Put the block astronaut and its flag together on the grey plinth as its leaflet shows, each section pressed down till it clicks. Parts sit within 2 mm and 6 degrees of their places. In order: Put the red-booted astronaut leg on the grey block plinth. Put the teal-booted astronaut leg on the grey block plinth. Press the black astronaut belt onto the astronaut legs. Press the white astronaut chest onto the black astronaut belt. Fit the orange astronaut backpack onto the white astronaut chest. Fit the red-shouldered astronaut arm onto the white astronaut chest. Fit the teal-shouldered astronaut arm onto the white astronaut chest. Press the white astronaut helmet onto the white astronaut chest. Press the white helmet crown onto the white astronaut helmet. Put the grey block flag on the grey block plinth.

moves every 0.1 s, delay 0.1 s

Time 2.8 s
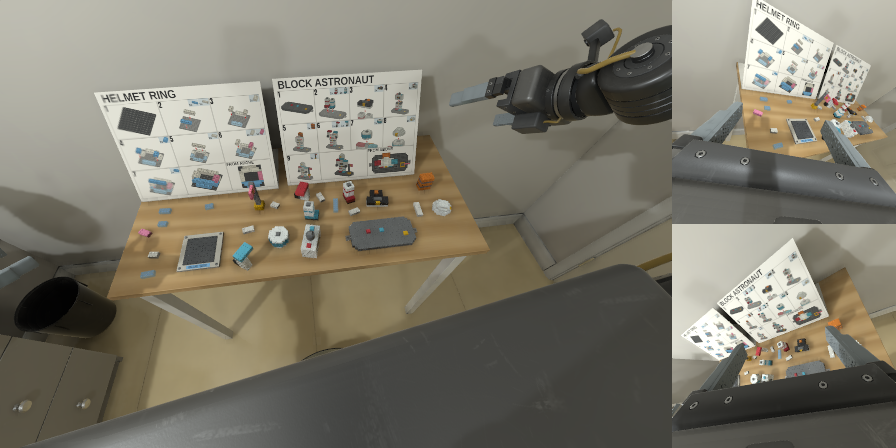C556 R566570361460561568589542515110e648516286 L359604302534532588593476473110e359580181

hold
R500498500 L500497500
R500491500e500491500 L500491500e500491500
R500483500e500483500 L500483500e500482500
R500475500e500476499 L500475500e500477500
R500473499e499474498 L500473500e500477500
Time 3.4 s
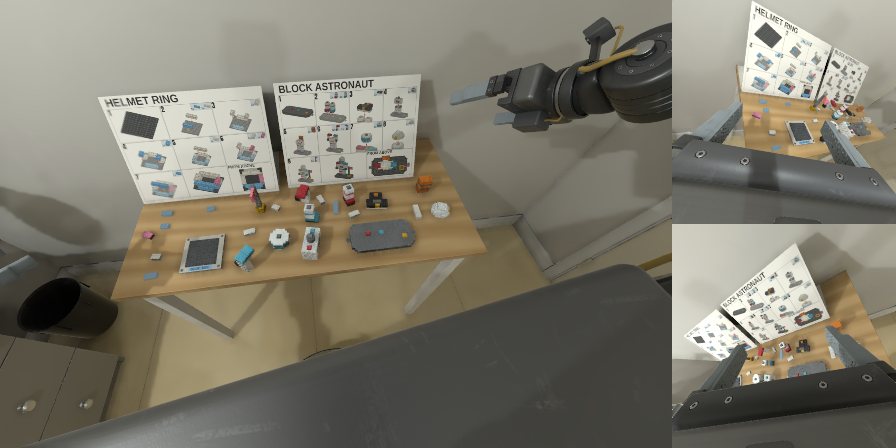C556 R566569361460561568589542515110e648515285 L359603302534532588593476473110e358580181

R500475500e500476499 L500475500e500478500
R500477500e500477500 L500478500e500477500
R500478500e500478500 L500478500e500477500
R501478500e500478500 L500478500e500478500
R501479500e501479501 L500479500e500478500
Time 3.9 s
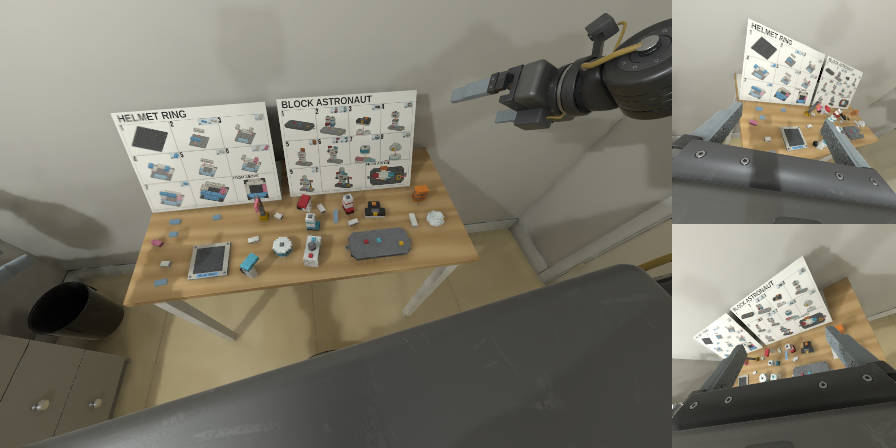C556 R566568361460561568589542515110e648516285 L359603302534532588593476473110e358581181

R500484500e501483503 L500484500e501479500
R500492500e501491502 L500492500
hold
hold
hold
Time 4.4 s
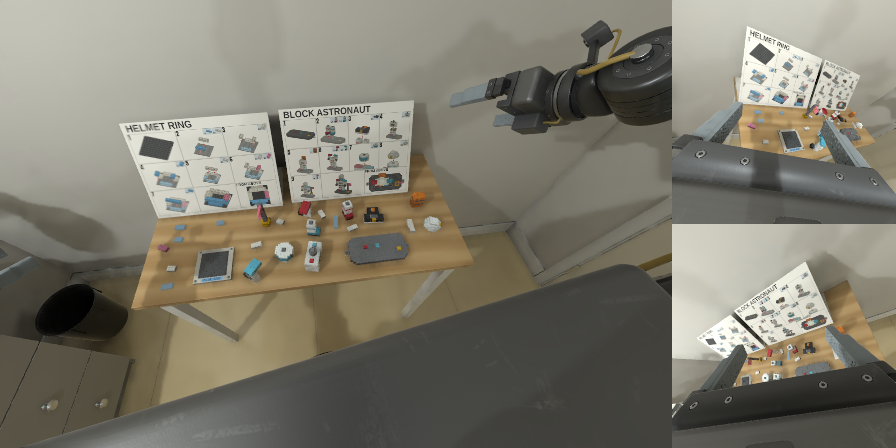C556 R566570361460561568589542515110e648516286 L359605302534532588593476473110e358580181

hold
hold
R500500500 B500500497
B501500488
B502500473
R501500500 L501499501 B503500457
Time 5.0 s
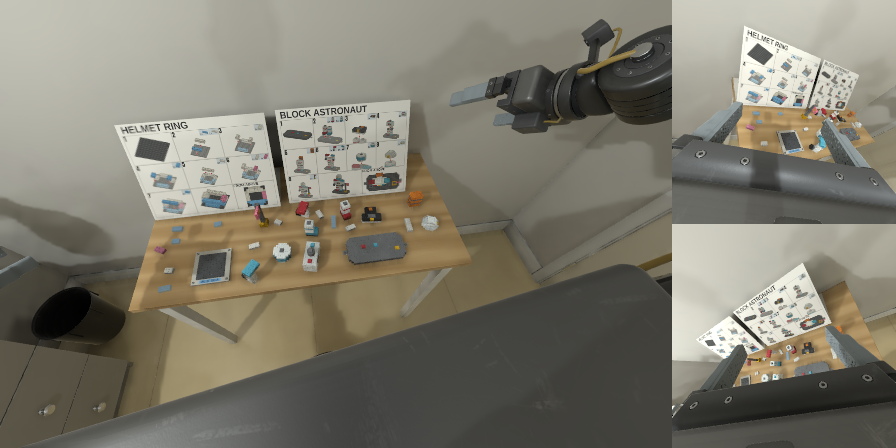C556 R566570361460561568590542515110e648516286 L359604302534532588593476473110e359580181

R502500500 L502499502 B504500445
B505500436
R502500500 B506500430
B506500425
L500500500 B505500426
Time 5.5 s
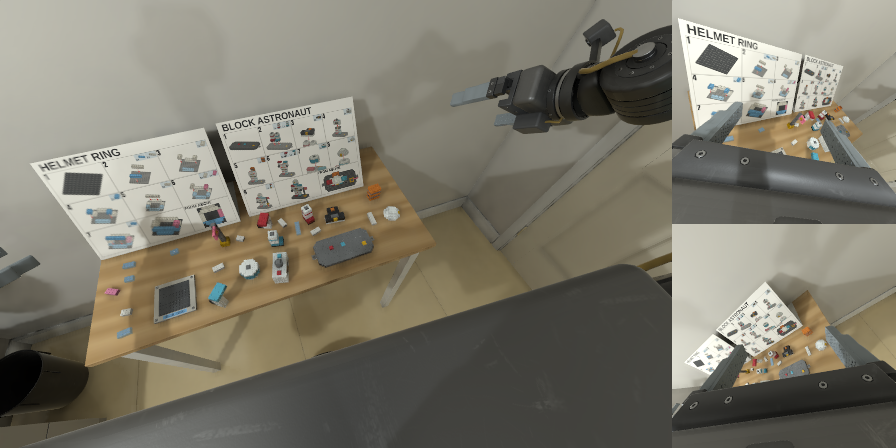C556 R566570361460561568589542515110e648517285 L359604302534532588593476473110e358580181

R500500499 L501500500 B505500430
B505500438
B504500449
B503500461
R498500500 L498500498 B502500477
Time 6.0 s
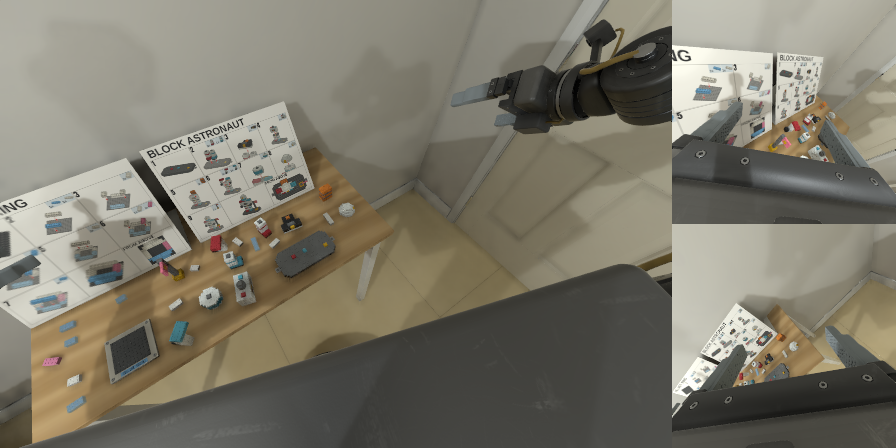C556 R566570361460561568589542515110e648517285 L359604302534532588593476473110e358580181

hold
R498499500 L498500498
L499500499
hold
hold
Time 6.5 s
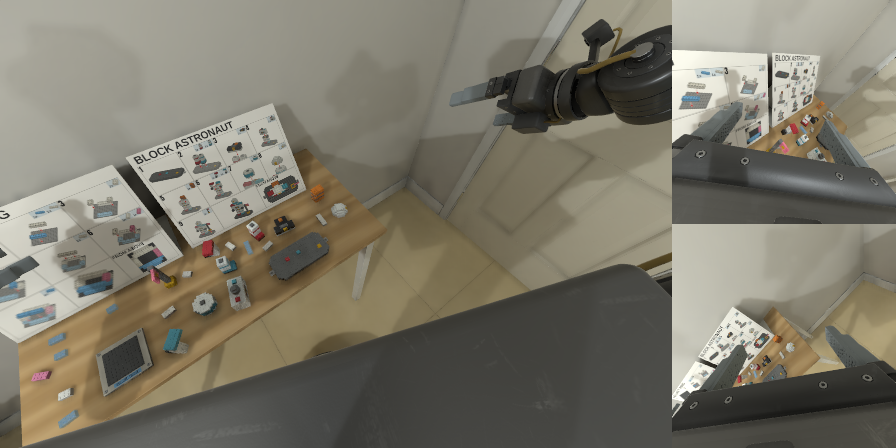C556 R566570361460561568589542515110e648516286 L359604302534532588593476473110e359580181

hold
hold
R502501500
R504504501500501500500
R507507502500502501500e504509498
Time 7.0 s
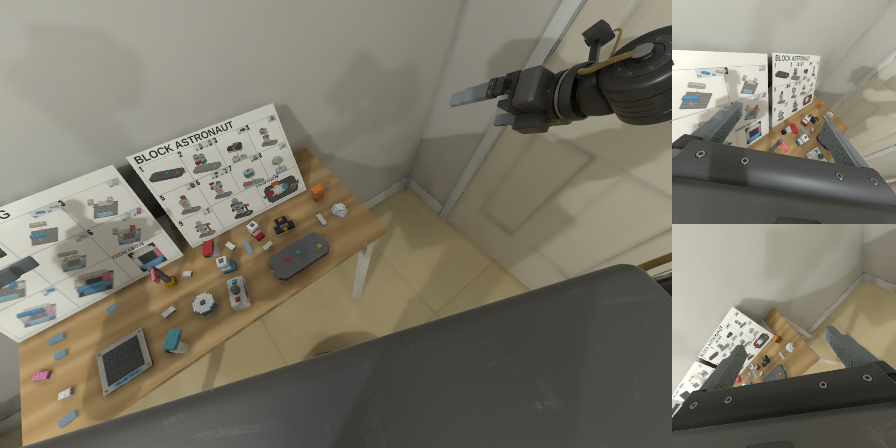C556 R566570361460561569590542514110e649517286 L359604302534532588593476473110e359580181

R510510503500503501500e506510496
R512512503500503502500e507516495
R512516503499503502500e508522497
R511520503e507523498
R510525504499502501500e507526500
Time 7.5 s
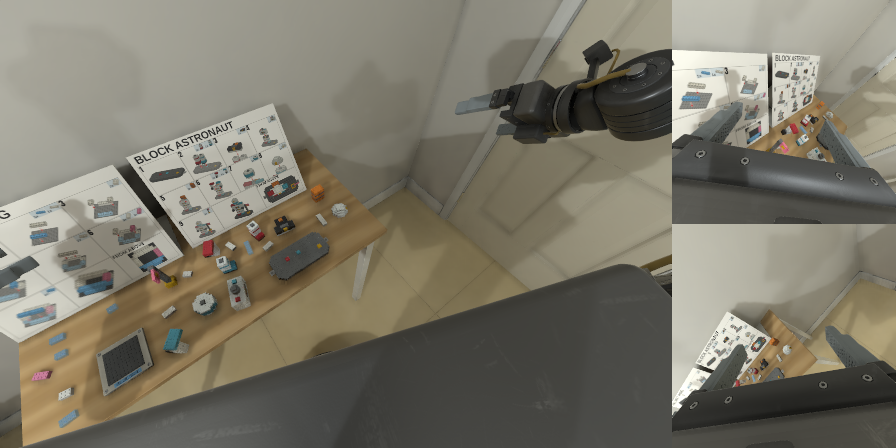C556 R572577363462561570589545510110e652526284 L359604302534532588593476473110e358580181

R508528503498502501500e507530501
R504531502498501501500e505532504
R500534501497500501500e503532506
R495536501497499500500e501535511
R489538500497497499500e499535514
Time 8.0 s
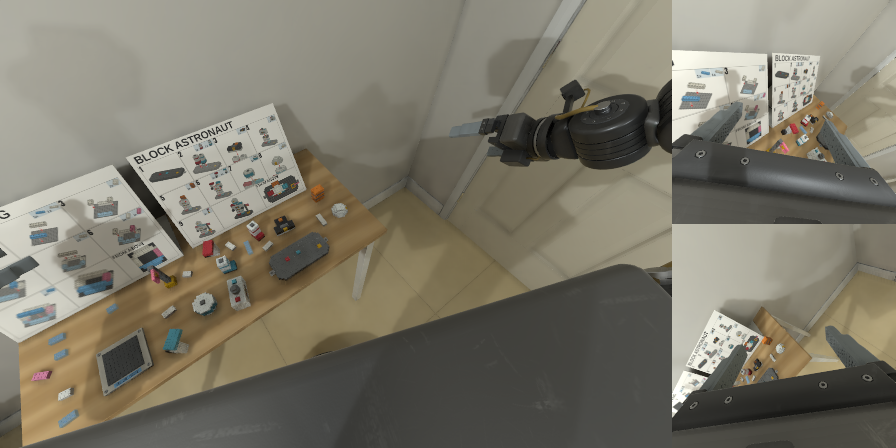C556 R573591364461562568588547507110e654538285 L359604302534532588593476473110e358580181

R483538499497495498500
R478539498497494497500e492532521 Le499500500
R475539496498492496500
R471538496498490495500e487525527
R468539493498489493500e484523531
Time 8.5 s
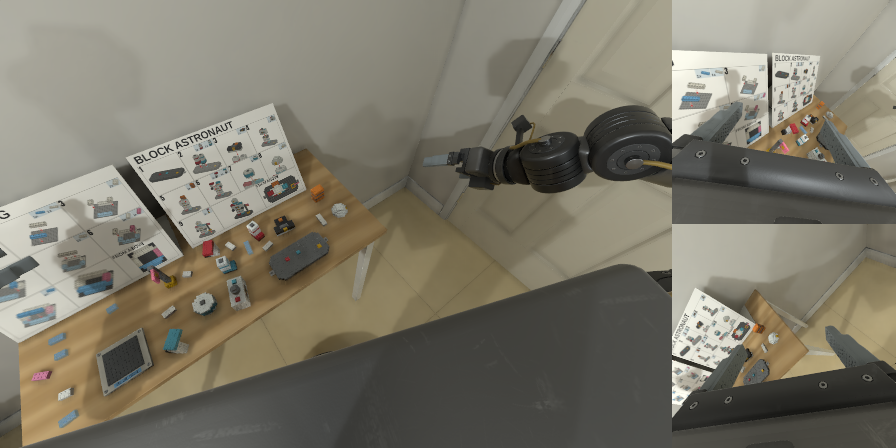C556 R563611363458567561589543515110e651555294 L359604302534532588593476473110e358580181

R470533494499488492500e482516531
R472530493500488491500e482513530
R475527493500488490500e481508530
R478525492501487489500e479502530
R483522494502487489500e481499526
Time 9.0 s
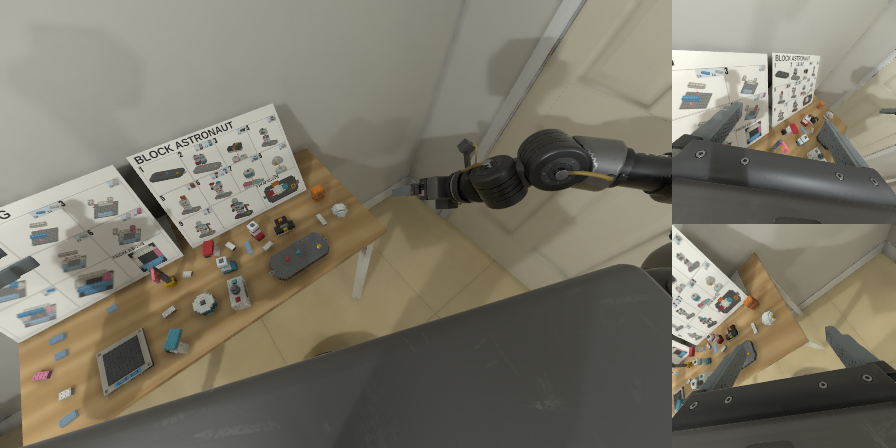C556 R548628359457575551589528535110e640564312 L359604302534532588593476473110e358580181

R486520495502488489500e481497525
R490516496502489489500e482494523
R493514497503490489500e483493521
R496511498503491490500e484493517
R498509499502493491500e486492516
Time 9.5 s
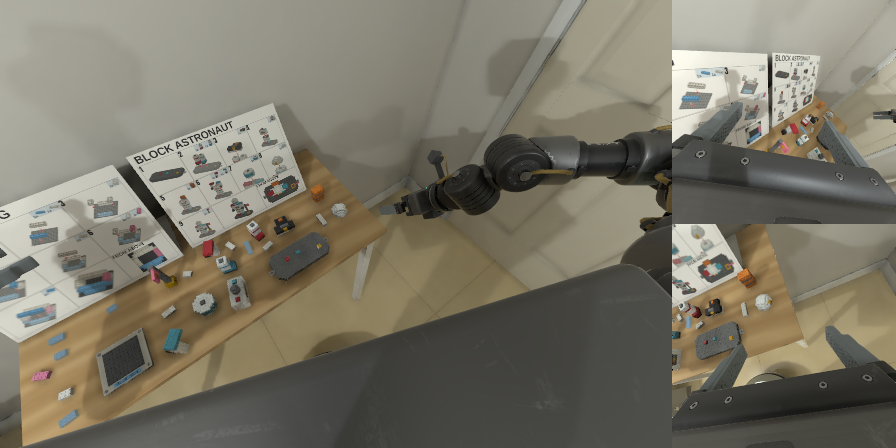C556 R543636357462580547584509553110e631561323 L359604302534532588593476473110e359580181

R500507500502494493500e488492511
R501505500501496494500e492494509
R502503500501497496500e495495505
hold
R501501500
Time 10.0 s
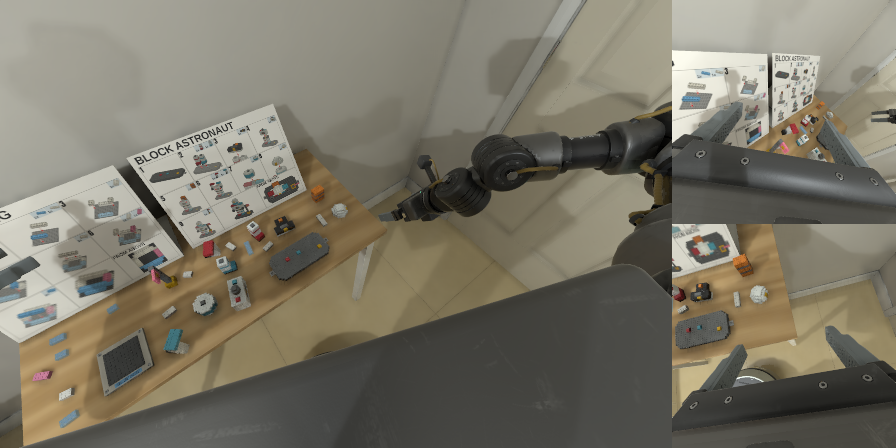C556 R544638358466582546581500559110e628558327 L359604302534532588593476473110e358580181

R500500500
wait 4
L502502501
L504504503499500499500
L507506505498500498500e499505505
L509508507498500497500e500508506
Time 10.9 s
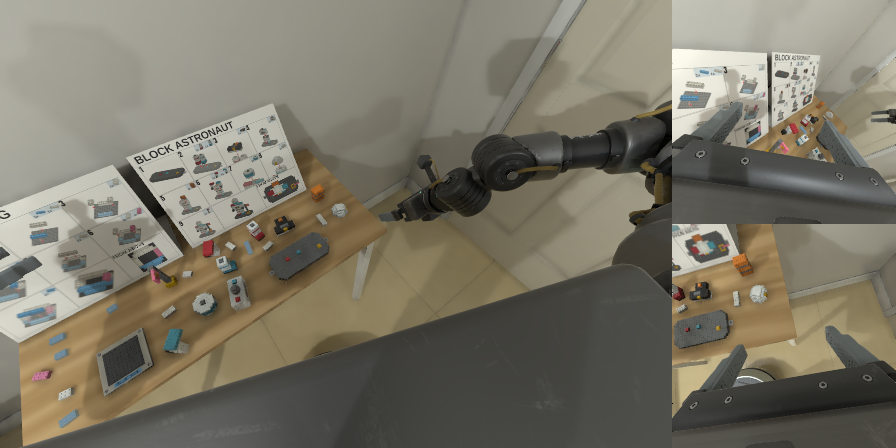C556 R544638358466582546581500559110e628558327 L360605303534532588593475473110e358580182

L512510508498500497500e500509508
L515511510497500497500e499507510
L518512511496500496500e498508512
L522514513496501496500e498509514
L525515514495501496500e498510516
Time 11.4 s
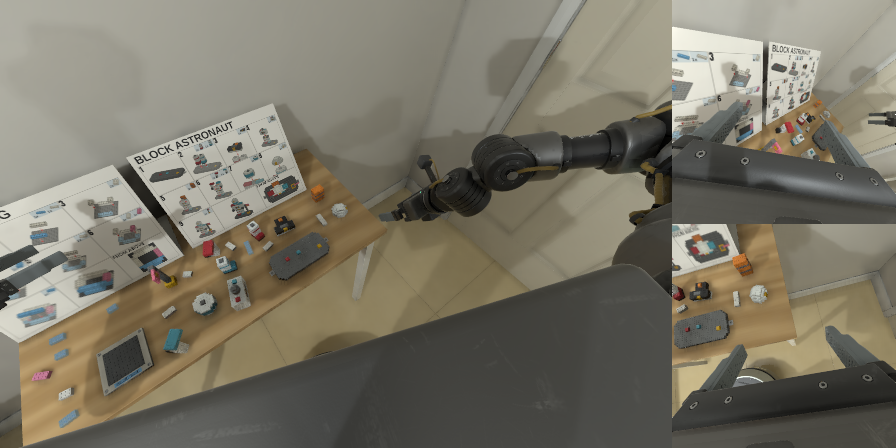C556 R544638358466582546581500559110e627558327 L367611308536535586591468474110e358585187

L527515515495501496500e498510518
L529516515494502496500
L531515516494502496500
L534515516494502497500e497508524
L536515515494502498500e496505525
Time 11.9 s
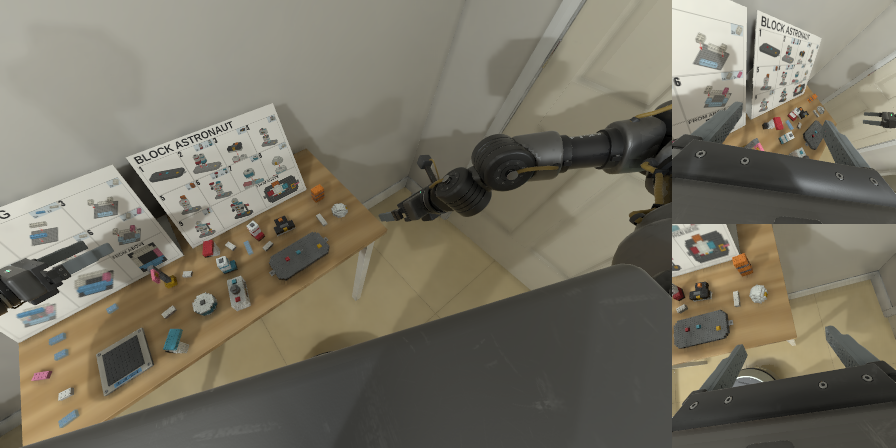C556 R544638358466582546581500559110e627558327 L382619316542540582588459475110e356590198

L537514514493503498500e495503527
L536513512493503499500e496502528
L536513511492503500500e496500530
L535513509492503502500e496499530
L533512508492503503500e495496531
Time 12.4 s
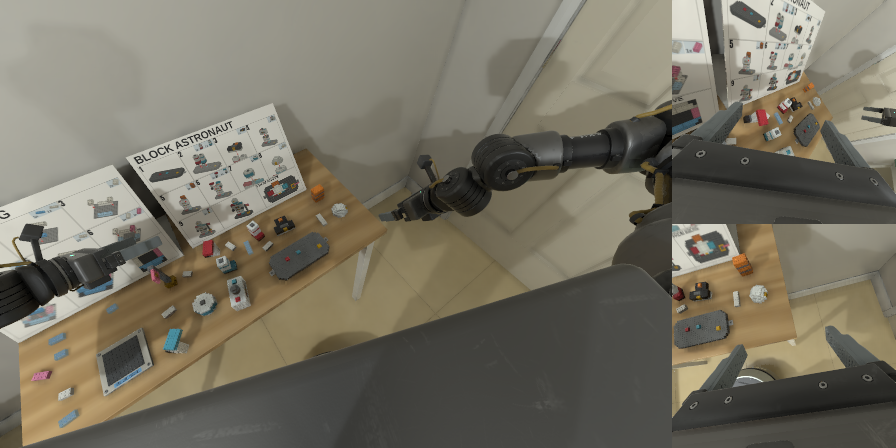C556 R544638358466582546581500559110e627558327 L400626323546549574586455477110e354591212

L530512505493502504500e495492530
L527511503493502505500e495490529
L523511500493502506500e495487529
L519511499493502507500e495485528
L514510498494501507500e496484526
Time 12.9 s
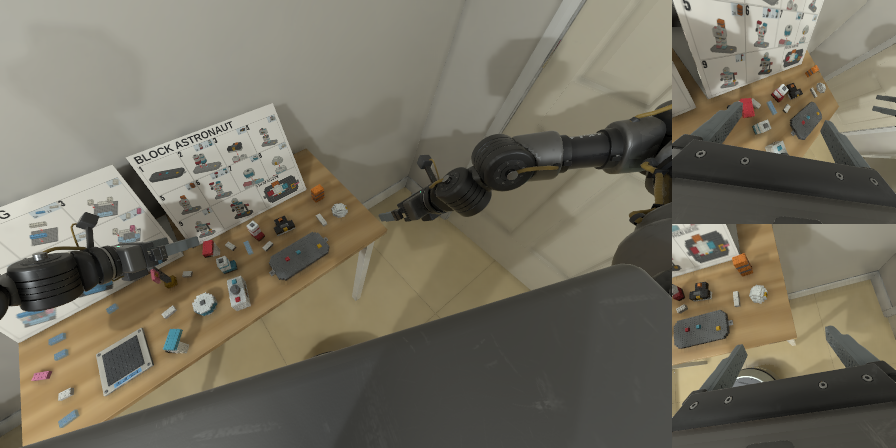C556 R544638358466582546581500559110e627558327 L414632325544561566589459479110e351586227

L510510496495500508500e496483523
L505509495495499509500e496481522
L500508494495499510500e496479521
L497507494496499510500e497480519
L493506494497498510500e497478517
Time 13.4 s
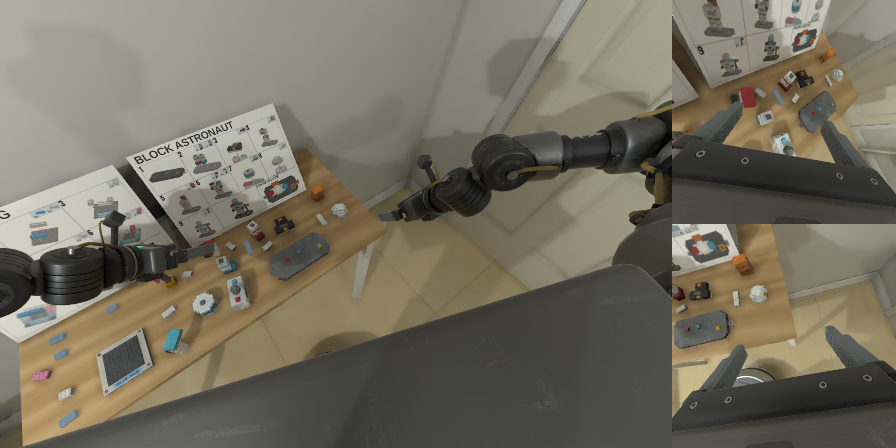C556 R544638358466582546581500559110e627558327 L417637323533573560594472483110e350576238

L490505493497498510500e497477515
L488504493497498509500e498480512
L486503494498497509500e498482510
L485502494498497508500e499481509
L486500494499497508500e498481508
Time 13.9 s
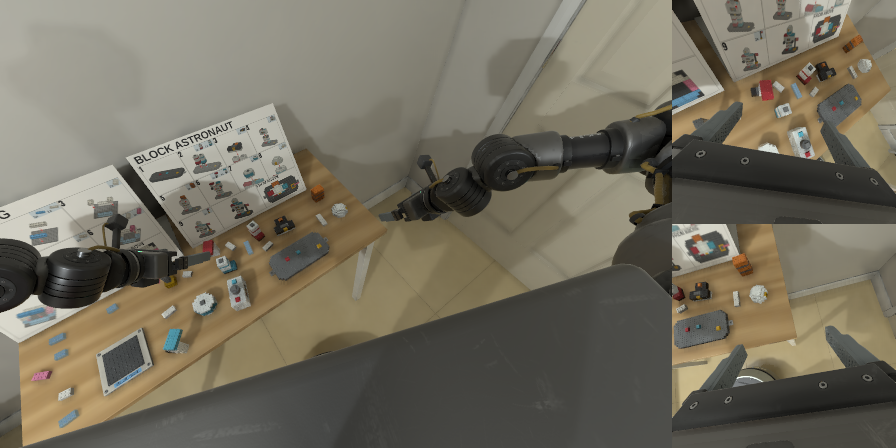C556 R544638358466582546581500559110e627558327 L411639320518579558598487488110e348566243

L486500495499497507500e499483507
L487500495499498506500e499485505
L488499496499498505500e499487504
L490499496500498504500e501491502
L492499497500498504500e501494503
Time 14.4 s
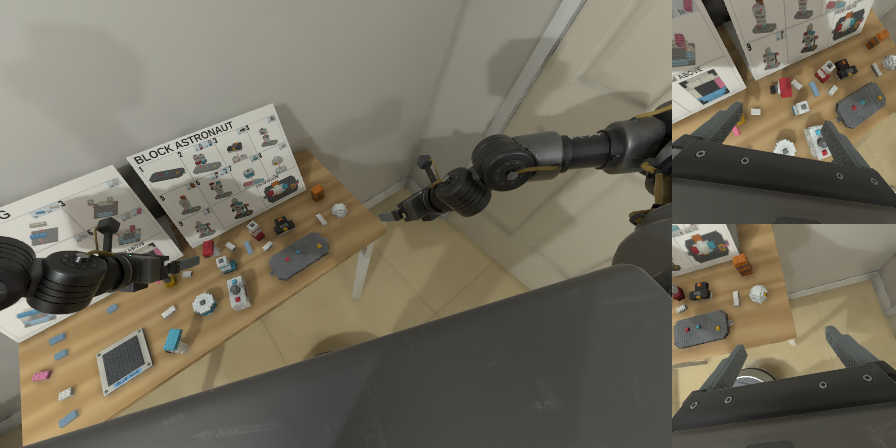C556 R544638358466582546581500559110e627558327 L404639317507582557600497492110e348559245

L494499498e501494502
Le501497501
hold
hold
L500498499500500500460
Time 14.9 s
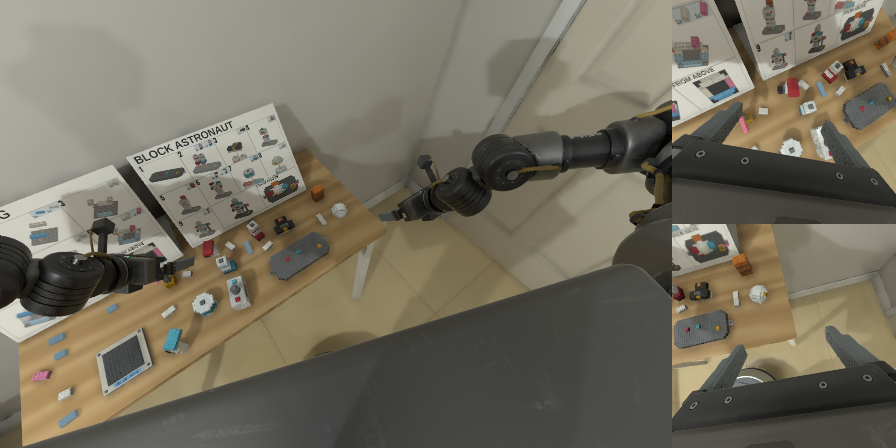C556 R544638358466582546581500559110e627558327 L402638317504582557600500493110e348558246

L501496499500500500460
L503493502500501501460
L507493507500504501460
L516497517500509500460
L525502527500513500471
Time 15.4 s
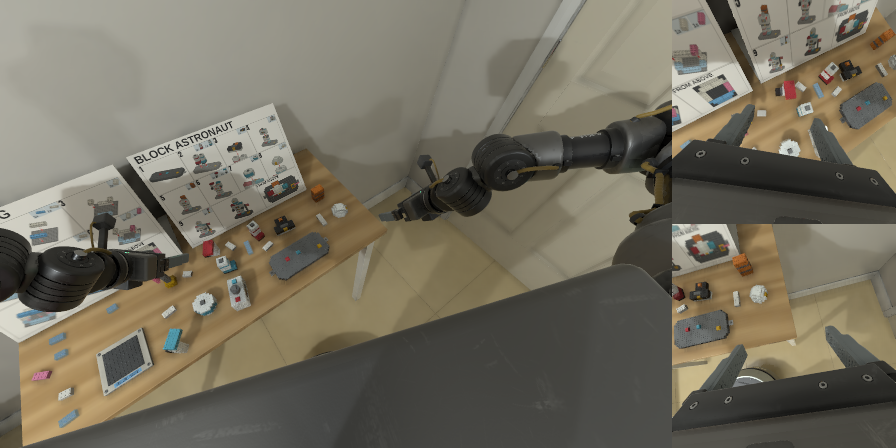C556 R544638358466582546581500559110e627558327 L405636320507582557599500488064e349557249

L531509536500516500500
L534514540501517500500
L534519541501517500500e521513539
L534521541501517499500e524514539
L533524540501517499500e526515538
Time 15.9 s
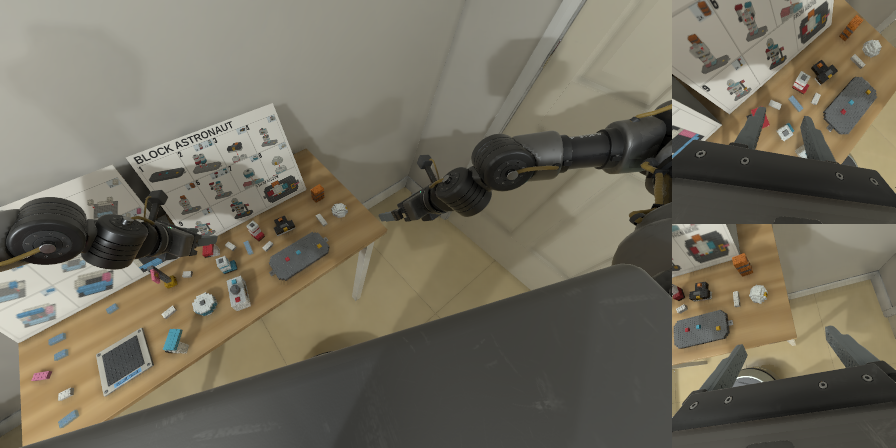C556 R544638358466582546581500559110e627558327 L422643339523582553592500460050e358562268

L532526538501516500500
L529528536501515500500
L524527531501512500500
L517524522500508500500
L510518513500504500500
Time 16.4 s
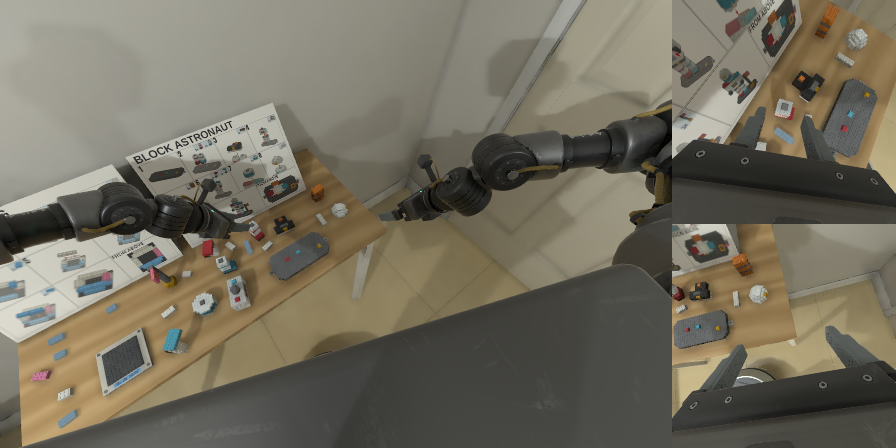C556 R544638357466582546581500559110e627558327 L435656356535581547580500440050e371571283

L505511506
L502506502
hold
L500502500
hold
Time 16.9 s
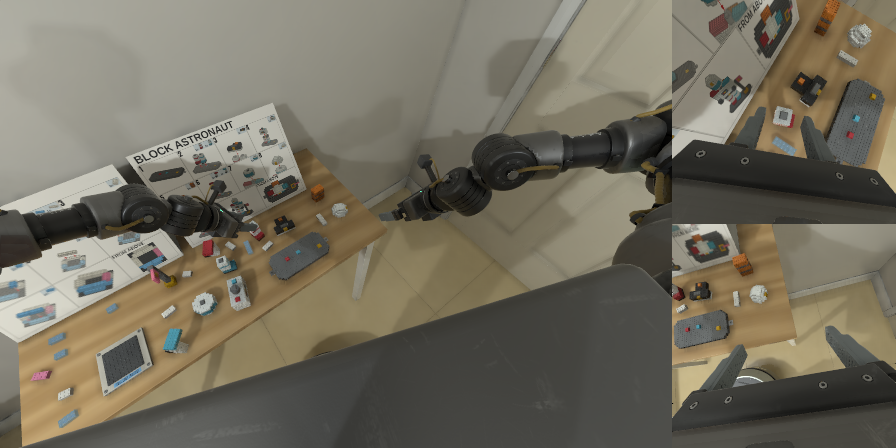C556 R544638358466582546581500559110e627558327 L436660358535581547579500439050e374573285

L500500500
hold
hold
L501505501
L502511503
L503516504
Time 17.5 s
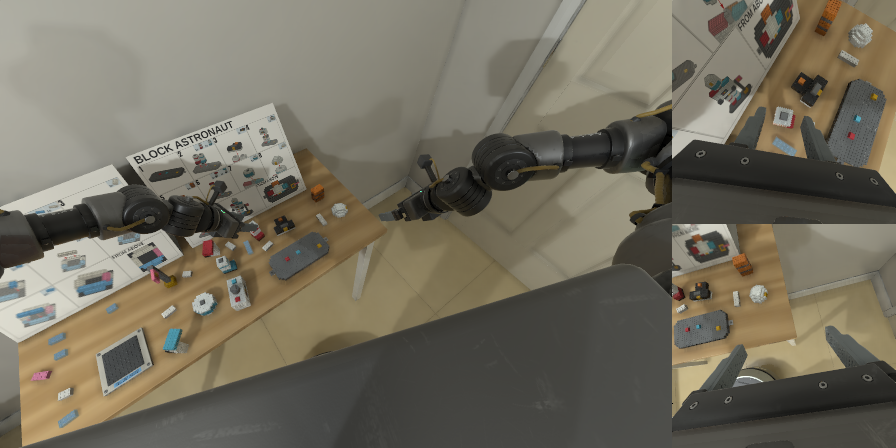C556 R544638358466582546581500559110e627558327 L436661358535581547579500439050e374573286

L503518505
L503518503
L503515503
L501510502
L501507502
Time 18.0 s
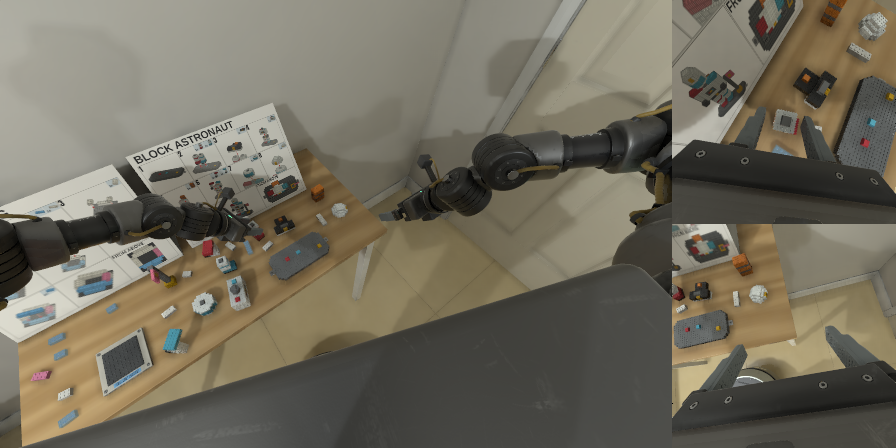C556 R544638358466582546581500559110e627558327 L438670360535581546579500439050e379580287

hold
L501501500
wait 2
L500500500500500500460
L500500500500500500460
L500500500500500500460
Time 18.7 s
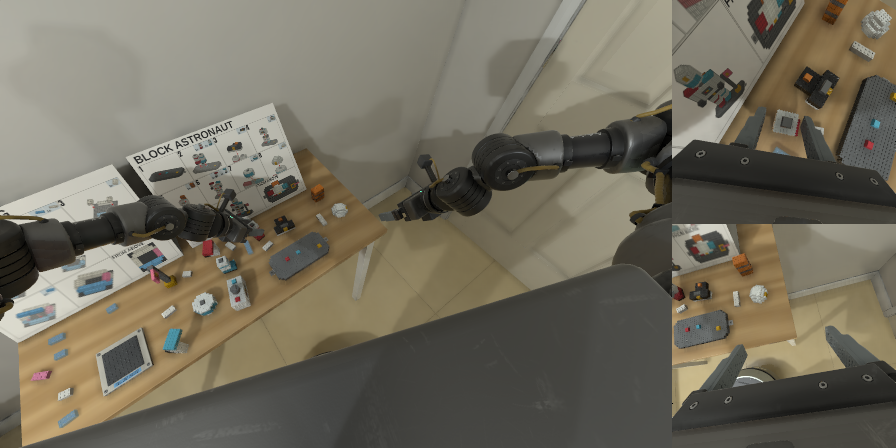C556 R544638358466582546581500559110e627558327 L438670361535581547579500439043e379580287

L500500500500500500464
hold
hold
L500499499
L500496499
L502492499501501500500
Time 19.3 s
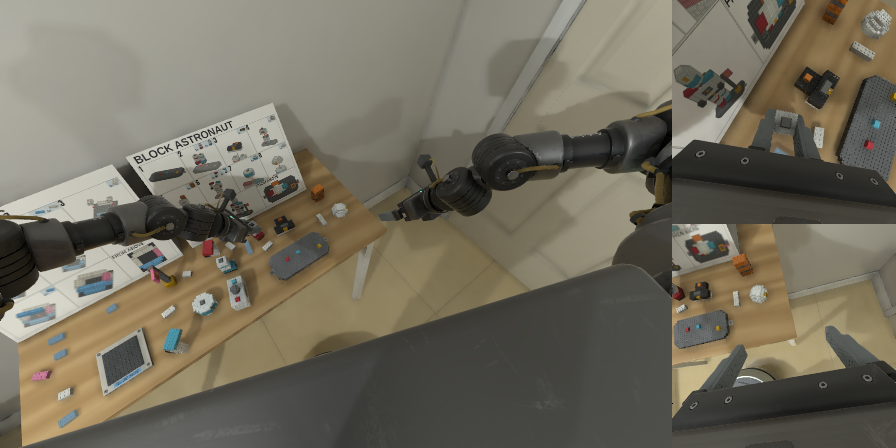C556 R544638358466582546581500559110e627558327 L438670360535581546579500439025e379580287

L506486496500502500500
L511482491500504500500
L520480482500507500500
L530482473500509500500
L538486467500511500500
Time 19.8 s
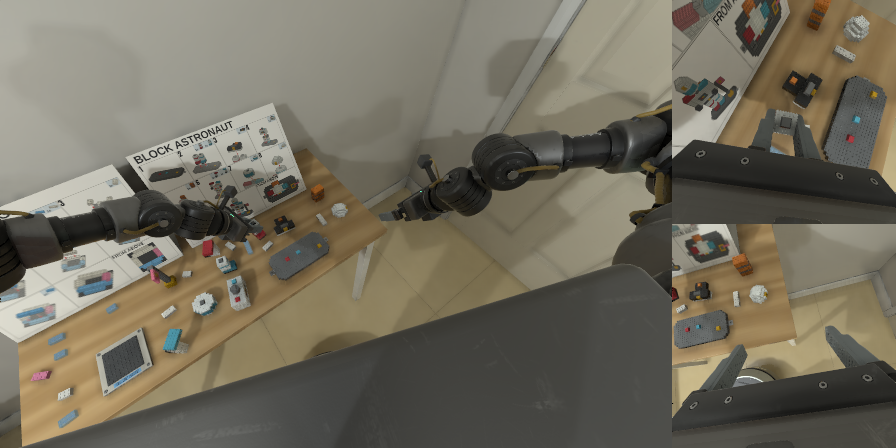C556 R544638358466582546581500559110e627558327 L444663355539581544575501434025e377576287

L543491464500513499500e506497506
L541499466499512499500e509501507
L535504471499510500500e511506507
L525507478500506500500e509508505
L515507486500503500500e506506503
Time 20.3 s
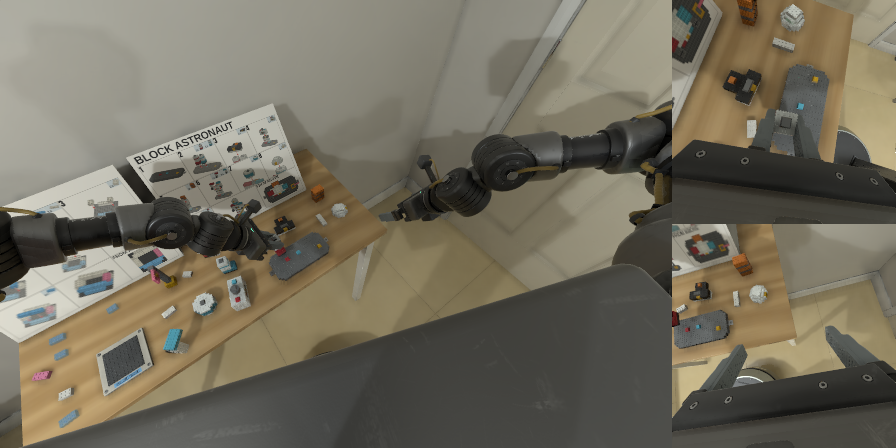C556 R544638358466582546581500559110e627558327 L463661339546581536561500421025e380577290

L508506493e504505501
L504504497
L502502499
hold
hold
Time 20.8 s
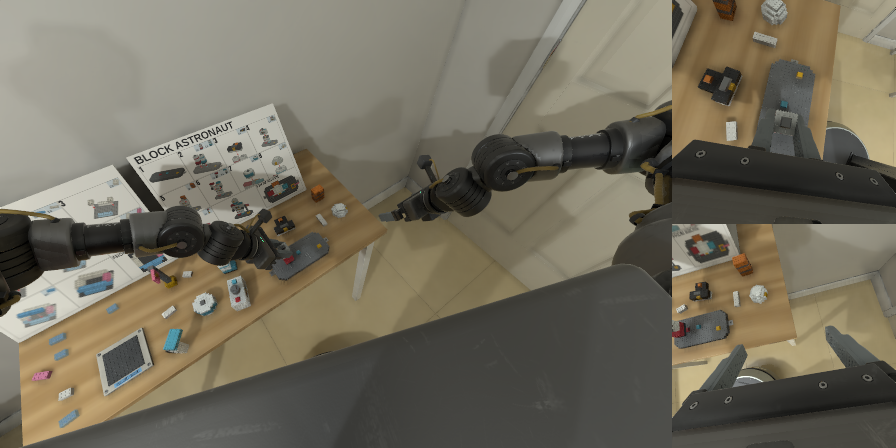C556 R544638358466582546581500559110e627558327 L467663337547581535560500420025e382579291

hold
L499503499
L499507499500501500500
L500507499
L500505500
L500503500
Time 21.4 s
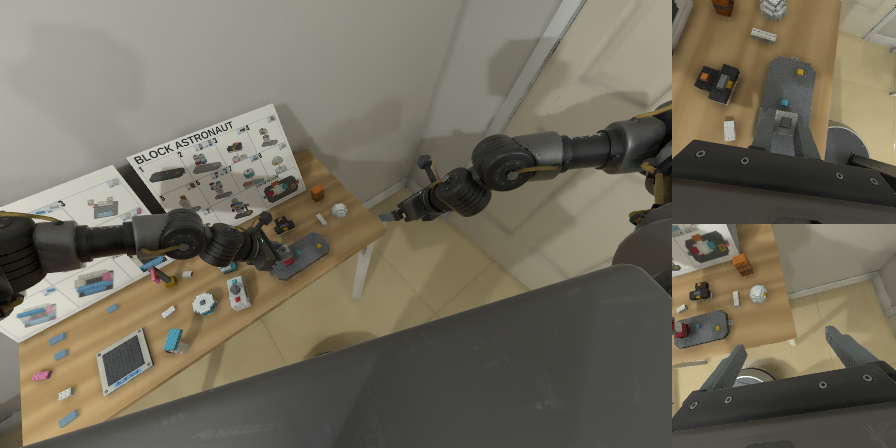C556 R544638358466582546581500559110e628558327 L467665336547581535559500419025e382580290

L500503500
L500503500
L500504500
hold
L500503499
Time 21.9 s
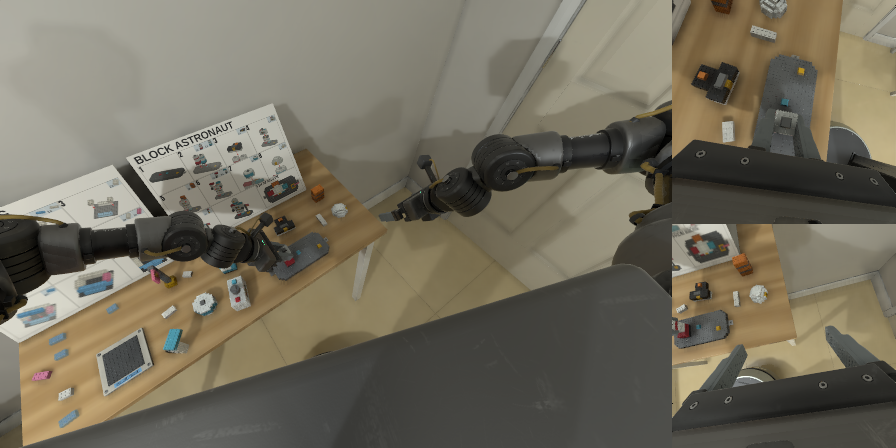C556 R544638358466582546581500559110e627558327 L467667337547581535559500420025e383581290

hold
hold
L501504501
L503505503
L504507504
L505508505
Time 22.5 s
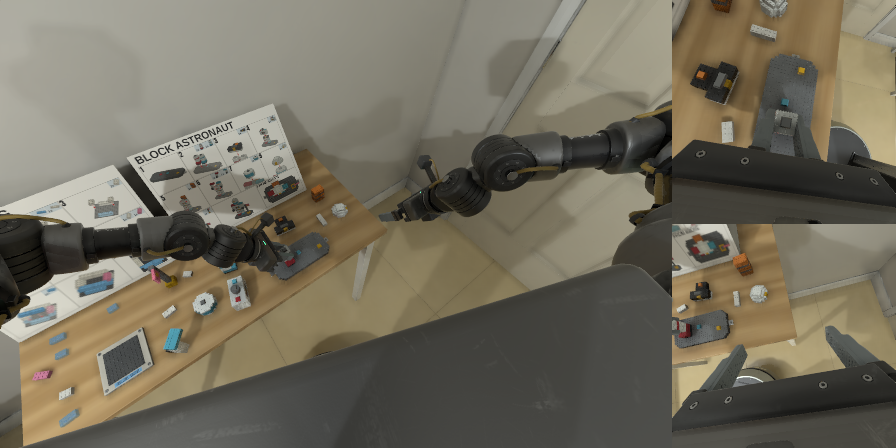C556 R544638358466582546581500559110e628558328 L467667337547581535559500420025e383582291

L505508505
R501501502
L503504503
L501501500
L500500499
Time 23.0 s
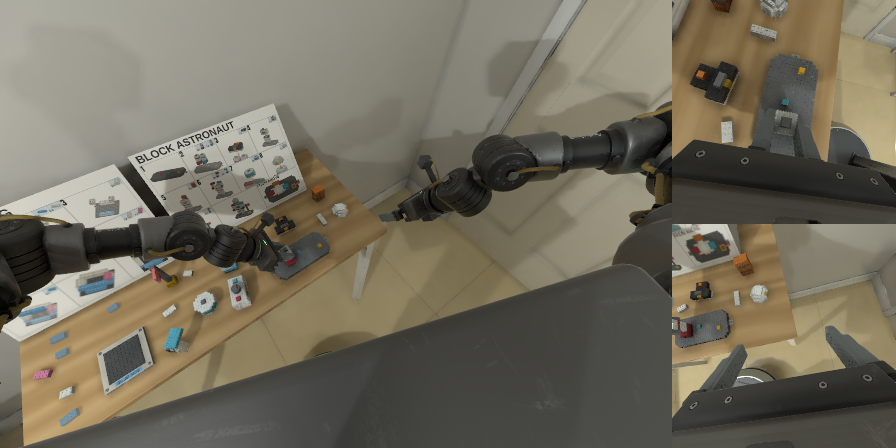C556 R544638358466582546581500559110e628558327 L467668337547581535560500420025e383582290

L499498498
L499498498
R499499499 L498498498
hold
R499500500
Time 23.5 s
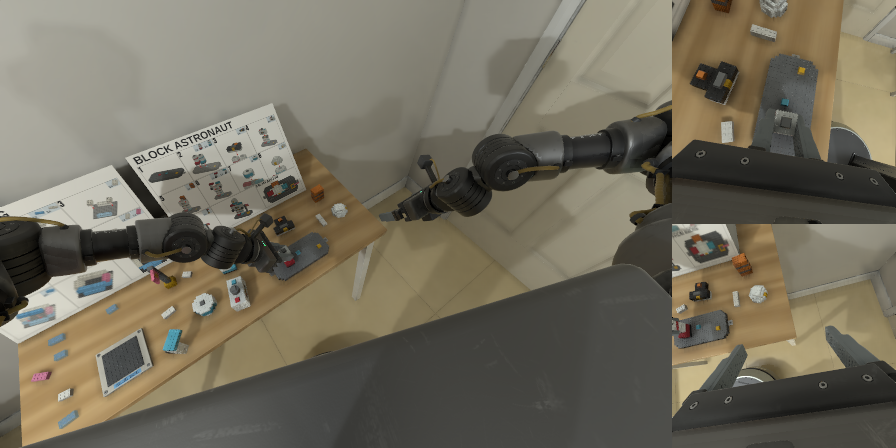C556 R544638357466582546581500559110e628558327 L467668336547581535560500420025e382582289

hold
L498498498500500500525
hold
hold
hold
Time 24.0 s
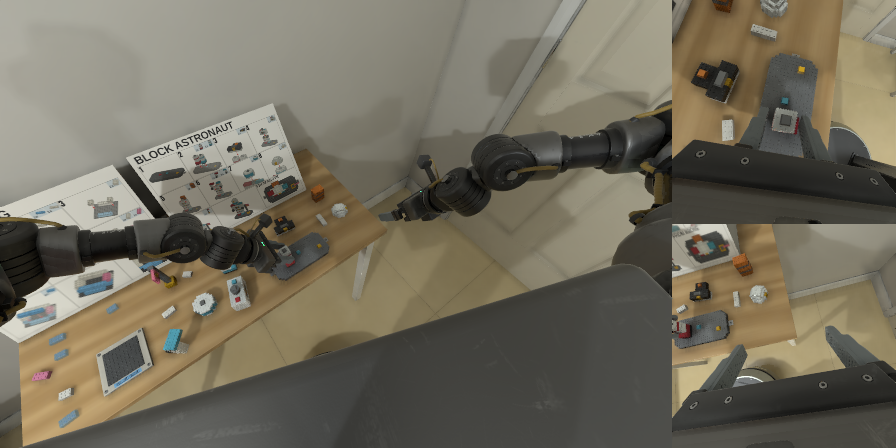C556 R543638358466582546581500559110e627558327 L466667336547581535560500420050e382582290

hold
R501500500 L501500500
L500497499
L498492498
L492486497500497500500
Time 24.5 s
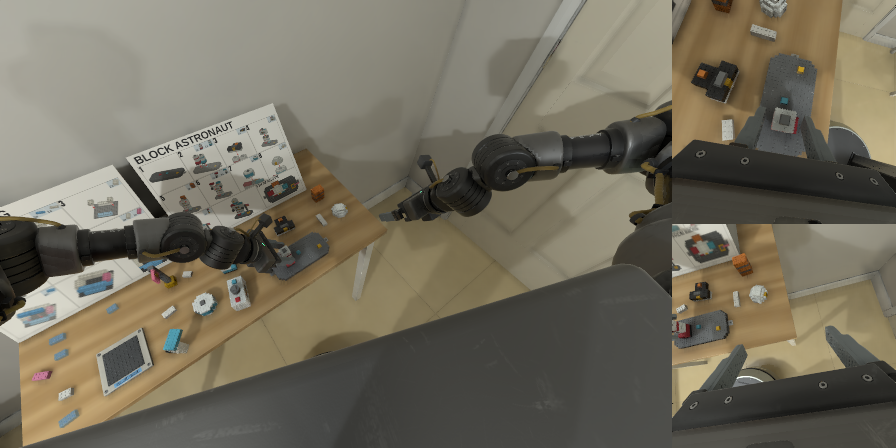C556 R544638358466582546581500559110e628558327 L466666336547581535560500420050e381581289

L487480496499492501500
L482478495499487501500
L479481495500484500500
L478485495500481500500
L477489496499480501500
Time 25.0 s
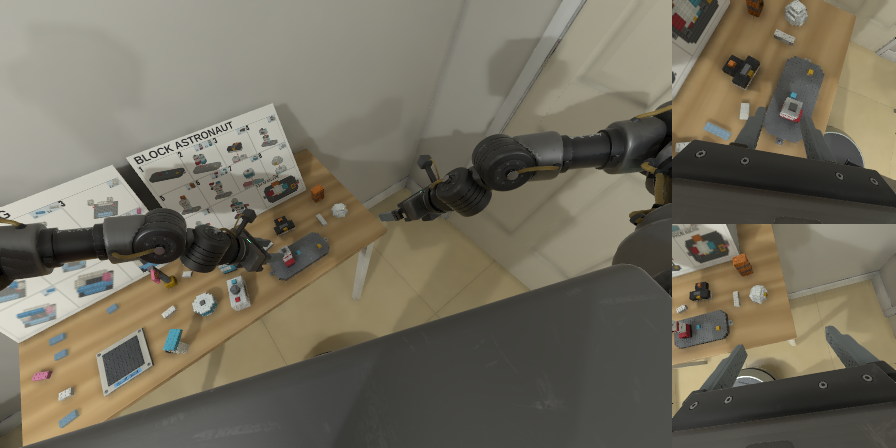C556 R544638358466582546581500559110e628558327 L457657333538581544576500435050e374576285

L478491496499480501500
L478493496499481501500e495492498
L478494496499481500500e497492499
L478496496499480500500
L478497496499480501500
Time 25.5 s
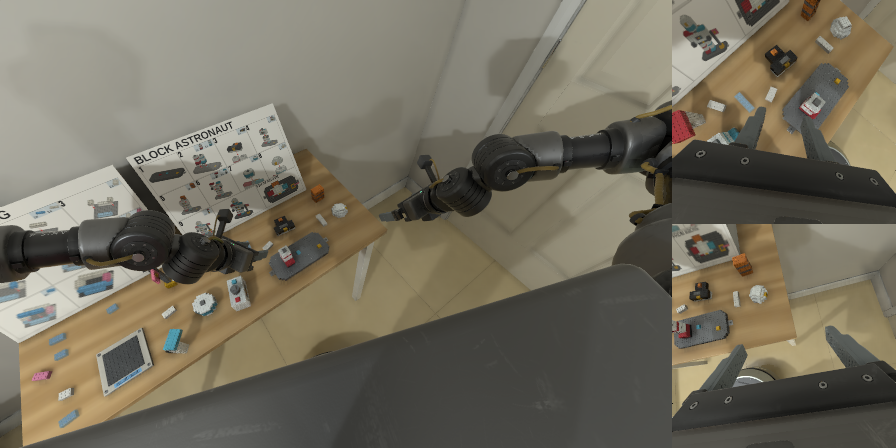C556 R544638358466582546581500559110e627558327 L446653331520582553594499465050e372572283

L478498496499480501500
L479500496498481501500
L479501496498480500500
L478502496499480500500
L478503496499480501500
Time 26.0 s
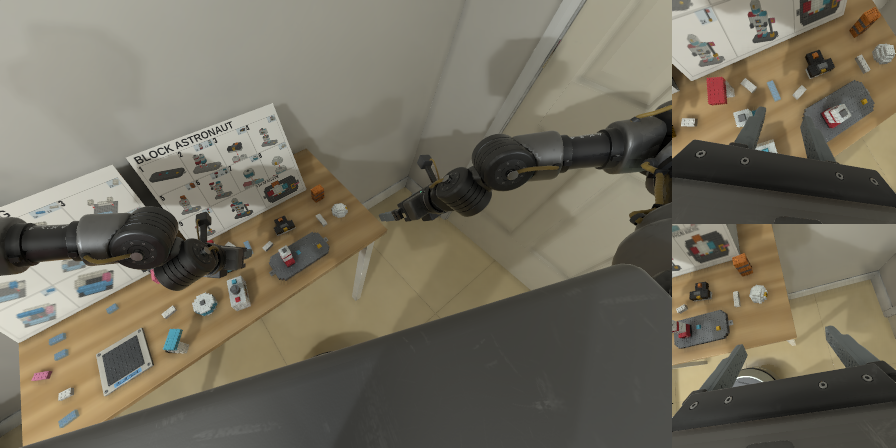C556 R544638358466582546581500559110e627558327 L435653329501584555600499499050e374570287

L479504496499481501500e515493516
L479505497499480500500
L479507498499480500500
L481509498499481500500e516499513
L484510498499485501500e514497513
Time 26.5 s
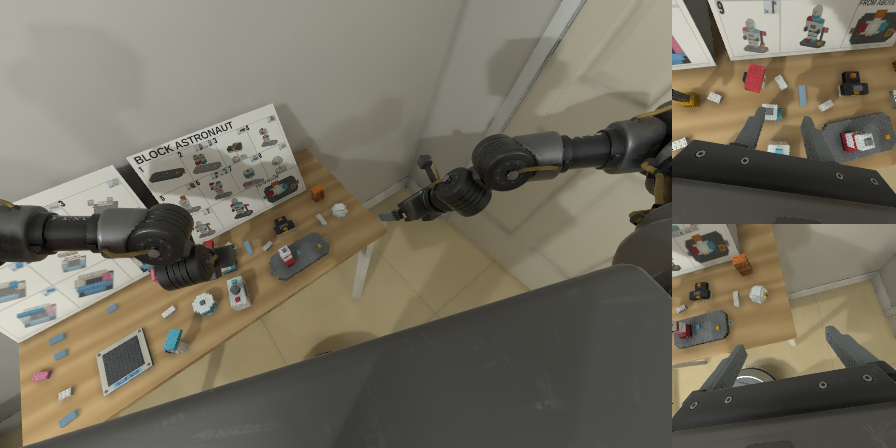C556 R544638358466582546581500559110e627558327 L425655327484584551595499532050e380568293

L488511499499490501500e510497509
R500500500 L493510500499495500500e504499503
L497508501
L499504501
hold
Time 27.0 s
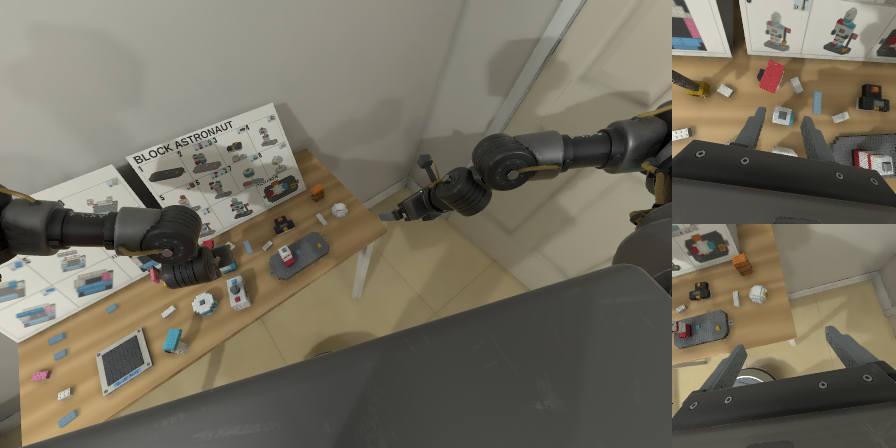C556 R544638358466582546581500559110e628558327 L421659328479585549591500541050e382568295

hold
L500500500
hold
L499501500
L499505501
L499511502
L498516503500500501500
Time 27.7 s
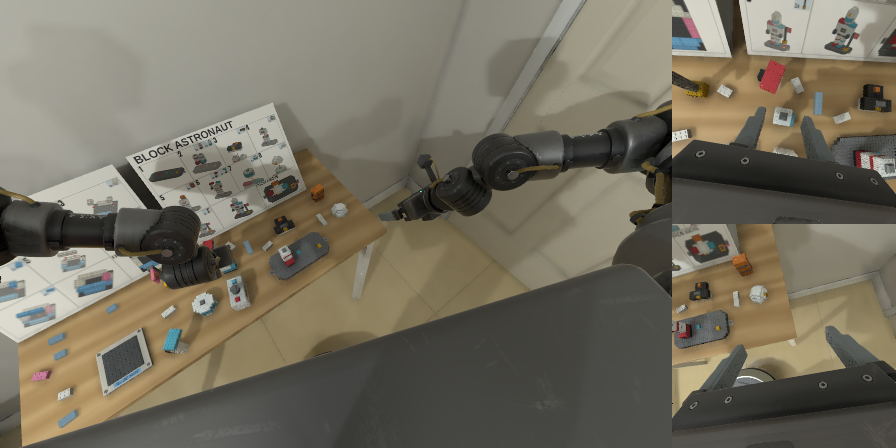C556 R544638358466582546581500559110e627558327 L421661328479585549591500540050e382569294

L498519504
L498518504
L498515503
L498510502
L499507501
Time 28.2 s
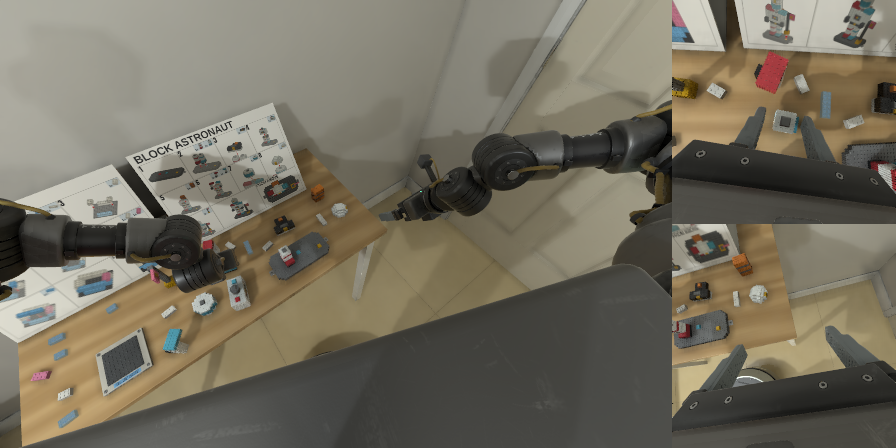C556 R544638358466582546581500559110e628558327 L420669330478585548591501541050e382575292

L500504501
hold
hold
hold
L500499500500500500460
L500499500500500500460
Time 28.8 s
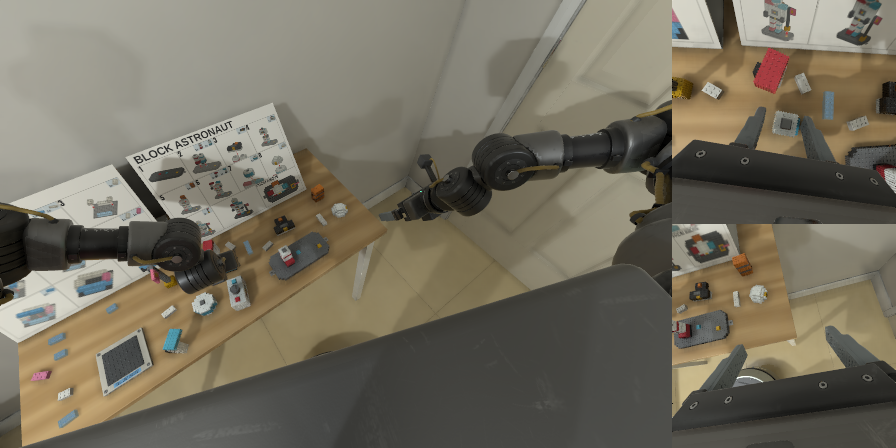C556 R544638358466582546581500559110e627558327 L420671330478585549591500540050e381575292

L500500500500500500460
hold
L500500499500500500465
hold
L500498500
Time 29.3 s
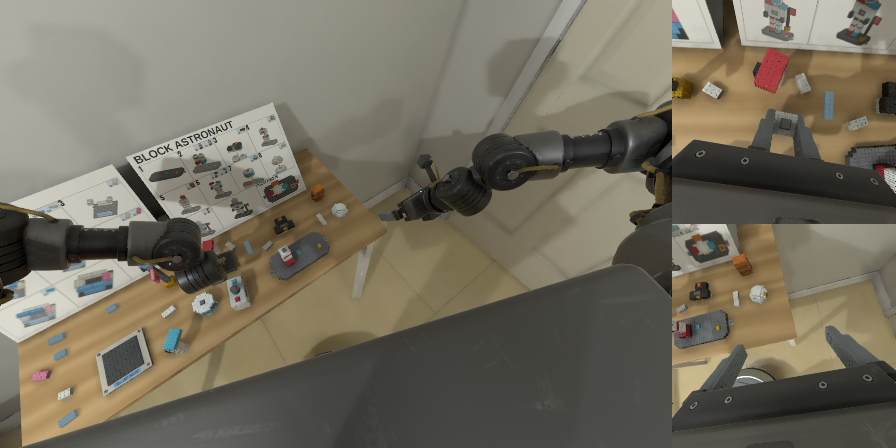C556 R544638358466582546581500559110e627558327 L420671330478585549591500540025e381576292

L501495501
L506488502500503500500
L514480504500508500500
L521475506500513500500
L526474508500517500500
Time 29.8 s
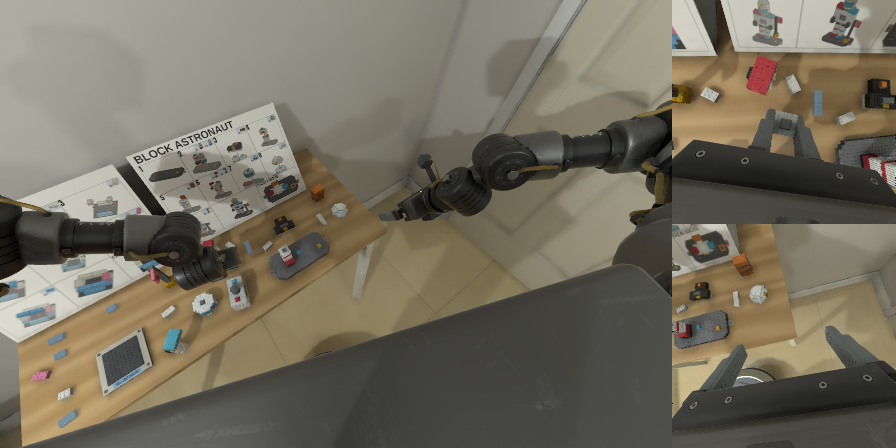C556 R544638358466582546581500559110e628558327 L425663332483585551595500531025e382571293

L529476508500519500500e501480506
L531477509500521500500e501481505
L532479509500521499500e501483503
L532482509500521499500
L532484509500520499500
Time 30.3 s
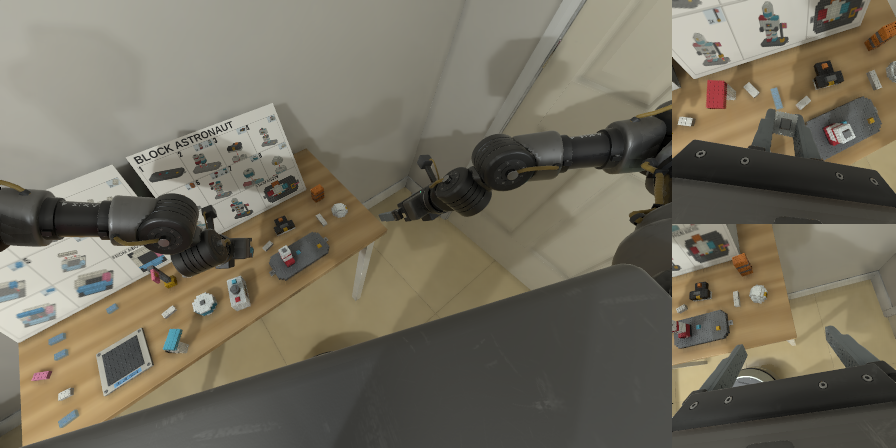C556 R544638358466582546581500559110e627558327 L440653336502585553600500497025e383563296

L531485508500520500500
L531486508500521500500
L531489508500521500500
L531491507500520499500
L530493506500520499500
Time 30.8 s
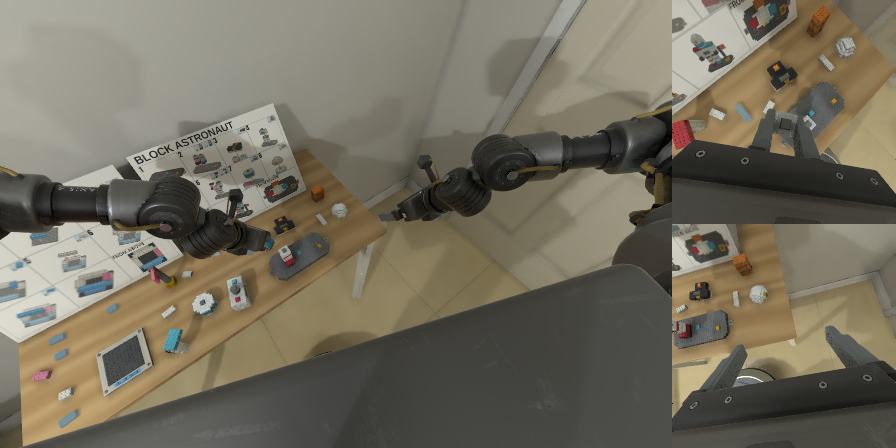C556 R544638358466582546581500559110e627558327 L456647340520585549592500462025e385560298

L529496506500520499500
L529499506500521500500
L528504505500521500500e511503507
L526509504500520500500e512505507
L522517502500519499500e511511505
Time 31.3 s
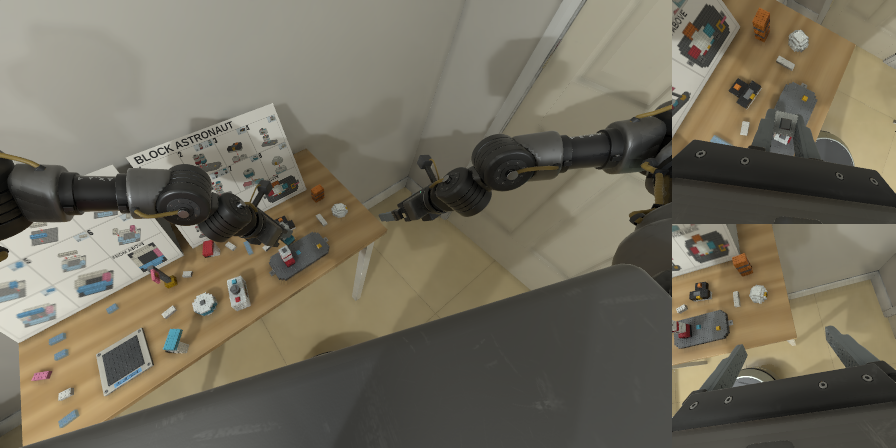C556 R544638358466582546581500559110e627558327 L469647343535585540575500434025e389560301

L516523500500516499500e509515503
L510527498500512500500
L503528497
L499525496
L498519497
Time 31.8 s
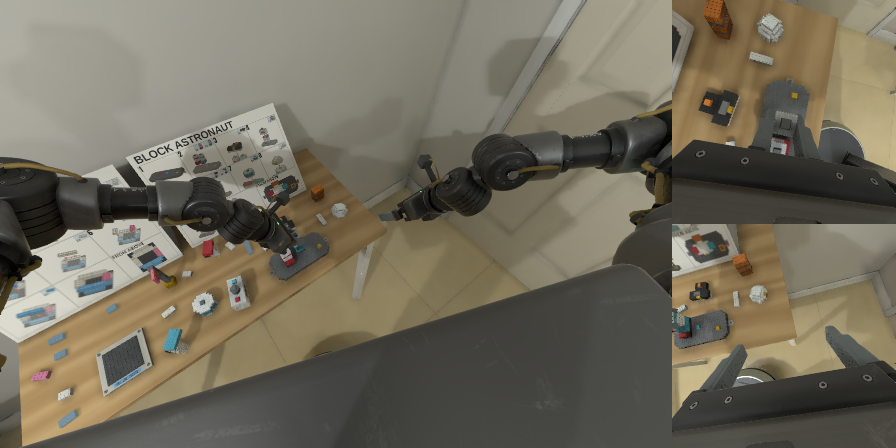C556 R544638358466582546581500559110e627558327 L475660343542585531560500420025e394569302

L498512498
hold
hold
hold
L500503500
L500506500
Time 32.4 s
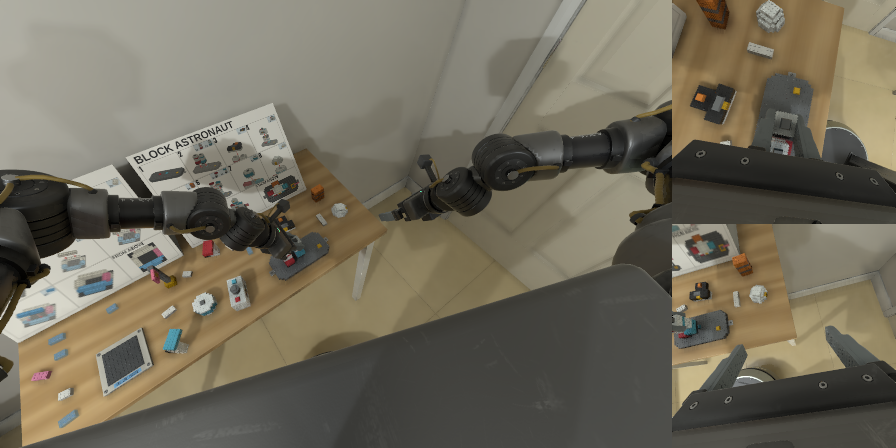C556 R544638358466582546581500559110e627558327 L474663342542585532560500420025e394572301

L500507500
L500505500501501499500
L500504500
L500504500500500500500
L500503500
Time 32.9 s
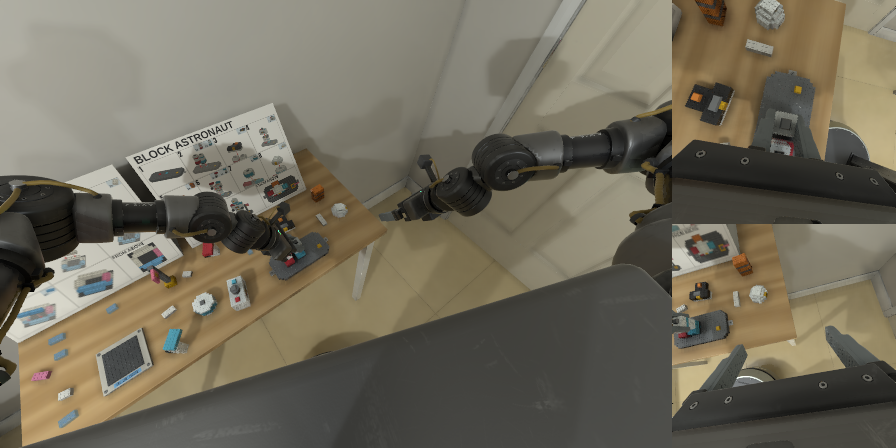C556 R544638358466582546581500559110e627558327 L475666342543584532560500420025e395574301

L500503500
L500503500
L500503500
hold
hold
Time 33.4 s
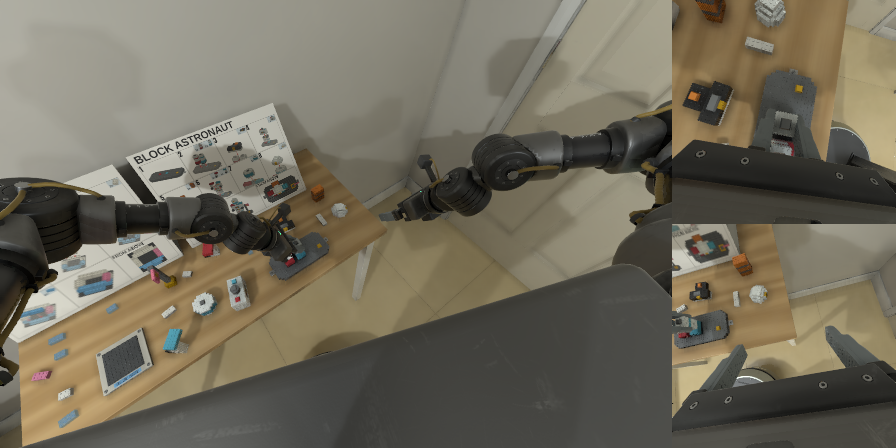C556 R544638358466582546581500559110e627558327 L475667343543585532560500420025e395575301

hold
L501503501
L503505502
L504506504
L505508504
hold
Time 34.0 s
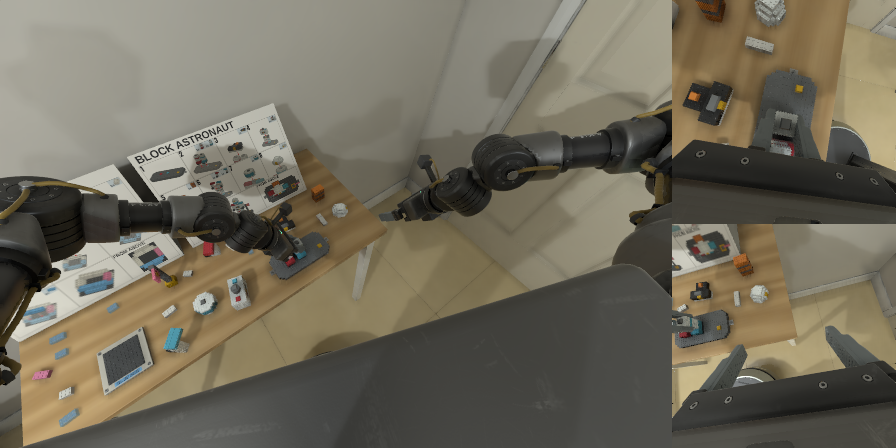C556 R544638358466582546581500559110e628558328 L475668344542585531560500420025e397575303

L504507504
R501501502 L503504502
L501501501
L500499499
L499498499
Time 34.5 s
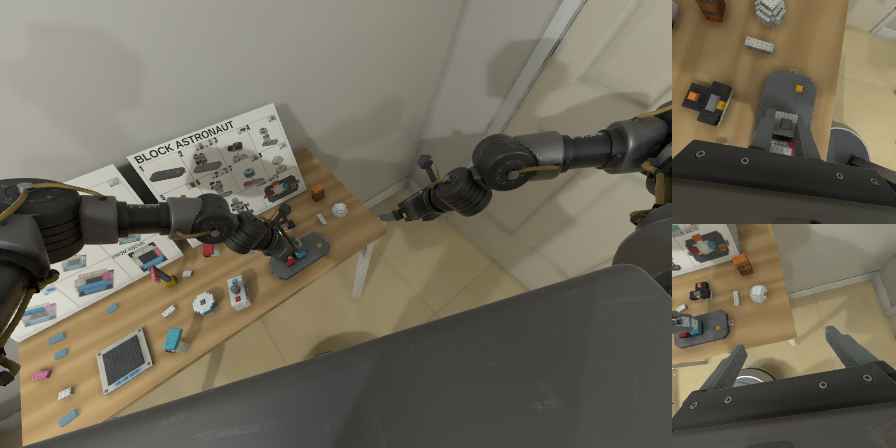C556 R544638358466582546581500559110e628558327 L475667342543584532560500420025e395575301

L499497498
R499499499
hold
hold
hold
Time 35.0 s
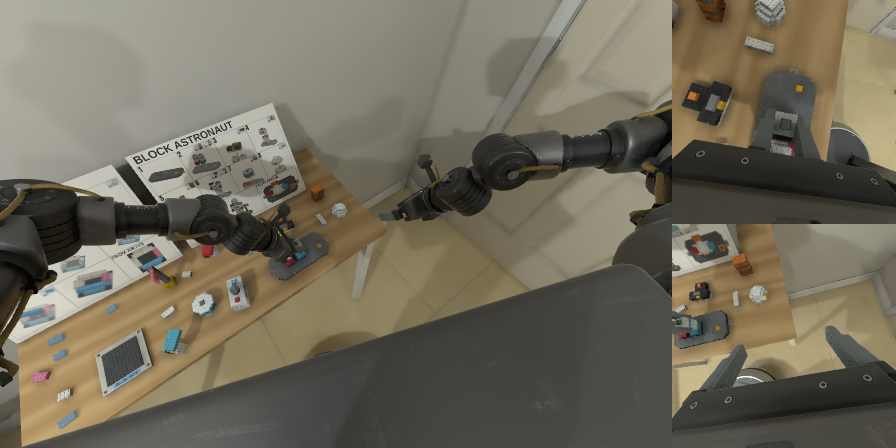C556 R543638357466582546581500559110e627558327 L475667342543584532560500420025e395575300

L499497498500500500540
L499497498500500500540
L499498499500500500540
L499500500500500501538
hold
L501500500
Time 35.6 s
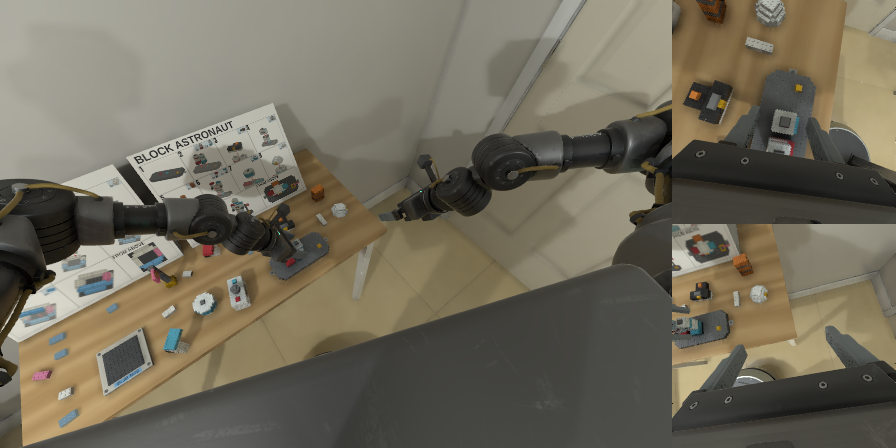C556 R544638358466582546581500559110e628558327 L474667342543584532560500420079e395575301

hold
hold
L499497500
L497492499
L494484501
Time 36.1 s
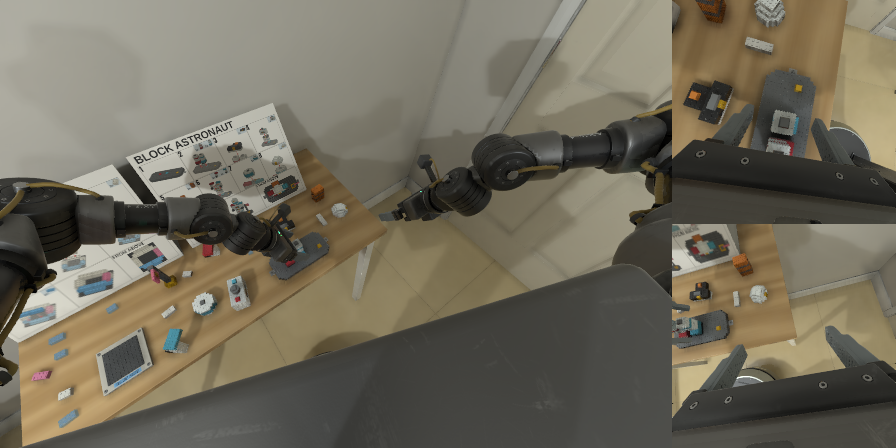C556 R544638358466582546581500559110e627558327 L474666342542585532560500420081e394574301

L490478503500501499500
L485476509500502498500
L480477515501503498500
L476482523502504498500e488483496
L475489530502504498500
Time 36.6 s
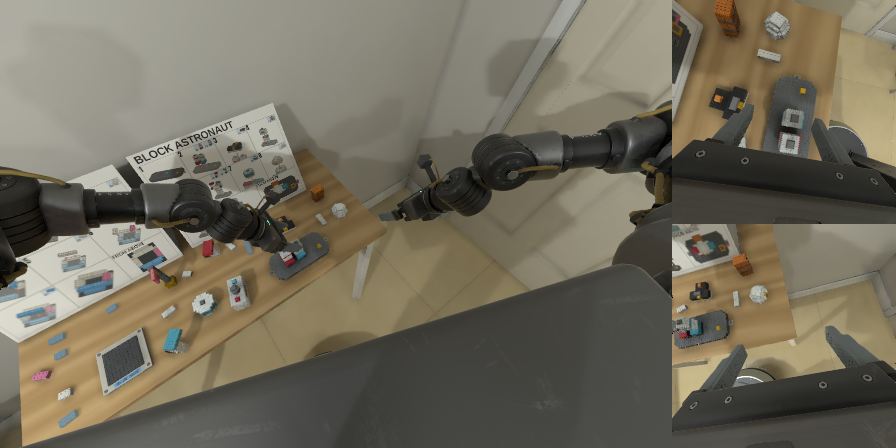C556 R544638358466582546581500559110e627558327 L467656346545583532557500418081e387565299

L475498533502505497500
L479507533501505497500
L483515529501504497500
L489520525501503498500
L494523518501502499500
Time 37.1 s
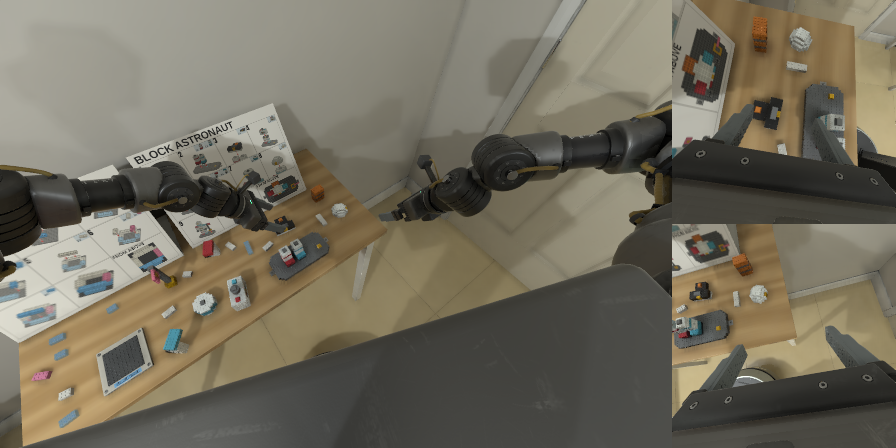C556 R544638358466582546581500559110e628558327 L457657361551581530551499414081e388567299

L499521513
L501518507501500500500
L502512503
L501508501
hold
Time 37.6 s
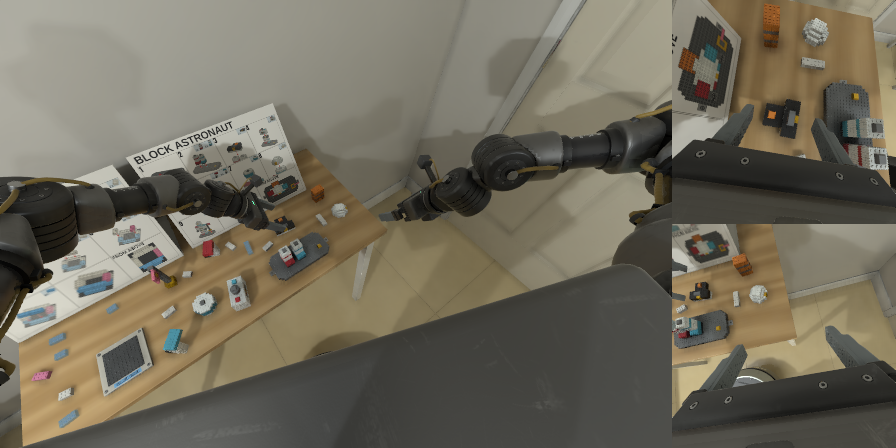C556 R543638358466582546581500559110e627558327 L456667367553580530550500413081e394574300

hold
hold
hold
L502507501
L504514502
L506520502
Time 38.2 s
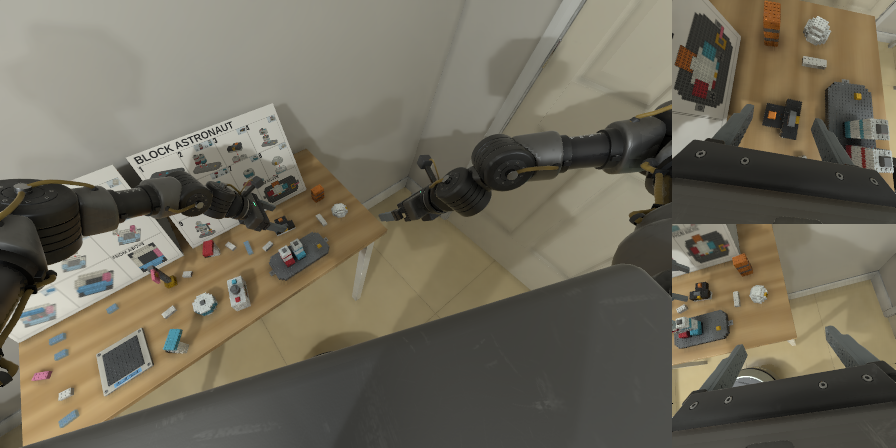C556 R544638358466582546581500559110e627558327 L457669367552580530550500413081e396577301

L505520503
L504516502
L502510501
L501505501
hold
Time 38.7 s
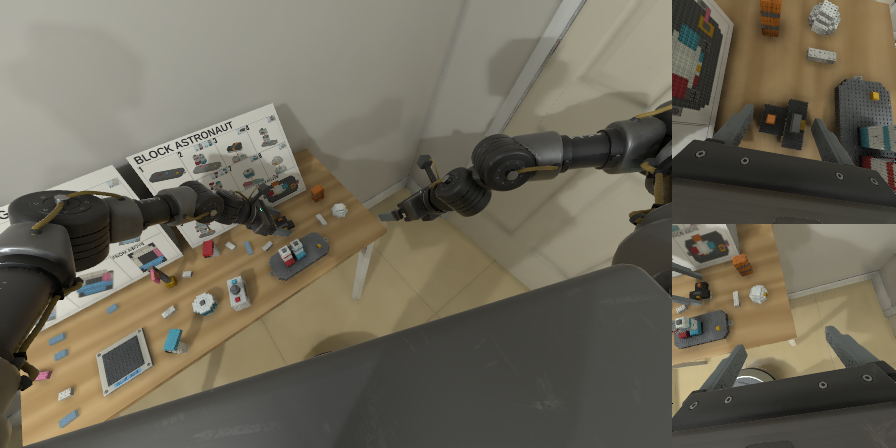C556 R543638358466582546581500559110e627558327 L459677368553580530550500413081e401582301

L500500500
hold
hold
L500500500500499500460
L500500500500499500460
L500500500500500500460
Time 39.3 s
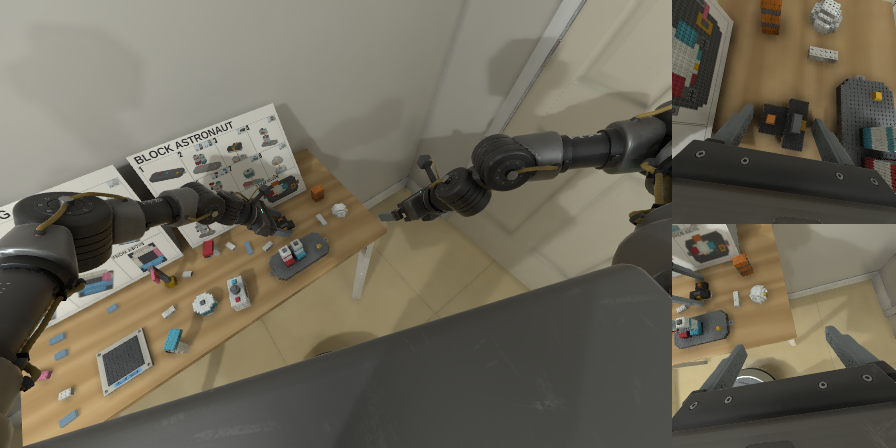C556 R544638358466582546581500559110e627558327 L459677368552580531551500414073e401583301

L500500500500500500460
L500500500500500500460
L500500500500500500490
L500497499500500500490
L500492499500500500490
L500483497
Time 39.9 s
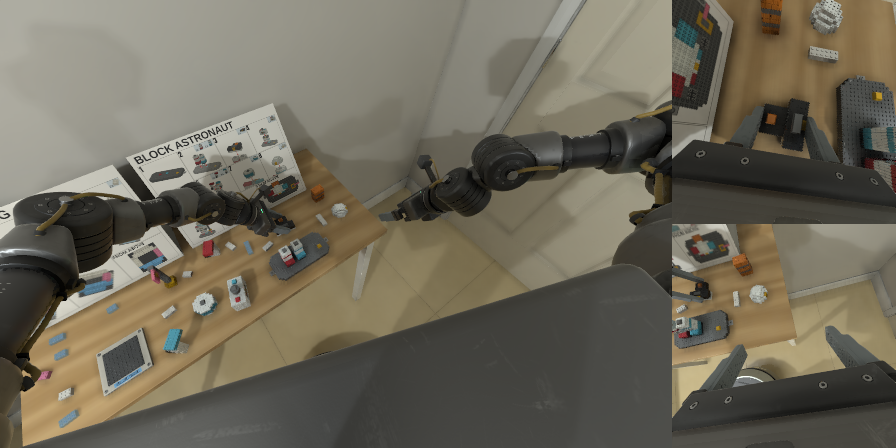C556 R544638358466582546581500559110e627558327 L459676368552580531551500414056e400582301

L501474492500499500500
L502465485500497500500
L504460477500495500500
L505462471499494500500e473472492
L506468469499495500500
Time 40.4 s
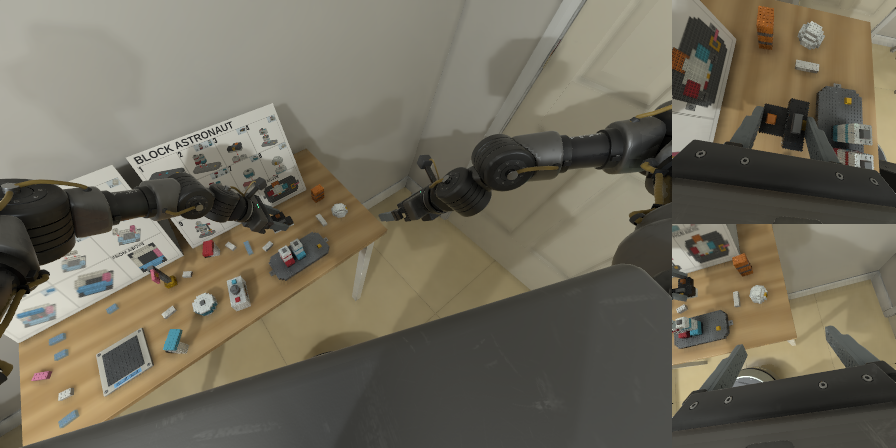C556 R544638358466582546581500559110e627558327 L460661361550580534555501416056e388570298

L506478471500496500500
L506488477500497499500
L505497484500498499500
L503502489
L502504493
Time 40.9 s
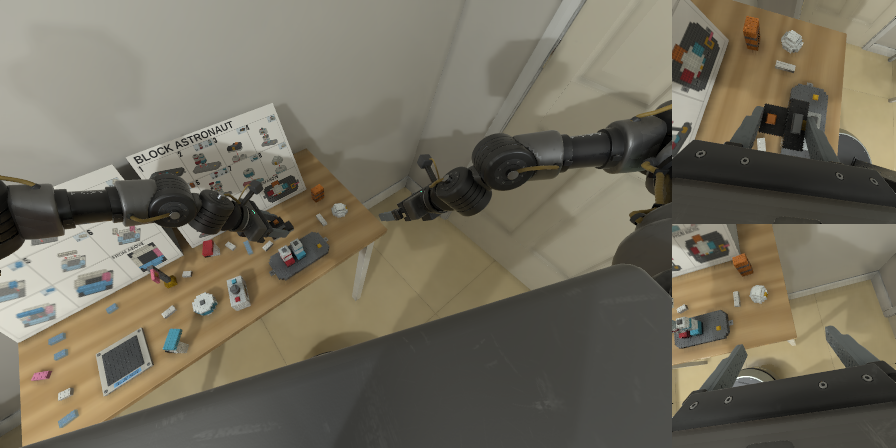C556 R544638358466582546581500559110e628558327 L463653350548579537560500420056e383566295

L501504496
L501503498
L501501499
hold
hold
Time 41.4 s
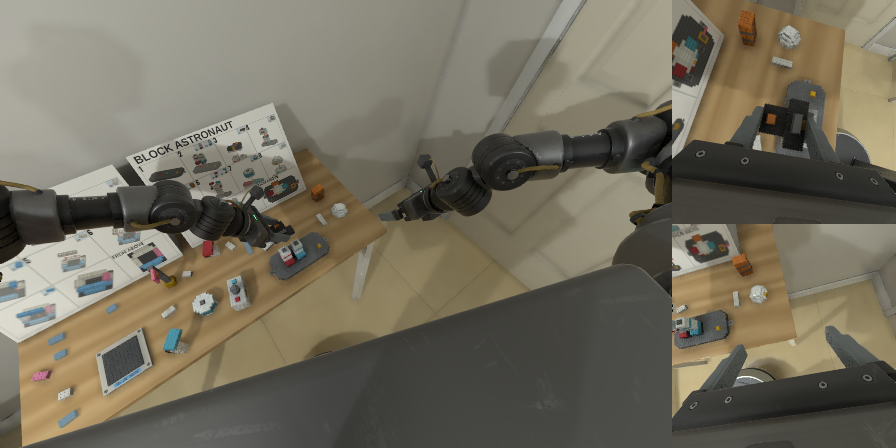C556 R544638358466582546581500559110e627558327 L463655348548580536560500420056e383568295

hold
hold
L500499500
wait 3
L503501497
L505502494
L507502491499499500500
L507502491
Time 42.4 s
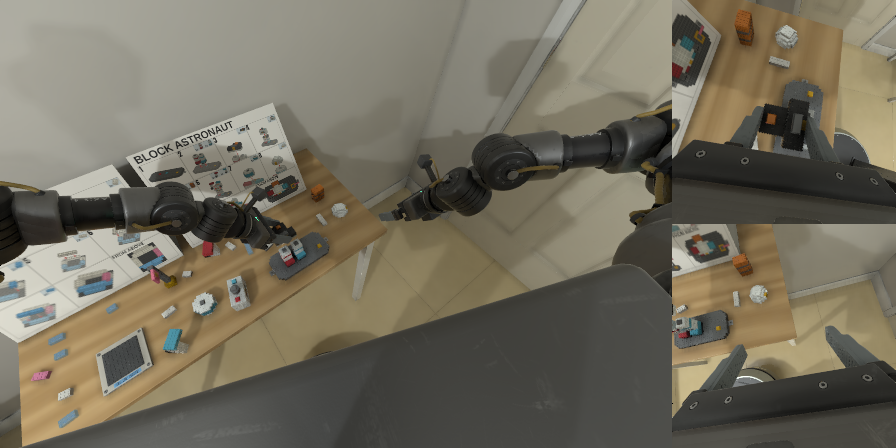C556 R544638358466582546581500559110e627558327 L465655346548580536560500420056e383568295

L507503491
L506504492
L505504494
L503504496
L502504498
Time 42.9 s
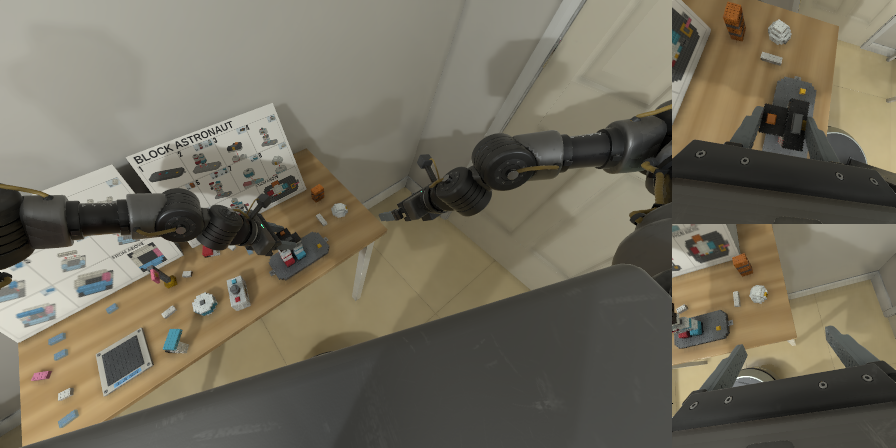C556 R544638358466582546581500559110e627558327 L468657343548580536561499420056e384570295

L501503499
L500503500
L500503500
L500504500
L500503500
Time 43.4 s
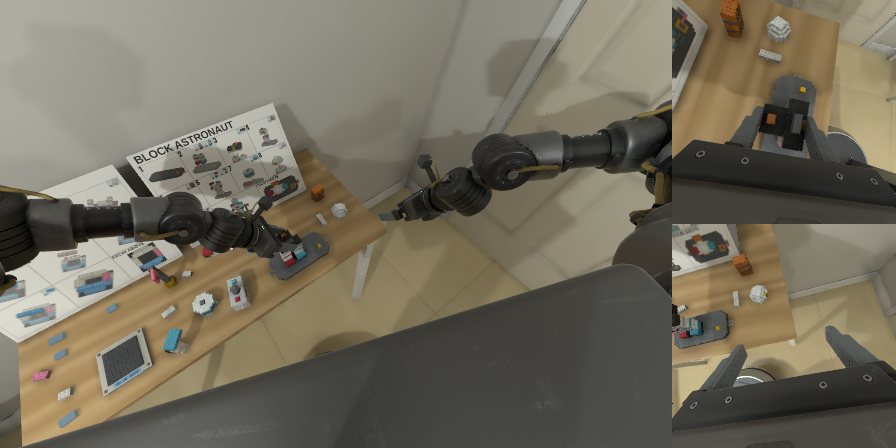C556 R544638358466582546581500559110e627558327 L468658343548580536561499420056e384572295

L500504500
L500504500
hold
L501502500
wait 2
L501504499
L501506499
L501508499
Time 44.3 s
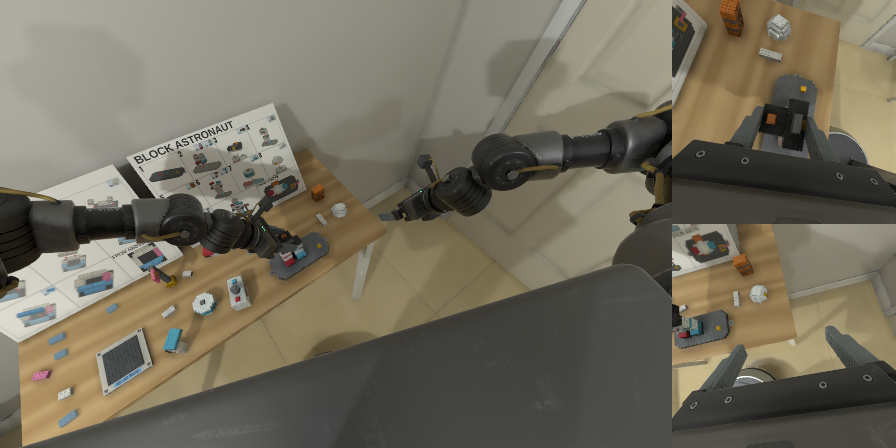C556 R544638358466582546581500559110e627558327 L468659343548580537561500420056e385572295

L502509498
L502510498
R501501501 L502509499
L501506499
L501502499
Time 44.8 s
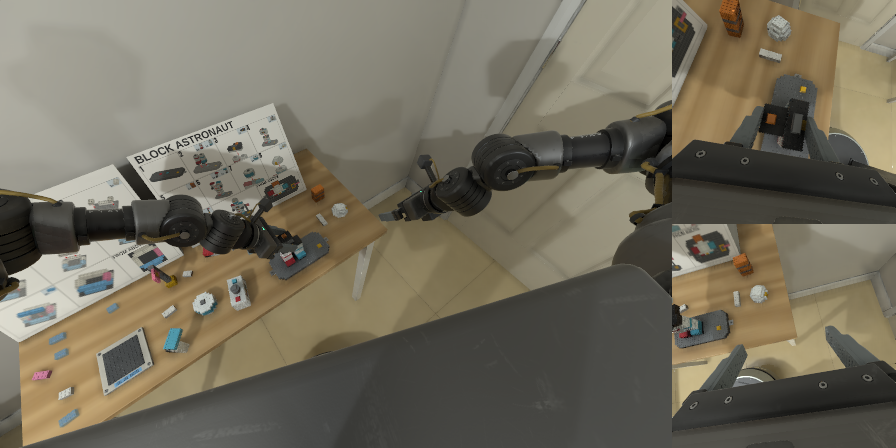C556 R544638358466582546581500559110e628558327 L468660343548579537561500420056e385573295

L501500500
L501498500
R499499500 L500498500
hold
hold
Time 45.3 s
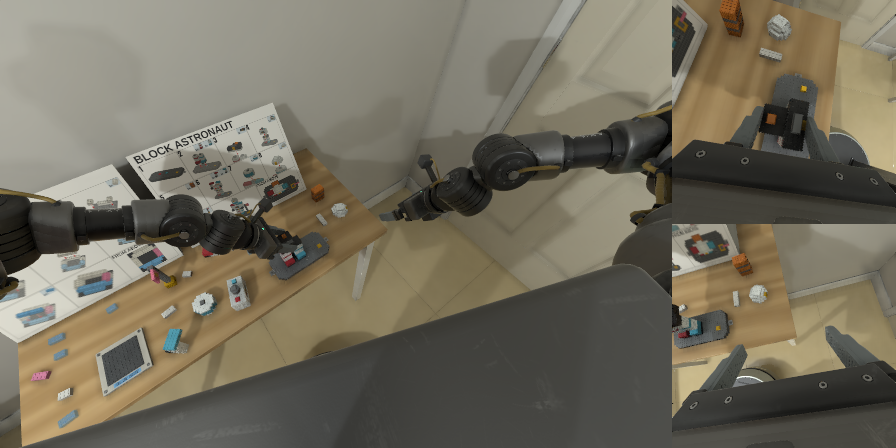C556 R544638358466582546581500559110e628558327 L468659342548580537561500420056e384572295

hold
L500498500500500500525
hold
hold
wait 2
L500501499
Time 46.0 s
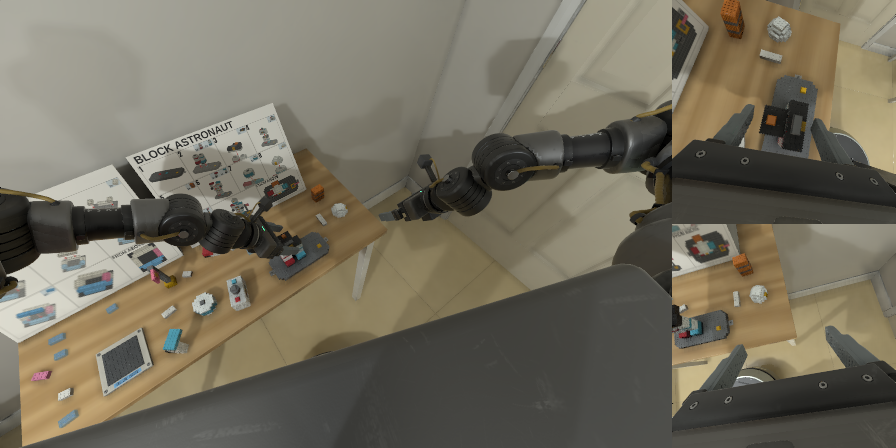C556 R543638358466582546581500559110e627558327 L468659343548580537561500421081e384572295

L499499499
L499496498
R500500500 L495491495500497501500
L491488491499493501500e492489497
L488488487499488501500e490490495
L485490484499484501500e489494493
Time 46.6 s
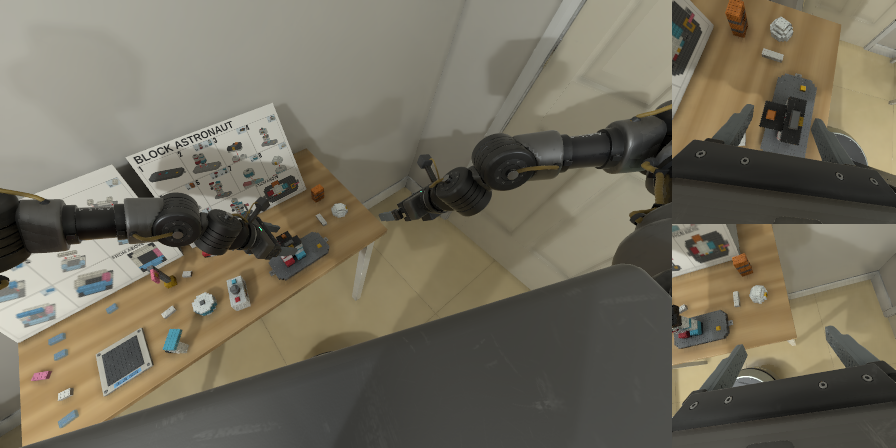C556 R543638358466582546581500559110e627558327 L465655340545580539565500424081e381569293

L484493482499481501500e491498493
L484494483499480501500
L485496482498480501500
L484498482498480501500
L484498482499480501500
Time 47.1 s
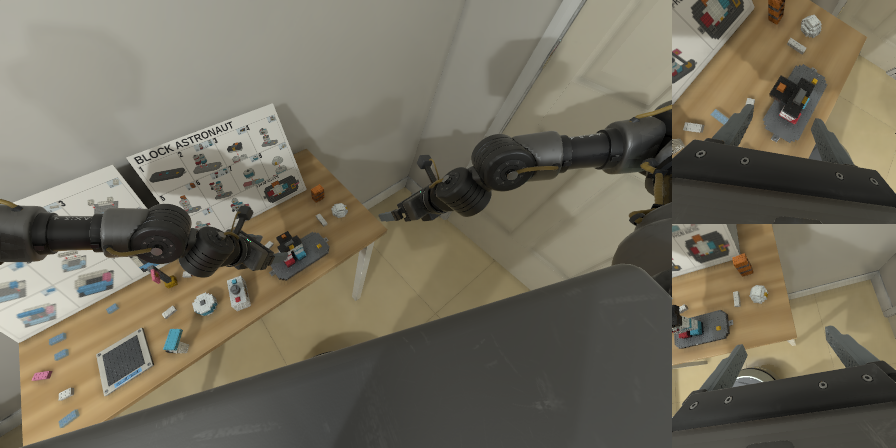C556 R544638358466582546581500559110e627558327 L458652331529582550587500450081e378568291

L484499482499481501500
L484500482498481501500
L484502482498480501500e526488522
L485503481498480501500
L485503482498480501500
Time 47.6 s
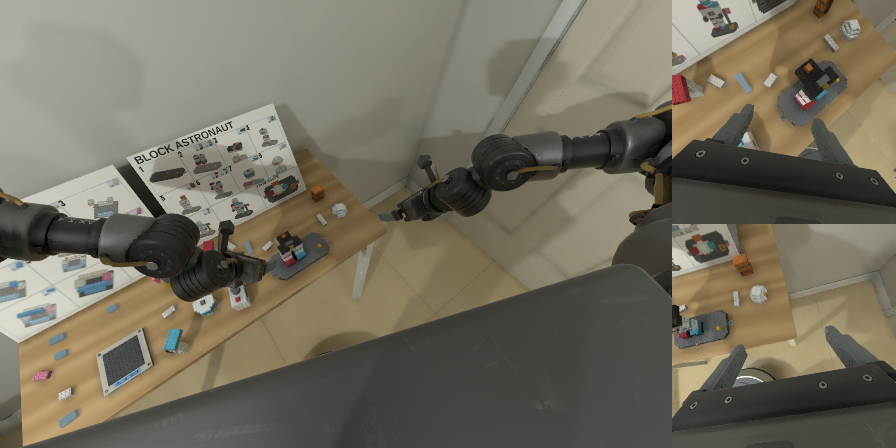C556 R544638358466582546581500559110e628558327 L450652322510583555598500482081e387565298

L484504482498480501500
L484505482498480501500e561487531
L484506483498480501500e567485528
L483507484498480502500e569486524
L483508485498480502500e561491517
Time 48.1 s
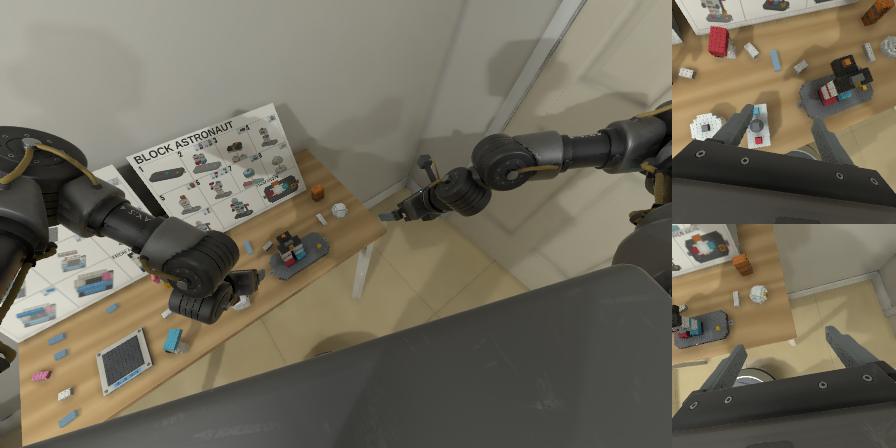C556 R544638358466582546581500559110e627558327 L443654313493585553599499516081e414559312

L485510486498481501500e551496509
L487511489499485501500e536501506
L490511493499491501500e519503502
L494510496499496501500e507504501
L497508499
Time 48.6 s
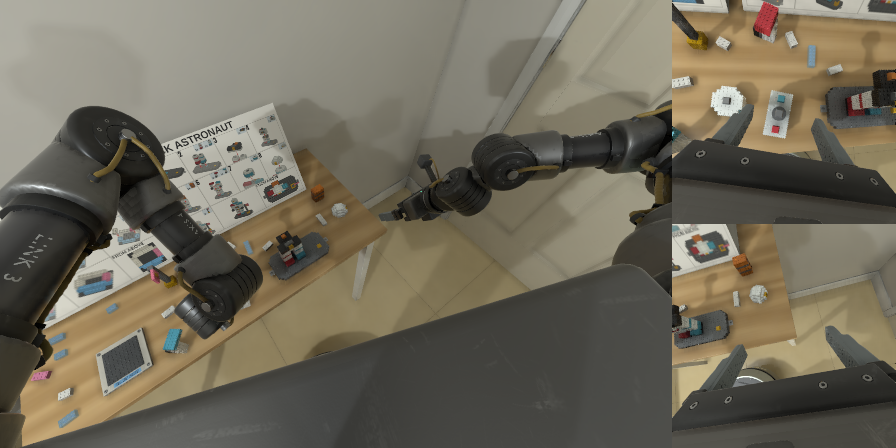C556 R543638358466582546581500559110e627558327 L436659307480586548592500539081e428559314

L499505500
hold
hold
hold
L499506501500500500481
L498513503
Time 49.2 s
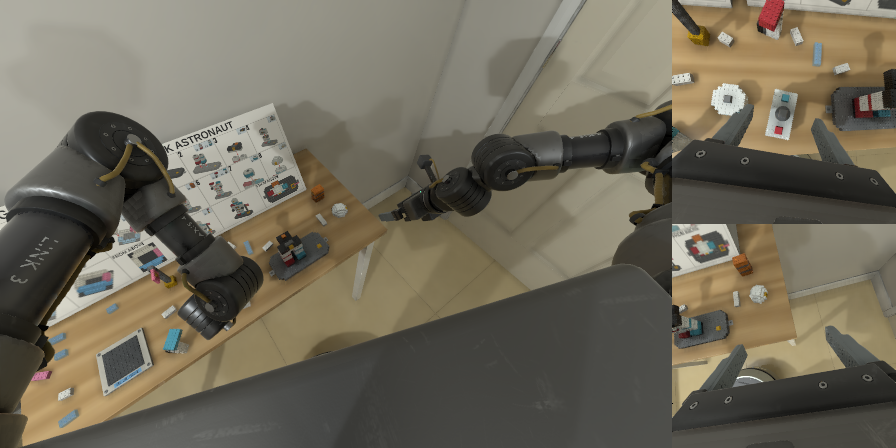C556 R543638358466582546581500559110e627558327 L436661307479586547592501539081e427560314

L497519505
L497522505e474522492
L497522505e467526489
L498519504e468525488
L498513503501501499500e477516490
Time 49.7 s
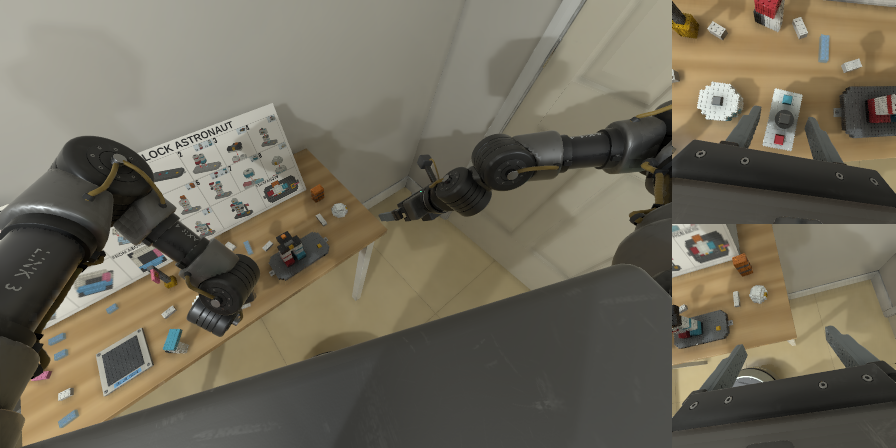C556 R543638358466582546581500559110e627558327 L435670309479586547592501540062e418569311

L499509501e484512492
Le490507495
L500501500500500500500
hold
hold
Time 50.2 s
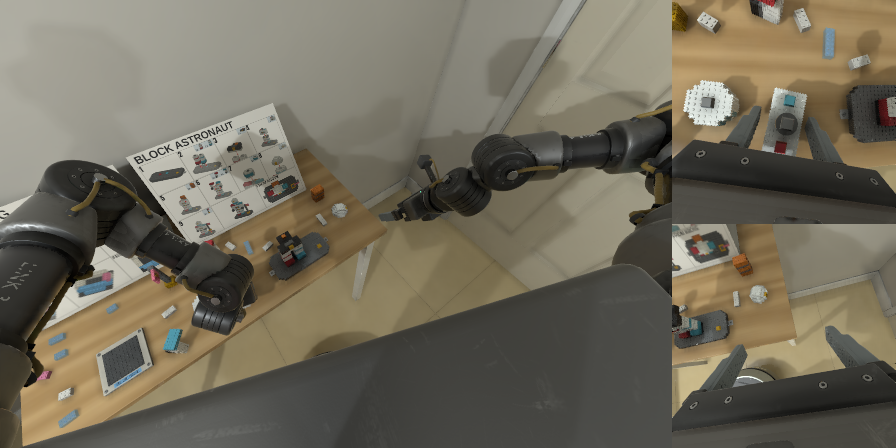C556 R544638358466582546581500559110e627558327 L434674310480586547592500539062e410574308

hold
L500500500500500500460
L500500500500500500460
L500500500500500500460
hold
L500500500500500500460
L500500500500500500490
L501497500500500500490
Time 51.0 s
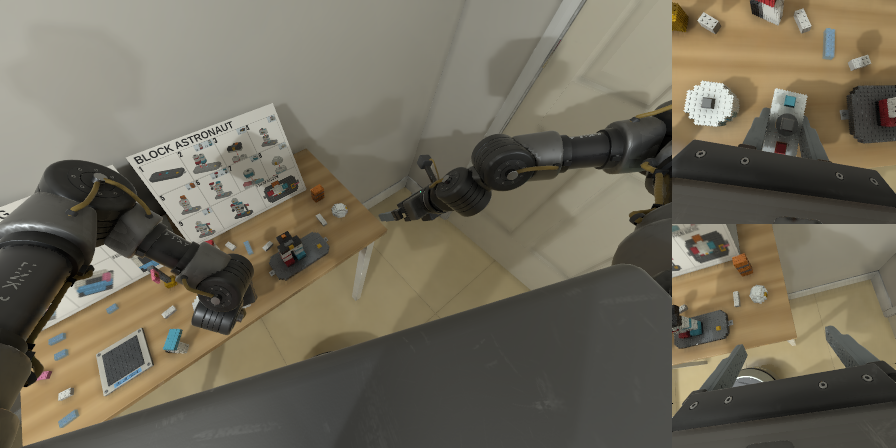C556 R543638358466582546581500559110e627558327 L434674310480586547592500539038e410574308

L501493500500500500490
L504486503500503500500
L509480505500510500500
L513477508500516500500e483481498
L515478509500519500500e465490490
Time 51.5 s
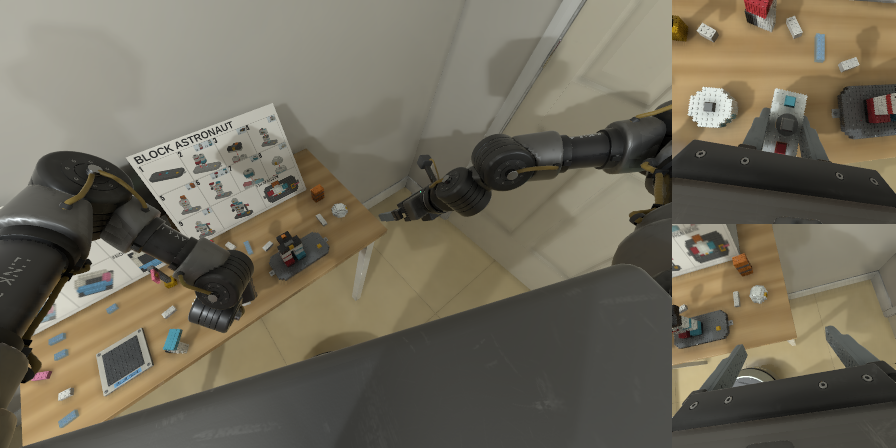C556 R543638358466582546581500559110e627558327 L437668312484586549595500531038e409568309

L517479510500521499500e452497480
L517481510500521499500e453499478
L517482511500521499500
L518483512500521500500
L519483512501522499500
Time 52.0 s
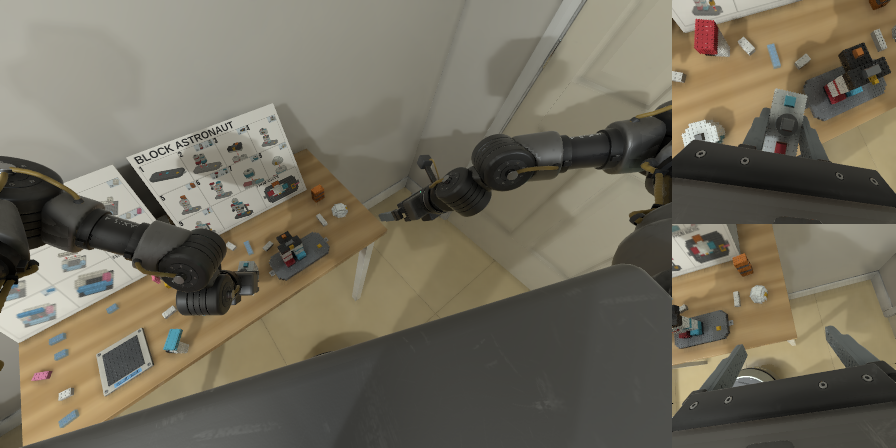C556 R544638358466582546581500559110e628558327 L445659317502586551600500496038e390565300

L520484511501522499500
L519485511500521499500
L518486511500521499500
L519487512500521499500
L519488512500521500500
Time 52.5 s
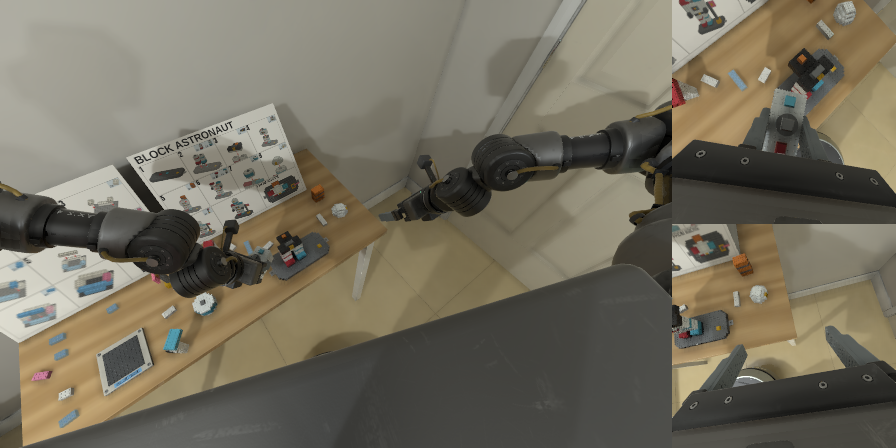C556 R544638358466582546581500559110e628558327 L454651323521586547592500460038e381562295

L519489511500521500500e500491501
L519491511500521500500e502491503
L519492511500521499500e504490504
L518494512500520499500e505492505
L516497511500517500500e506496506
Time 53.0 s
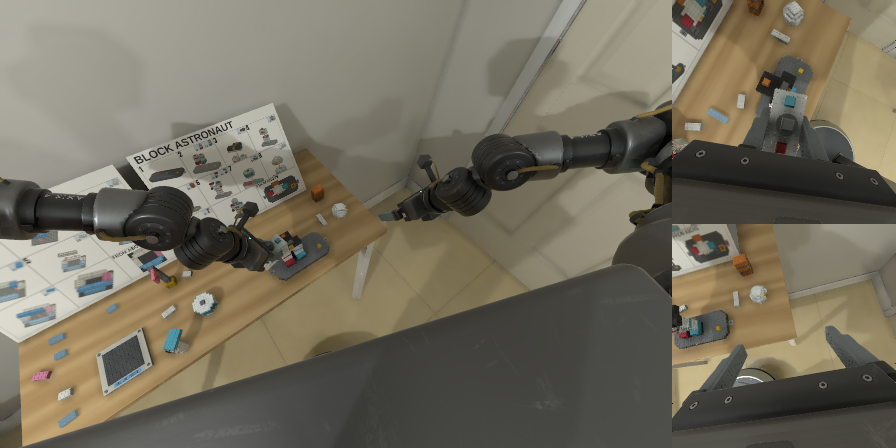C556 R544638358466582546581500559110e627558327 L464646329536586536571500430038e383558297

L513500509500511500500
L509502506500505500500
L505503504
hold
hold
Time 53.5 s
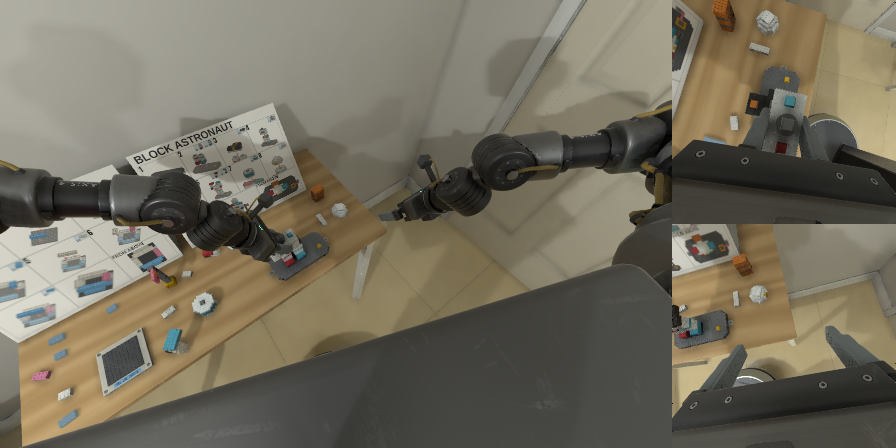C556 R543638358466582546581500559110e627558327 L469647333541586531560500420038e386558298

L500500500
hold
hold
L501500503500501500500
L502501506
L503502509
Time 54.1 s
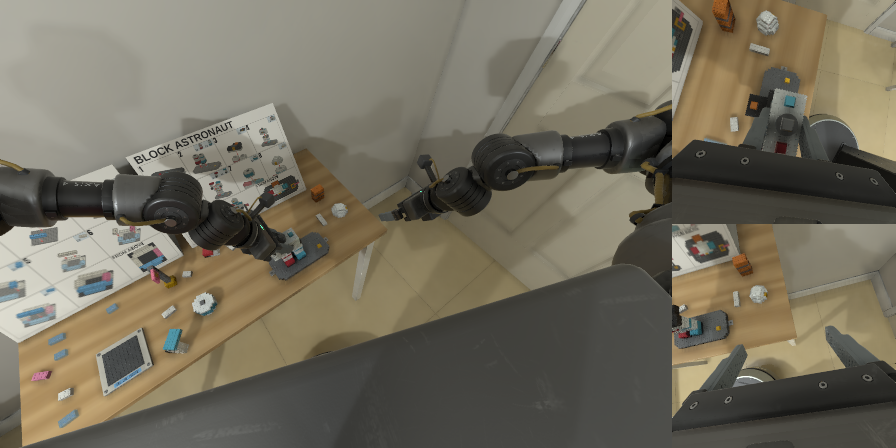C556 R543638358466582546581500559110e627558327 L469647334541586531560500420038e386559299

L503502510
L503503510
L502503509501500500500
L501503507
L501503505
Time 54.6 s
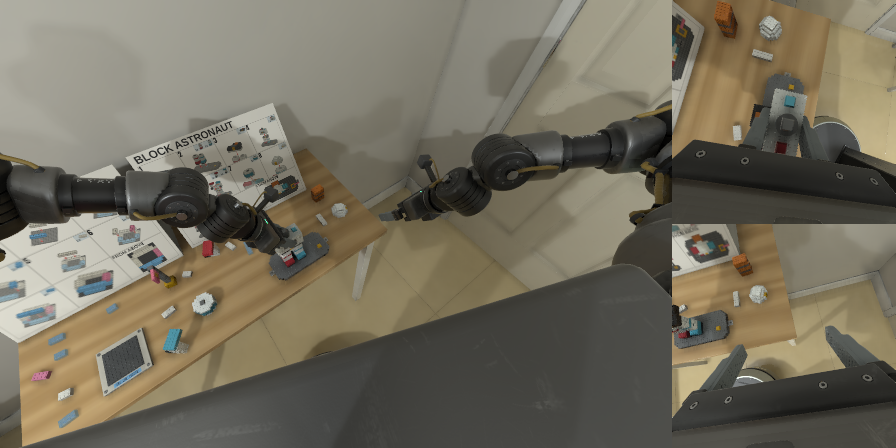C556 R543638358466582546581500559110e627558327 L471649339541586531560500420038e389560300

L501503502
L500503500
L500503499
L500504500
L500504500
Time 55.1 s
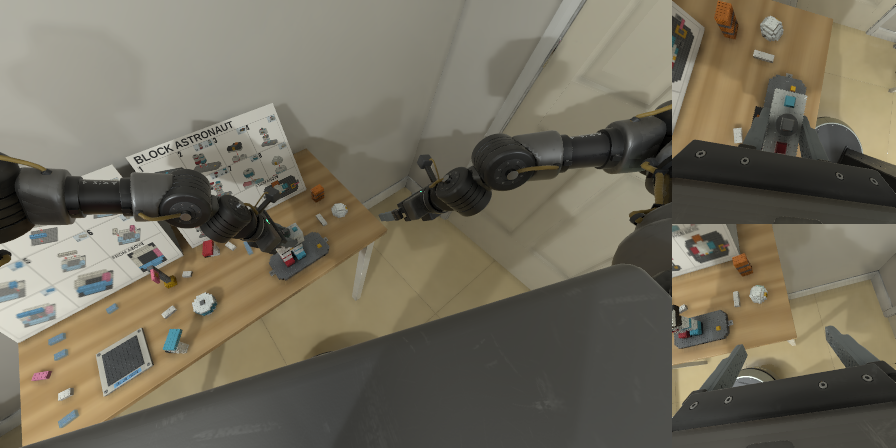C556 R543638358466582546581500559110e627558327 L471650339541586531560500420038e389561301

L500503500
L500503499
L500503499
hold
hold
L500504499
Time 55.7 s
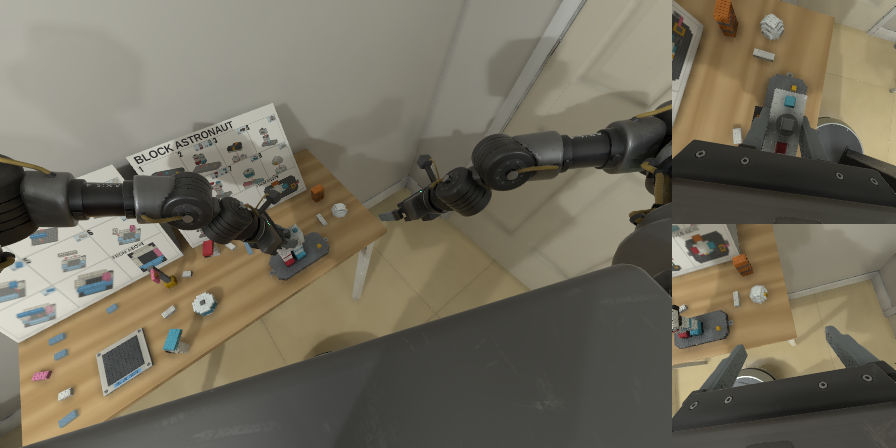C556 R543638358466582546581500559110e627558327 L471652340541585531560500420038e389562300

L499507499
L499510499
L498512499
hold
hold
L499507499
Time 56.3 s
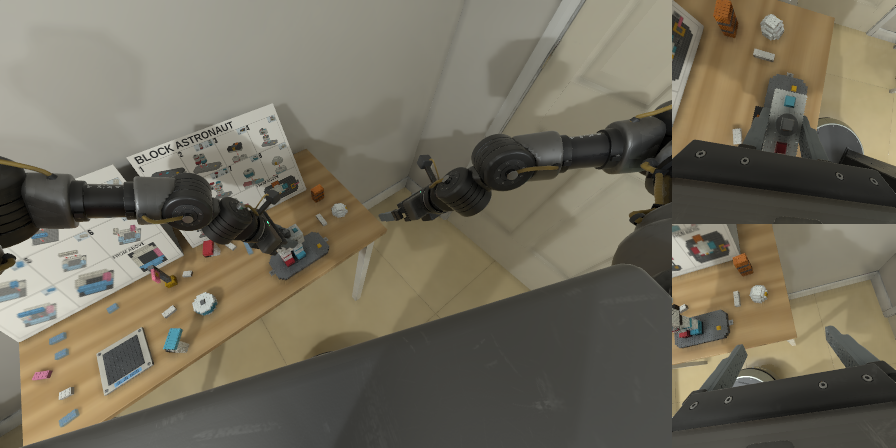C556 R543638358466582546581500559110e627558328 L470652340542585532560500420038e389563301

L500503499
L500502499
hold
hold
L500500499
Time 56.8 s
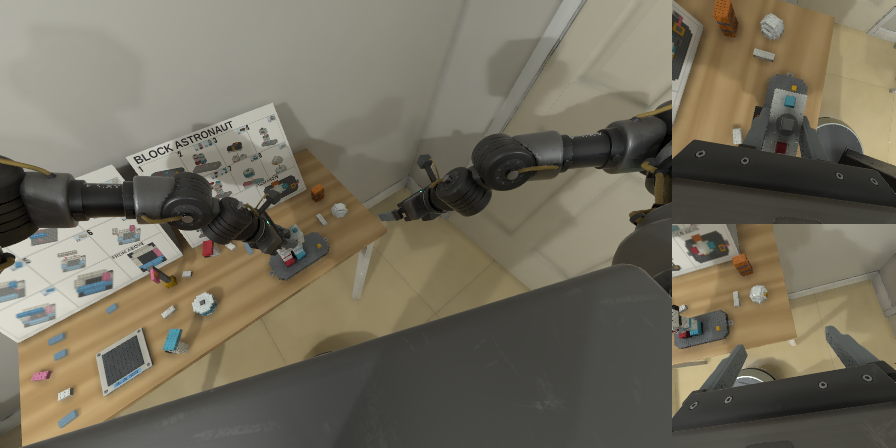C556 R543638358466582546581500559110e627558327 L471652340542585531560500420038e389563300

L501498500
hold
hold
hold
R500500499500500500460 L501498499500500500524
R501500499500500500460
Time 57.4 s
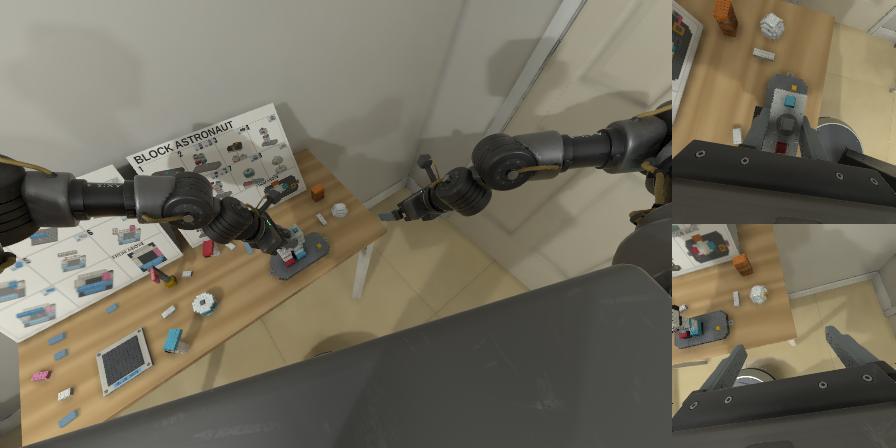C556 R544638358466582546581500559110e628558327 L471652340541586531560500420038e390563300

R501500499500500500460
R501500499500500500461
hold
hold
R499500501 L498499500
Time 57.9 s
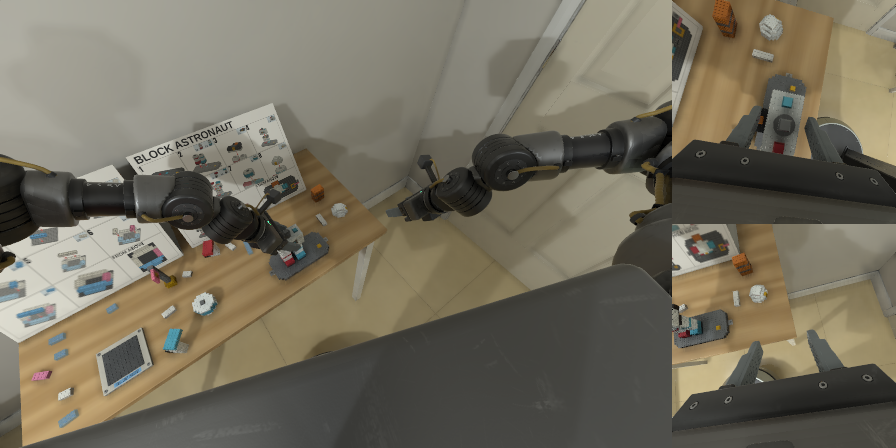C556 R544638357466582546581500559063e627558327 L471651339541586531560500420062e389562301

R499498500 L497494499
R499495500 L495486497
R495493502 L489479494
R489492506 L481473491501499499500e480478488
R476495514501499500500 L470472488501497499500e469475481
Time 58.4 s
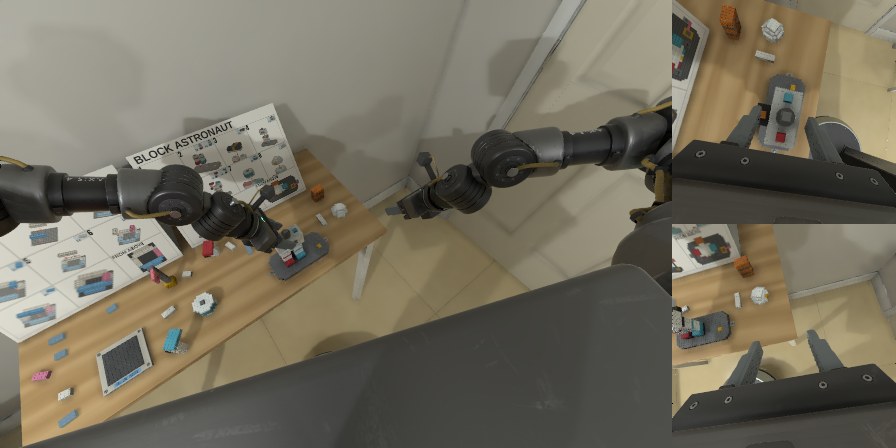C556 R541636359466582546581500559063e625557329 L467644337541585532560501420062e384556298

R464499523 L459474484500496499500
R455505529501498501500 L451481482500495499500
R453508531501498501500 L447486481501494499500
R453513532e453509525 L445492480501493499500
R454514531502499501500e454511521 L445496480501493498500
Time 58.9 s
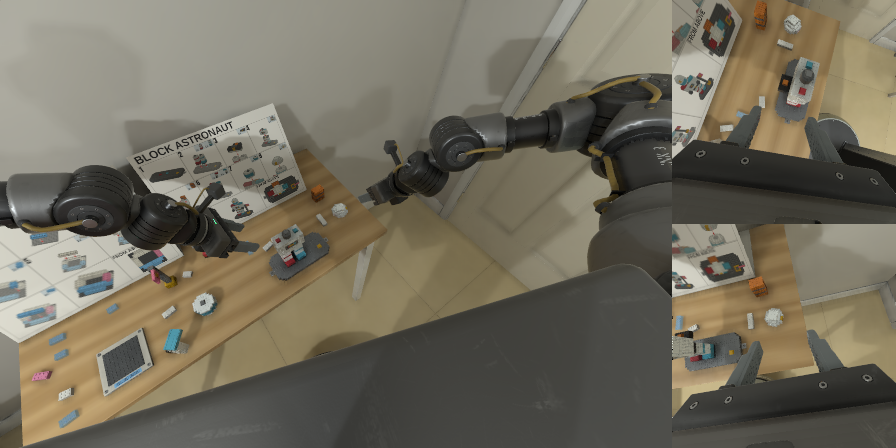C556 R521639372464581546579500561063e606559342 L443634328540584537568501426062e364550279

R454517532502498501500e455512518 L443500481501493498500
R454518532 L443503481501493499500
R454520532501498501500 L445506482501493499500
R457522530 L450508483501494499500e480501450
R460524529502499501500e473512504 L457508485501495499500e486501458
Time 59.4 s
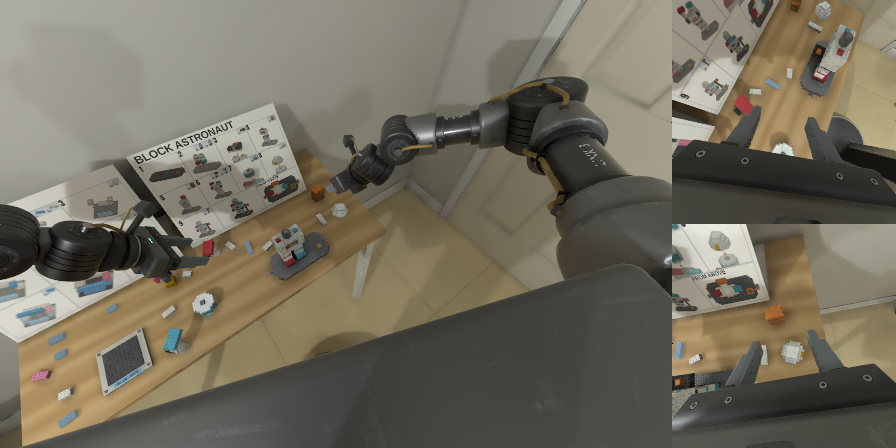C556 R500647386462580547577500563063e587564348 L418636320537582543575500434062e351551255

R465524526502499501500e459520502 L466507489
R475522520 L478506492
R484516513 L488504496
R494511506 L495502498
R498506503
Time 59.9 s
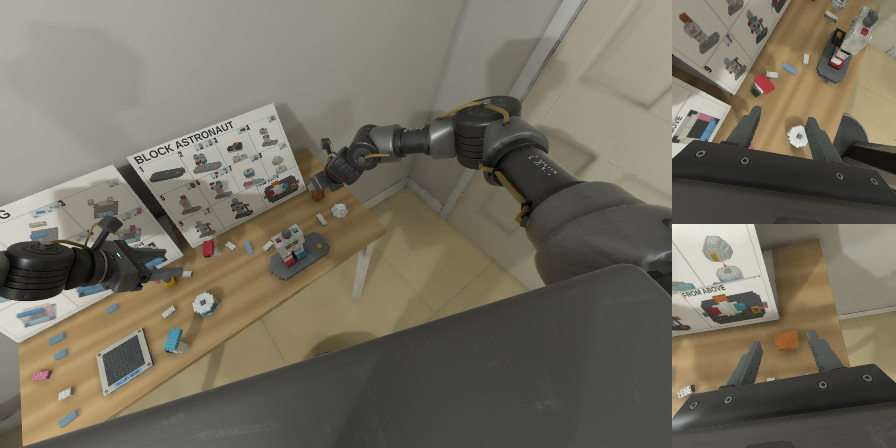C556 R486658397461579547577500564063e568573349 L405639315536582545577500437062e347552240

R501503501 L501500500500499500500
hold
L500500500
hold
hold
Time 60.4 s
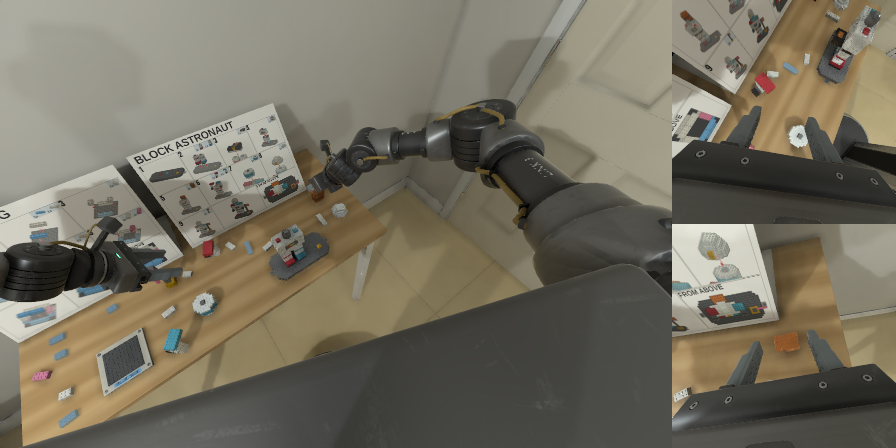C556 R486659397461579548577500564063e567574349 L405639315536582545578500437062e346552240

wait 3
R502500500
hold
L501500500
R499499500
L500500500
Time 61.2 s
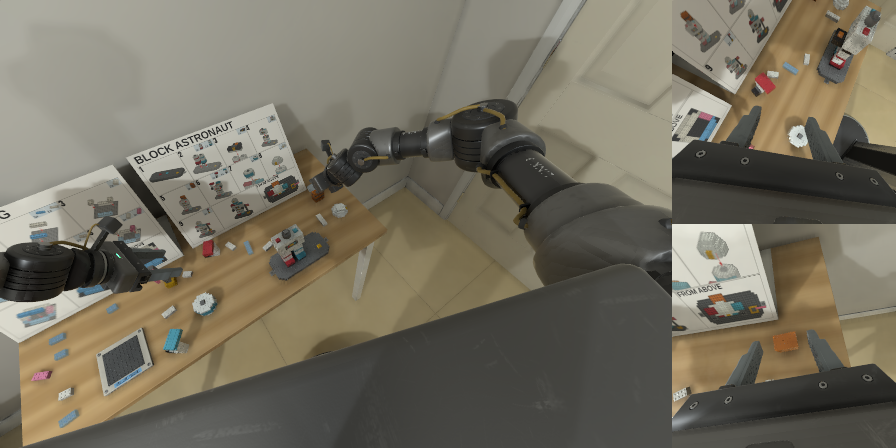C556 R486659397461579548577500564063e568574349 L405639315536582545578500437062e346552240

R498503501
R497510502
R496517503500499500500
R495520504
R496518505
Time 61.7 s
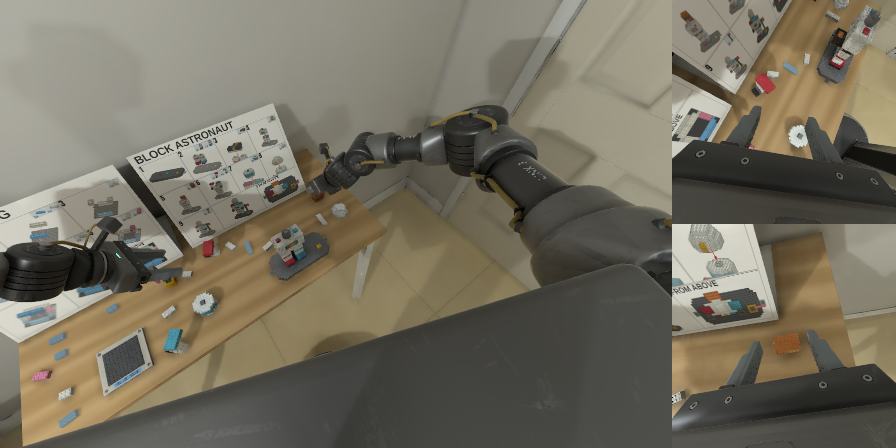C556 R485663398460579547576500565063e565576348 L405639315536582545578500437062e346552240

R497513503
R499507502
hold
hold
hold
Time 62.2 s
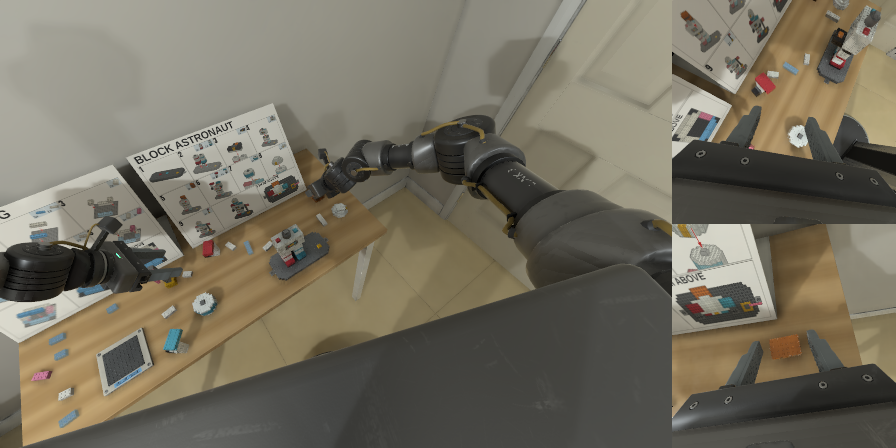C556 R484668399460579547576500565063e562580347 L405639315536582545578500437062e346552240

R500496498500500500486
R501492496499501500500
R502490495499507500500
R503491494498513499500
R502492493497517498500
R502493493497519498500
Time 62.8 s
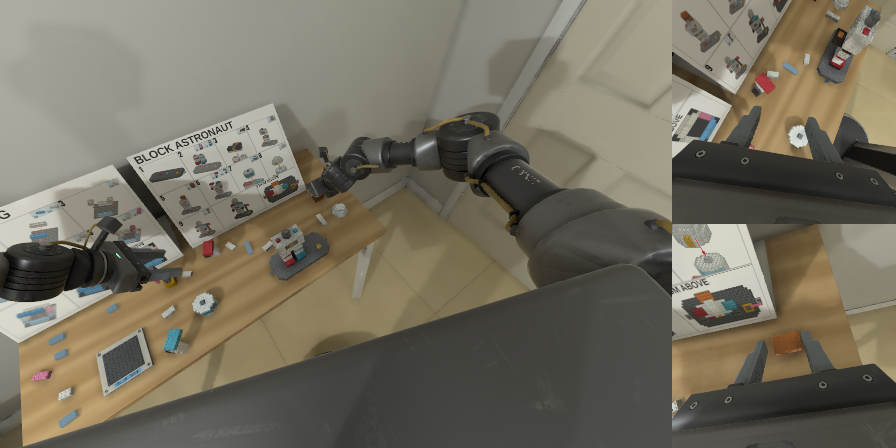C556 R484665397465580549582501558049e563579347 L405639315536582545578500437062e346552240

R502494493497520498500
R502495493496520498500
R503496493496520498500
R503497492496520498500
R502497491496520499500
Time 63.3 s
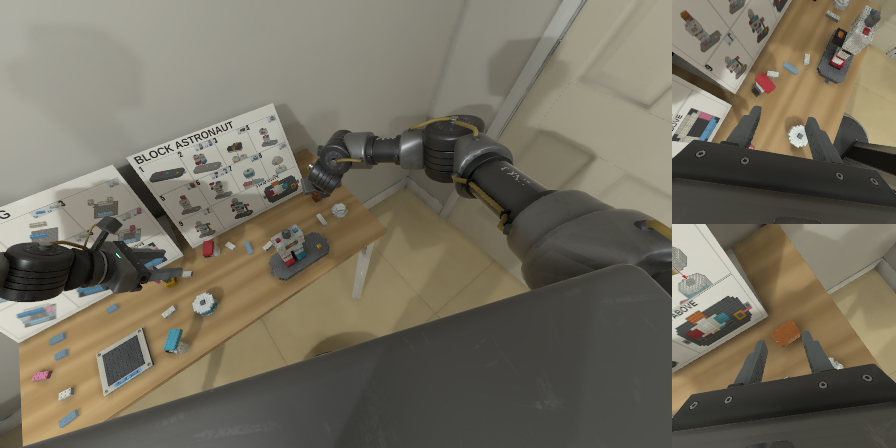C556 R486662393487584553597501524049e552580346 L405639315536582545578500437062e346552240

R502497492496521499500
R502497491496521499500
R501497491496521499500
R501497491496520500500
R501498491496520500500
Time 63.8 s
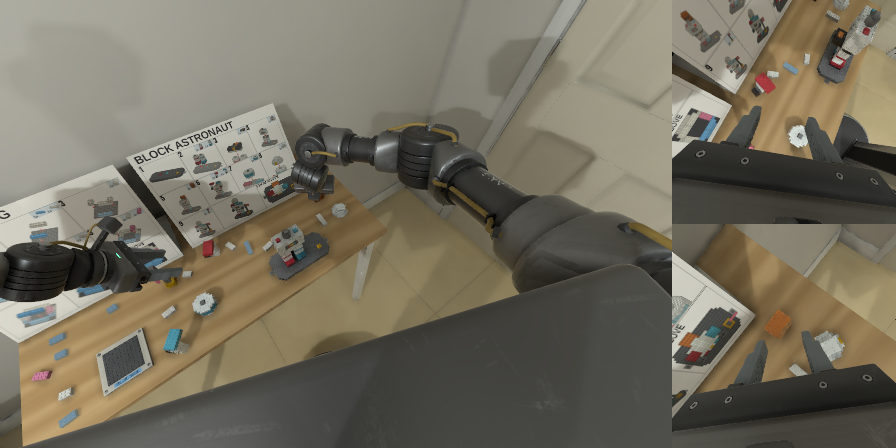C556 R487660389505587548599500489049e540582343 L405639315536582545578500437062e346552240

R501498490497520501500
R501498490497520501500
R501498491497521501500
R501498491496521501500
R500498490496520502500e475485495
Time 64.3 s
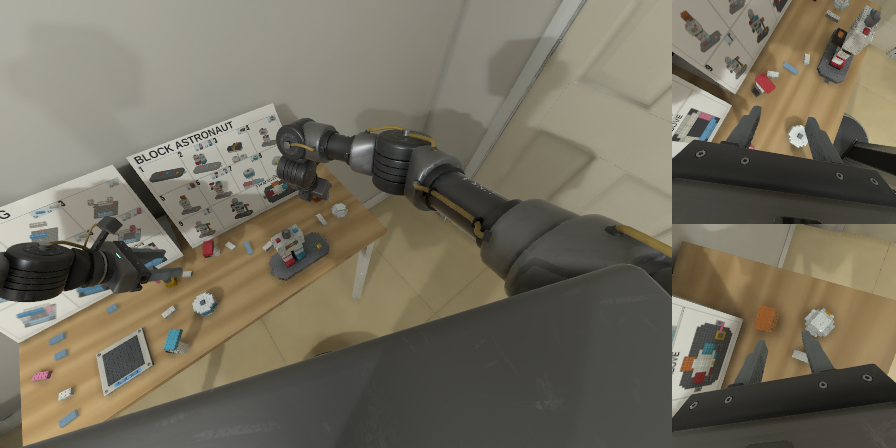C556 R487659384519590538589500455049e528581339 L405639315536582545578500437062e346552240

R500498490497520502500e474481495
R500497491497520502500e476481494
R500497490497520502500e477484493
R500497491497520503500e480488493
R499498490498520503500e482491493
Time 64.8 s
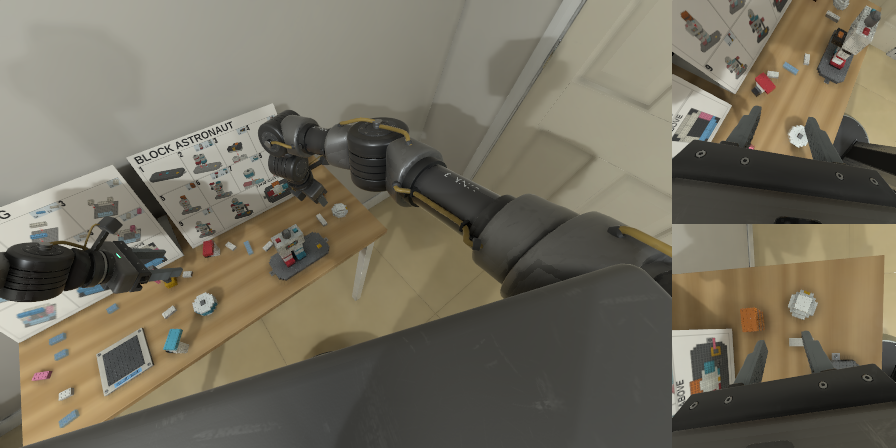C556 R487658380526593526570500429049e519574337 L405639315536582545578500437062e346552240

R499499490498520503500e483493492
R499499491498519503500e485494493
R500499494498512502500
R500500497499505501500
hold
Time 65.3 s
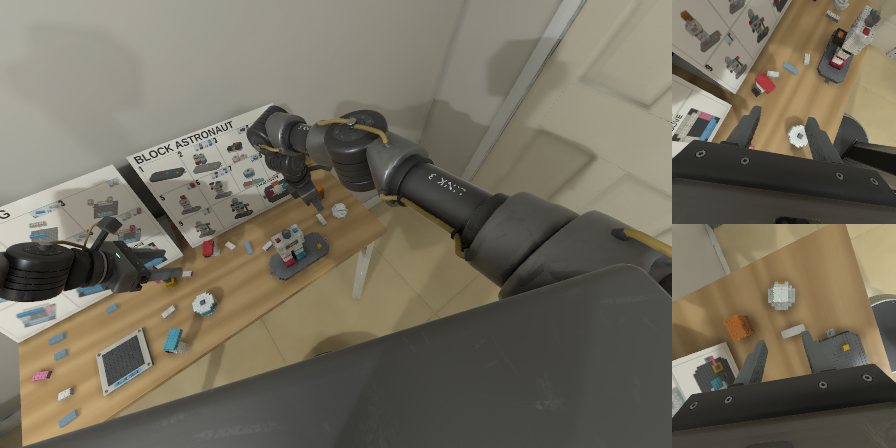C556 R487658376528595514545500410049e512570333 L405639315536582545578500437062e346552240

hold
hold
R500499496499507501500
R499499492499515502500
R498499490499520503500
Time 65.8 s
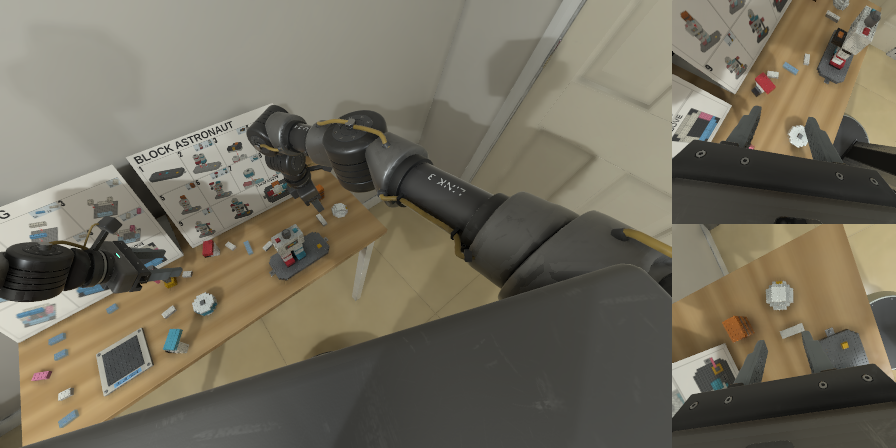C556 R487658375528595511538500408049e510571332 L405639315536582545578500437062e346552240

R498500491499520504500
R498499491499520504500
R499499491499521504500
R498499491500520504500e510494509
R498500492500520504500e513491511
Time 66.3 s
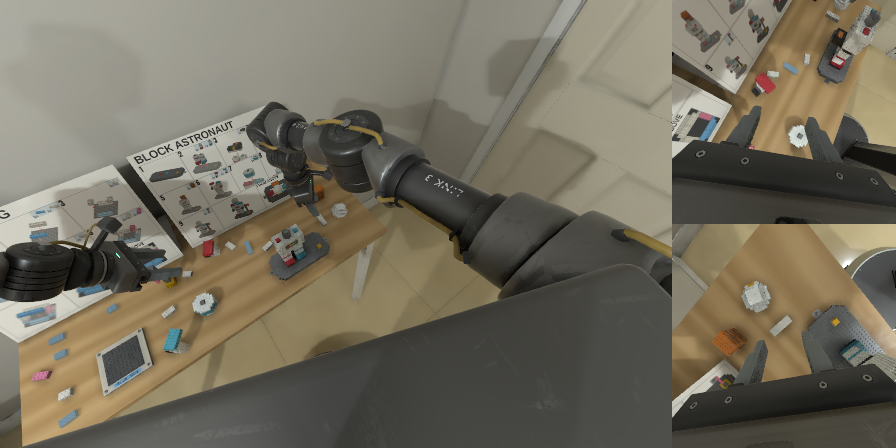C556 R486657370524597501503500400049e512569334 L405639315536582545578500437062e346552240

R498500492500520504500e514491512
R498500491500520503500e514492510
R498500492501520504500e517492512
R498501492501520504500e517492511
R498500493501520504500e517492510
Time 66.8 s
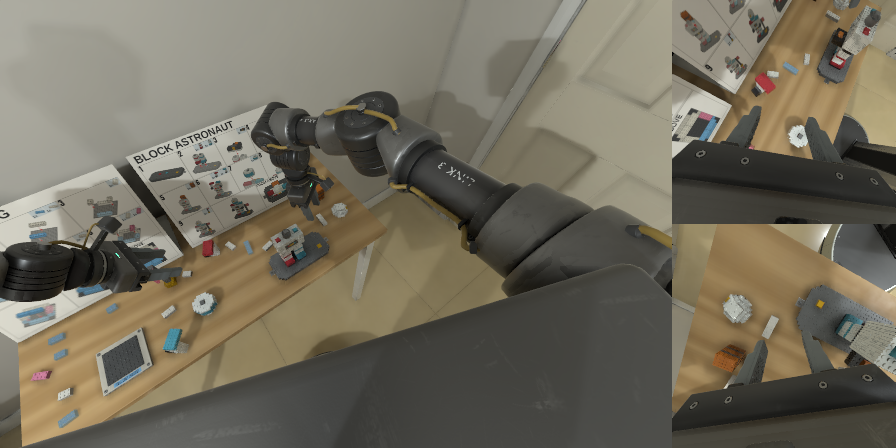C556 R485658366517598495469500405049e520565339 L405639315536582545578500437062e346552240

R498500492501520503500e516493508
R497500492502520503500e515491508
R497501493502520503500e515495507
R498502493502520503500e516500506
R498502493502520503500
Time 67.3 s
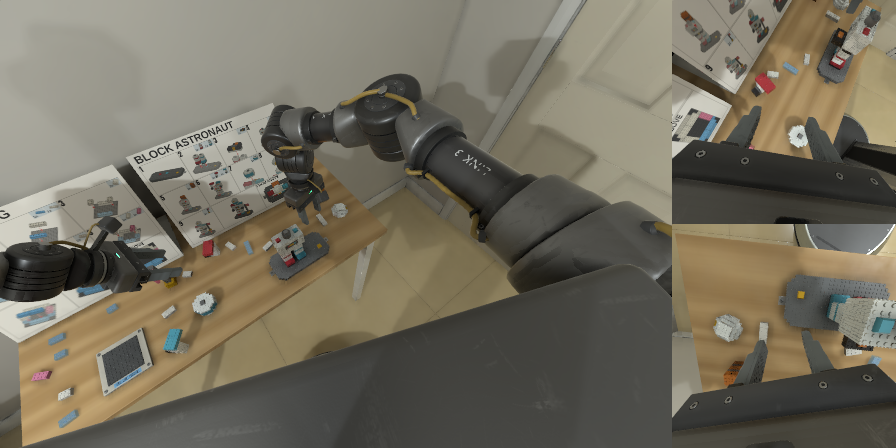C556 R483658362509599493438500421049e527562343 L405639315536582545578500437062e346552240

R498502493503521503500
R498503494503520503500
R498503494503520503500
R498503494503520502500
R498504494503520502500
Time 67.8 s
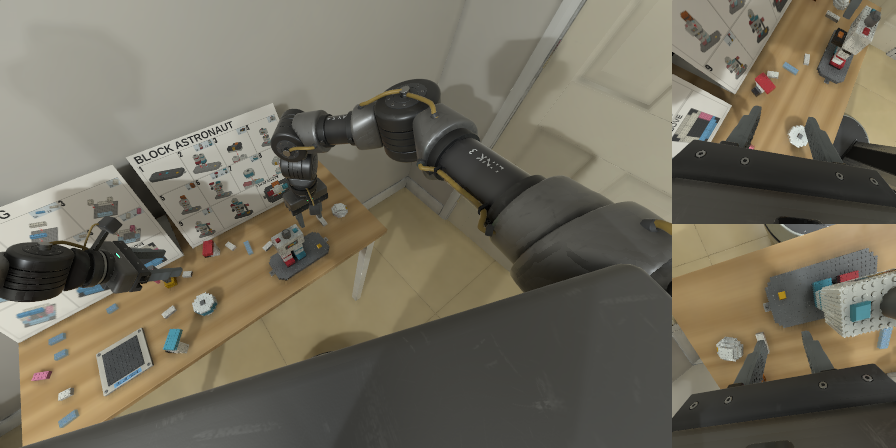C556 R482659359502600496414500448049e534566345 L405639315536582545578500437062e346552240

R498505495503518502500
R499507495502513501500
R499507496501508500500
R499507497500504500500
R500506498
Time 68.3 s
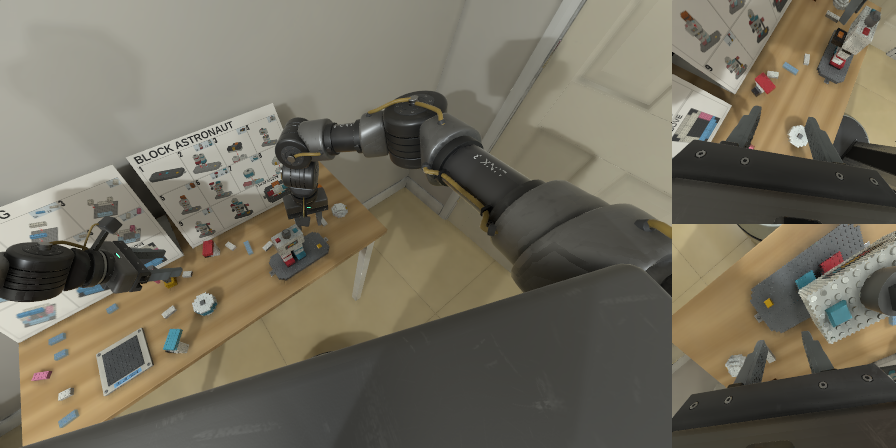C556 R481662357500600499405500470049e535570345 L405639315536582545578500437062e346552240

hold
hold
hold
hold
R500496501501500500514
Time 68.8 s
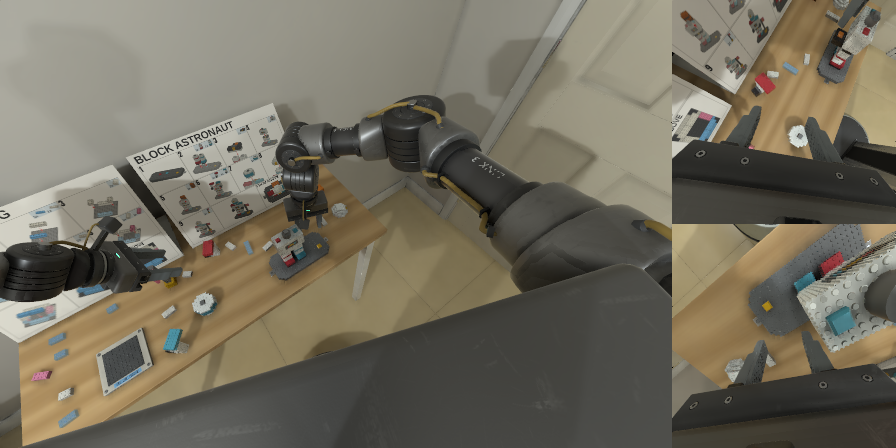C556 R481664356500600499404500471049e536571345 L405639315536582545578500437062e346552240

R500492502500499500500
R501490503499494500500
R502491504498488499500
R503492505497483499500
R502493505497481498500e492486499
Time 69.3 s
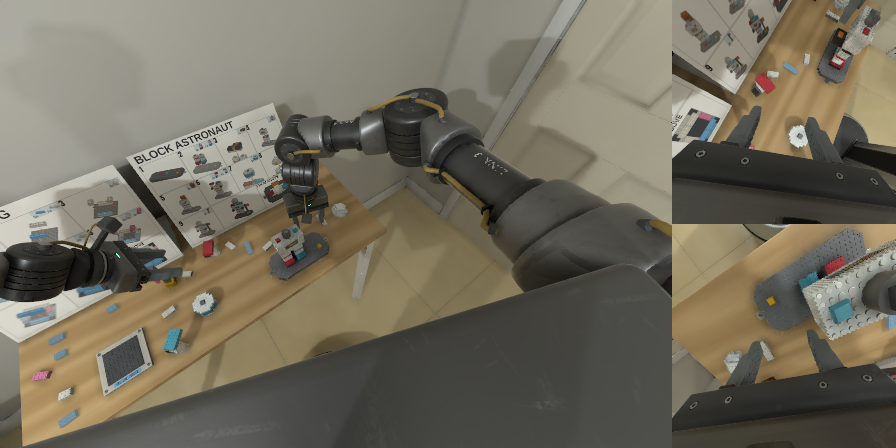C556 R482660358501600498408500460063e536568346 L405639315536582545578500437062e346552240

R503494505497480498500e487481500
R502495505497480498500e486481498
R503495506497480498500
R503495506497480497500
R503496506497480497500
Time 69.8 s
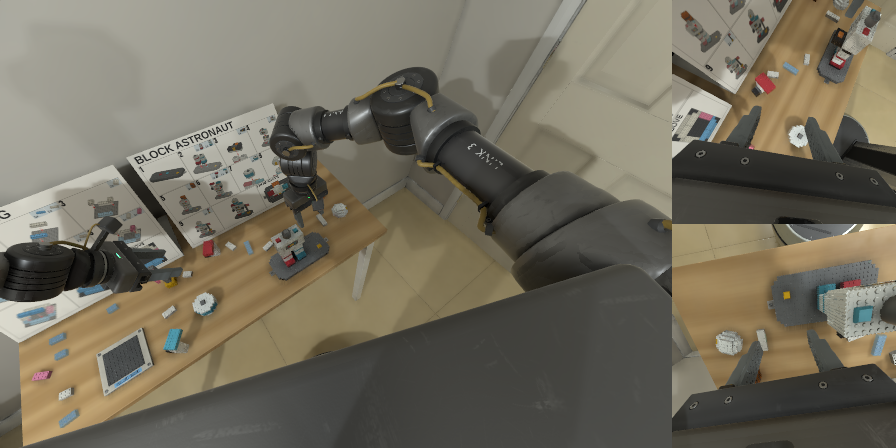C556 R483657361506600494427500431063e530561345 L405639315536582545578500437062e346552240

R503496507498480497500
R503497507498480497500
R503497506498480496500
R503497507498480496500
R503497507499480497500
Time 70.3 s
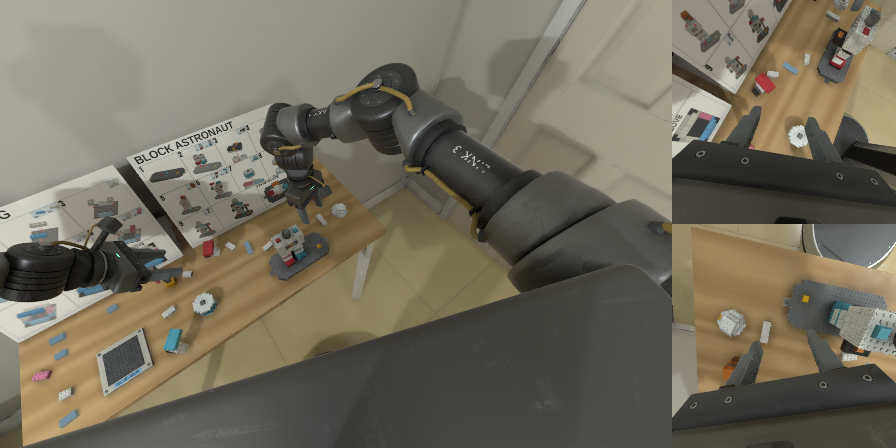C556 R485656364515599493459500409063e521558341 L405639315536582545578500437062e346552240

R503498508499480497500
R503498508499480496500
R503498508500480496500
R503497507500480496500
R503498507500480496500
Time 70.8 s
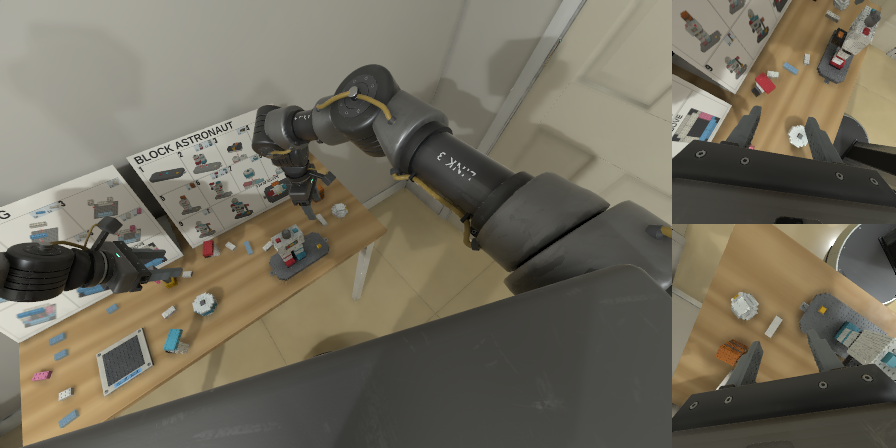C556 R486654368522598498493500400063e515557338 L405639315536582545578500437062e346552240

R503498508500480496500
R503498509501479496500e495499496
R503498509501479496500e497502498
R503499509501480496500e498501498
R503499509501480496500
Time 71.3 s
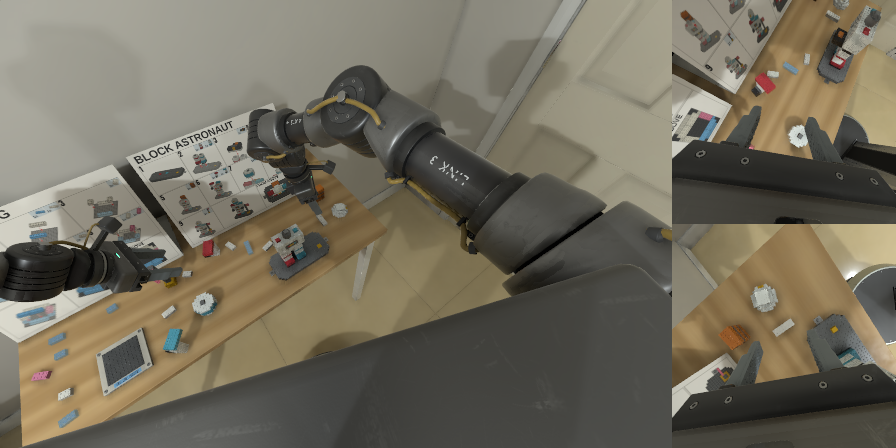C556 R487653372528596508528500404063e512556336 L405638315536582545578500437062e346552240

R502498509502480497500e504498502
R502498508502482497500e505502503
R502500505501488498500
hold
hold
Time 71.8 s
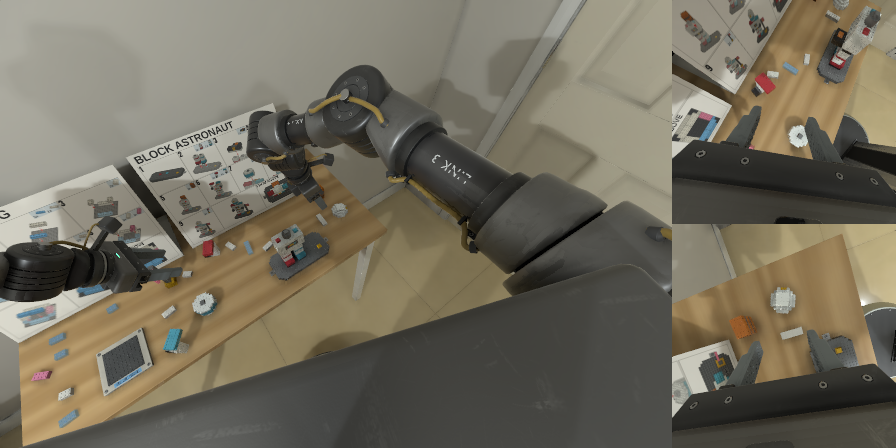C556 R488653376529594517551500414063e513556337 L405639315536582545578500437062e346552240

hold
hold
hold
R501499504501492499500
R501499507502484498500
R502499509502480497500e508497505
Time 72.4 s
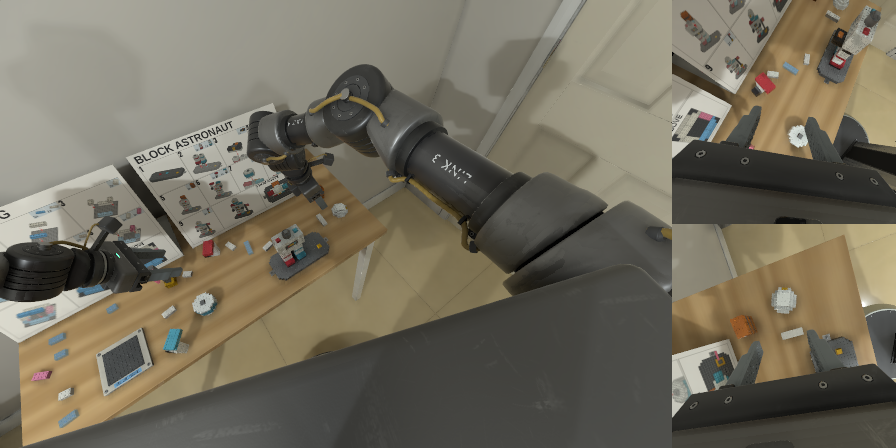C556 R488653377528594520557500418063e514555337 L405639315536582545578500437062e346552240

R502499509503480497500e510498506
R501500509503480497500e511500506
R501500509503480498500e514500508
R501500508503480498500e516502509
R501499509503480498500e518502509
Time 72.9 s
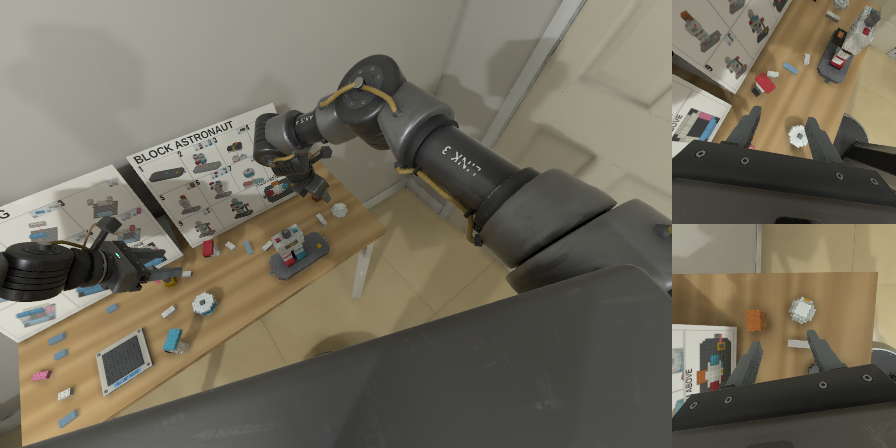C556 R489653381523591533582500442063e520555341 L405639315536582545578500437062e346552240

R500500509503480498500e517502508
R500500509504480499500e516498508
R500500509504480499500e521500509
R500500509504480499500e523502509
R500501508504480499500e521498508
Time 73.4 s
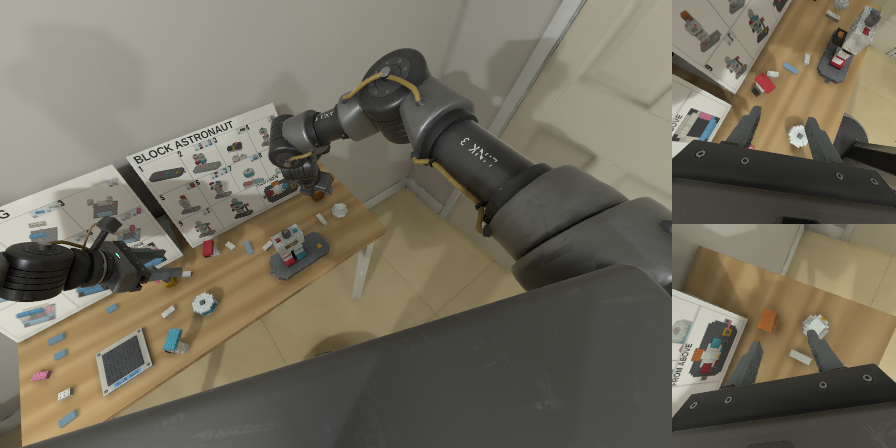C556 R489652386512588545597500474063e530555345 L405638315536582545578500437062e346552240

R499501508504480500500e520497507
R499501509504480500500e525501508
R499501508503480500500e526500508
R499501508503480500500e525499507
R499501508504480501500e528504506
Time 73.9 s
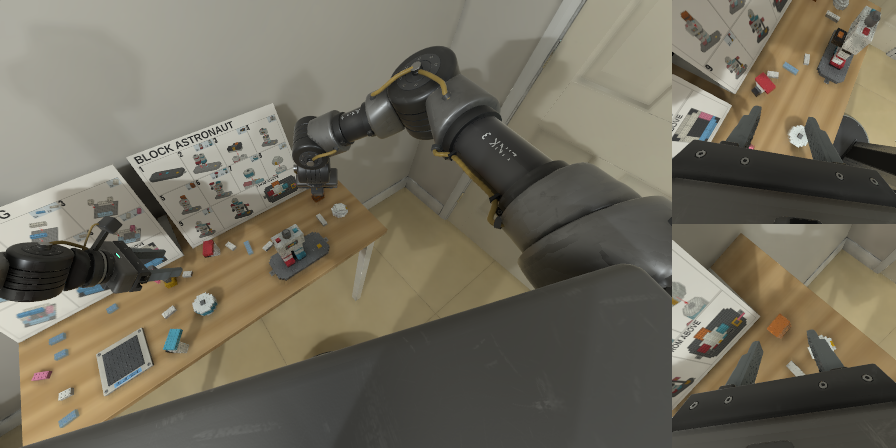C556 R488653390497586552600500506063e538555348 L405639315536582545578500437062e346552240

R498501507504480501500e529504506
R499502507504480502500e532507505
R498503507503480502500e531507504
R498504507503480502500e529512502
R498504506504480502500e528512501
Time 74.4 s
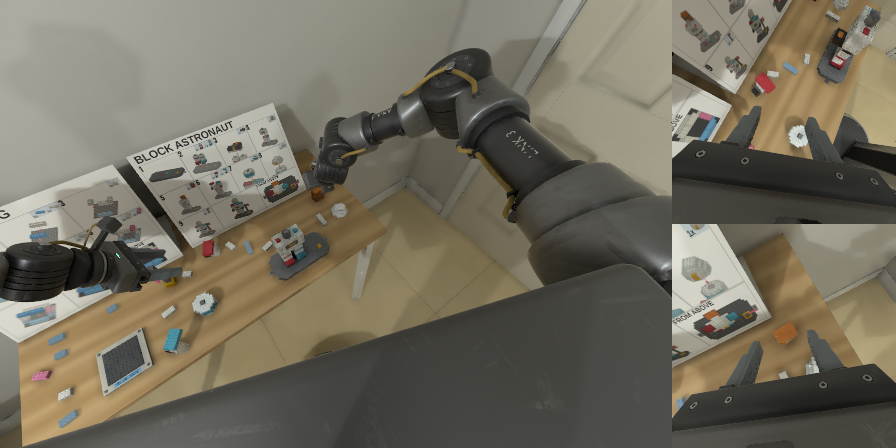C556 R487654393477582552592500540063e552557351 L405639315536582545578500437062e346552240

R498504506504481502500e524511500
R499506505502485502500e515509500
R498506506501491502500e509510499
R499507504501496501500e507512498
R499506502500498500500e504512498
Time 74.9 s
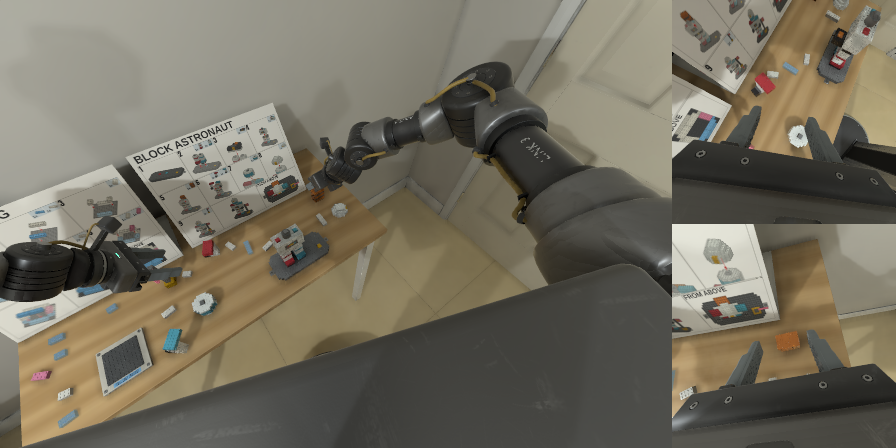C556 R486657397460579548577500564063e562564351 L405639315536582545578500437062e346552240

R500504501e501506499
hold
hold
hold
hold
R499507501500501500500
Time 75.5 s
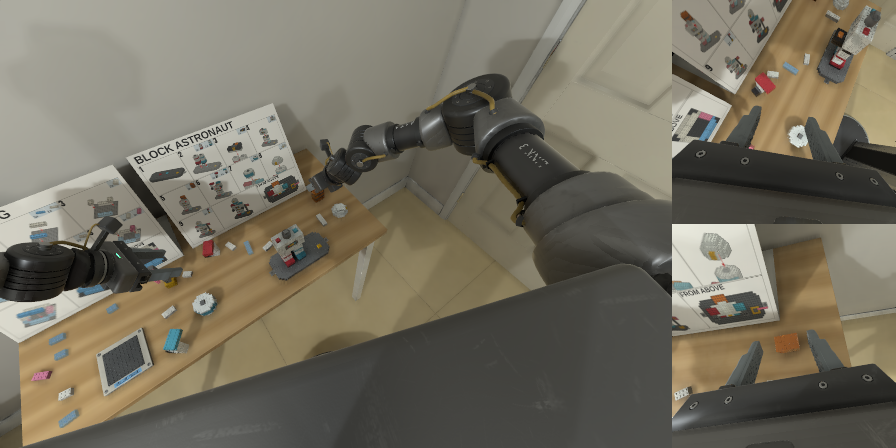C556 R486658397460579547576500565063e562566350 L405639315536582545578500437062e346552240

R497514503
R496520504500501500500
R496519505
R497516504
R498510502
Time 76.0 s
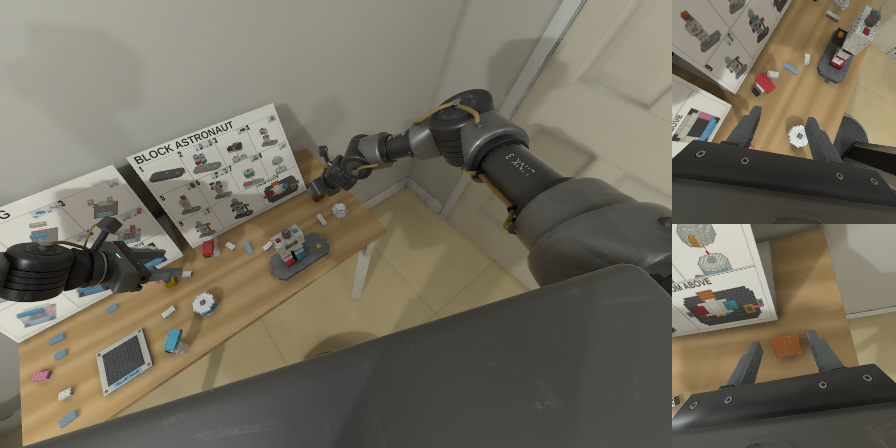C556 R484667399461579547577500564063e558572349 L405639315536582545578500437062e346552240

R499505501
hold
hold
hold
R501500499500500500460
R501500500500500500460
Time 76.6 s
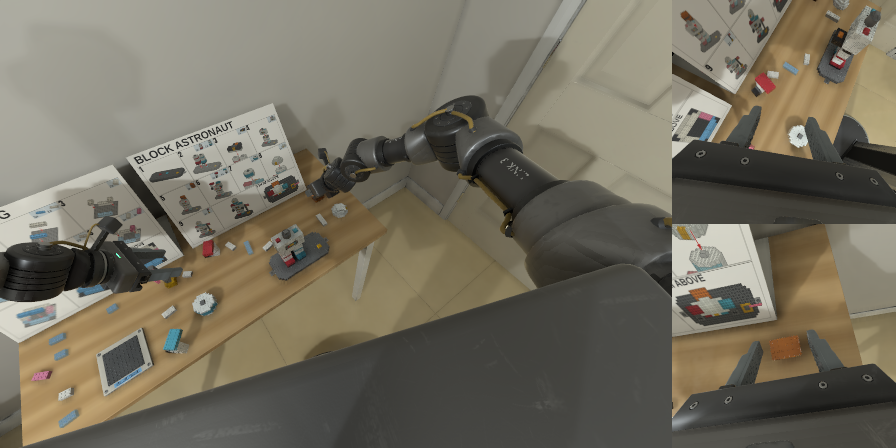C556 R484668399461579547577500564062e557573348 L405639315536582545578500437062e346552240

R500500500500500500460
R500500500500500500460
R500500499500500500490
R500500500500500500490
R500498500500500500490
R500494499
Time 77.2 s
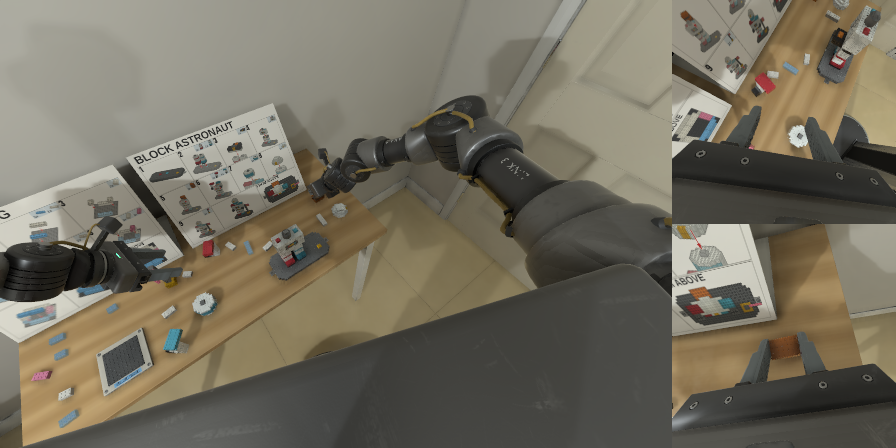C556 R484668399461579547577500564037e557573349 L405639315536582545578500437062e346552240

R497487494
R493479487
R488472476500501500500
R483468465
R480468458500501500500e491478503
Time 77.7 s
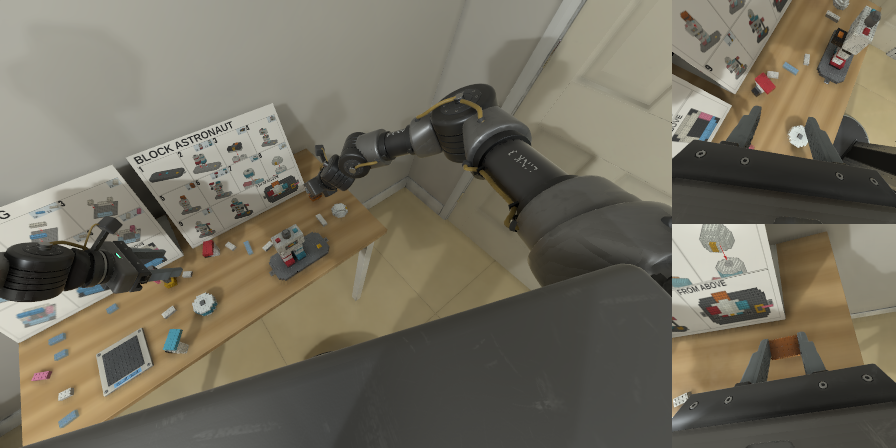C556 R480659392461579548577500563037e559566350 L405639315536582545578500437062e346552240

R478469454500501500500
R477472452500502500500
R476476451
R477479449500502500500
R478483448e461492493
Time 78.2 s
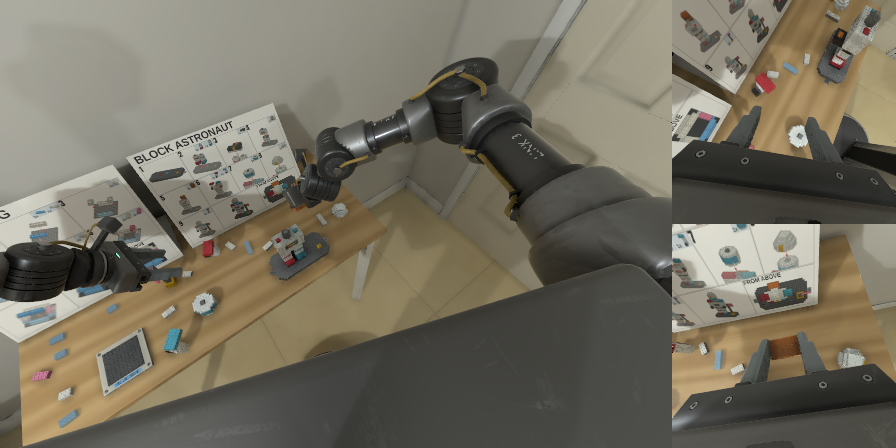C556 R470645369462578549579500562037e549558350 L405639315536582545578500437062e346552240

R481489453e461494492
R484495461500501499500
R490501472
R496506483499501500500
R500507491
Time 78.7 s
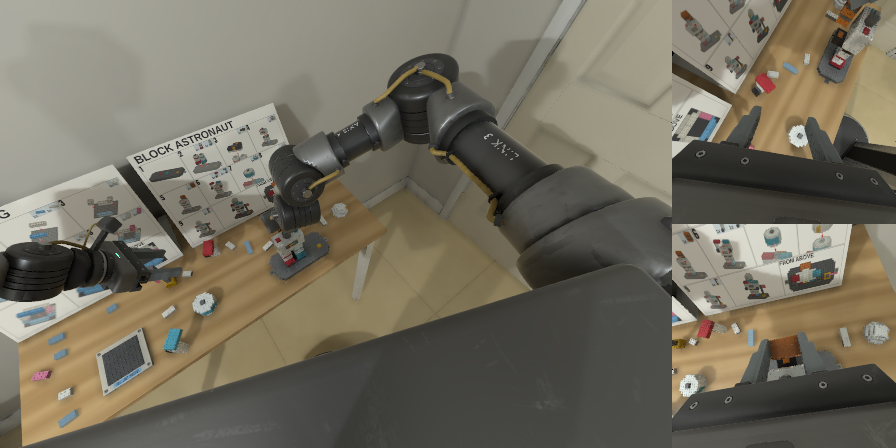C556 R462641349463578550580500560037e535558347 L405639315536582545578500437062e347552240

R501506496
hold
R500501499
hold
R500500499
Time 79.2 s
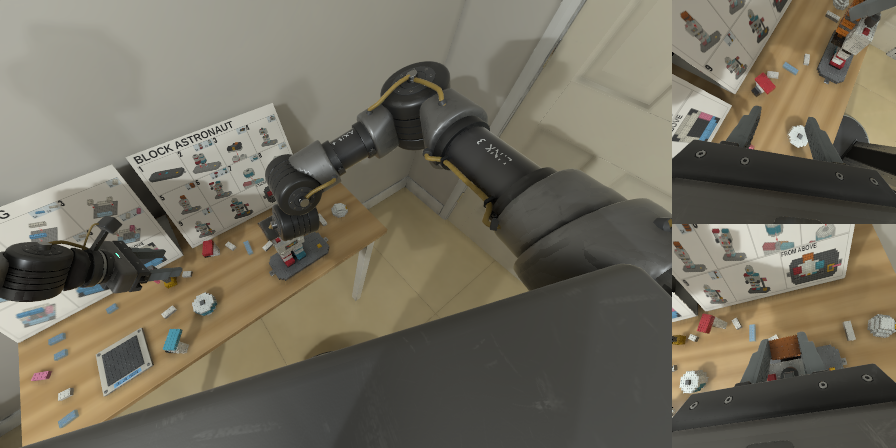C556 R462643348463579549580500560037e534559346 L405639315536582545578500437062e346552240

hold
hold
R501503498
R502507496
R502507497
R501505499
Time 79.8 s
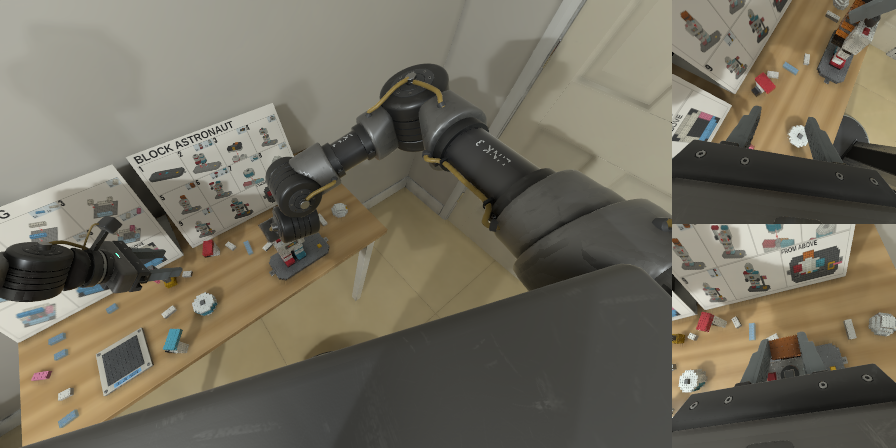C556 R463645347463579549580500560037e534561346 L405639315536582545578500437062e346552240

R500503500
R500504500
R500503500
R500503500
R500503499500499500500
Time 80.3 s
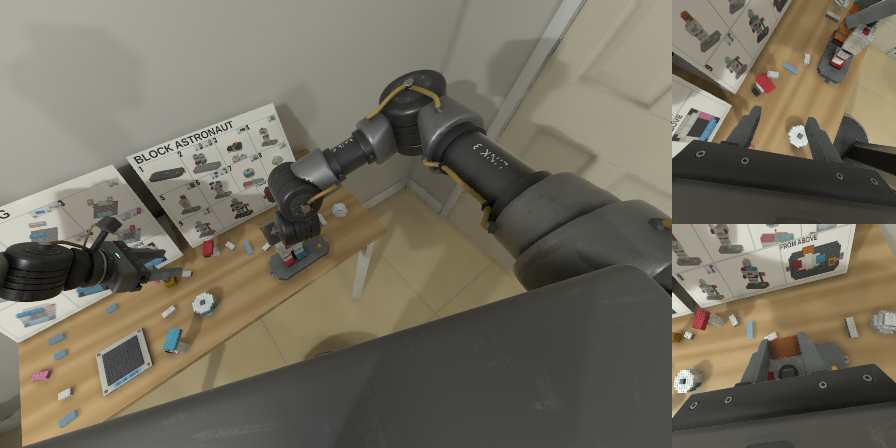C556 R463647347463579549580500560037e534562346 L405639315536582545578500437062e346552240

R500503499
hold
hold
R500504499
R500506498
R501508498
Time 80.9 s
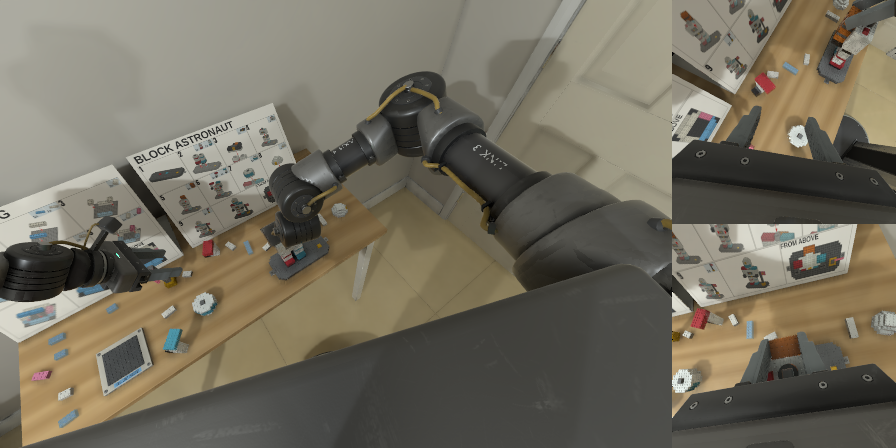C556 R463647347463578550580500560037e534563346 L405639315536582545578500437062e346552240

R500509498
R500510498
R500508498
R500505499
R500502499
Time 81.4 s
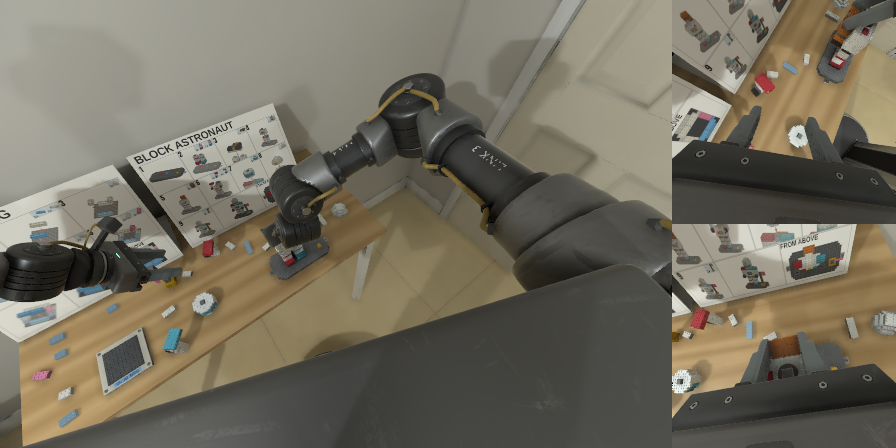C556 R463647347462578550580500560037e534563346 L405639315536582545578500437062e346552240

hold
hold
hold
R500500499500500500500
R500499500
R500498500
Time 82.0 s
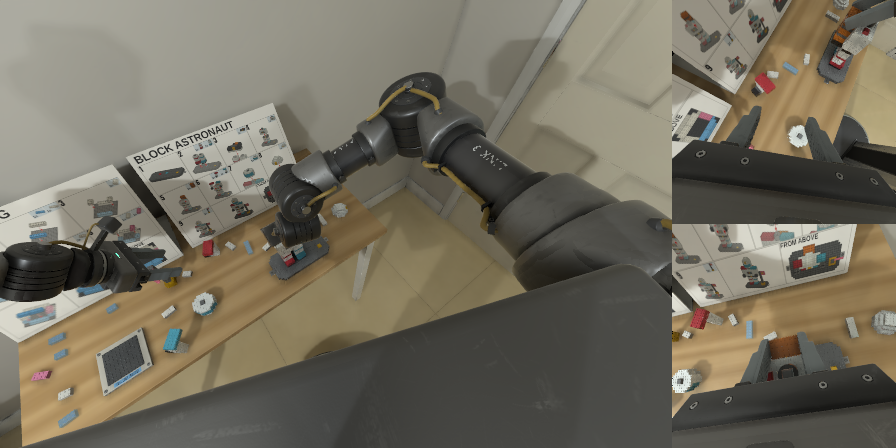C556 R463647347463578550580500560037e534563346 L405639315536582545578500437062e346552240

R501498500
hold
hold
R501498500500500500525 L501500500500500500488
hold
hold
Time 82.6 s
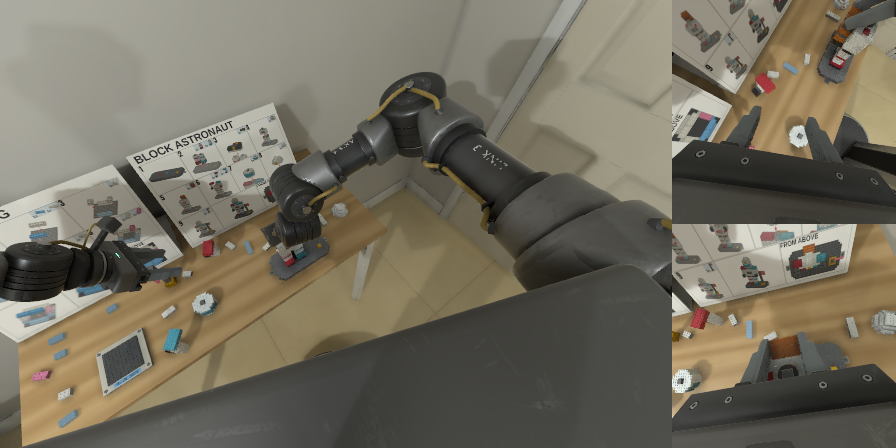C556 R463647347463578550580500560037e534563346 L405639315536582545578500437061e346552240

hold
hold
hold
R500499499 L499498499
R502494498 L499495499
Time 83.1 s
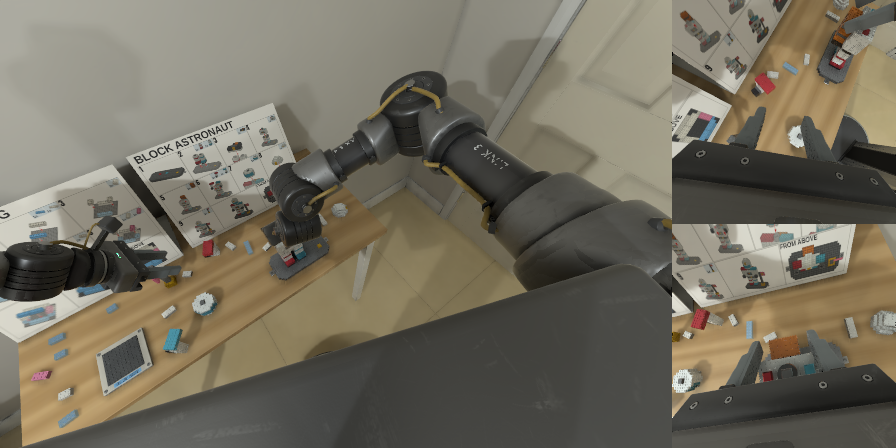C556 R463647347463578550580500560062e534562346 L405639315536582545578500437050e346552240

R507487497 L499492501499498501500
R515481497 L499491504496494503500
R527478499 L500493508494489505500
R541476502e529474510 L501497511492486506500
R551478504499500499500 L503501513491484506500
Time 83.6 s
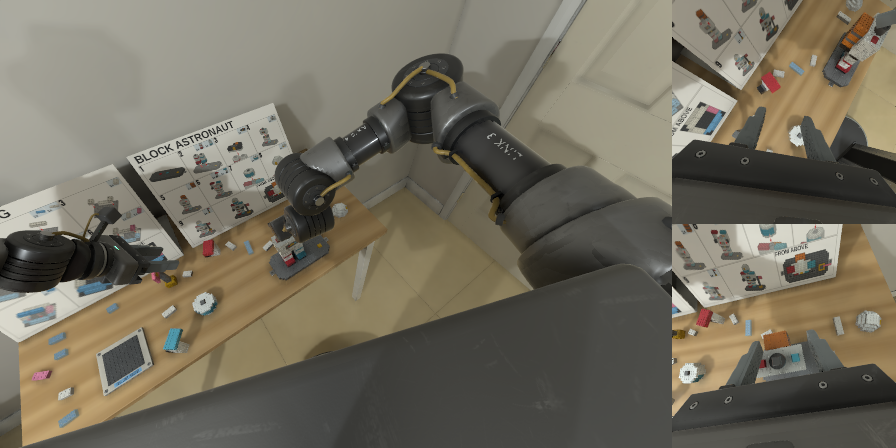C556 R471639346462578550580500560062e538557348 L405635317528586543584500446050e347549244

R556480506 L503504514490483505500
R558485507499501499500 L503506514490483505500
R559487508499501499500 L502508514489483504500
R559491508 L503510514489483504500
R559493509498500499500 L504511514489484503500
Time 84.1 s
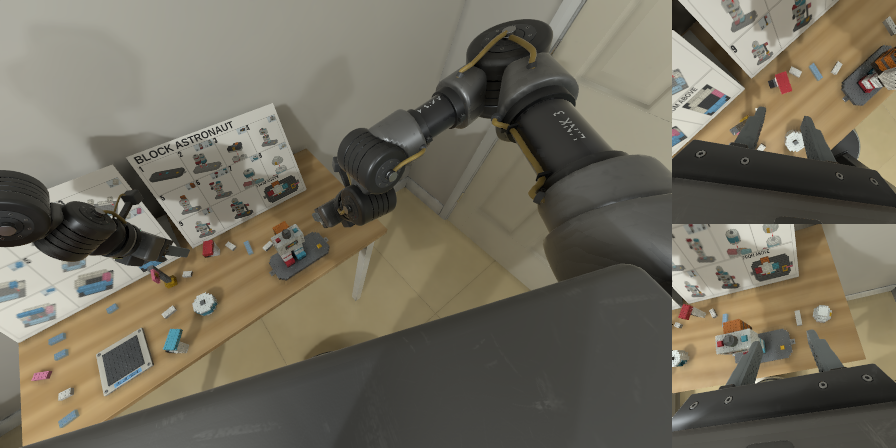C556 R502629350464580549580500560062e571548351 L406639324508595531597500475050e358544268

R559497509e583502484 L505511514489484503500e526496540
R559499509499501499500e583507475 L505512513489483502500e528498535
R558503508499501499500e581513466 L505513513489483501500
R558507508e582517457 L505516513489483500500
R550512508499500499500 L505517513489484500500
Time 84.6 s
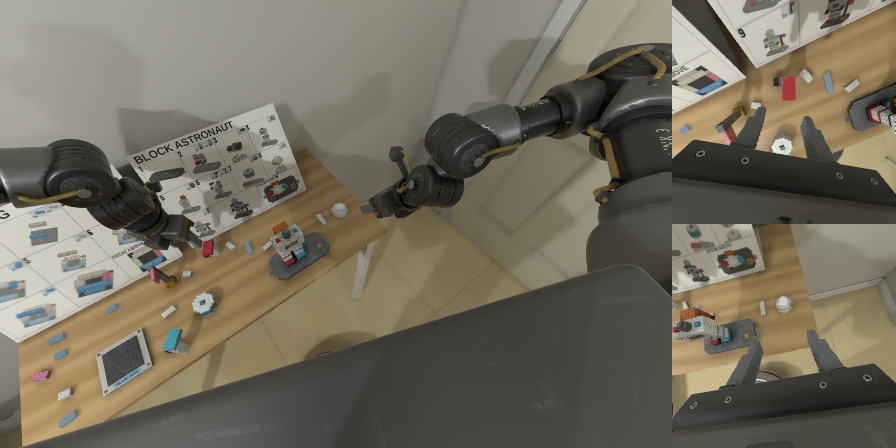C556 R528629354465581547581500559062e605551343 L408645331500599515600500501050e368544283

R540516508 L504518512490485500500
R525517505 L503518510492488499500
R514516503 L502519507494491499500
R506512501 L501516505497495499500
R502508500 L500511502499498500500
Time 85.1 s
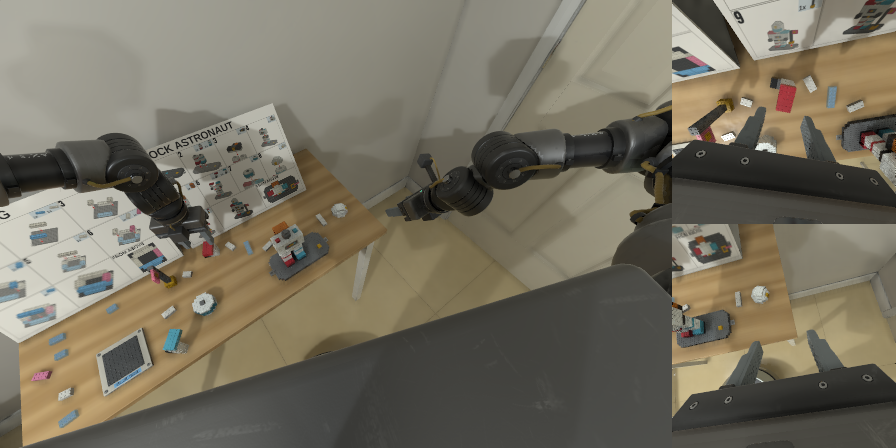C556 R544638357466582547581500559062e628559326 L410655336500600500597500523050e379552294

R501505499 L500506501
L501502500
hold
hold
hold
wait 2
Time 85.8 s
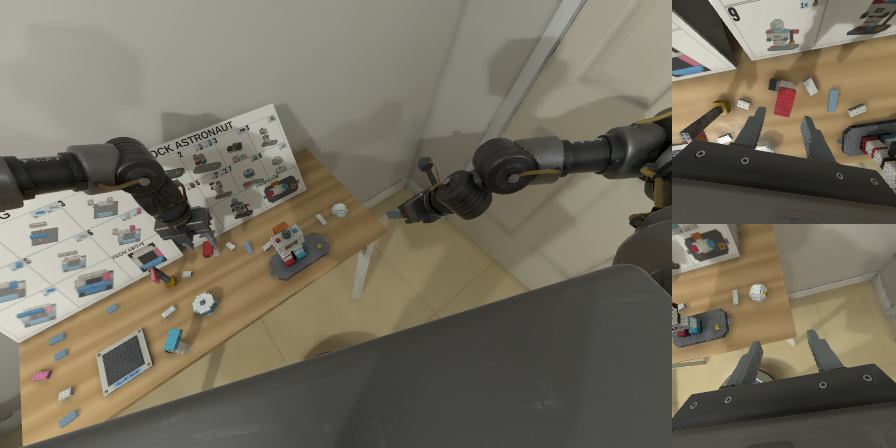C556 R544639357466582547581500559062e628560326 L410656336500600500597500524050e380553295

R499500500
hold
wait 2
L499507499
L499514499
L499520499
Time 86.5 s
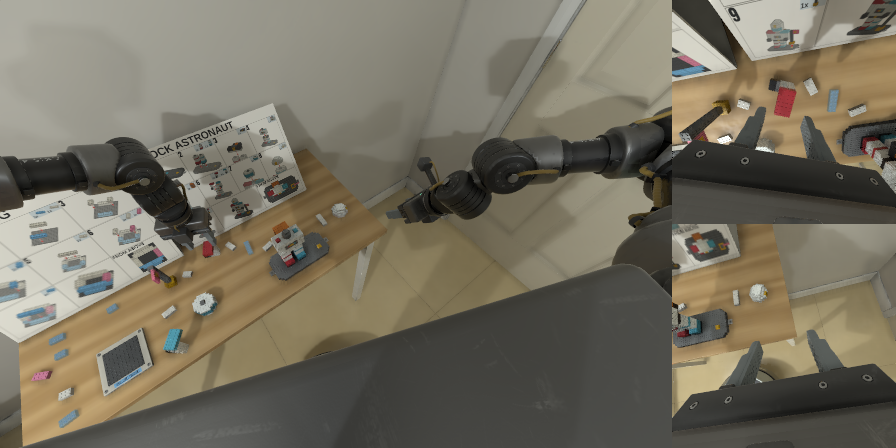C556 R544639357466582547581500559062e628560326 L409658336500600500597500524050e380555295

L500519500
L500516499
L500510499
L500505499
L500502500
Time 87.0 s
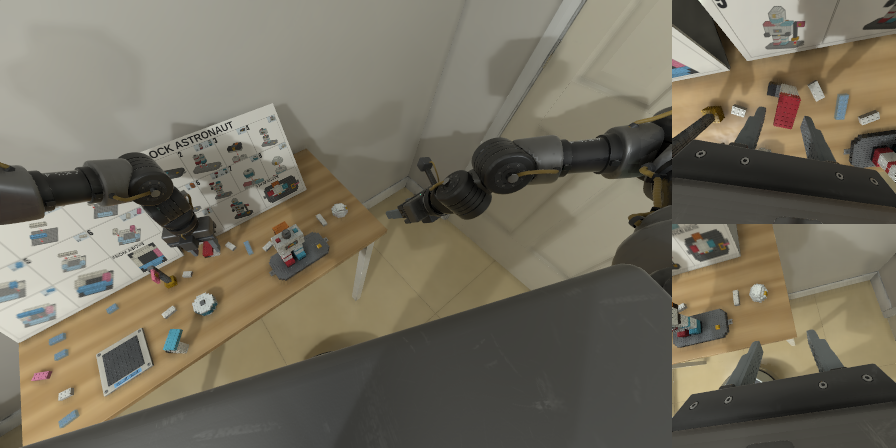C556 R544639357466582547581500559062e628560326 L409666336500600500597500523050e382560295

hold
hold
hold
L500500500500500500460
L500500500500500500460
L500500500500500500460
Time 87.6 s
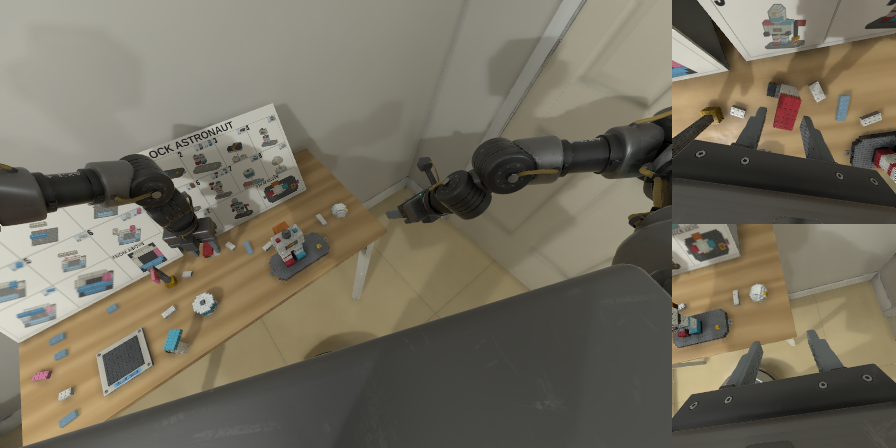C556 R544639357466582547581500559062e628560326 L409666336500600500597500524033e382560295

L500500500500500500467
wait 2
L501498500
L501494499
L504489499500497500500
L509484499500492500500
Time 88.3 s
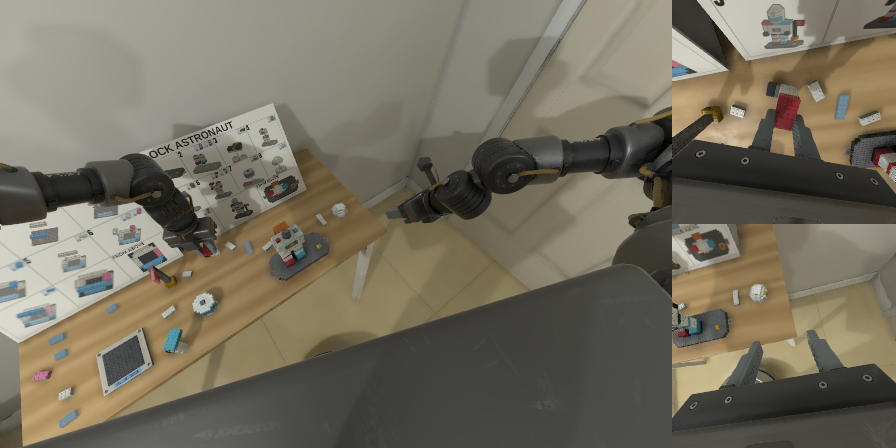C556 R544639357466582547581500559062e628560326 L410664336500600500597500524025e381559295

L514482499500486500500
L517483499500482499500
L518484499500480499500
L519485499500480500500e507493506
L520486499500480500500
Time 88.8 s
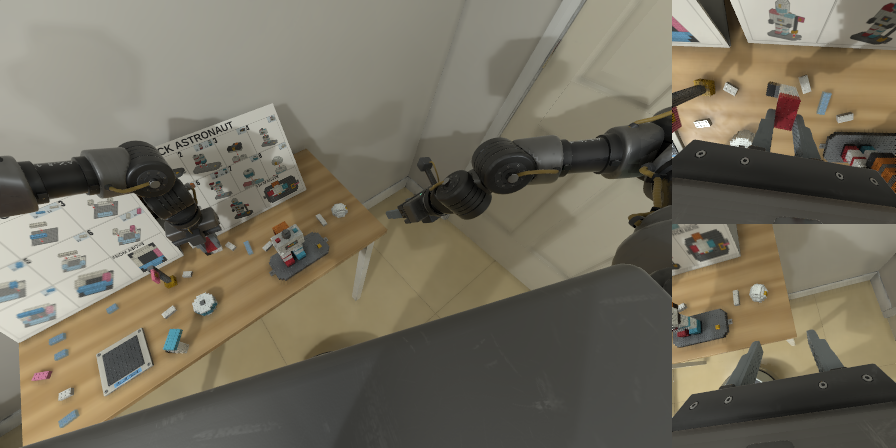C556 R544639357466582547581500559062e628560326 L417656336500600500587499549025e382556296

L520487498499480500500
L519488499499479500500
L519488499500479500500
L519489499500480500500
L519489498500480500500
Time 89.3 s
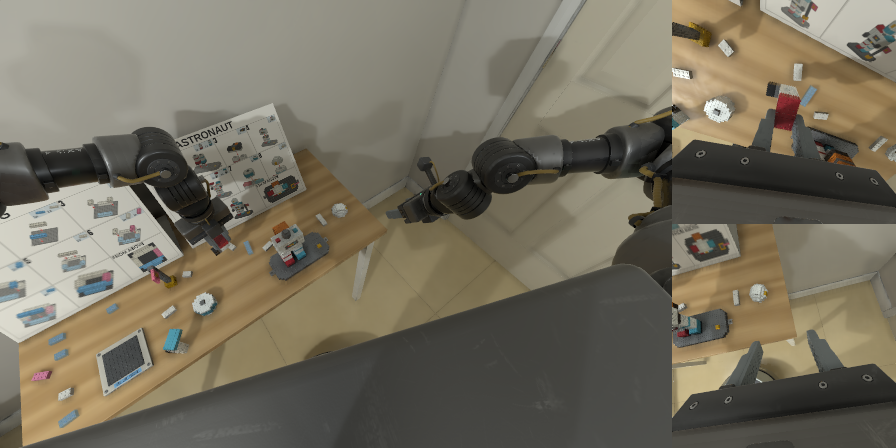C556 R544639357466582547581500559062e628560326 L427650335500600500564500577025e386554299

L519489498500479500500
L519490499500480500500e512491508
L519491499500480500500e514486509
L519491499500480500500e513490509
L518491499499479499500e510496506
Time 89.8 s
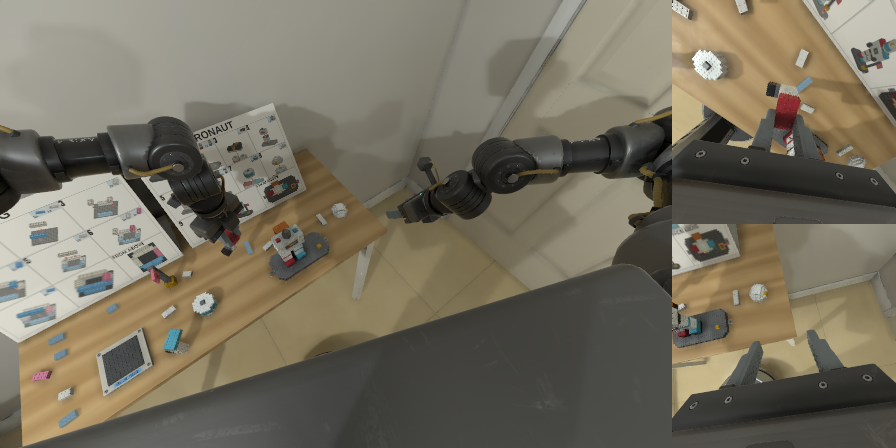C556 R544639357466582547581500559062e628560326 L437645335500600500533500594025e392550303

L518491499500479499500e511491506
L518491499500479500500e514489507
L519492498500480500500e515489507
L519493498499480500500e515487507
R500499500 L518493499500480500500e514490506
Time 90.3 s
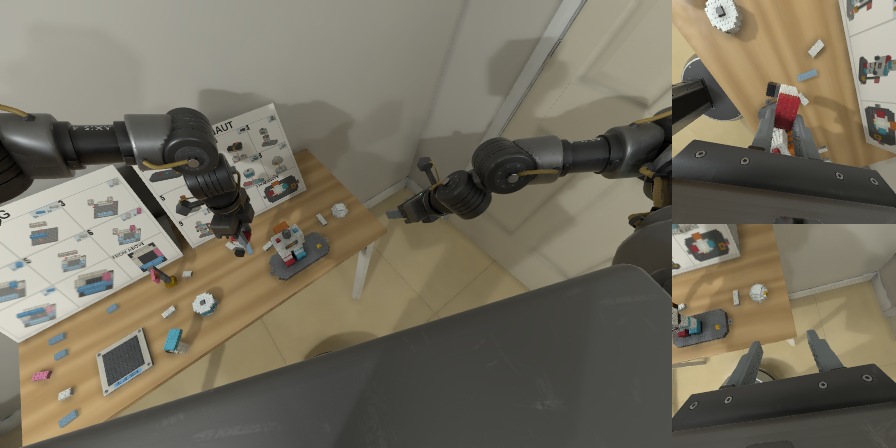C556 R544639357466582547581500559062e628560326 L445641334500600500501500600025e397547306

L518495499500479500500e515495506
L518495498500479500500e511502505
L517495499500480500500e513501505
L518497499500480500500e514495505
L517499499500480500500e515491505
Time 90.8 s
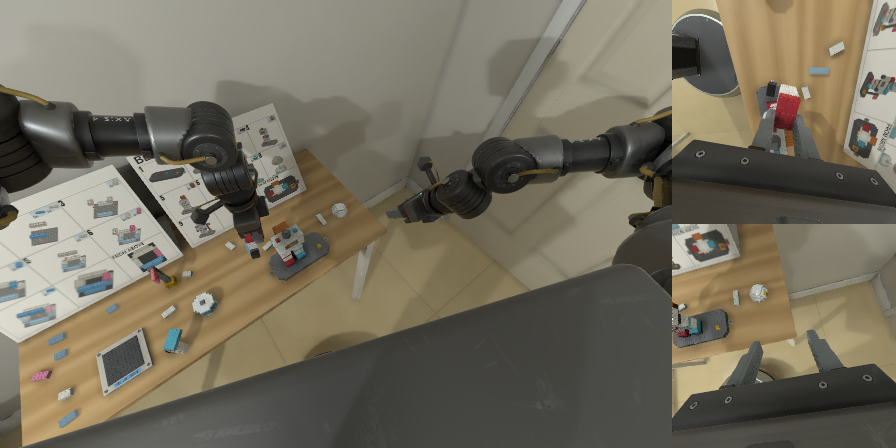C556 R544639357466582547581500559062e628560326 L455638334500600500463500593025e406544309

L517501499500481500500
L514503500500485500500
L511506500500491499500
L507506501500496499500
L505505501
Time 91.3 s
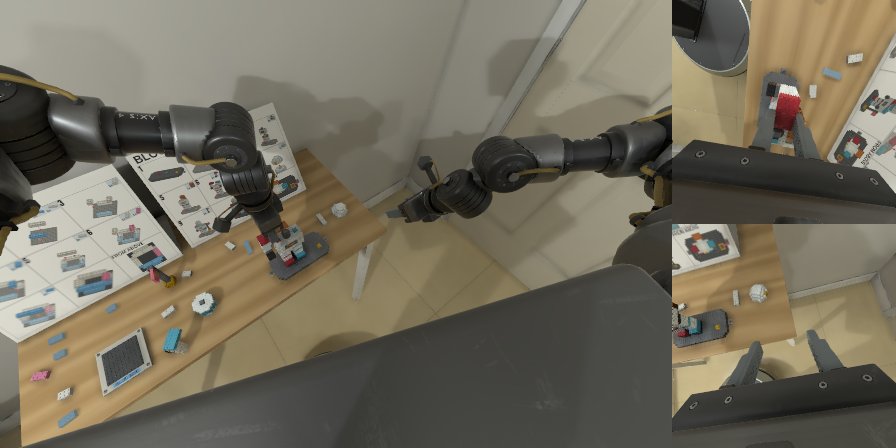C556 R544638357466582547581500559062e628560326 L462639334501600500440500580025e411545311

L502503500
hold
hold
L500500500
hold
hold
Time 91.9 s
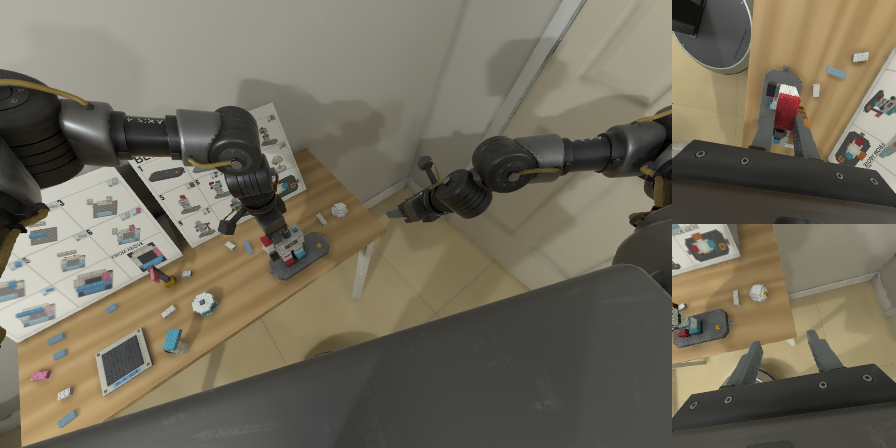C556 R544638357466582547581500559062e628560326 L463640334501600500440500580025e412546311

L502503501500500501500
L503507501
L503508501
L501505501
L500503500
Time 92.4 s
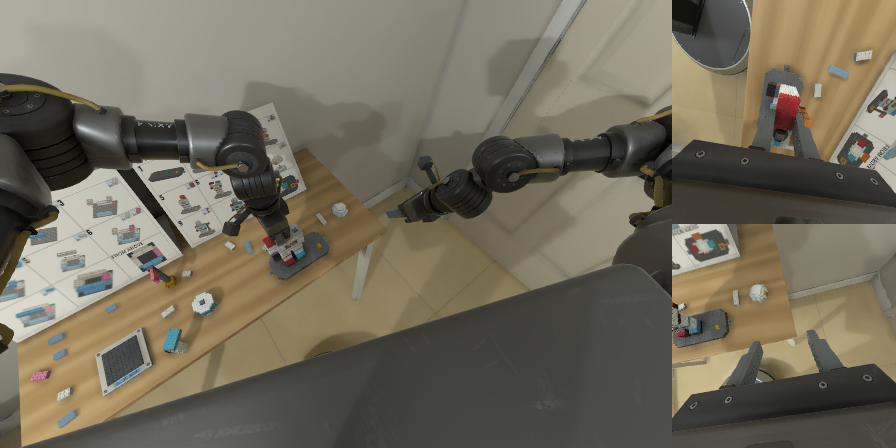C556 R544638357466582547581500559062e628560326 L464643334500600500440500580025e414547312

L500503500
L500503500
L500503500
L500503500
L500503500
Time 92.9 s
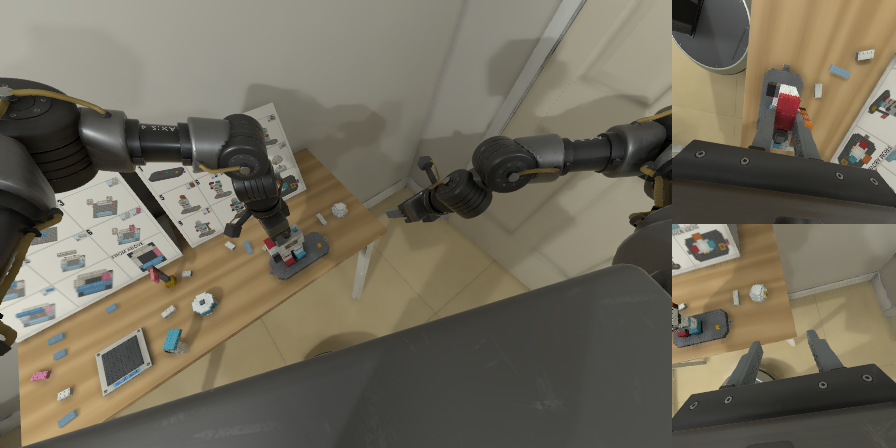C556 R544638357466582547581500559062e628560326 L464644334500600500440500580025e414548312

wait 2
L500504500
L500506500
L499508500
L499509500
R500501501 L500509500
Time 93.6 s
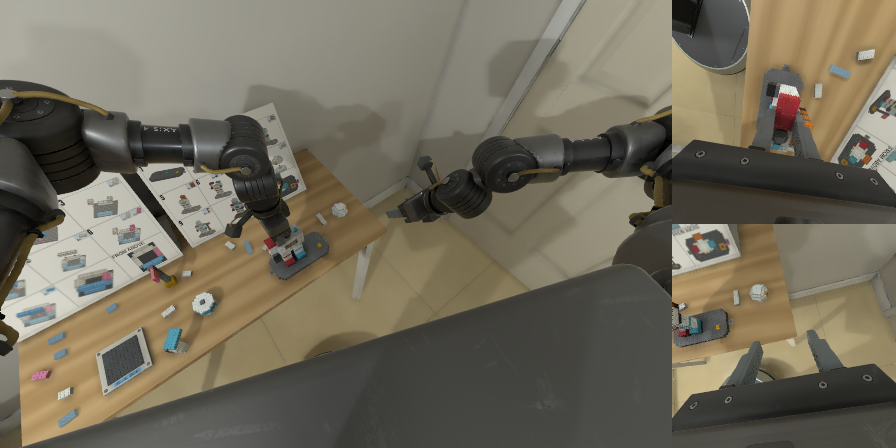C556 R544638357466582547581500559062e628560327 L464645335500600500440500580025e414549313

hold
L500505500
L500502500
L500501500
hold
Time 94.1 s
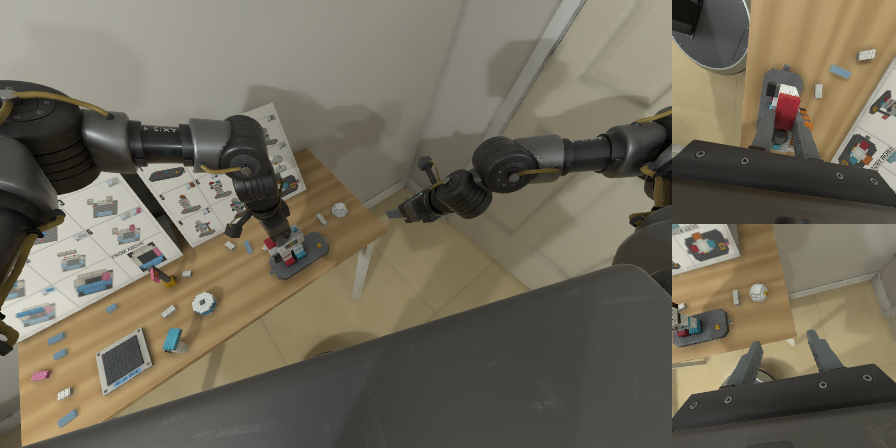C556 R544638357466582547581500559062e628560326 L464645335500600500440500580025e414549312

hold
L500499500
L500498500
hold
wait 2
L500498500500500500525
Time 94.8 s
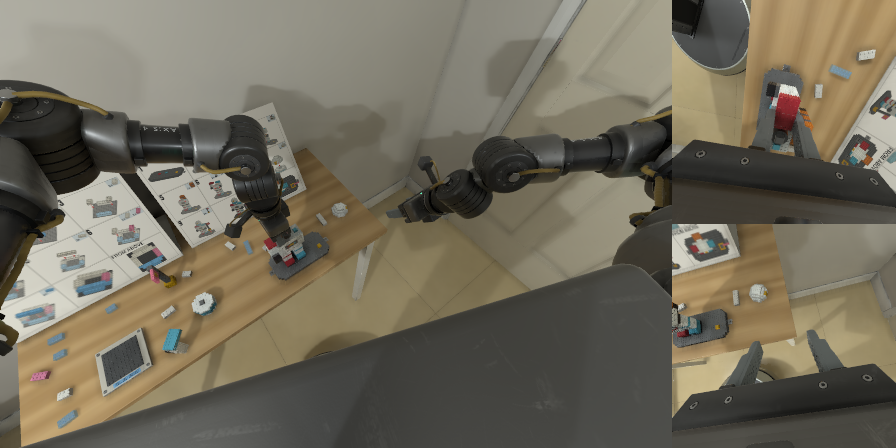C556 R544638357466582547581500559062e628560326 L464645334500600500440500580025e414549312

hold
hold
hold
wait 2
L500498499
L500494499
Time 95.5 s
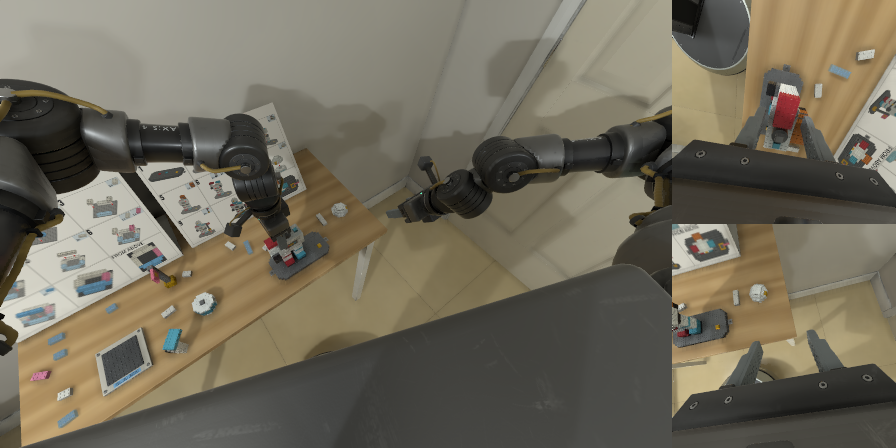C556 R544638357466582547581500559062e628560326 L464644335500600500440500580050e414549312

L497489497500502500500
L493485494500505500500
L489485490500510500500e488483496
L485487486500515500500
L483490484500519500500
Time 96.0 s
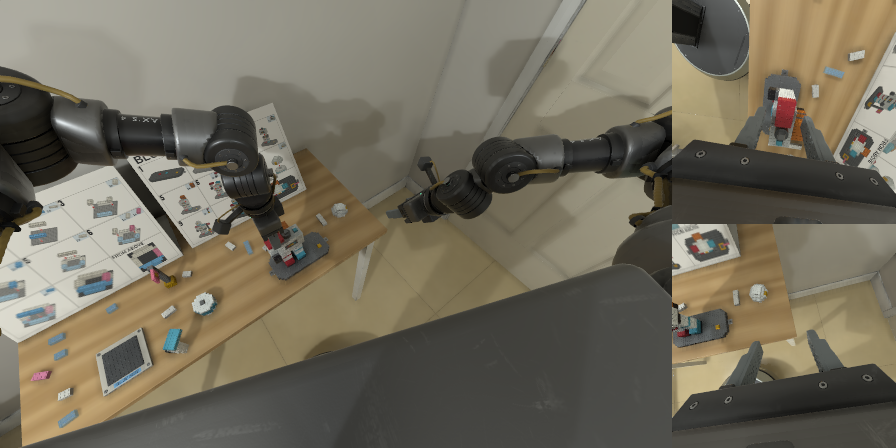C556 R544639357466582547581500559062e628560326 L461639332500600500448500585050e411545311

L482492483500520500500
L482494483500521500500
L482496483499521500500
L482498483499520500500
L482498483500520500500
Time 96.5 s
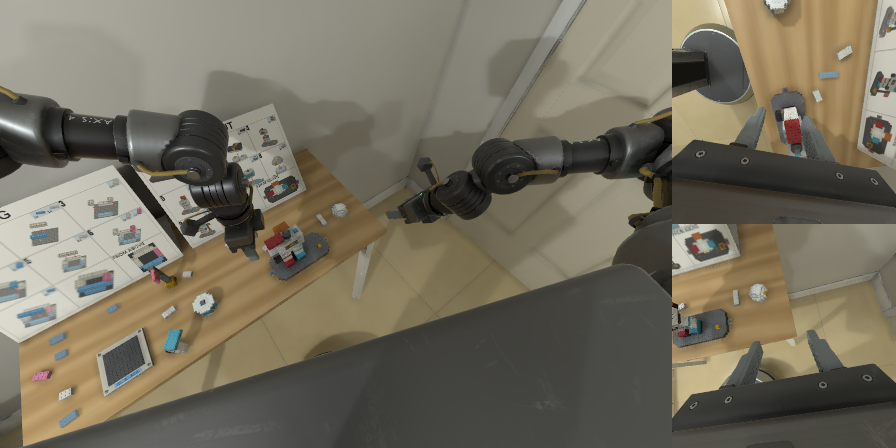C556 R544639357466582547581500559062e628560326 L451636322500600500484500599050e400539306

L481499483500520500500
L481500482500520501500
L481501482500520501500
L481501482500521500500e483495489
L481501483500520500500
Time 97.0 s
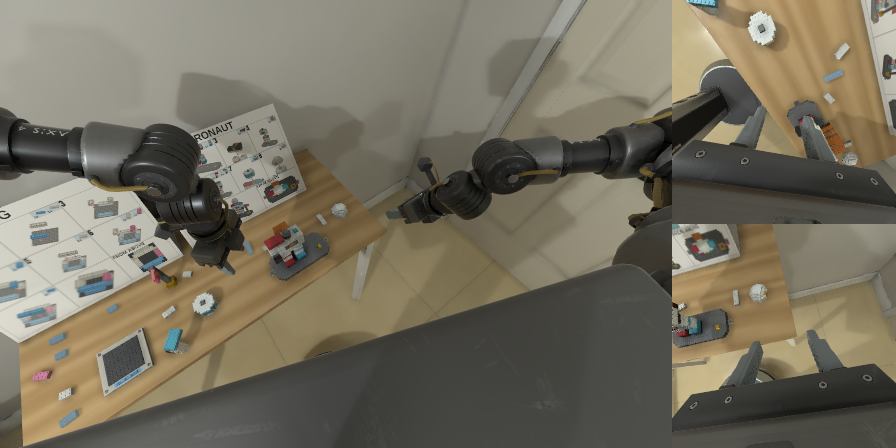C556 R544639357466582547581500559062e628560326 L443636314499600500517500599050e392538302

L481502482499520500500
L481503482499520500500
L480504482500520500500
L480504482500520500500
L481504482500520500500
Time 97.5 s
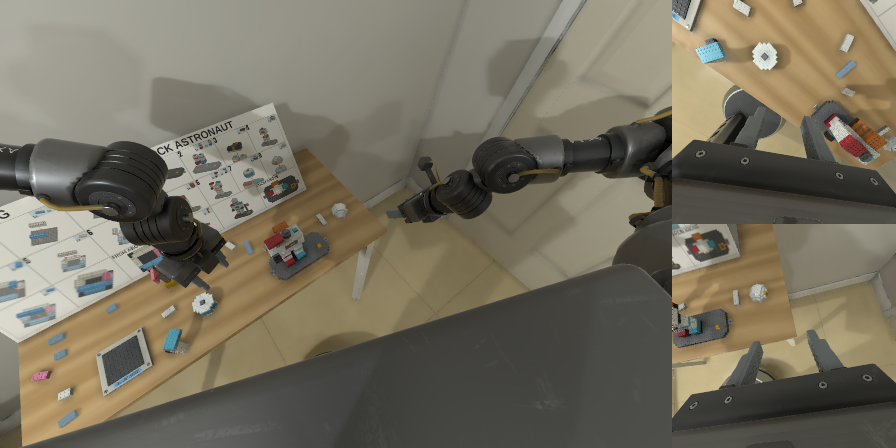C556 R544639357466582547581500559062e628560326 L432637304500600500553500585050e380538294

L481505483500520500500
L481506482500521500500
L481506482500521500500
L481507482500520500500
L481508482500520501500e483505484
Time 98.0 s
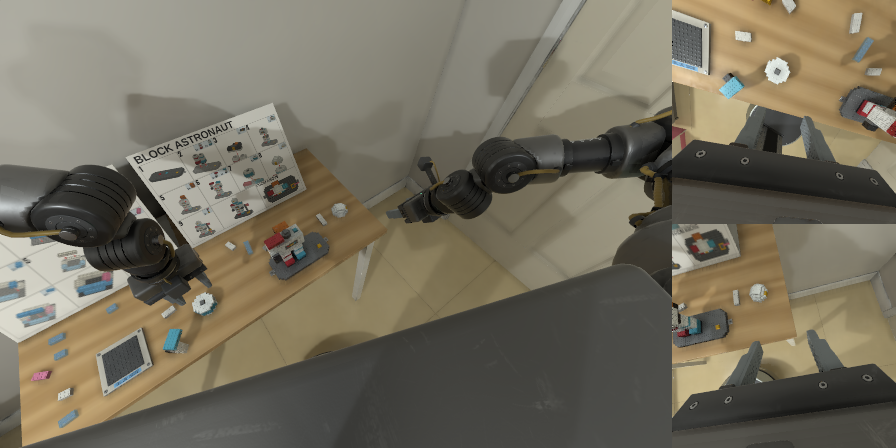C556 R544639357466582547581500559062e628560326 L423640295500600500580500560050e371541286

L482508483500520501500e484505484
L482508483500520500500e483506481
R500500500 L482510483500520500500
L482512483500520500500
L482513483500520500500
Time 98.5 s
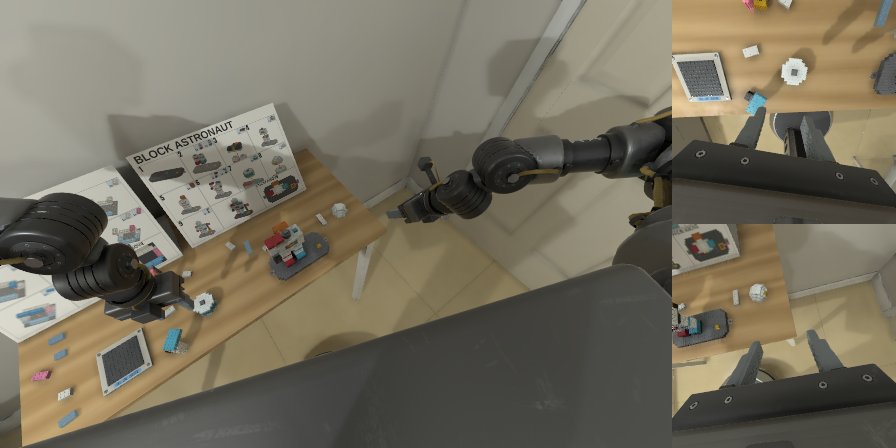C556 R544639357466582547581500559062e628560326 L414644287500600500596500529050e362545276

L483515484500520500500
L484517486500519500500
L487518488500515500500e488520479
L491517491500508500500e492521483
L495514495500503500500e496516490
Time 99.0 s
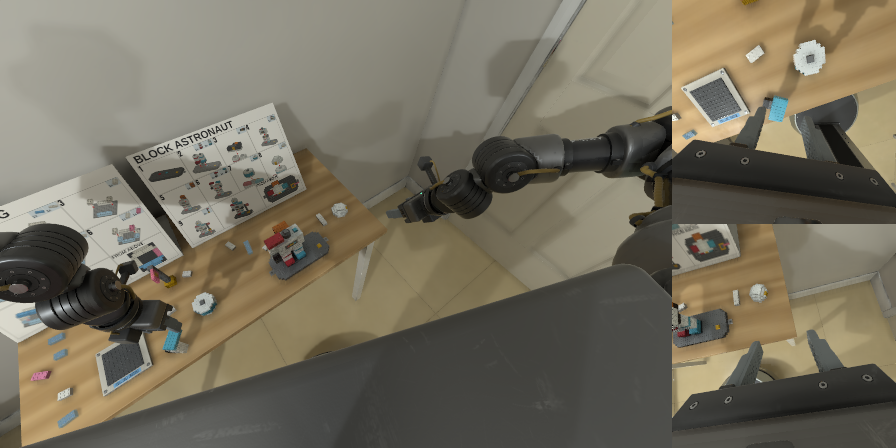C556 R544638357466582547581500559062e628560326 L407652280500600500600500502050e356553265

L497509498e499509495
L499506499
L500502500
hold
hold
hold
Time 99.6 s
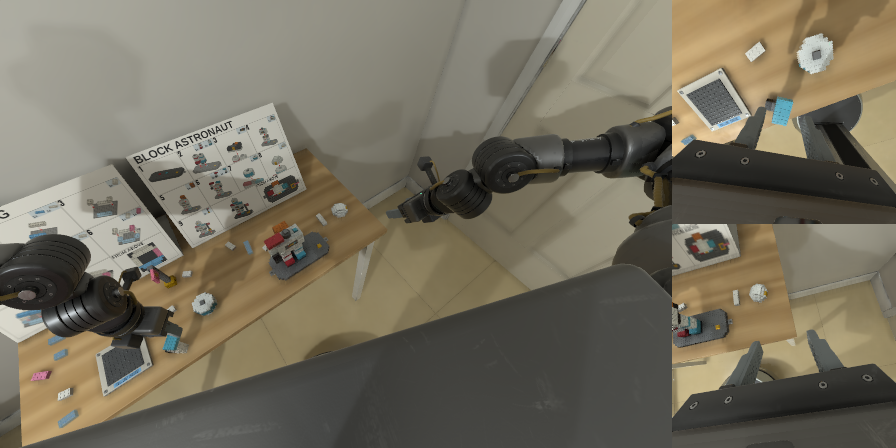C556 R544639357466582547581500559062e628560326 L406656279500600500600500501050e355556264

L500507500
L500515501500501501500
L499520500
L500519500
L499516500
L500511500
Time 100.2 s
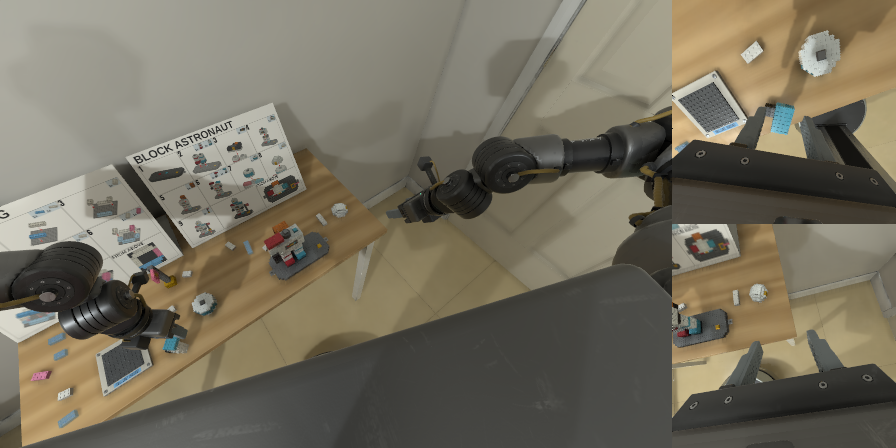C556 R544639357466582547581500559062e628560326 L406663279499600500600501500050e356563265

hold
hold
hold
L500500500500500500460
L500500500500500500460
L500500500500500500460
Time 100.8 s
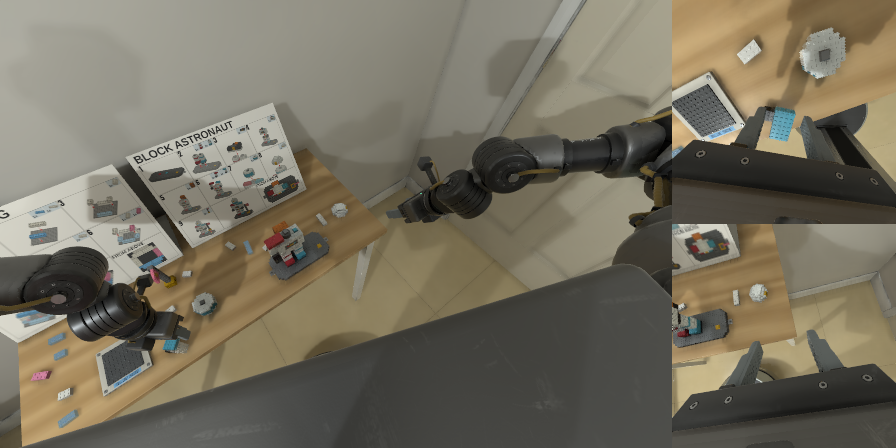C556 R544639357466582547581500559062e628560326 L406665280499600500600501500044e356564265

L500500500500500500463
hold
hold
L500496500
L501489500
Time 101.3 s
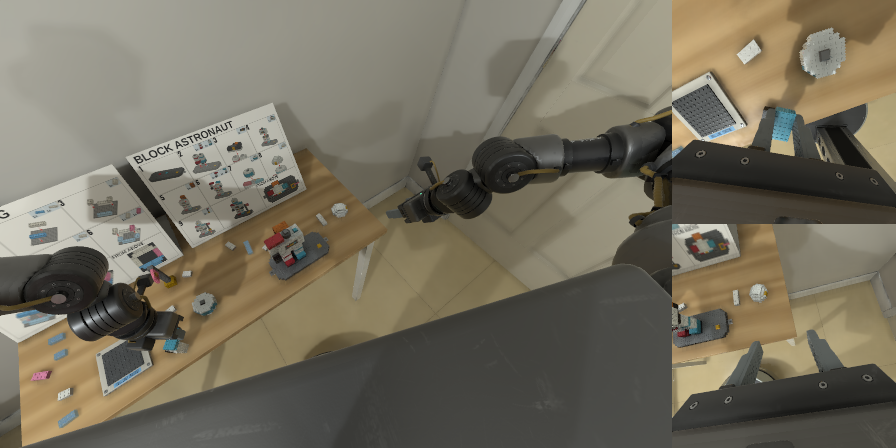C556 R544639357466582547581500559062e628560326 L406665280499600500600501500025e356563265

L504477503500498500500
L509466508500496500500
L514461513499491500500e509470521
L519460518499485500500e515467528
L522464522499481500500e520468530
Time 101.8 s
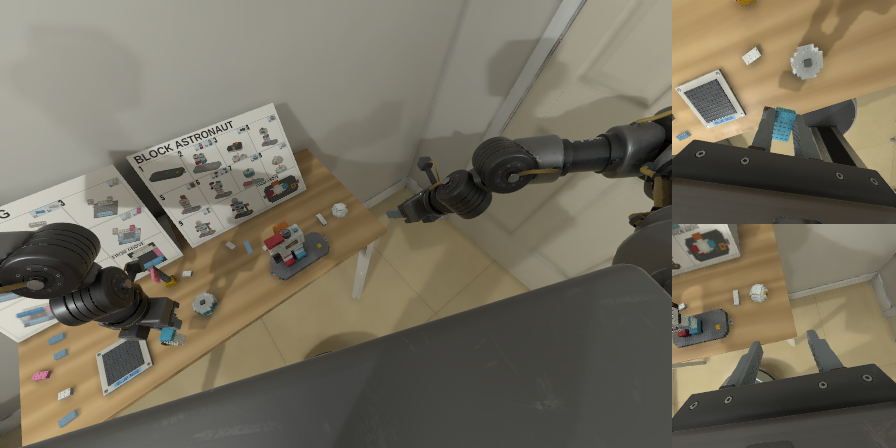C556 R544639357466582547581500559062e628560326 L411649284500600500599500513025e359552272

L524469523500479500500
L525473523500479500500
L525476523500479500500
L525478524500479500500
L525480524500479500500
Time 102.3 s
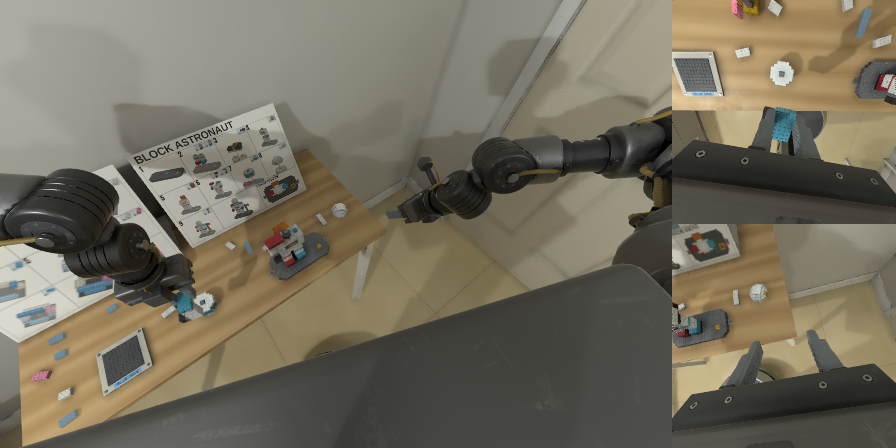C556 R544639357466582547581500559062e628560326 L423636296499600500588501547025e370540285

L525482524500479499500
L525484523500479499500
L525486522500480500500
L525487523500480500500
L525488523500479500500e525487516
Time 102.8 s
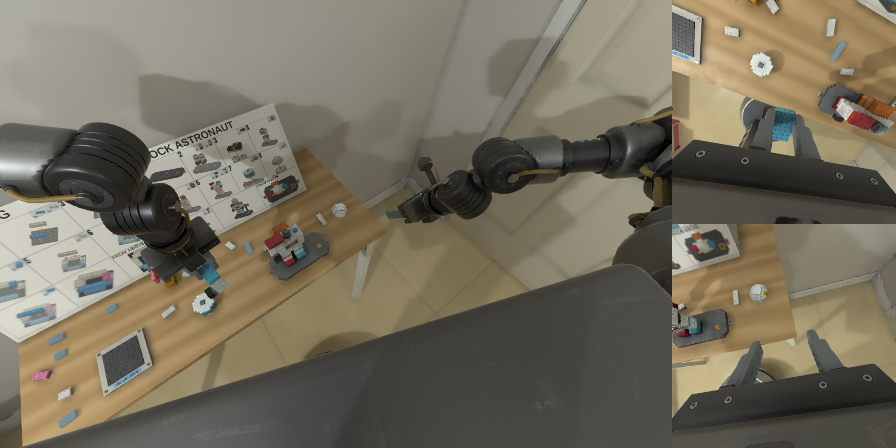C556 R544639357466582547581500559062e628560326 L435628307500600500568501573025e380535293

L524489523500479500500
L525490523500479500500
L525491522500479500500
L525492521501479500500e527493513
L524494521501480500500e528487511
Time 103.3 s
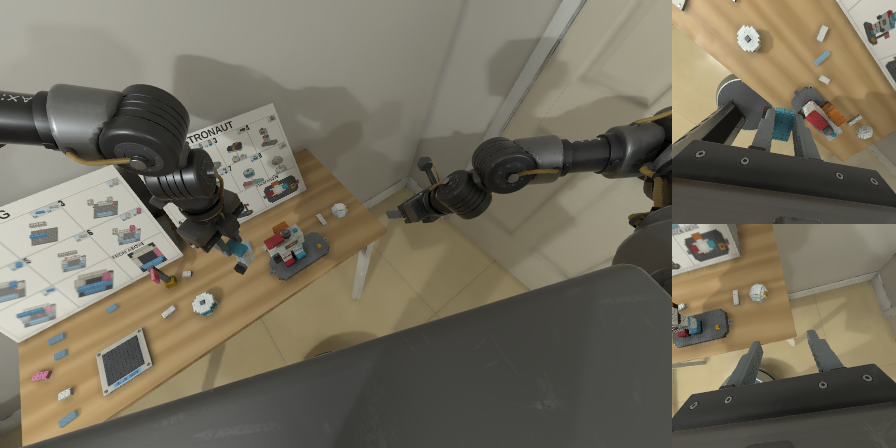C556 R544639357466582547581500559062e628560326 L447623319500600499537501593025e393530301

L524495521501480499500e528489510
L523496520500480499500
L524497520500479500500
L523499520500479500500
L523501520500479500500
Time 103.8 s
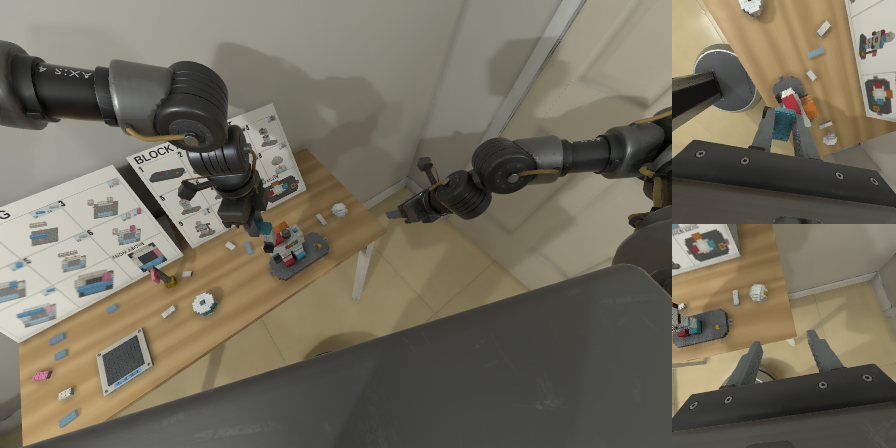C556 R544639357466582547581500559062e628560326 L460621330500600500498500600025e409528308

L522503519501479500500
L522505517501480500500
L522507517501480500500
L520510516500479500500
L519514515500479500500e525508506
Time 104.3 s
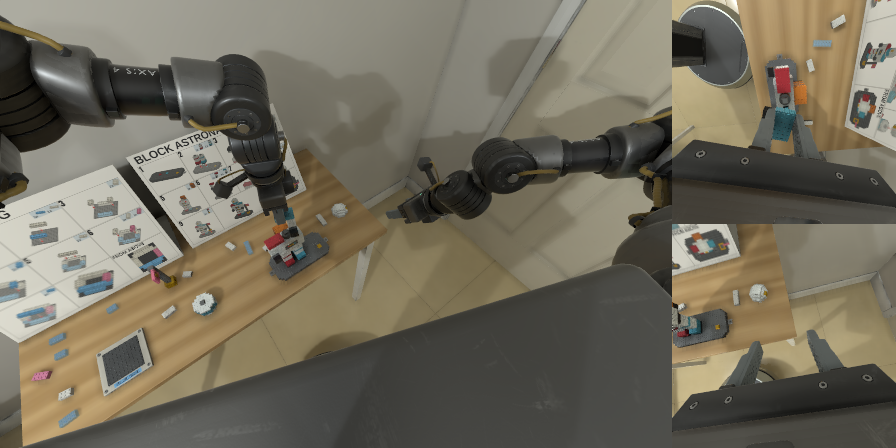C556 R544639357466582547581500559062e628560326 L471624339500600500462500593025e421533312

L516519512500481500500e524508505
L512524509501483500500e517512504
L507527505501487499500
L501526503
L498522500
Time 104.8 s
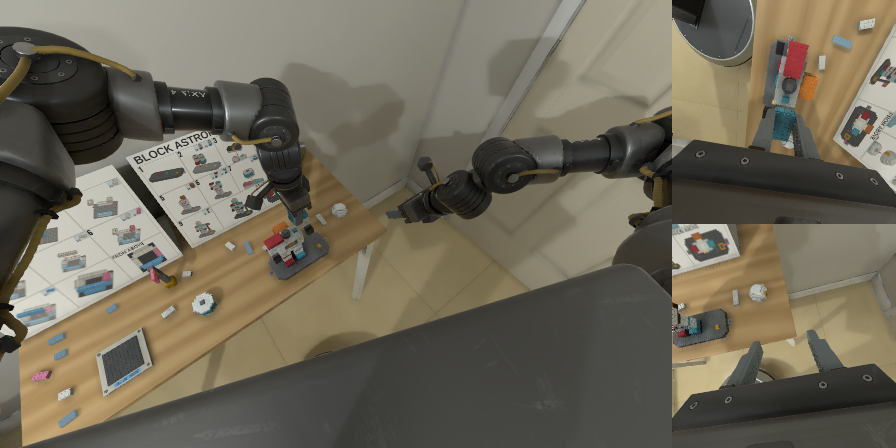C556 R544639357466582547581500559062e628560326 L476636344500600500440500580025e428541314

L498516499500500500500
L498510498
hold
hold
hold
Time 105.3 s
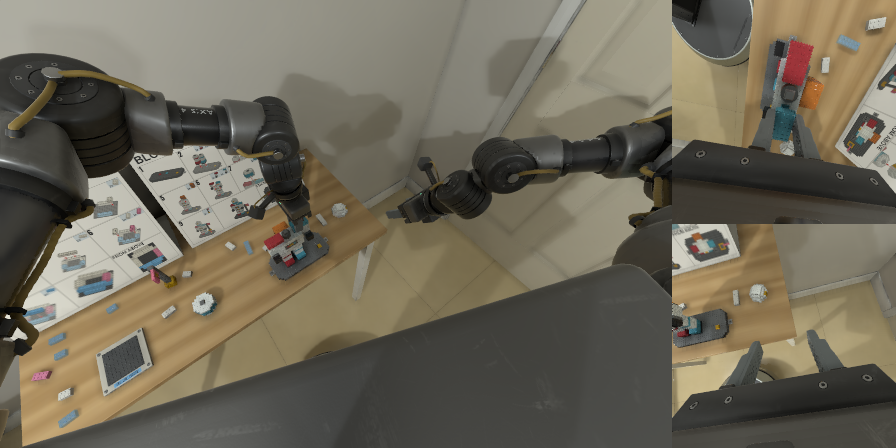C556 R544639357466582547581500559062e628560326 L475641343500600500440500580025e428544315

L498503498
L497506496
L497507497
L498504499
L499503500
L500503500500500501500
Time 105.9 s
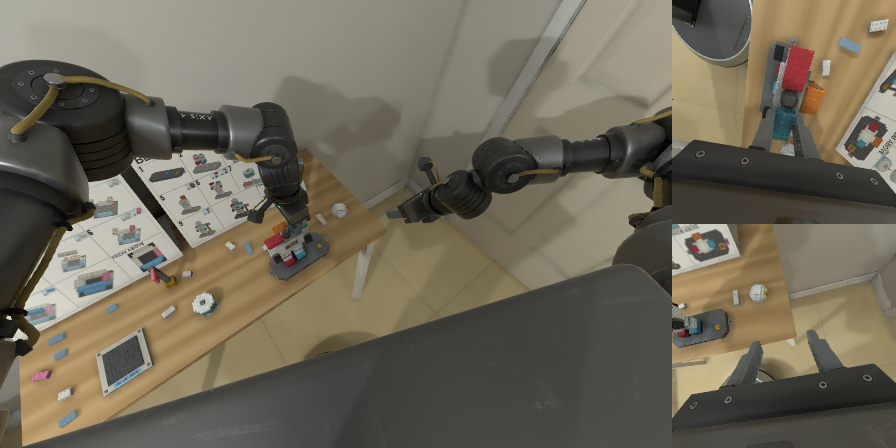C556 R544639357466582547581500559062e628560326 L474643342500600500440500580025e427546315

L500504500
L500504499
L500503499
L500503499
hold
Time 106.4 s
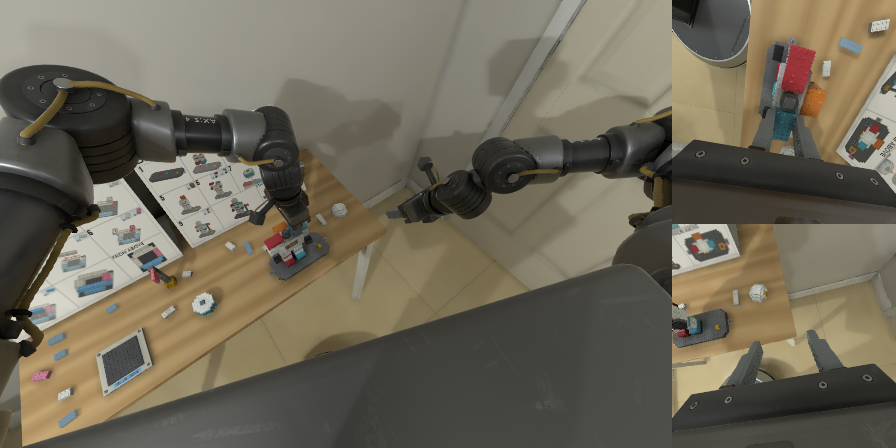C556 R544639357466582547581500559062e628560326 L474645342499600500440500580025e428547315

hold
L499504499
L498506499
L497508498
L496510498
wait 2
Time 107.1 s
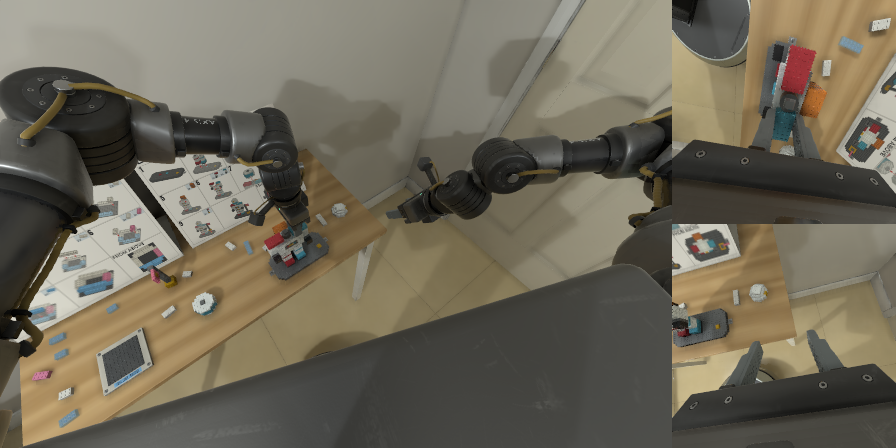C556 R544639357466582547581500559062e628560327 L474645343500600501440499580025e427547315

L498505498
L499502499
L499501499
hold
hold
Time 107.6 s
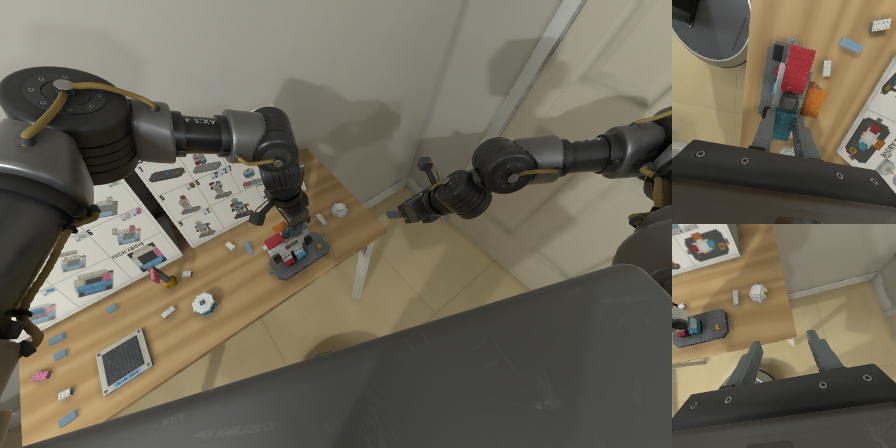C556 R544639357466582547581500559062e628560326 L474645342500600500440500580025e428547315

L500499499
L500498500
L501497500
hold
hold
L501497500500500500540
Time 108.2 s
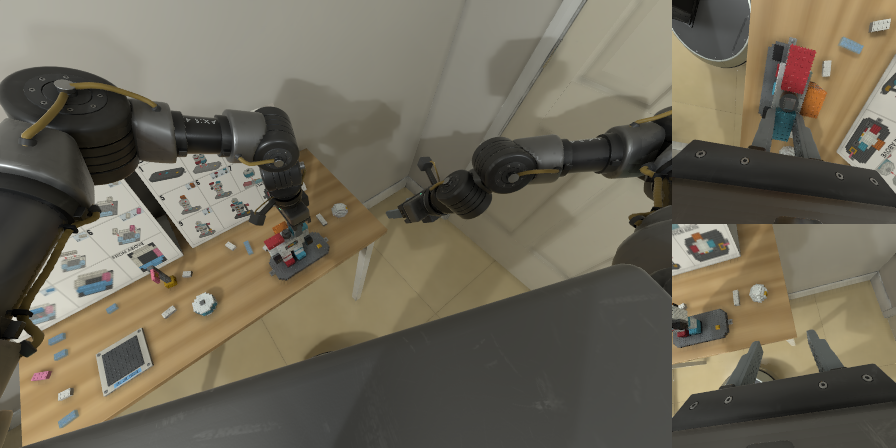C556 R544639357466582547581500559062e628560326 L475645342500600500440500580025e428547315

L501497500500500500540
L501497500500500500540
L501497500500500500540
L500500499500500500535
R500500500
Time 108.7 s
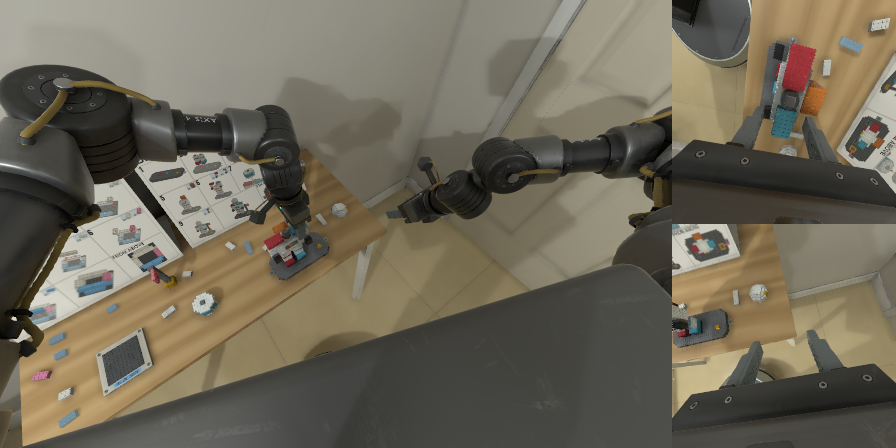C556 R544639357466582547581500559062e628560326 L475644343500600500440500580069e428547315

L498501499
hold
L499498499
L500494499
L497489497500502501500
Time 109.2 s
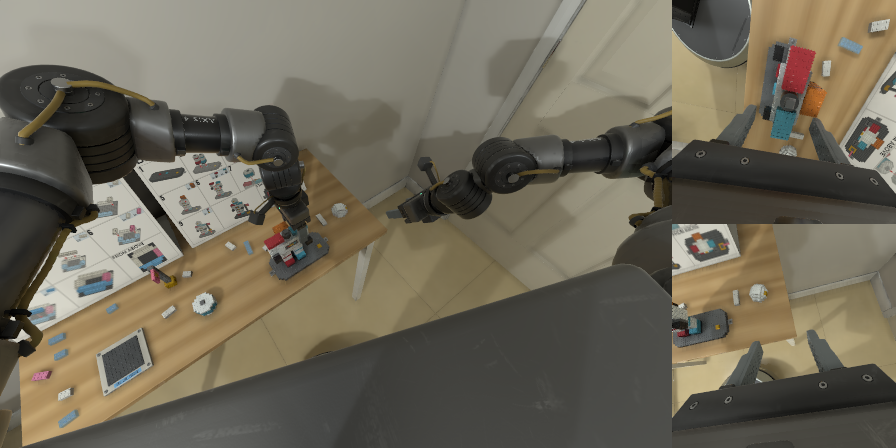C556 R544639357466582547581500559062e628560326 L474643342500600500440500580075e428546315

L492485493499505501500
L487484489498510502500e493482498
L482486485497515504500e491479497
L478490481497518506500
L477495480497519506500
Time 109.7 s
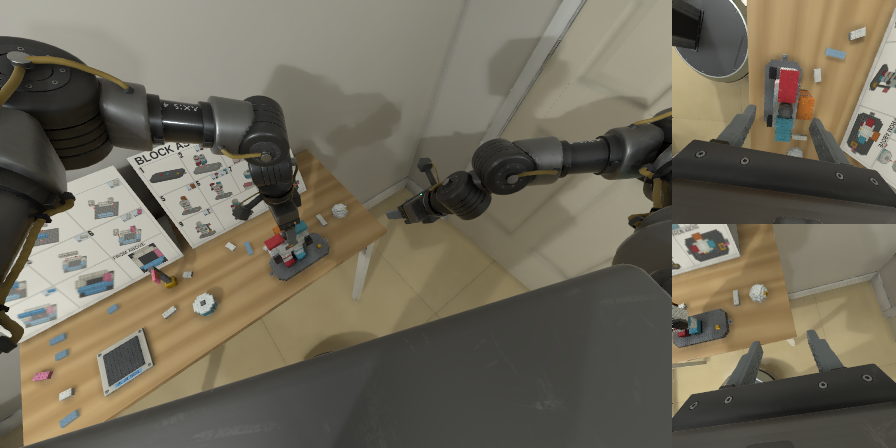C556 R544639357466582547581500559062e628560326 L469637337495600498454500589075e425540314

L476496481498520506500
R499500500 L476499481498520506500
L475500481498520506500
L476501480499519506500
L476502481500519506500
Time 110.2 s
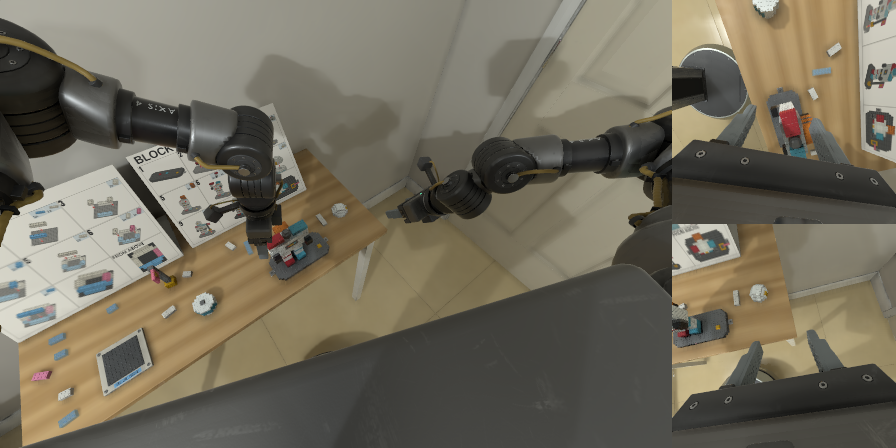C556 R544639357466582547581500559062e628560326 L456636326483599499490500599075e419534312

L475504481500519507500
L475505481500520507500e496494498
L476506482500519507500
L476506482501519506500
L476507482501519506500
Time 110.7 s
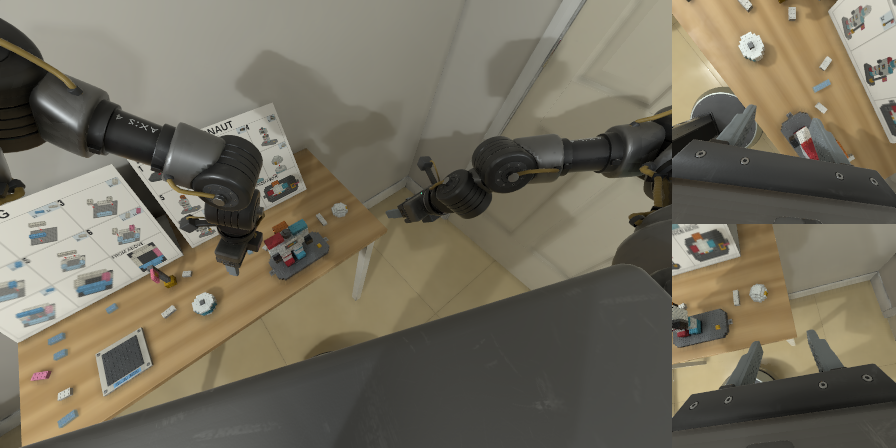C556 R544638357466582547581500559062e628560326 L443638317473596507524500597075e417532311

L475509483502520506500
L476510483502520506500
L476511483503520506500
L477512484503519506500
L477514485504519505500
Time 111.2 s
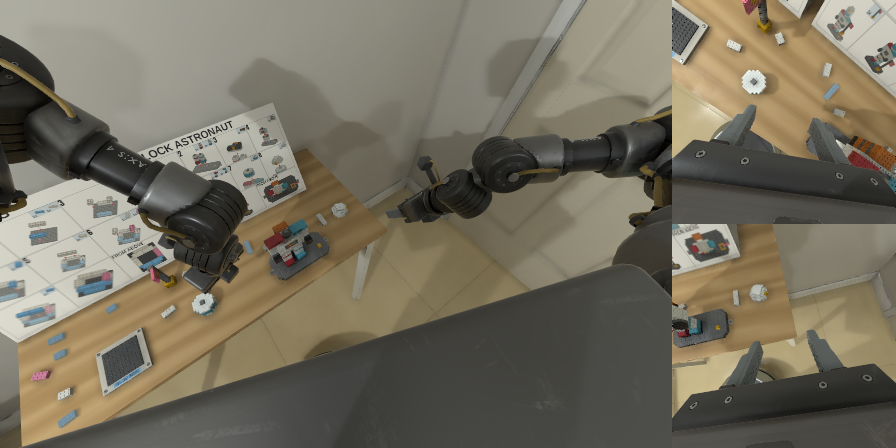C556 R544638357466582547581500559062e628560326 L431643308468592521556500583075e414537311

L477516485504519505500
L476517486504519505500
L477520487504519504500e494530500
L478523488505519504500e490539497
L480527490505519504500e476548491
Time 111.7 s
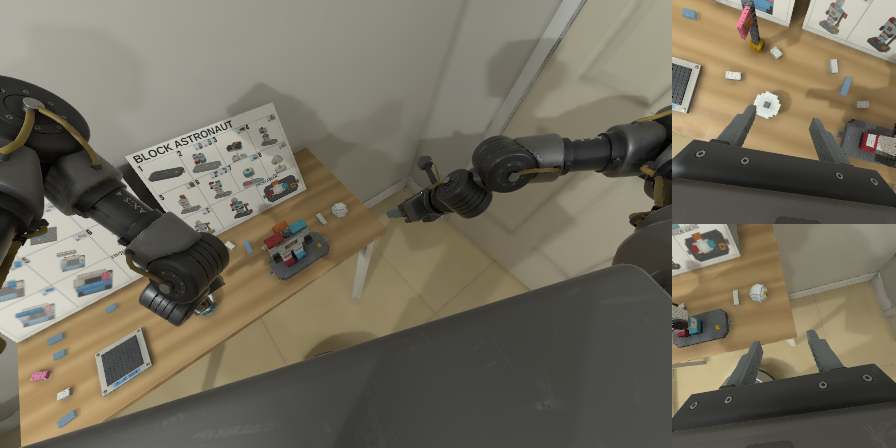C556 R544638357466582547581500559062e628559326 L420653301472588538580500560075e410552311

L483527493504515503500e465544484
L486527496
L491521500
L496515502501500500500
L499508502
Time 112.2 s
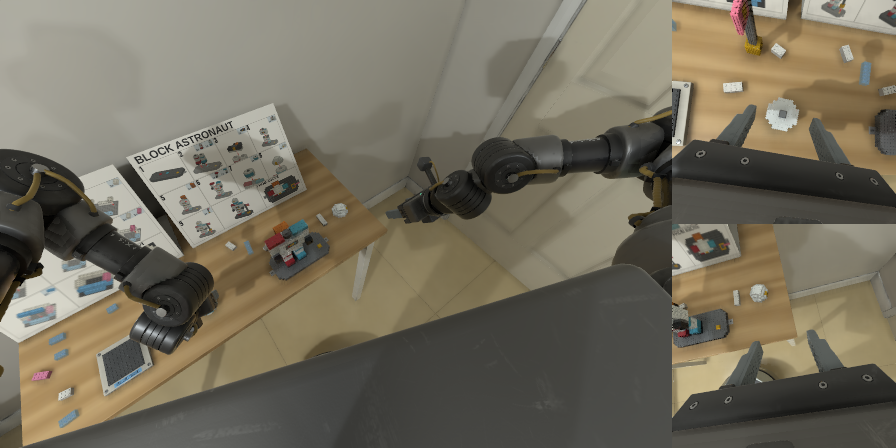C556 R544639357466582547581500559062e628560326 L414665300475586545587500549075e396568303

hold
hold
hold
L499505501e487505493
L499511502e476512485
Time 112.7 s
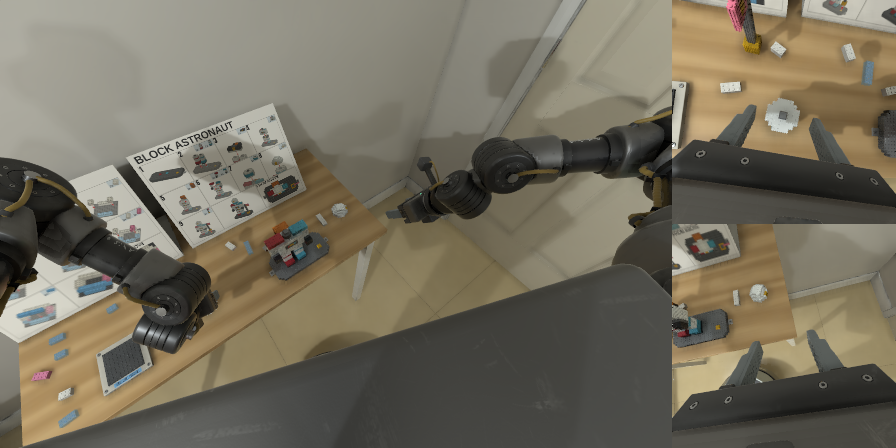C556 R544639357466582547581500559062e628560326 L414666300475586545588500548075e393569301

L498516503e468518477
L498518503e468520473
L498517503e472518475
L498514503500501499500e478512478
L499510502e484508483
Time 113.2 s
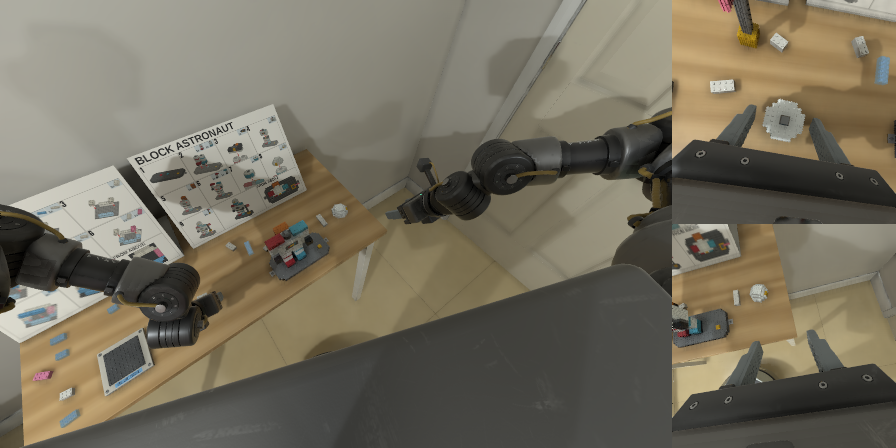C556 R544639357466582547581500559062e628560326 L413675302475586545588500548075e380578290

L500505502e489505487
L501502501500500500500e494505493
Le498503498
hold
L500500500
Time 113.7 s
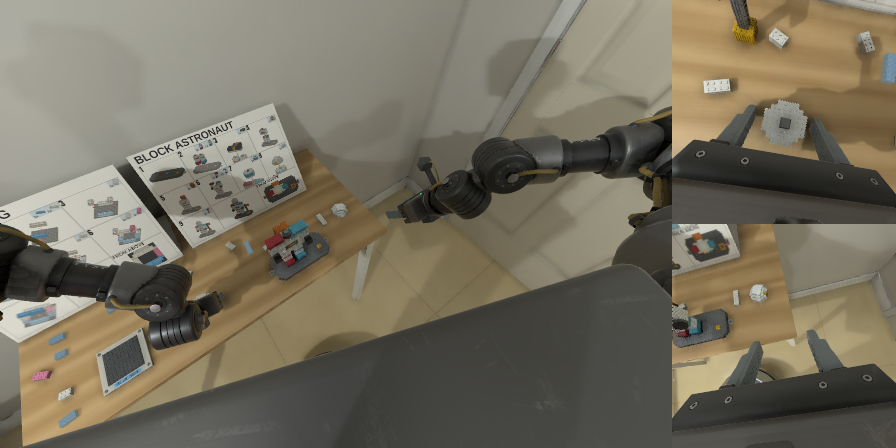C556 R544639357466582547581500559062e628560326 L413676303475586545588500548075e378579287

hold
L500500500500500500460
L500500499500500500460
L500500500500500500460
L500500500500500500460
L500499500500500500490
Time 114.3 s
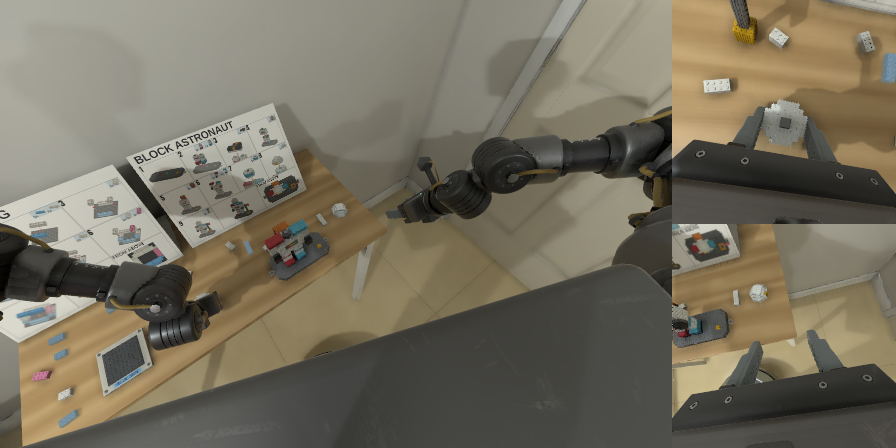C556 R544639357466582547581500559062e628560326 L413676302475586545588500548051e378579287

L500499500500500500490
L501497500500500500490
L501492500e500500500
L505483502e508498509
L511473505500499499500e528484528
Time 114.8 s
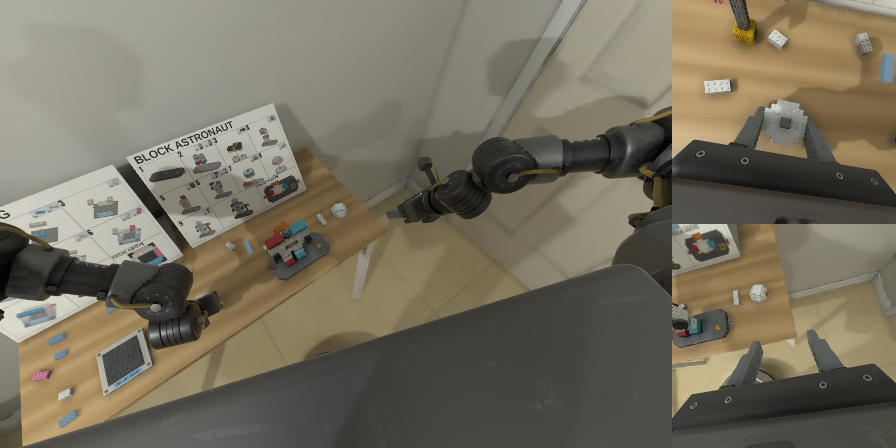C556 R544639357466582547581500559062e628560326 L413674302475586545588500548050e378579287

L520463511e555465550
L527458516500498501500e577448560
L533456519500496502500e588439555
L536458520500496502500e588434540
L539461520500496501500e579433523
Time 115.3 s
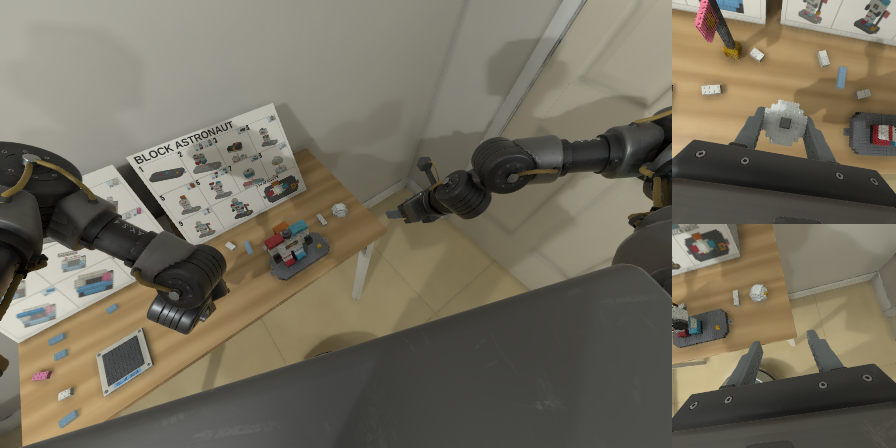C556 R543639357466582547581500559062e628560326 L425656309475586545586499551050e412555311

L540465521499496501500e563442511
L543467522499496500500
L545469524500496500500
L546474524500497499500
L547477525500497500500
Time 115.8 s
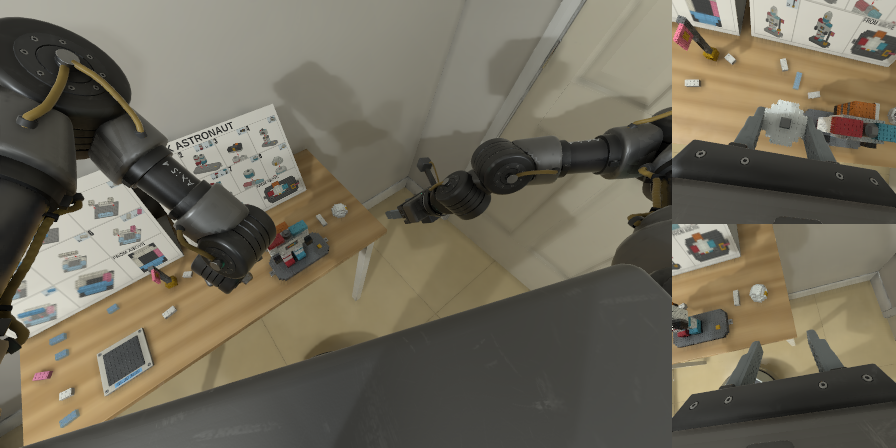C556 R544639357466582547581500559062e628560326 L446639320471586542582500557050e436533314

L545482524500497500500
L539490521e527493497
R501500500 L529498517500499499500e520500498
L519503512e514503499
L510505507
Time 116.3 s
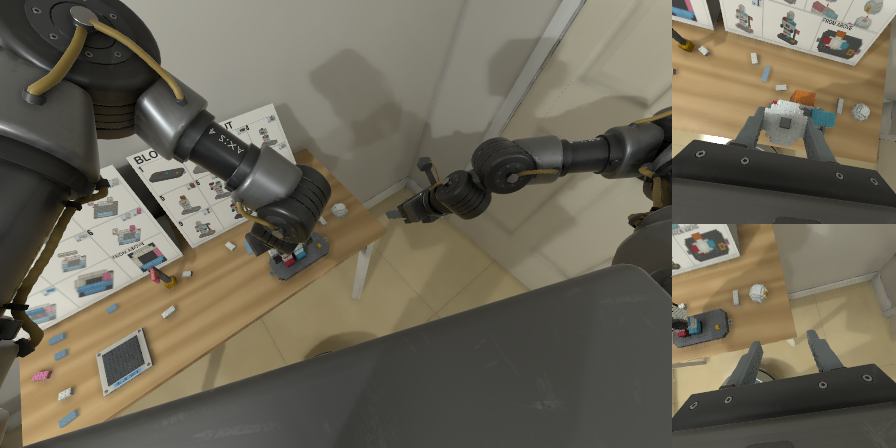C556 R544639357466582547581500559062e628560326 L465633331469586541580500560050e447530313

R498500499 L505504503
L502503501
hold
hold
R500499500
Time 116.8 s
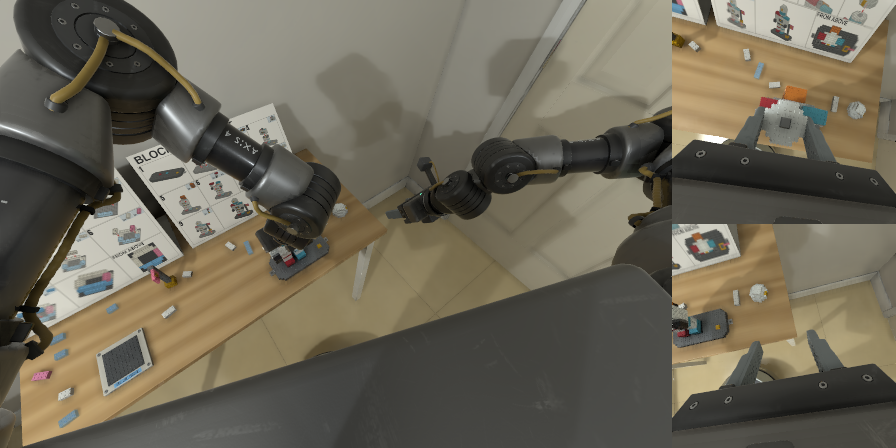C556 R544639357466582547581500559062e628560326 L468635333470586541580500560050e449531313

hold
L500500501
R500500500 L500500504
L500501507501499500500
L501502509
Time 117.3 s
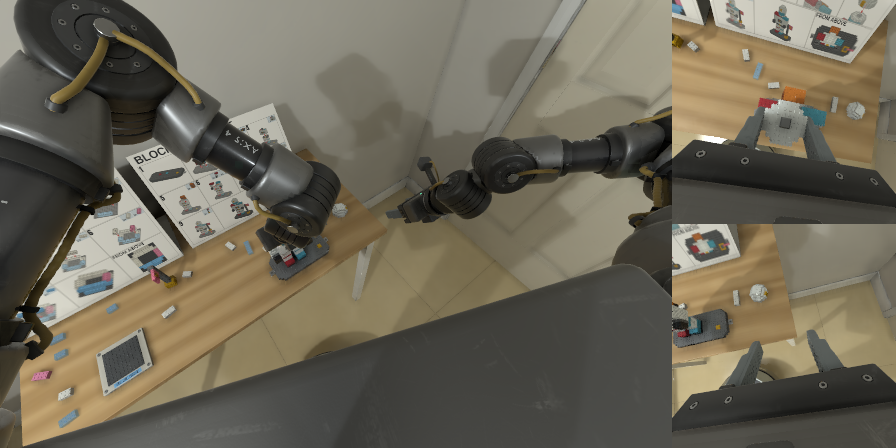C556 R544639357466582547581500559062e628560326 L468635334469586541580500560050e449531313

L501503511
L501503511
L500503510
L500503507
L500503504
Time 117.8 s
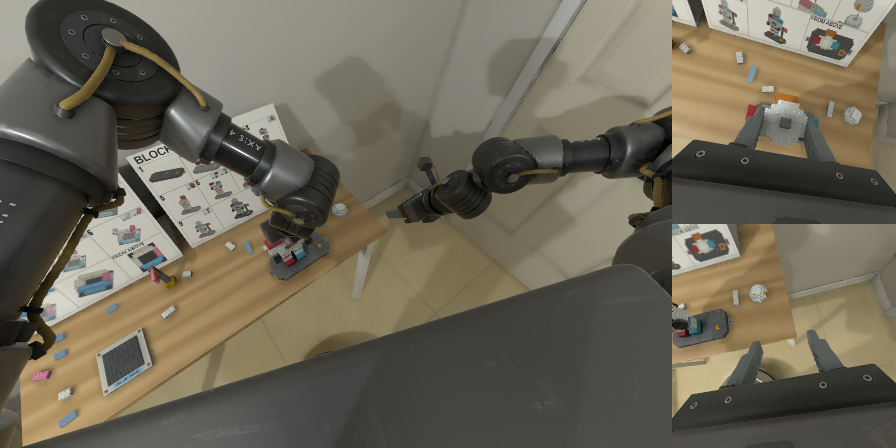C556 R544639357466582547581500559062e628560326 L468637339469586541580500560050e448533314

L500503502
L500503501
L500503500
L500503499
L500503500
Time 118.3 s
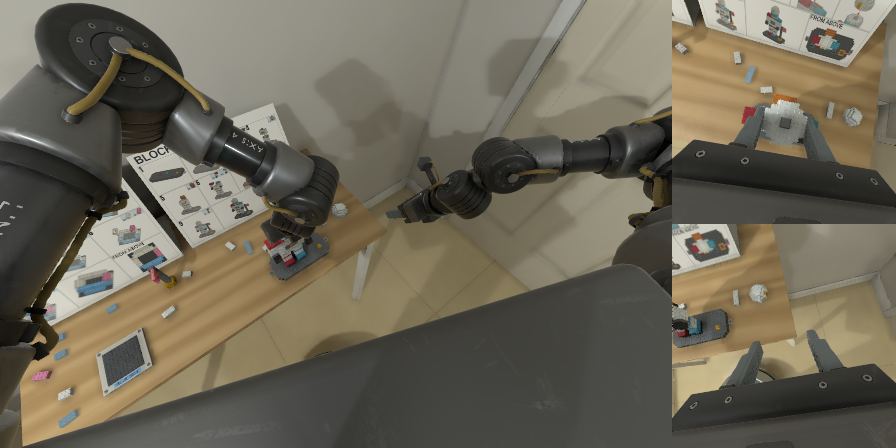C556 R544639357466582547581500559062e628560326 L468638340469586541580500560050e448535314

L500503500
L500503500
L500503500
hold
hold
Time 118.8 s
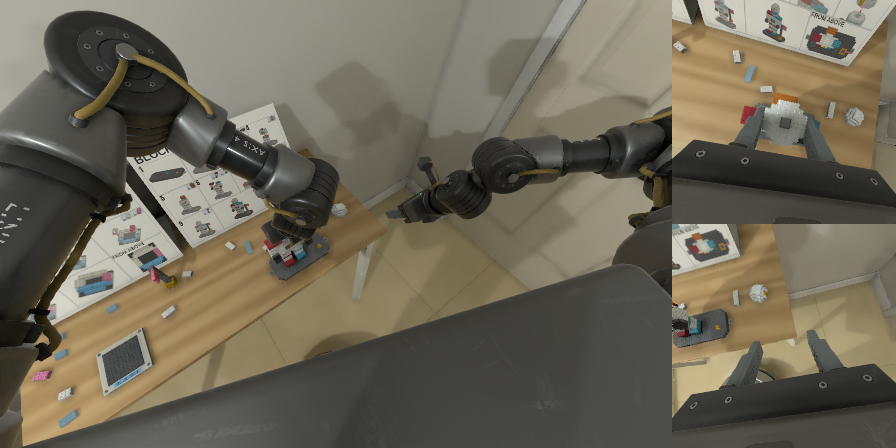C556 R544639357466582547581500559062e628560326 L468639340469586541580500560050e449536314

L499504500500500500500
L499505500
L498507500
L498509500
L498509500
hold
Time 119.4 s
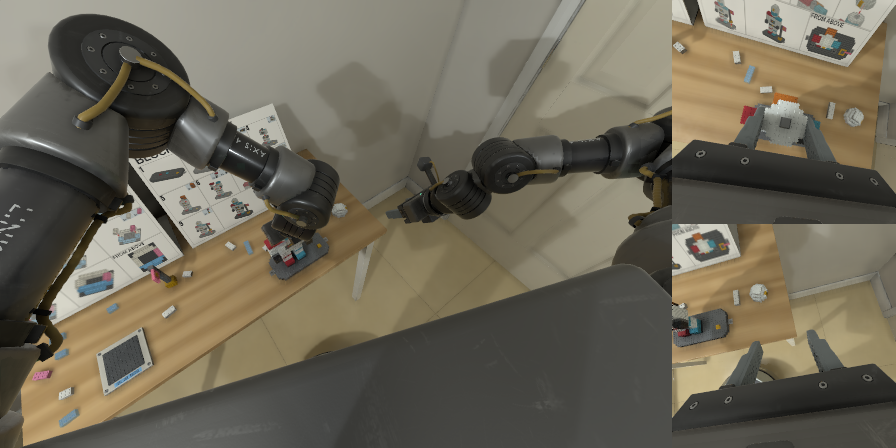C556 R543639357466582547581500559062e628560327 L468640340469585542580499560050e448537315

L498505500
L499502500
L499501500
hold
hold
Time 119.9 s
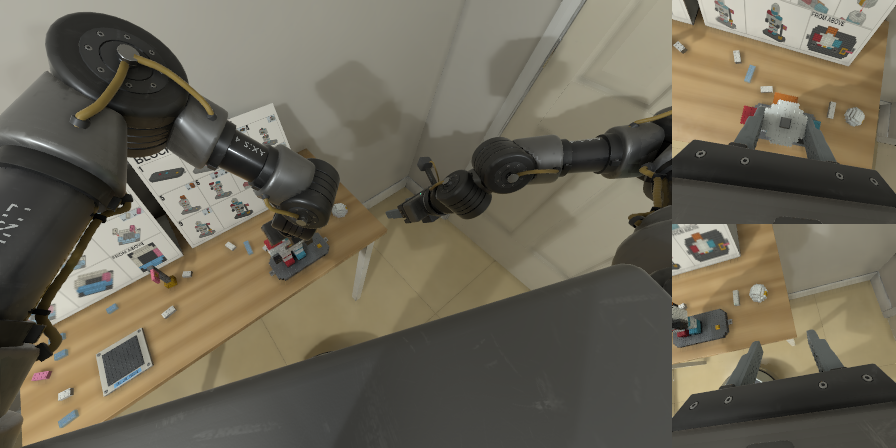C556 R544639357466582547581500559062e628560326 L468639340469586541580500560050e448536314

L500499500
L500498500
hold
hold
hold
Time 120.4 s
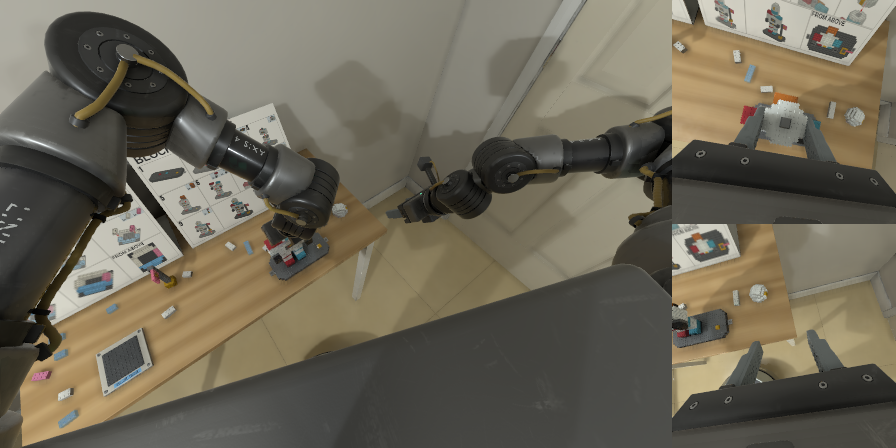C556 R544639357466582547581500559062e628560326 L468640340469586541580500560050e449536314

R500500499500500500513 L500498499501500500525
hold
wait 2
L500500500
hold
R500498500 L500496499
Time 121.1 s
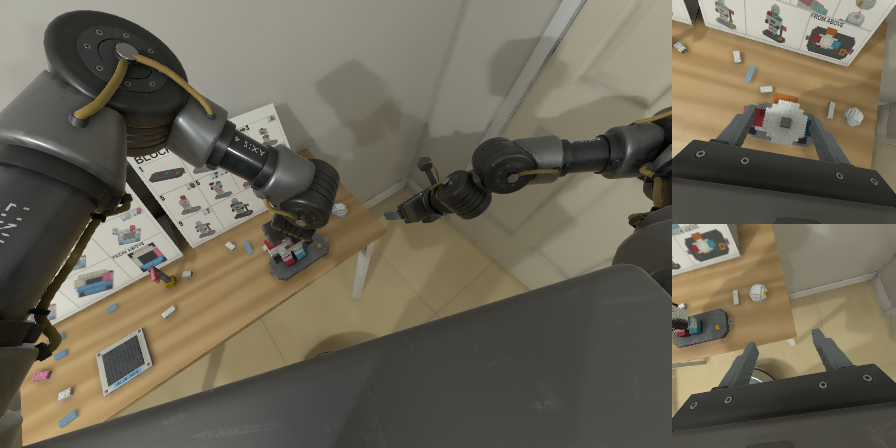C556 R544639357466582547581500559075e628560326 L468639340469585542580499560075e449536314

R500496499 L501488497
R498494500500498500500 L499479494
R495494502500495500500 L496471491500501500500
R490496507500490500500 L490469489500504500500
R485500511500485500500 L482473488500507501500e481471494
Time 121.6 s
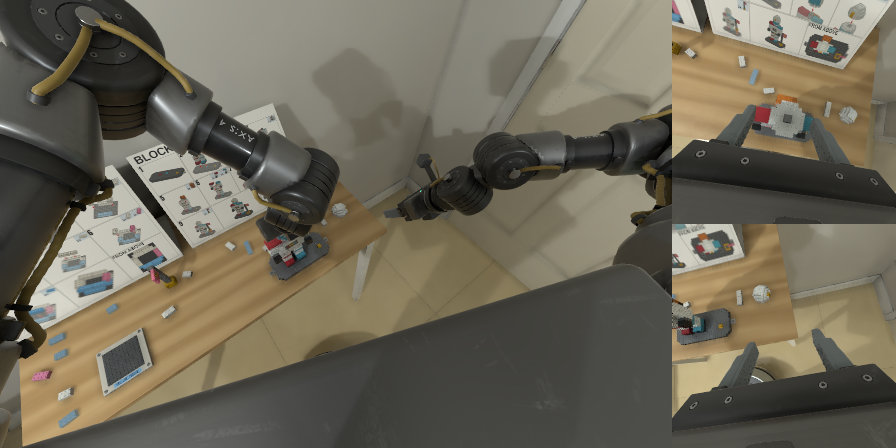C556 R542637358463582544576500565075e628559326 L467628336470585543581499558075e445526312

R481504514500482500500 L472479486501511501500e472475494
R480507515500481501500 L463486484501513501500e462480494
R479510516500480501500 L454494483501515501500
R478512515500480501500 L448502483501516501500
R477514516501480500500e480503516 L445508483501517501500
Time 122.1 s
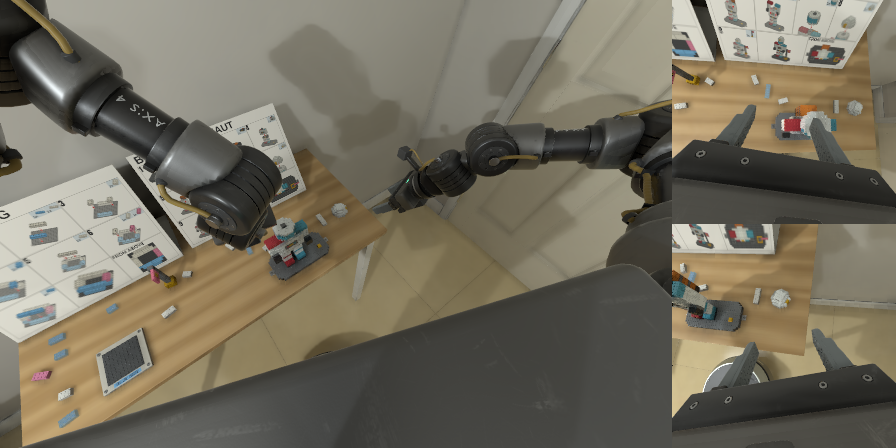C556 R531641365450581529551500586075e623561330 L447622328480584550593500538075e424519309

R478515516501480500500 L445513484501517500500
R479515516500481500500 L447515486501516500500
R480515514500483500500 L451517487501515500500
R481515514500483500500 L455517487502514500500
R481516514500483501500 L456518488502513500500
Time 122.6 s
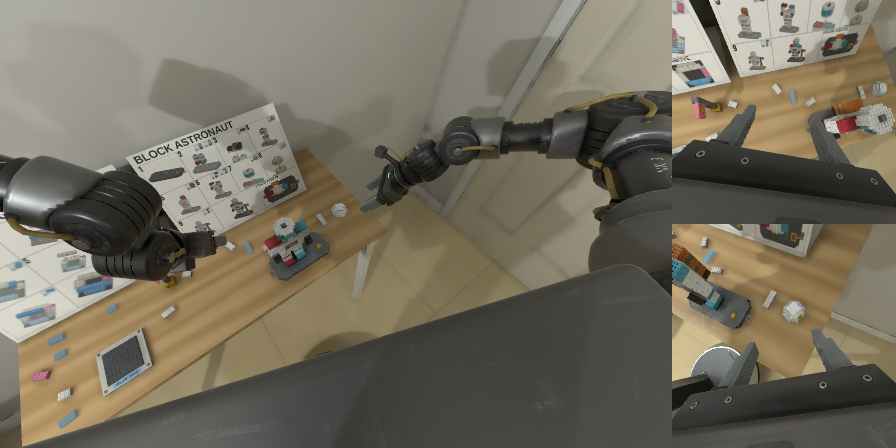C556 R521649373443581512520500598075e611564338 L423630321494583555599499511075e376535290

R481517514500482501500 L457518489502512501500e419549406
R480519514500482500500 L461517490501511501500e442540412
R480521515500481500500 L467514492501510500500e462527426
R480525515500481500500 L476512494501507499500
R481524514500483500500 L485507497
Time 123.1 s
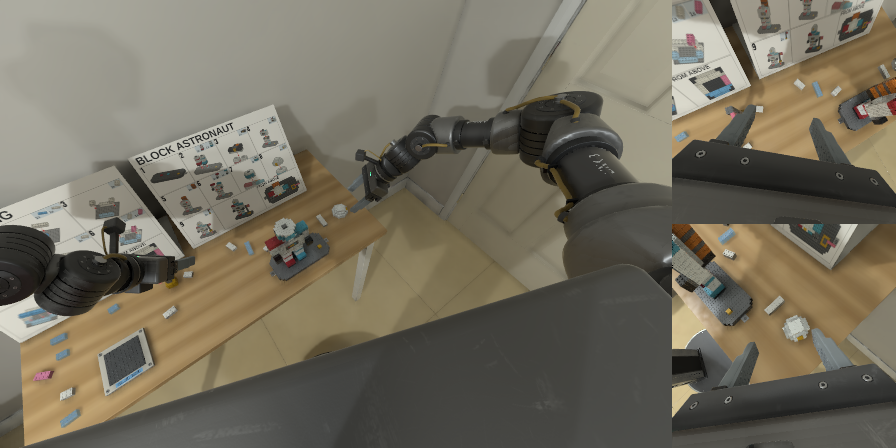C556 R511659380442581492488501599075e590569347 L405638316503582557600500494075e350553252

R484521511501488500500 L493503499
R489519507501493500500
R494513503501497500500
R497508501500499500500 L501499500
hold
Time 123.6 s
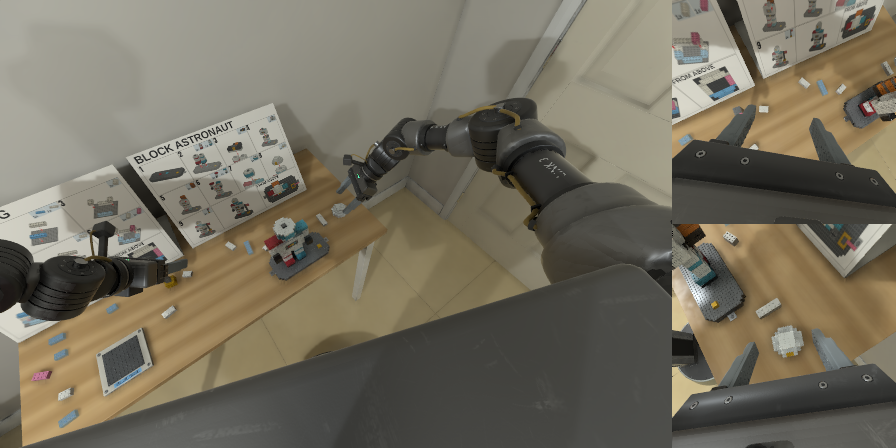C556 R506667383443581485475500597075e576574348 L403639315504582557600500494075e348554248

hold
R500501500
hold
hold
hold
R499507500
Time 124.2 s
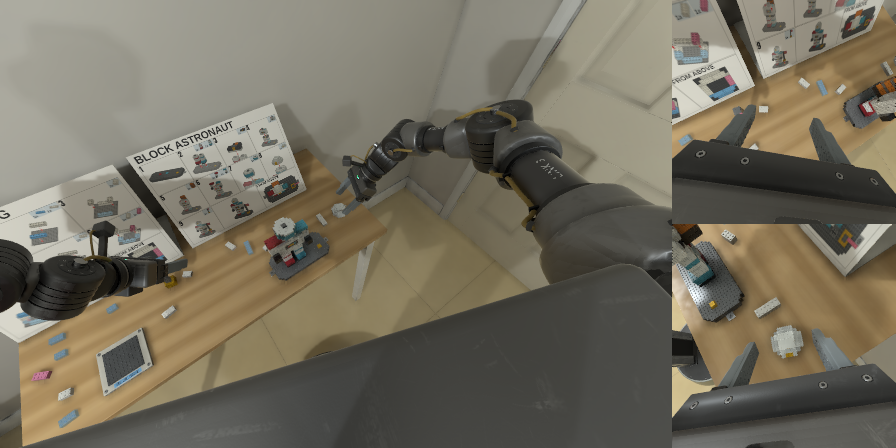C556 R505668383443581485475500597075e575574348 L403639315504582557600500494075e348554247

R498514500 L501500501
R495519499 L500500500
R495519499
R496516498
R497510499
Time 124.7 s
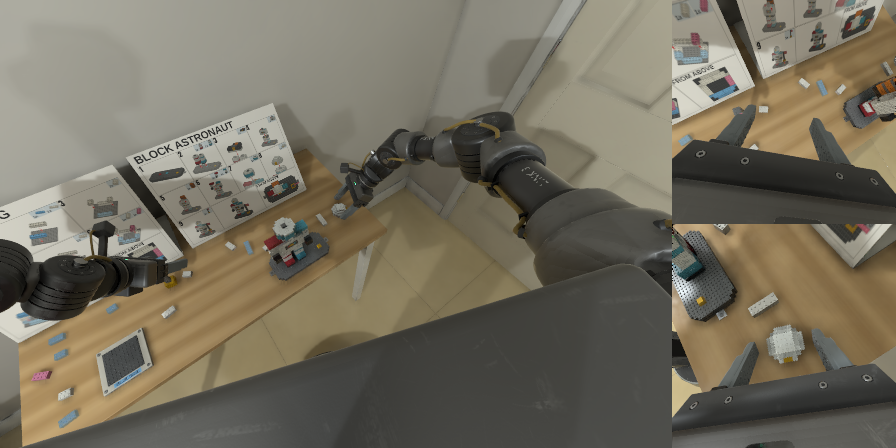C556 R504676383443581485475500597075e570580346 L403639315504582557600500494075e348554247

R498504500
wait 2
R500500500
hold
R500500500500500500460
R500500500500500500460
R500500500500500500460
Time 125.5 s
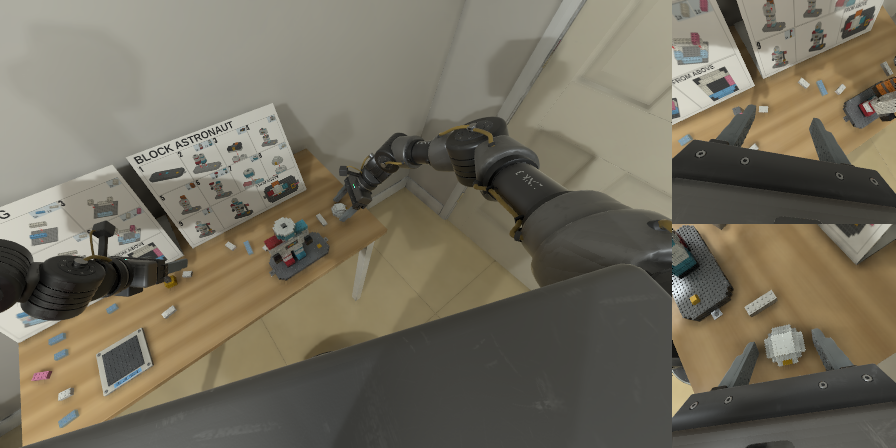C556 R503677383443581485475500597075e569581346 L403639315504582557600500494075e348554247

R500500500500500500460
R500500500500500500460
R500499499500500500490
R500496499500500500490
R500490499500500500490
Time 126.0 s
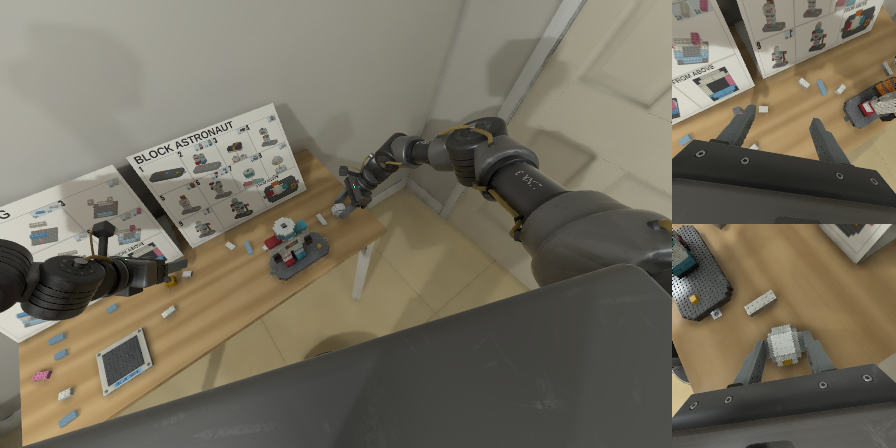C556 R503677383443581485475500597050e569581346 L403639315504582557600500494075e348554247

R498481497500502500500
R495470491500507500500
R491462486500512500500
R489459481500516500500
R487460478500519500500
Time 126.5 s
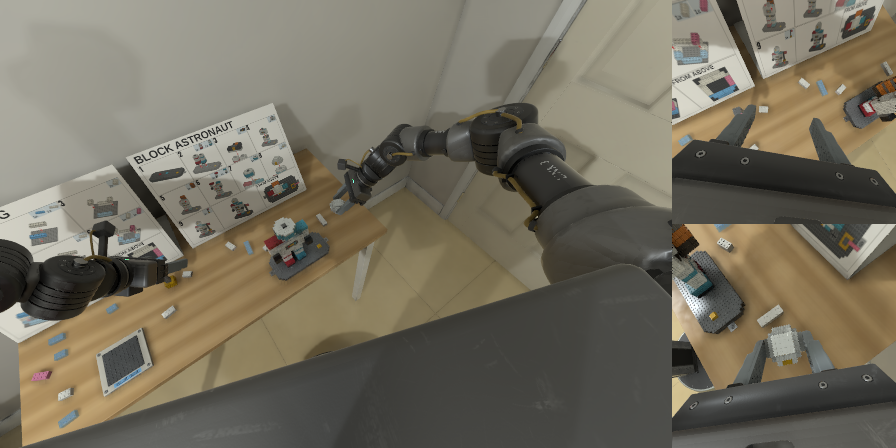C556 R501664379442581493487500599050e583572347 L403639315504582557600500494075e348554247

R486463477500520501500
R485465477500519501500
R485467476500519501500
R485470475499519500500
R485471475499520500500 L501500500
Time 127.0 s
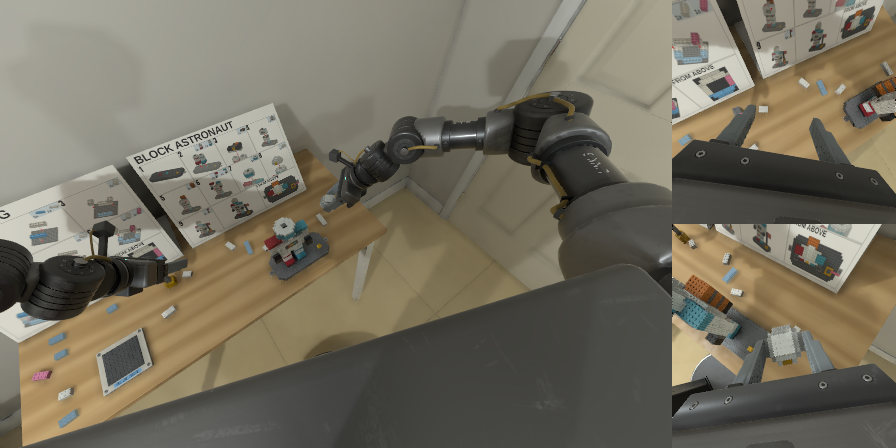C556 R494646367442581513521500598050e591567346 L403639315504582557600500494075e348554247

R485473476500520500500
R484475475500520500500e473484509
R483476474500520500500
R482478473500520499500 L499500500
R483481473499520499500
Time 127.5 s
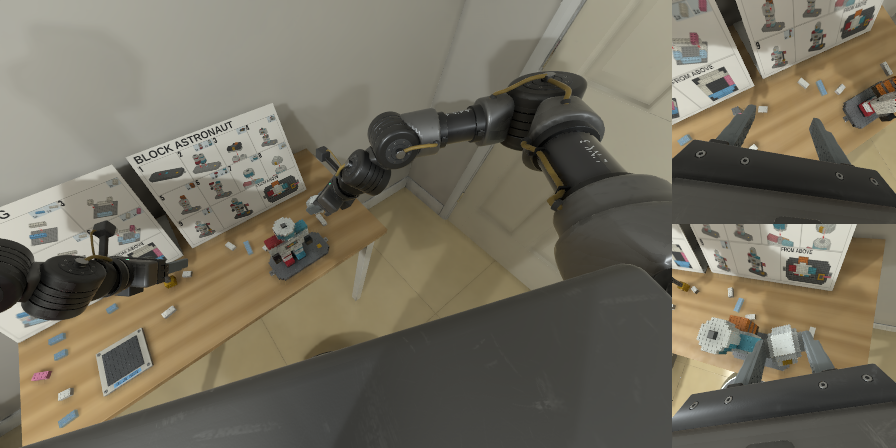C556 R486632354450580532554500584050e577559350 L403639316504582557600500494075e348554248

R482483473499520499500
R482486474500520499500e416464498
R483491475501518499500e414462490
R486497480501513499500e430467486
R491503486500507499500e452478487
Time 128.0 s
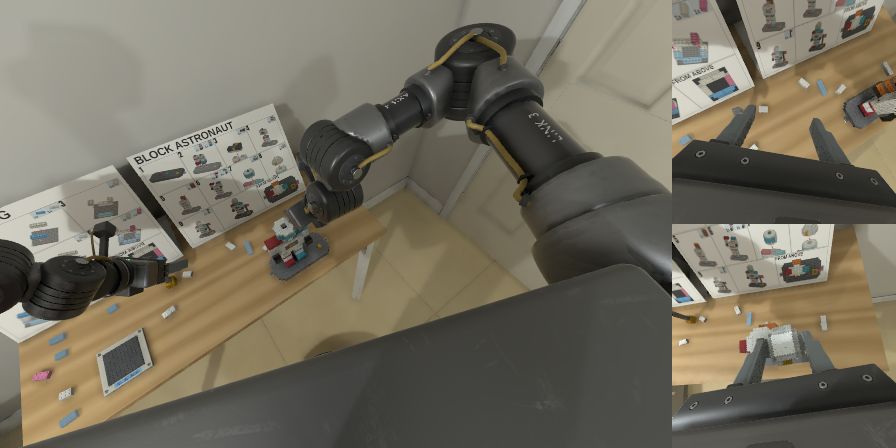C556 R478626341462580546577501564050e540544349 L403639316504582557600500494075e348554248

R495505492e475489492
R498505495e486493495
Re492495497
hold
hold
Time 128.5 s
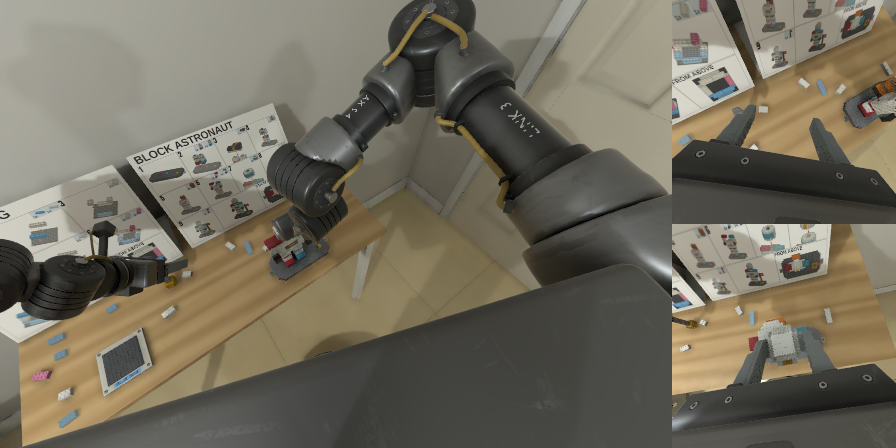C556 R475627338464581547580500560050e533540346 L403639316504582557600500494075e348554247

R500500500
hold
R500501500500501500500
R497501501e495497498
R493501501e494493497
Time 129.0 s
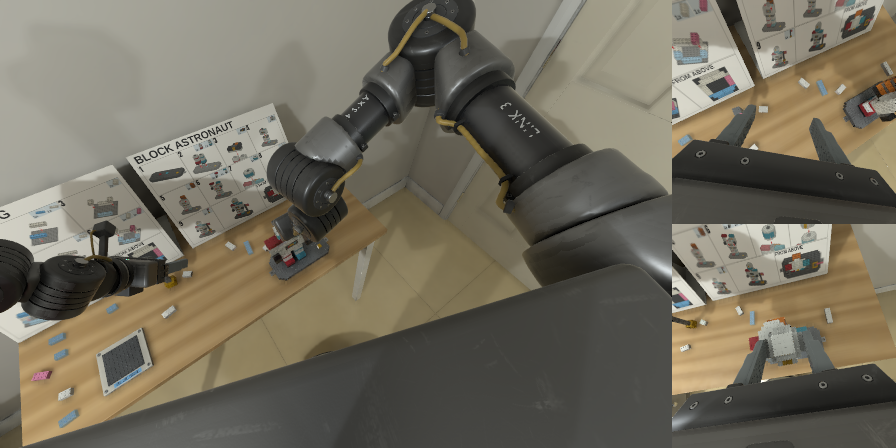C556 R475628338465581547580500560050e532540345 L403639316504582557600500494075e348554247

R490501502e492492496
R489502502e491495496
R490503503e492500497
R491503502e494502498
R493504501
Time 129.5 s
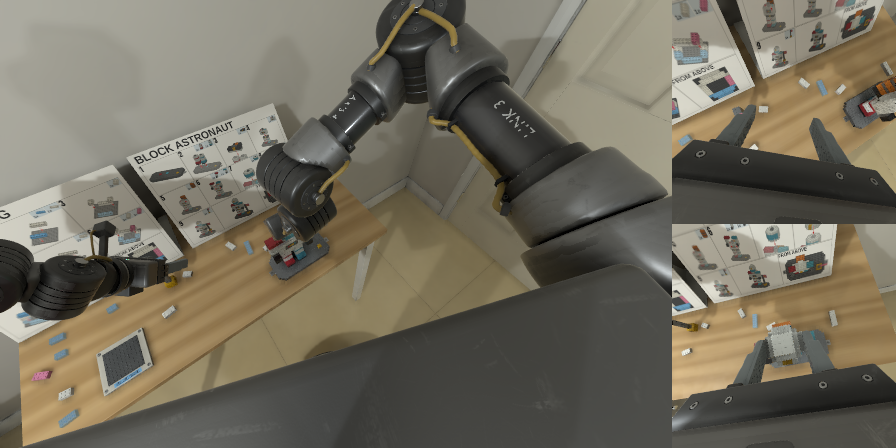C556 R470629339465581548580500560050e528538344 L403639316504582557600500494075e348554248

R495504501
R498504501
R500503500
R501503499
R500503499
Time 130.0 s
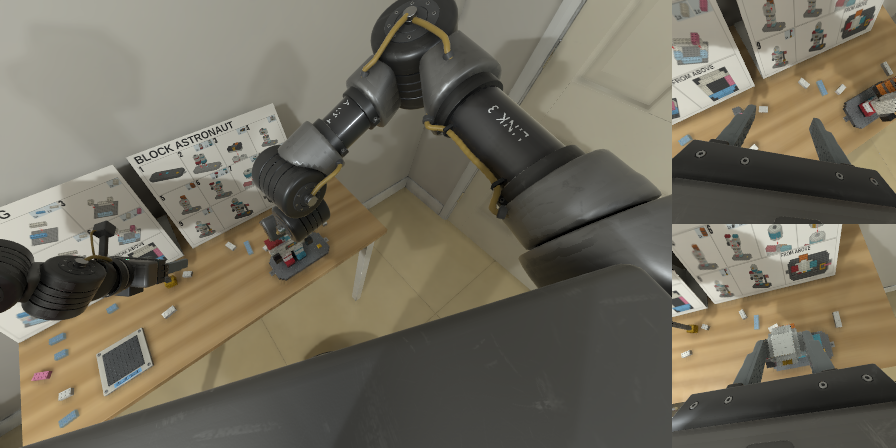C556 R469631339465581547580500560050e528540344 L403639316504582557600500494075e348554248

R500503500
R500503500
R500503500
R500503500
hold
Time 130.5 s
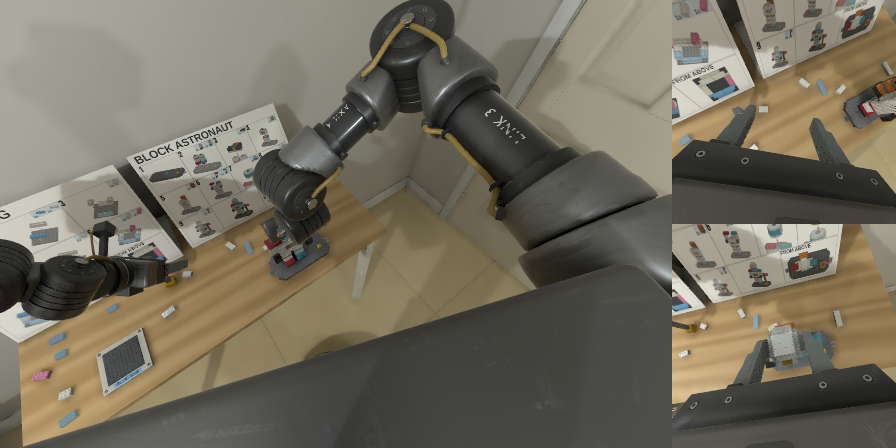C556 R468632339465581547580500560050e528541344 L403639316504582557600500494075e348554248

hold
hold
R500504500
R500506500
R500507500
R500508501
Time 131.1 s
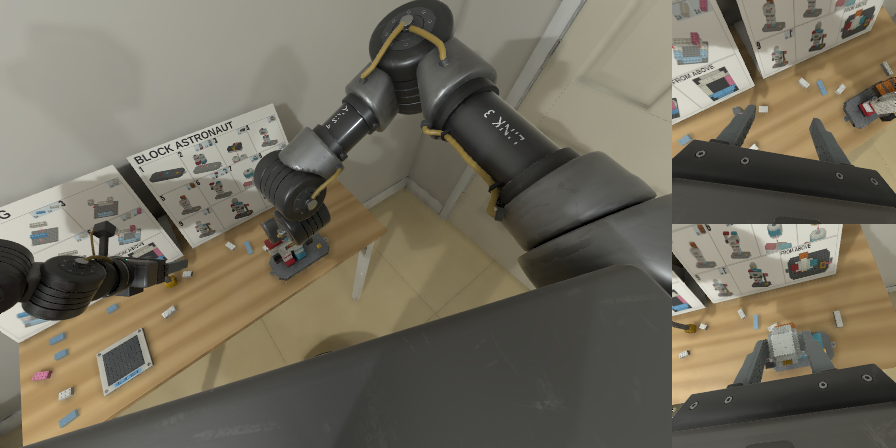C556 R468632340465580548580500560050e527542344 L403639316504582557600500494075e348554248

hold
hold
R500505500
R500502500
hold
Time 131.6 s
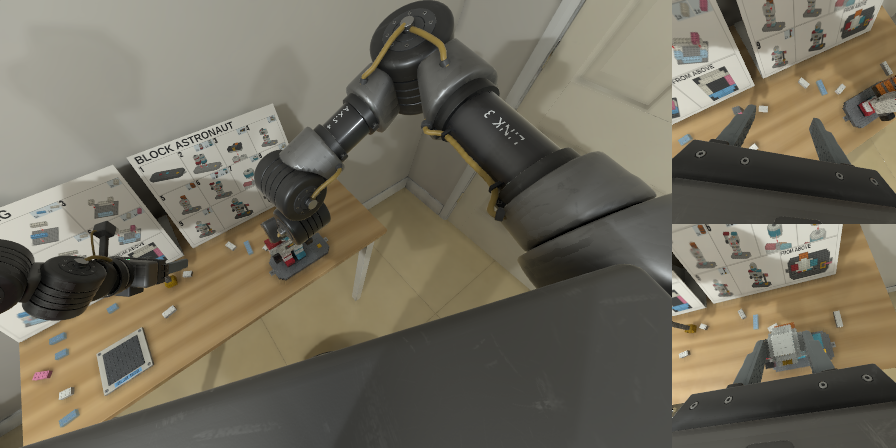C556 R468632340464580548580500560050e528542344 L403639316504582557600500494075e348554248

hold
hold
R501500500
R501498500
hold
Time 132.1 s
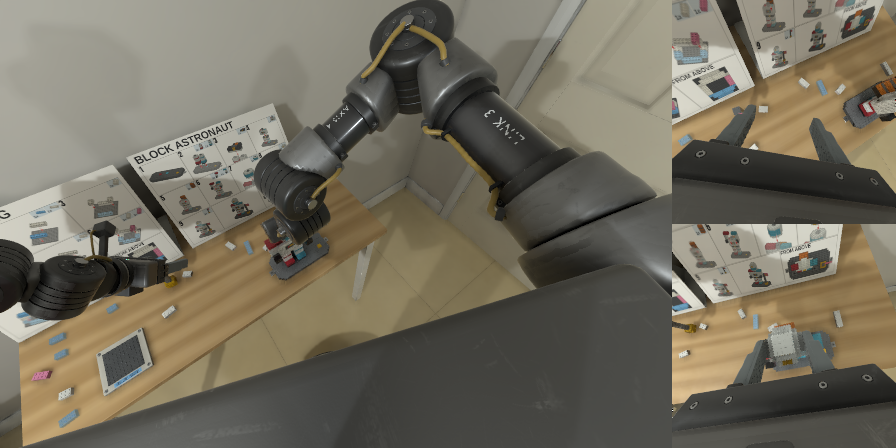C556 R469632339465581547580500560050e528541344 L403639316504582557600500494075e348554248

L501499500
hold
hold
hold
R501498499501501500525 L500500500500500500461
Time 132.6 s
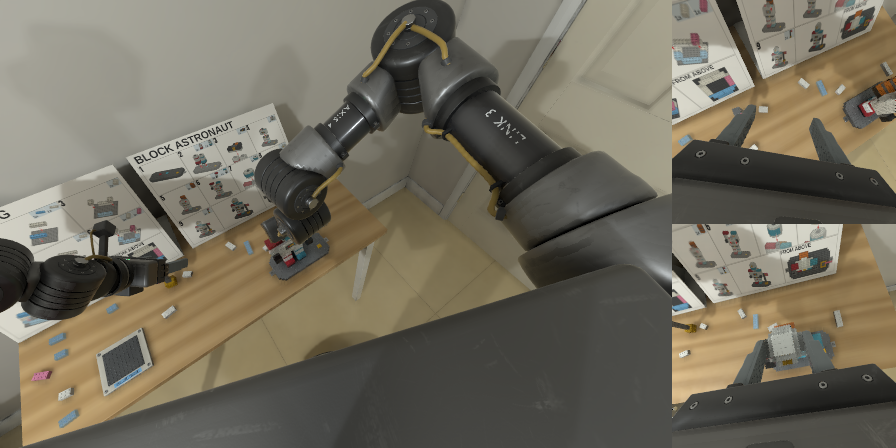C556 R469632339465581547580500560050e528541344 L403639316504582557600500494075e348554248

hold
R501498500500500500500
hold
R501500500 L500500499
hold
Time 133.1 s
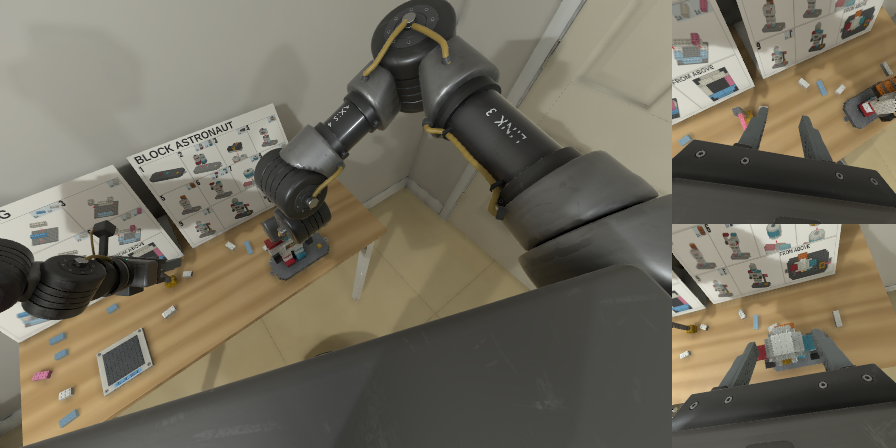C556 R469632339465581547580500559075e528541344 L403639316504582557600500494036e348554248

hold
R501496499 L500496499
R503492498 L499492498500499500500
R509487499 L496490498496496500500
R517484499 L491490498492492500500
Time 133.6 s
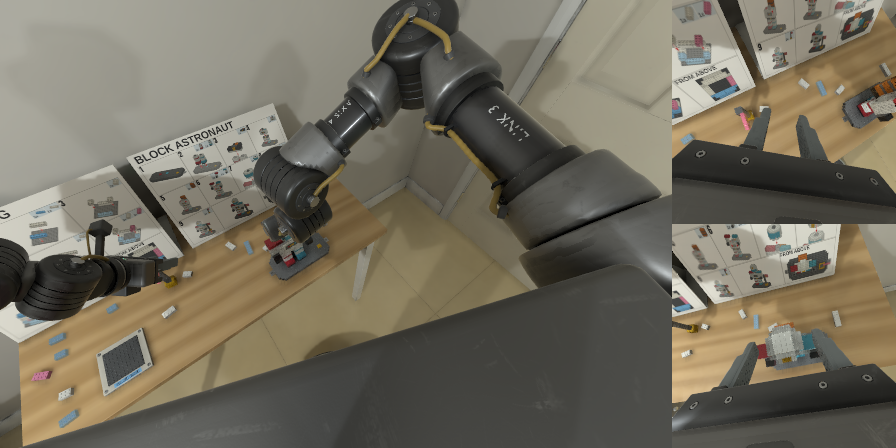C556 R470629339465581547580500560075e529538344 L402637315503583556600499496036e349552248

R530482502 L487493500488489501500
R542483506 L484497501486487500500
R551487510e546484509 L483501502485486500500
R555492511 L483504502485485499500
R556497512499500499500 L483507502485486498500
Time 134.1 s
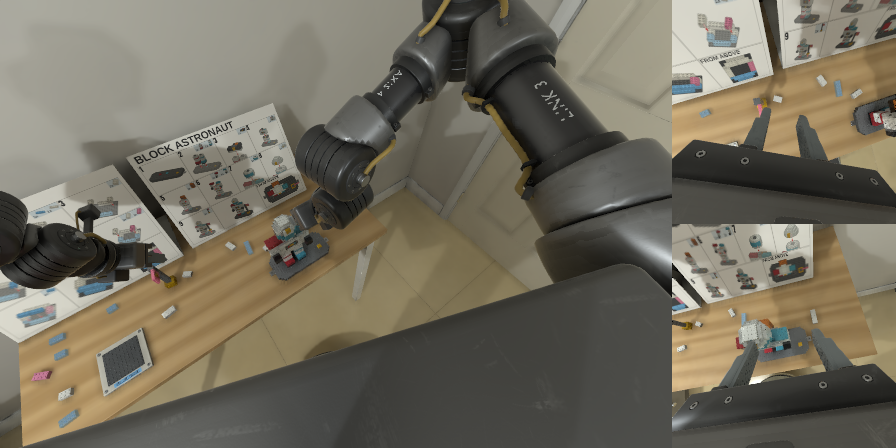C556 R491621342464580548580500560075e548530348 L394635315494593536598500517036e353542260

R556500513 L484508502485486497500
R556503514 L485510503485486496500e510495518
R556506514 L486513504486486496500
R556510514500501500500 L487515504487487496500
R555512514 L489517503488488495500
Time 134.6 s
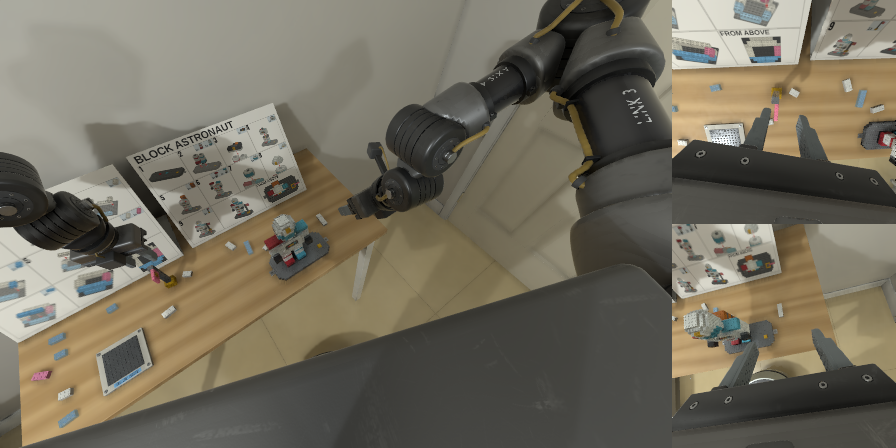C556 R519623349465581547581500559075e590539347 L387641317495599510591500541036e357541268

R553516514499501499500e586531465 L490518502491491496500
R550520513e576529459 L493518501494494497500
R540522511e557526462 L496514500
R531524508e542524469 L498510499
R519520506e525518479 L499503500500499500500
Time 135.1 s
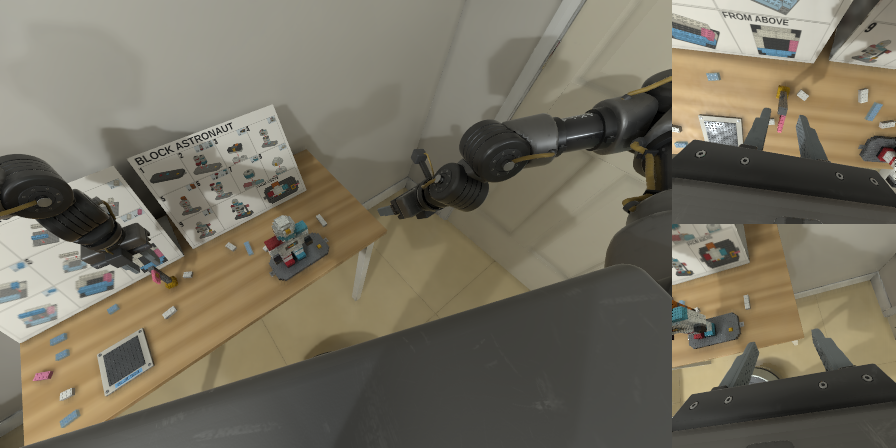C556 R541634356467582546581500558075e624554330 L383649317500600500587500549036e359546272

R511516502e514513487 L499501500
R504511500e506508494 L500500501
R502508500
R499504500 L500500500
R499501500
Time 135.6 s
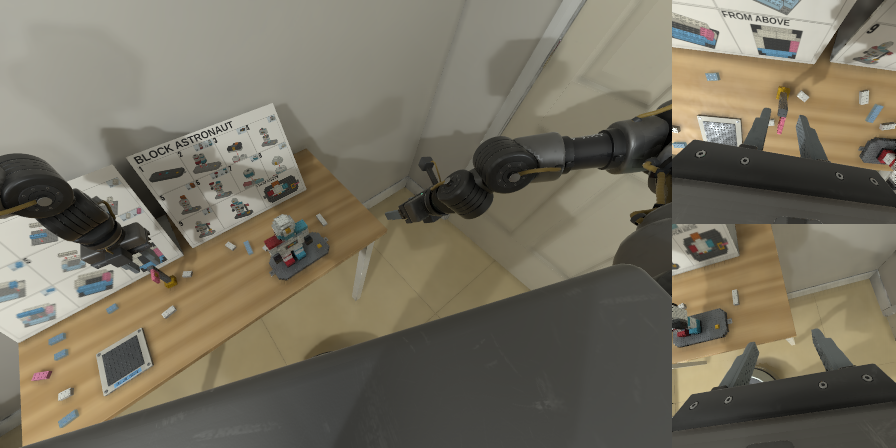C556 R544639356467582547581500558075e628557327 L384649317500600500587500550036e360546272

hold
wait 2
L499507499
L499514499501501500500
L499520499
L499520500
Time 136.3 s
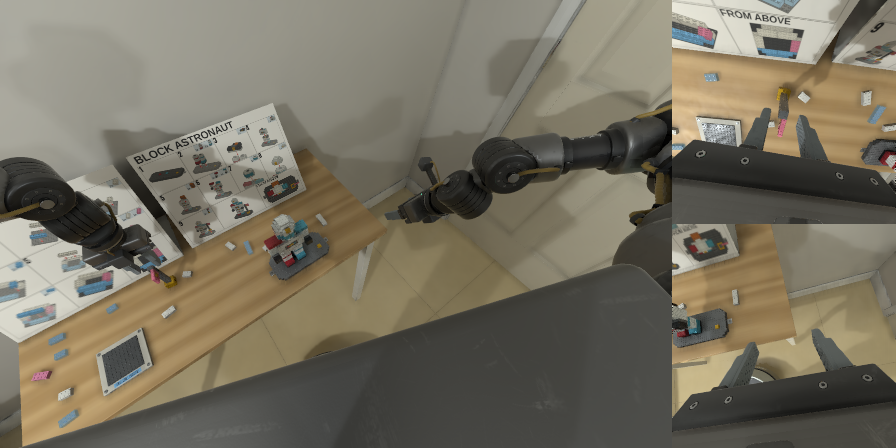C556 R544639357466582547581500559075e627557327 L383653317500600500587500549036e360549272

L499516500
L500510500
hold
L500502499
hold
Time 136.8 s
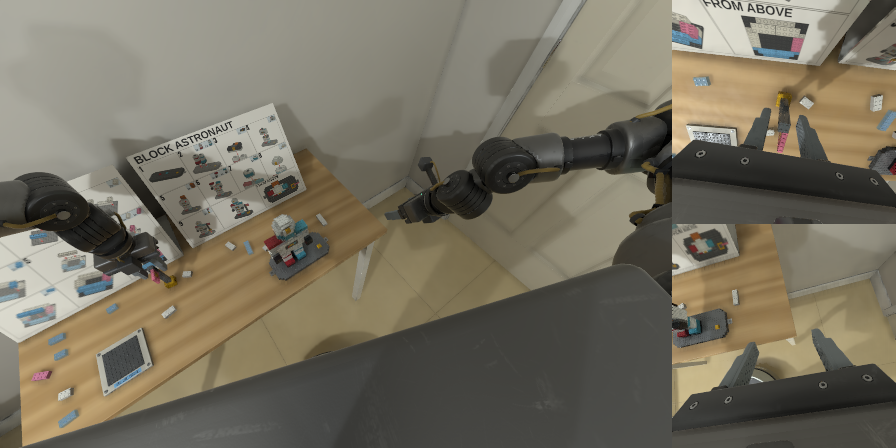C556 R544639357466582547581500559075e628558327 L383659317500600501587500549036e360552273

hold
hold
L500499500500500500463
hold
hold
hold
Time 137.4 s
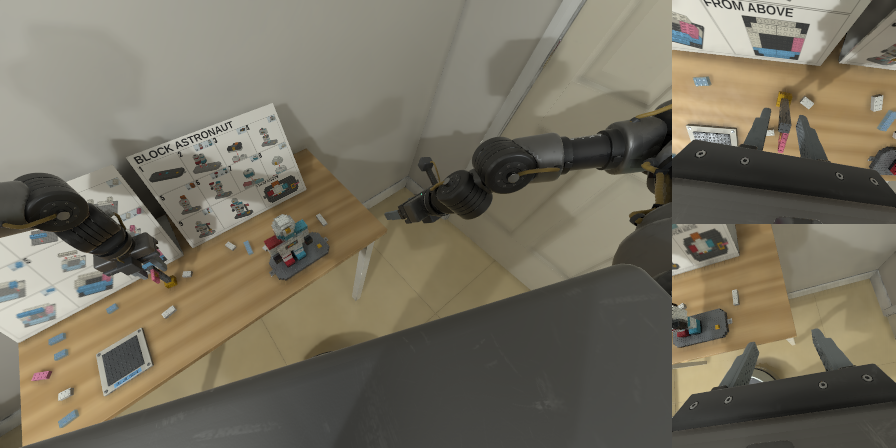C556 R544639357466582547581500559075e628558327 L383659317500600501587500549036e360552273

hold
hold
hold
hold
L501497498
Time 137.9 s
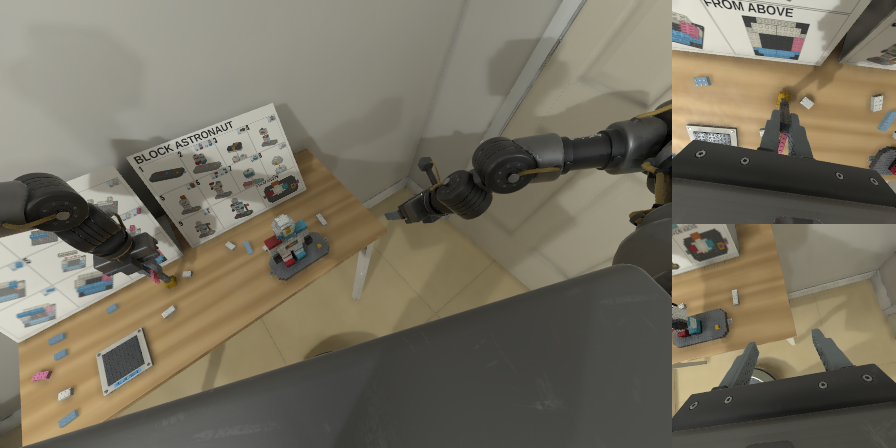C556 R544639357466582547581500559075e628557327 L383659317500600501587500549012e360552273

L503492496
L508485492
L515478488
L526475485e500484499
L537474484e505484506
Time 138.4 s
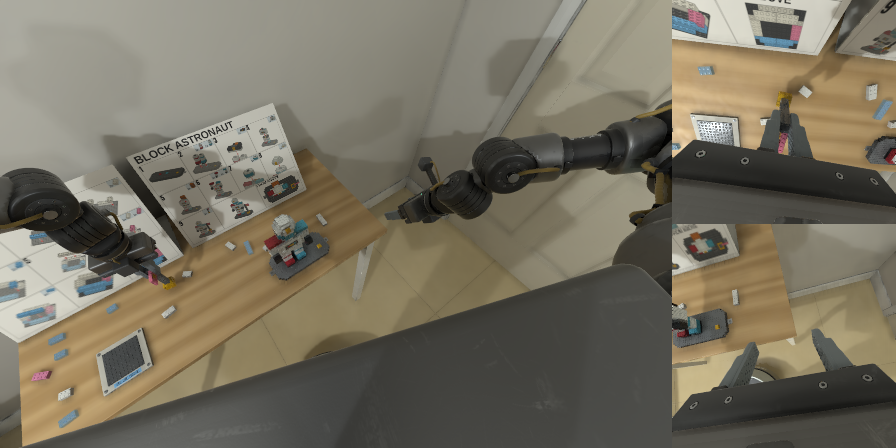C556 R544639357467582547581500559075e628558327 L389651313500600501587500549012e359547271

L546477485499500500500e511485515
L552481487
L555486490
L557490493
L558493495
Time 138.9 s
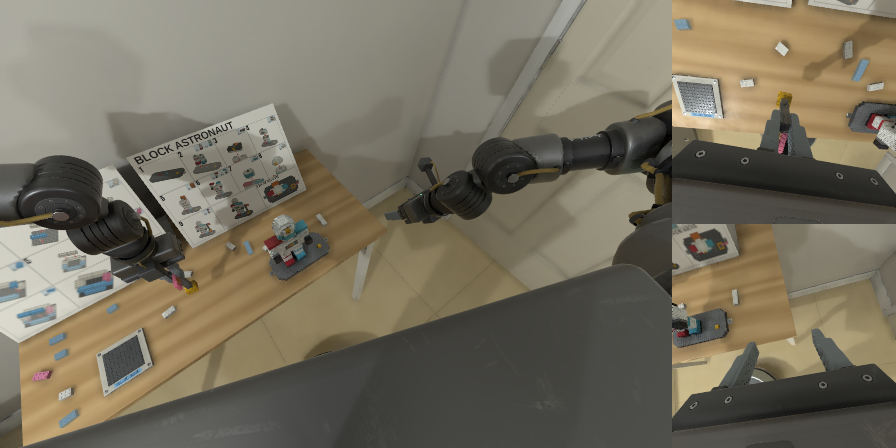C556 R544639357467582547581500559075e628558327 L415642307499600501587500549012e368543283

L558496497e540497539
L559498499e548498540
L559499501500498500500
L556501502500493500500
L553502503500487499500
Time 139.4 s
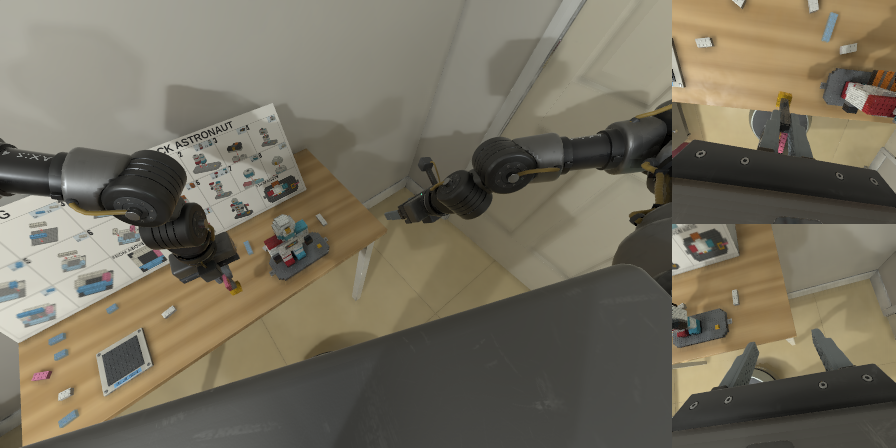C556 R544639357466582547581500559075e627558327 L441641307499600500586500551012e386542299

L547502504500483499500
L541503505500481500500
L536503505500480500500
L533503506500480500500
L529503506500480500500e527504509
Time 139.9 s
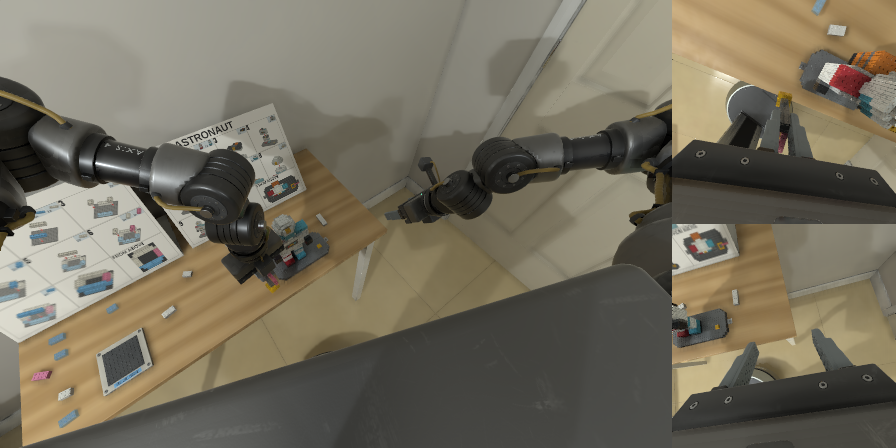C556 R544639357467582547581500559075e627558327 L464642310499600500564500577012e410546311

L527504507500480500500e528505507
L525504507501480500500e525505506
L523504507501480500500e522506505
L522503508500480499500
L521504508500480499500
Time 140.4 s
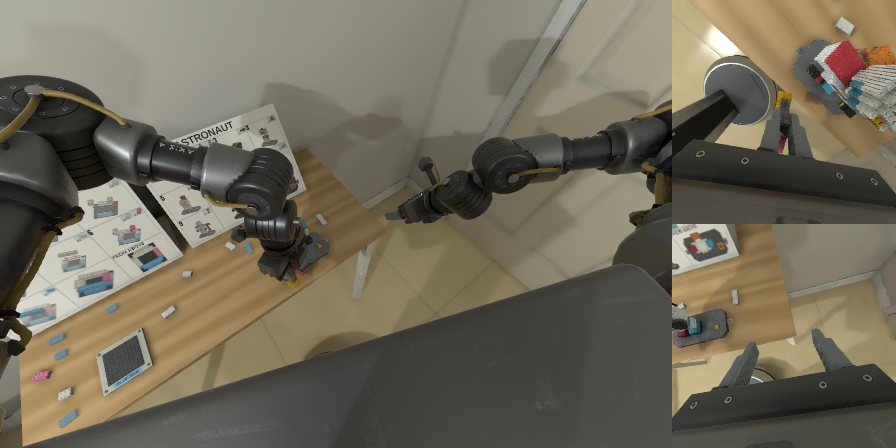C556 R544639357466582547581500559075e627558327 L477644314499600500533500594012e423549314

L520504509500480500500
L519504510500480500500e520505503
L518504511500480500500e521495503
L517504511501481500500e520496501
L515503513501480500500e517499501
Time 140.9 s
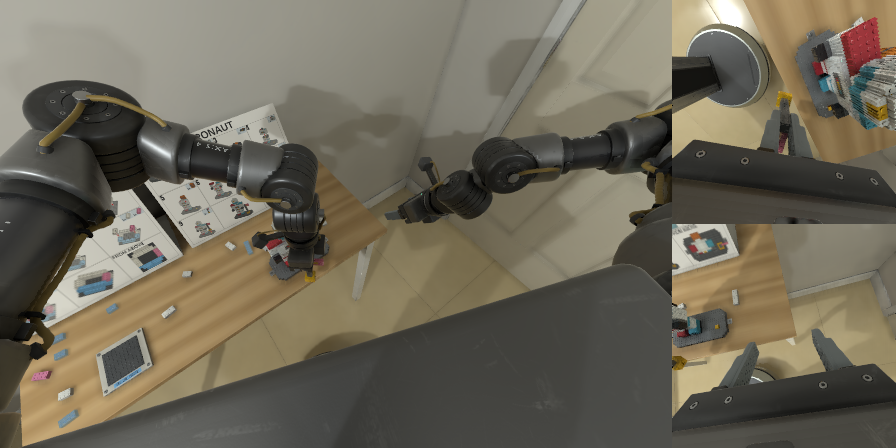C556 R544639357466582547581500559075e627557327 L486646319499600500498500600012e433550315

L514504513500480500500
L512504515500480500500
L511505517500480500500
L509505520501481500500
L507505522501481500500
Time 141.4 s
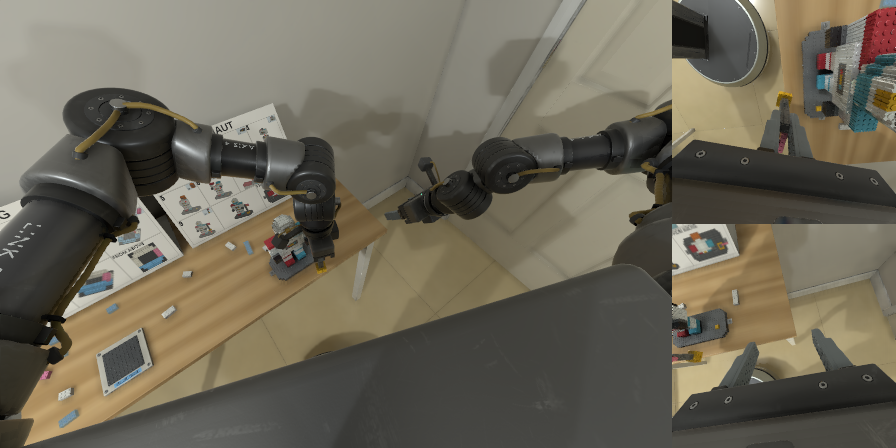C556 R544639357467582547581500558075e627558327 L492649327499600499464500593012e440554315

L504504526500480500500
L500505530500481499500
L495505533501485499500
L490504532501492500500
L489502526
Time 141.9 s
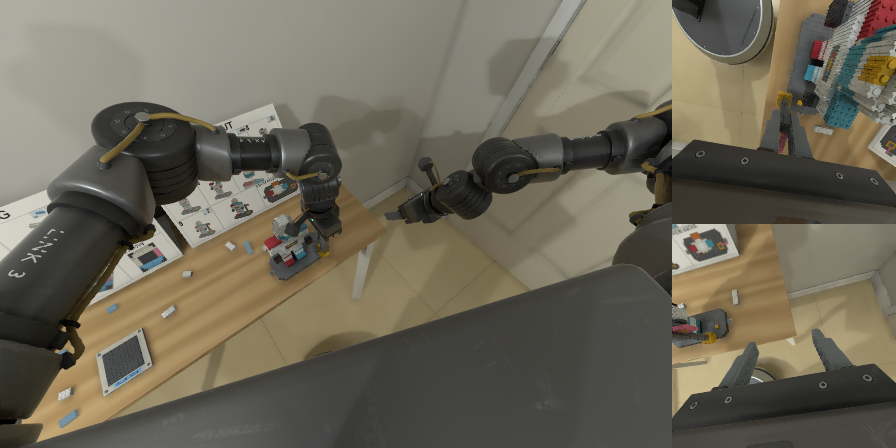C556 R544639356466582547581500559075e627558327 L491651342499600499440500580012e443557315

L491501518
L494501511
hold
L499500501
hold
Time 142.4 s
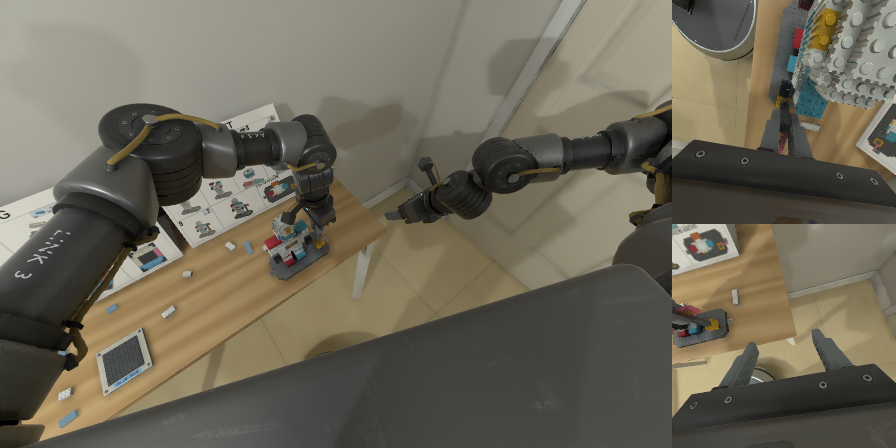C556 R544639357466582547581500559075e627558327 L489652347499600500440500580012e444557315

hold
L500503500
L500505499500499500500
L501506499
L500504500
L500504500
L500503500
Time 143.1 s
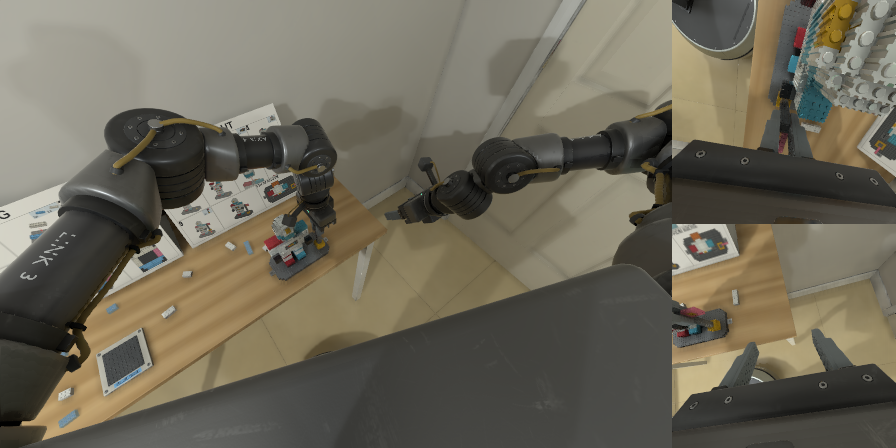C556 R544639357466582547581500559075e627558327 L489654347499600500439500580012e445559315

L500503499
L500503500
L500504500
L500503500
L500503500
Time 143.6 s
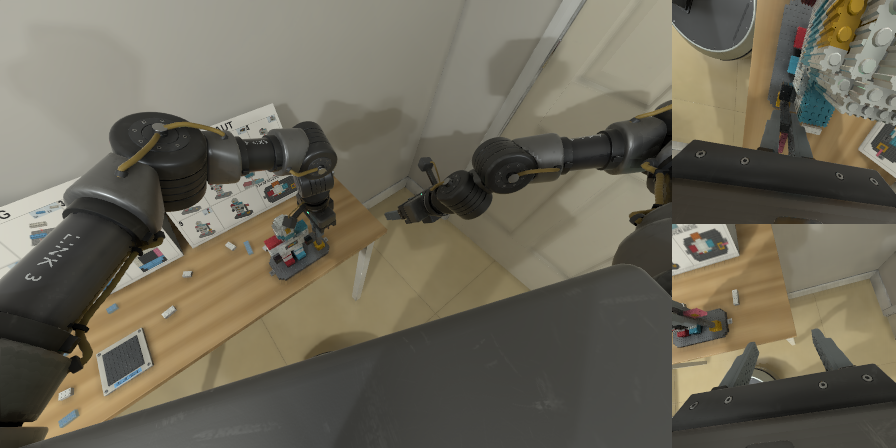C556 R544639357466582547581500559075e627558327 L489655347499600500439500580012e445560315

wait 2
L500504501
L500505501
L500507501
L500509501
hold
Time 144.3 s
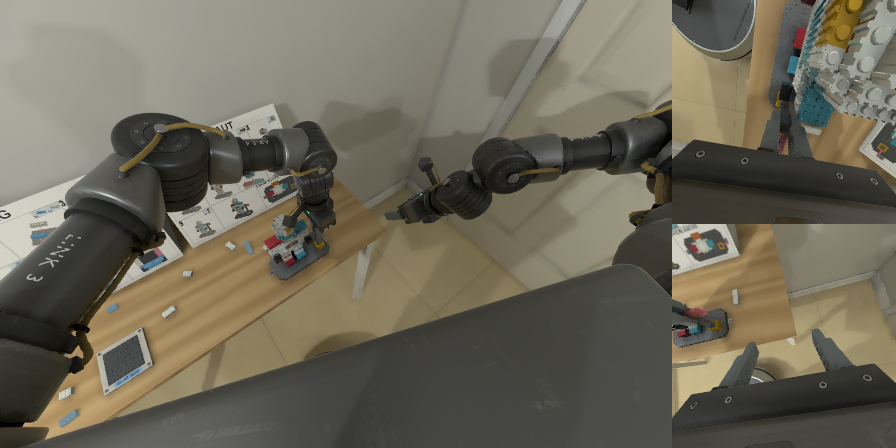C556 R544639357466582547581500559075e627558328 L489655348499600499439500580012e446561315

L500508501
L500505501
L500502500
L501500500
L501498500
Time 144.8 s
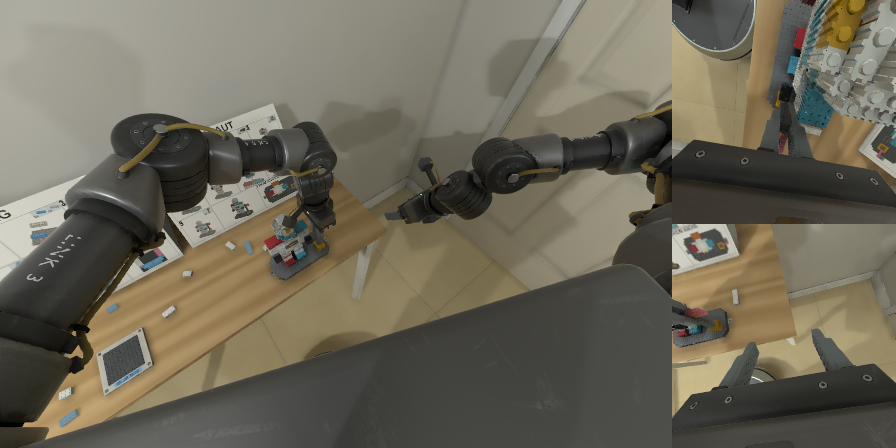C556 R544639357466582547581500559075e627558327 L489655347499600499439500580012e445560315

L501498499
hold
hold
L501498500500500500525
hold
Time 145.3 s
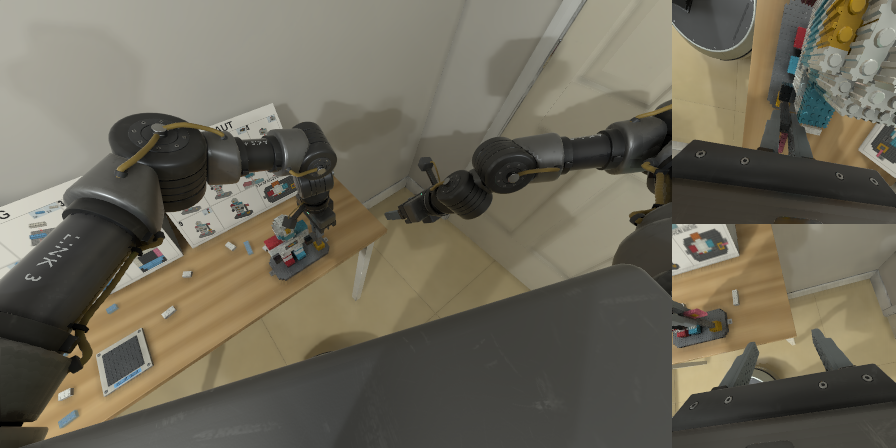C556 R544639356466582546581500559075e628557327 L489655347499600500439500580012e445560315

hold
hold
L499499500e499496500
L499492500e499490501
L500481499
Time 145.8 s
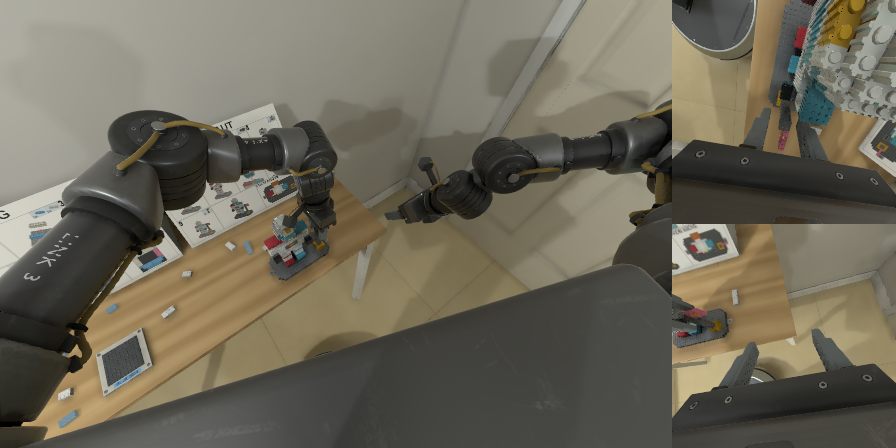C556 R544639356466582546581500559075e628557327 L489654347499600499439500580037e445558315

L500467500
L500457500
L500449500e495457500
L501445499e497454498
L500446500e499452495
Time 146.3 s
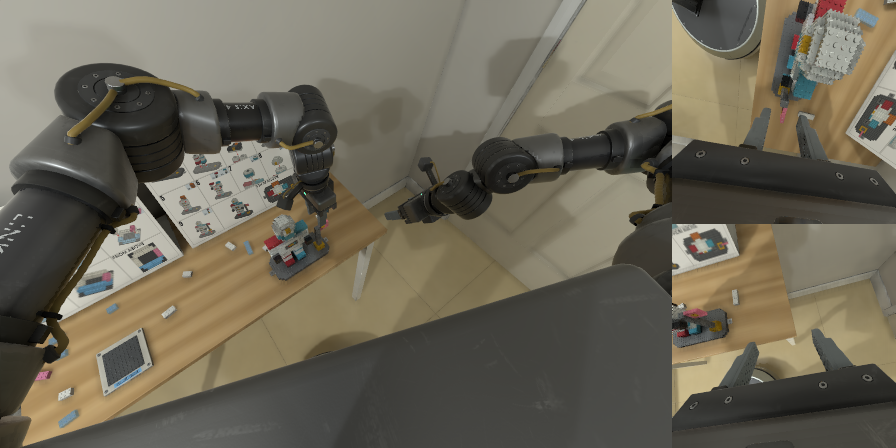C556 R544639356466582546581500559075e628558327 L489632347499600500439499580037e442542315

L500449500e500455493
L500456500e501463493
L500465500e501470493
L500476500e502477494
L500484500e502481494
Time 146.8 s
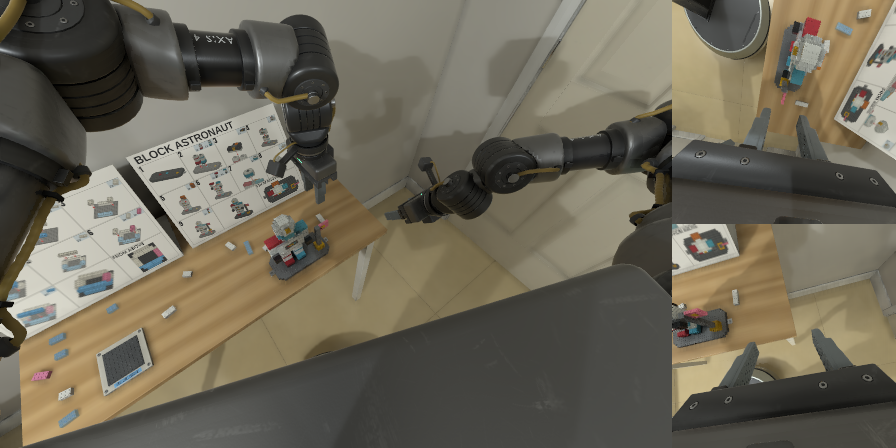C556 R544639357466582547581500559075e627558327 L489613347499600500439500579037e442526313

L500492500
hold
hold
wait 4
L499500499
hold
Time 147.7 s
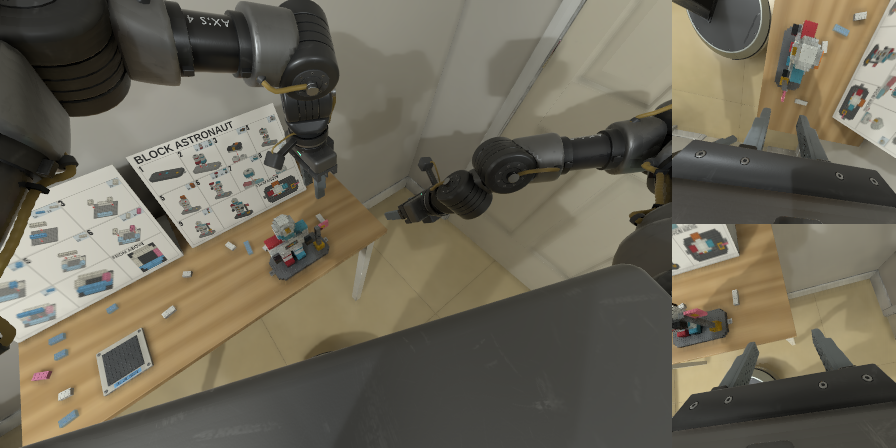C556 R544639357466582547581500559075e627558327 L489610347499600500439500580037e443521311

L499500500
hold
hold
hold
hold
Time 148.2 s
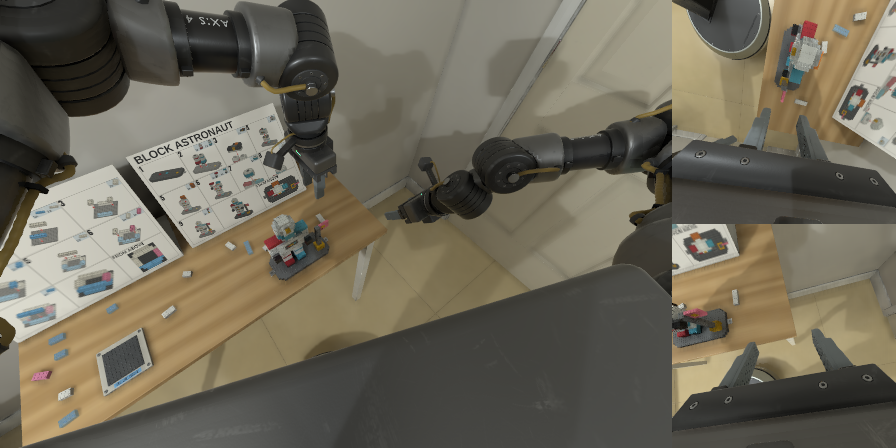C556 R544639357466582547581500559075e627558327 L489610347499600500439500580037e443521311

hold
hold
hold
hold
hold
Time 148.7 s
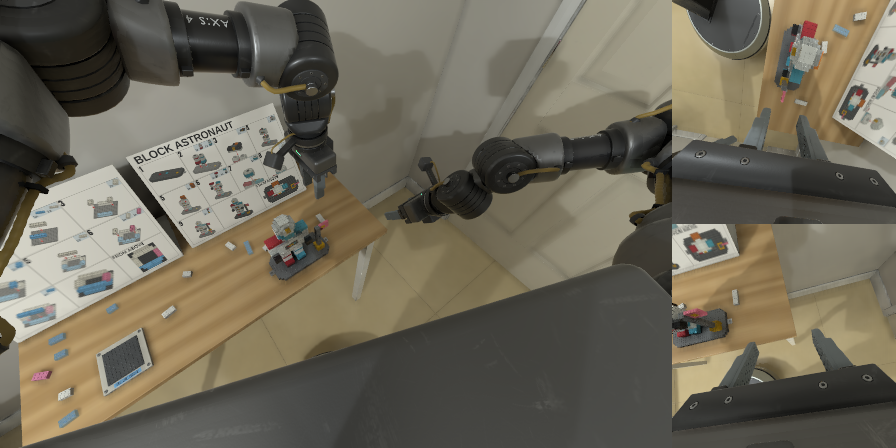C556 R544639357466582547581500559075e627558327 L489610347499600500439500580037e443521311

done
